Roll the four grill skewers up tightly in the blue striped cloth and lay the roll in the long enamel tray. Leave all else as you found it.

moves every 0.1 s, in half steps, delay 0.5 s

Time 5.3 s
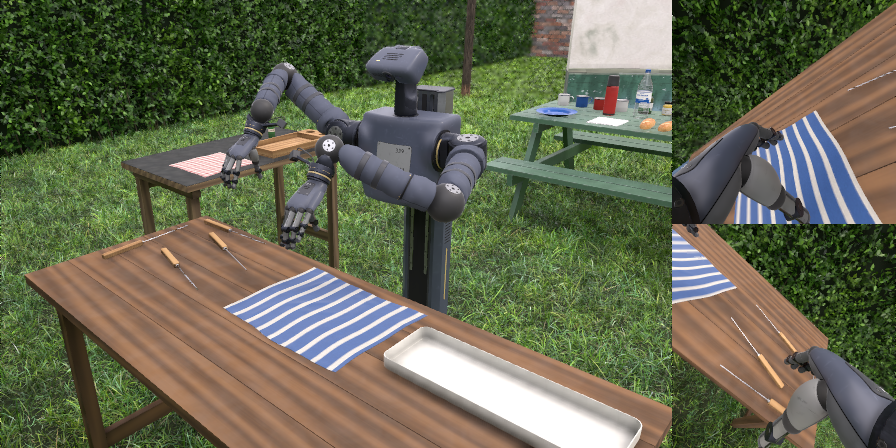C522 R427629670500600500438500422096t515488623i521606624m504606625r487607622l472604602e453564768 L474634572500600500562500578096t515512623i521394624m504394625r487393622l472396602e563617574

hold
B500500504
B500500514
B500500529
R502500496 L502500498 B500500544
L504500496 B500500556
B500500564
R502498498 L504500498 B500500570
B500500573
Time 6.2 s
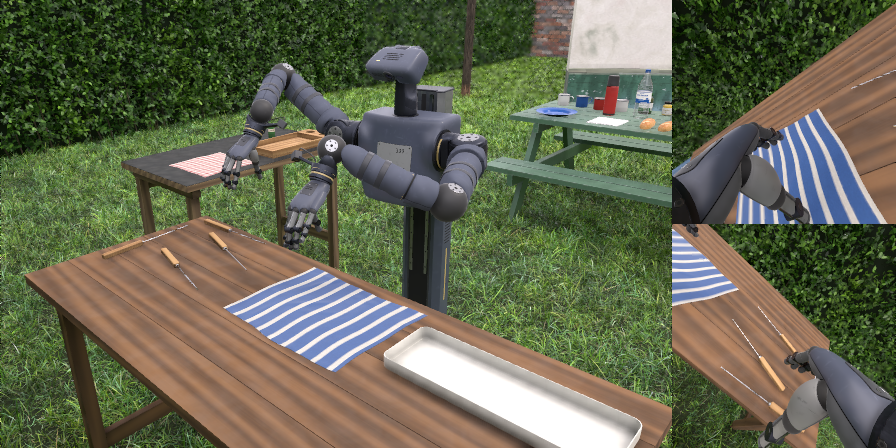C522 R428629667500600500440500420096t515488623i521606624m504606625r487607622l472604602e452564766 L477634571500600500560500580096t515512623i521394624m504394625r487393622l472396602e565617574

B500500574
B500500571
B500500565
B500500556
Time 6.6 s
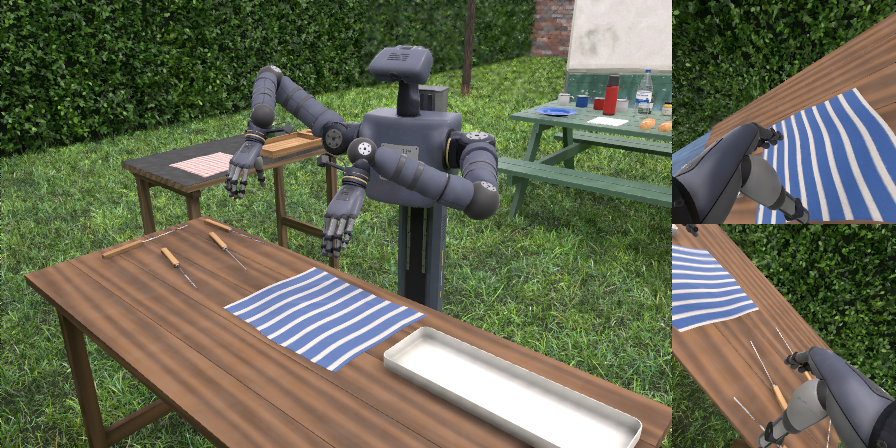C522 R436629644500600500455500411096t515488623i521606624m504606625r487607622l472604602e442564748 L501634558500600500545500589096t515512623i521394624m504394625r487393622l472396602e584616576

L498498502 B500500545
R498500502 B500500533
L496500502 B500500518
R498500502 B502500506
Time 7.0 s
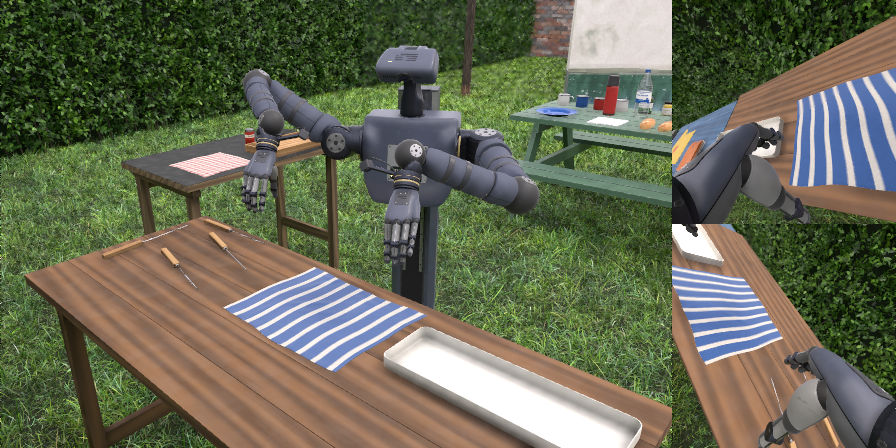C522 R451629618500600500475500403096t515488623i521606624m504606625r487607622l472604602e435564721 L534635548500600500525500597096t515512623i521394624m504394625r487393622l472396602e611617585

R498500504 L496500502 B511500503
B523500507
B536500513
B547501518
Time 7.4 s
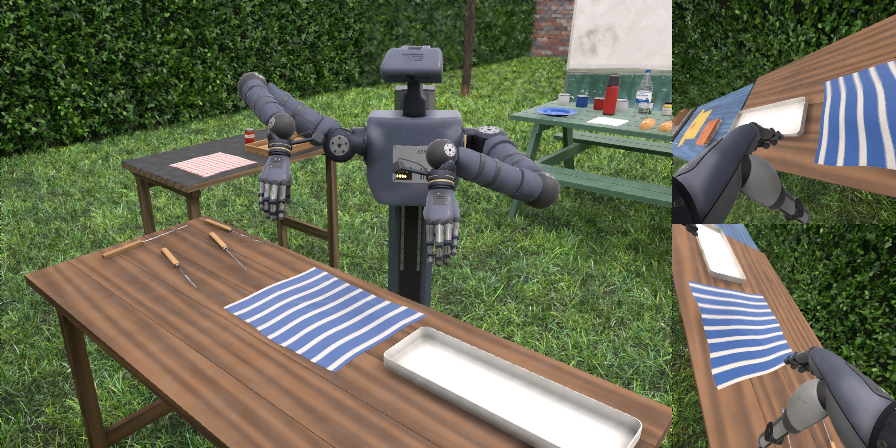C522 R462629605500600500487500401096t515488623i521606624m504606625r487607622l472604602e433564703 L553634547500600500513500599096t515512623i521394624m504394625r487393622l472396602e627617593

B555501521
L502502496 B560501521
R500500498 B563501521
B564501523
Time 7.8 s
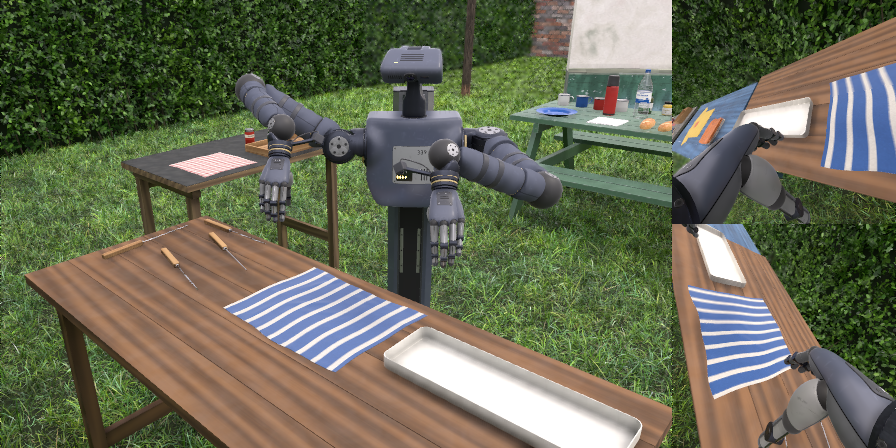C522 R462628599500600499489499401096t515488623i521606624m504606625r487607622l472604602e432564697 L554634541500600499511501599096t515512623i521394624m504394625r487393622l472396602e628617590

B561501522
B555501520
B546501517
R500496508 B536501513
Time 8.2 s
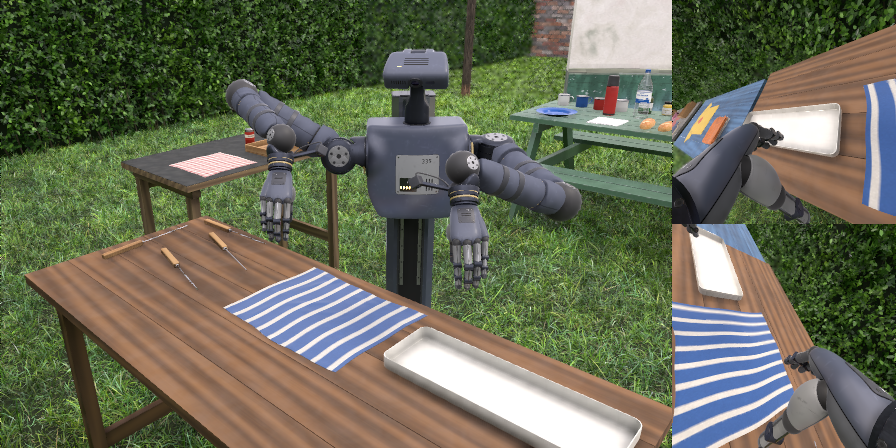C522 R466629568500600500495500400096t515488623i521606624m504606625r487607622l472604602e430564667 L561634516500600500505500600096t515512623i521394624m504394625r487393622l472396602e632617571

B524501508
L498496506 B511500503
B502500496
B499500486
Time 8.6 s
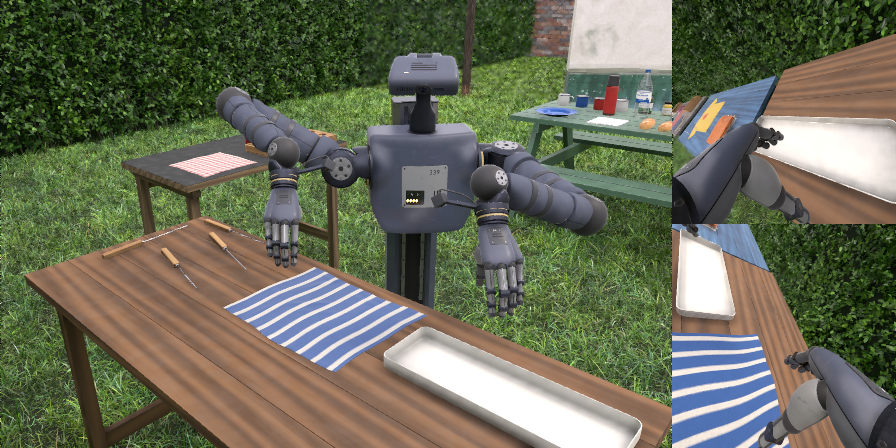C522 R472629536500600500501500400096t515488623i521606624m504606625r487607622l472604602e430564632 L571635490500600500498500600096t515512623i521394624m504394625r487393622l472396602e637617550

B500500475
L498500498 B500500464
R496502498 L496502496 B500500454
B500500445
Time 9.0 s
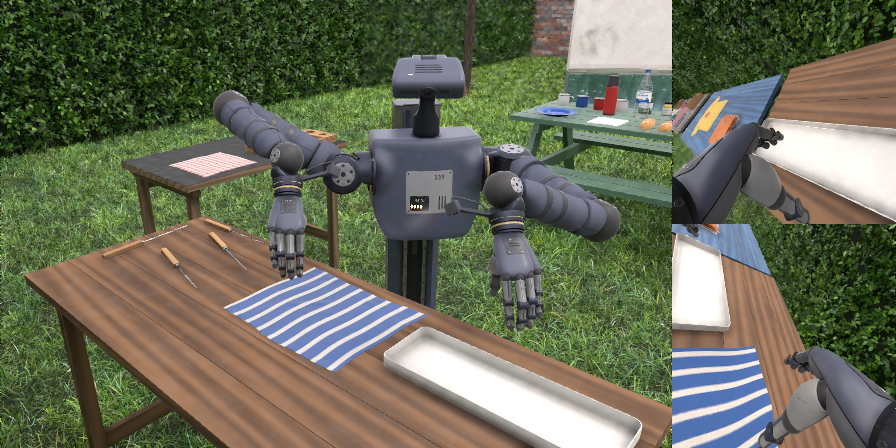C522 R475629526500600501504501400096t515488623i521606624m504606625r487607622l472604602e431564617 L574635482500600501496499600096t515512623i521394624m504394625r487393622l472396602e640617541

B500500438
B500500431
L500500500 B500500426
R500500500 L498500500 B500500423
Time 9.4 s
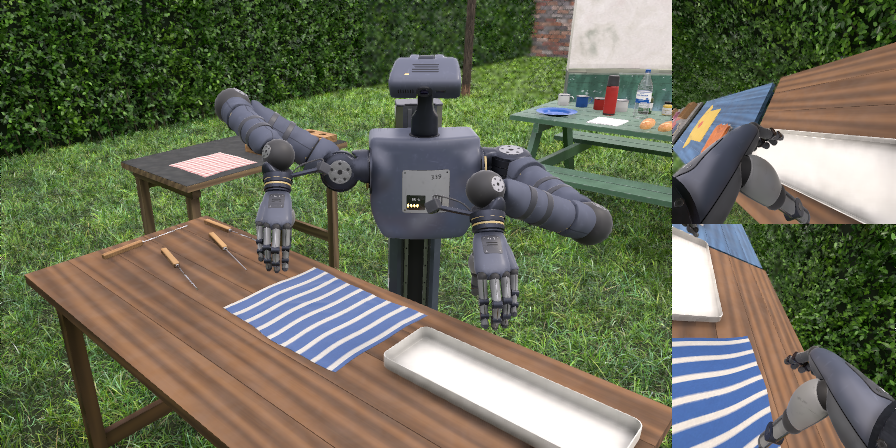C522 R466629534500600500495500400096t515488623i521606624m504606625r487607622l472604602e430564626 L561635482500600500505500600096t515512623i521394624m504394625r487393622l472396602e634617536

R500500502 B500500421
B500500421
B500500422
B500500425
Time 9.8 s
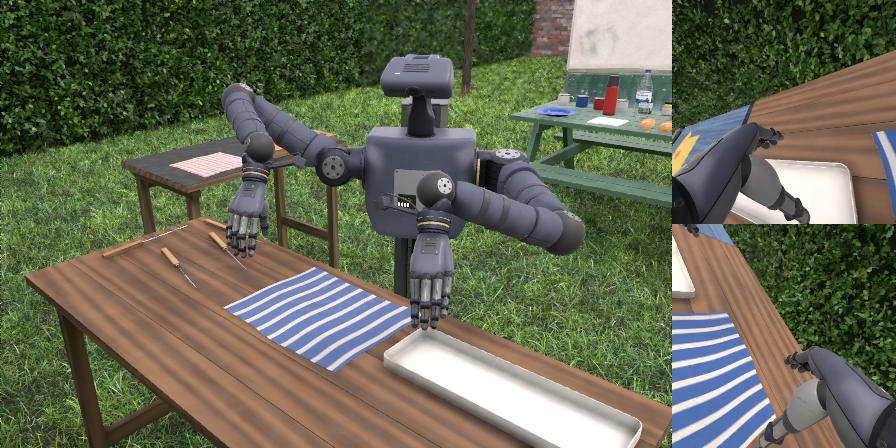C522 R448629553500600500476500403096t515488623i521606624m504606625r487607622l472604602e430565649 L531634484500600500524500597096t515512623i521394624m504394625r487393622l472396602e614617524

B500500429
B500500436
B500500444
L502500498 B500500452
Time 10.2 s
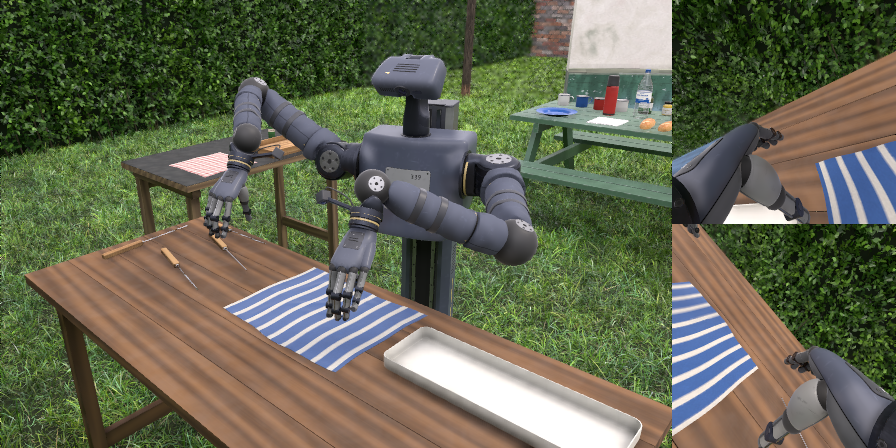C522 R432629581500600500454500411096t515488623i521606624m504606625r487607622l472604602e437565679 L496634494500600500546500589096t515512623i521394624m504394625r487393622l472396602e586616513

B500500461
L504500498 B500500472
R500500498 B500500483
R500500496 L504500496
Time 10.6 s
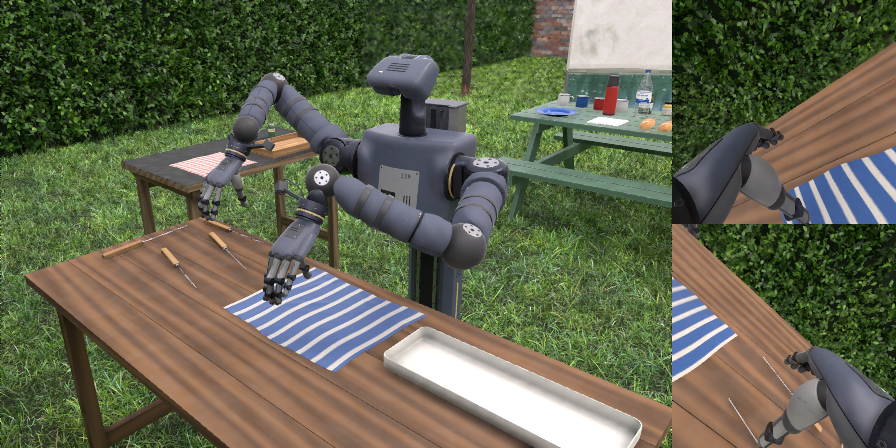C522 R424629608500600500437500423096t515488623i521606624m504606625r487607622l472604602e449565703 L469634510500600500563500577096t515512623i521394624m504394625r487393622l472396602e560616510

hold
hold
hold
hold
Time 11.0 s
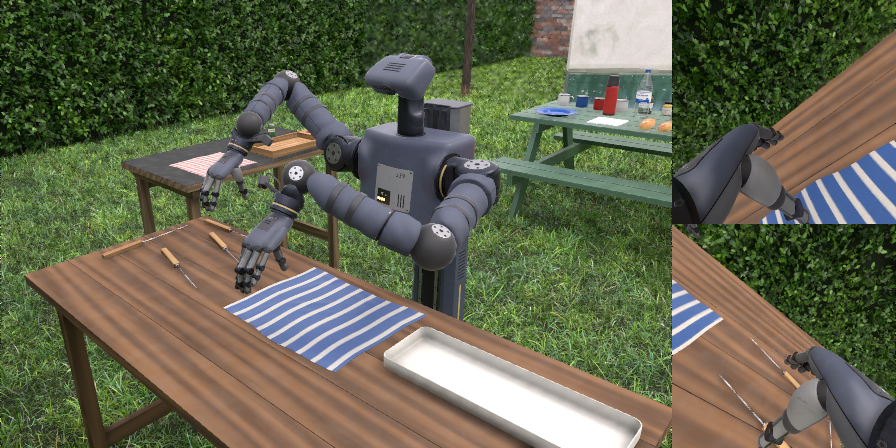C522 R421629622500600500429500430096t515488623i521606624m504606625r487607622l472604602e459565716 L456634520500600500571500570096t515512623i521394624m504394625r487393622l472396602e545617510

R494514512500504500500t500505501i500496501m500495500r500495500l500497502 L518502496
R483530524500508500500t500512501i500488501m500488500r500488500l500491505 L538506489
R473554543500514500500i500488501m500488500r500488500 L569512480
R462574559500520500500t500513500i500488500m500488500r500488500l501491504 L595514475
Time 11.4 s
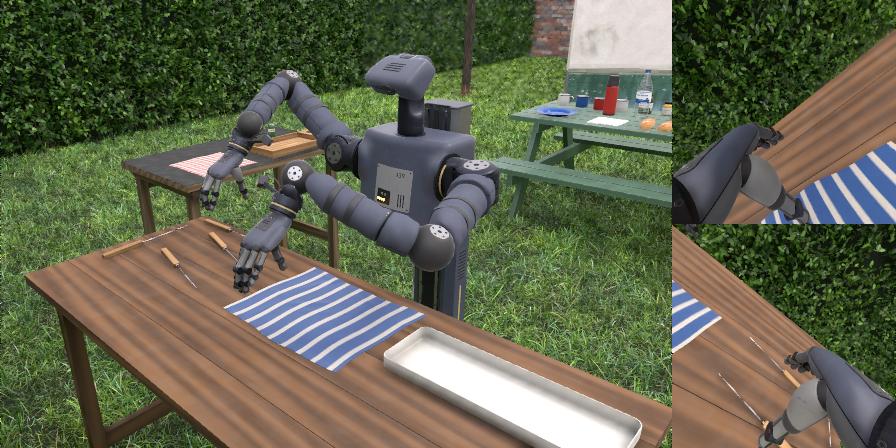C522 R421629622500600500428500430096t515488623i521606624m504606625r487607622l472604602e459565716 L456634520500600500571500570096t515512623i521394624m504394625r487393622l472396602e544617510

R456586567500522500500t500512500i500489500m500488500r500488500l501491503 L611516469
R456588567500522502500t500513500i500489500m500488500r500488500l501491502 L617518469
R465584555500518502500t500507500i500496500m500494500r500495500l500492501 L619520469e627508481
R473574541502512500500t500505500i500496500m500495500r500495500l500494500 L619518467
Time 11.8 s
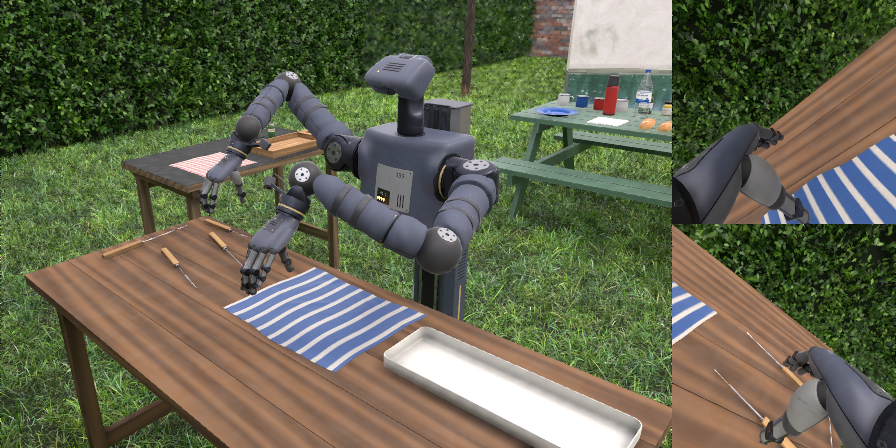C522 R419633626500600500426500433087t515496624i521597626m504599625r488599622l472599605e459566718 L462635518500600500572500570096t515512623i521394624m504394625r487393622l472396602e547618508

R483552526502506500500i500499500m500499500 L619518467
R492532514t500508500i500495500m500498500 L617518467
R498514506t500501500i500499500 L617518467
Rt500507499i500495499m500496499 L619518469
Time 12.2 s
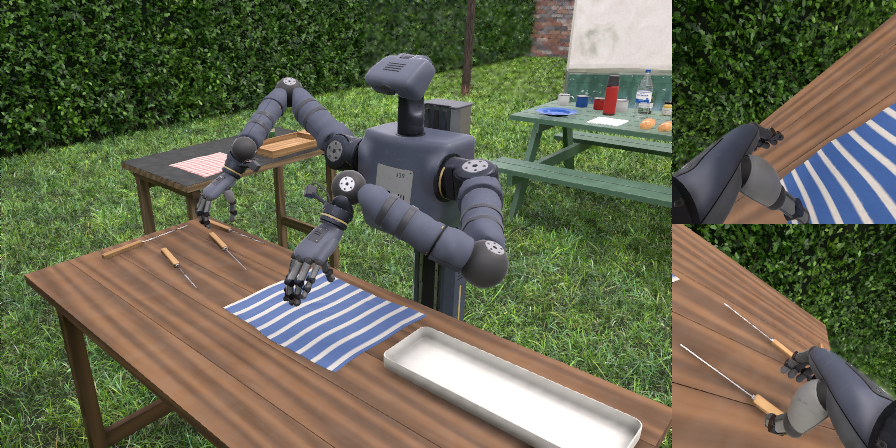C522 R410652640500600499416500446058t515510624i521584626m504584625r488584622l473587609e460571722 L485639512499600500571501570096t515512623i521394624m504394625r487393622l472396602e569623502

Rt500497500i500500499m500499500 L619518469
Ri500501500 L617518469
L613516469
L603514471
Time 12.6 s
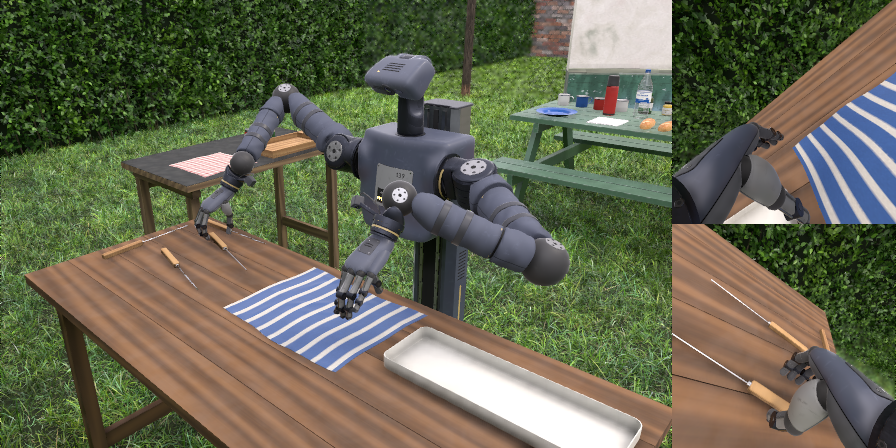C522 R406662645500600500414500449050t515516624i521581626m504582625r488581622l473583609e457576723 L511643505500600500571500570096t515512623i521394624m504394625r487393622l472396602e599622502

L579512478
Ri500499500 L552508485e541464549
L524504491
hold
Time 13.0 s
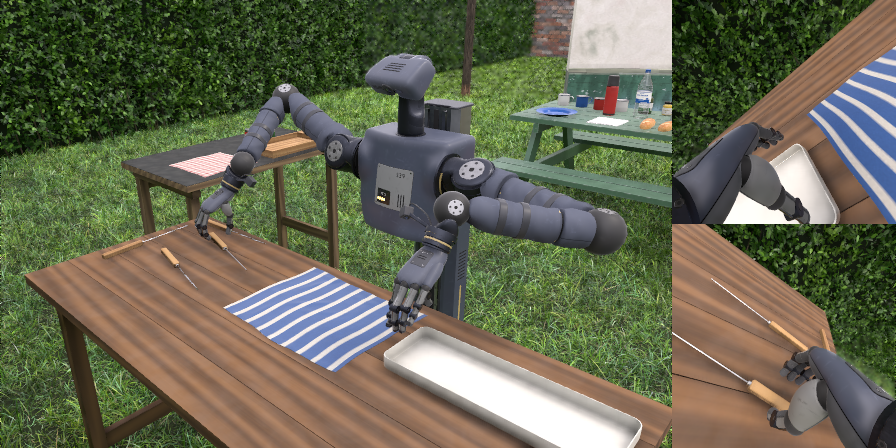C522 R407662645500600500414500449050t515515624i521580625m504580625r488581622l473583609e457576723 L536647498500600500572500570096t515512623i521394624m504394625r487393622l472396602e631612515

hold
L500500500
Rt500504500i500496500m500496500r500496500l500495500
R500504500500502500500t500505500i500495500m500495500r500495500l500494500
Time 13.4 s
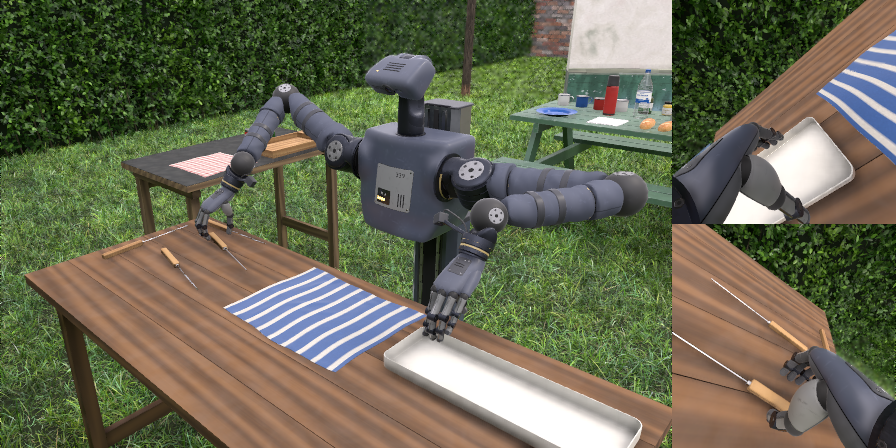C522 R407662645500600500414500449052t515514624i521581625m504580625r488581622l473583609e457576723 L551649494500600500572500570096t515512623i521394624m504394625r487393622l472396602e647598530

R500508500i500495500m500495500r500495500l500494500
R502512500t500501500i500499500m500499500r500496500
R502512500500502500500t500504500i500497500m500499500
R502510500t500502500i500498500m500498500
R502508500t500505500i500497500
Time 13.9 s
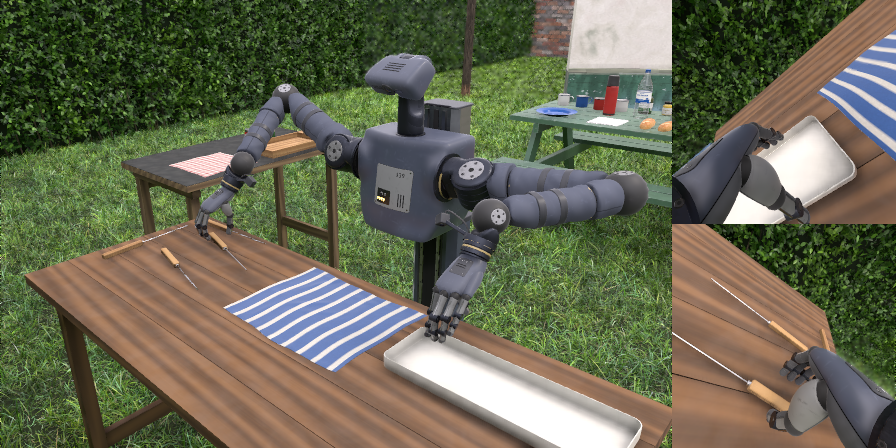C522 R406662645500600500414500449050t515514624i521579625m504580625r488580622l473582609e457576723 L551649494500600500571500570096t515512623i521394624m504394625r487393622l472396602e647598531

R502510500t500501500i500499500
R502512500
R500512502t500499500
R500510502
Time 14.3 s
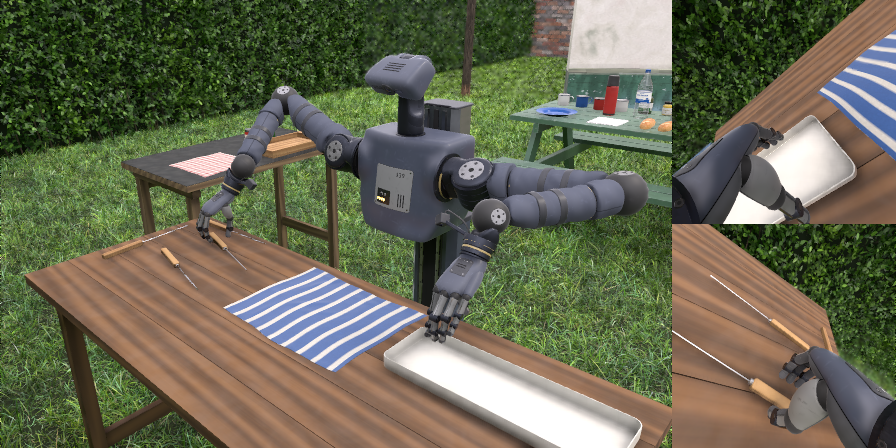C522 R407664645500600500413500450042t515518624i521575625m504576625r488575622l473576609e456578723 L551649494500600500571500570096t515512623i521394624m504394625r487393622l472396602e647598531

R500510500
R500510500
R500510500
R500510500
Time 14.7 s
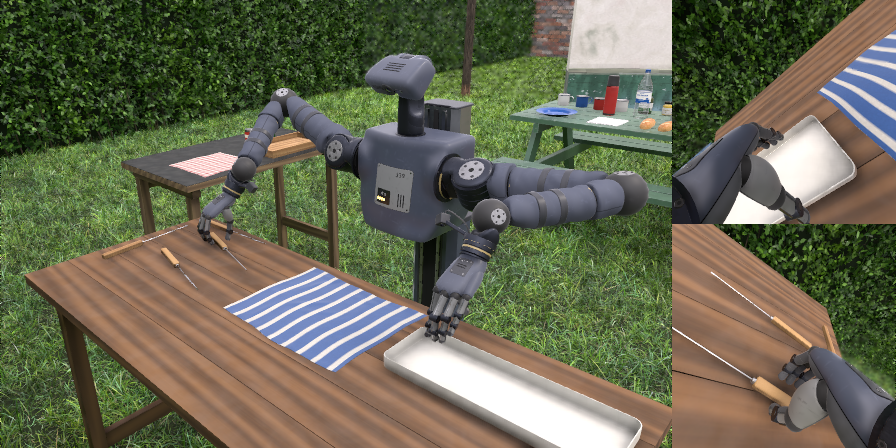C522 R407667645500600500413500450037t515521624i521573625m504574625r488574622l473576609e455580723 L551649494500600500571500570096t515512623i521394624m504394625r487393622l472396602e647598531

R500512500i500501500
R500500500
hold
hold
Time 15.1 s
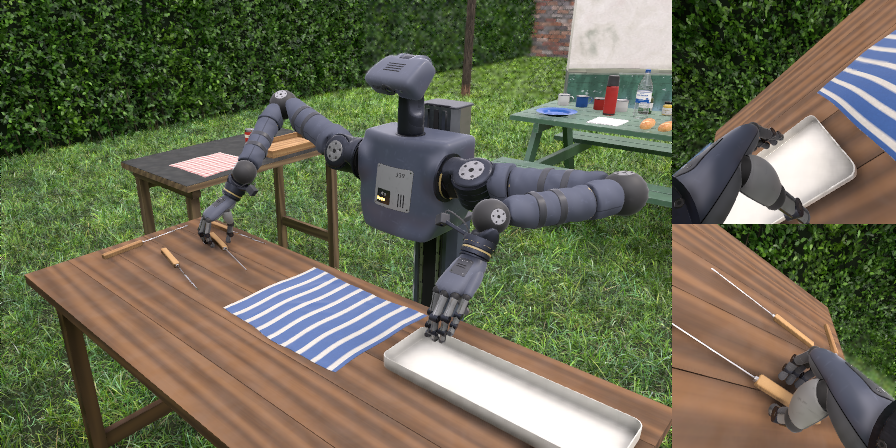C522 R407669645500600500413500450037t515521624i521573625m504574625r488574622l473576609e455581723 L551649494500600500571500570096t515512623i521394624m504394625r487393622l472396602e647598531

hold
hold
hold
Rt500508500i500492500m500492500r500491500l500491500
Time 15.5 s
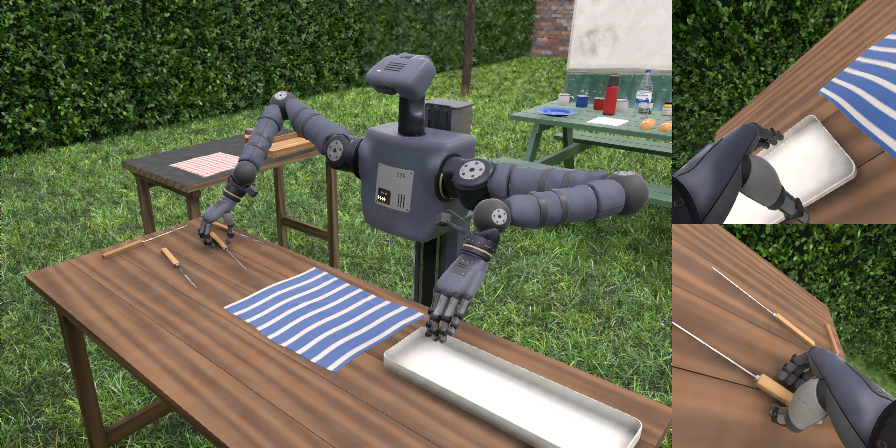C522 R407669645500600500413500451038t515521624i521573625m504573625r488574622l473576609e454582723 L552649494500600500571500570096t515512623i521394624m504394625r487393622l472396602e647598531

R500498502500502500500t500512500i500488500m500488500r500488500l500487500
Rt500512500i500488500m500488500r500488500l500488500
Rt500502500i500498500m500499500r500494500l500495500
Rt501508498i500496499m500498499r500495500l500496500
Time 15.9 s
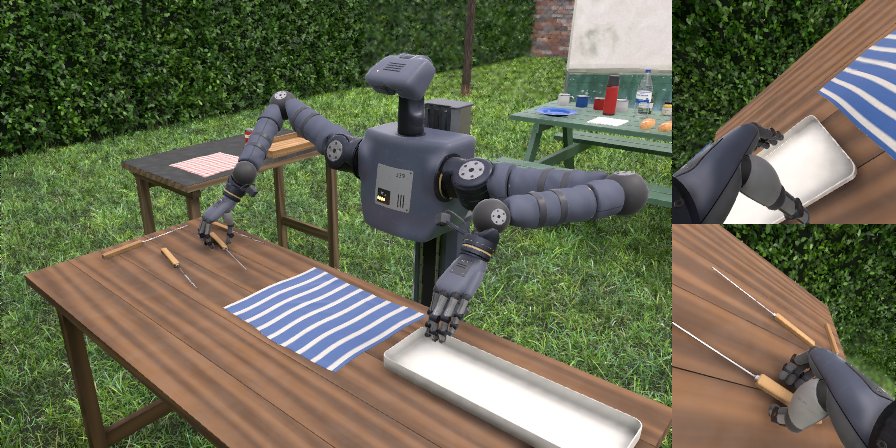C522 R407669645500600500413500451038t515521624i521573625m504573625r488574622l473576609e454582723 L552649494500600500571500570096t515512623i521394624m504394625r487393622l472396602e647598531

Rt501514495i500493497m500497498l500497500
Rt502518494i500490497m500494498r500496499l500496500
Rt501515495r500496498
hold
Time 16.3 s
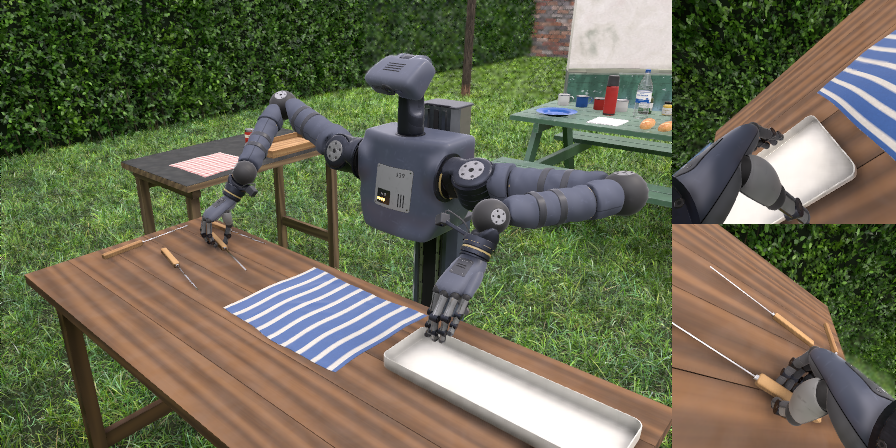C522 R407669645500600500413500451016t515531625i521562626m504562626r488562622l472564609e455582723 L551649494500600500571500570096t515512623i521394624m504394625r487393622l472396602e647598531

hold
R500490498r501498499
R502476496t500514495
R510456486
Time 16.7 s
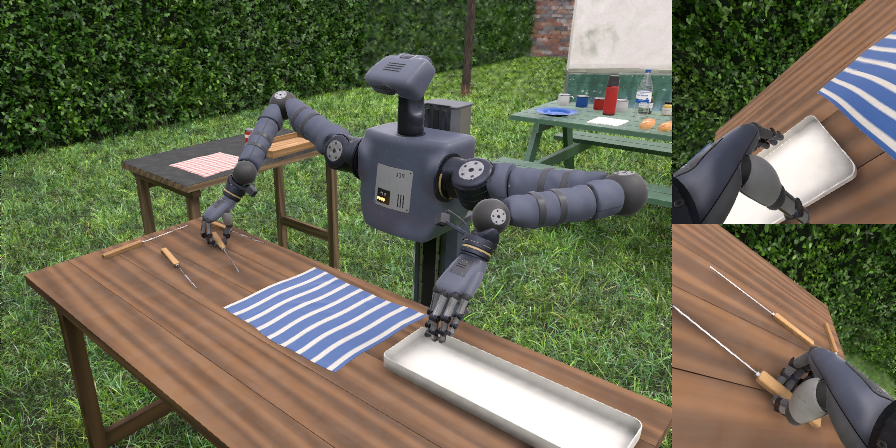C522 R407669645500600500413500451013t516534624i521562625m504562625r487560622l472560609e455582723 L551649494500600500571500570096t515512623i521394624m504394625r487393622l472396602e647598531

R521442471500498500500
R533444445500496498500
R542456427502494496500
R536476439502496496500
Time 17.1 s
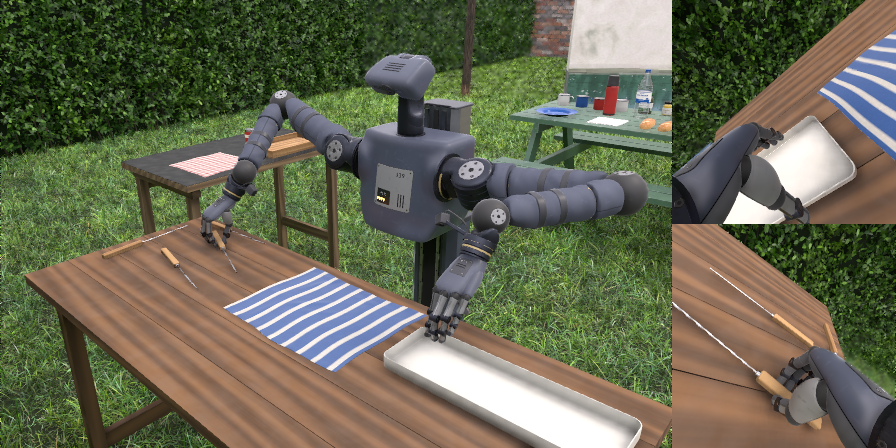C522 R407668645500600500413500451013t516533624i521562625m504561624r488559621l472559609e455581723 L551649494500600500571500570096t515512623i521394624m504394625r487393622l472396602e647598531

R523492461502496496500
R517498470
R517498470500496498500e472562491
R515500476e474600489
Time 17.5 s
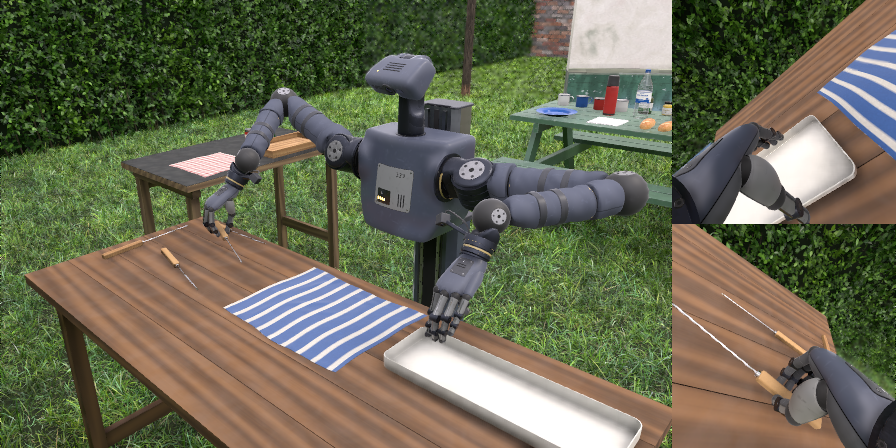C522 R413657636501600500414501450013t516534624i521562625m504561625r488559621l472559609e455579722 L552649494500600500571500570096t515512623i521394624m504394625r487393622l472396602e647598531

R515502476502498496500e473660479
R517500470502496496500t499514496i499490497r500499500e471658455
R523500461502494496500e472628435
R544500439502492494500
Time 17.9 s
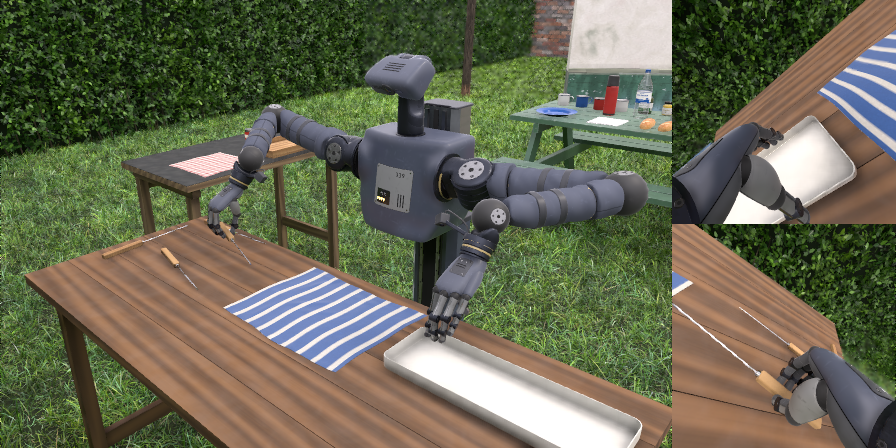C522 R418654627503600502415503447013t516534624i521562625m504561625r488559621l472559609e447592720 L551649494500600500571500570096t515512623i521394624m504394625r487393622l472396602e647598531

R562500418504490492500e457590377
R577498406506488492500e452550365
R589498404506486492500e454510367
R594498408506486490500e459482373
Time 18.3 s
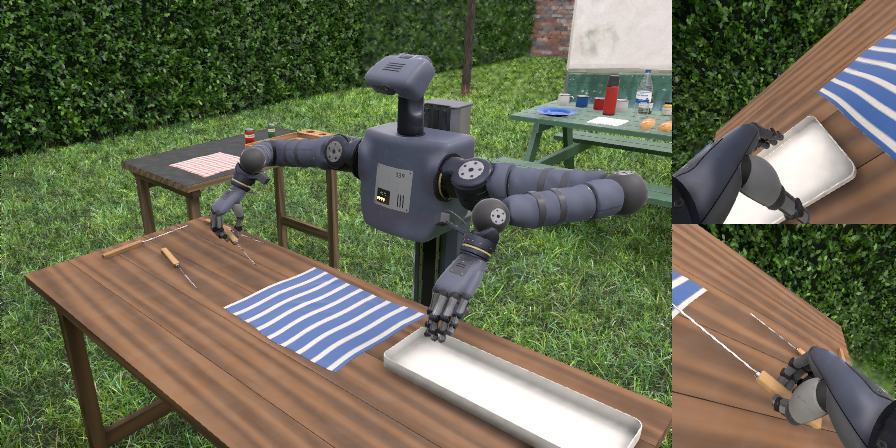C522 R421654622505600503417506445013t516533624i521562625m504561625r488560622l472559609e441620715 L551649494500600500571500570096t515512623i521394624m504394625r487393622l472396602e647598531

R594498410506486490500e465464379
R590500410506486490500e475452377
R588500408506486490500e485442378
R585500404506488490500e497438376
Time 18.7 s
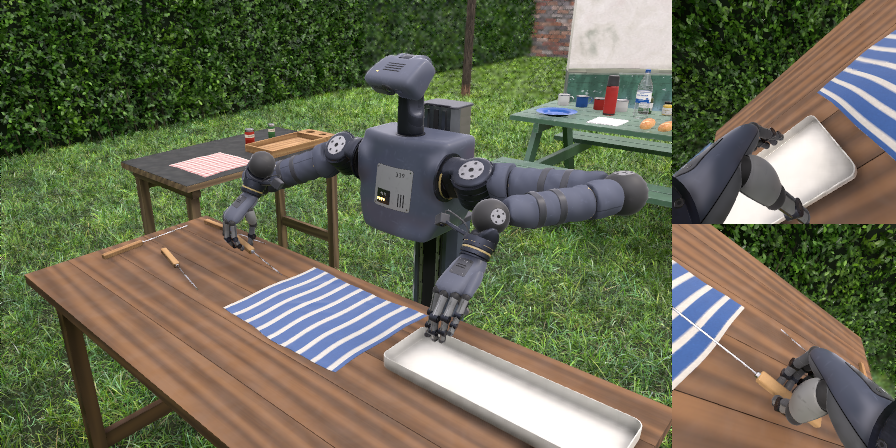C522 R436655604511599507422512439013t515533624i521562625m504561625r488560622l472559609e433638690 L551650494500600500571500570096t515512623i521394624m504394625r487393622l472396602e647598531

R581500404506488490500e509440380
R572506410506488492500e521460391
R562514422504490494500
R543532447502492494500
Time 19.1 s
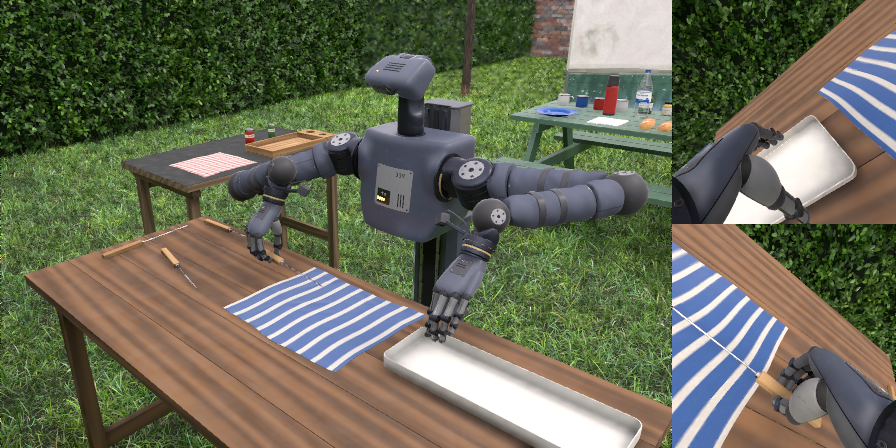C522 R456654585516598513430521432013t515533624i521562625m504561625r488560622l472559609e425631663 L551649494500600500571500570096t515512623i521394624m504394625r487393622l472396602e647598531

R523546471
R508548488
R502540498
R500526502
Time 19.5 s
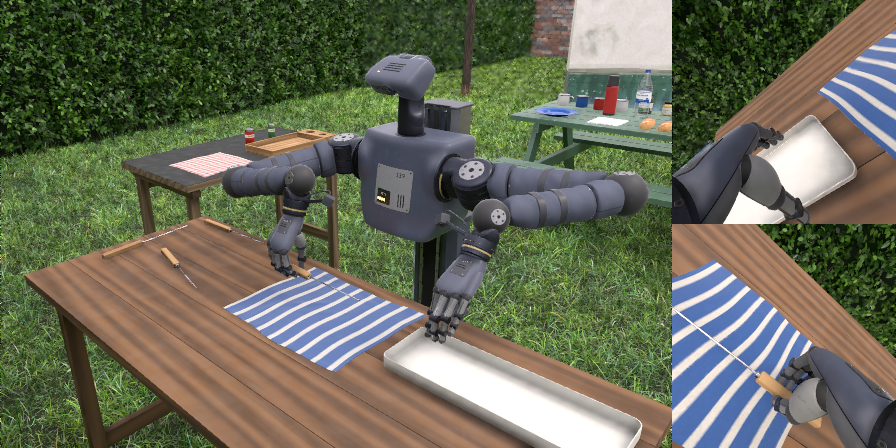C522 R473655565520596520437529428013t515533624i521562625m504561625r488560622l472559609e427620637 L552650494500600500571500570096t515512623i521394624m504394625r487393622l472396602e647598531

R498514502
hold
R500502500
hold
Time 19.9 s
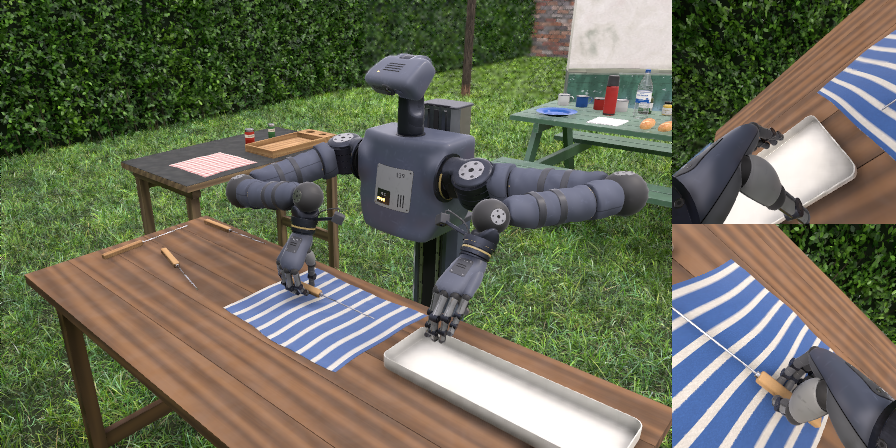C522 R478664559522595522440531426013t515533624i521562625m504561625r488560622l472559609e431624628 L551649494500600500571500570096t515512623i521394624m504394625r487393622l472396602e647598531

hold
R500496500t499511496i500493498m500497499r500498499
R500494500t500504499i500497499m500499500r500499500
R500494500t500499500i500501500m500501500r500501500l500501500
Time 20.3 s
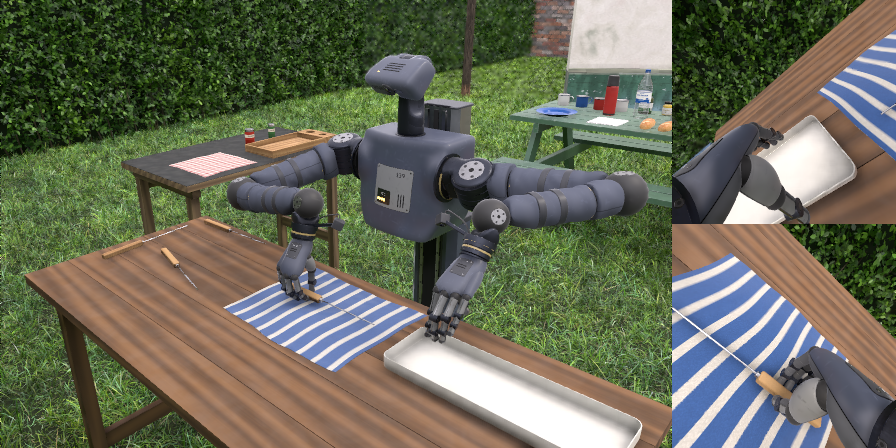C522 R478667559522595521440530426013t515533624i521562625m504561625r488560622l472559609e431626629 L551649494500600500571500570096t515512623i521394624m504394625r487393622l472396602e647598531

R498494500t500498500i500502500m500502500r500502500l500502500
R498494498t500497500i500503500m500504500r500504500l500504500
R498492498t500496500i500504500m500504500r500505500l500505500
R498488498t500489500i500511500m500511500r500512500l498516500
R496482498t500484500i500515500m500514500r500517500l500519500
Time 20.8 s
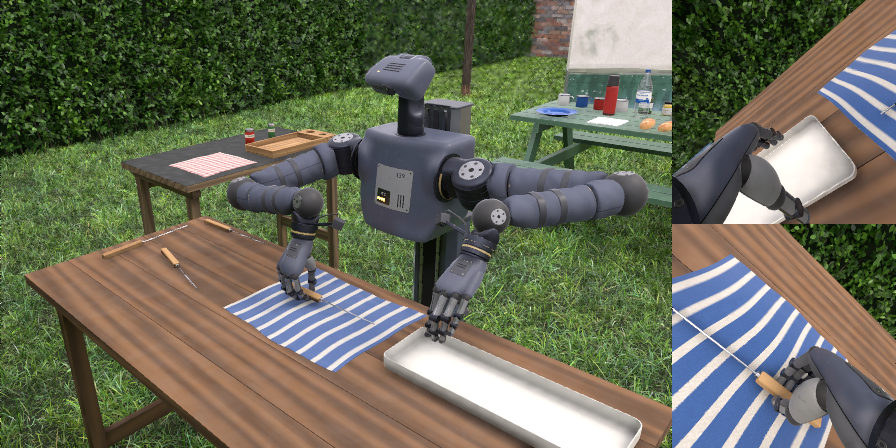C522 R478667559522595521440530426014t515532624i521562625m504561625r488560622l472559609e431626629 L551649494500600500571500570096t515512623i521394624m504394625r487393622l472396602e647598531

R494472500m500513500l501515500
R490464504500502500500l502508500
R472460517500510502500l501503500
R445462535498520504500e477474545
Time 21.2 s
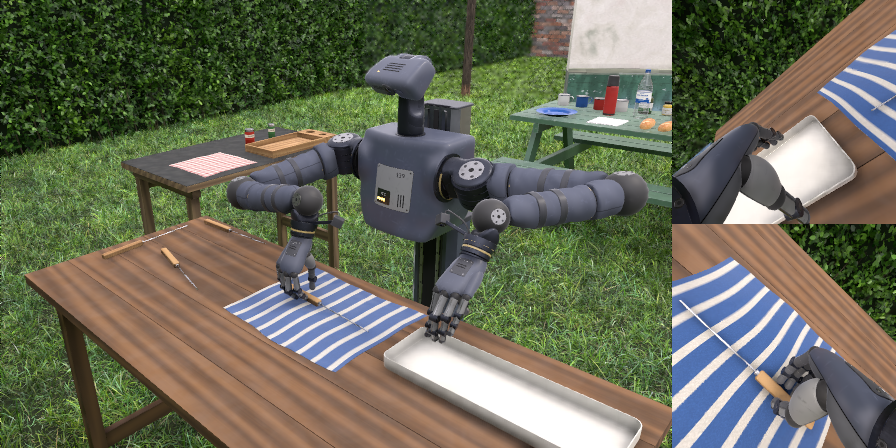C522 R477665559522595521440530426022t515529624i521566625m504566625r488565622l472564609e431625629 L551649494500600500571500570096t515512623i521394624m504394625r487393622l472396602e647598531

R419474552496528504500e470482575
R400490565496534506500e469490595
R392498569496538506500
R392500567496538506500
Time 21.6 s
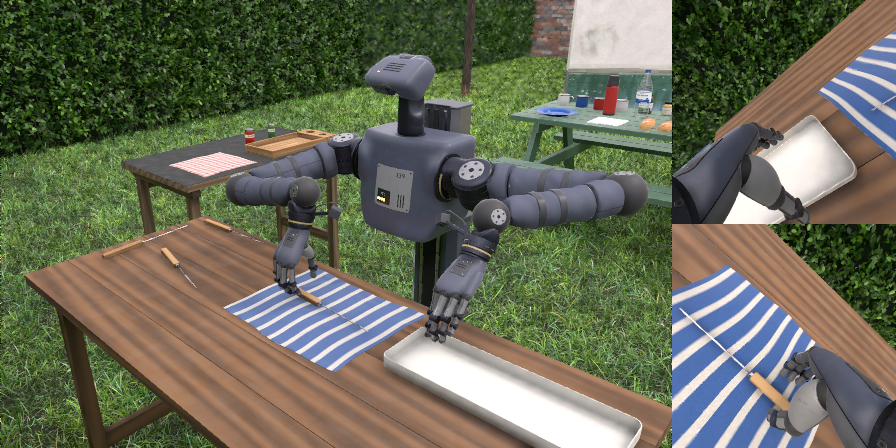C522 R475659559522595521439530427050t515514624i521580625m504580625r488580622l473582609e431623629 L552650494500600500571500570096t515512623i521394624m504394625r487393622l472396602e647598531

R392500567498538508500
R392500569500538508500
R392500569498538508500
R392500569498538508500e506486578
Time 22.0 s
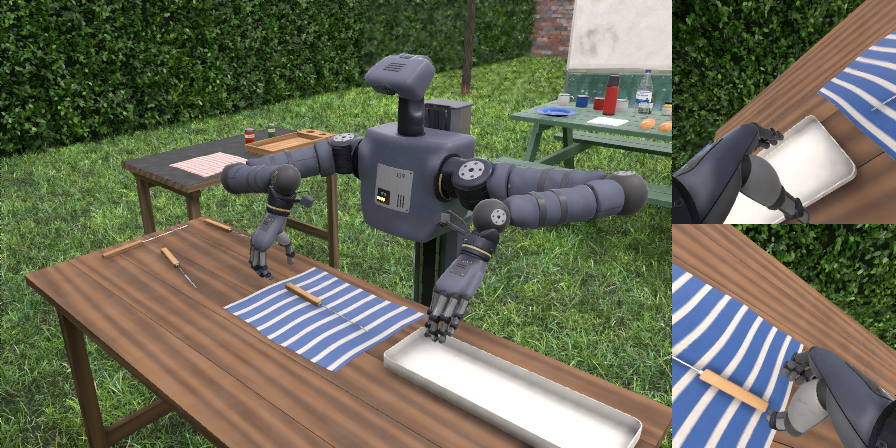C522 R457654570522597513423526442051t515513624i521580625m504580625r488581622l473582609e425619643 L551650494500600500571500570096t515512623i521394624m504394625r487393622l472396602e647598531

R392500567500538510500
R392500567502538510500
R394500567502538508500
R394500567502538508500
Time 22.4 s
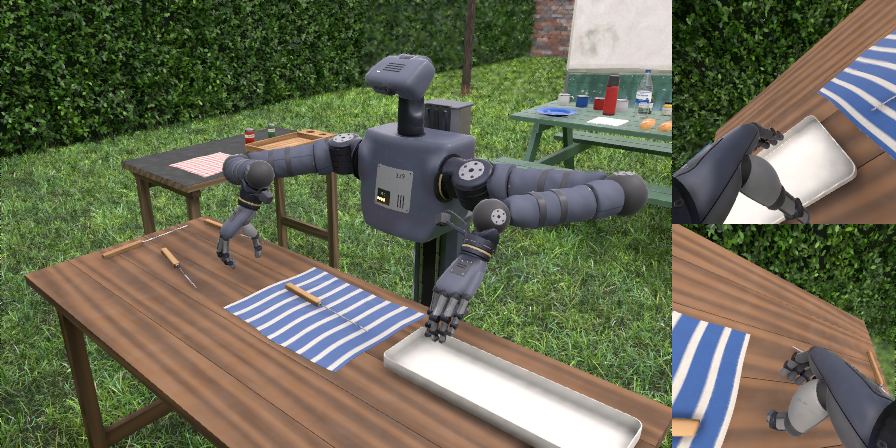C522 R433654585520598505408520466051t515513624i521580625m504580625r488581622l473583609e423618664 L551649494500600500571500570096t515512623i521394624m504394625r487393622l472396602e647598531

R392500567502538510500
R392500567502538510500e505490522
R394500565502538508500e504492514
R394498565504538508500e502496506
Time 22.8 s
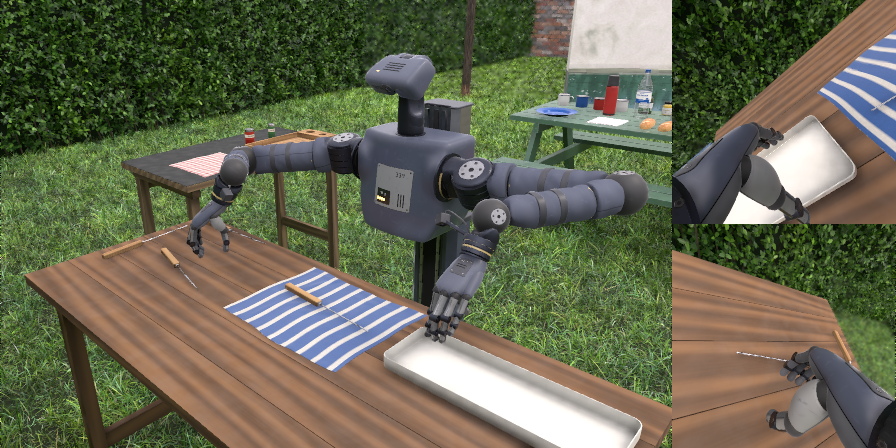C522 R410654599514599500401514493051t515513624i521580625m504580625r488581622l473583609e424616680 L551649494500600500571500570096t515512623i521394624m504394625r487393622l472396602e647598531

R394500565504538508500e498498494
R394502565504536508500e494500484
R400504559504532508500e493498478
R409510554504528506500
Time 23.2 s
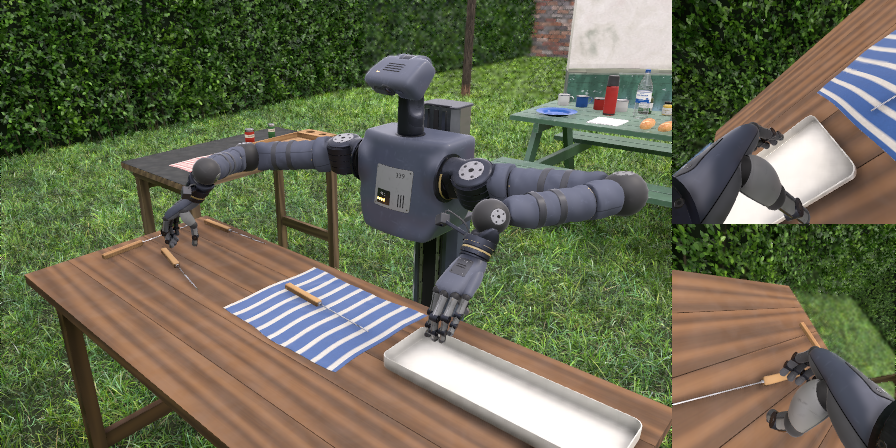C522 R386655614508600497403508522051t515513624i521580625m504580625r488581622l473583609e426615687 L551650494500600500571500570096t515512623i521394624m504394625r487393622l472396602e647598531

R421518546504522504500
R431526538502516502500
R439528534500510502500
R445528531500508502500
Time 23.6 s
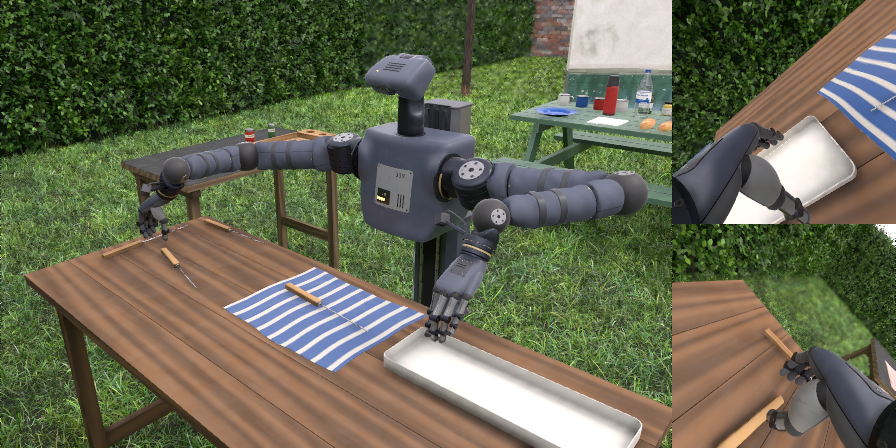C522 R363655628503600499412503548051t515513624i521580625m504580625r488581622l473583609e426615687 L551649494500600500571500570096t515512623i521394624m504394625r487393622l472396602e647598531

R459522521500506502500
R476514511
R490506506502502502500
hold
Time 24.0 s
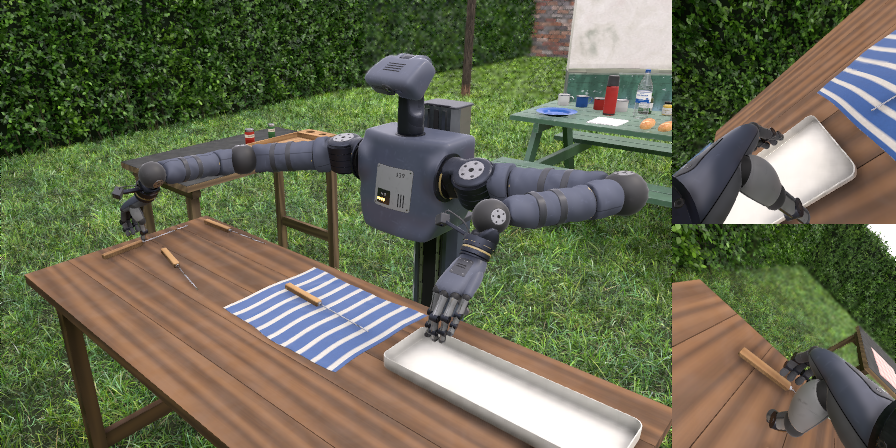C522 R346659638501600500421501561051t515513624i521580625m504580625r488581622l473583609e424615680 L551649494500600500571500570096t515512623i521394624m504394625r487393622l472396602e647598531

R500500498500500500500
hold
hold
hold
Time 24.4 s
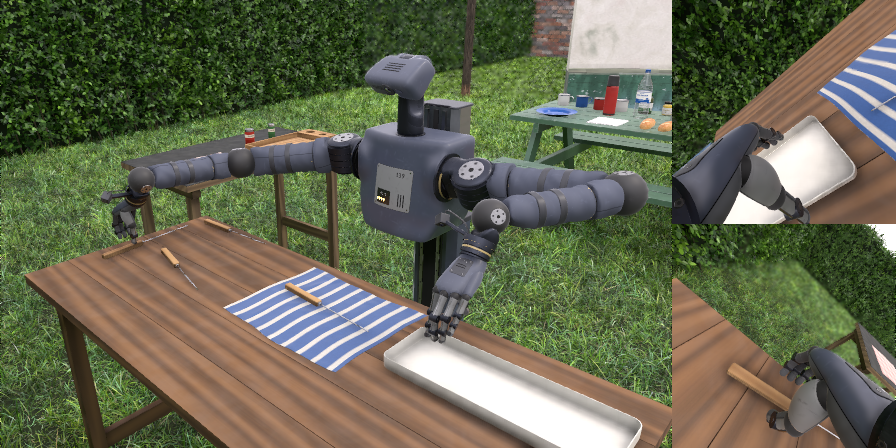C522 R338663643500600500423500564051t515513624i521580625m504580625r488581622l473583609e423617676 L551649494500600500571500570096t515512623i521394624m504394625r487393622l472396602e647598531

hold
R500512502500502500500t500509500i500492500m500492500r500491500l500492500
R500524504t500513500i500488500m500488500r500488500l500489500
R498528504500502500500t500512500i500488500m500488500r500488500l500489500
R498524504t500510500i500488500m500488500r500487500l500489500
R500514500t500509500i500489500m500489500r500489500l500489500
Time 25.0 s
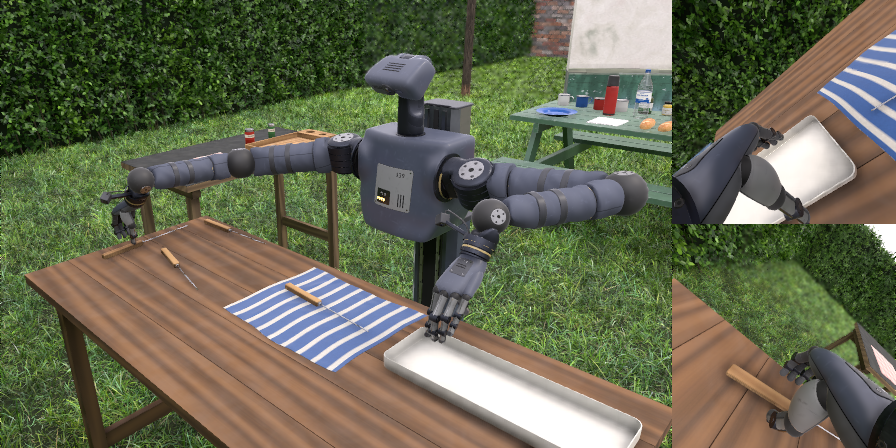C522 R338663643500600500423500564051t515513624i521580625m504580625r488581622l473583609e423617675 L551649494500600500571500570096t515512623i521394624m504394625r487393622l472396602e647598531

R502508500t500509500i500495500m500495500r500494500l500495500
Rt500503500i500495500m500495500r500496499l500495500
Rt500501499i500498499m500499499l500494500
Rt501507497i500494498m500497499
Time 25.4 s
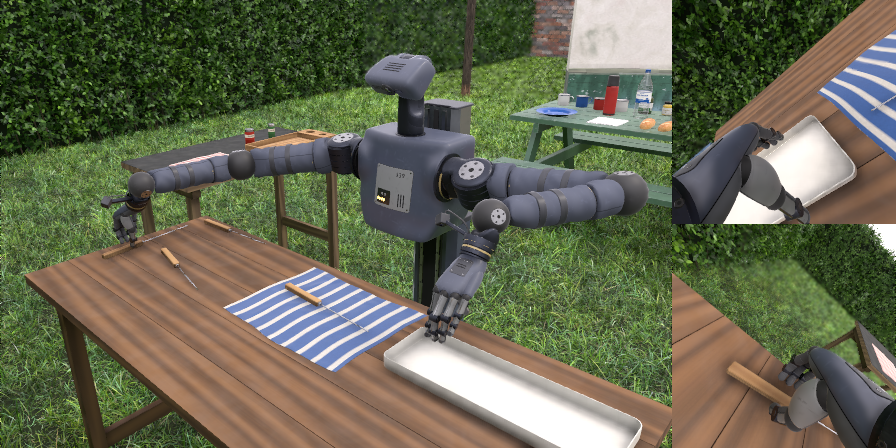C522 R338667643500600500424500565031t515524624i521570625m504570625r488570622l473573609e423618675 L551649494500600500571500570096t515512623i521394624m504394625r487393622l472396602e647598531

Rt501515495i500493497m500497498r500498499
Rt501516495i500493498
Rt501516495i499492498m501496499
hold
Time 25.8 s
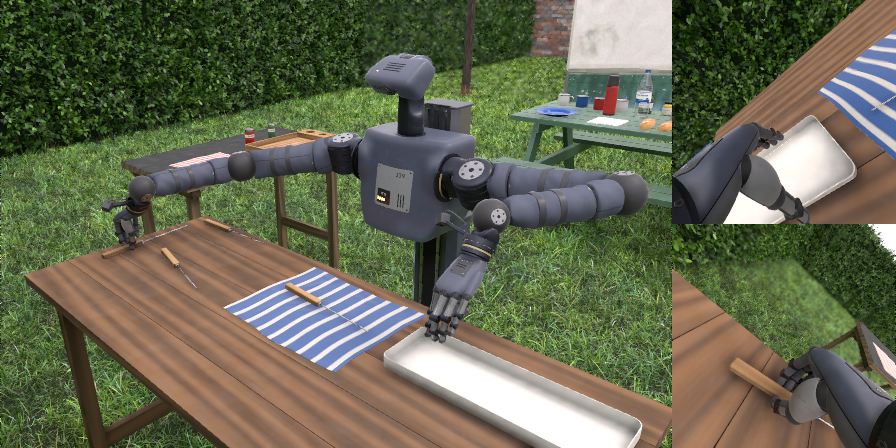C522 R338669643500600500424500565016t515531625i521561626m504562625r488561622l473564609e424619674 L552649494500600500571500570096t515512623i521394624m504394625r487393622l472396602e647598531

hold
Ri500491497
hold
hold
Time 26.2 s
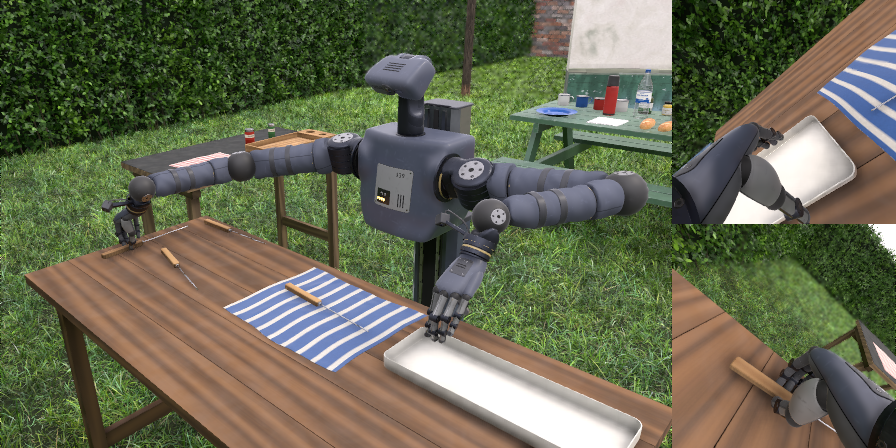C522 R338669644500600500424500565013t515531624i521560625m504560625r487560621l472558609e424619674 L551649494500600500571500570096t515512623i521394624m504394625r487393622l472396602e647598531

R500490500
R504478498
R516460488
R535448475e500478516
R559446456500496500500e501478522
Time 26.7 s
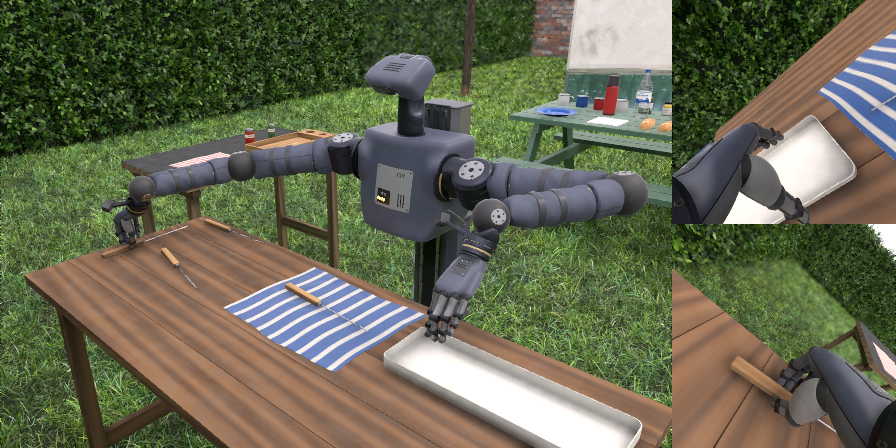C522 R338669644500600500424500565013t516532624i521560625m505560625r487560621l472558609e424619674 L551649494500600500571500570096t515512623i521394624m504394625r487393622l472396602e647598531

R580454444498492498500
R592468434498484496500
R596484431498478496500
R600496427496472494500
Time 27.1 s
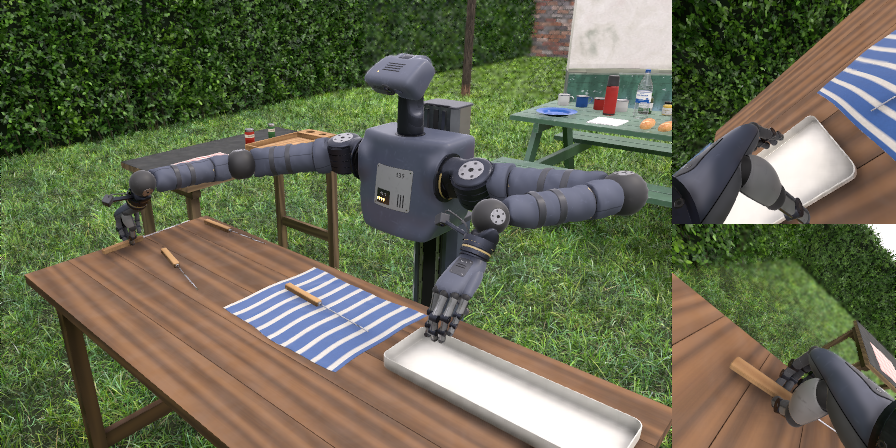C522 R341663642500600500424500565013t516532624i521560625m505560625r487560621l472558609e424618676 L551649494500600500571500570096t515512623i521394624m504394625r487393622l472396602e647598531

R602500427496470492500e502502506
R602500425496470492500e498496494
R602500425496468492500
R602500425498468492500
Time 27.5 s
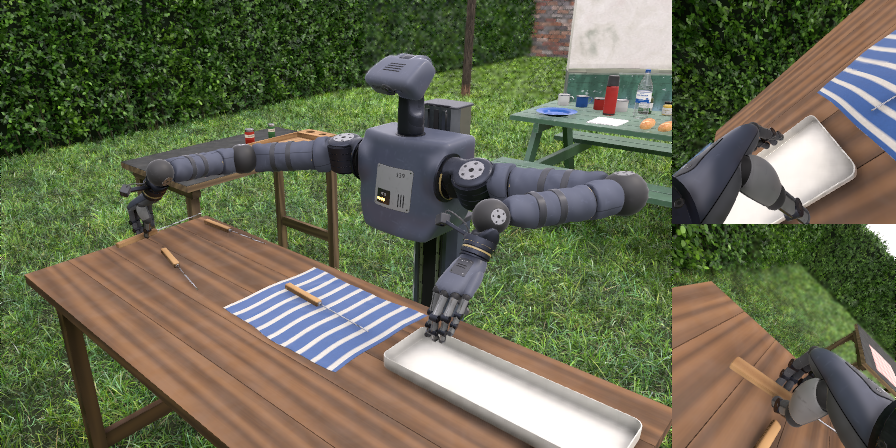C522 R358655629501600499419501558013t516532624i521560625m505560625r487560621l472558609e424615681 L551649494500600500571500570096t515512623i521394624m504394625r487393622l472396602e647598531

R602502425498468492500
R602500423498468492500
R600500425498470492500e493504452
R600500427498470492500
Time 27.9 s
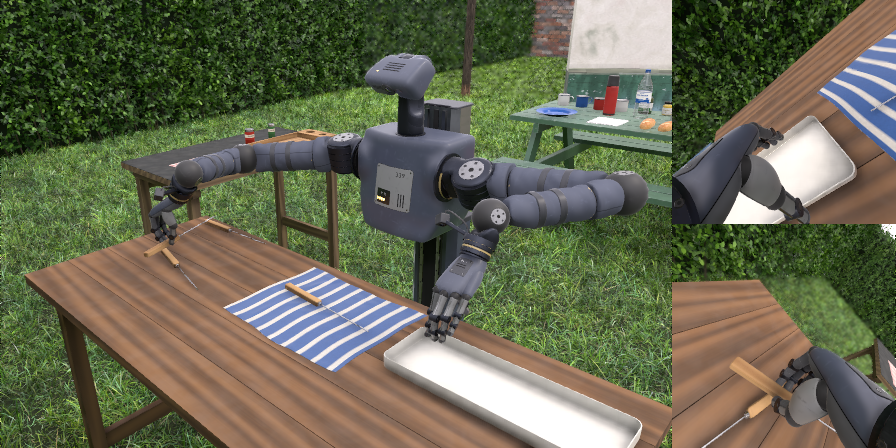C522 R380654614505600498408505540013t516532624i521560625m505560625r487560621l472558609e425615682 L551649494500600500571500570096t515512623i521394624m504394625r487393622l472396602e647598531

R602500427498470492500e496502440
R602500425498468492500e496486436
R600500425500468494500e498470430
R600498425500470494500e502476426
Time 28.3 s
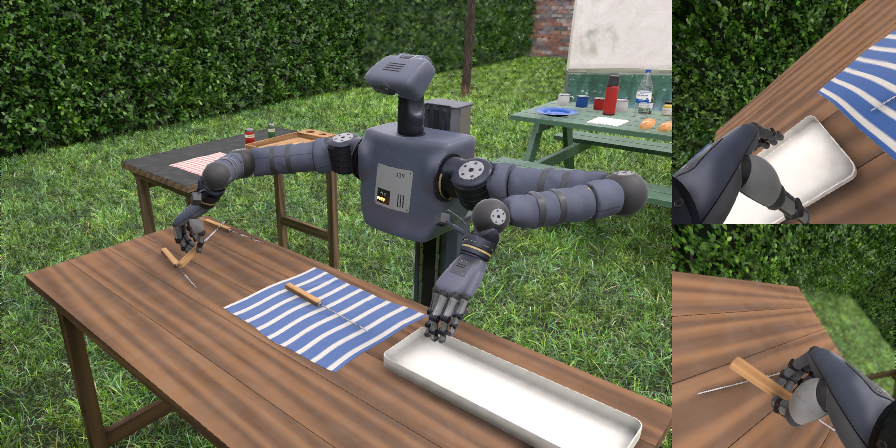C522 R402654597510599498402511517013t516532624i521560625m505560625r487560621l472558609e423617675 L551649494500600500571500570096t515512623i521394624m504394625r487393622l472396602e647598531

R600498427500470492500e508486420
R600500427500470492500e514480414
R600500427502470494500t500514496m500495498e518476414
R600498425502470494500e526484409
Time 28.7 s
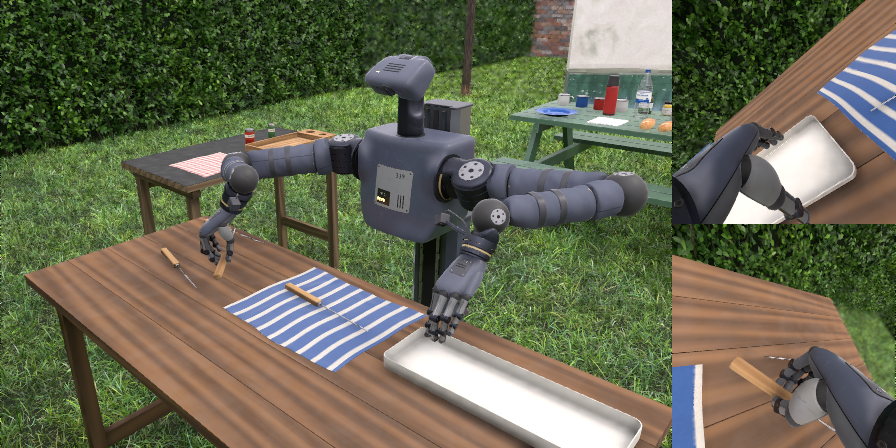C522 R421655584515599500401515497013t516532624i521560625m505560625r487560621l472558609e422616662 L551650494500600500571500570096t515512623i521394624m504394625r487393622l472396602e647598531

R602500425502470494500e534498407
R602500425502468494500e540500409
R600500425502468492500e546500413
R600500427502470494500e554500413
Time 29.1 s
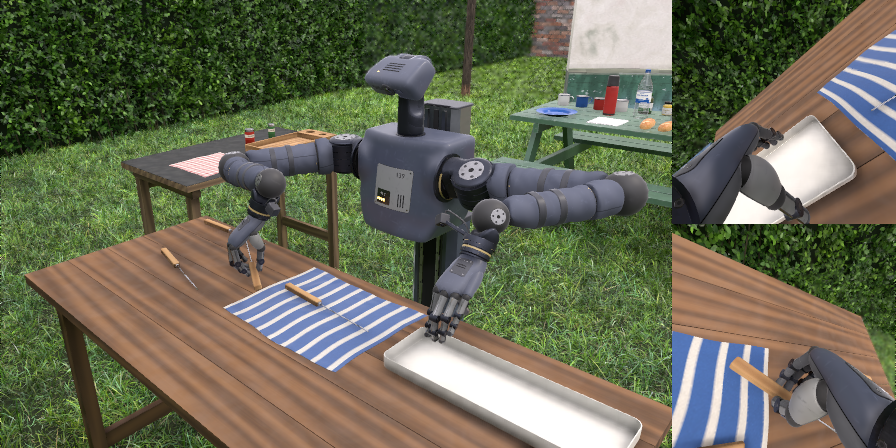C522 R446654566520598506406520472013t516532624i521560625m505560625r487560621l472558609e424612645 L551649494500600500571500570096t515512623i521394624m504394625r487393622l472396602e647598531

R600500429502470494500e558500420
R592508434502472494500e558504430
R578518442502478496500e554508443
R551534461500486498500
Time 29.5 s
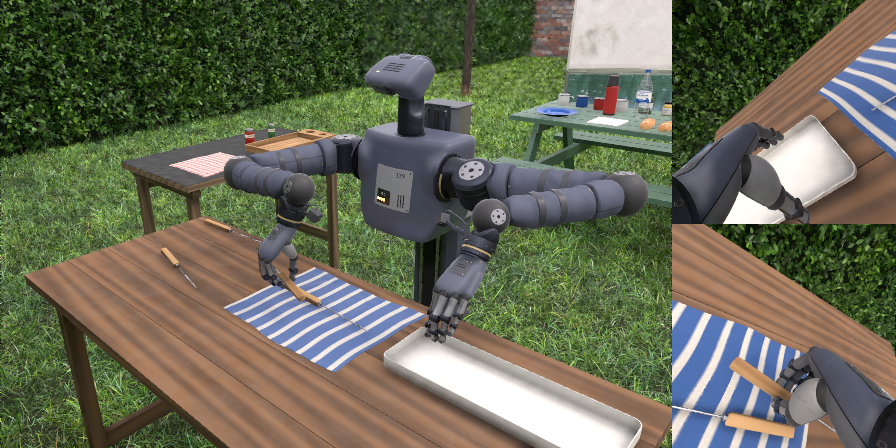C522 R468654549522597513416525452013t515532624i521560625m504560625r487560621l472558609e431609624 L551650494500600500571500570096t515512623i521394624m504394625r487393622l472396602e647598531

R527546481500492498500
R508546496
R500536500
R498524500
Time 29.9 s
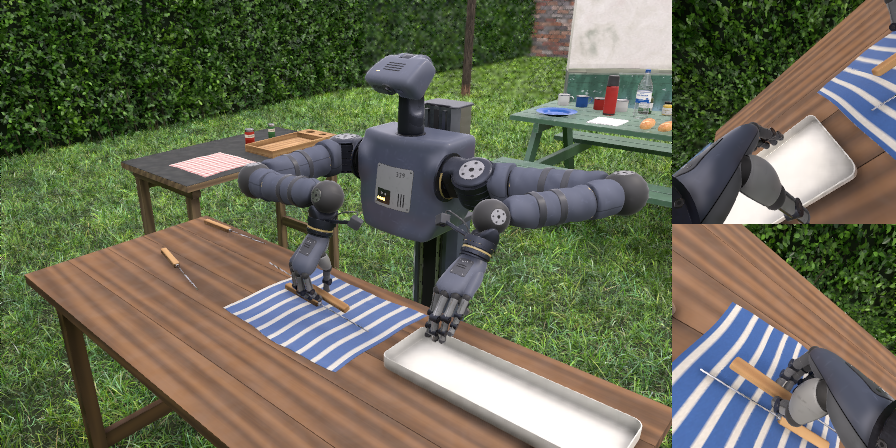C522 R489656535522595520429530436013t515532624i521560625m504560625r487560621l472558609e444609607 L552650494500600500571500570096t515512623i521394624m504394625r487393622l472396602e647598531

R498514500498500500500
hold
hold
hold
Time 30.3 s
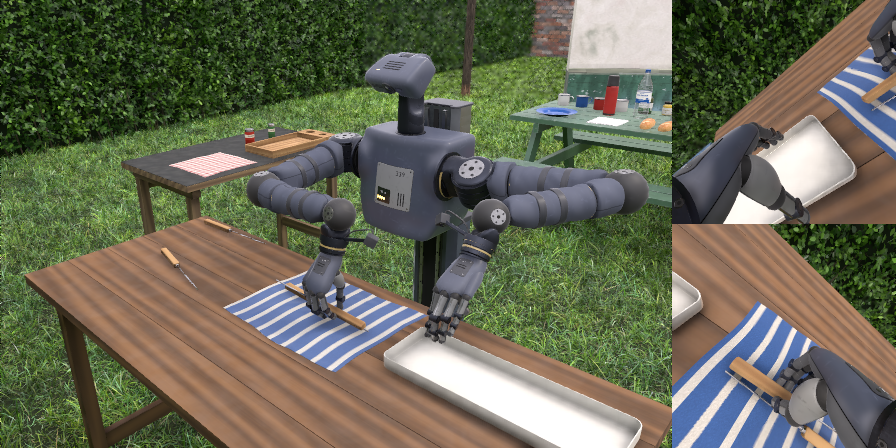C522 R494664531522595522433531432013t515532624i521560625m504560625r487560621l472558609e450614601 L551650494500600500571500570096t515512623i521394624m504394625r487393622l472396602e647597531

R500498500t500507498i500495498m500498499r500499500
R500496500t501500500i500499500m500499500r500499500
R500494500t500499500i500502500m500502500r500502500l500502500
R498494500t500498500i500503500m500503500r500503500l500503500
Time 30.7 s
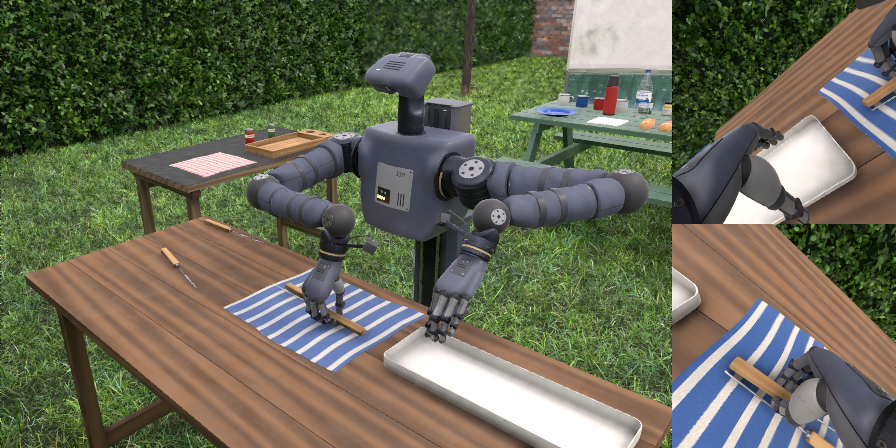C522 R494667531522595522433531432013t515532624i521560625m504560625r487560621l472558609e450616602 L551650494500600500571500570096t515512623i521394624m504394625r487393622l472396602e647597531

R498492498t499497500i500504500m500505500r500505500l500505500
R496492498t499492500i500509500m500509500r500509500l501508500
R498488498t499485500i500516500m500516500r500515500l498519500
R496482498i500515500l500518500
R496472500t500491500m500510500r500511500l500514499
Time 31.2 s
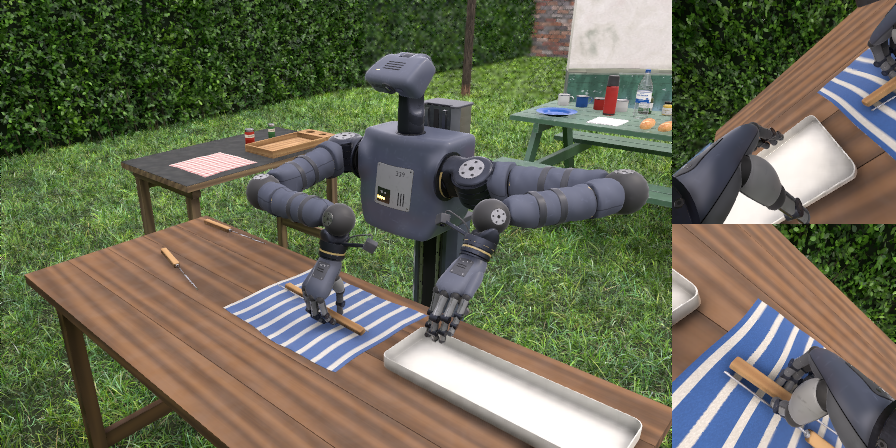C522 R494667531522595522433531432016t516530624i521561626m504560625r487560621l472558609e450616602 L551650494500600500571500570096t515512623i521394624m504394625r487393622l472396602e647597531

R492466506l501507499
R473460519498502502500
R451460537498504504500e457474541
R426474556496504504500e440484564
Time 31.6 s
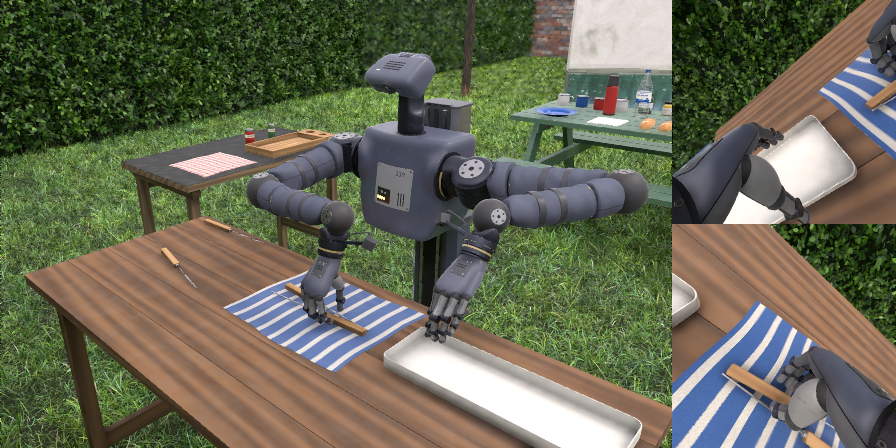C522 R493665530522595522433531432032t515523624i521570626m504570625r487570622l473568610e450615601 L551650494500600500571500570096t515512623i521394624m504394625r487393622l472396602e647597531

R410490570496506506500e434494580
R402498577496506506500e436500592
R402500577494506506500e441502600
R402498575494506506500e447498607
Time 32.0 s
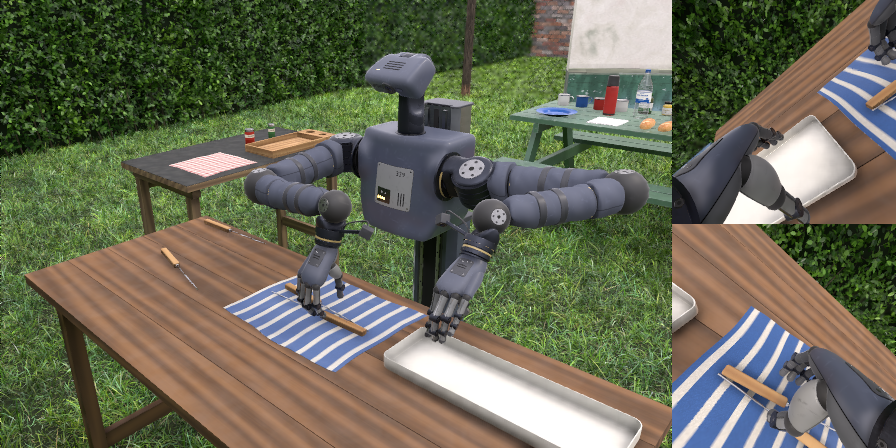C522 R491658532521595521433530432051t515514624i521580626m504580625r487580621l472582609e448612603 L552650494500600500571500570096t515512623i521394624m504394625r487393622l472396602e647597531

R402500577496506508500
R402500577496506508500
R402498575496506506500
R402502575496506506500
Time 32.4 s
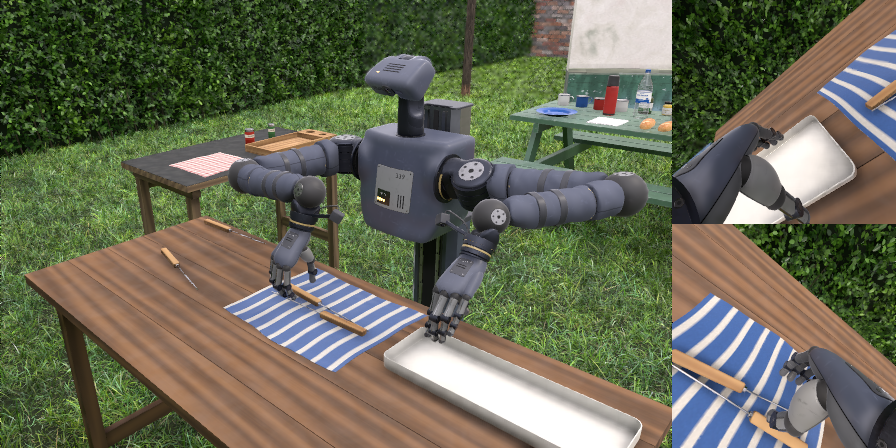C522 R472654545518597517429525434051t515513624i521580626m504580625r487580621l472583609e434610620 L551650494500600500571500570096t515512623i521394624m504394625r487393622l472396602e647598531

R402500575496506508500e491500614
R402500575496506508500e499494612
R402500575496506508500
R402500575494506508500
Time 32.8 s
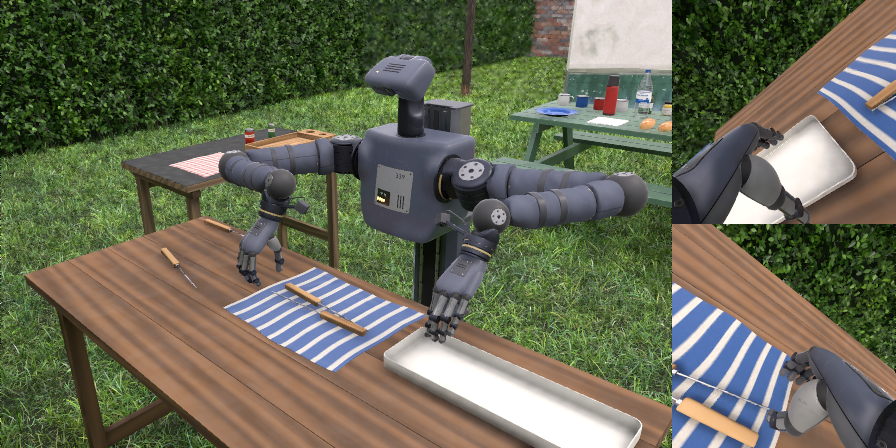C522 R451654562514598511425518436051t515513624i521580626m504580625r487580621l472583609e424610644 L551649494500600500571500570096t515512623i521394624m504394625r487393622l472396602e647598531

R402500575494506508500
R402500575496506508500
R402500575496506508500
R406504572496506506500
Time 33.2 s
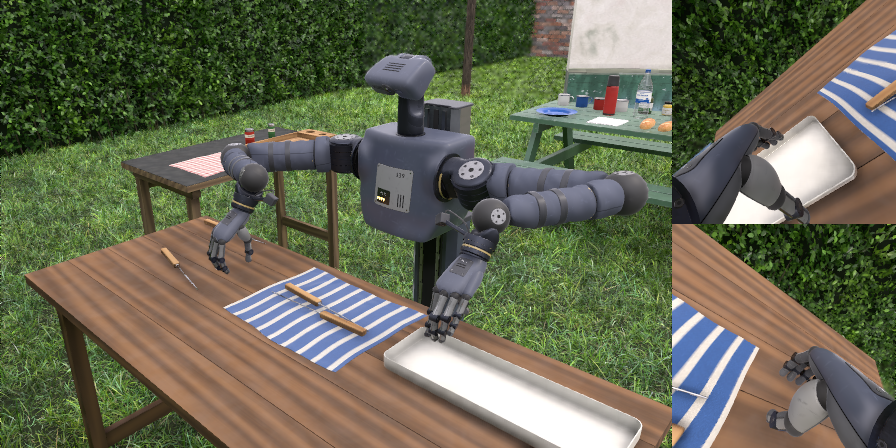C522 R429654578509599507421512439051t515513624i521580626m504580625r487580621l472583609e422610668 L551649494500600500571500570096t515512623i521394624m504394625r487393622l472396602e647598531

R414508566496506506500e523496553
R424516558498504504500e519496541
R435524548500504502500e513496528
R445530541e510502518
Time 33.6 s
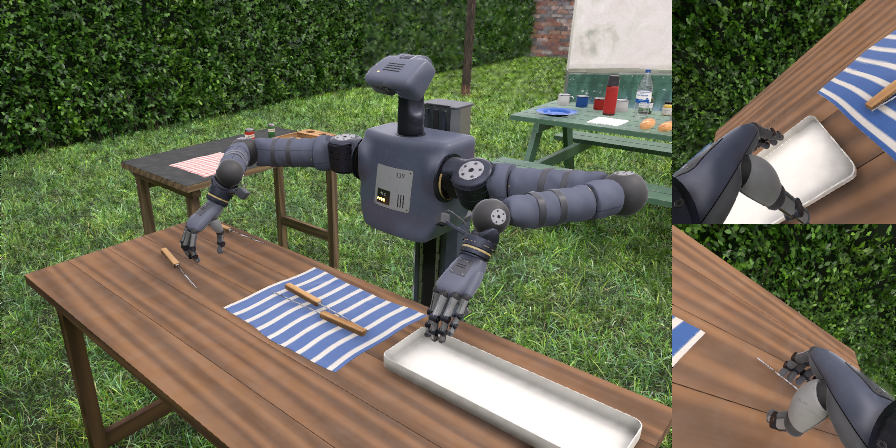C522 R408654594504600503418505442051t515513624i521580626m504580625r487581621l472583609e426611688 L551649494500600500571500570096t515512623i521394624m504394625r487393622l472396602e647598531

R451528535
R463522527
R477512519
R490506510
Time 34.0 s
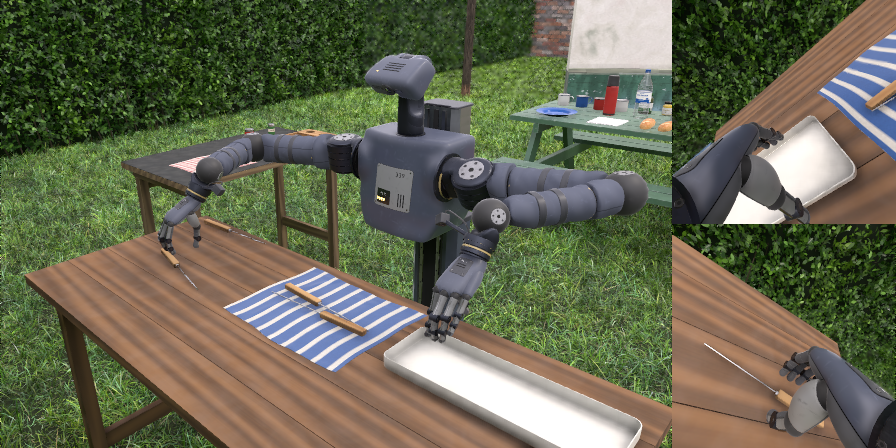C522 R389656609500600500416500446051t515513624i521580626m504580625r487581621l472583609e431610700 L551649494500600500571500570096t515512623i521394624m504394625r487393622l472396602e647598531

hold
R500500498
hold
hold
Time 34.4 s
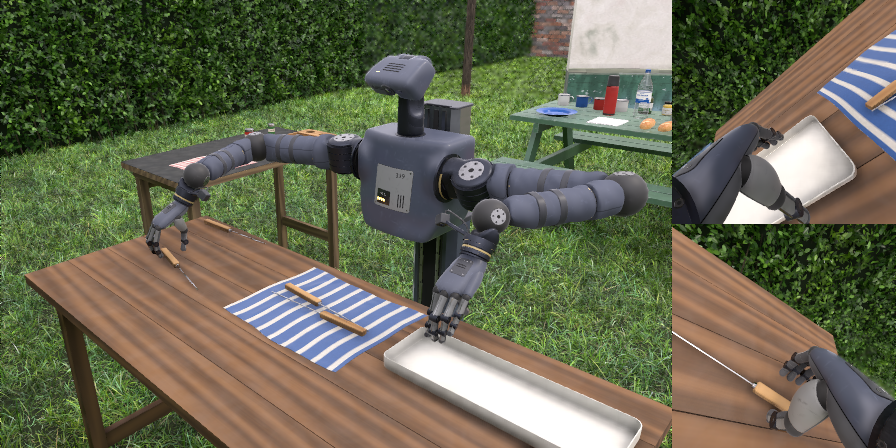C522 R378662616500600500416501446051t515513624i521580626m504580625r487581621l472583609e432611703 L551649494500600500571500570096t515512623i521394624m504394625r487393622l472396602e647598531

hold
R502512500t500510500i500491500m500492500r500492500l500490500
R502524500t500514500i500488500m500488500r500488500l500487500
R500528500i500488500m500488500r500488500l500487500
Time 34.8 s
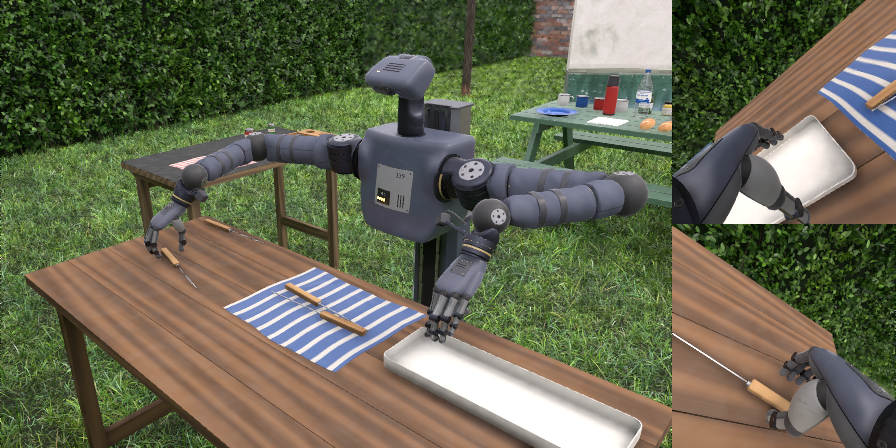C522 R377663617500600500416500446051t515513624i521580626m504580625r487581621l472583609e433611703 L551649494500600500571500570096t515512623i521394624m504394625r487393622l472396602e647598531

R500524500t500511500i500487500m500488500r500488500l500488500
R500516500t500510500i500491500m500489500r500489500
R500508500m500495500r500495500
Rt500503500i500496500m500495500r500495500l500496500
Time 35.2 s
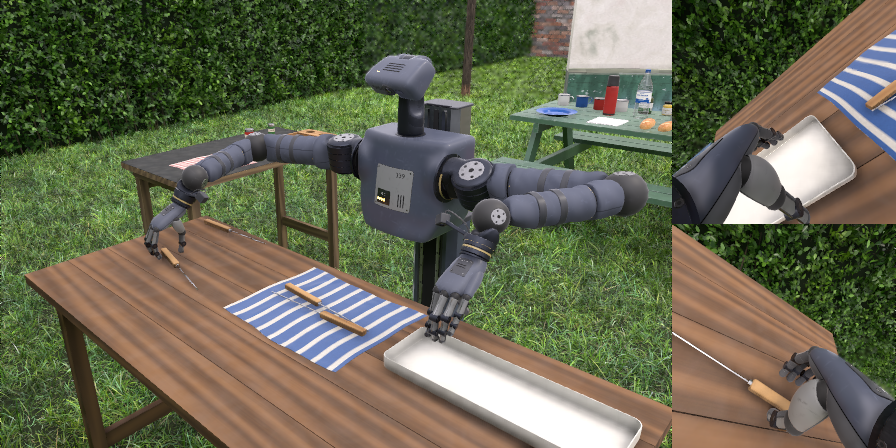C522 R377665617500600500415500447043t515518624i521576626m504576625r487577622l472578609e433611703 L551649494500600500571500570096t515512623i521394624m504394625r487393622l472396602e647598531

Rt501504498i499495498m500499499r500494500l500494500
Rt501510496i499492497m500497498
Rt502516494i499491496m500497498r501497499
Rt501517494i500492497r501497499
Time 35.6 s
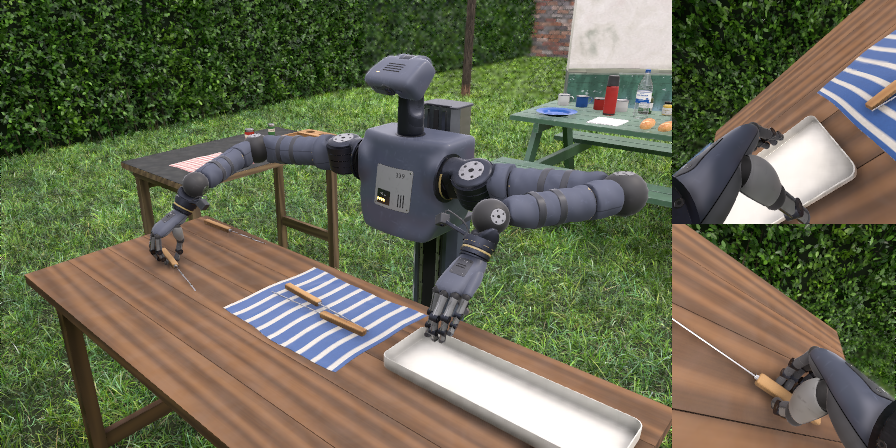C522 R377669617500600500416500446016t515531625i521562626m504562626r487562622l472564609e433612703 L551649494500600500571500570096t515512623i521394624m504394625r487393622l472396602e647598531

Ri500491497m500497499
Rt501516495i500490497r500498499
Rr500497499
hold
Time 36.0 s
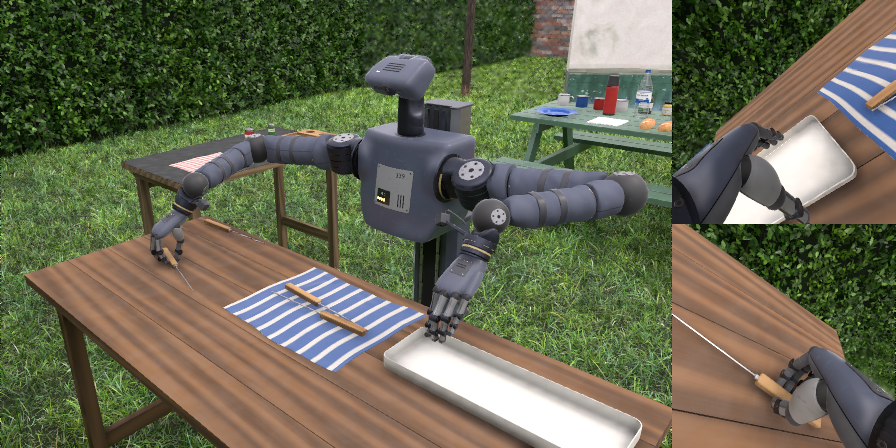C522 R377669617500600500416500446014t515531624i521560625m504560625r487558622l472558609e433613703 L551649494500600500571500570096t515512623i521394624m504394625r487393622l472396602e647598531

hold
R500490500
R504476498
R514456488
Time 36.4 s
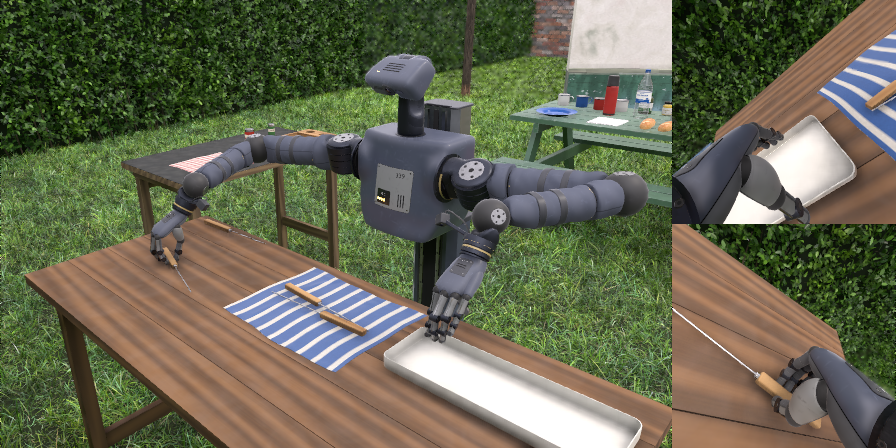C522 R377669617500600500416500446013t516532624i521560625m504560625r487558622l472557609e433613703 L551649494500600500571500570096t515512623i521394624m504394625r487393622l472396602e647598531

R531442475
R555442455500498498500
R576454440502496496500
R590474428504494492500e477492455
R596490423506492490500t499516495
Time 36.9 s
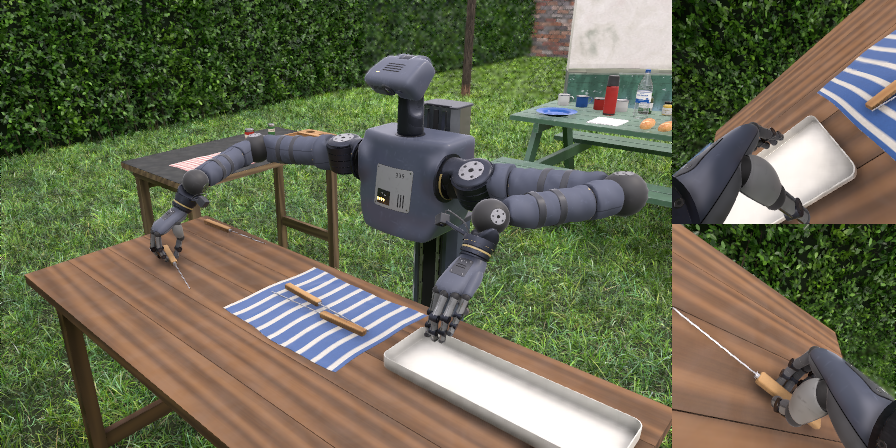C522 R378666617500600500415500447013t516532624i521560625m504560625r487558622l472557609e433612703 L551649494500600500571500570096t515512623i521394624m504394625r487393622l472396602e647598531

R600498421506490490500
R600500419506490490500
R600500421506490490500
R600500421506490490500e480492409
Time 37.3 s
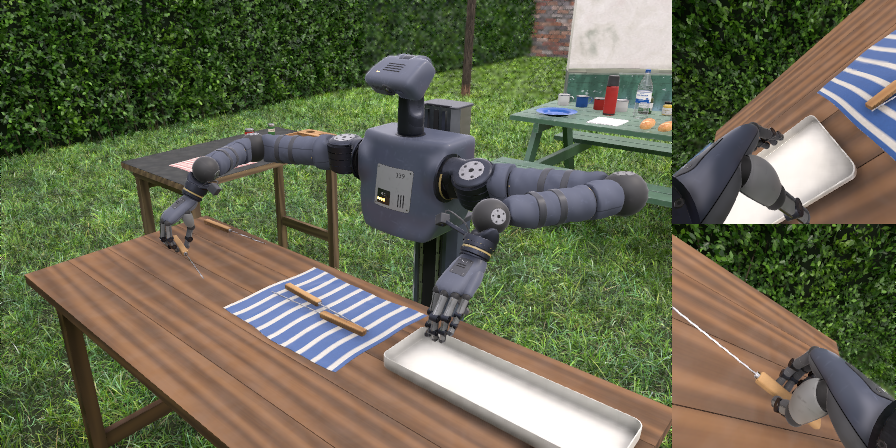C522 R391655607502600501416502445013t516532624i521560625m504560625r487558622l472557609e431611700 L551649494500600500571500570096t515512623i521394624m504394625r487393622l472396602e647598531

R600500421506490490500r501496498
R600500419506490490500
R600500419506490490500
R600500421506490492500
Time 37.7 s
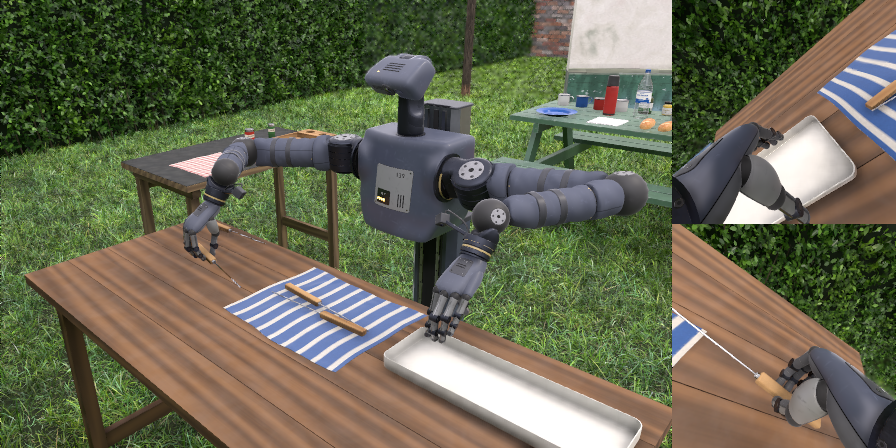C522 R413654590509599506421511440013t515532624i521560625m504560625r487558622l472557609e425611685 L551649494500600500571500570096t515512623i521394624m504394625r487393622l472396602e647598531

R600500421506490492500e517496386
R598500421506490492500e525492389
R592506426506490492500e531496397
R580516438506492492500
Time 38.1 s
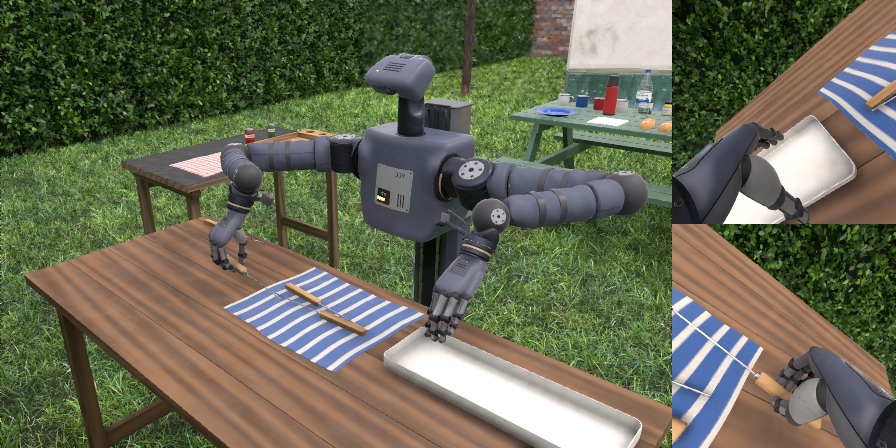C522 R435654573515598512427519435013t515532624i521560625m504560625r488558622l472557609e422610664 L551649494500600500571500570096t515512623i521394624m504394625r487393622l472396602e647598531

R553532459
R529544477500498498500
R510548492500498498500
R502540500
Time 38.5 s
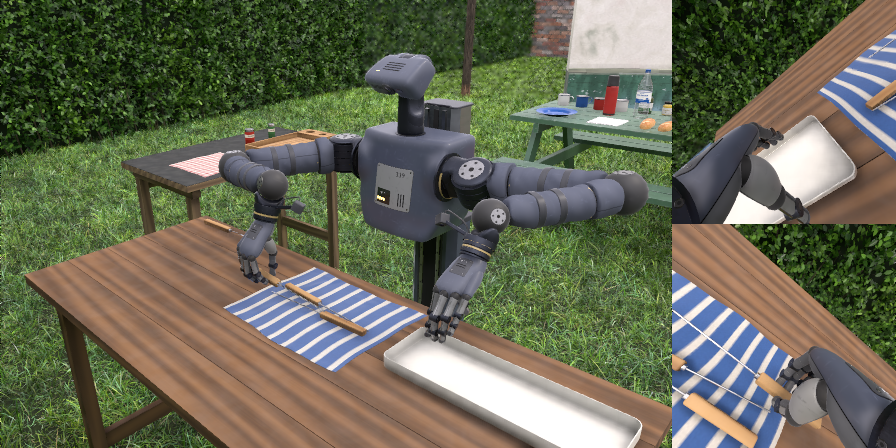C522 R456655556520596518433527431013t515532624i521560625m504560625r488558622l472557609e425609639 L551650494500600500571500570096t515512623i521394624m504394625r487393622l472396602e647598531

R498526502
R500512500
R500504500
hold
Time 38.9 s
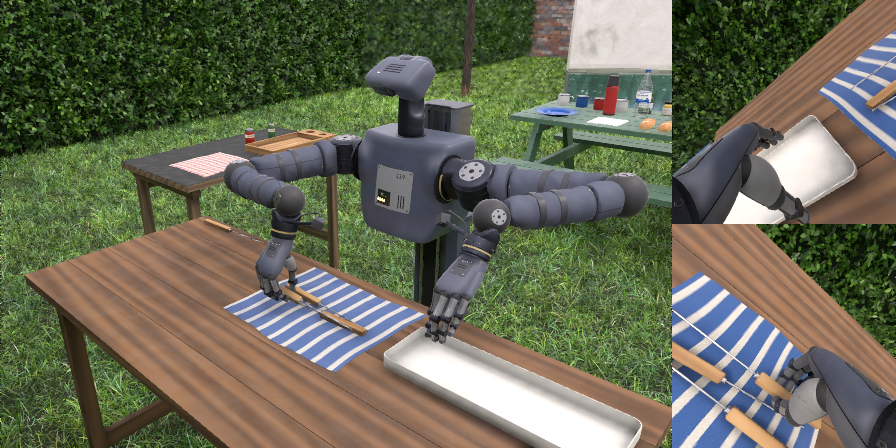C522 R466661548522595521436530430013t515532624i521560625m504560625r488558622l472557609e431612626 L552650494500600500571500570096t515512623i521394624m504394625r487393622l472396602e647599531

hold
R500498500502500498500t499508498i500495499m500499500r500499499
R502498502506500496500t501500500i500499500m500499500r500499500
R502498502508500494500t500499500i500502500m500502500r500501500l500502500
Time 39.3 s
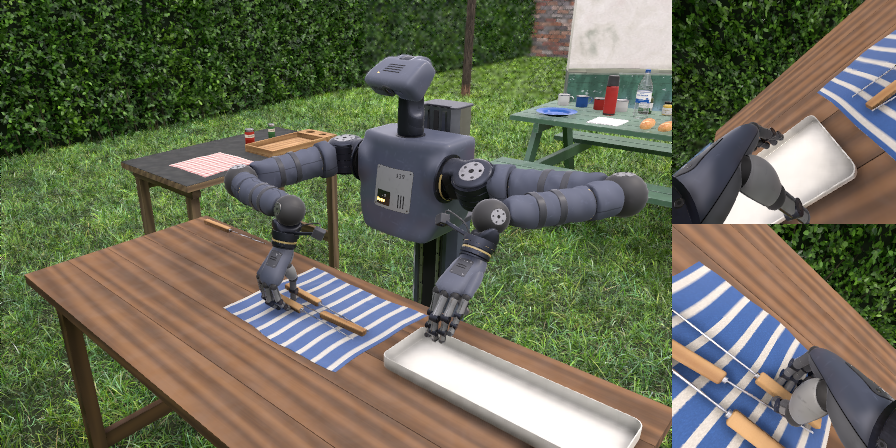C522 R467667548522595522437531429013t515532624i521560625m504560625r488558622l472557609e431616626 L551649494500600500571500570096t515512623i521394624m504394625r487393622l472396602e647599531

R504496504508500494500t500498500i500503500m500503500r500503500l500503500
R508496510506500494500t499497500i500504500m500505500r500504500l500505500
R514496514506500494500t499492500i500509500m500509500r500512500l501509500
R516496516506500494500t500485500i500516500m500516500r500516500l500520500
R516496514506500494500t500486500i500515500l500516501
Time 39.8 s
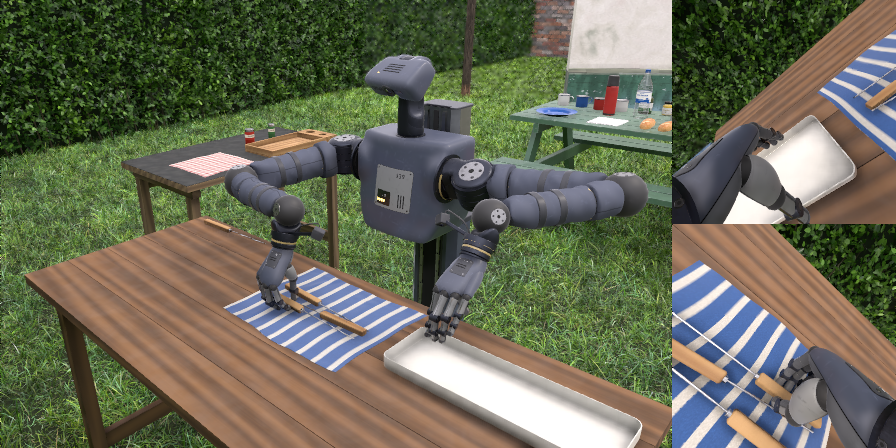C522 R467667548523594524437533430014t515531624i521561626m504560625r488559622l472557609e431616625 L551649494500600500571500570096t515512623i521394624m504394625r487393622l472396602e647599531

R514498514504500496500m500510500r500511500l500513500
R516498516l500507500
R516496518
R514494516
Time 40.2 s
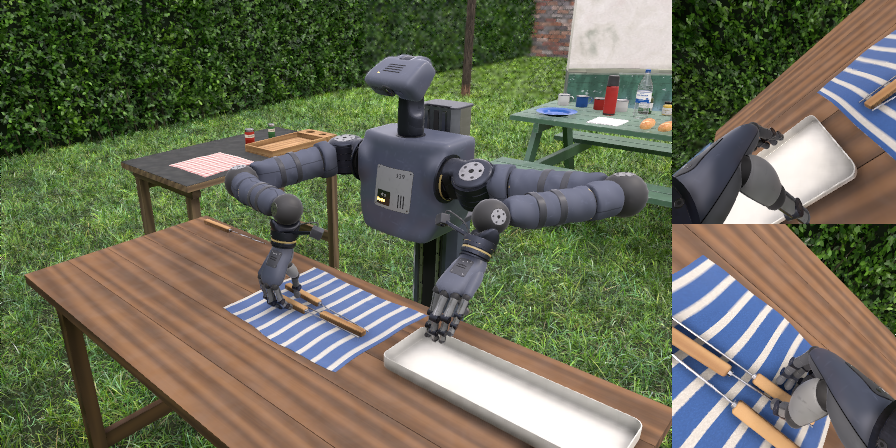C522 R469666550528592528439540432023t515527624i521565626m504565625r488563622l472563609e432616625 L551649494500600500571500570096t515512623i521394624m504394625r487393622l472396602e647599531

R508486508
R502474502e500482498
R498468502e500476498
R494468510
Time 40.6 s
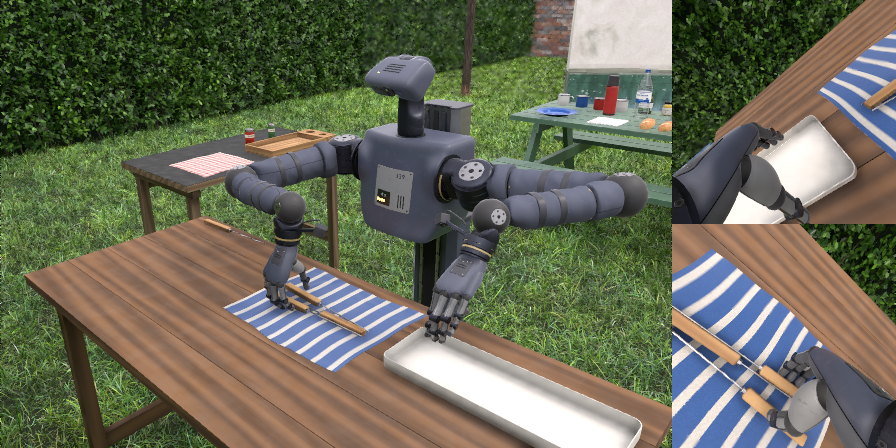C522 R472666553530590531440543433051t515514624i521580626m504580625r488579622l472581610e431616625 L551650494500600500571500570096t515512623i521394624m504394625r487393622l472396602e647599531

R481468534498500502500
R466466557496500504500
R452478581494500506500
R443492599492500508500
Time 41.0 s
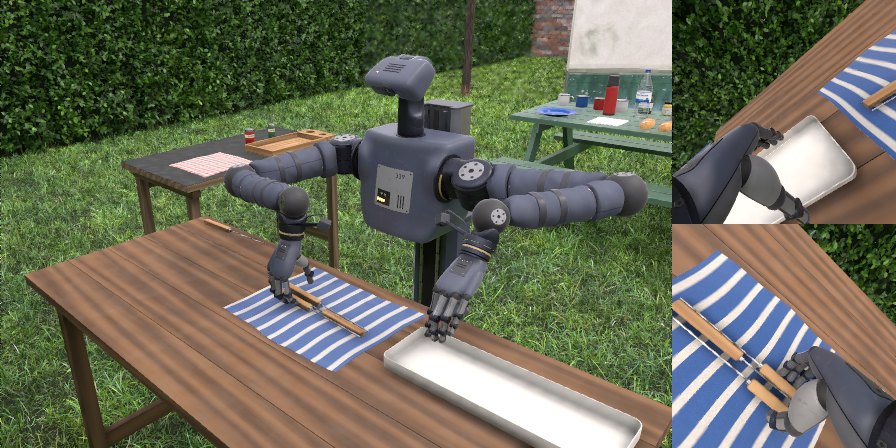C522 R474662555530590531440543433052t515513624i521580626m504580625r487580622l472583610e431615626 L551649494500600500571500570096t515512623i521394624m504394625r487393622l472396602e647598531

R439498606492500510500
R439500606492500510500e484494638
R437500604492500508500
R435498602492500508500
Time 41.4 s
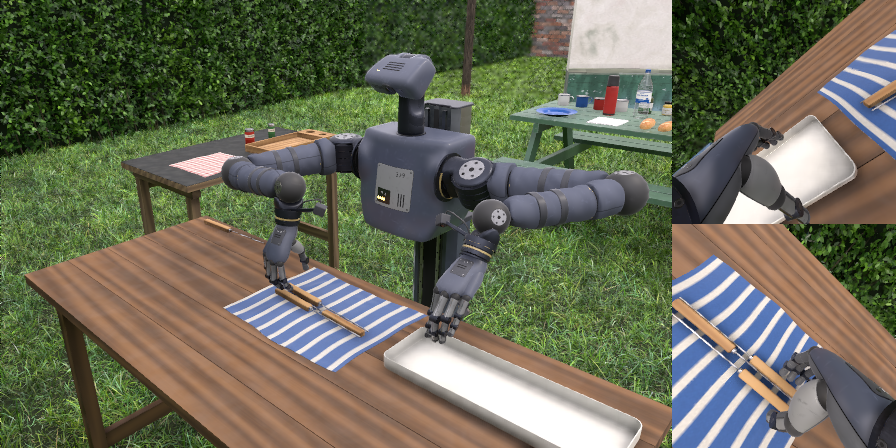C522 R470655562529591529439541432052t515513624i521580626m504580625r487580622l472583610e428611633 L552650494500600500571500570096t515512623i521394624m504394625r487393622l472396602e647597531

R431498602492500508500
R429500602492500508500
R425500602492500510500
R425500602492500510500
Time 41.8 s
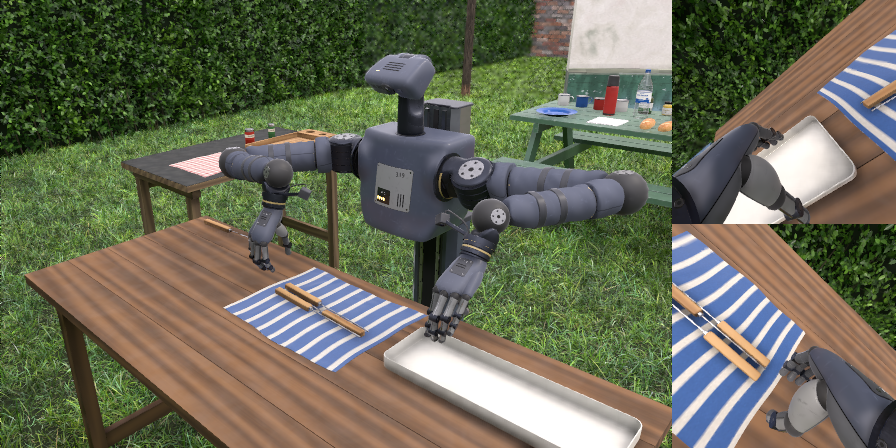C522 R457655584522595523436532430052t515513624i521580626m504580625r488580622l472583610e422611660 L551650494500600500571500570096t515512623i521394624m504394625r487393622l472396602e647598531

R431498604492502510500
R439500608492502508500
R447500611492500510500
R453500613492500510500
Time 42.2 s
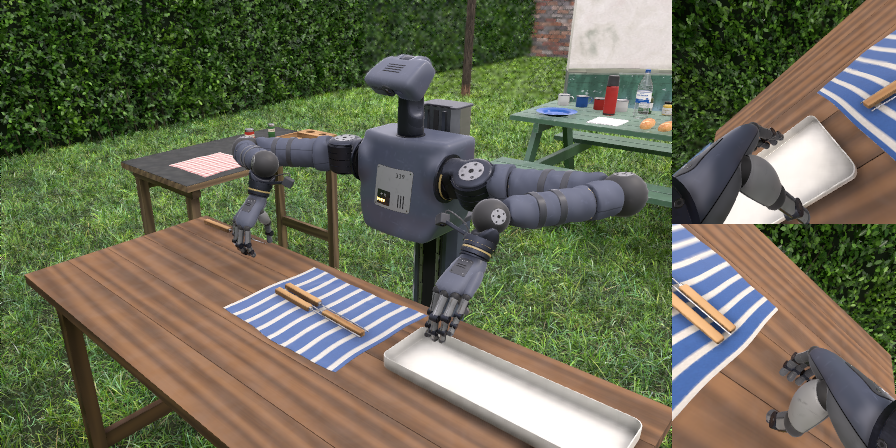C522 R442654605517597516435523428052t515513624i521580626m504580625r488580622l472583610e428611693 L551649494500600500571500570096t515512623i521394624m504394625r487393622l472396602e647598531

R453500611492500510500e612486575
R449500609492502508500e599498555
R447504601492502508500
R450510593494500506500
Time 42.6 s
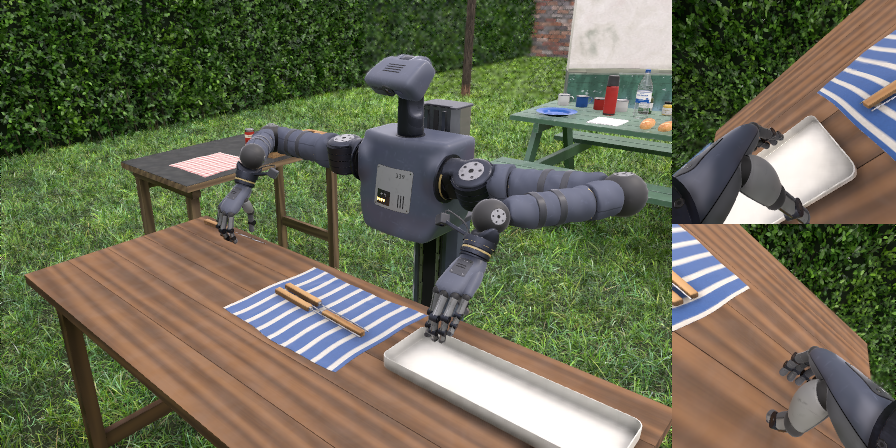C522 R427654628510599510433514427052t515513624i521580626m504580625r488580622l472583610e446607721 L551649494500600500571500570096t515512623i521394624m504394625r487393622l472396602e647598531

R456518581498500504500
R464524569
R470528561500500502500
R473528553e510512502
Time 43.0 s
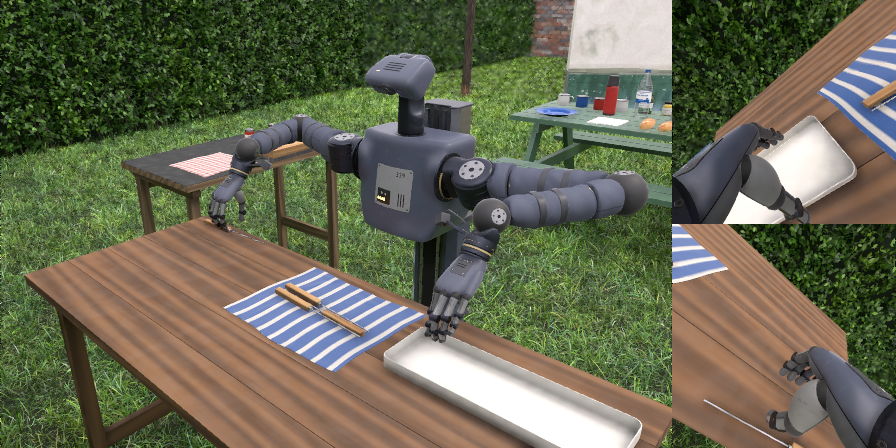C522 R416654651503600503432504427052t515513624i521580626m504580625r488580622l472583610e470604738 L552649494500600500571500570096t515512623i521394624m504394625r487393622l472396602e647597531

R479522539
R487514526
R496504512
hold
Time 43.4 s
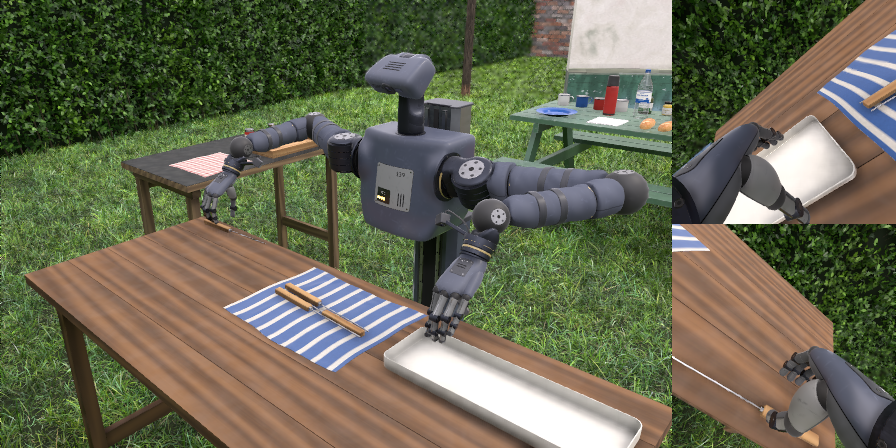C522 R407658669500600500432500427052t515513624i521580626m504580625r488580622l472583610e480604741 L551650494500600500571500570096t515512623i521394624m504394625r487393622l472396602e647597531

R500500500
hold
R500502500t500506500i500495500m500496500r500496500l500497500
R500512498t500514500i500488500m500488500r500488500l500489500
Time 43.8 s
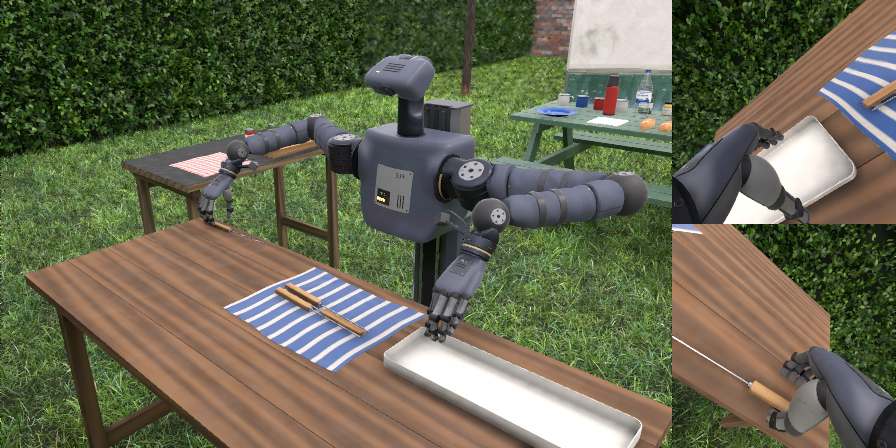C522 R402663678500600499432499427052t515513624i521580626m504580625r488580622l472583610e482605742 L551649494500600500571500570096t515512623i521394624m504394625r487393622l472396602e647598531

R502524498i500488499r500488500
R502528498t500511500i500487499m500488500r500487500l500490500
R500524500t500510500i500488500m500488500r500488500l500489500
R500514500t500507500i500493500m500493500r500495500
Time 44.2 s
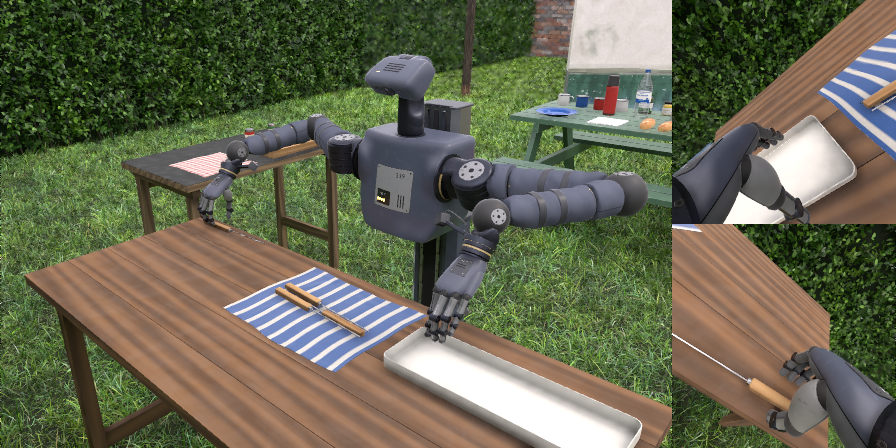C522 R402663678500600500432500427052t515513624i521580626m504580625r487580622l472583610e482605742 L551649494500600500571500570096t515512623i521394624m504394625r487393622l472396602e647598531

R500506500t500504499i499499500m500499500r500495499l501492499
Rt501510497i499497498m500499499r500496499l501495499
R500502500t502516494i499493497m500497498
Rr500498499l500498500
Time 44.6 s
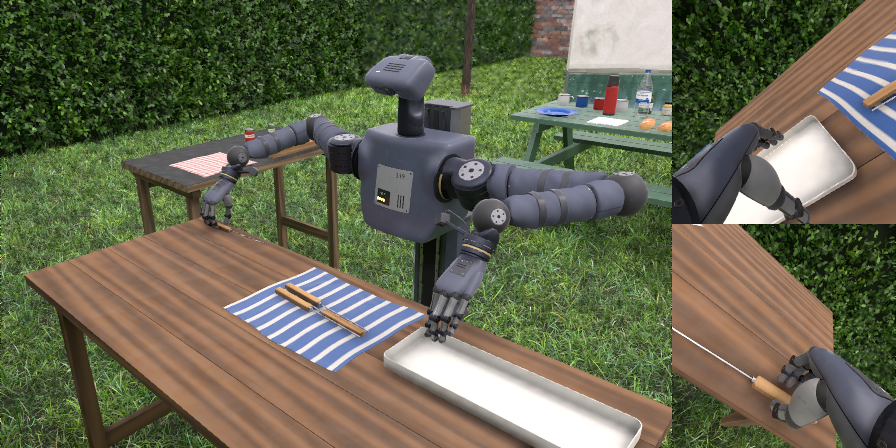C522 R402668678500600500432500427024t515527624i521566625m504566625r487566622l472571610e481605742 L551649494500600500571500570096t515512623i521394624m504394625r487393622l472396602e647598531

Ri500491498m500496499r501497499
Rt500513496
Ri500491497r500498499l500499500
hold
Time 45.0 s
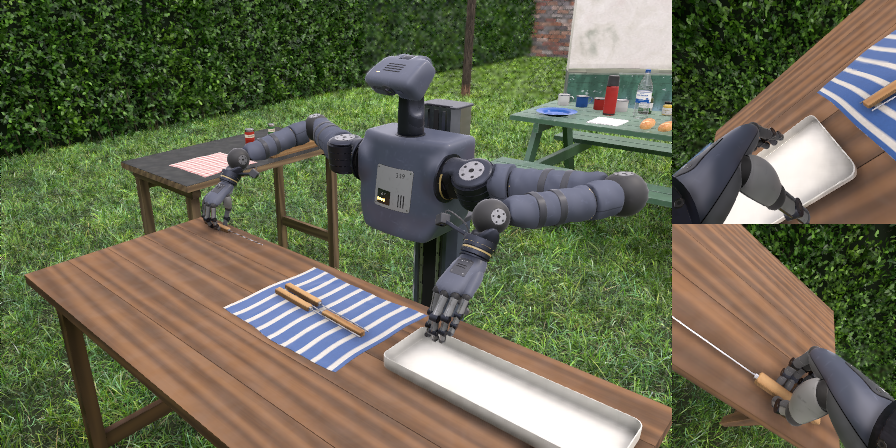C522 R402669678500600500432500427015t515532624i521562625m504562625r487560622l473561609e481605742 L551649494500600500571500570096t515512623i521394624m504394625r487393622l472396602e647598531

hold
hold
R500490500
R500478498
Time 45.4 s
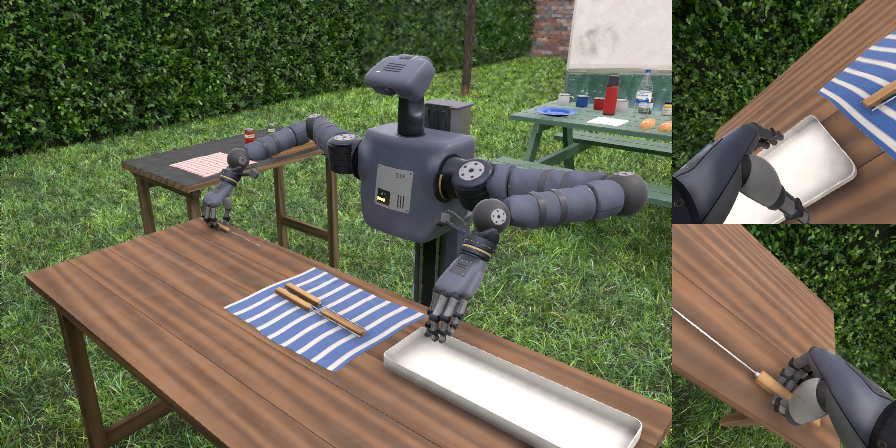C522 R402669678500600500432499427013t516533623i521562625m504561625r488560622l472560609e481605742 L551649494500600500571500570096t515512623i521394624m504394625r487393622l472396602e647598531

R504458486
R507442468500504500500
R512442442500514500500e478494491
R516454418500526500500e464494487
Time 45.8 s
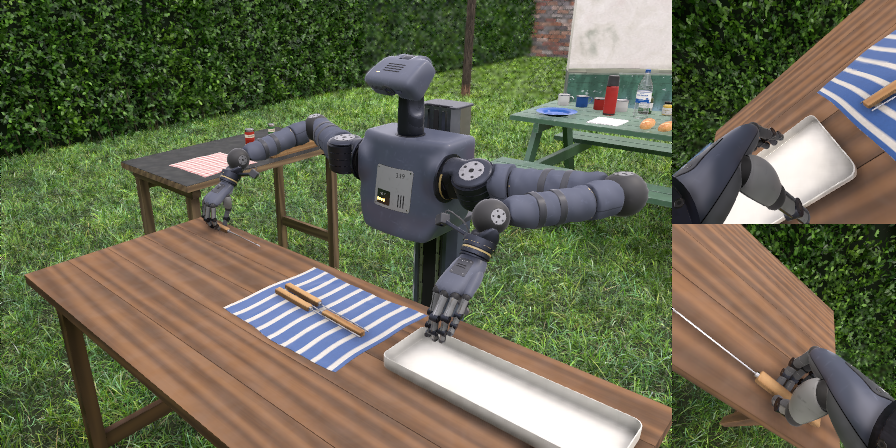C522 R402669678500600500432500427013t516533624i521561625m504561625r487560621l472559609e481605742 L551649494500600500571500570096t515512623i521394624m504394625r487393622l472396602e647598531

R519474404500538500500e445496479
R521492401500546498500e423510466
R519498394500552500500e399516451
R519498386500558500500e374518425
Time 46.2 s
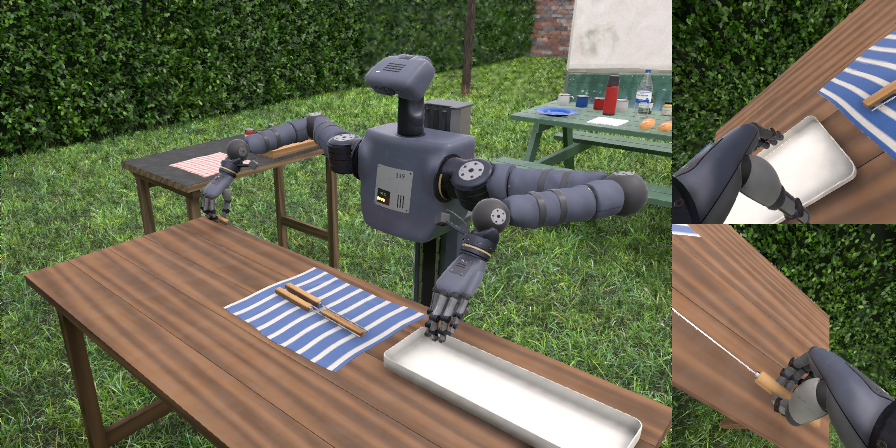C522 R403661675500600500431500428013t516533624i521561625m504561625r487560621l472559609e481604742 L551649494500600500571500570096t515512623i521394624m504394625r487393622l472396602e647598531

R521498381498560500500
R523500379500562500500
R523500379500562500500t499513496r501499500e368518332
R523500381500562500500e393510315
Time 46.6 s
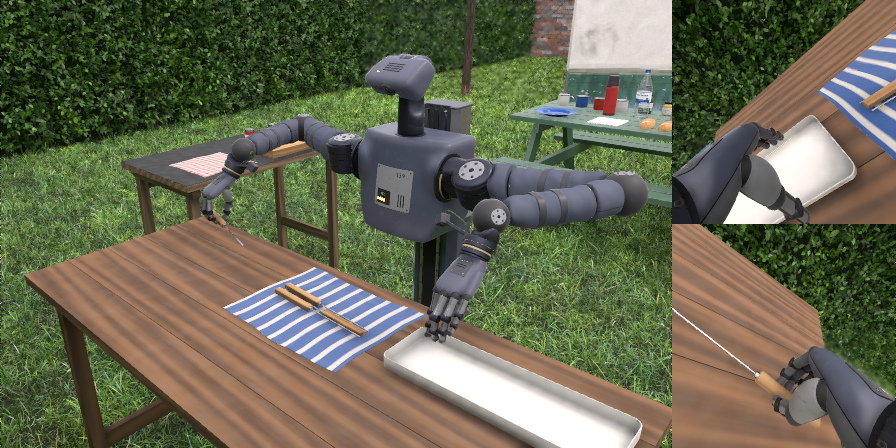C522 R407655653500600501413501451013t516533624i521561625m504561625r487560621l472559609e469604737 L552650494500600500571500570096t515512623i521394624m504394625r487393622l472396602e647598531

R525500381500562500500e421502308
R525500381502560500500e447486309
R523508395502554500500e474472335 Le500498500
R518520414500544502500e493472372
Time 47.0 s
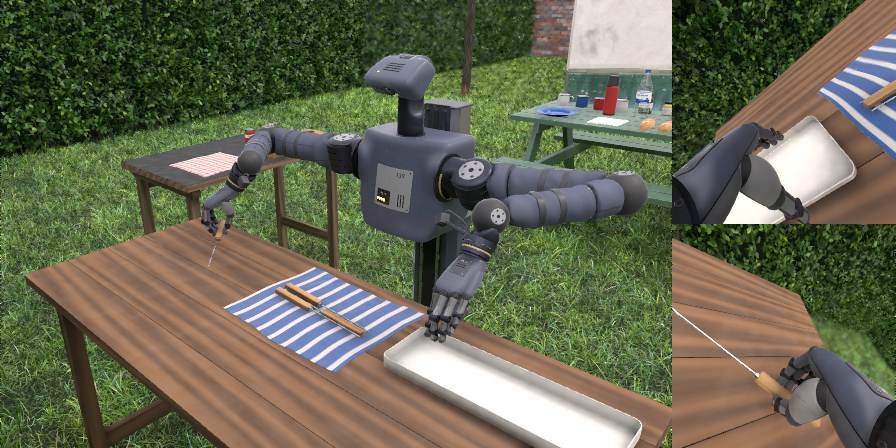C522 R412654628500600500400500494013t516533624i521561625m504561625r487560621l472559609e441608715 L551649494500600500571500570096t515512623i521394624m504394625r487393622l472396602e647598531

R513536444498528500500e502482416
R507550474498512500500e503486458
R500550494500504500500e503486480
R500542500e502488486
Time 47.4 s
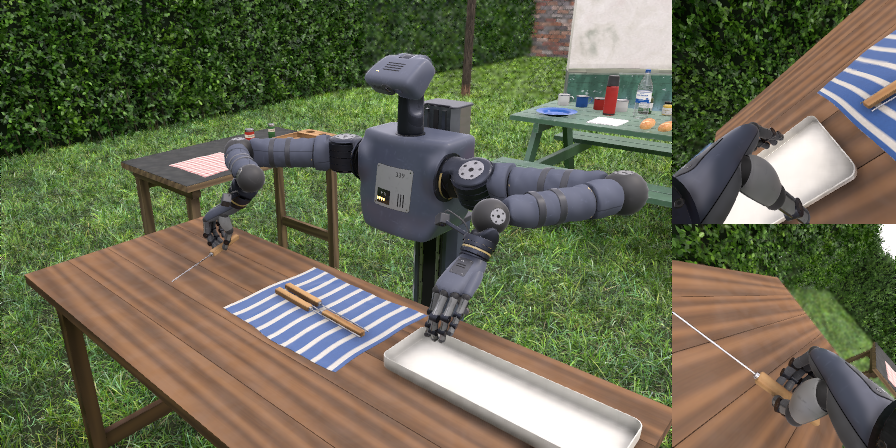C522 R417655602500600501407500538013t515533624i521561625m504561625r488561622l472559609e423609675 L551649494500600500571500570096t515512623i521394624m504394625r487393622l472396602e647598531

R500528500e502486492
R500516500e502486494
R500506500
Rm501496498r500498499
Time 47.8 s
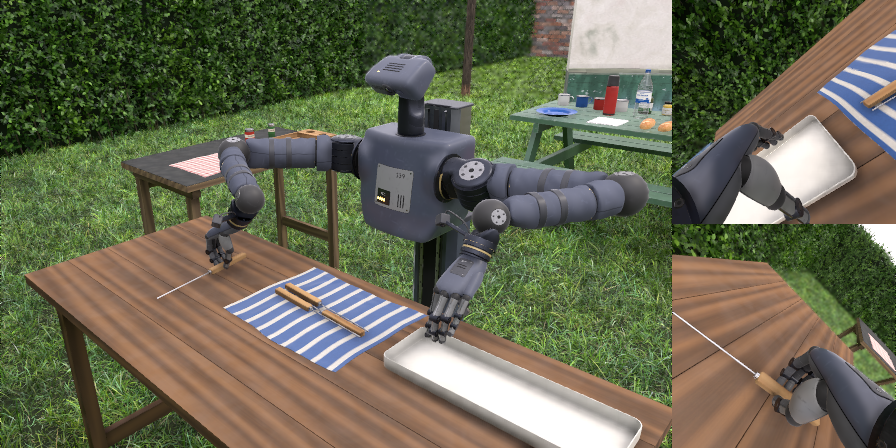C522 R419663592500600501416499554013t515533624i521561625m504561625r488561622l472559609e422604655 L551649494500600500571500570096t515512623i521394624m504394625r487393622l472396602e647598531

hold
hold
Rt499509498i500495499m500497499r500499500
Rt500503500i500498500m500499500
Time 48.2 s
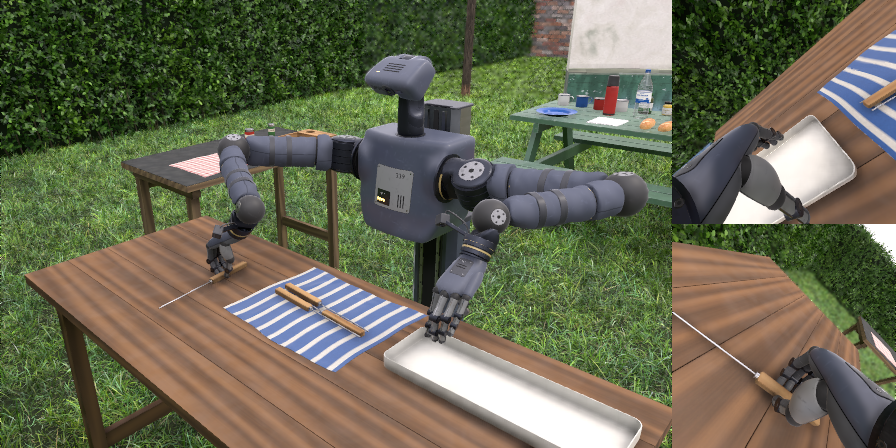C522 R419669592500600501416499554013t515533624i521561625m504561625r488561622l472559609e423601653 L552650494500600500571500570096t515512623i521394624m504394625r487393622l472396602e647598531

Rt500499500i500501500m500501500r500501500l500501500
Rt500498500i500502500m500502500r500502500l500503500
Rt500497500i500504500m500504500r500504500l500504500
Rt500496500i500505500m500506500r500506500l500506500
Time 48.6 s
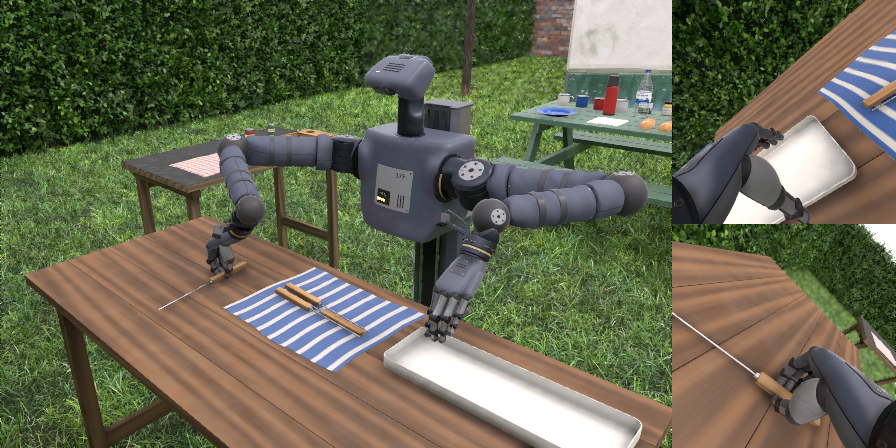C522 R419669592500600501416499554013t515533624i521561625m505561625r488560621l472559609e423601653 L551649494500600500571500570096t515512623i521394624m504394625r487393622l472396602e647598531

Rt500487500i500513500m500513500r500513500l498517501
Rt500485500i500514500m500514500l498519500
Ri500512500m500512500r500511500l500515500
Rt500493500r500508500l502507499
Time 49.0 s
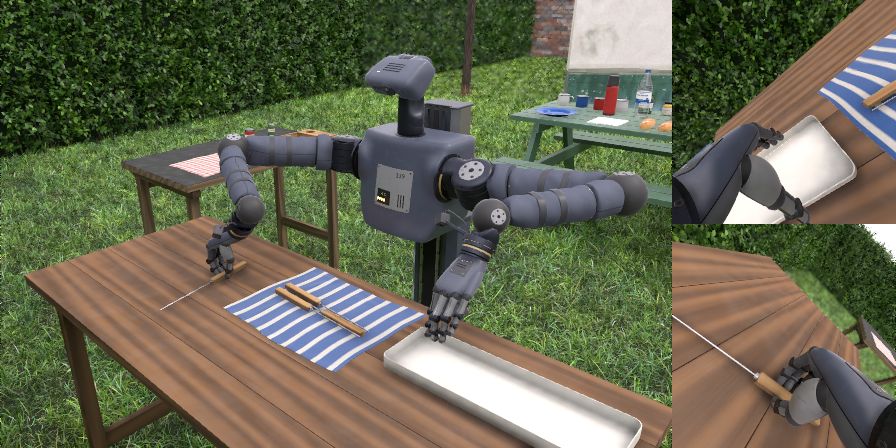C522 R419669592500600501416499554017t515530624i521563625m504563625r488562622l472561609e423601653 L551649494500600500571500570096t515512623i521394624m504394625r487393622l472396602e647598531

hold
hold
hold
hold
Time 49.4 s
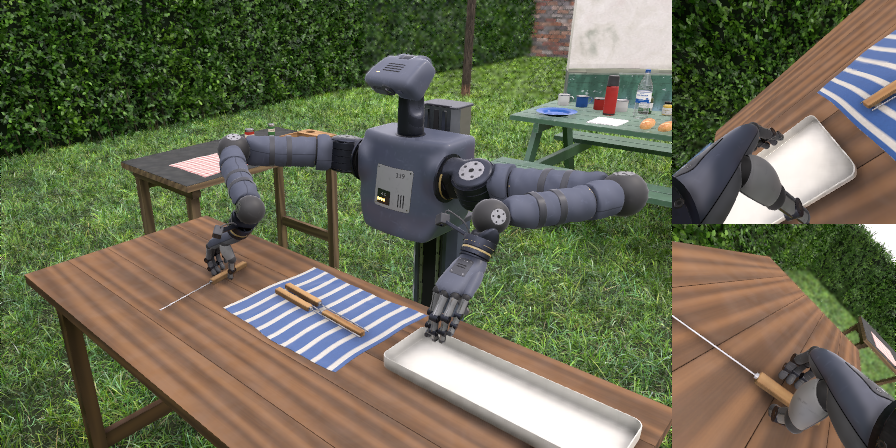C522 R419669592500600501416499554043t515518624i521576625m504576625r488574622l471578610e423601653 L551649494500600500571500570096t515512623i521394624m504394625r487393622l472396602e647598531

hold
R500498500
R500496500
R500492500
R500488500
R500482500e502482500
R500476500500498500500e502474504
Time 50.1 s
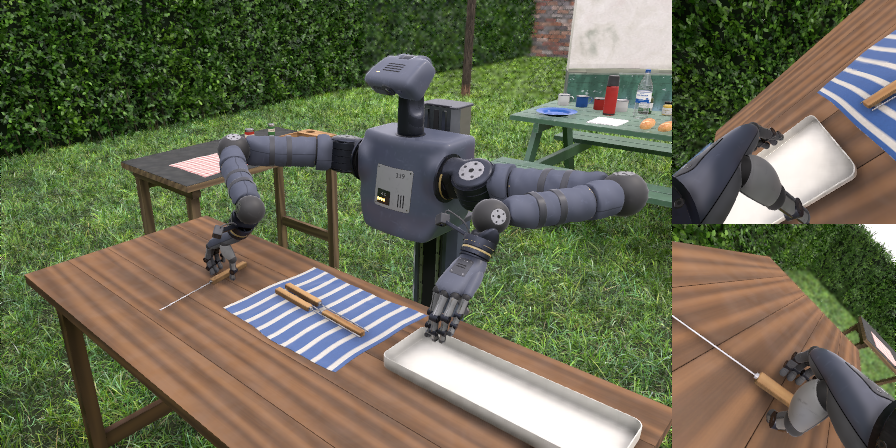C522 R419669592500600501416499554052t515513624i521580625m504580625r488581622l473582609e423601653 L551649494500600500571500570096t515512623i521394624m504394625r487393622l472396602e647598531

R502476500500486500500e504466508
R500478500500470500500
R500482502500448500500
R500484502500428500500
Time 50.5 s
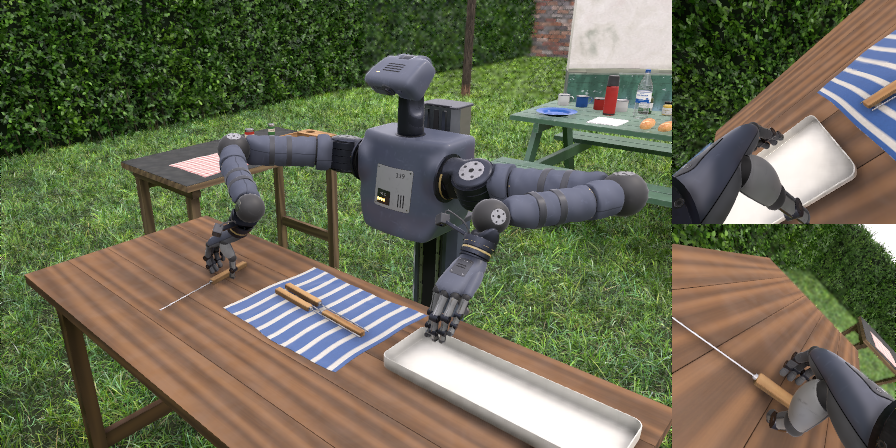C522 R419667592500600501416499554052t515513624i521580625m504580625r488581622l473582609e423600653 L551649494500600500571500570096t515512623i521394624m504394625r487393622l472396602e647598531

R500492502500416498500
R500496500498410498500
R502500500498410500500
R502500500500410502500
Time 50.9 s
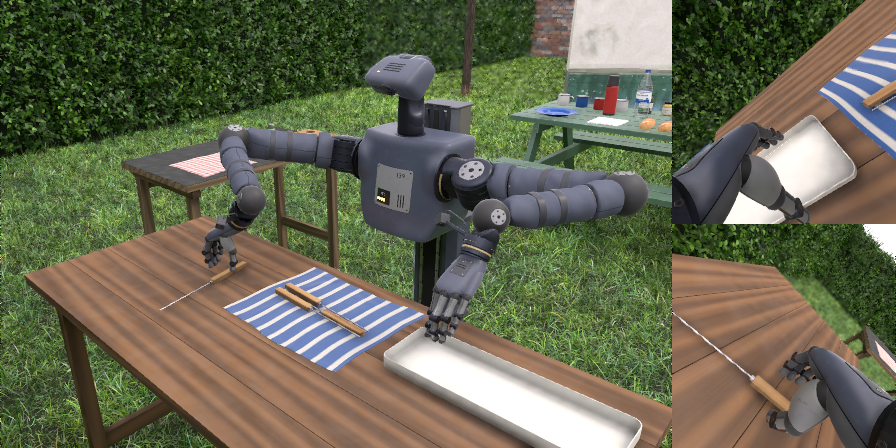C522 R419662592500600501410499544052t515513624i521580625m504580625r488581622l473582609e423594656 L552650494500600500571500570096t515512623i521394624m504394625r487393622l472396602e647598531

R500500500500410500500e518512581
R500500500498410500500
R500500502498414498500
R500500502500420498500
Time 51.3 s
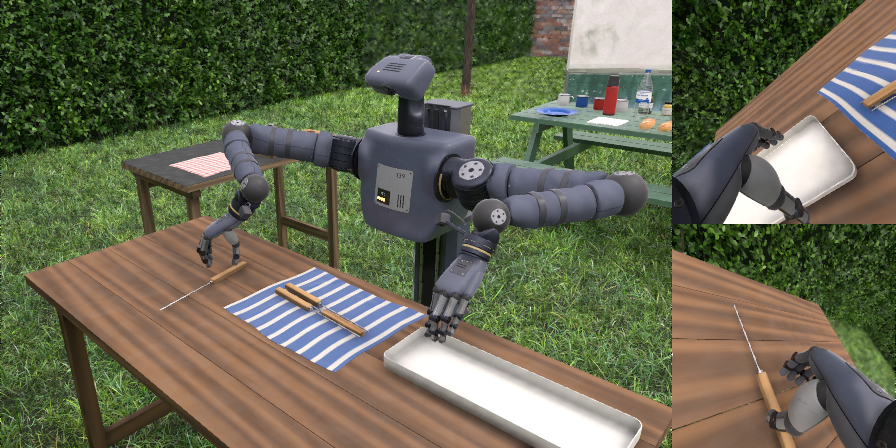C522 R419660592500600500401500486052t515513624i521580625m504580625r488581622l473582609e424595672 L551649494500600500571500570096t515512623i521394624m504394625r487393622l472396602e647598531

R498500500500424500500
R498500498498426500500
R498500500498428500500
R498500500500426500500
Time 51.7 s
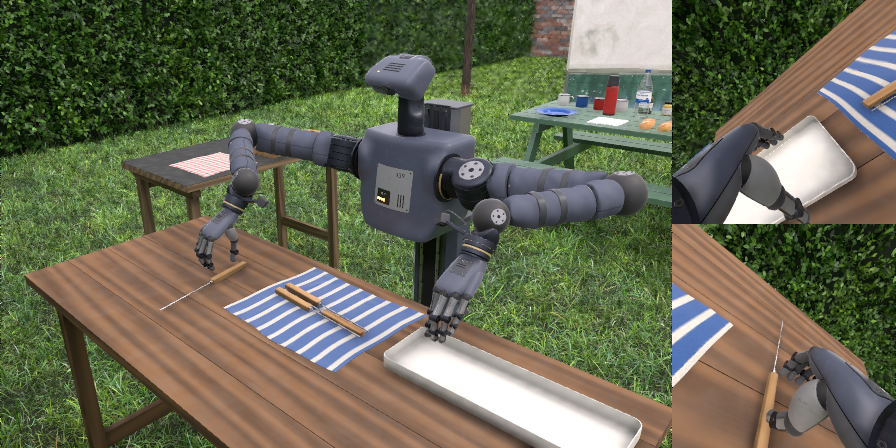C522 R419660592499600500431500427052t515513624i521580625m504580625r488581622l473582609e427598689 L551649494500600500571500570096t515512623i521394624m504394625r487393622l472396602e647598531

R500500500500424500500
R500500498500418500500e483524458
R502500498500414500500
R502504500500420500500
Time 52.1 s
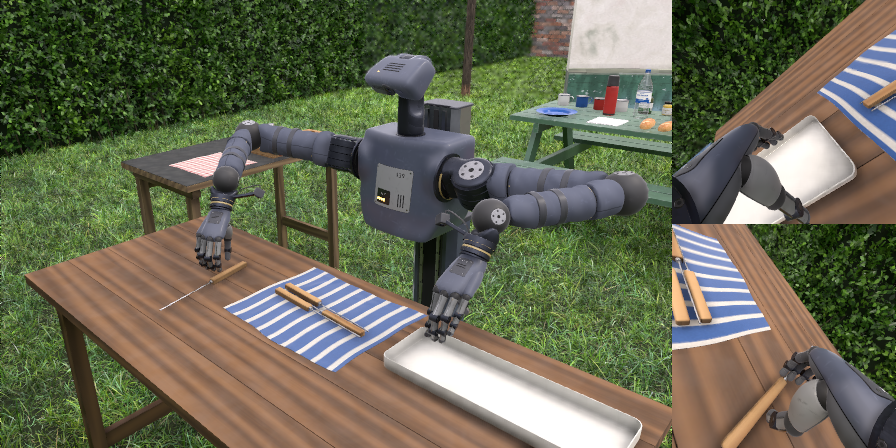C522 R419660592500600500482500402052t515513624i521580625m504580625r488581622l473582609e429600694 L551649494500600500571500570096t515512623i521394624m504394625r487393622l472396602e647598531

R502508500498432500500
R502512500500454500500
R500510500500476500500
R500506500
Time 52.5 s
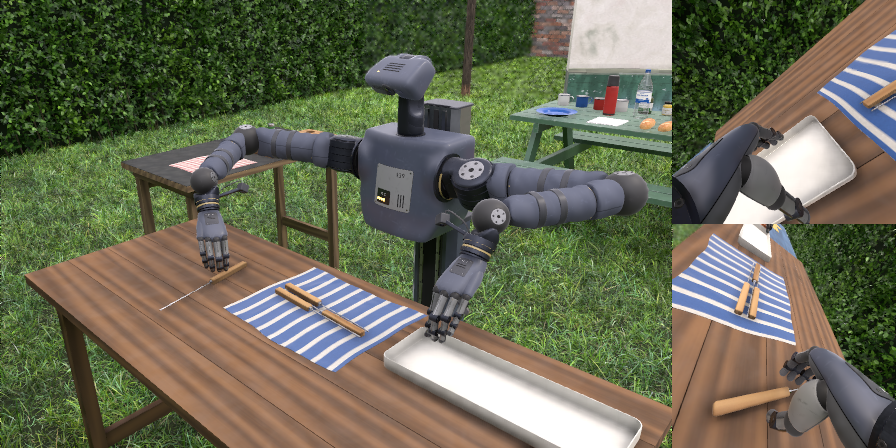C522 R419660592500600500538500407052t515513624i521580625m504580625r488581622l473582609e426603689 L551649494500600500571500570096t515512623i521394624m504394625r487393622l472396602e647598531

hold
hold
R496514498500496500500t500504500i500497500m500497500r500497500l500496500e498498490
R492526496500492500500t500513500i500489500m500489500r500488500l500488500
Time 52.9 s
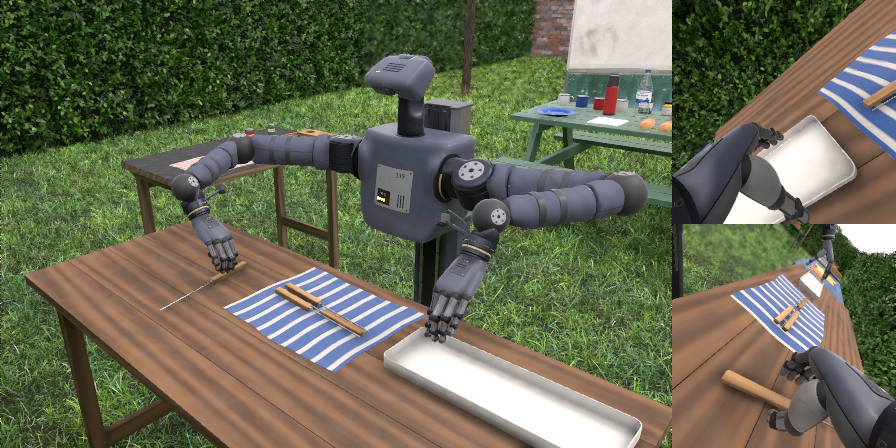C522 R419662592500600500577500436052t515513624i521580625m504580625r488581622l473582609e424606678 L551650494500600500571500570096t515512623i521394624m504394625r487393622l472396602e647598531

R494528496i500488500m500488500r500488500l500487500
R498524498t500511500i500488500m500488500r500488500l500488500
R500514500t500510500i500489500m500488500r500488500l500488500
R500506500t500510500i500490500m500490500r500495500l500495500
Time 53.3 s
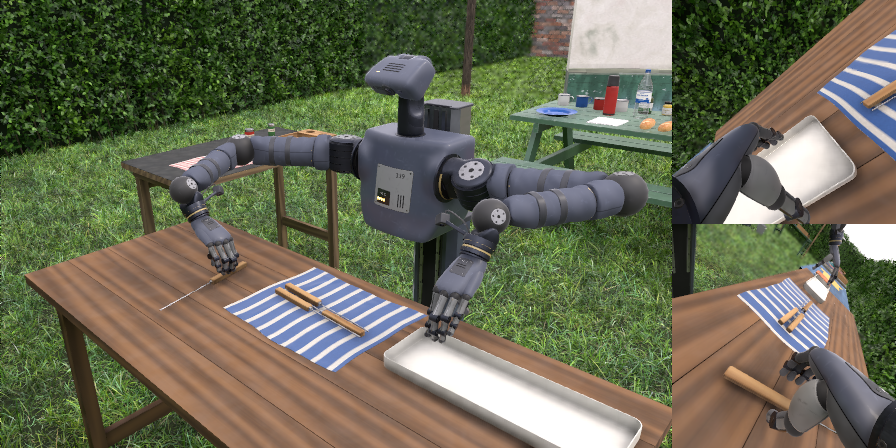C522 R419663592500600500579500439052t515513624i521580625m504580625r488581622l473582609e423607677 L551649494500600500571500570096t515512623i521394624m504394625r487393622l472396602e647598531

R500502500t500502499i500499500m500499500r500495500l500496500
Rt501508498i500497499m500499499r500495500l500497500
Rt501514495i499494497m500498498
Rt501516495i499492497m500496498r500497499
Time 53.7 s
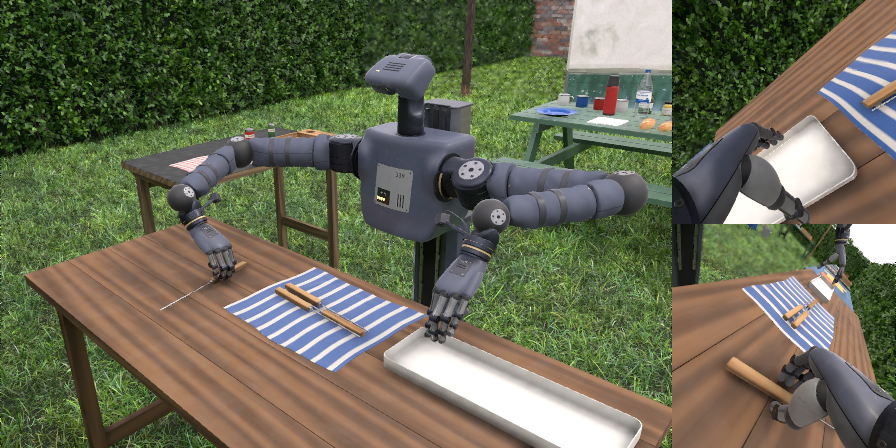C522 R418668591500600500581500442028t515525624i521568625m504569625r488569622l473569609e423608675 L551650494500600500571500570096t515512623i521394624m504394625r487393622l472396602e647598531

Ri499491497m500496499r500496498l500498500
hold
Ri500490497r500497499
hold
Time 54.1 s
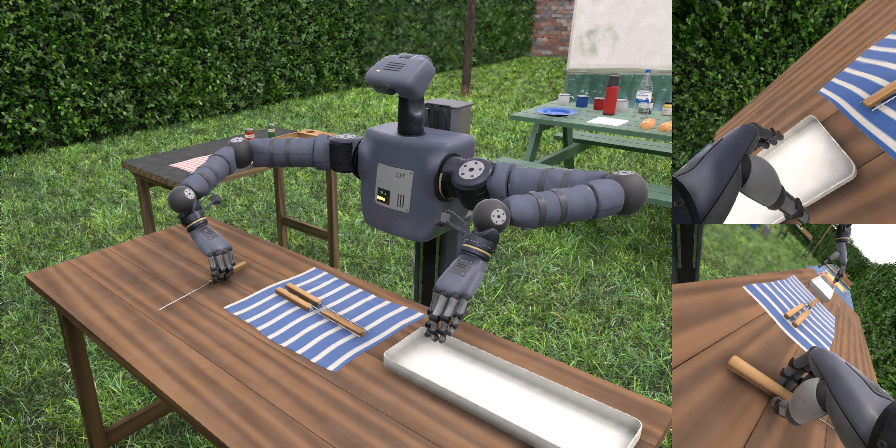C522 R418669591500600500581500442016t515531624i521562625m504563625r488561622l472562609e423609675 L551649494500600500571500570096t515512623i521394624m504394625r487393622l472396602e647598531

hold
R500490500
R502476498
R512456488
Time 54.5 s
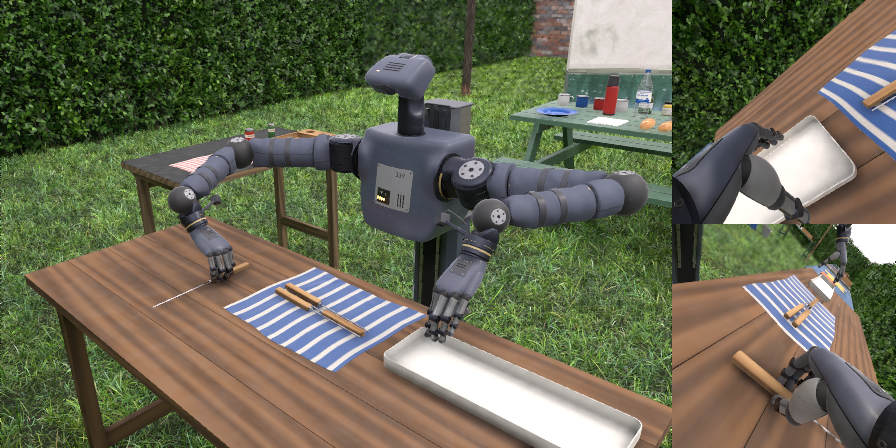C522 R418669591500600500581500442013t516533624i520562625m504561625r487559622l472559609e423609675 L551649494500600500571500570096t515512623i521394624m504394625r487393622l472396602e647598531

R527442475502504500500
R549442455504516502500e498468482
R570454436504532504500e499464476
R584474422506548506500e499464466
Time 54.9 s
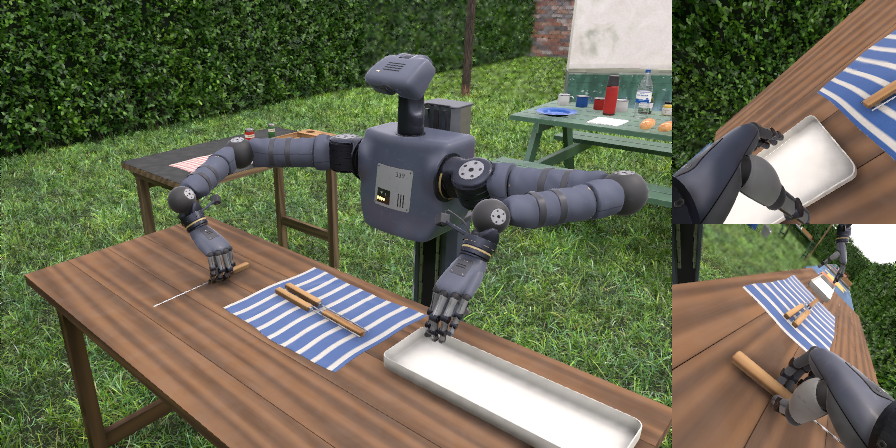C522 R418668591500600500581500442013t516533624i521562625m504561625r487559622l472559609e423608675 L551649494500600500571500570096t515512623i521394624m504394625r487393622l472396602e647598531

R590490416510558506500e501458450
R592498414510564504500t499514496e506448430
R590498414510564504500e512442414
R590498414512564502500e525430393
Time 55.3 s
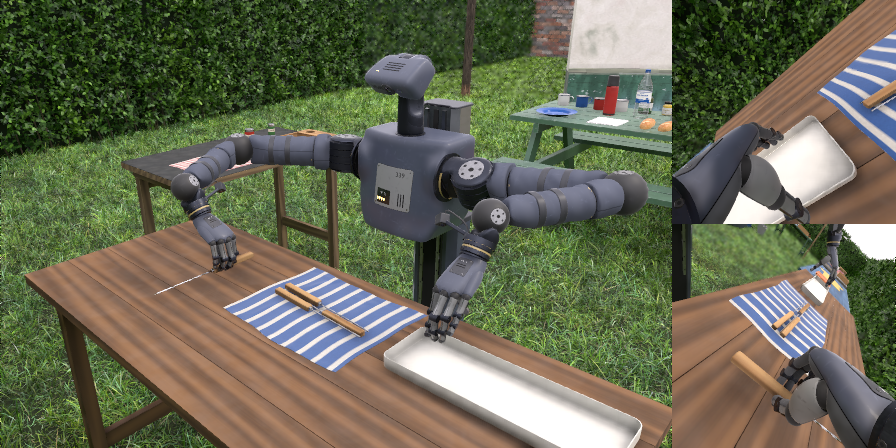C522 R424658586500600501578501438013t516533624i521562625m504561625r487559622l472559609e423604673 L551649494500600500571500570096t515512623i521394624m504394625r487393622l472396602e647598531

R592500412512566500500e539432377
R592500412512568500500e553440369
R592500412512570498500e568452368
R590500412510570496500e579464372
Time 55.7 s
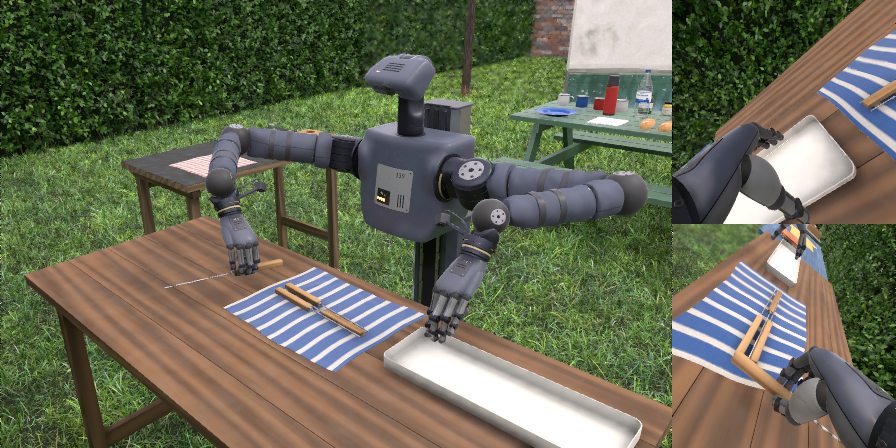C522 R443655568497600509547509412013t516533624i521562625m504561625r487559622l472559609e423595662 L551650494500600500571500570096t515512623i521394624m504394625r487393622l472396602e647598531

R588500414510568494500e589478378
R582506420510562494500
R572514432508554494500
R551532453504536496500e540546439
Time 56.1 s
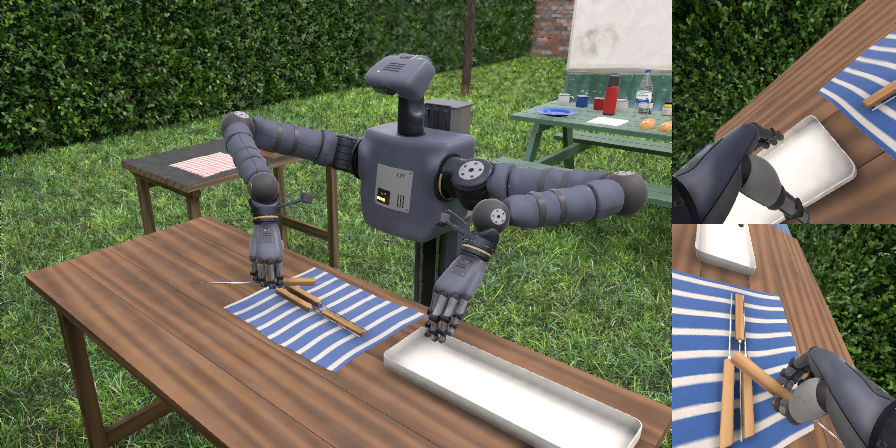C522 R463654550502598519502519402013t516533624i521561625m504561625r487559622l472559609e431581637 L551649494500600500571500570096t515512623i521394624m504394625r487393622l472396602e647598531

R527546477502520498500e505570464
R508548492e490566482
R500538498t498515495i500491498r501498499e486550496
R500526500498500500500e488536500
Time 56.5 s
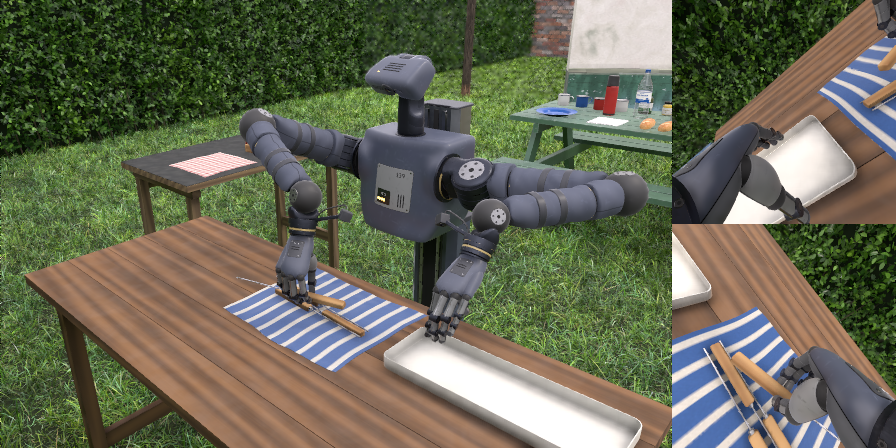C522 R482655532516596523456528414013t516533624i521561625m504561625r487559622l472559609e449576610 L552650494500600500571500570096t515512623i521394624m504394625r487393622l472396602e647598531

R500514500e490526502
R500506502
hold
hold
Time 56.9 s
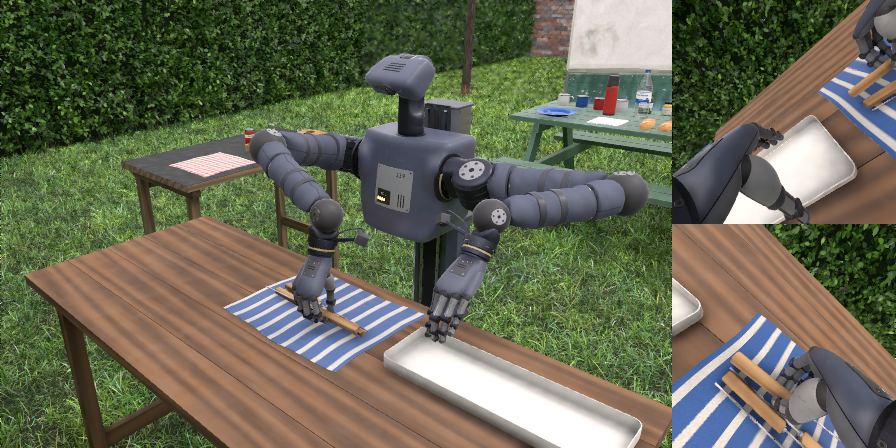C522 R490663525522595522442531425013t516533624i521561625m504561625r487559622l472559609e454588601 L551649494500600500571500570096t515512623i521394624m504394625r487393622l472396602e647598531

hold
R500498500502506498500t499512496i499493498r500498499 Lt500497501i500503501m500503500r500503500l500502501
R500496502506510494500t500504499i500497499m500499500r500499500e498516498 Lt500489501i500511501m500512500r500512500l500509504
R502496504508512492500t500499500i500501500m500501500r500501500l500501500 Lt500489501i500511501m500512500r500512500
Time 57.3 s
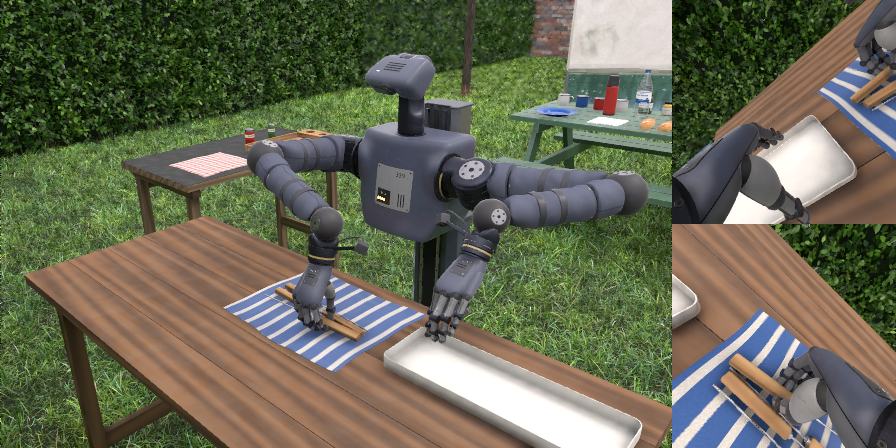C522 R489667525522595522442530425013t515533624i521561626m504561625r488560622l472559609e452593601 L551650494500600500571500570096t515512623i521394624m504394625r487393622l472396602e647598531

R504498506508510494500t500498500i500502500m500502500r500502500l500502500e498522498 Lt500487500i500512500m500512500r500512500
R510498510506506494500t500497500i500503500m500504500r500504500l500504500 Lt500489500i500511500m500512500r500512500l501506503
R514498514506502494500t500496500i500504500m500505500r500505500l500505500 Lt500488500i500511500m500512500r500512500l501512503
R514496514506500494500t500489500i500511500m500511500r500509500l499515500 Lt500496500i500501500m500501500r500506500l501508503
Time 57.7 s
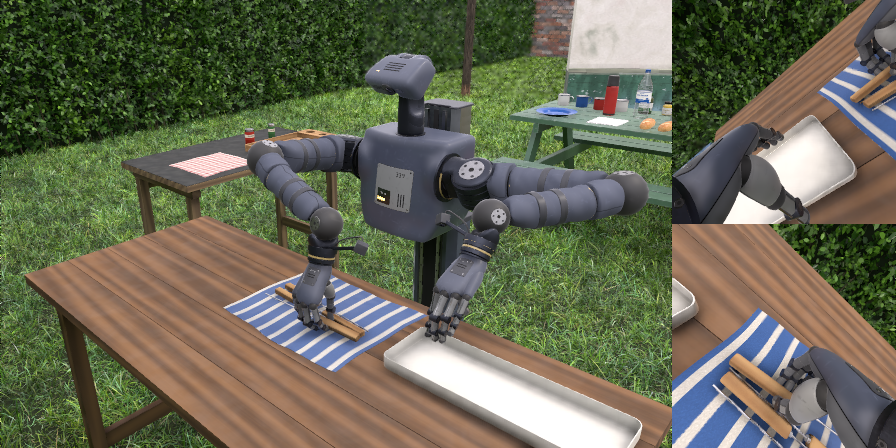C522 R490667525523595522440532427013t515533624i521561626m504561625r488560622l472559609e452594601 L552650494500600500571500570096t515511623i521396625m504395625r488395622l472397603e647598531

R514496516506500494500t500483500i500518499m500514500r500515500l500518500 Lt500490500i500503500m500501500r500505500l500508501
R514496516504500496500i500518499m500514500 Lt499500500i500501500m500501500
R516496516i500510499r500511500l501509500 Lt500493500i500505500m500505500r500502500
R518496516i500502500r500506500l501505500 Lt500501500i500502500m500503500
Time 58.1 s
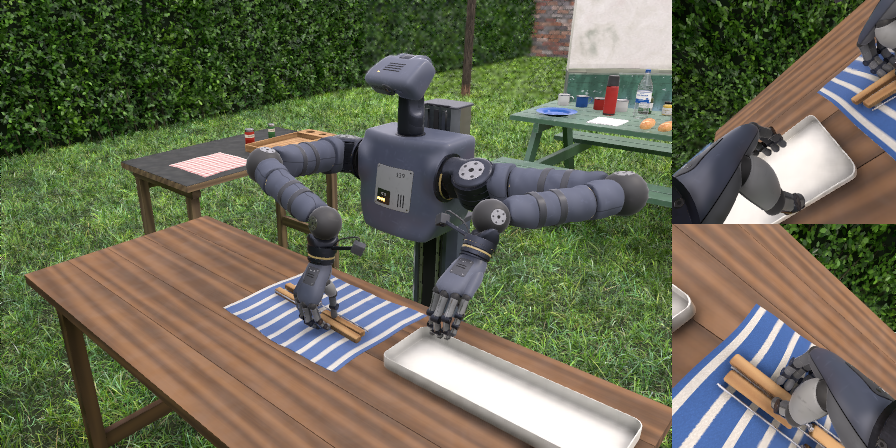C522 R491666527529592526437539432019t515530624i521564626m504564625r487563622l472562609e451598600 L551650494500600500571500570068t515495624i521412626m504412625r488411622l472406607e647598531

R516498518i500498500 Lt500496500i500502500m500501500
R516498518 Lt500501500m500502500
R514494516 Lt500501500
R508486508
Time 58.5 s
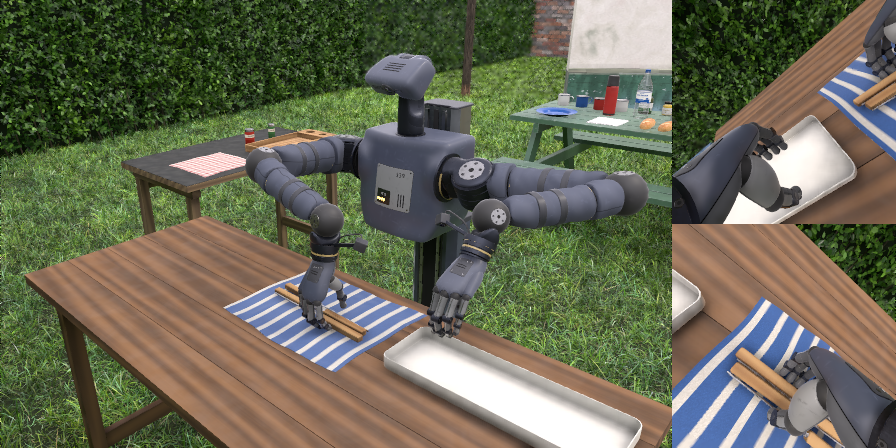C522 R494666530532590529439543434052t515514624i521583625m504579625r487577622l472580609e451598601 L551650494500600500571500570058t515488625i521416626m504415625r488418622l473416609e647598531

R500476500 L500500502500502500500
R496476504500494502500e498482506 L496502510500510500500
R498482516498486502500e492480512 L493504522500520500500
R495488538494472506500 L487506540500536500500
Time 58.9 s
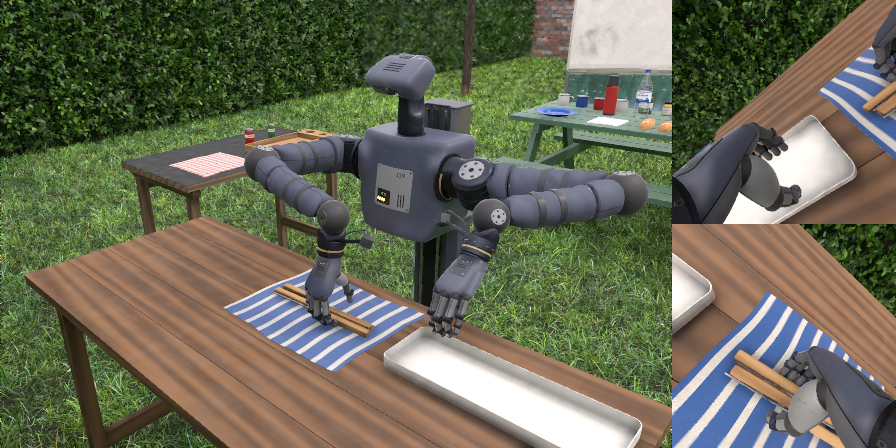C522 R498665534532590529439543434055t515512624i521582625m504582625r487582622l473583609e450597602 L551650494500600500571500570053t515486625i521418626m504418625r488418622l473417609e647598531

R493488556490456508500 L481508554498550502500
R490492570486446510500 L476508559498560502500
R490498578482442510500 L474510561500562502500
R490500580482438508500 L474512561500564502500
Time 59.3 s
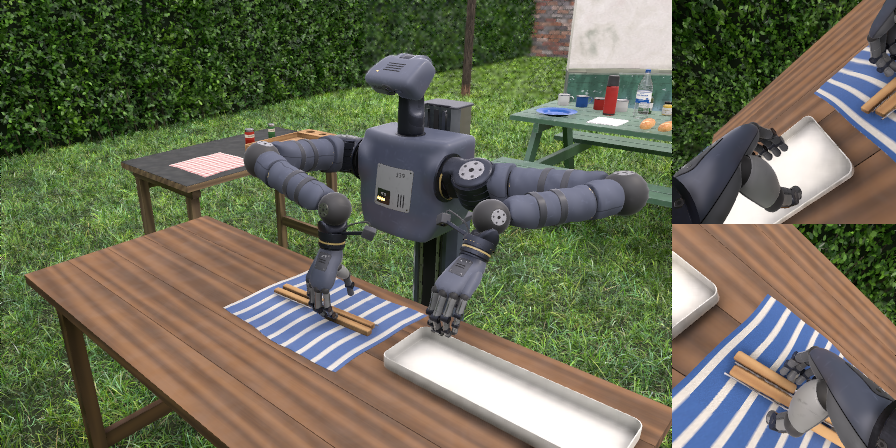C522 R498661535531591529440542432055t515512624i521582625m504582625r487582622l473583609e450594602 L551650495500600500575500566054t515487625i521418626m504419625r488418622l473417609e647598531

R490500580482438504500e448500585 L474512561500564502500
R488500582482440502500 L474510563500564502500
R486500582482440502500 L474510565500564502500
R486502580482440498500 L474510567502564502500
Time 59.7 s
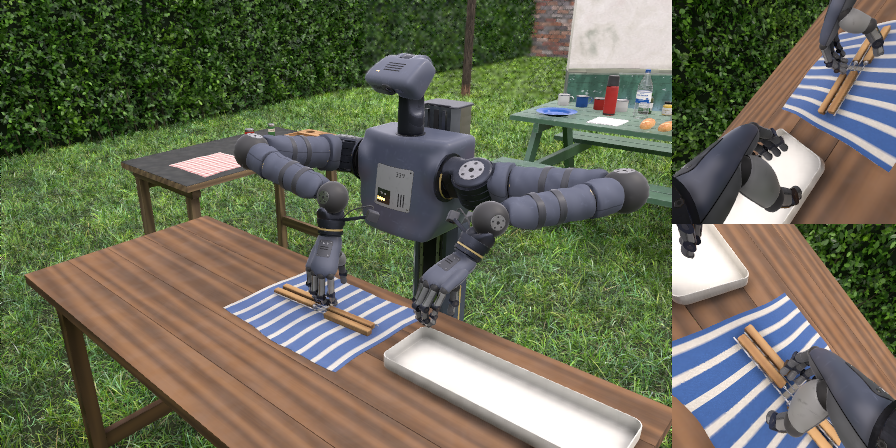C522 R496659548515595529464532412055t515512624i521582625m504582625r487582622l473583609e442591611 L547652506499600499594501533054t515487625i521418626m504419625r488418622l473417609e648597532

R484504574482440496500 L476514567502564500500
R480510565484444496500 L478520563500558500500
R478516557486448494500 L482528558500550502500
R483526550488454494500e492526584 L487538548502538502500
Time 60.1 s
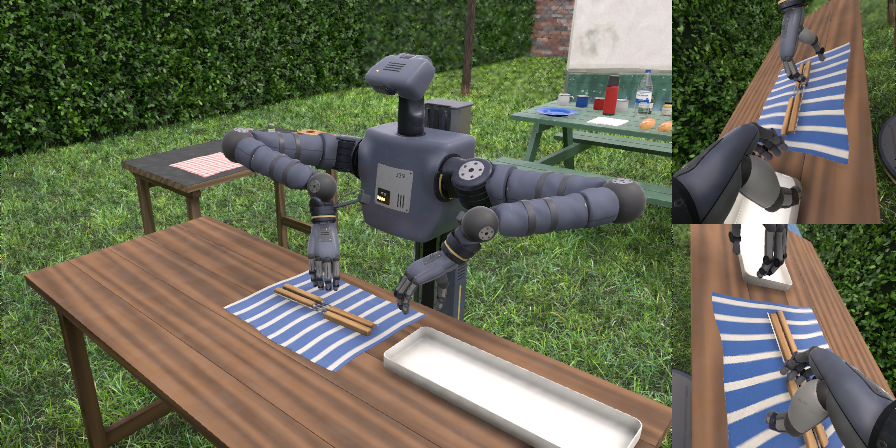C522 R493659565500598518507518402055t515512624i521582625m504582625r487582622l473583609e431591629 L541654520498600500599502486054t515487625i521418626m504419625r488418622l473417609e645601527

R489532546490462494500 L493544538502528500500
R499526540494474496500 L497536528500518500500
R505518536496484498500 L501524522500512500500
R505508522498492498500 L502512514
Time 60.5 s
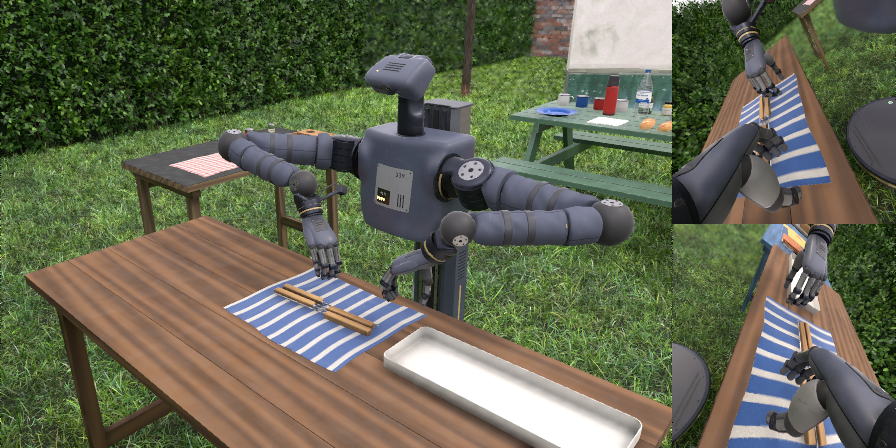C522 R489661580498600504548504413055t515512624i521582625m504582625r487582622l473583609e423597653 L536658534497600501583503444054t515487625i521418626m504419625r488418622l473417609e636609519

hold
R500500500
hold
R500502500
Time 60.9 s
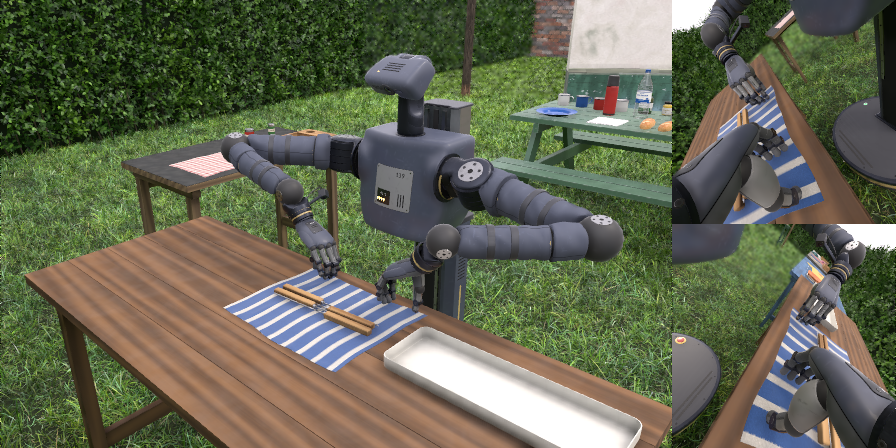C522 R488666589502600497568496427055t515512624i521582625m504582625r487582622l473583609e422603668 L535666542497600503571504430054t515487625i521418626m504419625r488418622l473416609e630616514

R502508502 L502506502
R504514502 L504512502
R504514502
R502512500 L500504500
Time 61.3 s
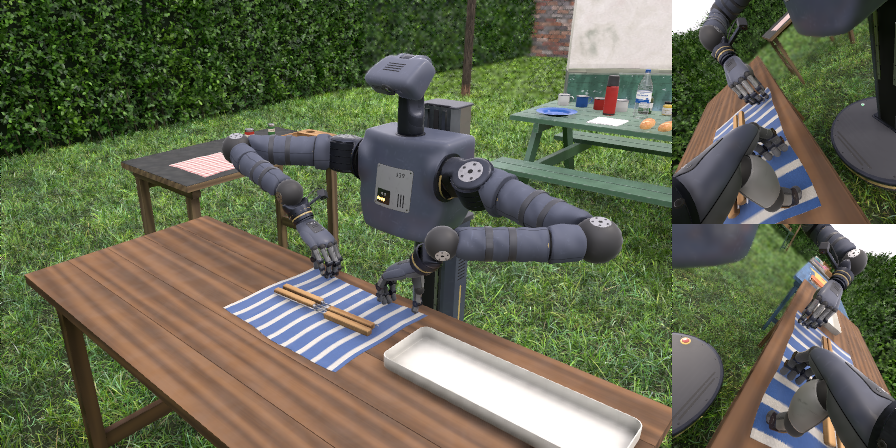C522 R488667591503600497570495428055t515512624i521582625m504582625r487582622l473583609e422605671 L535667543497600503570504429054t515487625i521418626m504419625r488418622l473416609e629617514

R500510500 L500502500
L500504500
R498506502
Rt501502500
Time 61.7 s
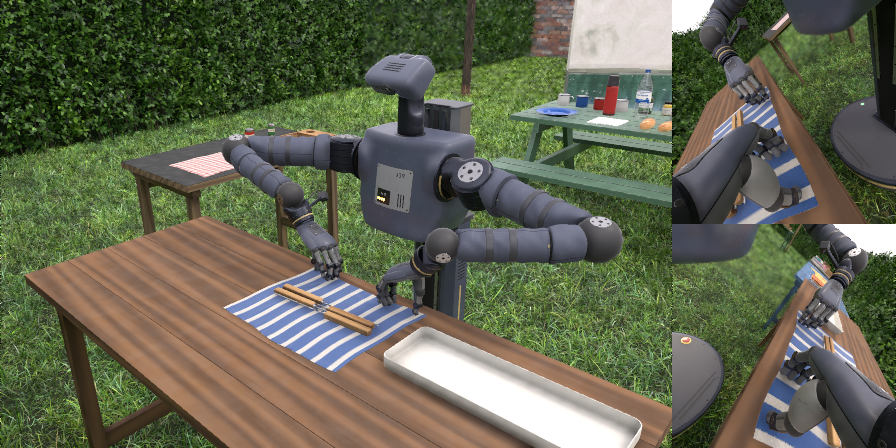C522 R489669591503600497570496428055t515512624i521582625m504582625r487582622l473583609e422605671 L535668543497600503570504429054t515487625i521418626m504419625r488418622l473416609e629617514

hold
Rt501501501
hold
Lt500501500
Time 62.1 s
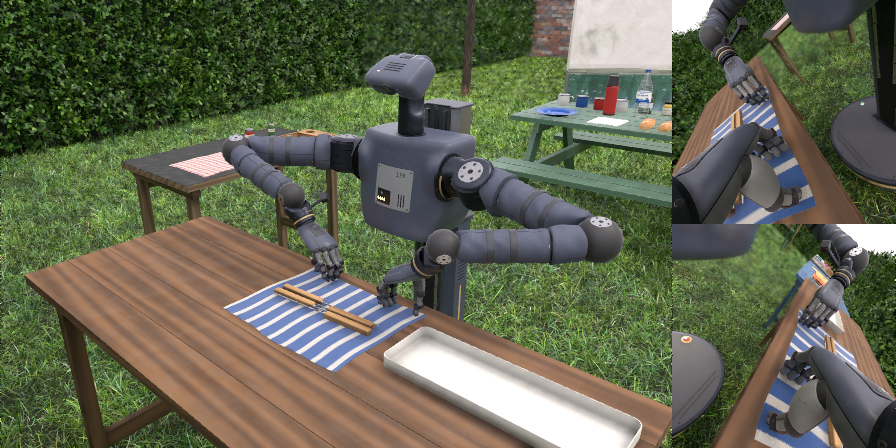C522 R489669591502600497570496428055t515512624i521582625m504582625r487582622l473583609e422606670 L535669544497600503570504429054t515487624i521418626m504419625r488418622l473416609e629617514

hold
R500506500 L498502500
L498504500
R500504500 L500504500
Rt502501500
hold
R500506500t502500500
hold
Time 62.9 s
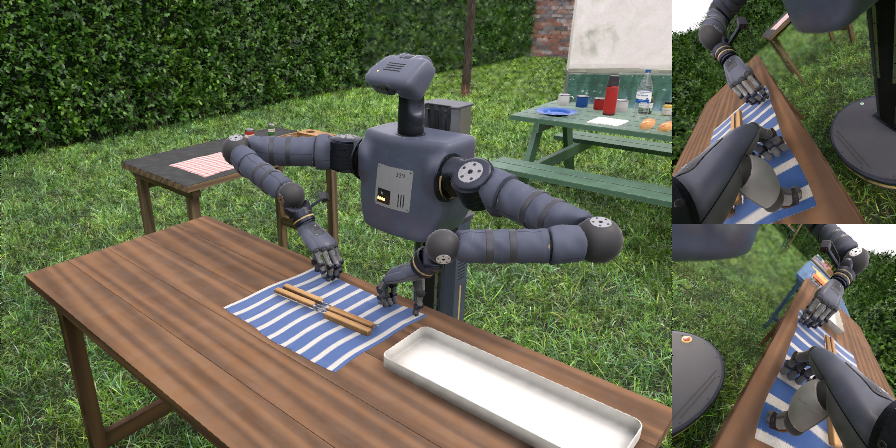C522 R489669591502600497570496428054t514512625i521582625m504582625r487582622l473583609e422606670 L535669544497600503570504429054t515488624i521418626m504419625r488418622l473416609e629617514

hold
R500506498t501505500i500495500m500495500r500495500l500496500 L498504500t500495500i500505500m500505500r500505500l500505500
R502506498 L496504502
R504506496t500505500i500495500m500495500r500495500l500496500 L494506504i500505500m500505500r500505500l500505500
R504506494i500495500m500495500r500495500l500496500 L494506504t500495500i500506500m500505500r500505500l500505500
R504506492t500505500m500495500r500495500l500496500 L494506504i500506500m500505500r500505500l500505500
R504508492t501500500i500496500m500495500r500494500l500496500 L494506504i500506500m500505500r500505500l500505500
R502506494i500496500m500495500r500494500l500496500 L494506504t500495500i500506500m500505500r500505500l500505500
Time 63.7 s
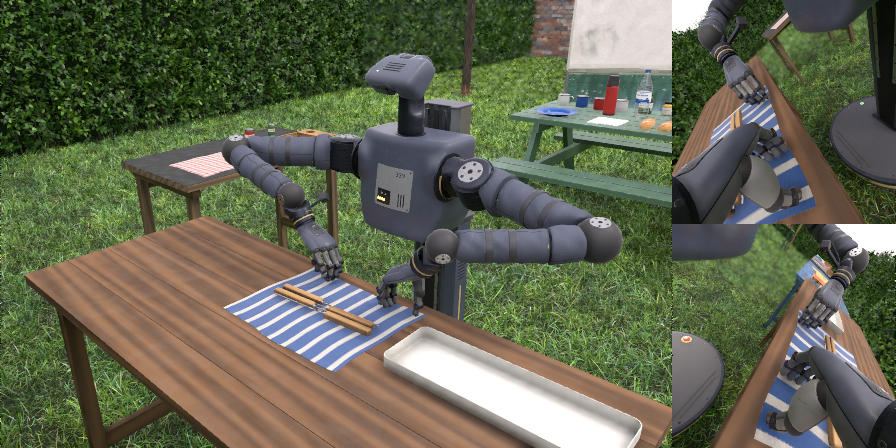C522 R489669591502600497570496428054t515512625i521581625m504581625r487581622l473583609e422606670 L535669544497600502570503429054t515488624i521419626m504420625r488419622l473417609e629617514

R502506494m500495500r500494500l500496500 L494506504t501494500i500506500m500505500r500505500l500505500
R502508492t500501500i500497500m500495500r500494500l500496500 L492508504i500506500m500505500r500505500l500505500
R502506492i500497500m500495500r500494500l500495500 L492508504t501494500i500506500m500505500r500505500l500505500
R502506492i500497500m500495500r500494500l500495500 L492508502t500493500i500506500m500505500r500505500l500505500
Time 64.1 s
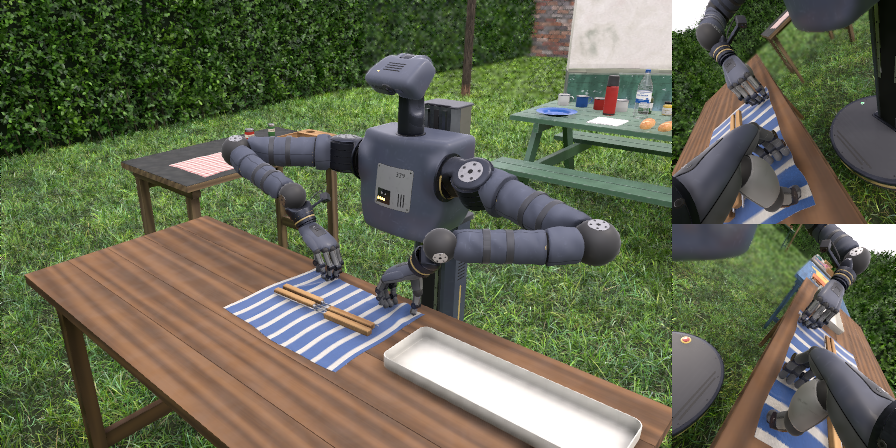C522 R490669590502600497570496428045t515513625i521574625m504573625r487573622l473576609e422606668 L534669545498600502570503429044t515486624i521428626m504427625r488426622l472425609e628618514

R502508492i500497500m500495500r500494500l500495500 L492508502t500493500i500506500m500505500r500505500l500505500
R502508492i500497500m500495500r500494500l500495500 L492508504t500493500i500506500m500505500r500505500l500505500
R500506490i500497500m500495500r500494500l500495500 L492508504t500492500i500507500m500505500r500505500l500505500
R500506490i500497500m500495500r500494500l500495500 L492508502t500492500i500507500m500505500r500505500l500505500
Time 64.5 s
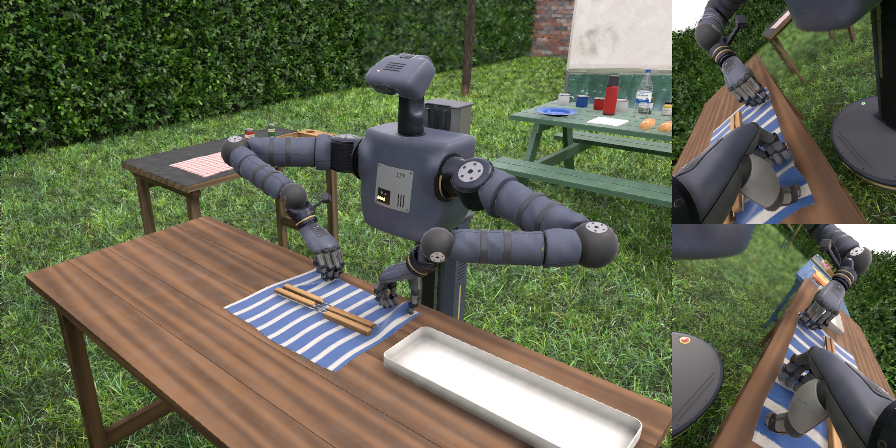C522 R490669589502600497570496428044t515509624i521570625m504567625r487566622l473572609e422606667 L533669545498600502570503429036t515485625i521435626m504433625r488432622l472431609e627619513

R500508490i500497500m500495500r500494500l500495500 L492508500t500491500i500507500m500506500r500505500l500505500
R502508490i500497500m500495500r500494500l500495500 L490508502t500491500i500507499m500506500r500505500l500505500
R500506490i500497500m500495500r500494499l500495500 L490508502t500490499i500507498m500506499r500505500l500506500
R500506490i500497500m500495500r500494499l500494500 L492508502t500490499m500506499r500505500l501506500
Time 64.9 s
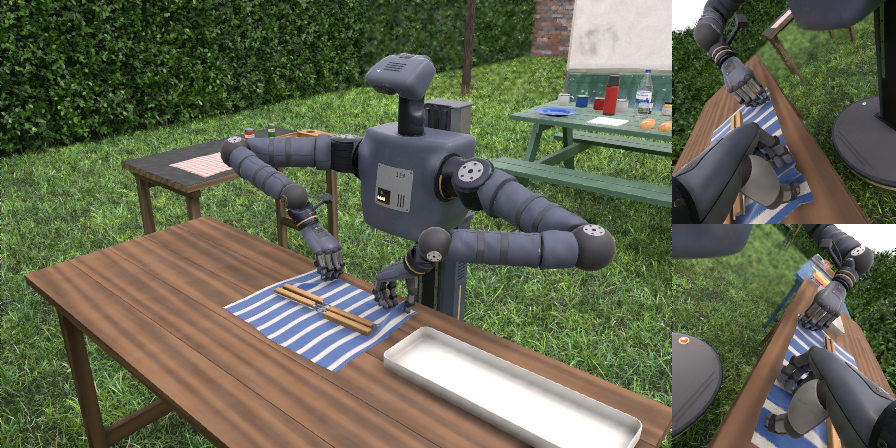C522 R491669588502600497570497428041t515508624i521566625m504561625r487559622l473566609e422606665 L532669546498600502570503429026t515482625i521442626m504439626r488438622l472437609e625620512

Ri500497500m500495500l500494500 L494508502t500490499m500505500r500506500l501506500
R500506496i500496500m500495500r500498500l500494500 L496506502m500504500r500506500l501505500
Rm500495500l500494500 Lt500493500m500503500
Ri500496500 Lt501494498m500501499
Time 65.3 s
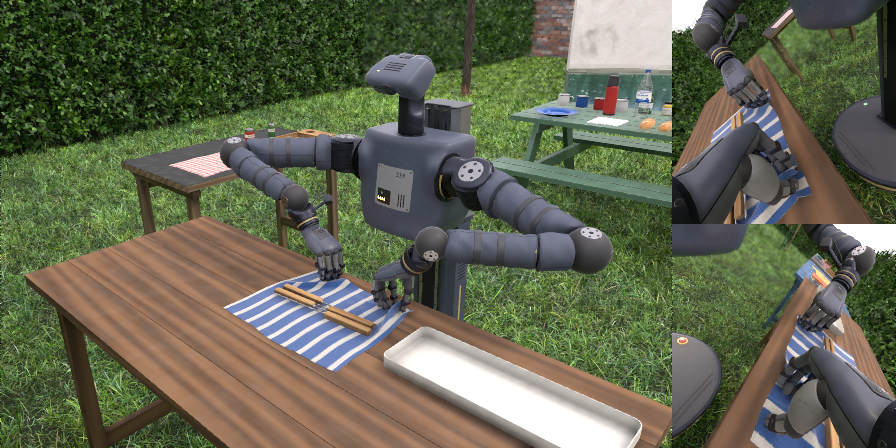C522 R491669586502600498570497428037t516508624i521563625m504556625r487552622l472560609e422606663 L530669546498600502570503429014t515476625i521449626m504445626r488444622l472443609e623621511

Ri500496501 Lt502483495i499507498m500504498
Lt503473489i498513494m501507496
Ri500495500 Lt504471488i498516493m501508496
Ri500493499
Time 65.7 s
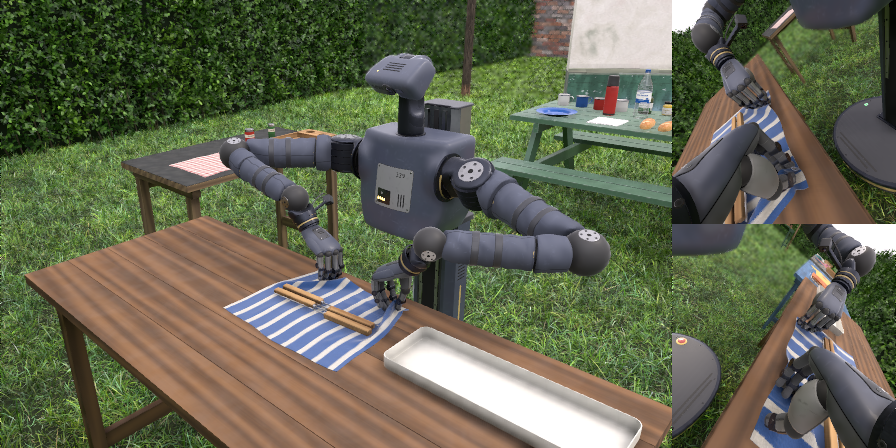C522 R492669585502600498570497428030t516508624i521559625m504549626r487547621l472552610e422606662 L529669547497600502570503429000t515468625i521453625m504452625r488451622l473450610e622622511

R500504498i500493499 L500504498
R498496496t500508500 L496496496t504471487m499508496
R494484492t501523498i499495498m500497498 L494484494
R490470490t502533494i499491496m500494497 L492470492
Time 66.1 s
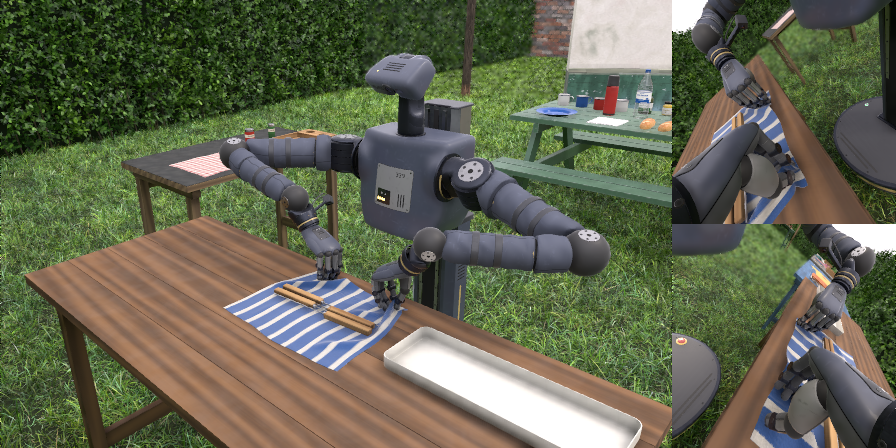C522 R492669585502600498570497428027t515509624i521555626m504546625r487547621l472549610e422606662 L529669547497600502570504429000t514465624i523453624m505454625r488453622l473451609e622622511

R490464492t502536490i498488494m501493496 L492464492
R494476496t499502501i501505502m500503501 L494476496
Rt500501502
Rt500501502i499507502m499508502r500504500l500504500 L500500500
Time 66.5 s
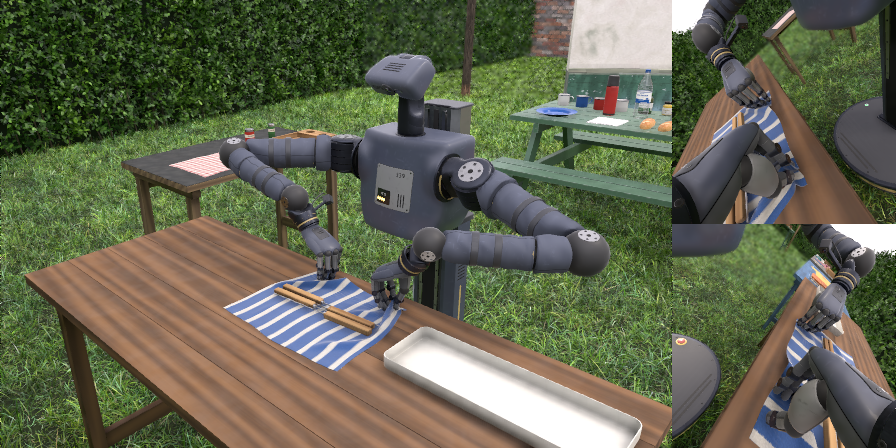C522 R491668584503600497570496428018t515514624i521547624m504546625r487547621l472549609e422606662 L529669546497600503570504429000t513464624i521452625m503454625r488453622l473451609e622622511

Rt500505501
Rt500505501i500503501
Rt500496500i500514501m500511500r500513501l500512500
R500500502t500486500i500519500m500521500r500521500l500517500
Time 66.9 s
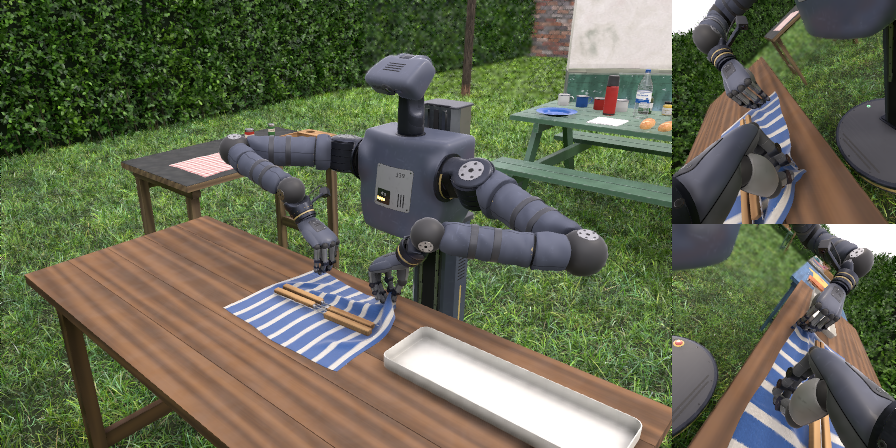C522 R490663583503600497570496428000t515534623i522545624m505544624r487547621l472549609e422603662 L527663545497600503570504429000t513464624i521452625m503454624r488453622l473451609e621622510

R500502504t500477500i500525500m500524500r500525501l500523500
R498502508t500478500i500522500m500523500r500523500l500522500
R498502510i500516500l500514500 L500500500
R496504510m500509500r500508499l501508499
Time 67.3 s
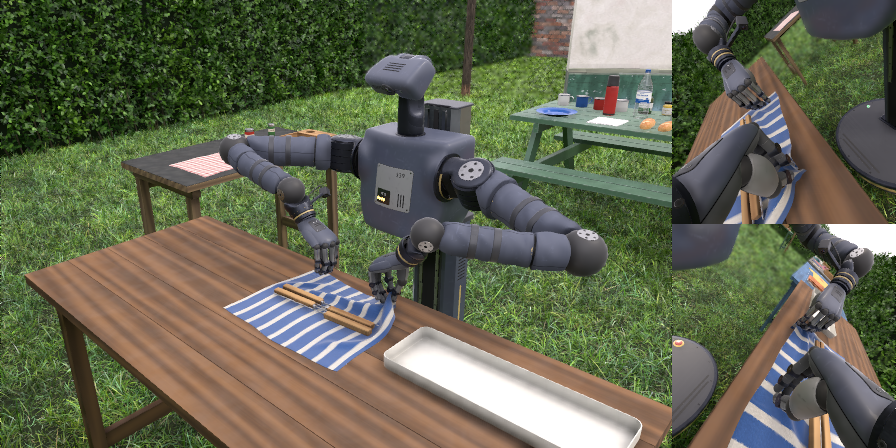C522 R490663583503600497570496428000t515537625i521551626m504550625r487551621l472553609e422603662 L527663545497600503570504429000t513464624i521452625m503454624r488453622l473451609e620622510

R496504508l501505499
R494504506
R494502504
R494502504
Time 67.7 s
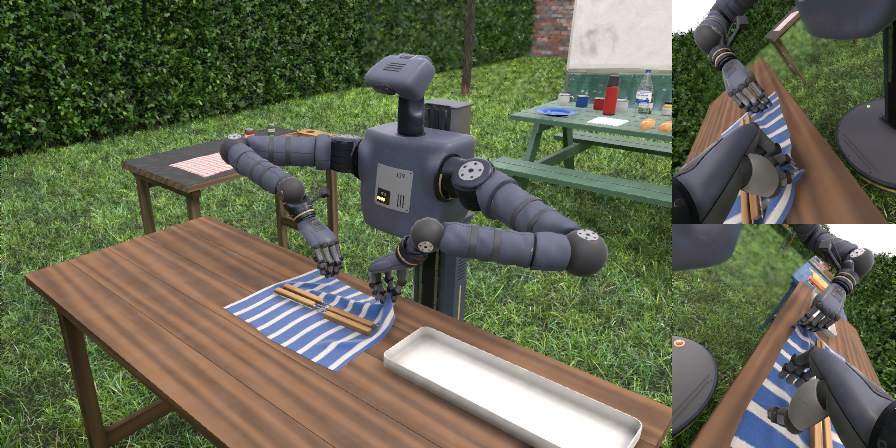C522 R489663584503600497570496428047t515515625i521577626m504577625r487579622l472579610e422603663 L527663545497600503570504429000t513464624i521452625m503454624r488453622l473451609e621622510

R494504504500498500500
R494504506
R496506504
R498508502
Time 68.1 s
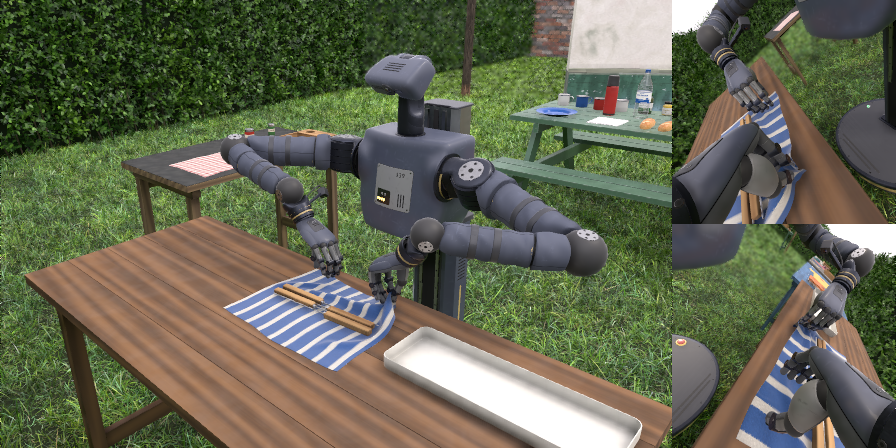C522 R488664586503600497570495428057t515511624i521583626m504583625r487584621l473585609e422604666 L527663545497600503570504429000t513464624i521452625m503454624r488453622l473451609e620622510

R500510502
R502510504
R504508506
R508504510
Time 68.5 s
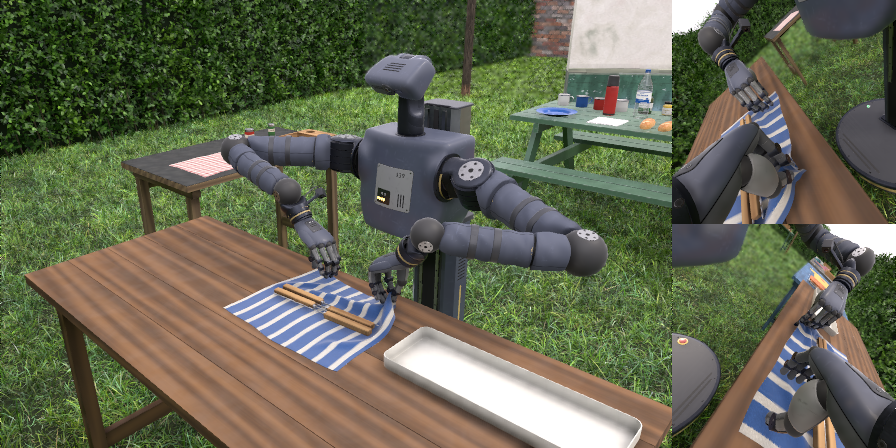C522 R487664587503600497570495429057t515511624i521583626m504583625r487584621l473586609e422605668 L527663545497600503570504429000t513464624i521452625m503454624r488453622l473451609e620622510

R508502510
hold
hold
hold
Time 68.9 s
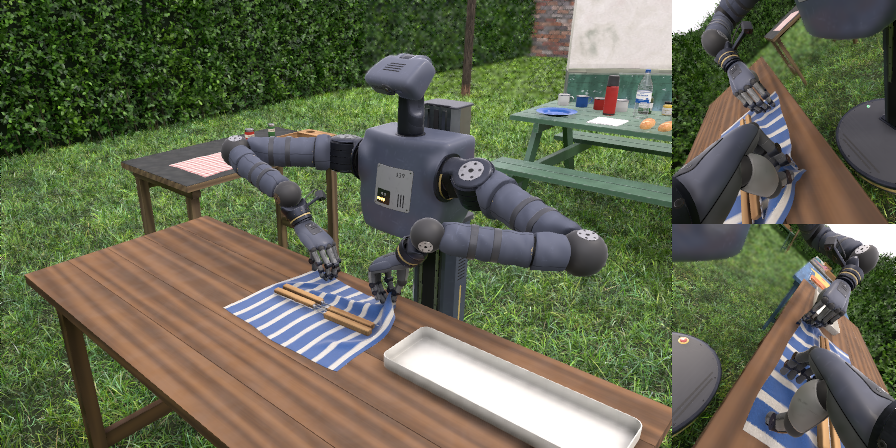C522 R487667587503600497570496429057t515511624i521583626m504583625r487584621l473586609e422606668 L527663545497600503570504429000t513464624i521452625m503454624r488453622l473451609e620622510

R500506500
R500514500
R500518500
R500516500
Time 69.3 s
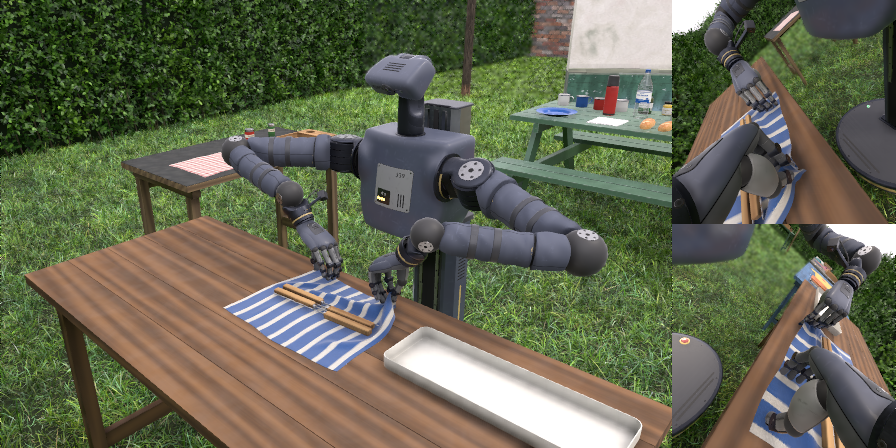C522 R488667589503600497570495429057t515511624i521583626m504583625r487584621l473586609e422606669 L527663545497600503570504429000t513464624i521452625m503454624r488453622l473451609e620622510

R500514502
R500512502
R498508502
R498506502498500498500
hold
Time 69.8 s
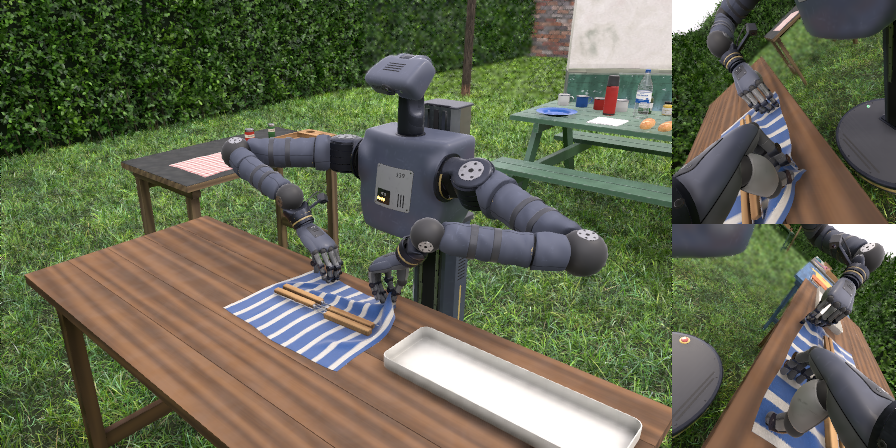C522 R488669588503600497570495429058t515510624i521583626m504583625r487584621l473586609e422607669 L527663545497600503570504429000t513464624i521452625m503454624r488453622l473451609e620622510

hold
R500506500t500504500i500497500m500497500r500497500l500496500
R500506498t500506500i500495500m500495500r500495500l500494500
R502508496r500495500l500494500
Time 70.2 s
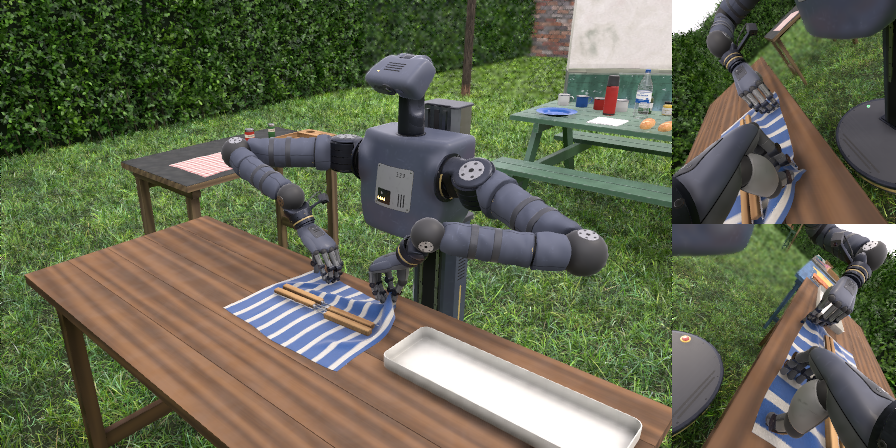C522 R489669589502600498570497429058t515510624i521583626m504583625r487584621l473586609e422607668 L527663545497600503570504429000t513464624i521452625m503454625r488453622l473451609e620622510

R504508496i500495500m500495500r500495500l500494500
R506506494i500495500m500495500r500495500l500494500
R506506494i500494500m500495500r500495500l500494500
R504506494t500505500i500494500m500495500r500495500l500494500
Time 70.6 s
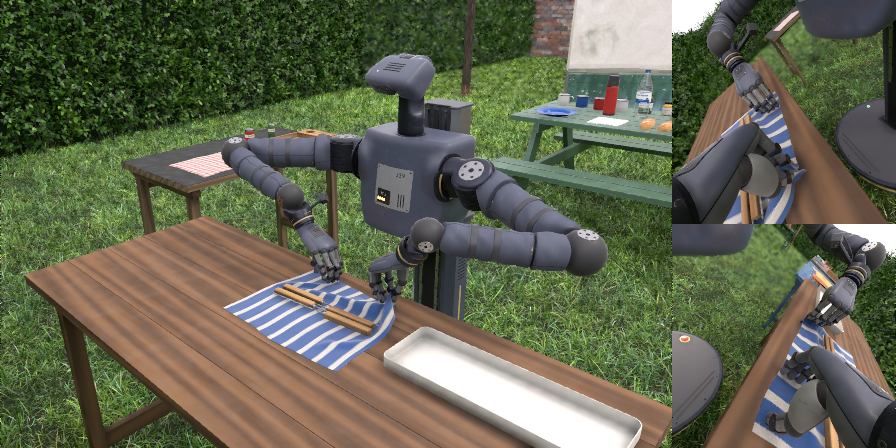C522 R488669589502600497570496429056t515510624i521582626m504582625r487582621l473584609e422607668 L527663545497600503570504429000t513464624i521452625m503454624r488453622l473451609e620622510

R504506496t500506500i500494500m500495500r500495500l500495500
R504506494i500494500m500495500r500495500l500495500
R504506494t501506500i500494500m500495500r500495500l500495500
R502508494t501506500i500494500m500495500r500495500l500495500
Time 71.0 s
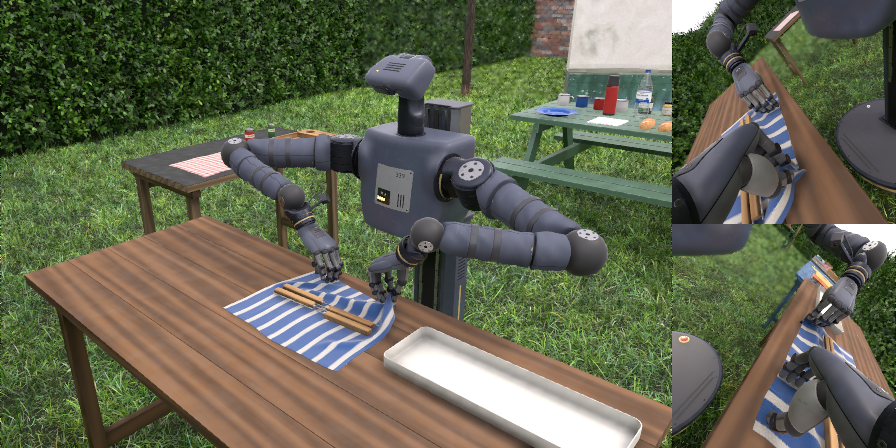C522 R489669588502600497570496429048t515512624i521575626m504575625r487576622l473576609e422607667 L527663545497600503570504429000t513464624i521452625m503454624r488453622l473451609e620622510

R502508494t501506500i500494500m500495500r500495500l500495500
R504506492t500507500i500494500m500495500r500495500l500495500
R504506492t500507500i500494500m500495500r500495500l500496500
R502508492t500507500i500494500m500495500r500495500l500496500
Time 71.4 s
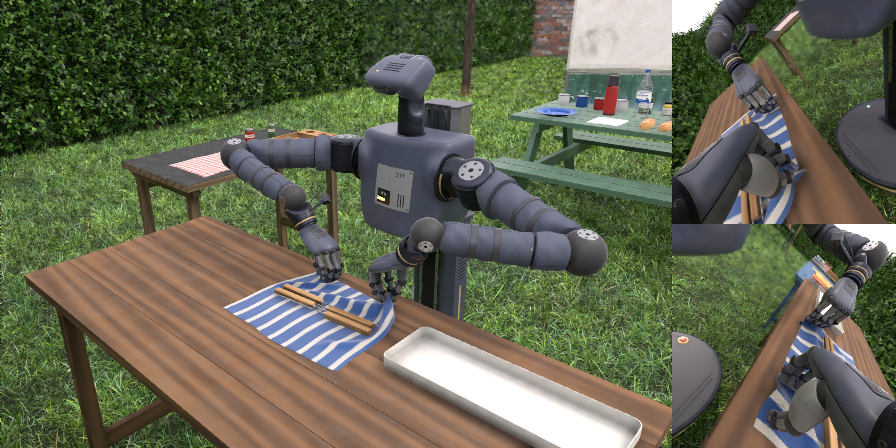C522 R490669587502600497570496429041t514514624i521569626m504570625r487571621l473570609e422607665 L527663545497600503570504429000t513464624i521452625m503454624r488453622l473451609e620622510

R502508492t500507500i500493500m500495500r500495500l500495500
R502506492t500508500i500493500m500495500r500495500
R502506492t500508500i500493499m500495500r500495500l500495500
R502508492t500508500i500493498m500495500r500495500l500495500
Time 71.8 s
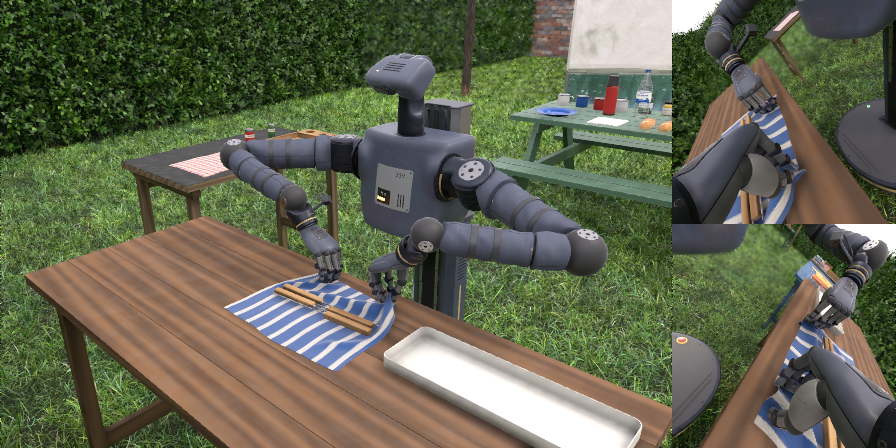C522 R491669585502600497570496429030t515517624i521561626m504563625r487564622l472563609e422607663 L527663545497600503570504429000t513464624i521452625m503454624r488453622l473451609e620622510

R502508492t500508500i500494498m500495500r500495500l500495500
R502508494t500509500i500497499m500495500r500495500l500495500
R502506494t500509500m500495500r500495500l500495500
Rt500509500m500495500r500495500
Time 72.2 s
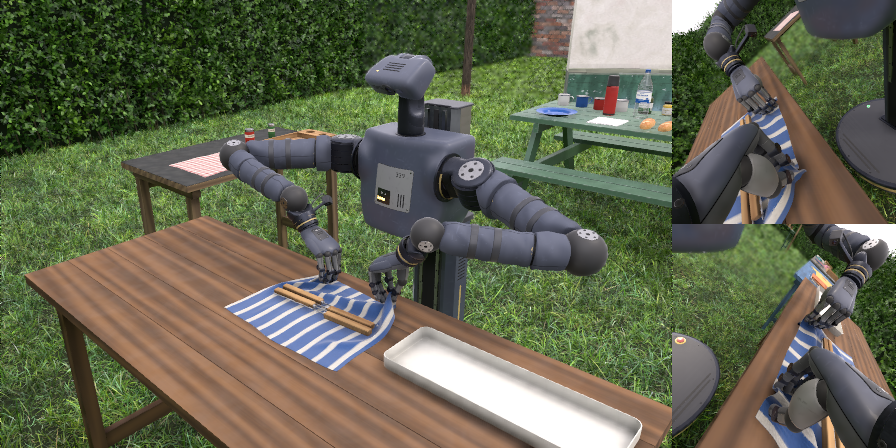C522 R491669584502600497570496429019t515522625i521553626m504557625r487558622l472558609e422607661 L527663545497600503570504429000t513464624i521452625m503454624r488453622l473451609e620622510

Rt500509499r500496500
Rm500497500
Rt501514496i499496499m500497498
Rt503523492i499490496m500495497
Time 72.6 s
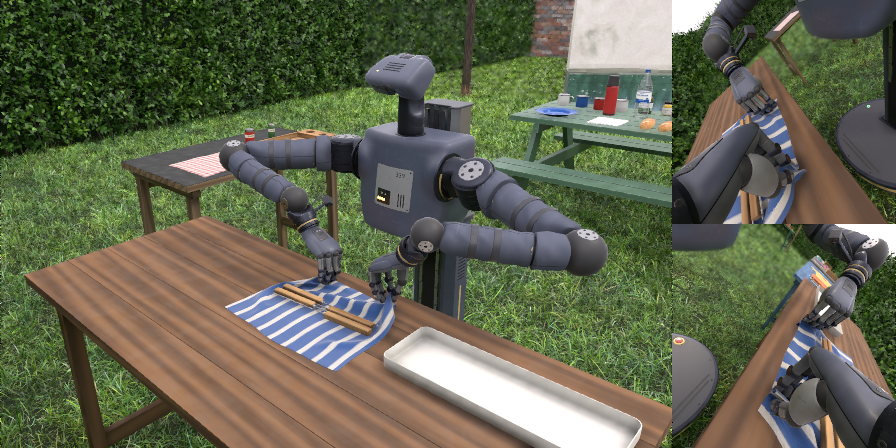C522 R492669582502600497570496429006t515528625i521547624m504551626r487552622l472552609e422607660 L527663545497600503570504429000t513464624i521452625m503454624r488453622l473451609e620622510

Rt504531486i498485493m501492495
Rm501493496
hold
hold
R498496498t503529487
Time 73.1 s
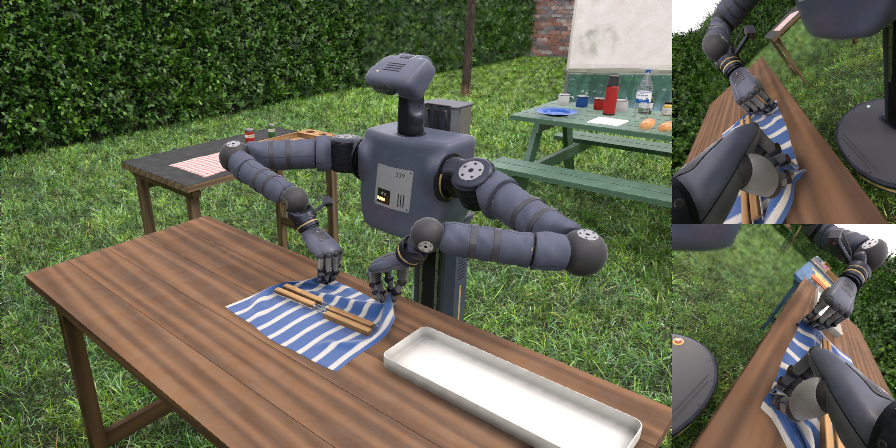C522 R492669582503600497570496429000t515534625i521549625m504547626r487547622l472549609e422608659 L527663545497600503570504429000t513464624i521452625m503454624r488453622l473451609e620622510

R496486496
R492472492
R490466492
R494476494
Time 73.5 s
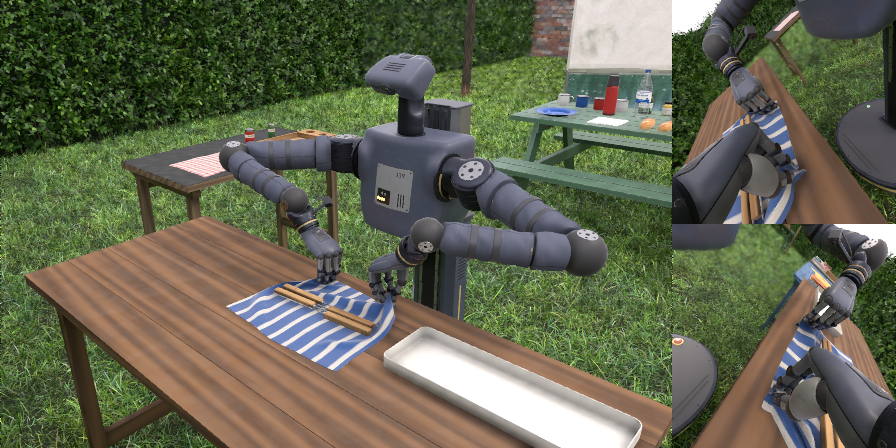C522 R492669582503600496570495429000t515537624i522549625m506547625r487547622l472549609e422608659 L527663545497600503570504429000t513464624i521452625m503454624r488453622l473451609e620622510

hold
hold
hold
R494492496498500504500 L492494494496500502500
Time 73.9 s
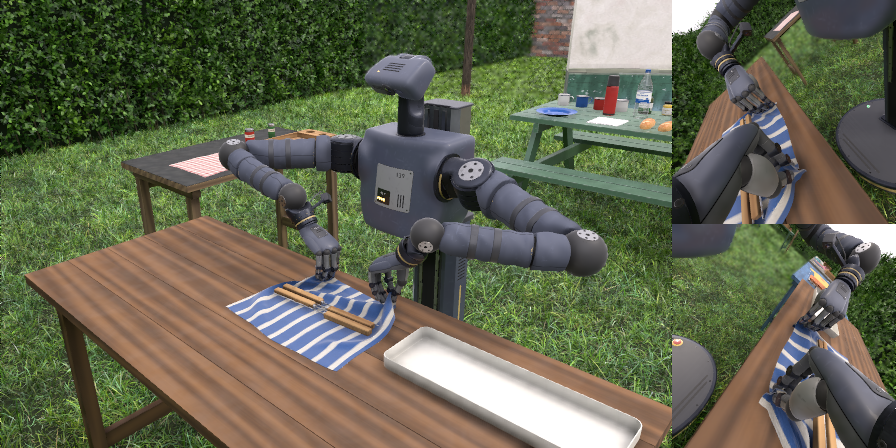C522 R491665581503600497570495429000t515537624i522549625m506547625r487547622l472549609e422606660 L527663545497600503570504429000t513464624i521452625m503454624r488453622l473451609e620622510

R484482488498500508500 L484486486494500504500
R469472475498500510500 L469478471490500504500
R455466463496502512500 L455472457488498504500
R445470455496502510500e502480490 L447474447492498504500
R439478450e502492484 L445482445496500502500
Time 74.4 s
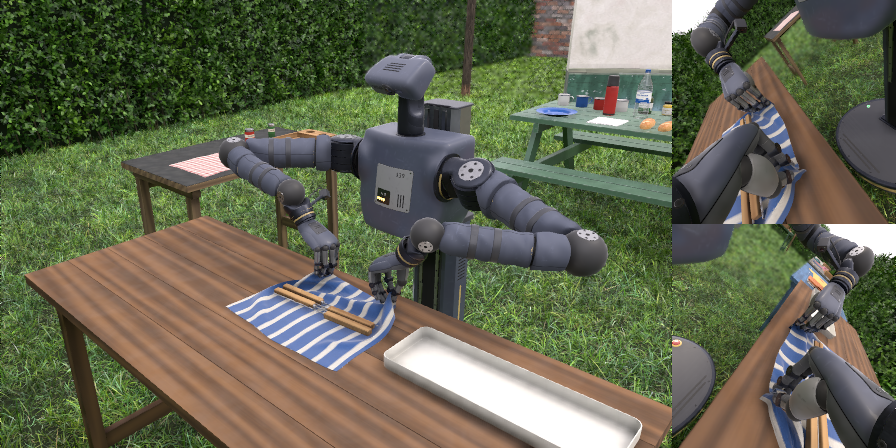C522 R490663580503600497570495429000t515537624i522549625m506547625r487547622l472549609e422605660 L527663545497600503570504429000t513464624i521452625m503454624r488453622l473451609e620622510

R439496448502500498500e501508480 L445496445500500498500
R443514450506500494500e501514474 L447510449504500494500
R451526457508500492500 L453522455508500492500
R461528465508500492500 L461524461508500492500
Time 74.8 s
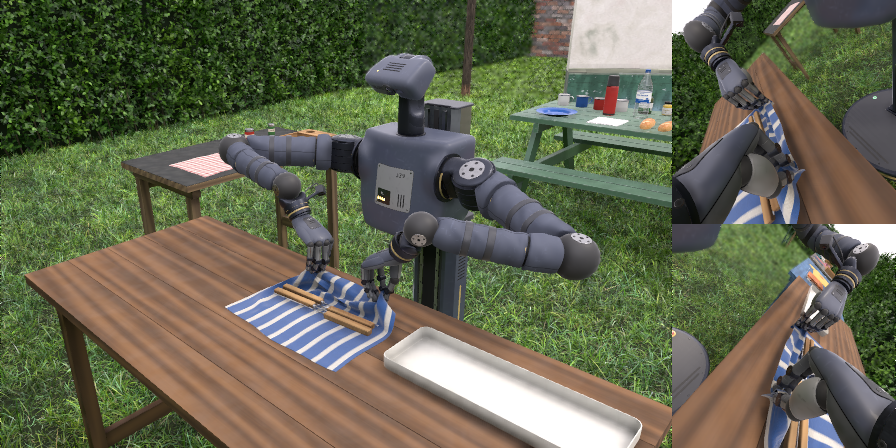C522 R484658575496600494570499429000t515537624i522549625m506547625r487547622l472549609e422602659 L521658539495600496570501429000t513464624i521452625m503455624r488453622l473451609e615623507

R473530473508500490500 L471526471508500490500
R480530481508500490500 L479526479508500490500
R486522488508500494500 L486522486506500494500
R490514492504500496500 L492514492504500496500
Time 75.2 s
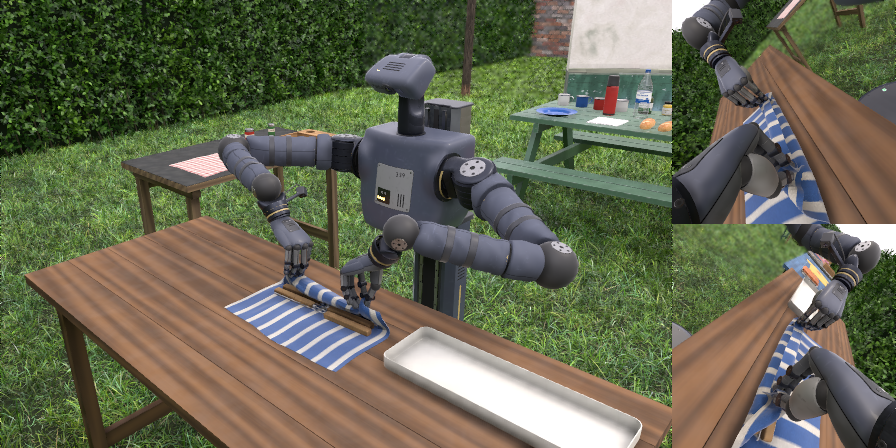C522 R471656564496600496570499428000t515537624i522549625m506547625r487547622l472549609e423602654 L509657527496600496570500429000t513464624i521452625m503454625r488453622l473451609e602626504

R496506496502500498500
hold
L500500500
hold
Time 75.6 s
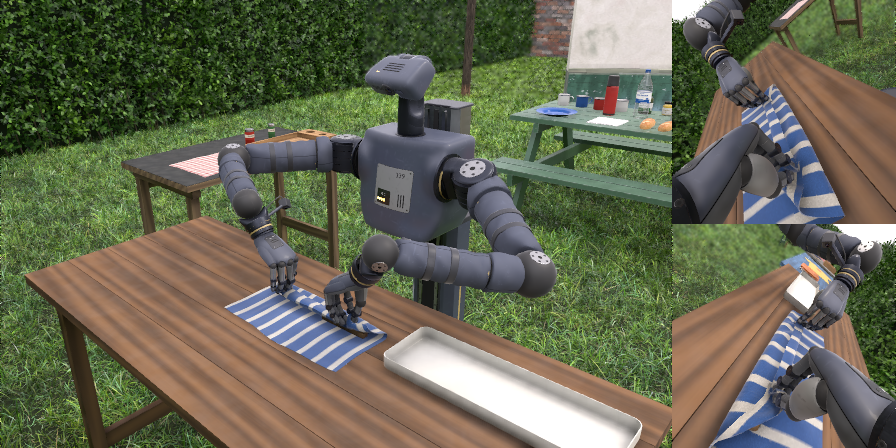C522 R464663558504600502570499428000t515537624i522549625m506547625r487547622l472549609e423608648 L503663521503600504570500429000t513464624i521452625m503454625r488453622l473451609e593630503

Lt505472488m502506497l499499500
R498500502t502518492i498494497m499501498r499507501l498507501 L502500496t504482493i499505497m501499499r500496500l499494501
R494500504t500497499i500513501m498516501r498520502l498518502 L502500494t502503499i501486502m500482502r498481501l497480502
R492500504t500481501i499526501m499527501r500527500l500525501 L502500492t502519500i500474501m500475501r498471500l499473500
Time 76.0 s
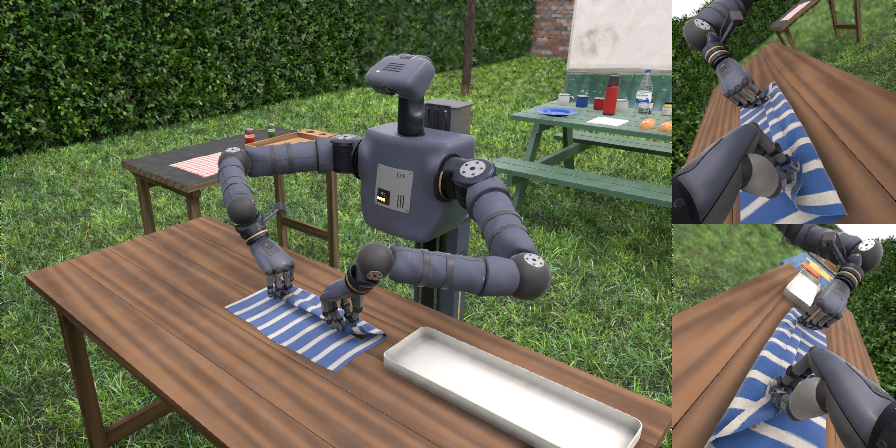C522 R463665557505600505570500429000t515537624i522549625m506547625r487547622l472549609e424609647 L502665520505600506570501429000t513464624i521452625m503454625r488453622l473451609e591631503

R492500502t500476501i499527500m499523501r501523499l502522499 L502500492t502524501i500475500m500472500r500476500l501477499
R490500502i499519499m500512499l502512499 L502500490t500520501i500485499m501484499l502487498
R486500502t500492500i499507499m500508499r501506499l501508499 L500500486t500508500i500492499m501491499r502494499l502494499
R482502502m500505500 L500500482
R480502499 L498502482
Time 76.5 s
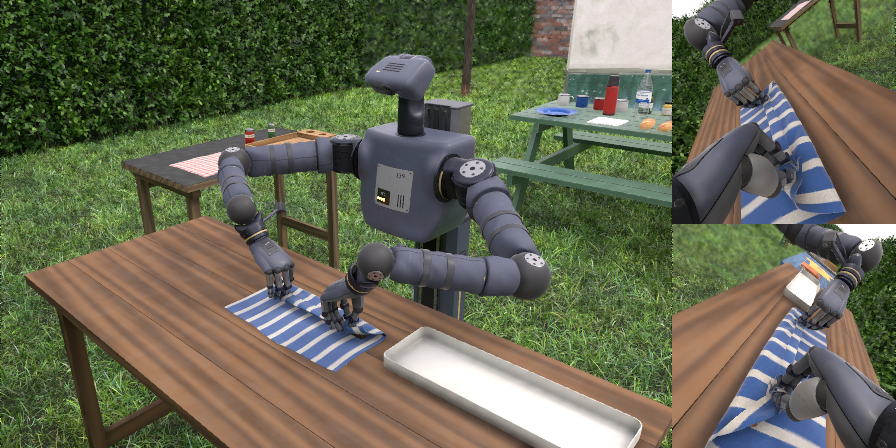C522 R463665558505600505570500429000t515538623i522552626m505551625r486554623l470556610e423609647 L502665519505600505570500429000t514462623i521449625m503450625r487448622l471445611e591631503

R480502497 L497502480l500499500
R478502495 L495502478
R474500489 L491498476e486494498
R474496485 L485496474e480488495
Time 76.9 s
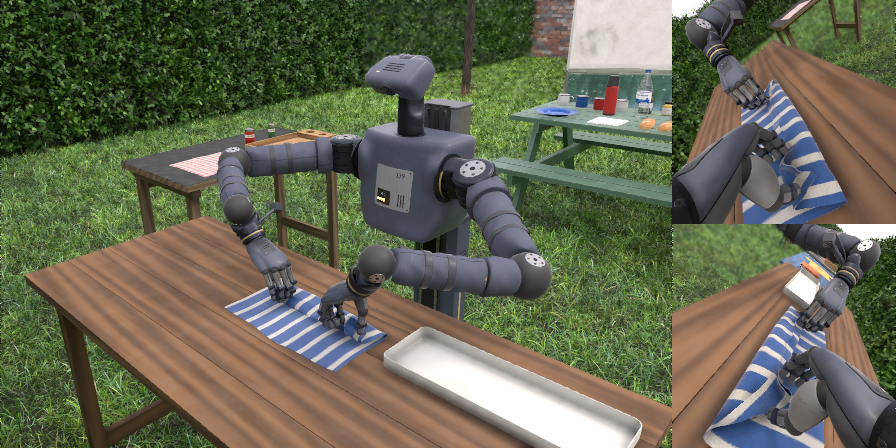C522 R460665558505600505570500429045t515516624i521578625m504573625r487577622l472577610e423610648 L502665517505600505570500429045t515484624i521426625m504424625r487424622l472422609e591630503

R476494485 L483494476e480492497
R478492485498500500500 L483494480500500502500
R473490477494500502500 L477490475498500504500
R465490469494500502500e505496478 L467490465498500506500
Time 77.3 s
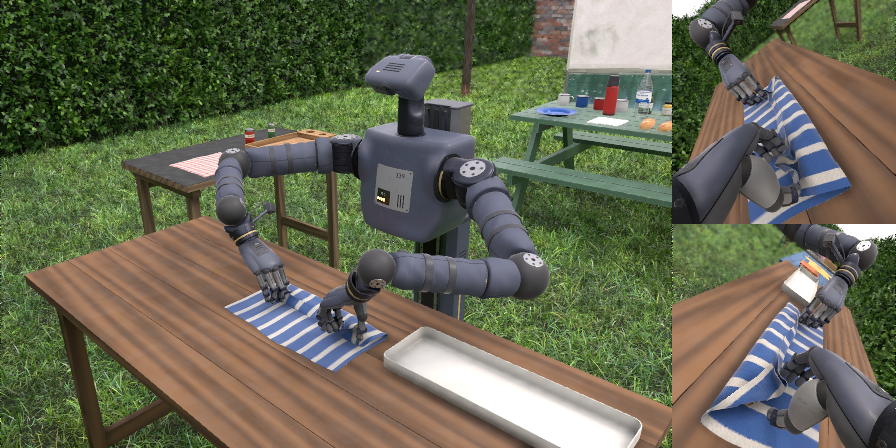C522 R456665558505600505570500428047t515516625i521578625m504577626r487578621l472580610e423611648 L502665512505600505570501429047t515484624i521423625m504422625r488422621l473420609e590630503

R457498463494500502500 L459496457498500508500
R453506463492500502500 L459506457498500508500
R463516469494500502500 L467514465498500506500
R473518479496500502500 L477518475498500504500
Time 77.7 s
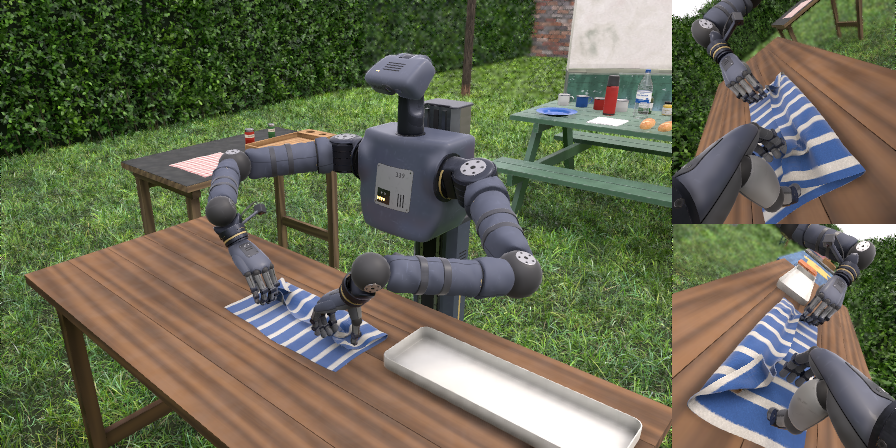C522 R451664554506600504570499429047t515516625i521578625m504577626r487578621l472580610e424611646 L498664507504600506570501429047t515484624i521423625m504422625r488422621l473420609e586629502

R486518490 L488518488
R496514496498500502500 L496514496
L500508500
L500502500
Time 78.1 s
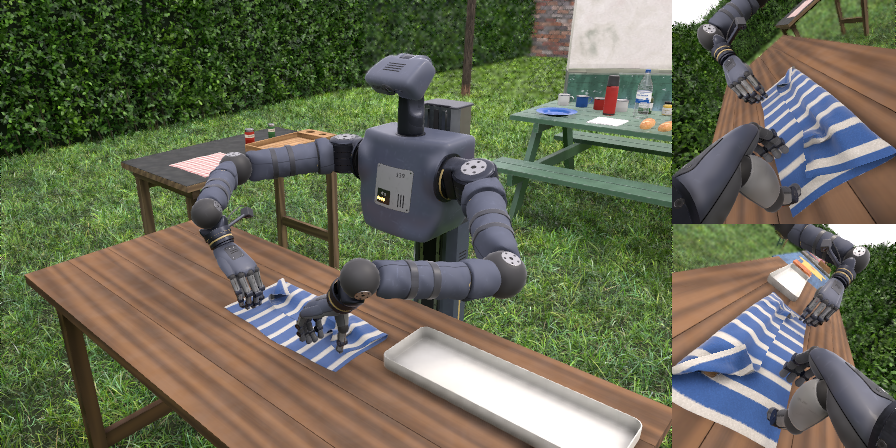C522 R442664547504600499570496429046t515516625i521578625m504577626r487578621l472580610e425612640 L490663498499600504570504429047t515484624i521423625m504422625r488422621l473420609e577629503

hold
hold
R500504500 L500504502
R502512502 L504512504
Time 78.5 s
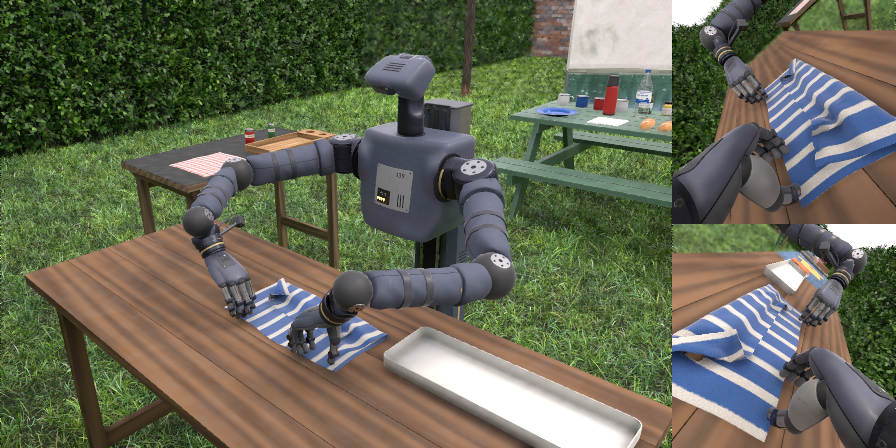C522 R438667543504600497570496429046t515516625i521578625m504577626r487578621l472580610e426614638 L487667495498600504570504429047t515484624i521423625m504422625r488422621l473420609e574630503

R502516502 L504518504
R502512502 L502516502
R502512500 L502514502500500500500
Lt501499501
Rt502501500 L500510498
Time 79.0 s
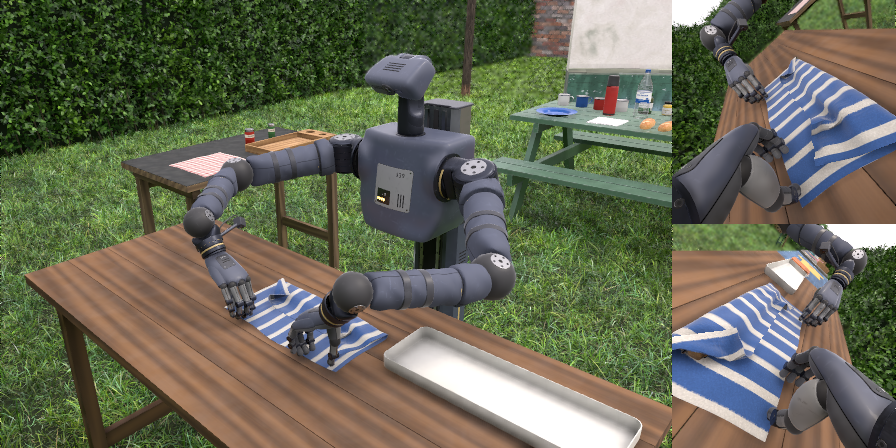C522 R438668544503600497570496429046t515516625i521578625m504577626r487578621l472580610e426615638 L487668495498600504570504429047t515484624i521423625m504422625r488422621l473420609e574631503

R498510500 Lt502498501
L500510498
hold
Rt502501500
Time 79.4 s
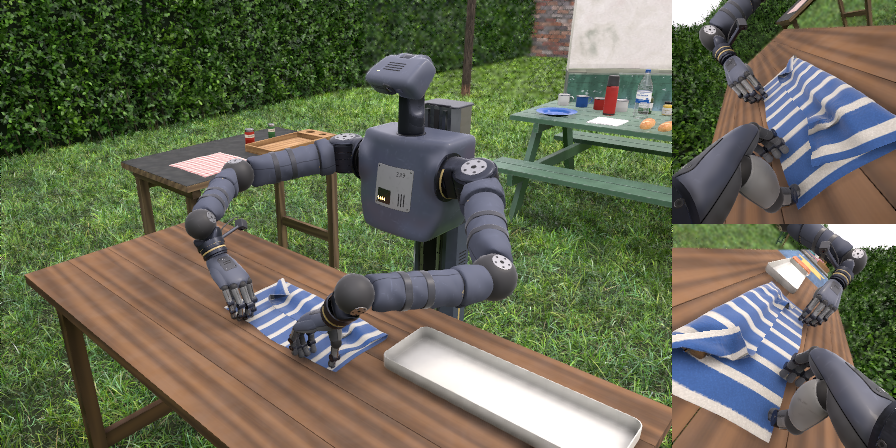C522 R438669544503600497570496429047t514516625i521578625m504577626r487578621l472580610e426616638 L487669496497600503570504429048t514485624i521423625m504422625r488422621l473420609e575631503

L500510500t502498500
hold
R502508498t501505500i500495500m500495500r500495500l500496500 Lt501494500i500505500m500504500r500505500l500504500
R504510496 L498510502t501495500
R504510494i500495500m500494500r500495500 L496510506m500504500l500504500
R504510494t501505500i500495500m500494500r500495500l500496500 L496512506t501495500i500504500m500504500r500505500l500504500
R506510496i500495500m500494500r500495500l500496500 L496512506i500504500m500504500l500504500
R506510496i500495500m500494500r500495500l500496500 L496510506t501495500i500504500m500504500r500505500l500504500
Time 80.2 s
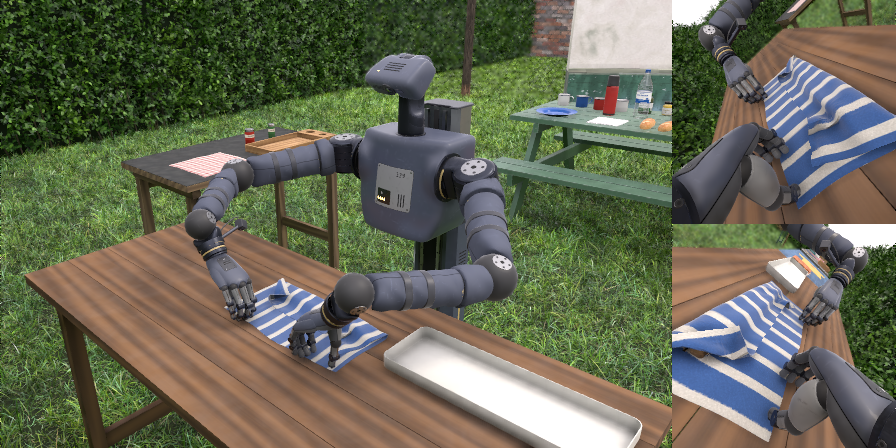C522 R438669544502600497570496429046t514516624i521578625m504577626r487578621l472580610e426615638 L487669496497600502570504429047t514484624i521423625m504422625r488422621l473420609e575631503

R506510494t501505500i500495500m500494500r500495500l501495500 L496512506t501494499i500504500m500504500r500504500l500505500
R506510494i500495500m500494500r500495500l501495500 L496512506t501494499i500504500m500504500r500504500l500505500
R508510496t501505500i500495500m500494500r500495500l500495500 L496512506t501494500i500504500m500504500r500504500l500505500
R508510496t501506500i500495500m500494500r500495500l500495500 L496510508i500504500m500504500r500504500l500505500
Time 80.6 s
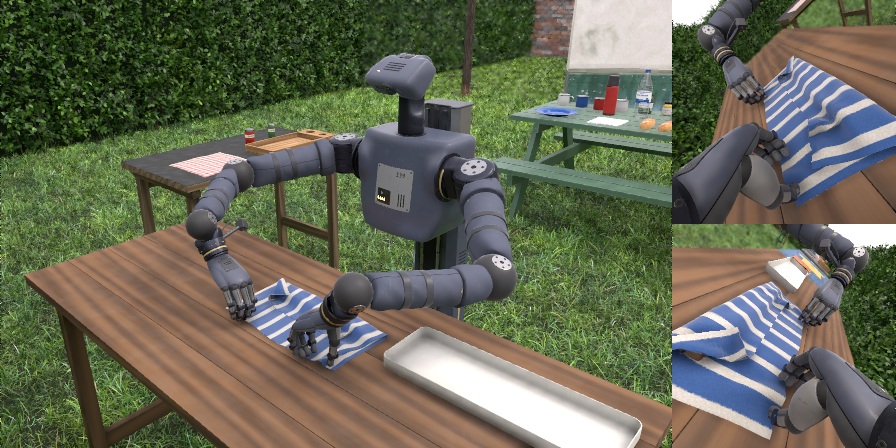C522 R439669543502600497570496429037t514518624i521571625m504570626r487571621l472575610e426616637 L487669496497600502570504429039t514482625i521429625m504428625r488428621l473426609e574631504

R508510496t501506500i500495500m500494500r500495500l500495500 L496512508i500504500m500504500r500504500l500505500
R508512496t501506500i500494500m500494500r500495500l500494500 L496512508t501495500i500504500m500504500r500504500l500506500
R508512496t501506500i500494500m500494500r500495500l500494500 L496512508t501494500i500505500m500504500r500504500l500506500
R508510496t501507500i500494500m500494500r500495500l500494500 L496512508t501493500i500505500m500504500r499504500l500506500
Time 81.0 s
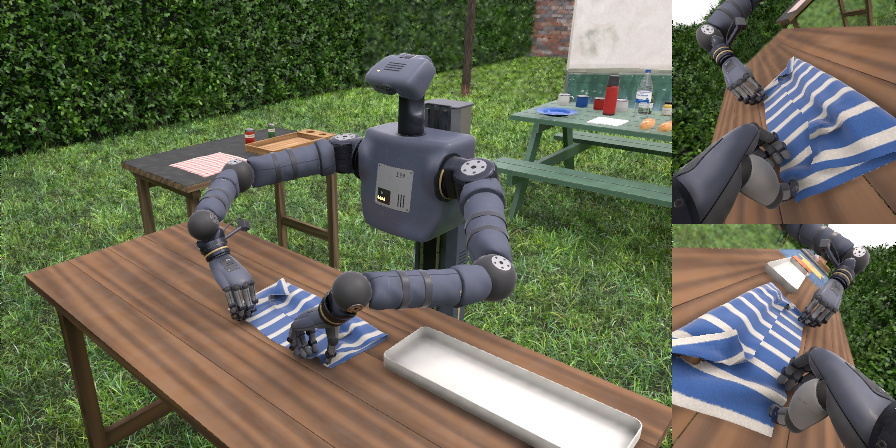C522 R440669542502600497570496429028t514520624i521565625m504562626r487565621l473569610e427616637 L486669498497600502570504429030t514478624i521434625m504433625r488433621l472431609e574632504

R510512498t501507500i500494500m500494500r500495500l500494500 L498512508t501493500i500505500m500504500r499504500l500506500
R510512498t501507500i500494500m500494500r500495500l500494500 L498512510t501493500i500505500m500504500r500505500l500506500
R508510498t502507500i500494499m500496499r500495500l500494500 Lt501493500i500505500m500504500r500505500l500506500
Rt502508499i500494498r500495500l500494500 L498512504t501493500i500505500m500504500r500505500l500506500
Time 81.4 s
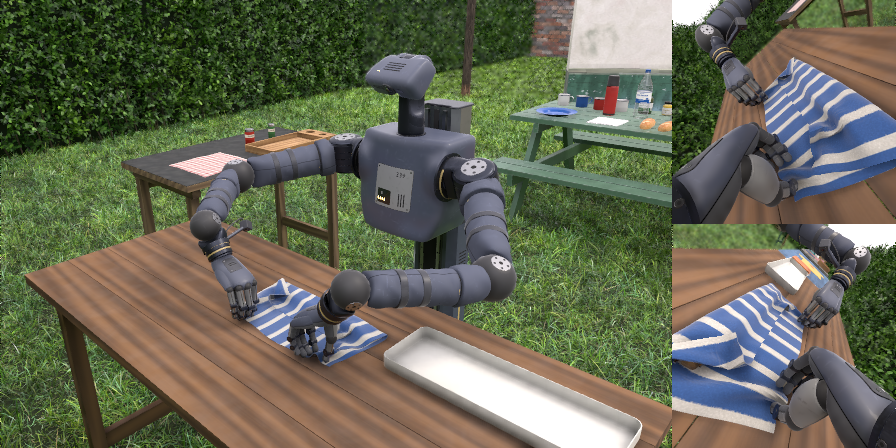C522 R442669542502600497570496429018t514524625i521558626m504555626r487559622l472563610e427616636 L485669499497600502570504429023t514476625i521439625m504437625r488438621l472438609e574632504

Rt502508500r500495500l500495499 Lt501493500i500505500m500504501r500505500l501505500
Rt501507500m500499500 L500510502t501493499i500505499m500504500r500505500
Rt502507498m500498499 Lt501492500i500506499m500505500r500505500
Rt503519493i499492497m501494497 Lt501493500m500506500r500504500
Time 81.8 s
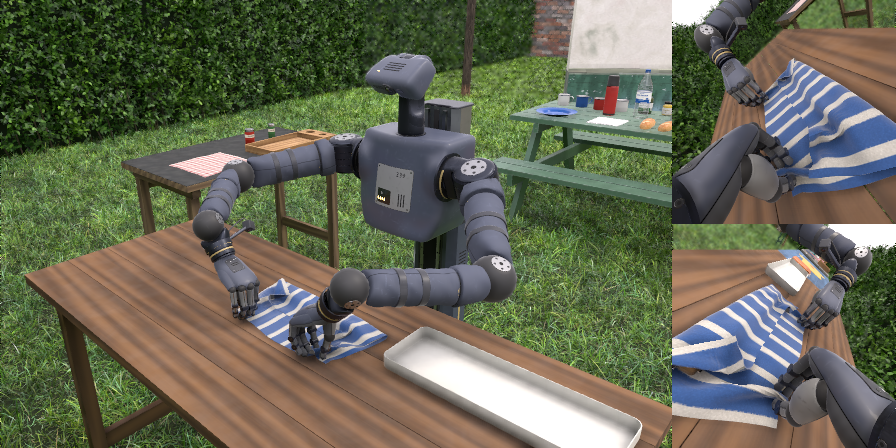C522 R443669542502600497570496429005t513530625i521552626m504548626r487553622l472555610e427616636 L485669501497600502570504429012t514470625i521445625m504442625r487443622l472445610e574632504

Rt504528488i499486494m501491495 Lt501498500
Rt505530487i498484493m501491495 Lt502491497i499504498m500503498
R500508498t505529487 Lt503479493i499510496m501506497
Lt504468487i498515493m501508495
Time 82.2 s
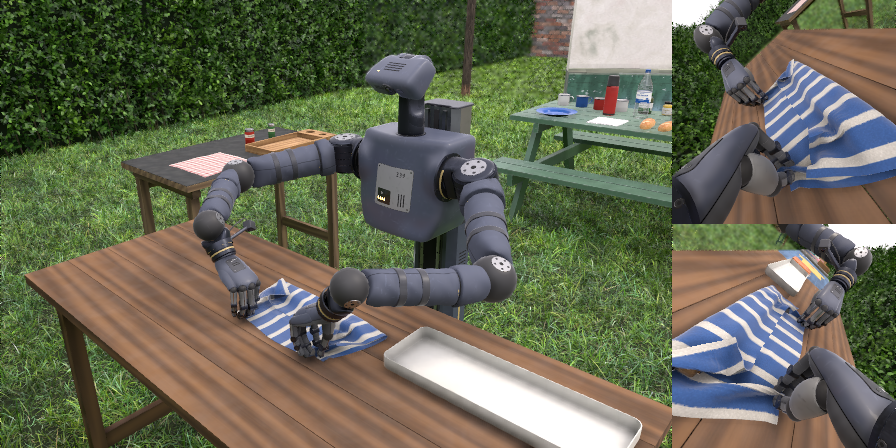C522 R444669542503600497570496429000t514534625i521548625m504548626r487547622l472549609e427616636 L485669501497600503570504429000t514464625i521450625m504447626r487449622l473451610e574632504

Rt505529487 Lt505465485i498516492m501509495
hold
hold
R504498502 L502500502
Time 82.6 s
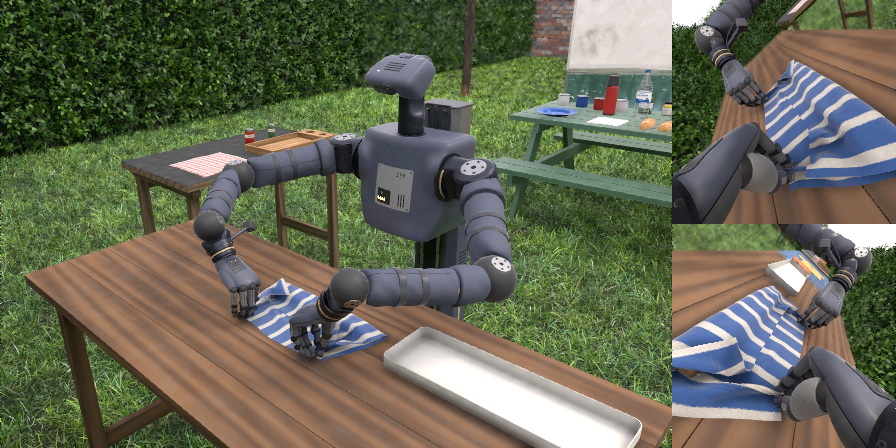C522 R444669542503600497570496429000t513536624i519548625m503548626r487547622l472549609e427616636 L485669501497600503570504429000t514464626i521451625m504450626r487453622l473451610e574632504

R506488504 L504488504
R508472508 L508474506
R510462510 L510464508
R508474508 L508474508
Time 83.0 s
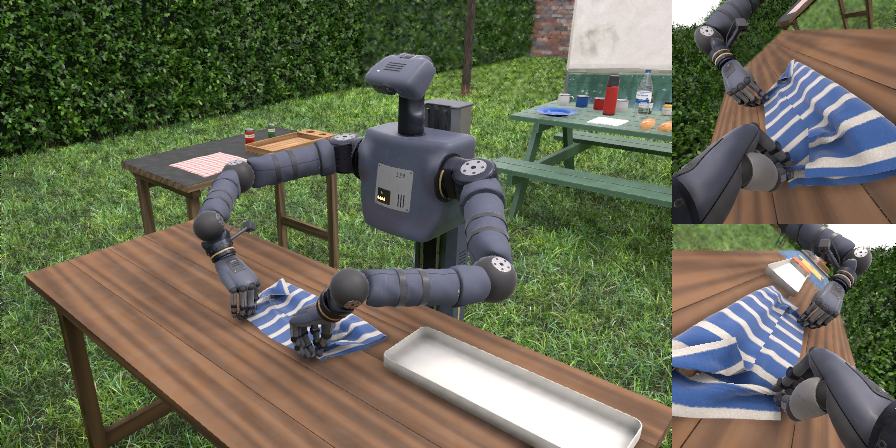C522 R444669541503600497570496429000t514537624i523548625m502547625r487547622l472549609e427616636 L485669501497600503570504429000t513460625i521450626m505449626r487453622l473451610e574632504

R502490502 L502490504
hold
hold
hold
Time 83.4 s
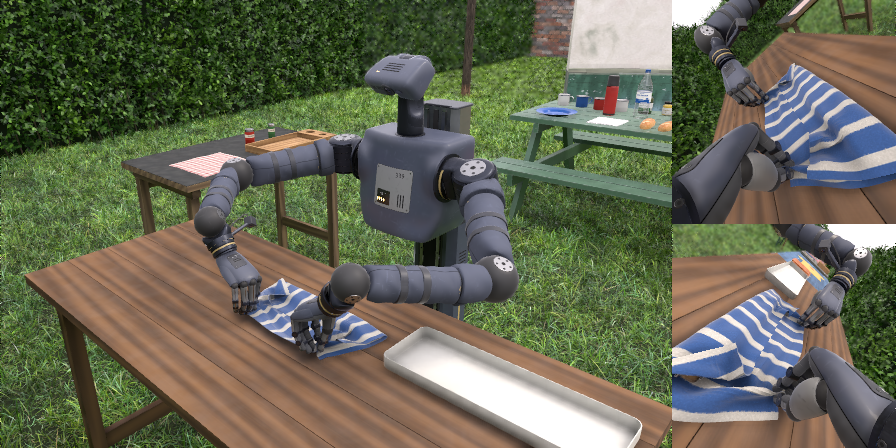C522 R445665543503600497570496429000t514537624i523548625m503547625r487547622l472549609e426614637 L486666502497600503570504429000t513460625i521450626m505449626r487453622l473451610e575632503

R502498502 L502498502
R508494508500500502500 L508494506498500500500
R516486516500502506500 L516486514494500502500
R529474531498502508500 L531474529490498502500
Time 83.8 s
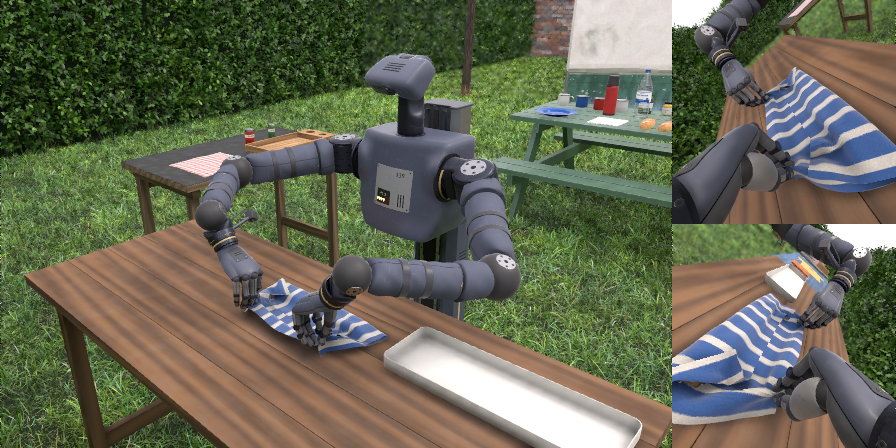C522 R446663543503600497570496429000t514537624i523548625m503547625r487547622l472549609e426613638 L486663503497600503570504429000t513460625i521450626m505449626r487453622l473451610e576631503

R543464545498500510500e489464544 L545466541490498504500e530494495
R555466555496500512500e489460552 L555470551490500506500e568486498
R558476560494500510500e491470556 L561478554492500508500
R556492562494500508500e493484554 L561490554494500508500
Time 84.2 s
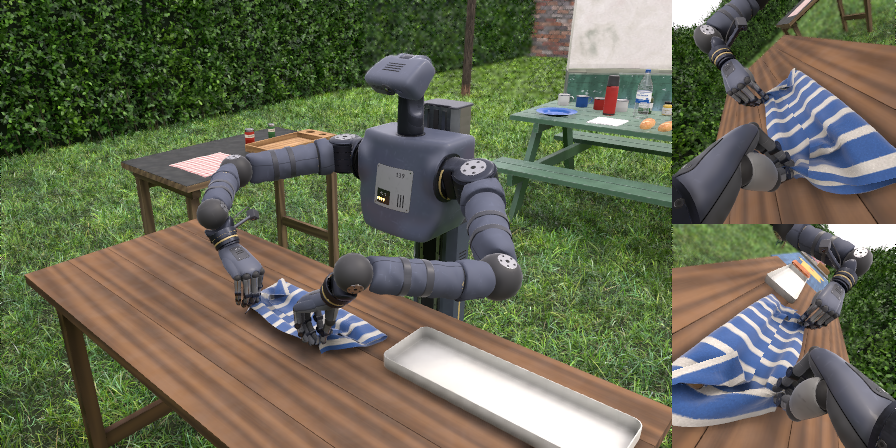C522 R447662544502600497570496429000t514537624i523548625m503547625r487547622l472549609e426613639 L487662504497600502570504429000t513460625i521450626m505449626r487453622l473451610e577630503

R552504557494500506500e495492548 L557504552494500506500
R547518549496500504500e497498536 L547518543494500504500
R539526541498500504500e497502528 L539524533496500504500
R529530531498500502500e500504518 L529528525
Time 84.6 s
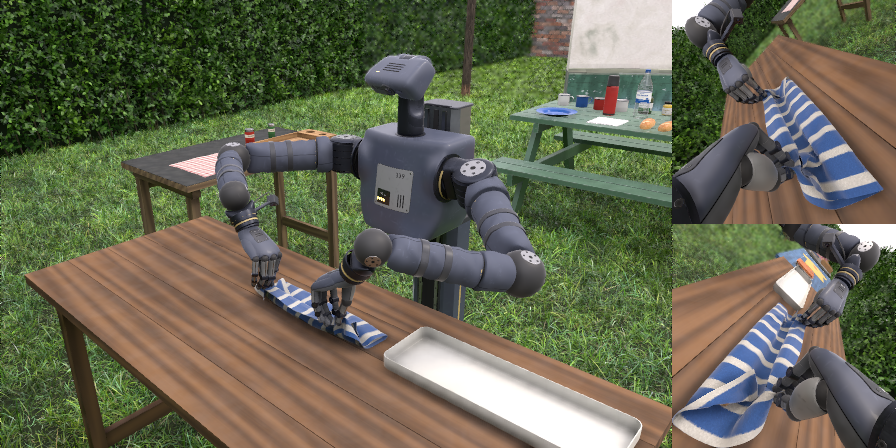C522 R456656554494600494570500428000t514537624i523548625m503547625r487547622l472549609e423606648 L497656513494600494570500429000t513460625i521450626m505449626r487453622l473451610e588629502

R521532525e500510512 L523530521
R517530520 L520530519
R516528518 L518528514
R512524514 L514522510
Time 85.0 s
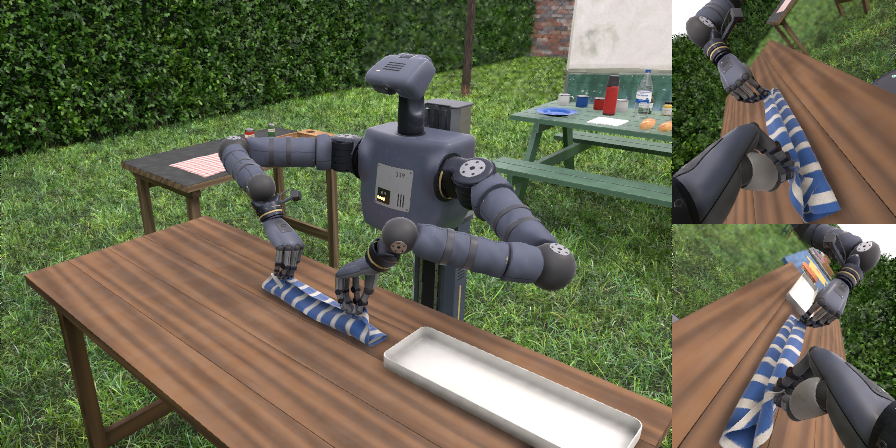C522 R467657565490599490570500428000t514537624i523548625m502547625r487547622l472549609e422603658 L508657523489599489570500429000t513460625i521449626m505448626r487453622l473451610e603626504

R508516508 L510514506
hold
L502506498
L500506496
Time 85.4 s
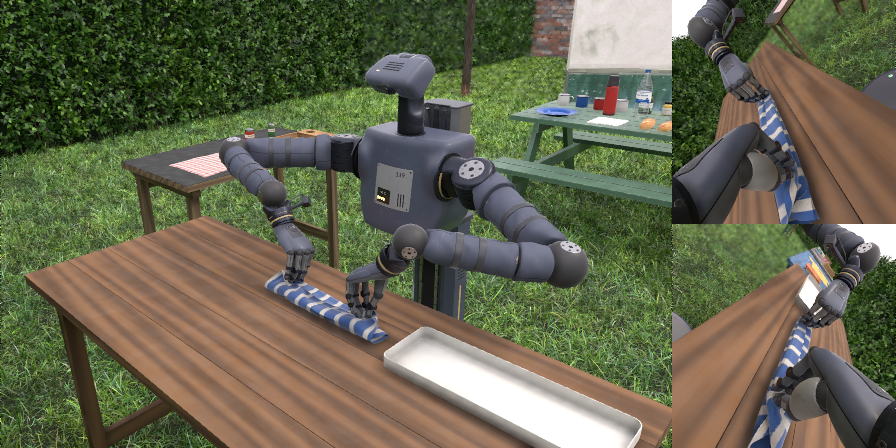C522 R472663570489599489570499428000t514537624i523548625m502547625r487547622l472549609e422605661 L513663528488599489570500429000t513460625i521449626m505448626r487453622l473451610e610626506

hold
Rt504528488i497485493m502493496l500500501 Lt505470486i498518492m500510495l499500500
R498504504500500502500t502514494i498499499m501504499r499510502l498507502 L504504496498500500500t503484494i499505498m499498499r499490502l497491502
R500504508500500504500t501487501i500522503m500525502r498528503l498523504 L508504496498500502500t502514500i500480502m499479501r498476503l496474503
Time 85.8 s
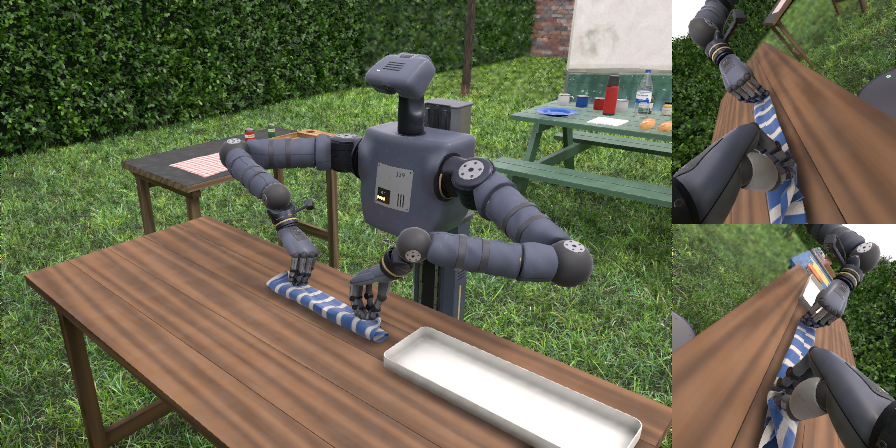C522 R474665572489599488570499428000t514537624i523548625m502547625r487547622l472549609e422606662 L515665530488599489570501429000t513460625i521449626m505448626r487453622l473451610e613626507

R502504512498500506500t502467501i501539501m500540502r498536501l499538500 L512504500496498504500t502534500i500463500m500468500r499461501l499462500
R504502514494500506500t501460501i500537499m501537500r500532499l502534497 L516504504494498506500t503539500i500462499m501464499r501465498
R508502518494500506500t500473500i499523498m503528497r502518497 L518504506494500506500t501529499i500478498m501474498r503477497
R510504518494500506500t500490499i499509498r502510498l503509497 L520504509494500506500t500512499i500491499m500489499r502491498l503491497
R511506520496500506500m501503499l501505498 L520506511496500506500m500498500
R511508520496500504500i500501500m499498501 L520508513496500504500m500502500
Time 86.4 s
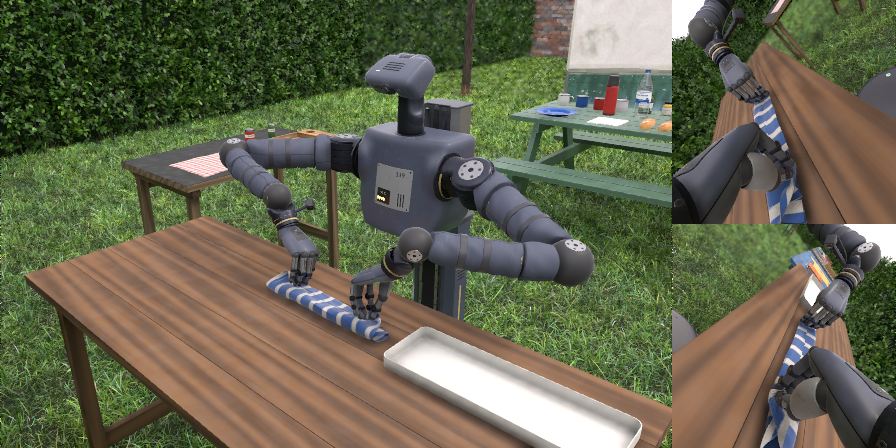C522 R474666573488599488570500429000t514540623i521553626m503553625r486557624l470557611e422606662 L515665529487598488570500428000t513459624i521446626m504444626r486444623l470442612e614626508

R513510520 L522510513
R513508522l499503499 L522508513
R511504522504500498500m500499500 L520504513504500498500
R510498518506500494500 L520498509506500494500
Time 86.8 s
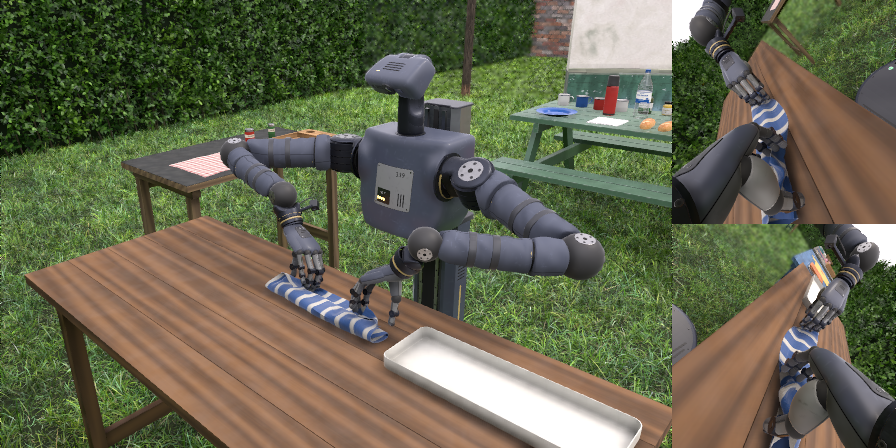C522 R475666576483597484570500429073t515503625i521589626m505593624r487588622l472588610e422607666 L519666531483597483570500429072t516496624i521411626m504408625r488409622l471412610e620623510

R504484514510500490500 L516482504510500490500
R500472508510502488500e500474504 L510470500512500488500e498498496
R494472496508508492500 L498472496508492492500e488502494
R490478486504516496500 L490480494504482494500
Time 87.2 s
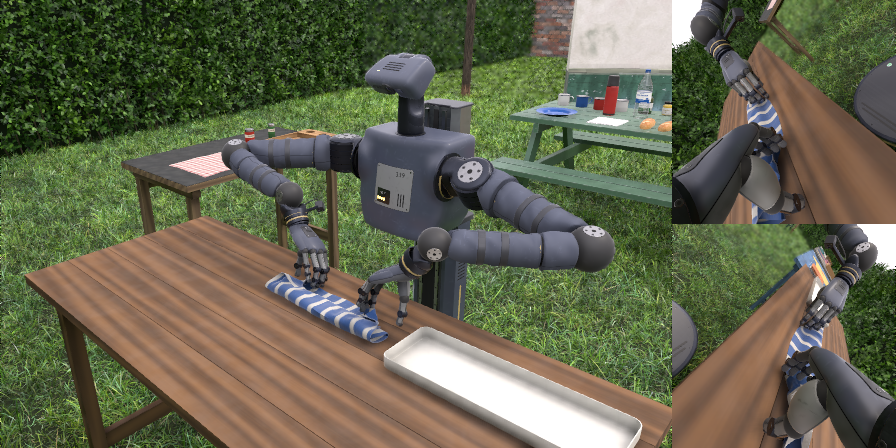C522 R478668581482597482570500428072t515503624i521590626m504591625r487591622l473589609e422609669 L523668533481597482570500429073t515497625i521409626m504410625r488409622l473408608e626620512

R487474476502532496500 L478474489502468496500
R485466470502544496500 L470466483504456498500
R485466470502552496500 L465468479504448498500
R485474472502556496500e501480468 L463474477504446498500
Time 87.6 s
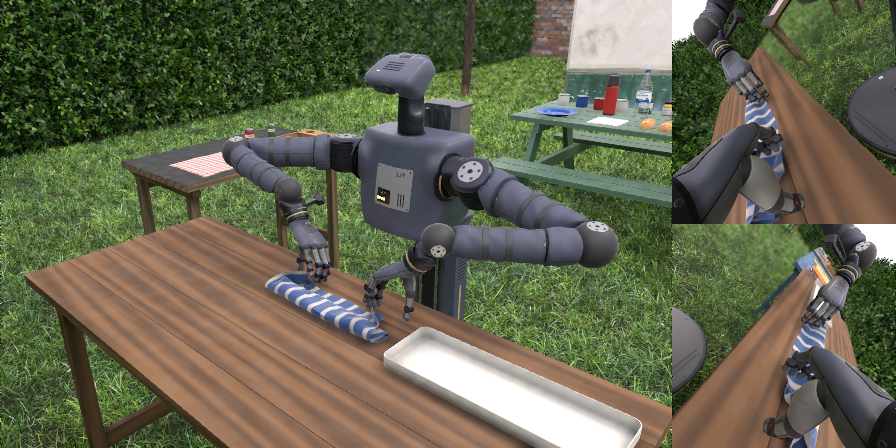C522 R479665584488598488570500428072t515503624i521590626m504591625r487591622l473591609e422606671 L527665535487598488570501429073t515497625i521409626m504410625r488409622l473408608e626619513

R487486474502556494500 L461484479504444498500
R487494476500556494500 L461494479506444498500
R489500480500556494500 L462500483506444500500
R490502482500556494500 L466502485504444500500
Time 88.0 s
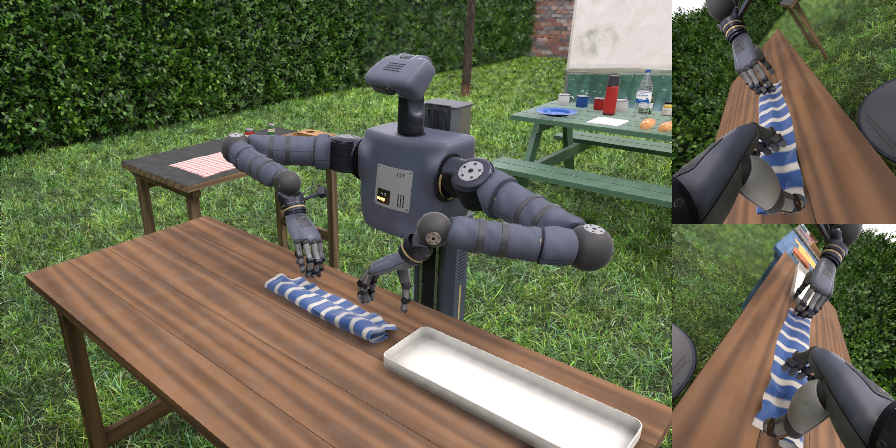C522 R477659580489599493552500415072t515503624i521590626m504591625r487591622l473591609e422603668 L523659532493599489584500446073t515497625i521409626m504410625r488409622l473408608e623619511

R491502480500556496500 L468502489504444500500
R489502480498556496500e505498450 L470502493506444502500
R487502478498556494500e507498450 L474504495506444502500
R487502478498554494500e509498450 L478502499504444502500
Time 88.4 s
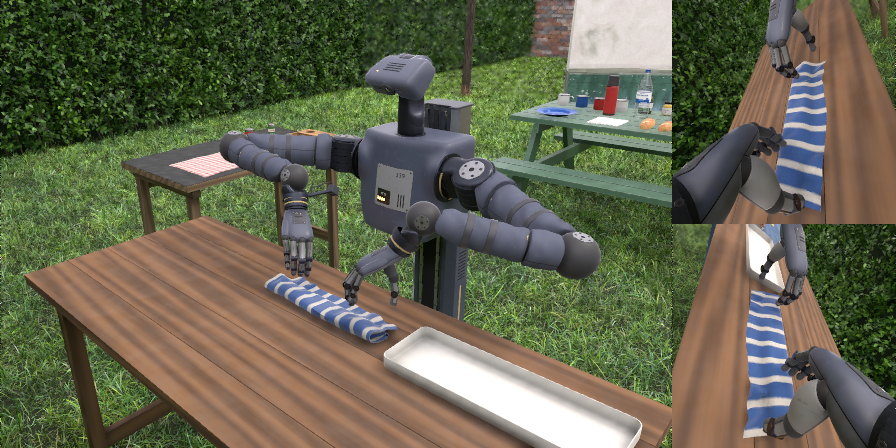C522 R474655574491600499513500401072t515503624i521590626m504591625r487591622l473591609e422601661 L515655528499600491599500485073t515497625i521409626m504410625r488409622l473408608e615623507

R487504478498552496500 L482502502504446502500e442514492
R487502478498550498500 L486502504504450502500
R490502484498538498500 L496502506502462502500
R494502490498524498500 L504502508502476502500
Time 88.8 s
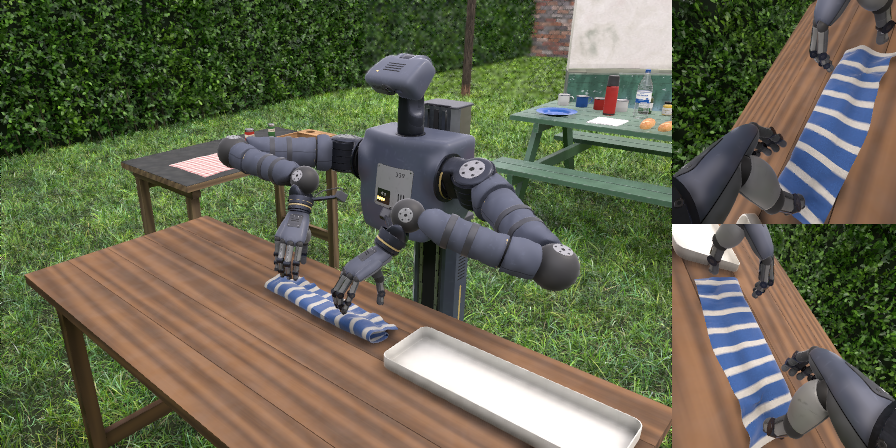C522 R471656570495600501472500404072t515503624i521590626m504591625r487591622l473591609e423601651 L508656525501600495596500526073t515497625i521409626m504410625r488409622l473408608e604627505

R498500496498512500500
L502498504500498500500
R500500500500500500500
R500500500 L500500500500500500500
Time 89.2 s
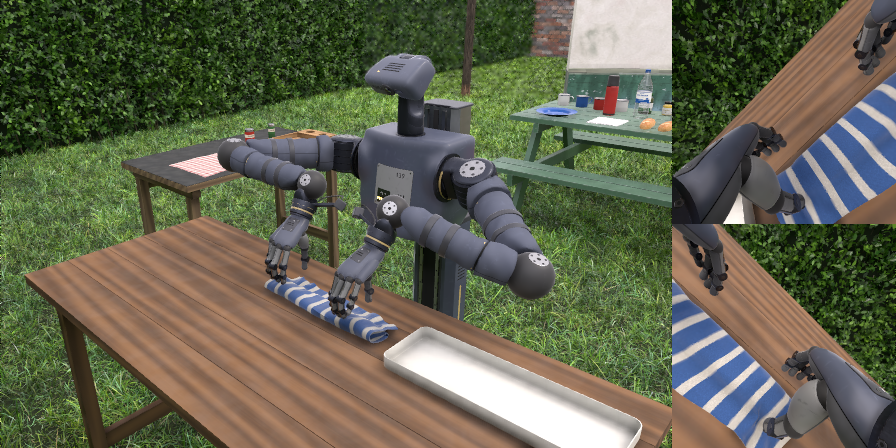C522 R468656565499600501437500422072t515503624i521590626m504591625r487591622l473591609e425601640 L504656525501600499579500562073t515497625i521409626m504410625r488409622l473408608e592631503

R500502500 L498502500
R500514498 L496514498
R498528498500502500500 L494530496500502500500
R498538498 L496540494
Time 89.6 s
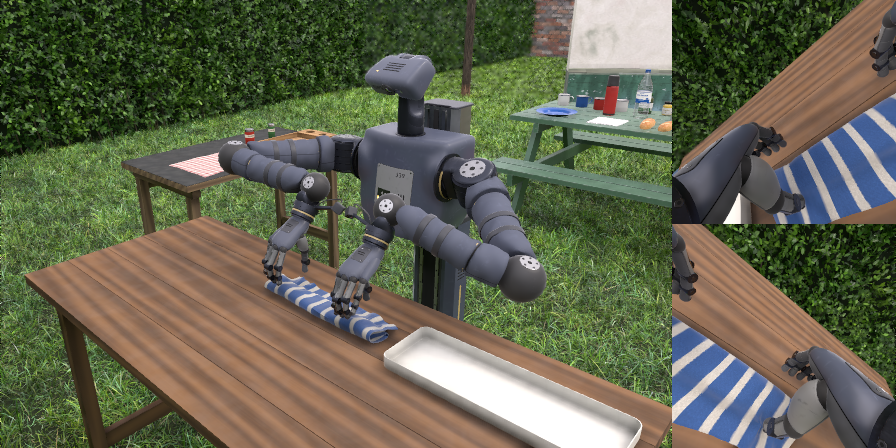C522 R468657564500600500428500430072t515503624i521590626m504591625r487591622l473591609e426602637 L505656526500600500571500570073t515497625i521409626m504410625r488409622l473408608e589632503

R498544498 L498542496
R500538500 L500536500
R500528502 L500528502
R500518500 L500520500
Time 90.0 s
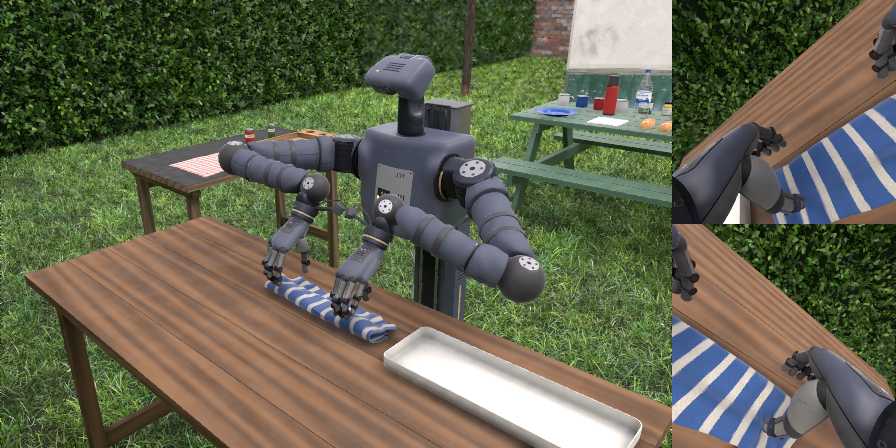C522 R468658564500600500428500430072t515503624i521590626m504591625r487591622l473591609e426603637 L504658526500600500571500570073t515497625i521409626m504410625r488409622l473408608e589633504

R500512500 L500512500
hold
hold
hold
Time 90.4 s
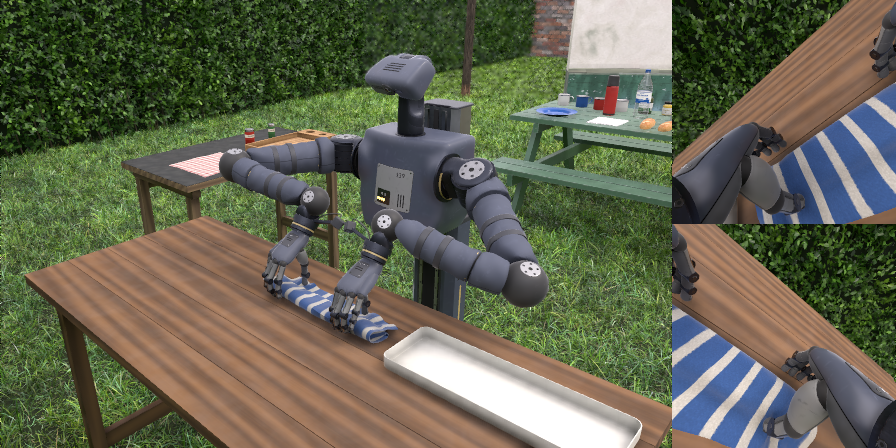C522 R467666563500600500428500431072t515503624i521590626m504591625r487591622l473591609e426608636 L504666525500600500572500570073t515497625i521409626m504410625r488409622l473408608e591636505

R502500502t500509500i500493500m500492500r500492500l500492501 L502500502t500492500i500506500m500508501r499508500l500508501
Rt500512500i500489500m500488500r500488500l500488501 Lt500489500i500510500m500512501r499512500l500512501
R502500502t500512500m500488500r500488500l500490500 L504500502t500489500m500512500r500512500l500512500
R502500502t500511500i500489500m500488500r500488500 Lt500490500i500510500m500513500r500512500
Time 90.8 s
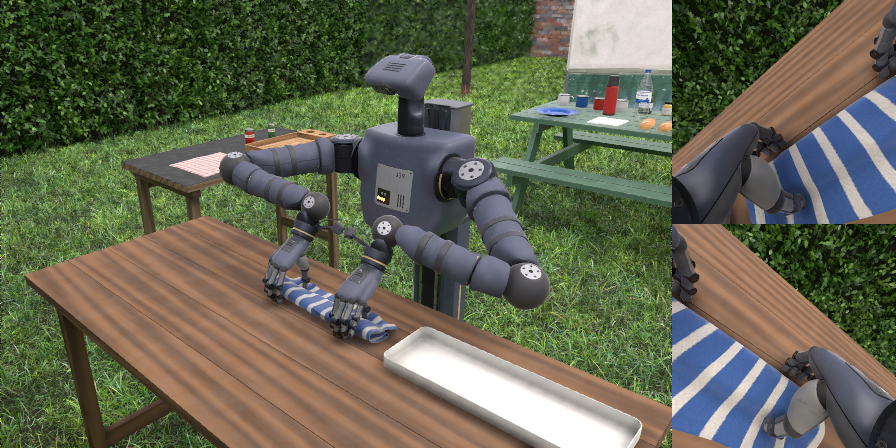C522 R467669563500600500428500431072t515503624i521590626m504591625r487591622l473591609e427610636 L504669525500600500572500570073t515497625i521409626m504410625r488409622l473408608e592637506

R504500504t500510500i500488500m500488500r500488500l499495499 L502500502t500490500i500511500m500513500r500512500l499507499
Rt500509500i500487500m500488500r500488500l500490500 L502500502t500491500i500513500m500512500r500512500l499512500
R502500502t500497500i500487500m500487500r500487500l500489500 L502500504t500490499i500514499m500513499r500513500l500512500
R502500502i500487500m500488500r500488500l500489500 L502500502t500489499i500514499r500512500l500512500
Rt500511498i500494498m500498499r500494499 L502500502t500488499i500507499r500506500l500505500
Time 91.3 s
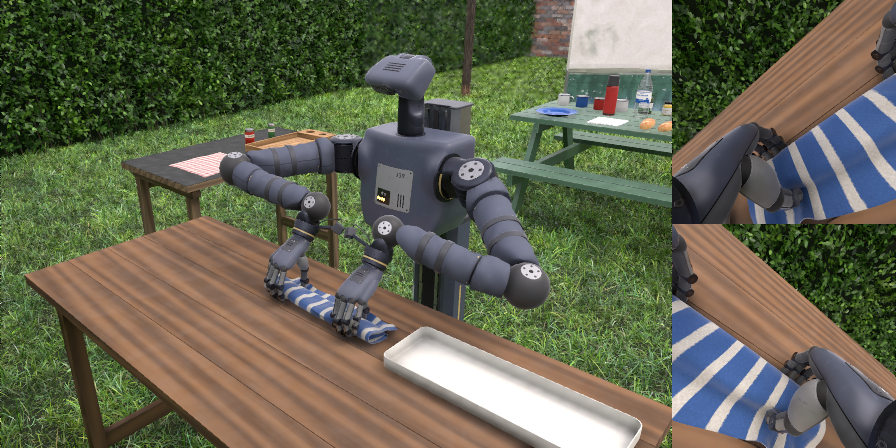C522 R468669564500600500428500431052t515513624i521581626m504580625r487580622l473579611e427610636 L504669526500600500572500570055t515488625i521418626m504420626r487419622l473420610e592637506

Rt502527494i500491496m500498498r500497499l500495500 Lt500499500i500506500m500507499l500505500
Rt503537490i500489495m500497497r500499500l500496500 Lt500494499i500504499m500503499r501504499l500506500
Rl501496499 Lt501486496i499510497m500505498r501504499l500507500
Rr500497500 Lt502473492i499514495m500507497r500505498
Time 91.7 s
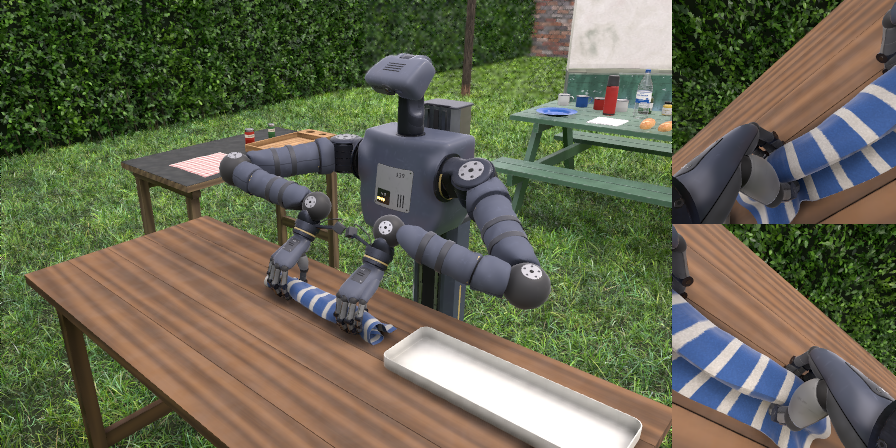C522 R468669564500600500428500431030t515521625i521567626m504566626r487567622l473570610e427610636 L504669526500600500572500570032t515479625i521432626m504434626r487433622l472432609e592638506

R500498500i499491497m500496499r500496500l500497499 Lt503472490i499515495m500508497l501503500
Rt501514495i499490497l500498500e500490498 Lr500504499l501503500
Rm500496500 Lm500507498l501503499
Rt501515494i499489497r500498500 Lt502475491i499514495
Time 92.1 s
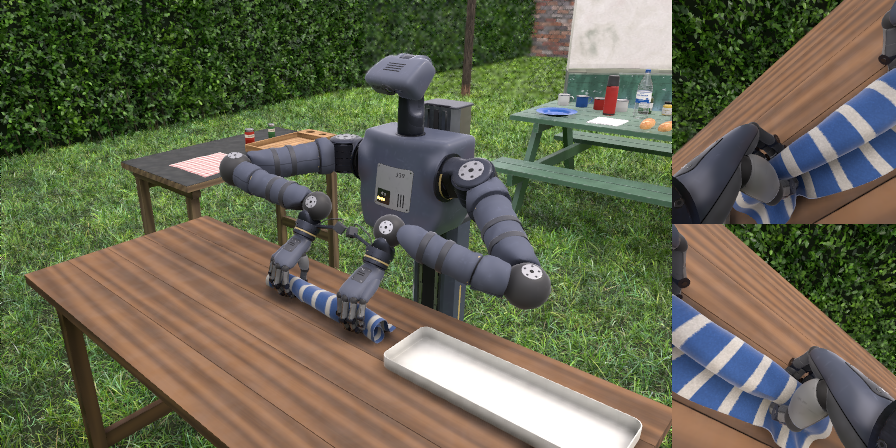C522 R468669564500600500428500431020t515524624i521559624m504561624r487561622l472567610e427610636 L505669526500600500572500570021t515476625i521440625m504440625r487439622l472439609e593638506

Rt502517493i499488496m500497499r500498500l501497499 Li499515495m500507498r501504499
Ri500487496r500498500 Lt502475491
Ri500487496m500497499 Lm501507497
Rl501498500 Lt502475491
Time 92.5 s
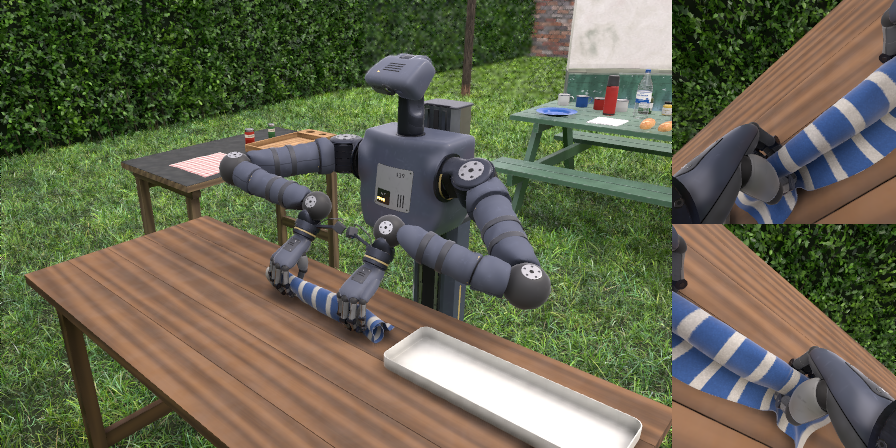C522 R468669564500600500428500431001t516540620i521557623m504556622r487557622l472563609e427609636 L505669526500600500572500569011t516469623i521443625m504443624r487441621l471442610e593638506

Rt502518493r500499500 Lt501477492i500513495r500503499l502502500
Lt501479493m500505498
Lt501480494i500511496
Rr500499499l501497499 Lt501481494i500510496
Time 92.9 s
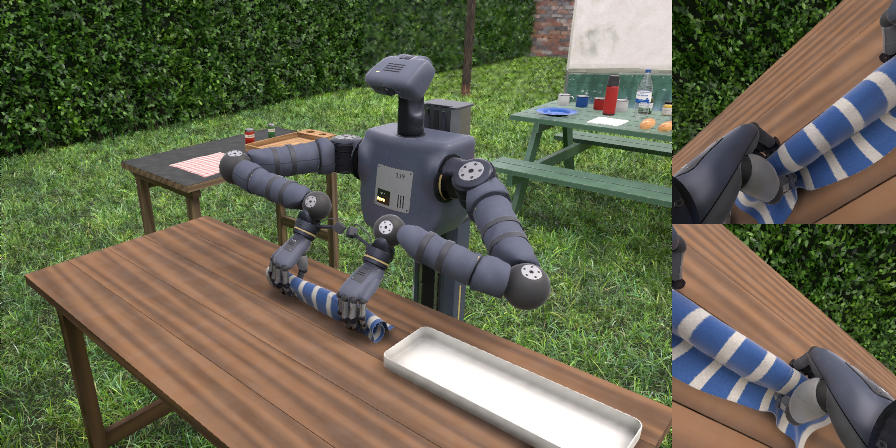C522 R468669564500600500428500431001t516540621i520556624m504554622r487555622l471563609e427609636 L505669526500600499572501569009t516469623i520444625m504445625r488443622l471443609e592638506

Rm501497500 Lt501482495
Rt502517494r500498500 Lt501483495i499509497m500503499
Rt501516494l501499500 Lt500484496i499508498
Rt501515495i499490497m500498499 Lt500485496
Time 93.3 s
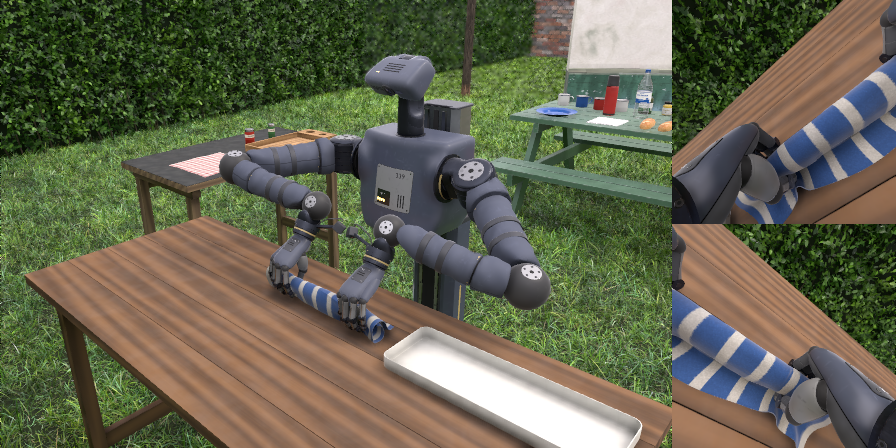C522 R468669564500600500428500431001t516539621i521556624m504553623r487554622l471562610e427609636 L505669526500600499572501569008t516469623i520446625m504447624r488444621l471442610e593638506

Rt501513495 Lt500486496i500508497
Rt501512496i500492497 Lt500487497i500508497r500501500
Rt501511497i500492498m500499500 Lt500488497i500507497m500503499
Rt501510497i500493498 Lt500489497i499506498
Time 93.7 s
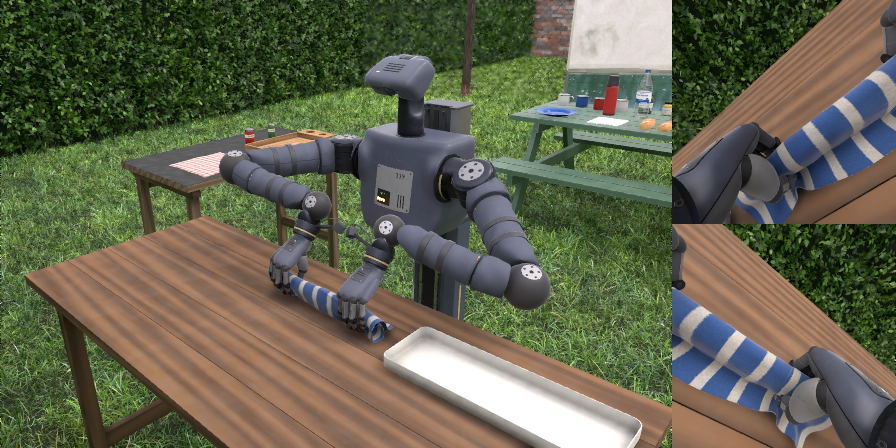C522 R468669564500600500428500431000t516539622i521555624m504553623r487553621l472561609e427609636 L505669526500600499572500569007t516469624i521447625m504447624r488444621l472442610e592638506

R500498500t501509497m500500501 L500498500t500490498i499505499m500502500
R500492500t500508497i500494498r500499500 L500492500
R500486500t500507498 L500486500t500491498
R500478502t500506499i500495499 L500478500t500491498
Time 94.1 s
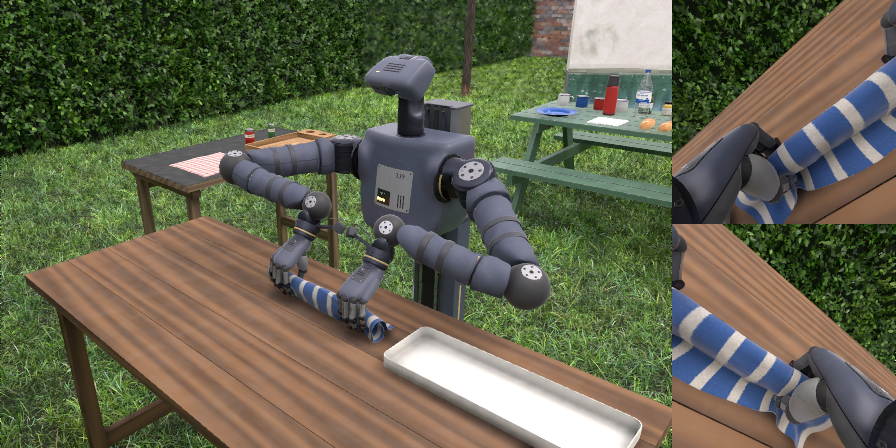C522 R468669564500600500428500431000t516539622i520555624m504553623r487552622l472560609e427609636 L505669526500600500572500569008t516469624i521446625m504447625r488444621l472443610e592638506

R500470502t500505499m500501500 L500468500t499493498i500505498e494480494
R500458502t500505499i499496499 L500456502t499494499i500504499m501501500
R500446500t500504499r500499500 L502446500t499495499
R500438500t500503499i499496499 L500436500i500503499
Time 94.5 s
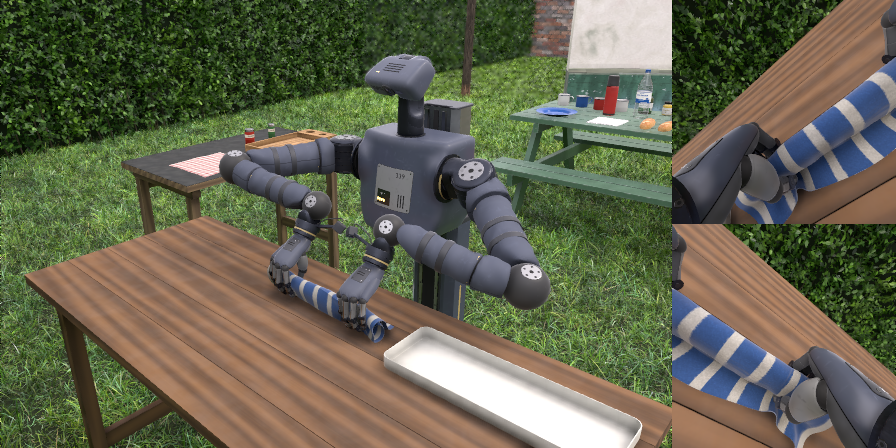C522 R468668564500600500428500431001t516538623i521555625m504553624r487551622l472560609e427609636 L505669526500600500572500569009t516470624i521446626m503447625r488444622l472443610e592638505

R500434500i500497499 L500432500m500501499
R500440502t500503499 L500440500t500495499l500501500
R500450500 L500450500
R500466500t500505499i500497499 L500466500
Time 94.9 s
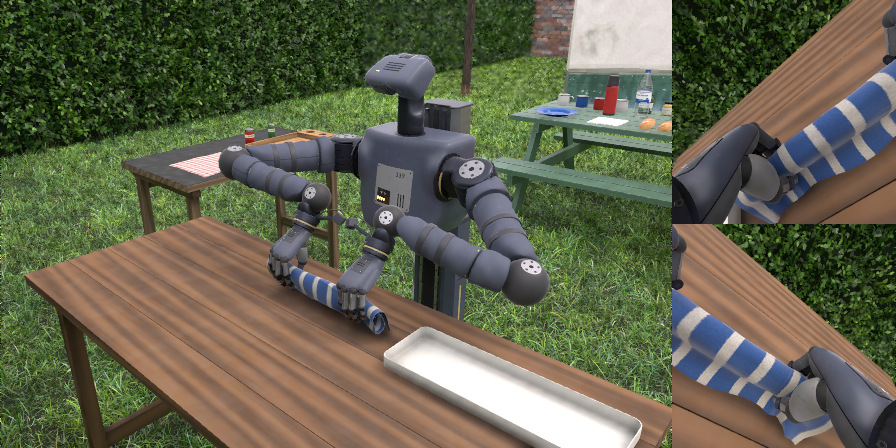C522 R468662564500600500428500431003t516536623i521555625m504553624r487551622l472560609e426605636 L505662526500600500572500570010t516471624i521446626m504447625r488444622l472443610e591634504

R500480500t500506499 L500480500
Ri500496499
hold
Rt500503499i500498499
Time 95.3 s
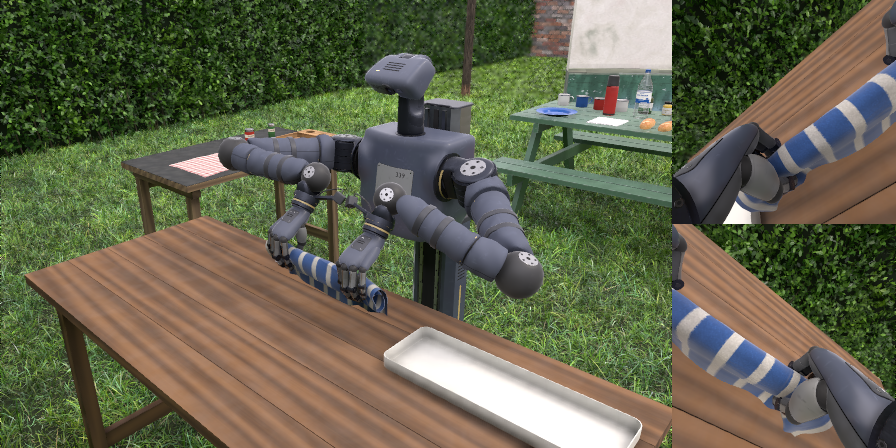C522 R468649564500600500428500431005t515535624i521555625m504554624r487550622l472560609e427598637 L505649526500600500572501570010t515471625i522445626m504447625r488444622l472444610e587629502

Ri499498500m500501501
Rt500502500
Rt500504499
Rt500504499i500497499r500499499
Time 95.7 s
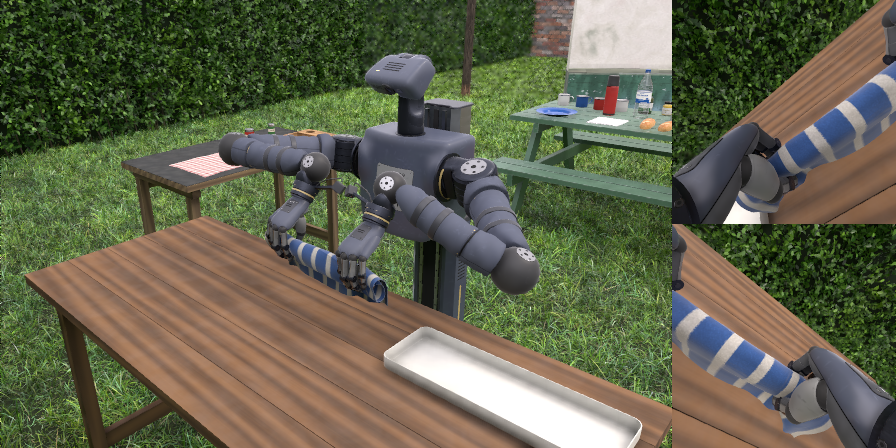C522 R468644564500600500428500431005t515534624i521555625m504554624r487550622l472561609e427596637 L505644526500600500572500570010t515472625i522446626m504447625r488445622l472444610e585627502

Rt500504499m500499500
hold
Rt500503500
Lt500494499
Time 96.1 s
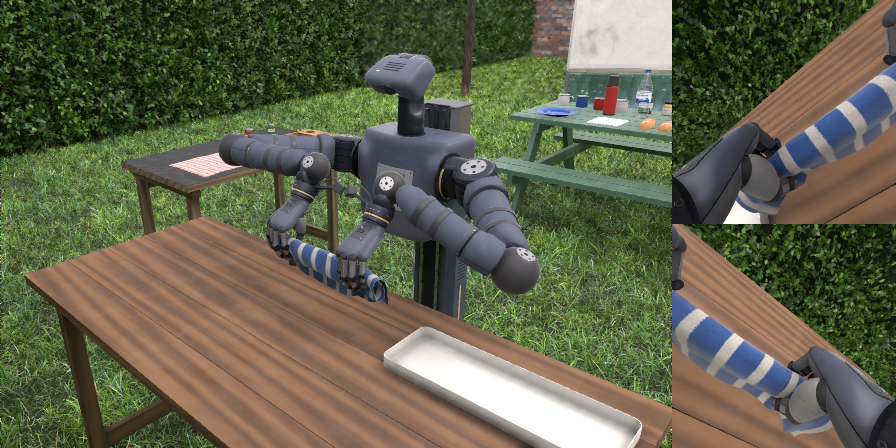C522 R468644564500600500428500431007t515533624i521556626m504554625r487550622l472561609e427596637 L505644526500600500572500570011t516472625i522446626m504447625r488445622l472444610e585627502

Ri500499500 Ll501502499
Ri500498500r500498500
hold
Ll501501500
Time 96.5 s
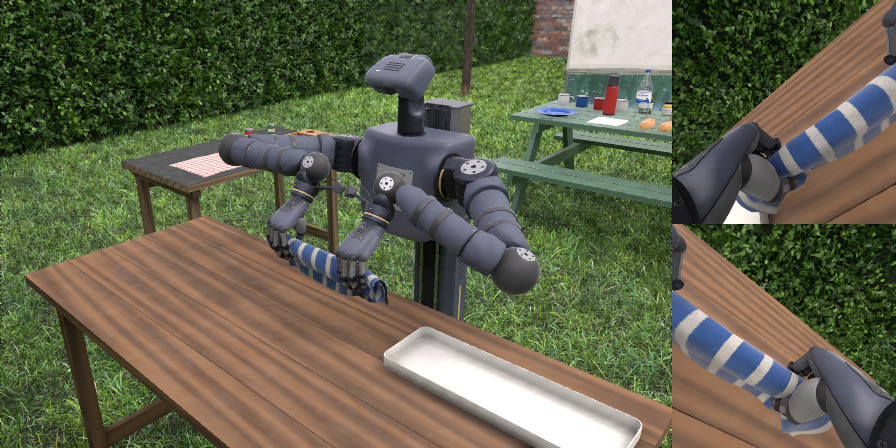C522 R468644564500600500428500431007t515533624i521555626m504554625r487550622l472561609e427596637 L505644526500600500572500570011t516472625i522446626m504447625r488444622l472444610e585627502

B500500502
B500500504
B501500507
B501500509
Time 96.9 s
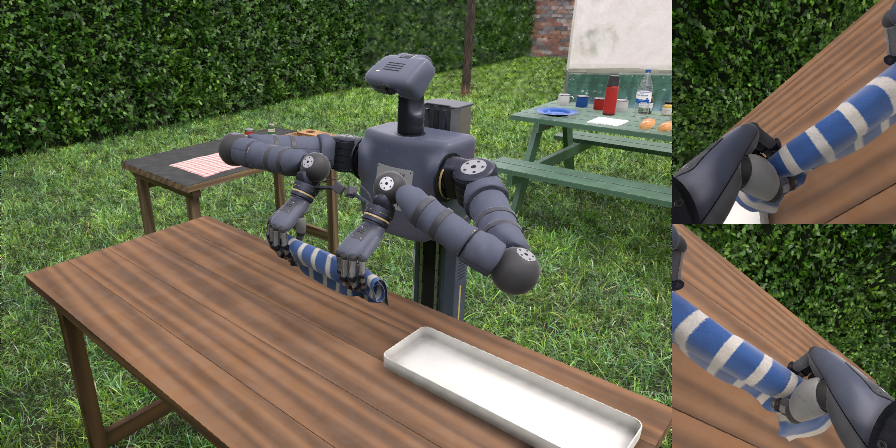C522 R468644564500600500428500431008t515532625i521555626m504554625r487550622l472561609e427596637 L505644526500600500572500569011t516472625i522446626m504447625r488444622l472444609e585627502

L500498500 B501500511
B501500512
B501500514
B501500515
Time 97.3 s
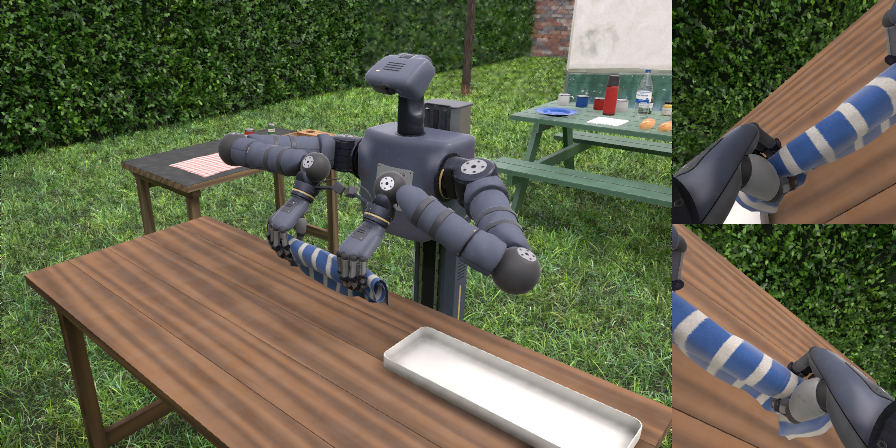C522 R469644564500600500428500430008t515531625i521555626m504554625r487550622l472561609e427596637 L505644526500600500572500570011t516472625i522446626m504447625r488444622l472443610e585627502

B501500517
B501500517
B501500517
B501500517
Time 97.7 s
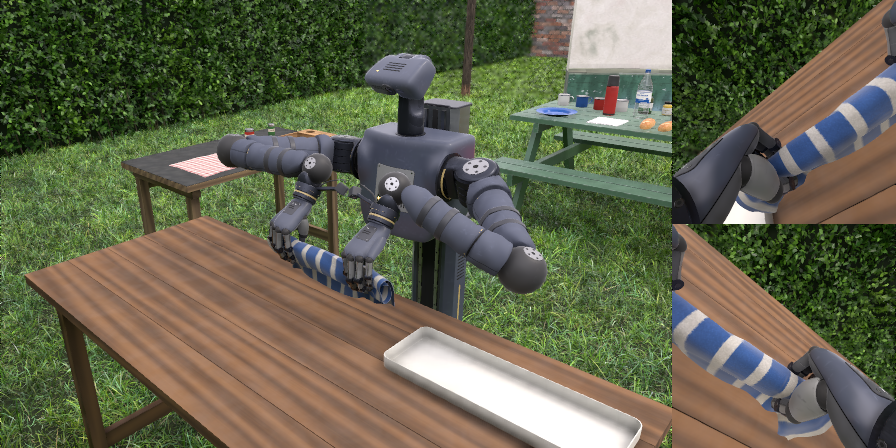C522 R470644561500600500430500428008t515531625i521555626m504554625r487550622l472561609e427596632 L508644524500600500569500572011t516472625i522446626m504447625r488444622l472443610e589627503

B502500517
B502500516
B501500514
B501500513
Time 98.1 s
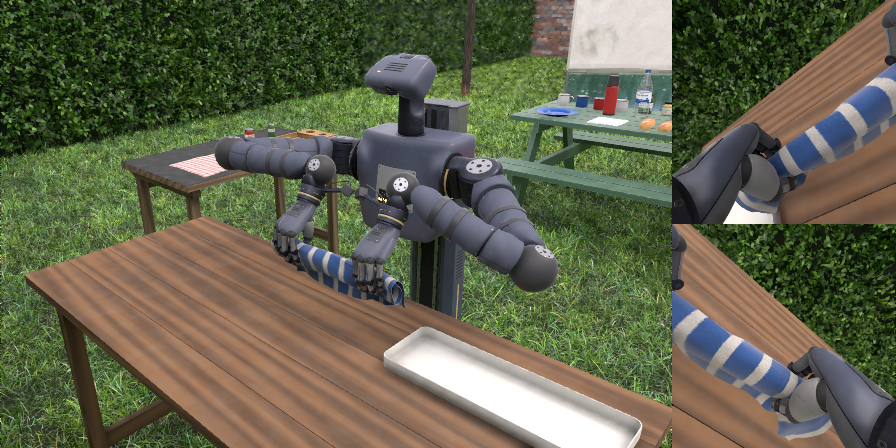C522 R474644556500600500434500425008t515531625i521555626m504554625r487550622l472561609e427596626 L513644522500600500566500575011t516472625i522446626m504447625r488444622l472443610e595627504

Lt499495499 B501500512
B501500510
B500500508
B500500505
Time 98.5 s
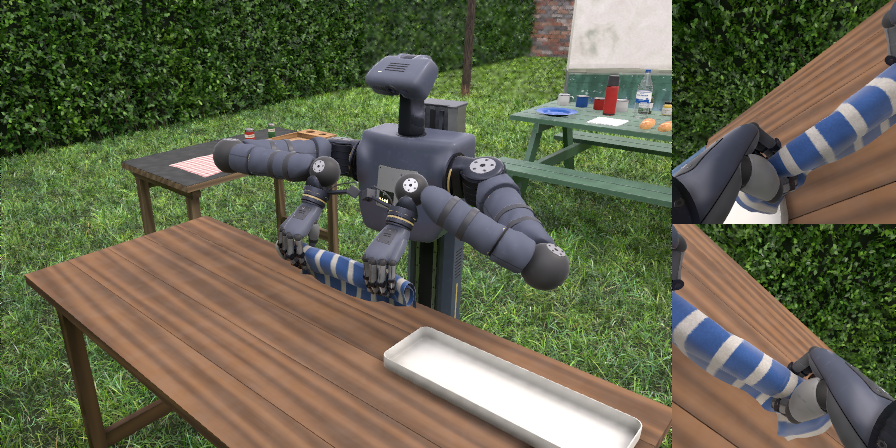C522 R477644552500600500438500422008t515531625i521555626m504554625r487550622l472561609e427596619 L519644519500600500562500579011t516472625i522446626m504447625r488444622l472443610e601627506

B500500503
B501500504
B501500513
B502500528
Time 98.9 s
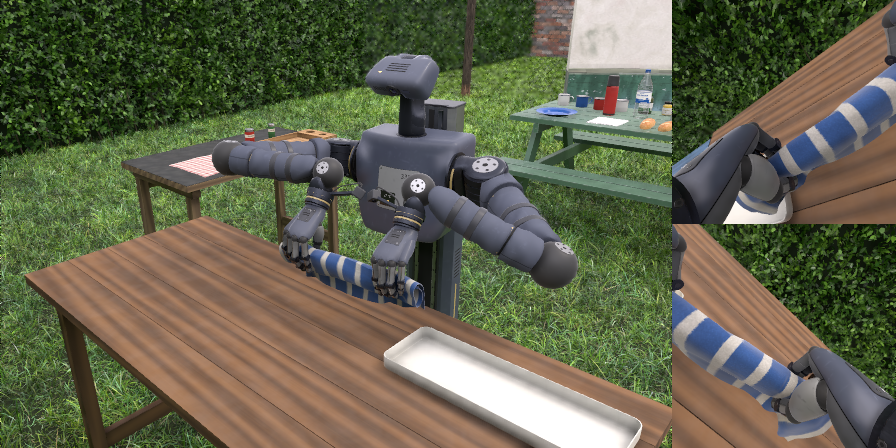C522 R480644549500600500441500420008t515531625i521555626m504554625r487550622l472561609e427596614 L522644518500600500559500581011t515472625i522446626m504447625r488444622l472443610e606627507

R504498498 B503500545
L506500498 B505500557
B505500566
B505500570
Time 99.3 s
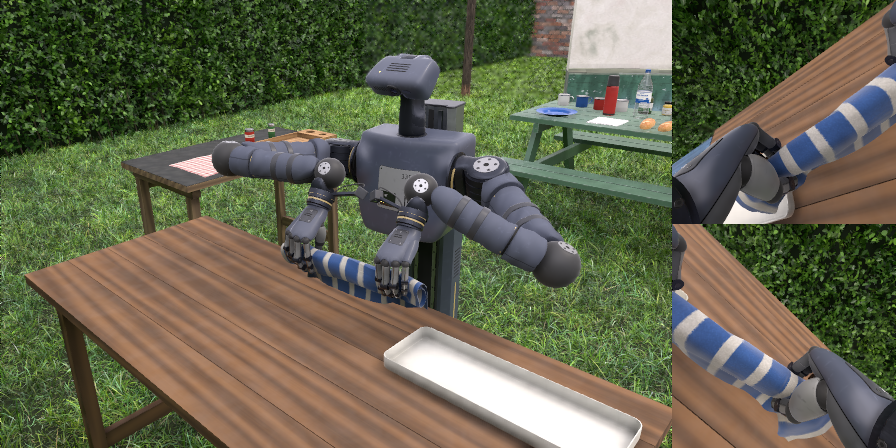C522 R481644548500600500442500419008t515531625i521555626m504554625r487550622l472561609e427596612 L524644517500600500558500581011t515472625i522446626m504447625r488444622l472443610e607627508

L500498502 B505500571
B506500567
B505500560
B504500550
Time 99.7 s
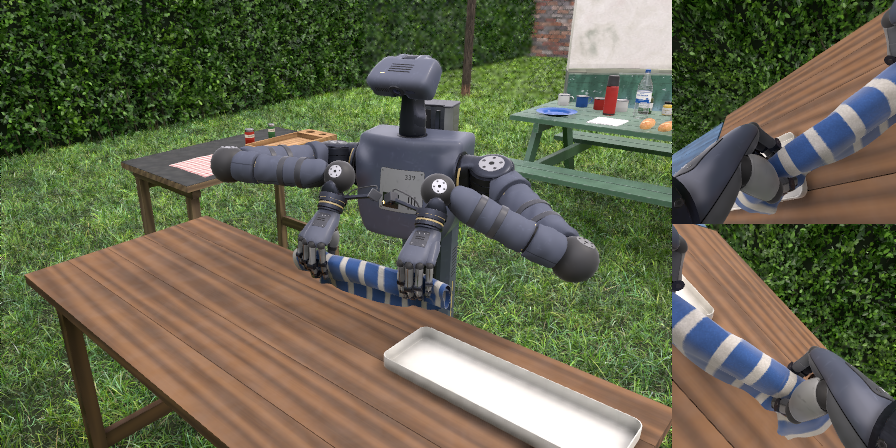C522 R492644538500600500452500412008t515531625i521555626m504554625r487550622l472561609e430596596 L538644513500600500548500588011t515472625i522446626m504447625r488444622l472443610e621627514

B503500536
B502500520
R496500502 L496498502
hold
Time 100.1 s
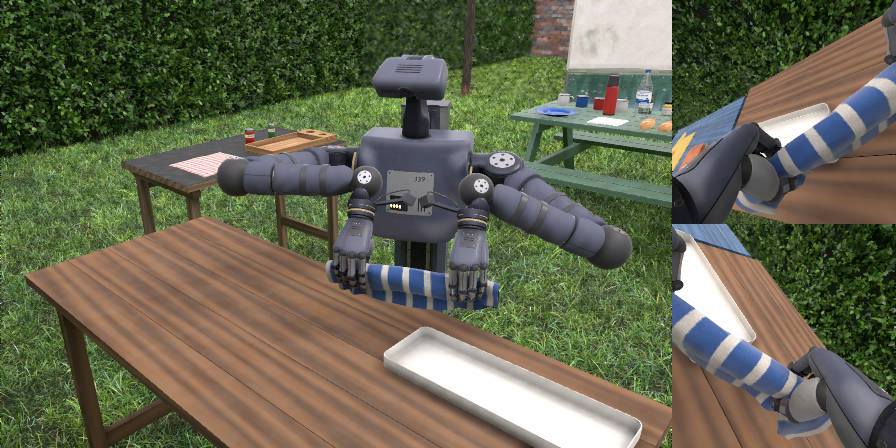C522 R512644525500600500471500404008t515531625i521555626m504554625r487550622l472561609e440596568 L562644510500600500528500596011t515472625i522446626m504447625r488444622l472443610e644627528

L496498500
hold
hold
hold
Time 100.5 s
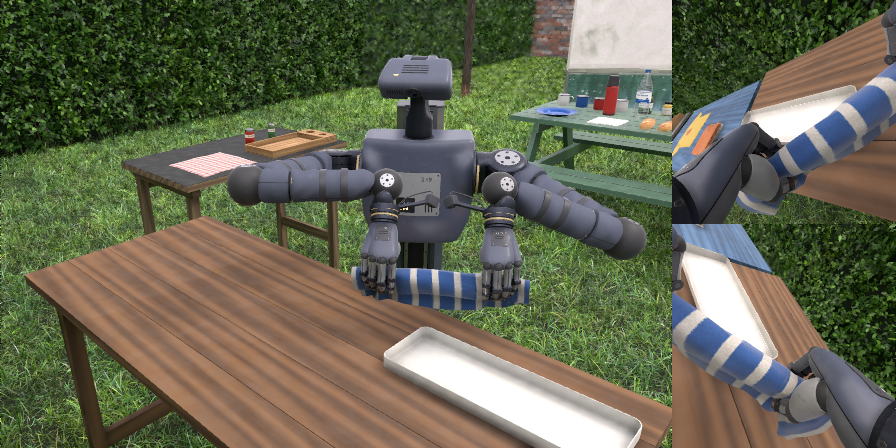C522 R524644520500600500482500402008t515531625i521555626m504554625r487550622l472561609e447596554 L576644511500600500517500599011t515472625i522446626m504447625r488445622l472443610e655627538

hold
hold
hold
hold
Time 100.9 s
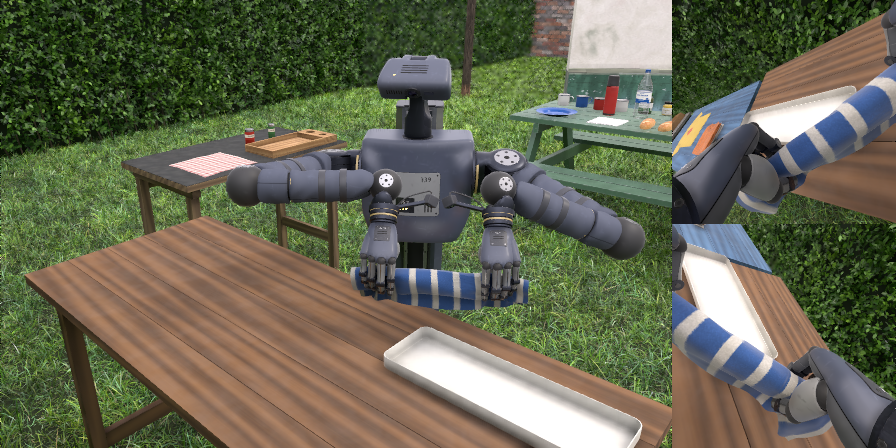C522 R523644520500600500482500402008t515531625i521555626m504554625r487550622l472561609e447596555 L575644510500600500517500598011t515472625i522446626m504447625r488445622l472443610e654627538

hold
R504500490498504500500 L502498482500504500500
R509500476498510502500 L505500456498510500500
R519500454496518502500 L510500422496518502500t500494499
R526500437494524502500 L513500394494526502500
R532500425494530502500 L515500376494528504500
R534500421492532504500 L513500370492530504500
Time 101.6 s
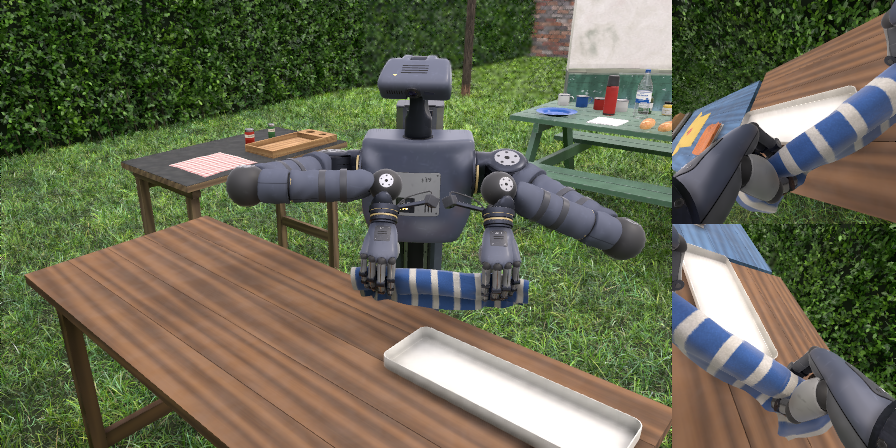C522 R523644520500600500482500402008t515531625i521555626m504554625r487550622l472561609e447596555 L575644510500600500518500598011t515472625i522446626m504447625r488445622l472443610e654627537

R536500421492532504500e583494466 L512500368492532504500
R536502423492530504500e587496470 L509500370492532504500t500495499
R536502421492530504500e589502474 L507502372492530506500
R536504423494530504500e595504479 L505502376492530506500
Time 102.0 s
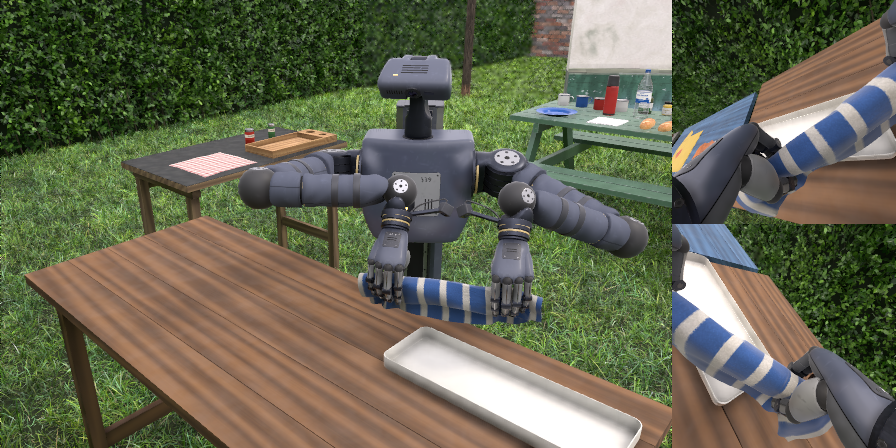C522 R527644511499600497470497405008t515531625i521555626m504554625r487550622l472561609e454596550 L577644495500600498530503595011t515472625i522446626m504447625r488445622l472443610e657627540

R534510429494528504500 L505508390494526504500
R530514441494522504500 L502512408494522504500
R521514459496516502500 L500512434496516504500
R513510474498510502500 L499508460496510502500
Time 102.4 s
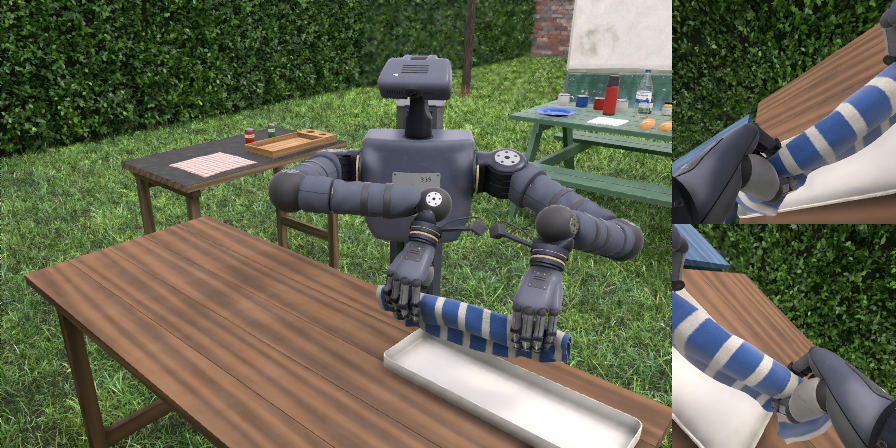C522 R535644491495600492447491416008t515531625i521555626m504554625r487550622l472561609e472596542 L579644463496600493553508584011t515472625i522446626m504447625r488445622l472443610e653627537

L498504484
R502500498
R500498502498500500500
hold
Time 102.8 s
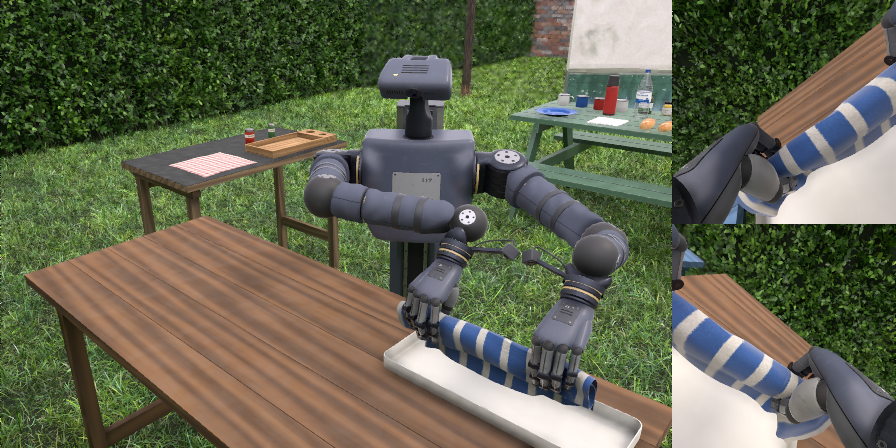C522 R542647477491599491432487428008t515531625i521555626m504554625r487550622l472561609e491598539 L581647441491599491567513573011t515472625i522446626m504447625r488445622l472443610e640626529

hold
L500498500
hold
hold
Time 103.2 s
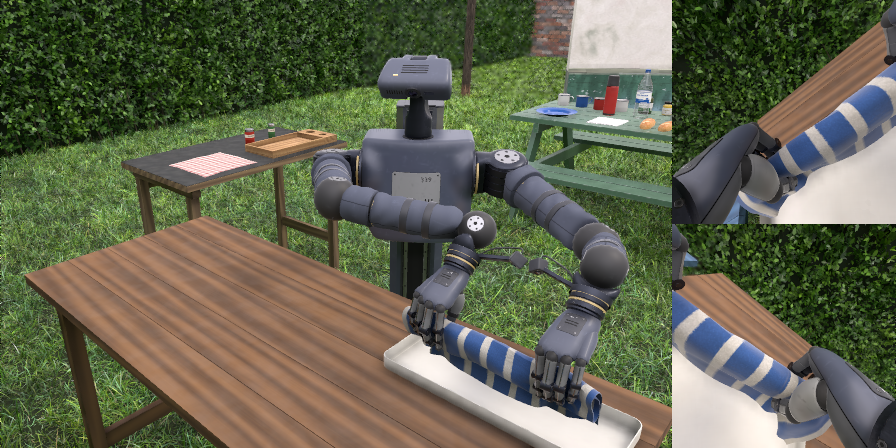C522 R543648474490599490430486430008t515531625i521555626m504554625r487550622l472561609e496599539 L580648437490599490570514571011t515472625i522446626m504447625r488445622l472444610e635625527

hold
R500504500496500504500 L500502500496500506500
R502508500490500510500 L502506502490500512500
R506516504481500520500e518522498 L506516504481500520500
R508520504473500525500e522538499 L508522506475500525500
R508530506475498523500e518550498 L508530506475498525500
R506534506481498520500 L508534506481498520500
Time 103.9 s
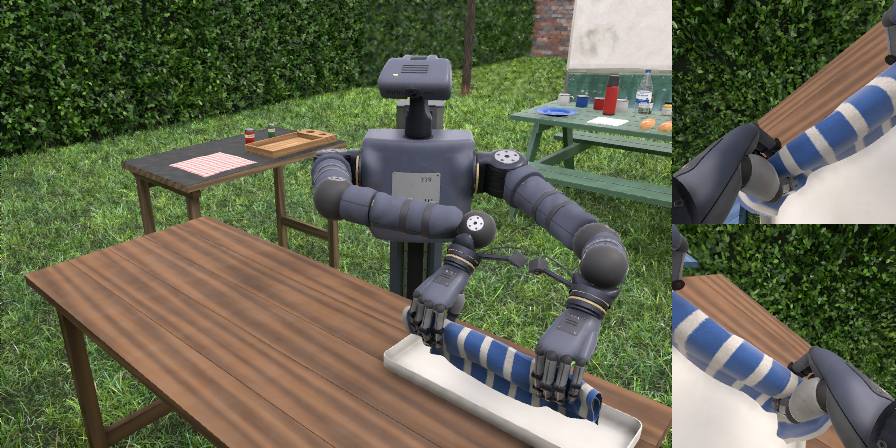C522 R543648474490599490430486430008t515531625i521555626m504554625r487549622l472560609e496599539 L580648437490599490570514571011t515472625i522446626m504447625r488445622l473443610e635625527

R506538508494500508500e510548502 L508536508494500506500
R508540510506502494500 L510538512506500494500
R510534514518502482500 L512532514518500482500e502482492
R514524516525500475500 L514524516527500475500
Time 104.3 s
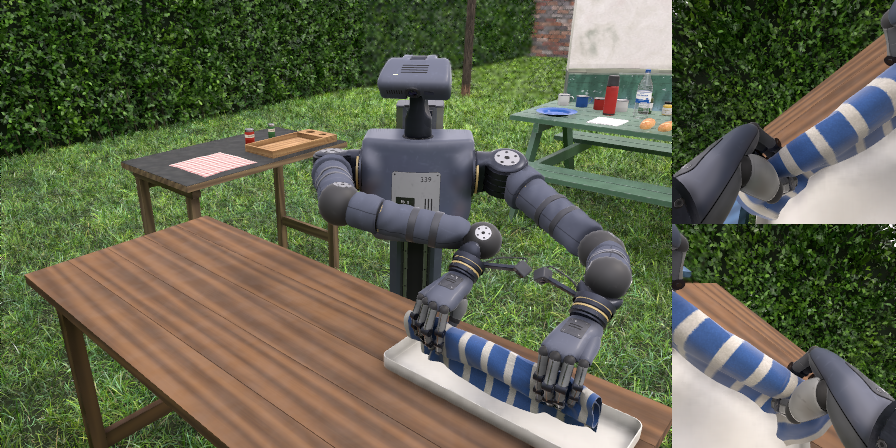C522 R544651474478595477433468433008t515531625i521555626m504554625r487549622l472560609e499604538 L581651437478595477567532567011t515472625i522446626m504447625r488445622l473444610e642633532

R518518518529500469500e482500500 L516518518531500469500
R518516518533500467500 L518516518533500467500
R518512518533500467500 L518512518533500469500
R519514521533500469500e486498500 L519512521533500469500
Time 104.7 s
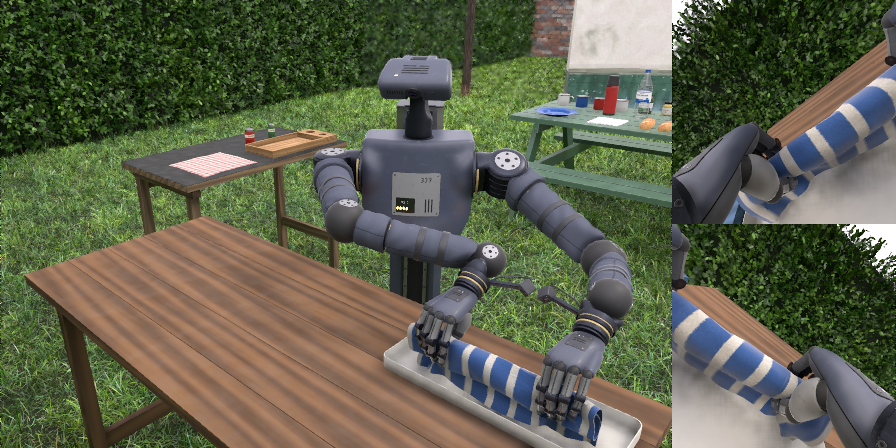C522 R545659476472592472436460434008t515531625i521555626m504554625r487549622l472560609e502614539 L583659439472592471564540566011t515472625i522446626m504447625r488445622l473444610e646640537

R519512521531500471500e486488500 L519510521531500469500
R516508518529500473500e486488500 L518506518529500471500
R512506514523500479500e490494500 L512504514523500479500
R506502506514500484500 L506502508514500486500
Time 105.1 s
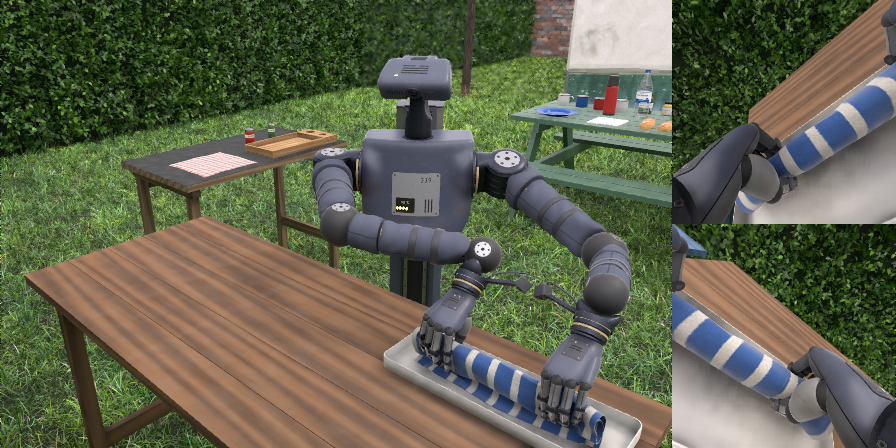C522 R549664480493599492430489429008t515531625i521555626m504554625r487549622l472560609e498615539 L587664443493599492570511571011t515472625i522446626m504447625r488445622l473444610e643633532

L502502504508500492500
hold
hold
hold
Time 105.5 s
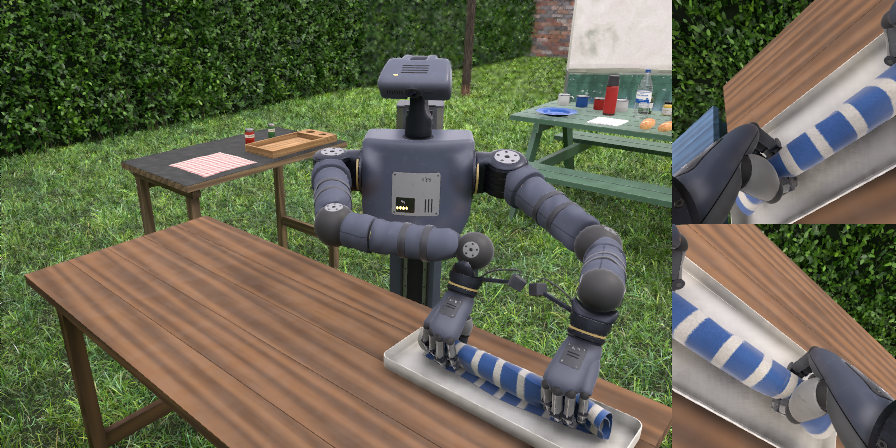C522 R554667485515598515432521430008t515531625i521555626m504554625r487549622l472560609e496614538 L592667448515598515568479570011t515472625i522446626m504447625r488445622l473444610e636626527

R500500502
Rt500502500i500501500m500503501r500503501l500503501 Lt500498500i500499500m500497501r500497501l499498500
R500498500t500488501i500517502m499518503r499519503l498513502 L500498500t500510501i501483502m500486502r499485502l497486502
Rt500474500i500530501m500535501r499538501l499528500 Lt500524501i501472502m500468502r500472502l497473501
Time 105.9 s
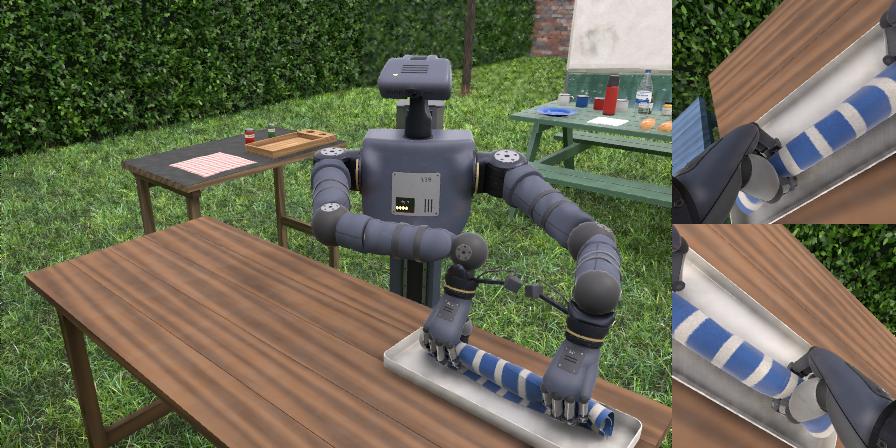C522 R555667486522595522434531432008t515531625i521555626m504554625r487549622l472560609e494614538 L593667450522595522567469568011t515472625i522446626m504447625r488445622l473444610e632624525

R498496500t500470499i500532499m500536499r498540498l500530497 L498496498t500528499i499469500m500466500r500469500l501466497
Rt500477498i499529498m500529497r502528496l501518497 Li498472498l502478497
R496506496t500489498i500526495m500520497r502513497l502508497 L498506498i498473495m500481497r500489498l502489497
Ri499520496m500515498l501504498 L498508496i498478495m500485497r500493498l501495498
R496508496i500516496 L500508496t500501500i499482495m500487497r500495499l501496498
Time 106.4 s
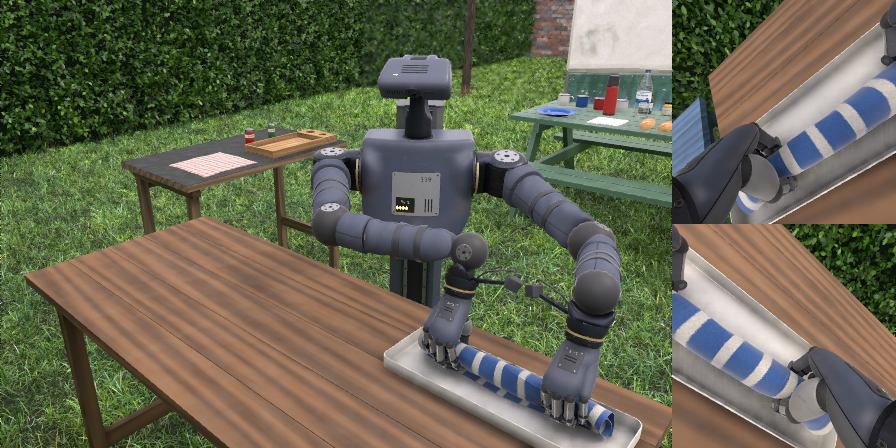C522 R556667486522595521434530432021t515526626i521562627m504563627r486560624l471568611e495615538 L593667450522595522567469568022t515476625i522438627m504440627r487436623l471436611e632624525

R496508496l500503499 L500508496i499489497
Ri500505499e498496500 Li500495499m500496500
R496506498i500502500m500502501 L500506496i500499500m500499501l500501501
R496506498i500499501m500501502r500500501e498486498 L500506498i500502501m500501502
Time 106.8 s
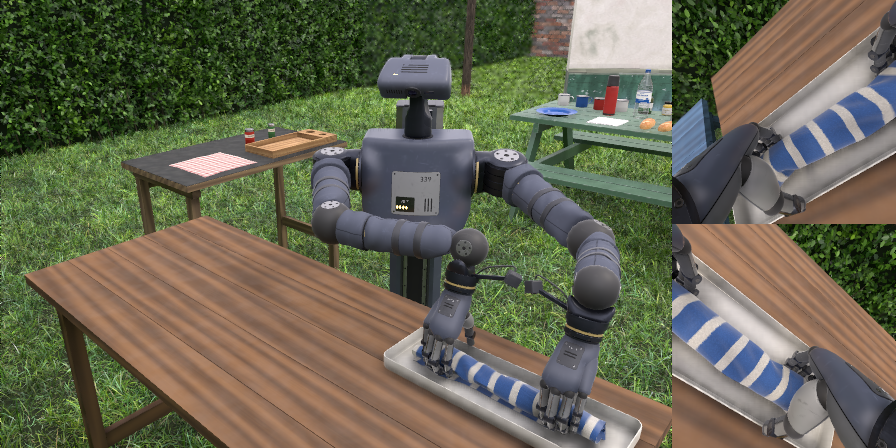C522 R555665486521596521434529431079t515500624i521594625m504595624r487594621l472592608e495614538 L592665450521595522567470568078t515500624i521407625m504408625r487409622l472408608e631623525

R496506496i500497501m500500502l500499501 L500506498i500504502m500502502l500501501
R496504496i500496501m500499502 L500504498i501508503m500502502l500499500
Ri500496501l501500500 L500504498i501508502m500503501
R498504498i500495501m500500501 Li501507501m500503501
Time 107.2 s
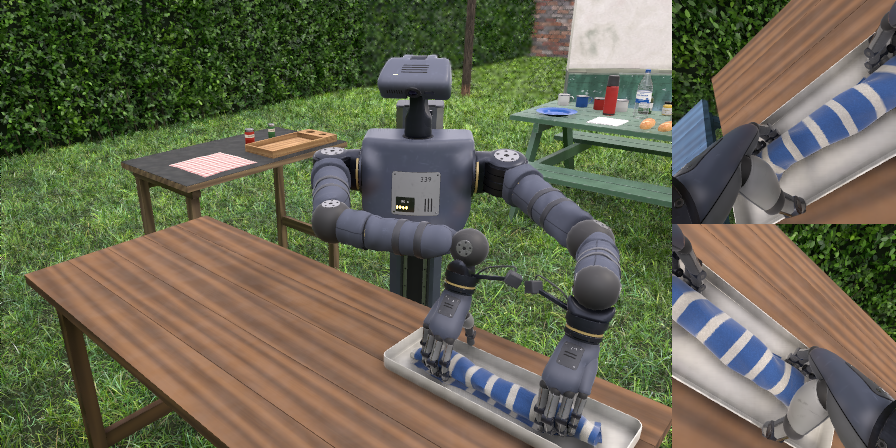C522 R555665486521596521434529431087t515499624i521603623m504600623r487595621l472596606e495613538 L592665449521595522567470568089t515501624i520395622m504399623r487405622l473404606e631623525

Ri500495501m500500501l500501499 L500504500m500503501
R498502500m500500501 L500502498
R498502498m500500501
R498502498 L500500498
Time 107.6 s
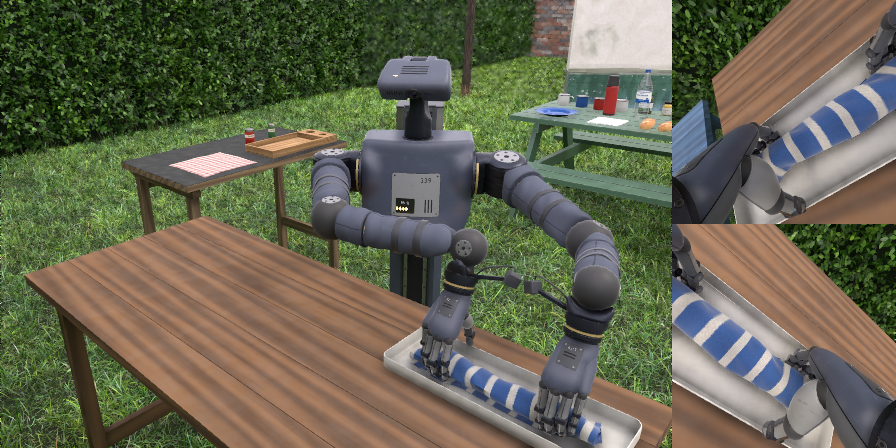C522 R555665485521596521433529431084t515499624i521600624m504597625r487595622l472595607e494611538 L592665449521595522567470568085t515501624i521401625m504402625r487405622l473405607e630623524

Rm499500500
R498500500 L498500498m499500500
R498496500 L498494498498500500500
R498488498 L498488500
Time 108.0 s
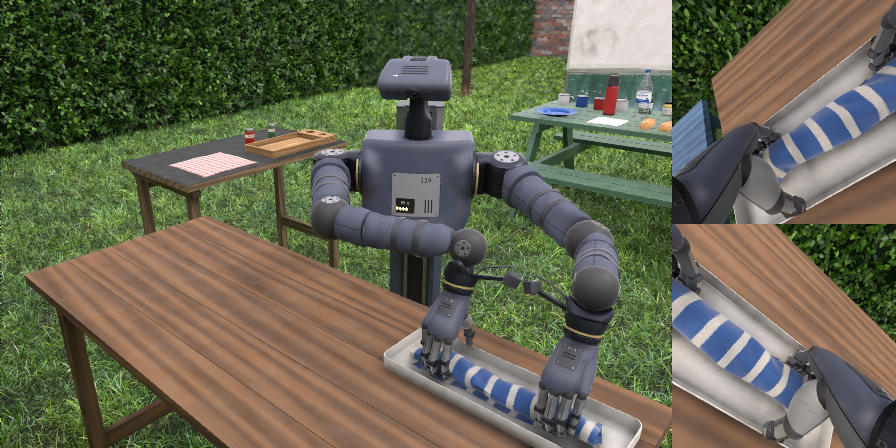C522 R554665485521595521433530432081t515499624i521595625m504596626r487595622l473593608e494611538 L592665448521595522567469568080t515501624i521406625m504406626r487405622l473404607e630623524

R500476498498500502500 L500476500498500502500
R500462500496500504500m500499499 L500462500496500504500m501500499
R500448500494500506500 L498448500494500506500
R498438500494500508500 L498438498494500508500
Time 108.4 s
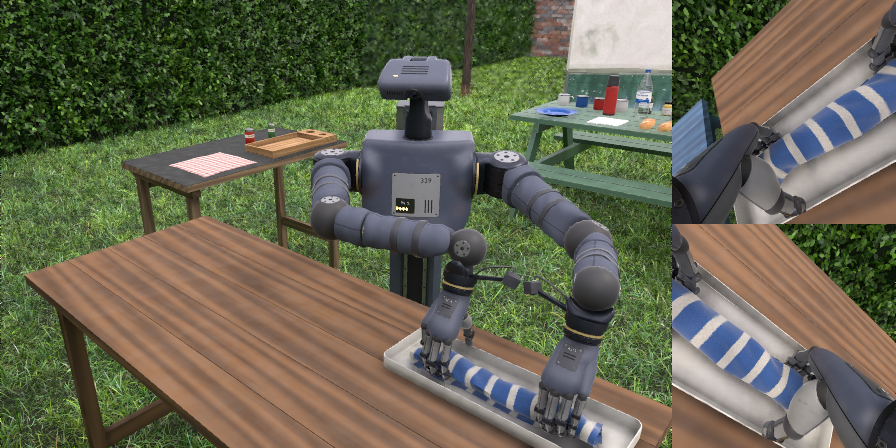C522 R554664485521595521433530432080t515499624i521594625m504595626r487595622l473592608e494611538 L591665448522595522567469568080t515501624i521406625m504406626r487405622l473404607e629622524

R496426498492500508500e504442504 L498426498494500508500
R494412496492500508500e506422508 L496412498492500508500
R496416496494500506500 L496414498492500508500
R498438500496500504500 L496436498
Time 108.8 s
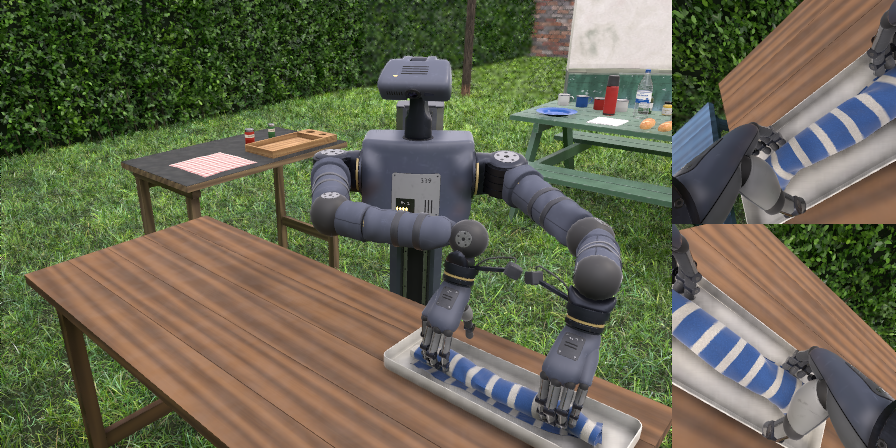C522 R554658484520596520433528431080t515499624i521594625m504594625r487595622l473592608e494608538 L591658448520596519567472569080t515501624i521406625m504406625r487405622l473404607e630621524

R498464498498500504500 L498464496498500502500
R498486498 L498486498
hold
hold
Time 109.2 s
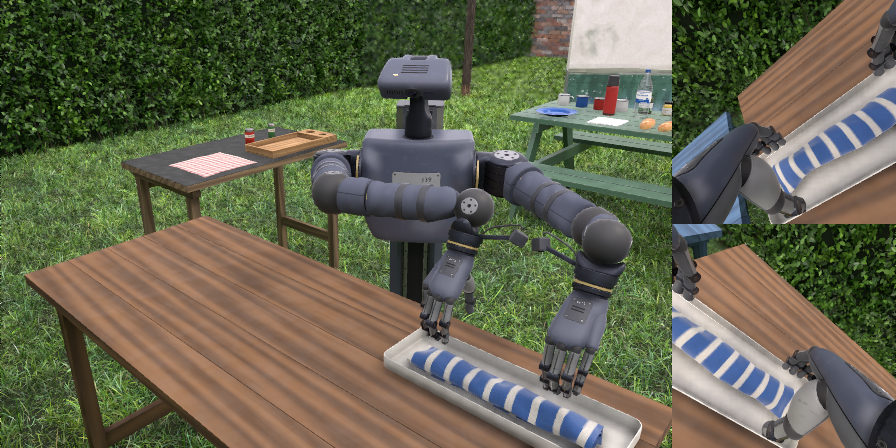C522 R553641483514598514431520430080t515499624i521594625m504594625r487595622l473592608e495596539 L590641447514598514569480570080t515501624i521406625m504406625r487405622l473404607e632615524

hold
R500500500
hold
hold
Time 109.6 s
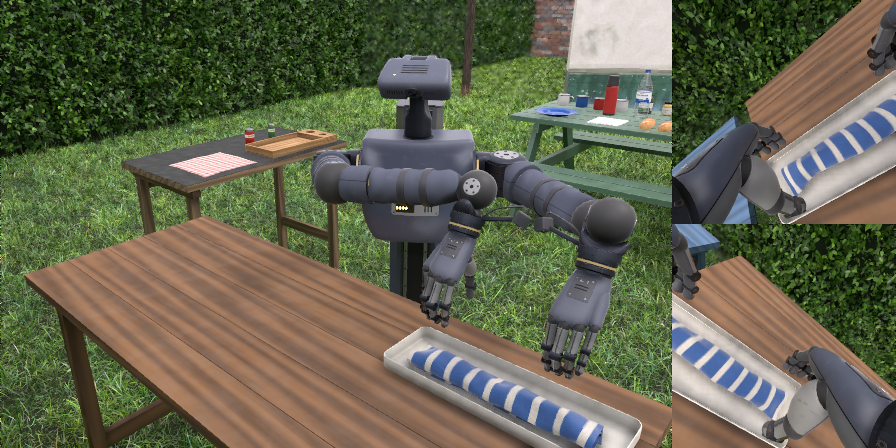C522 R552635483512599513431517430080t515499624i521594625m504594625r487595622l473592608e497591540 L590635446512598512569482570080t515501624i521406625m504406625r487405622l473404607e631611523

hold
hold
hold
hold
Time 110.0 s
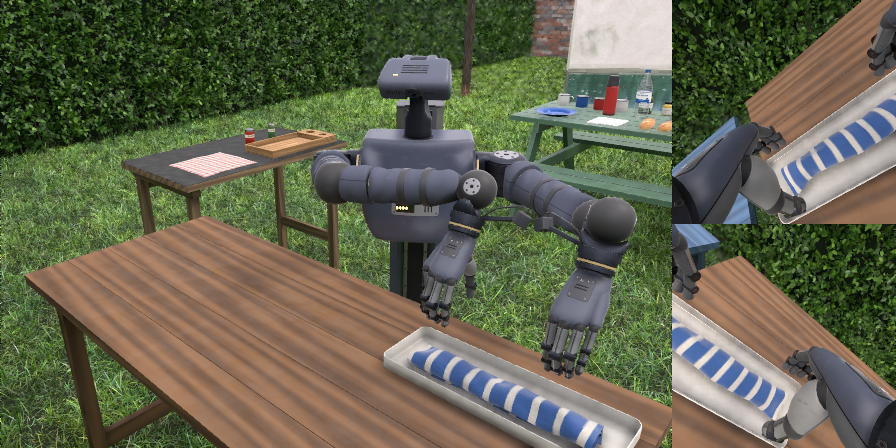C522 R552635483512599513431517430080t515499624i521594625m504594625r487595622l473592608e497591540 L590635447512598512569482570080t515501624i521406625m504406625r487405622l473404607e631611523

hold
hold
hold
hold
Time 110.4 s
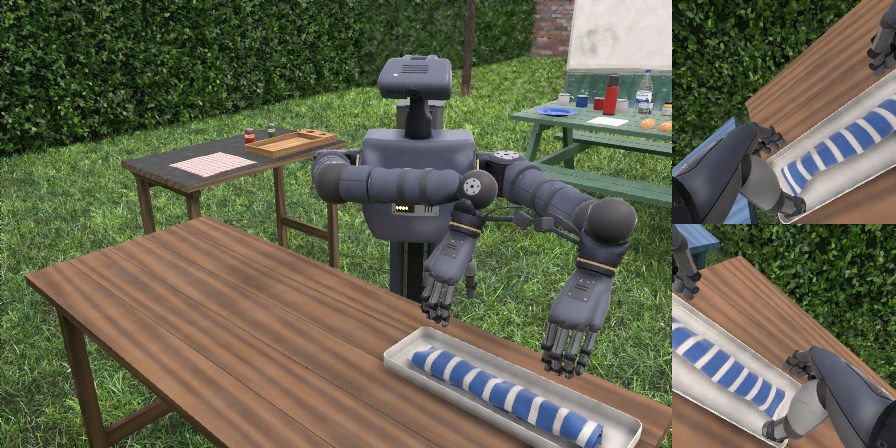C522 R553635483512599513431517430080t515499624i521594625m504594625r487595622l473592608e497591540 L590635447512598512569482570080t515501624i521406625m504406625r487405622l473404607e631611523

done
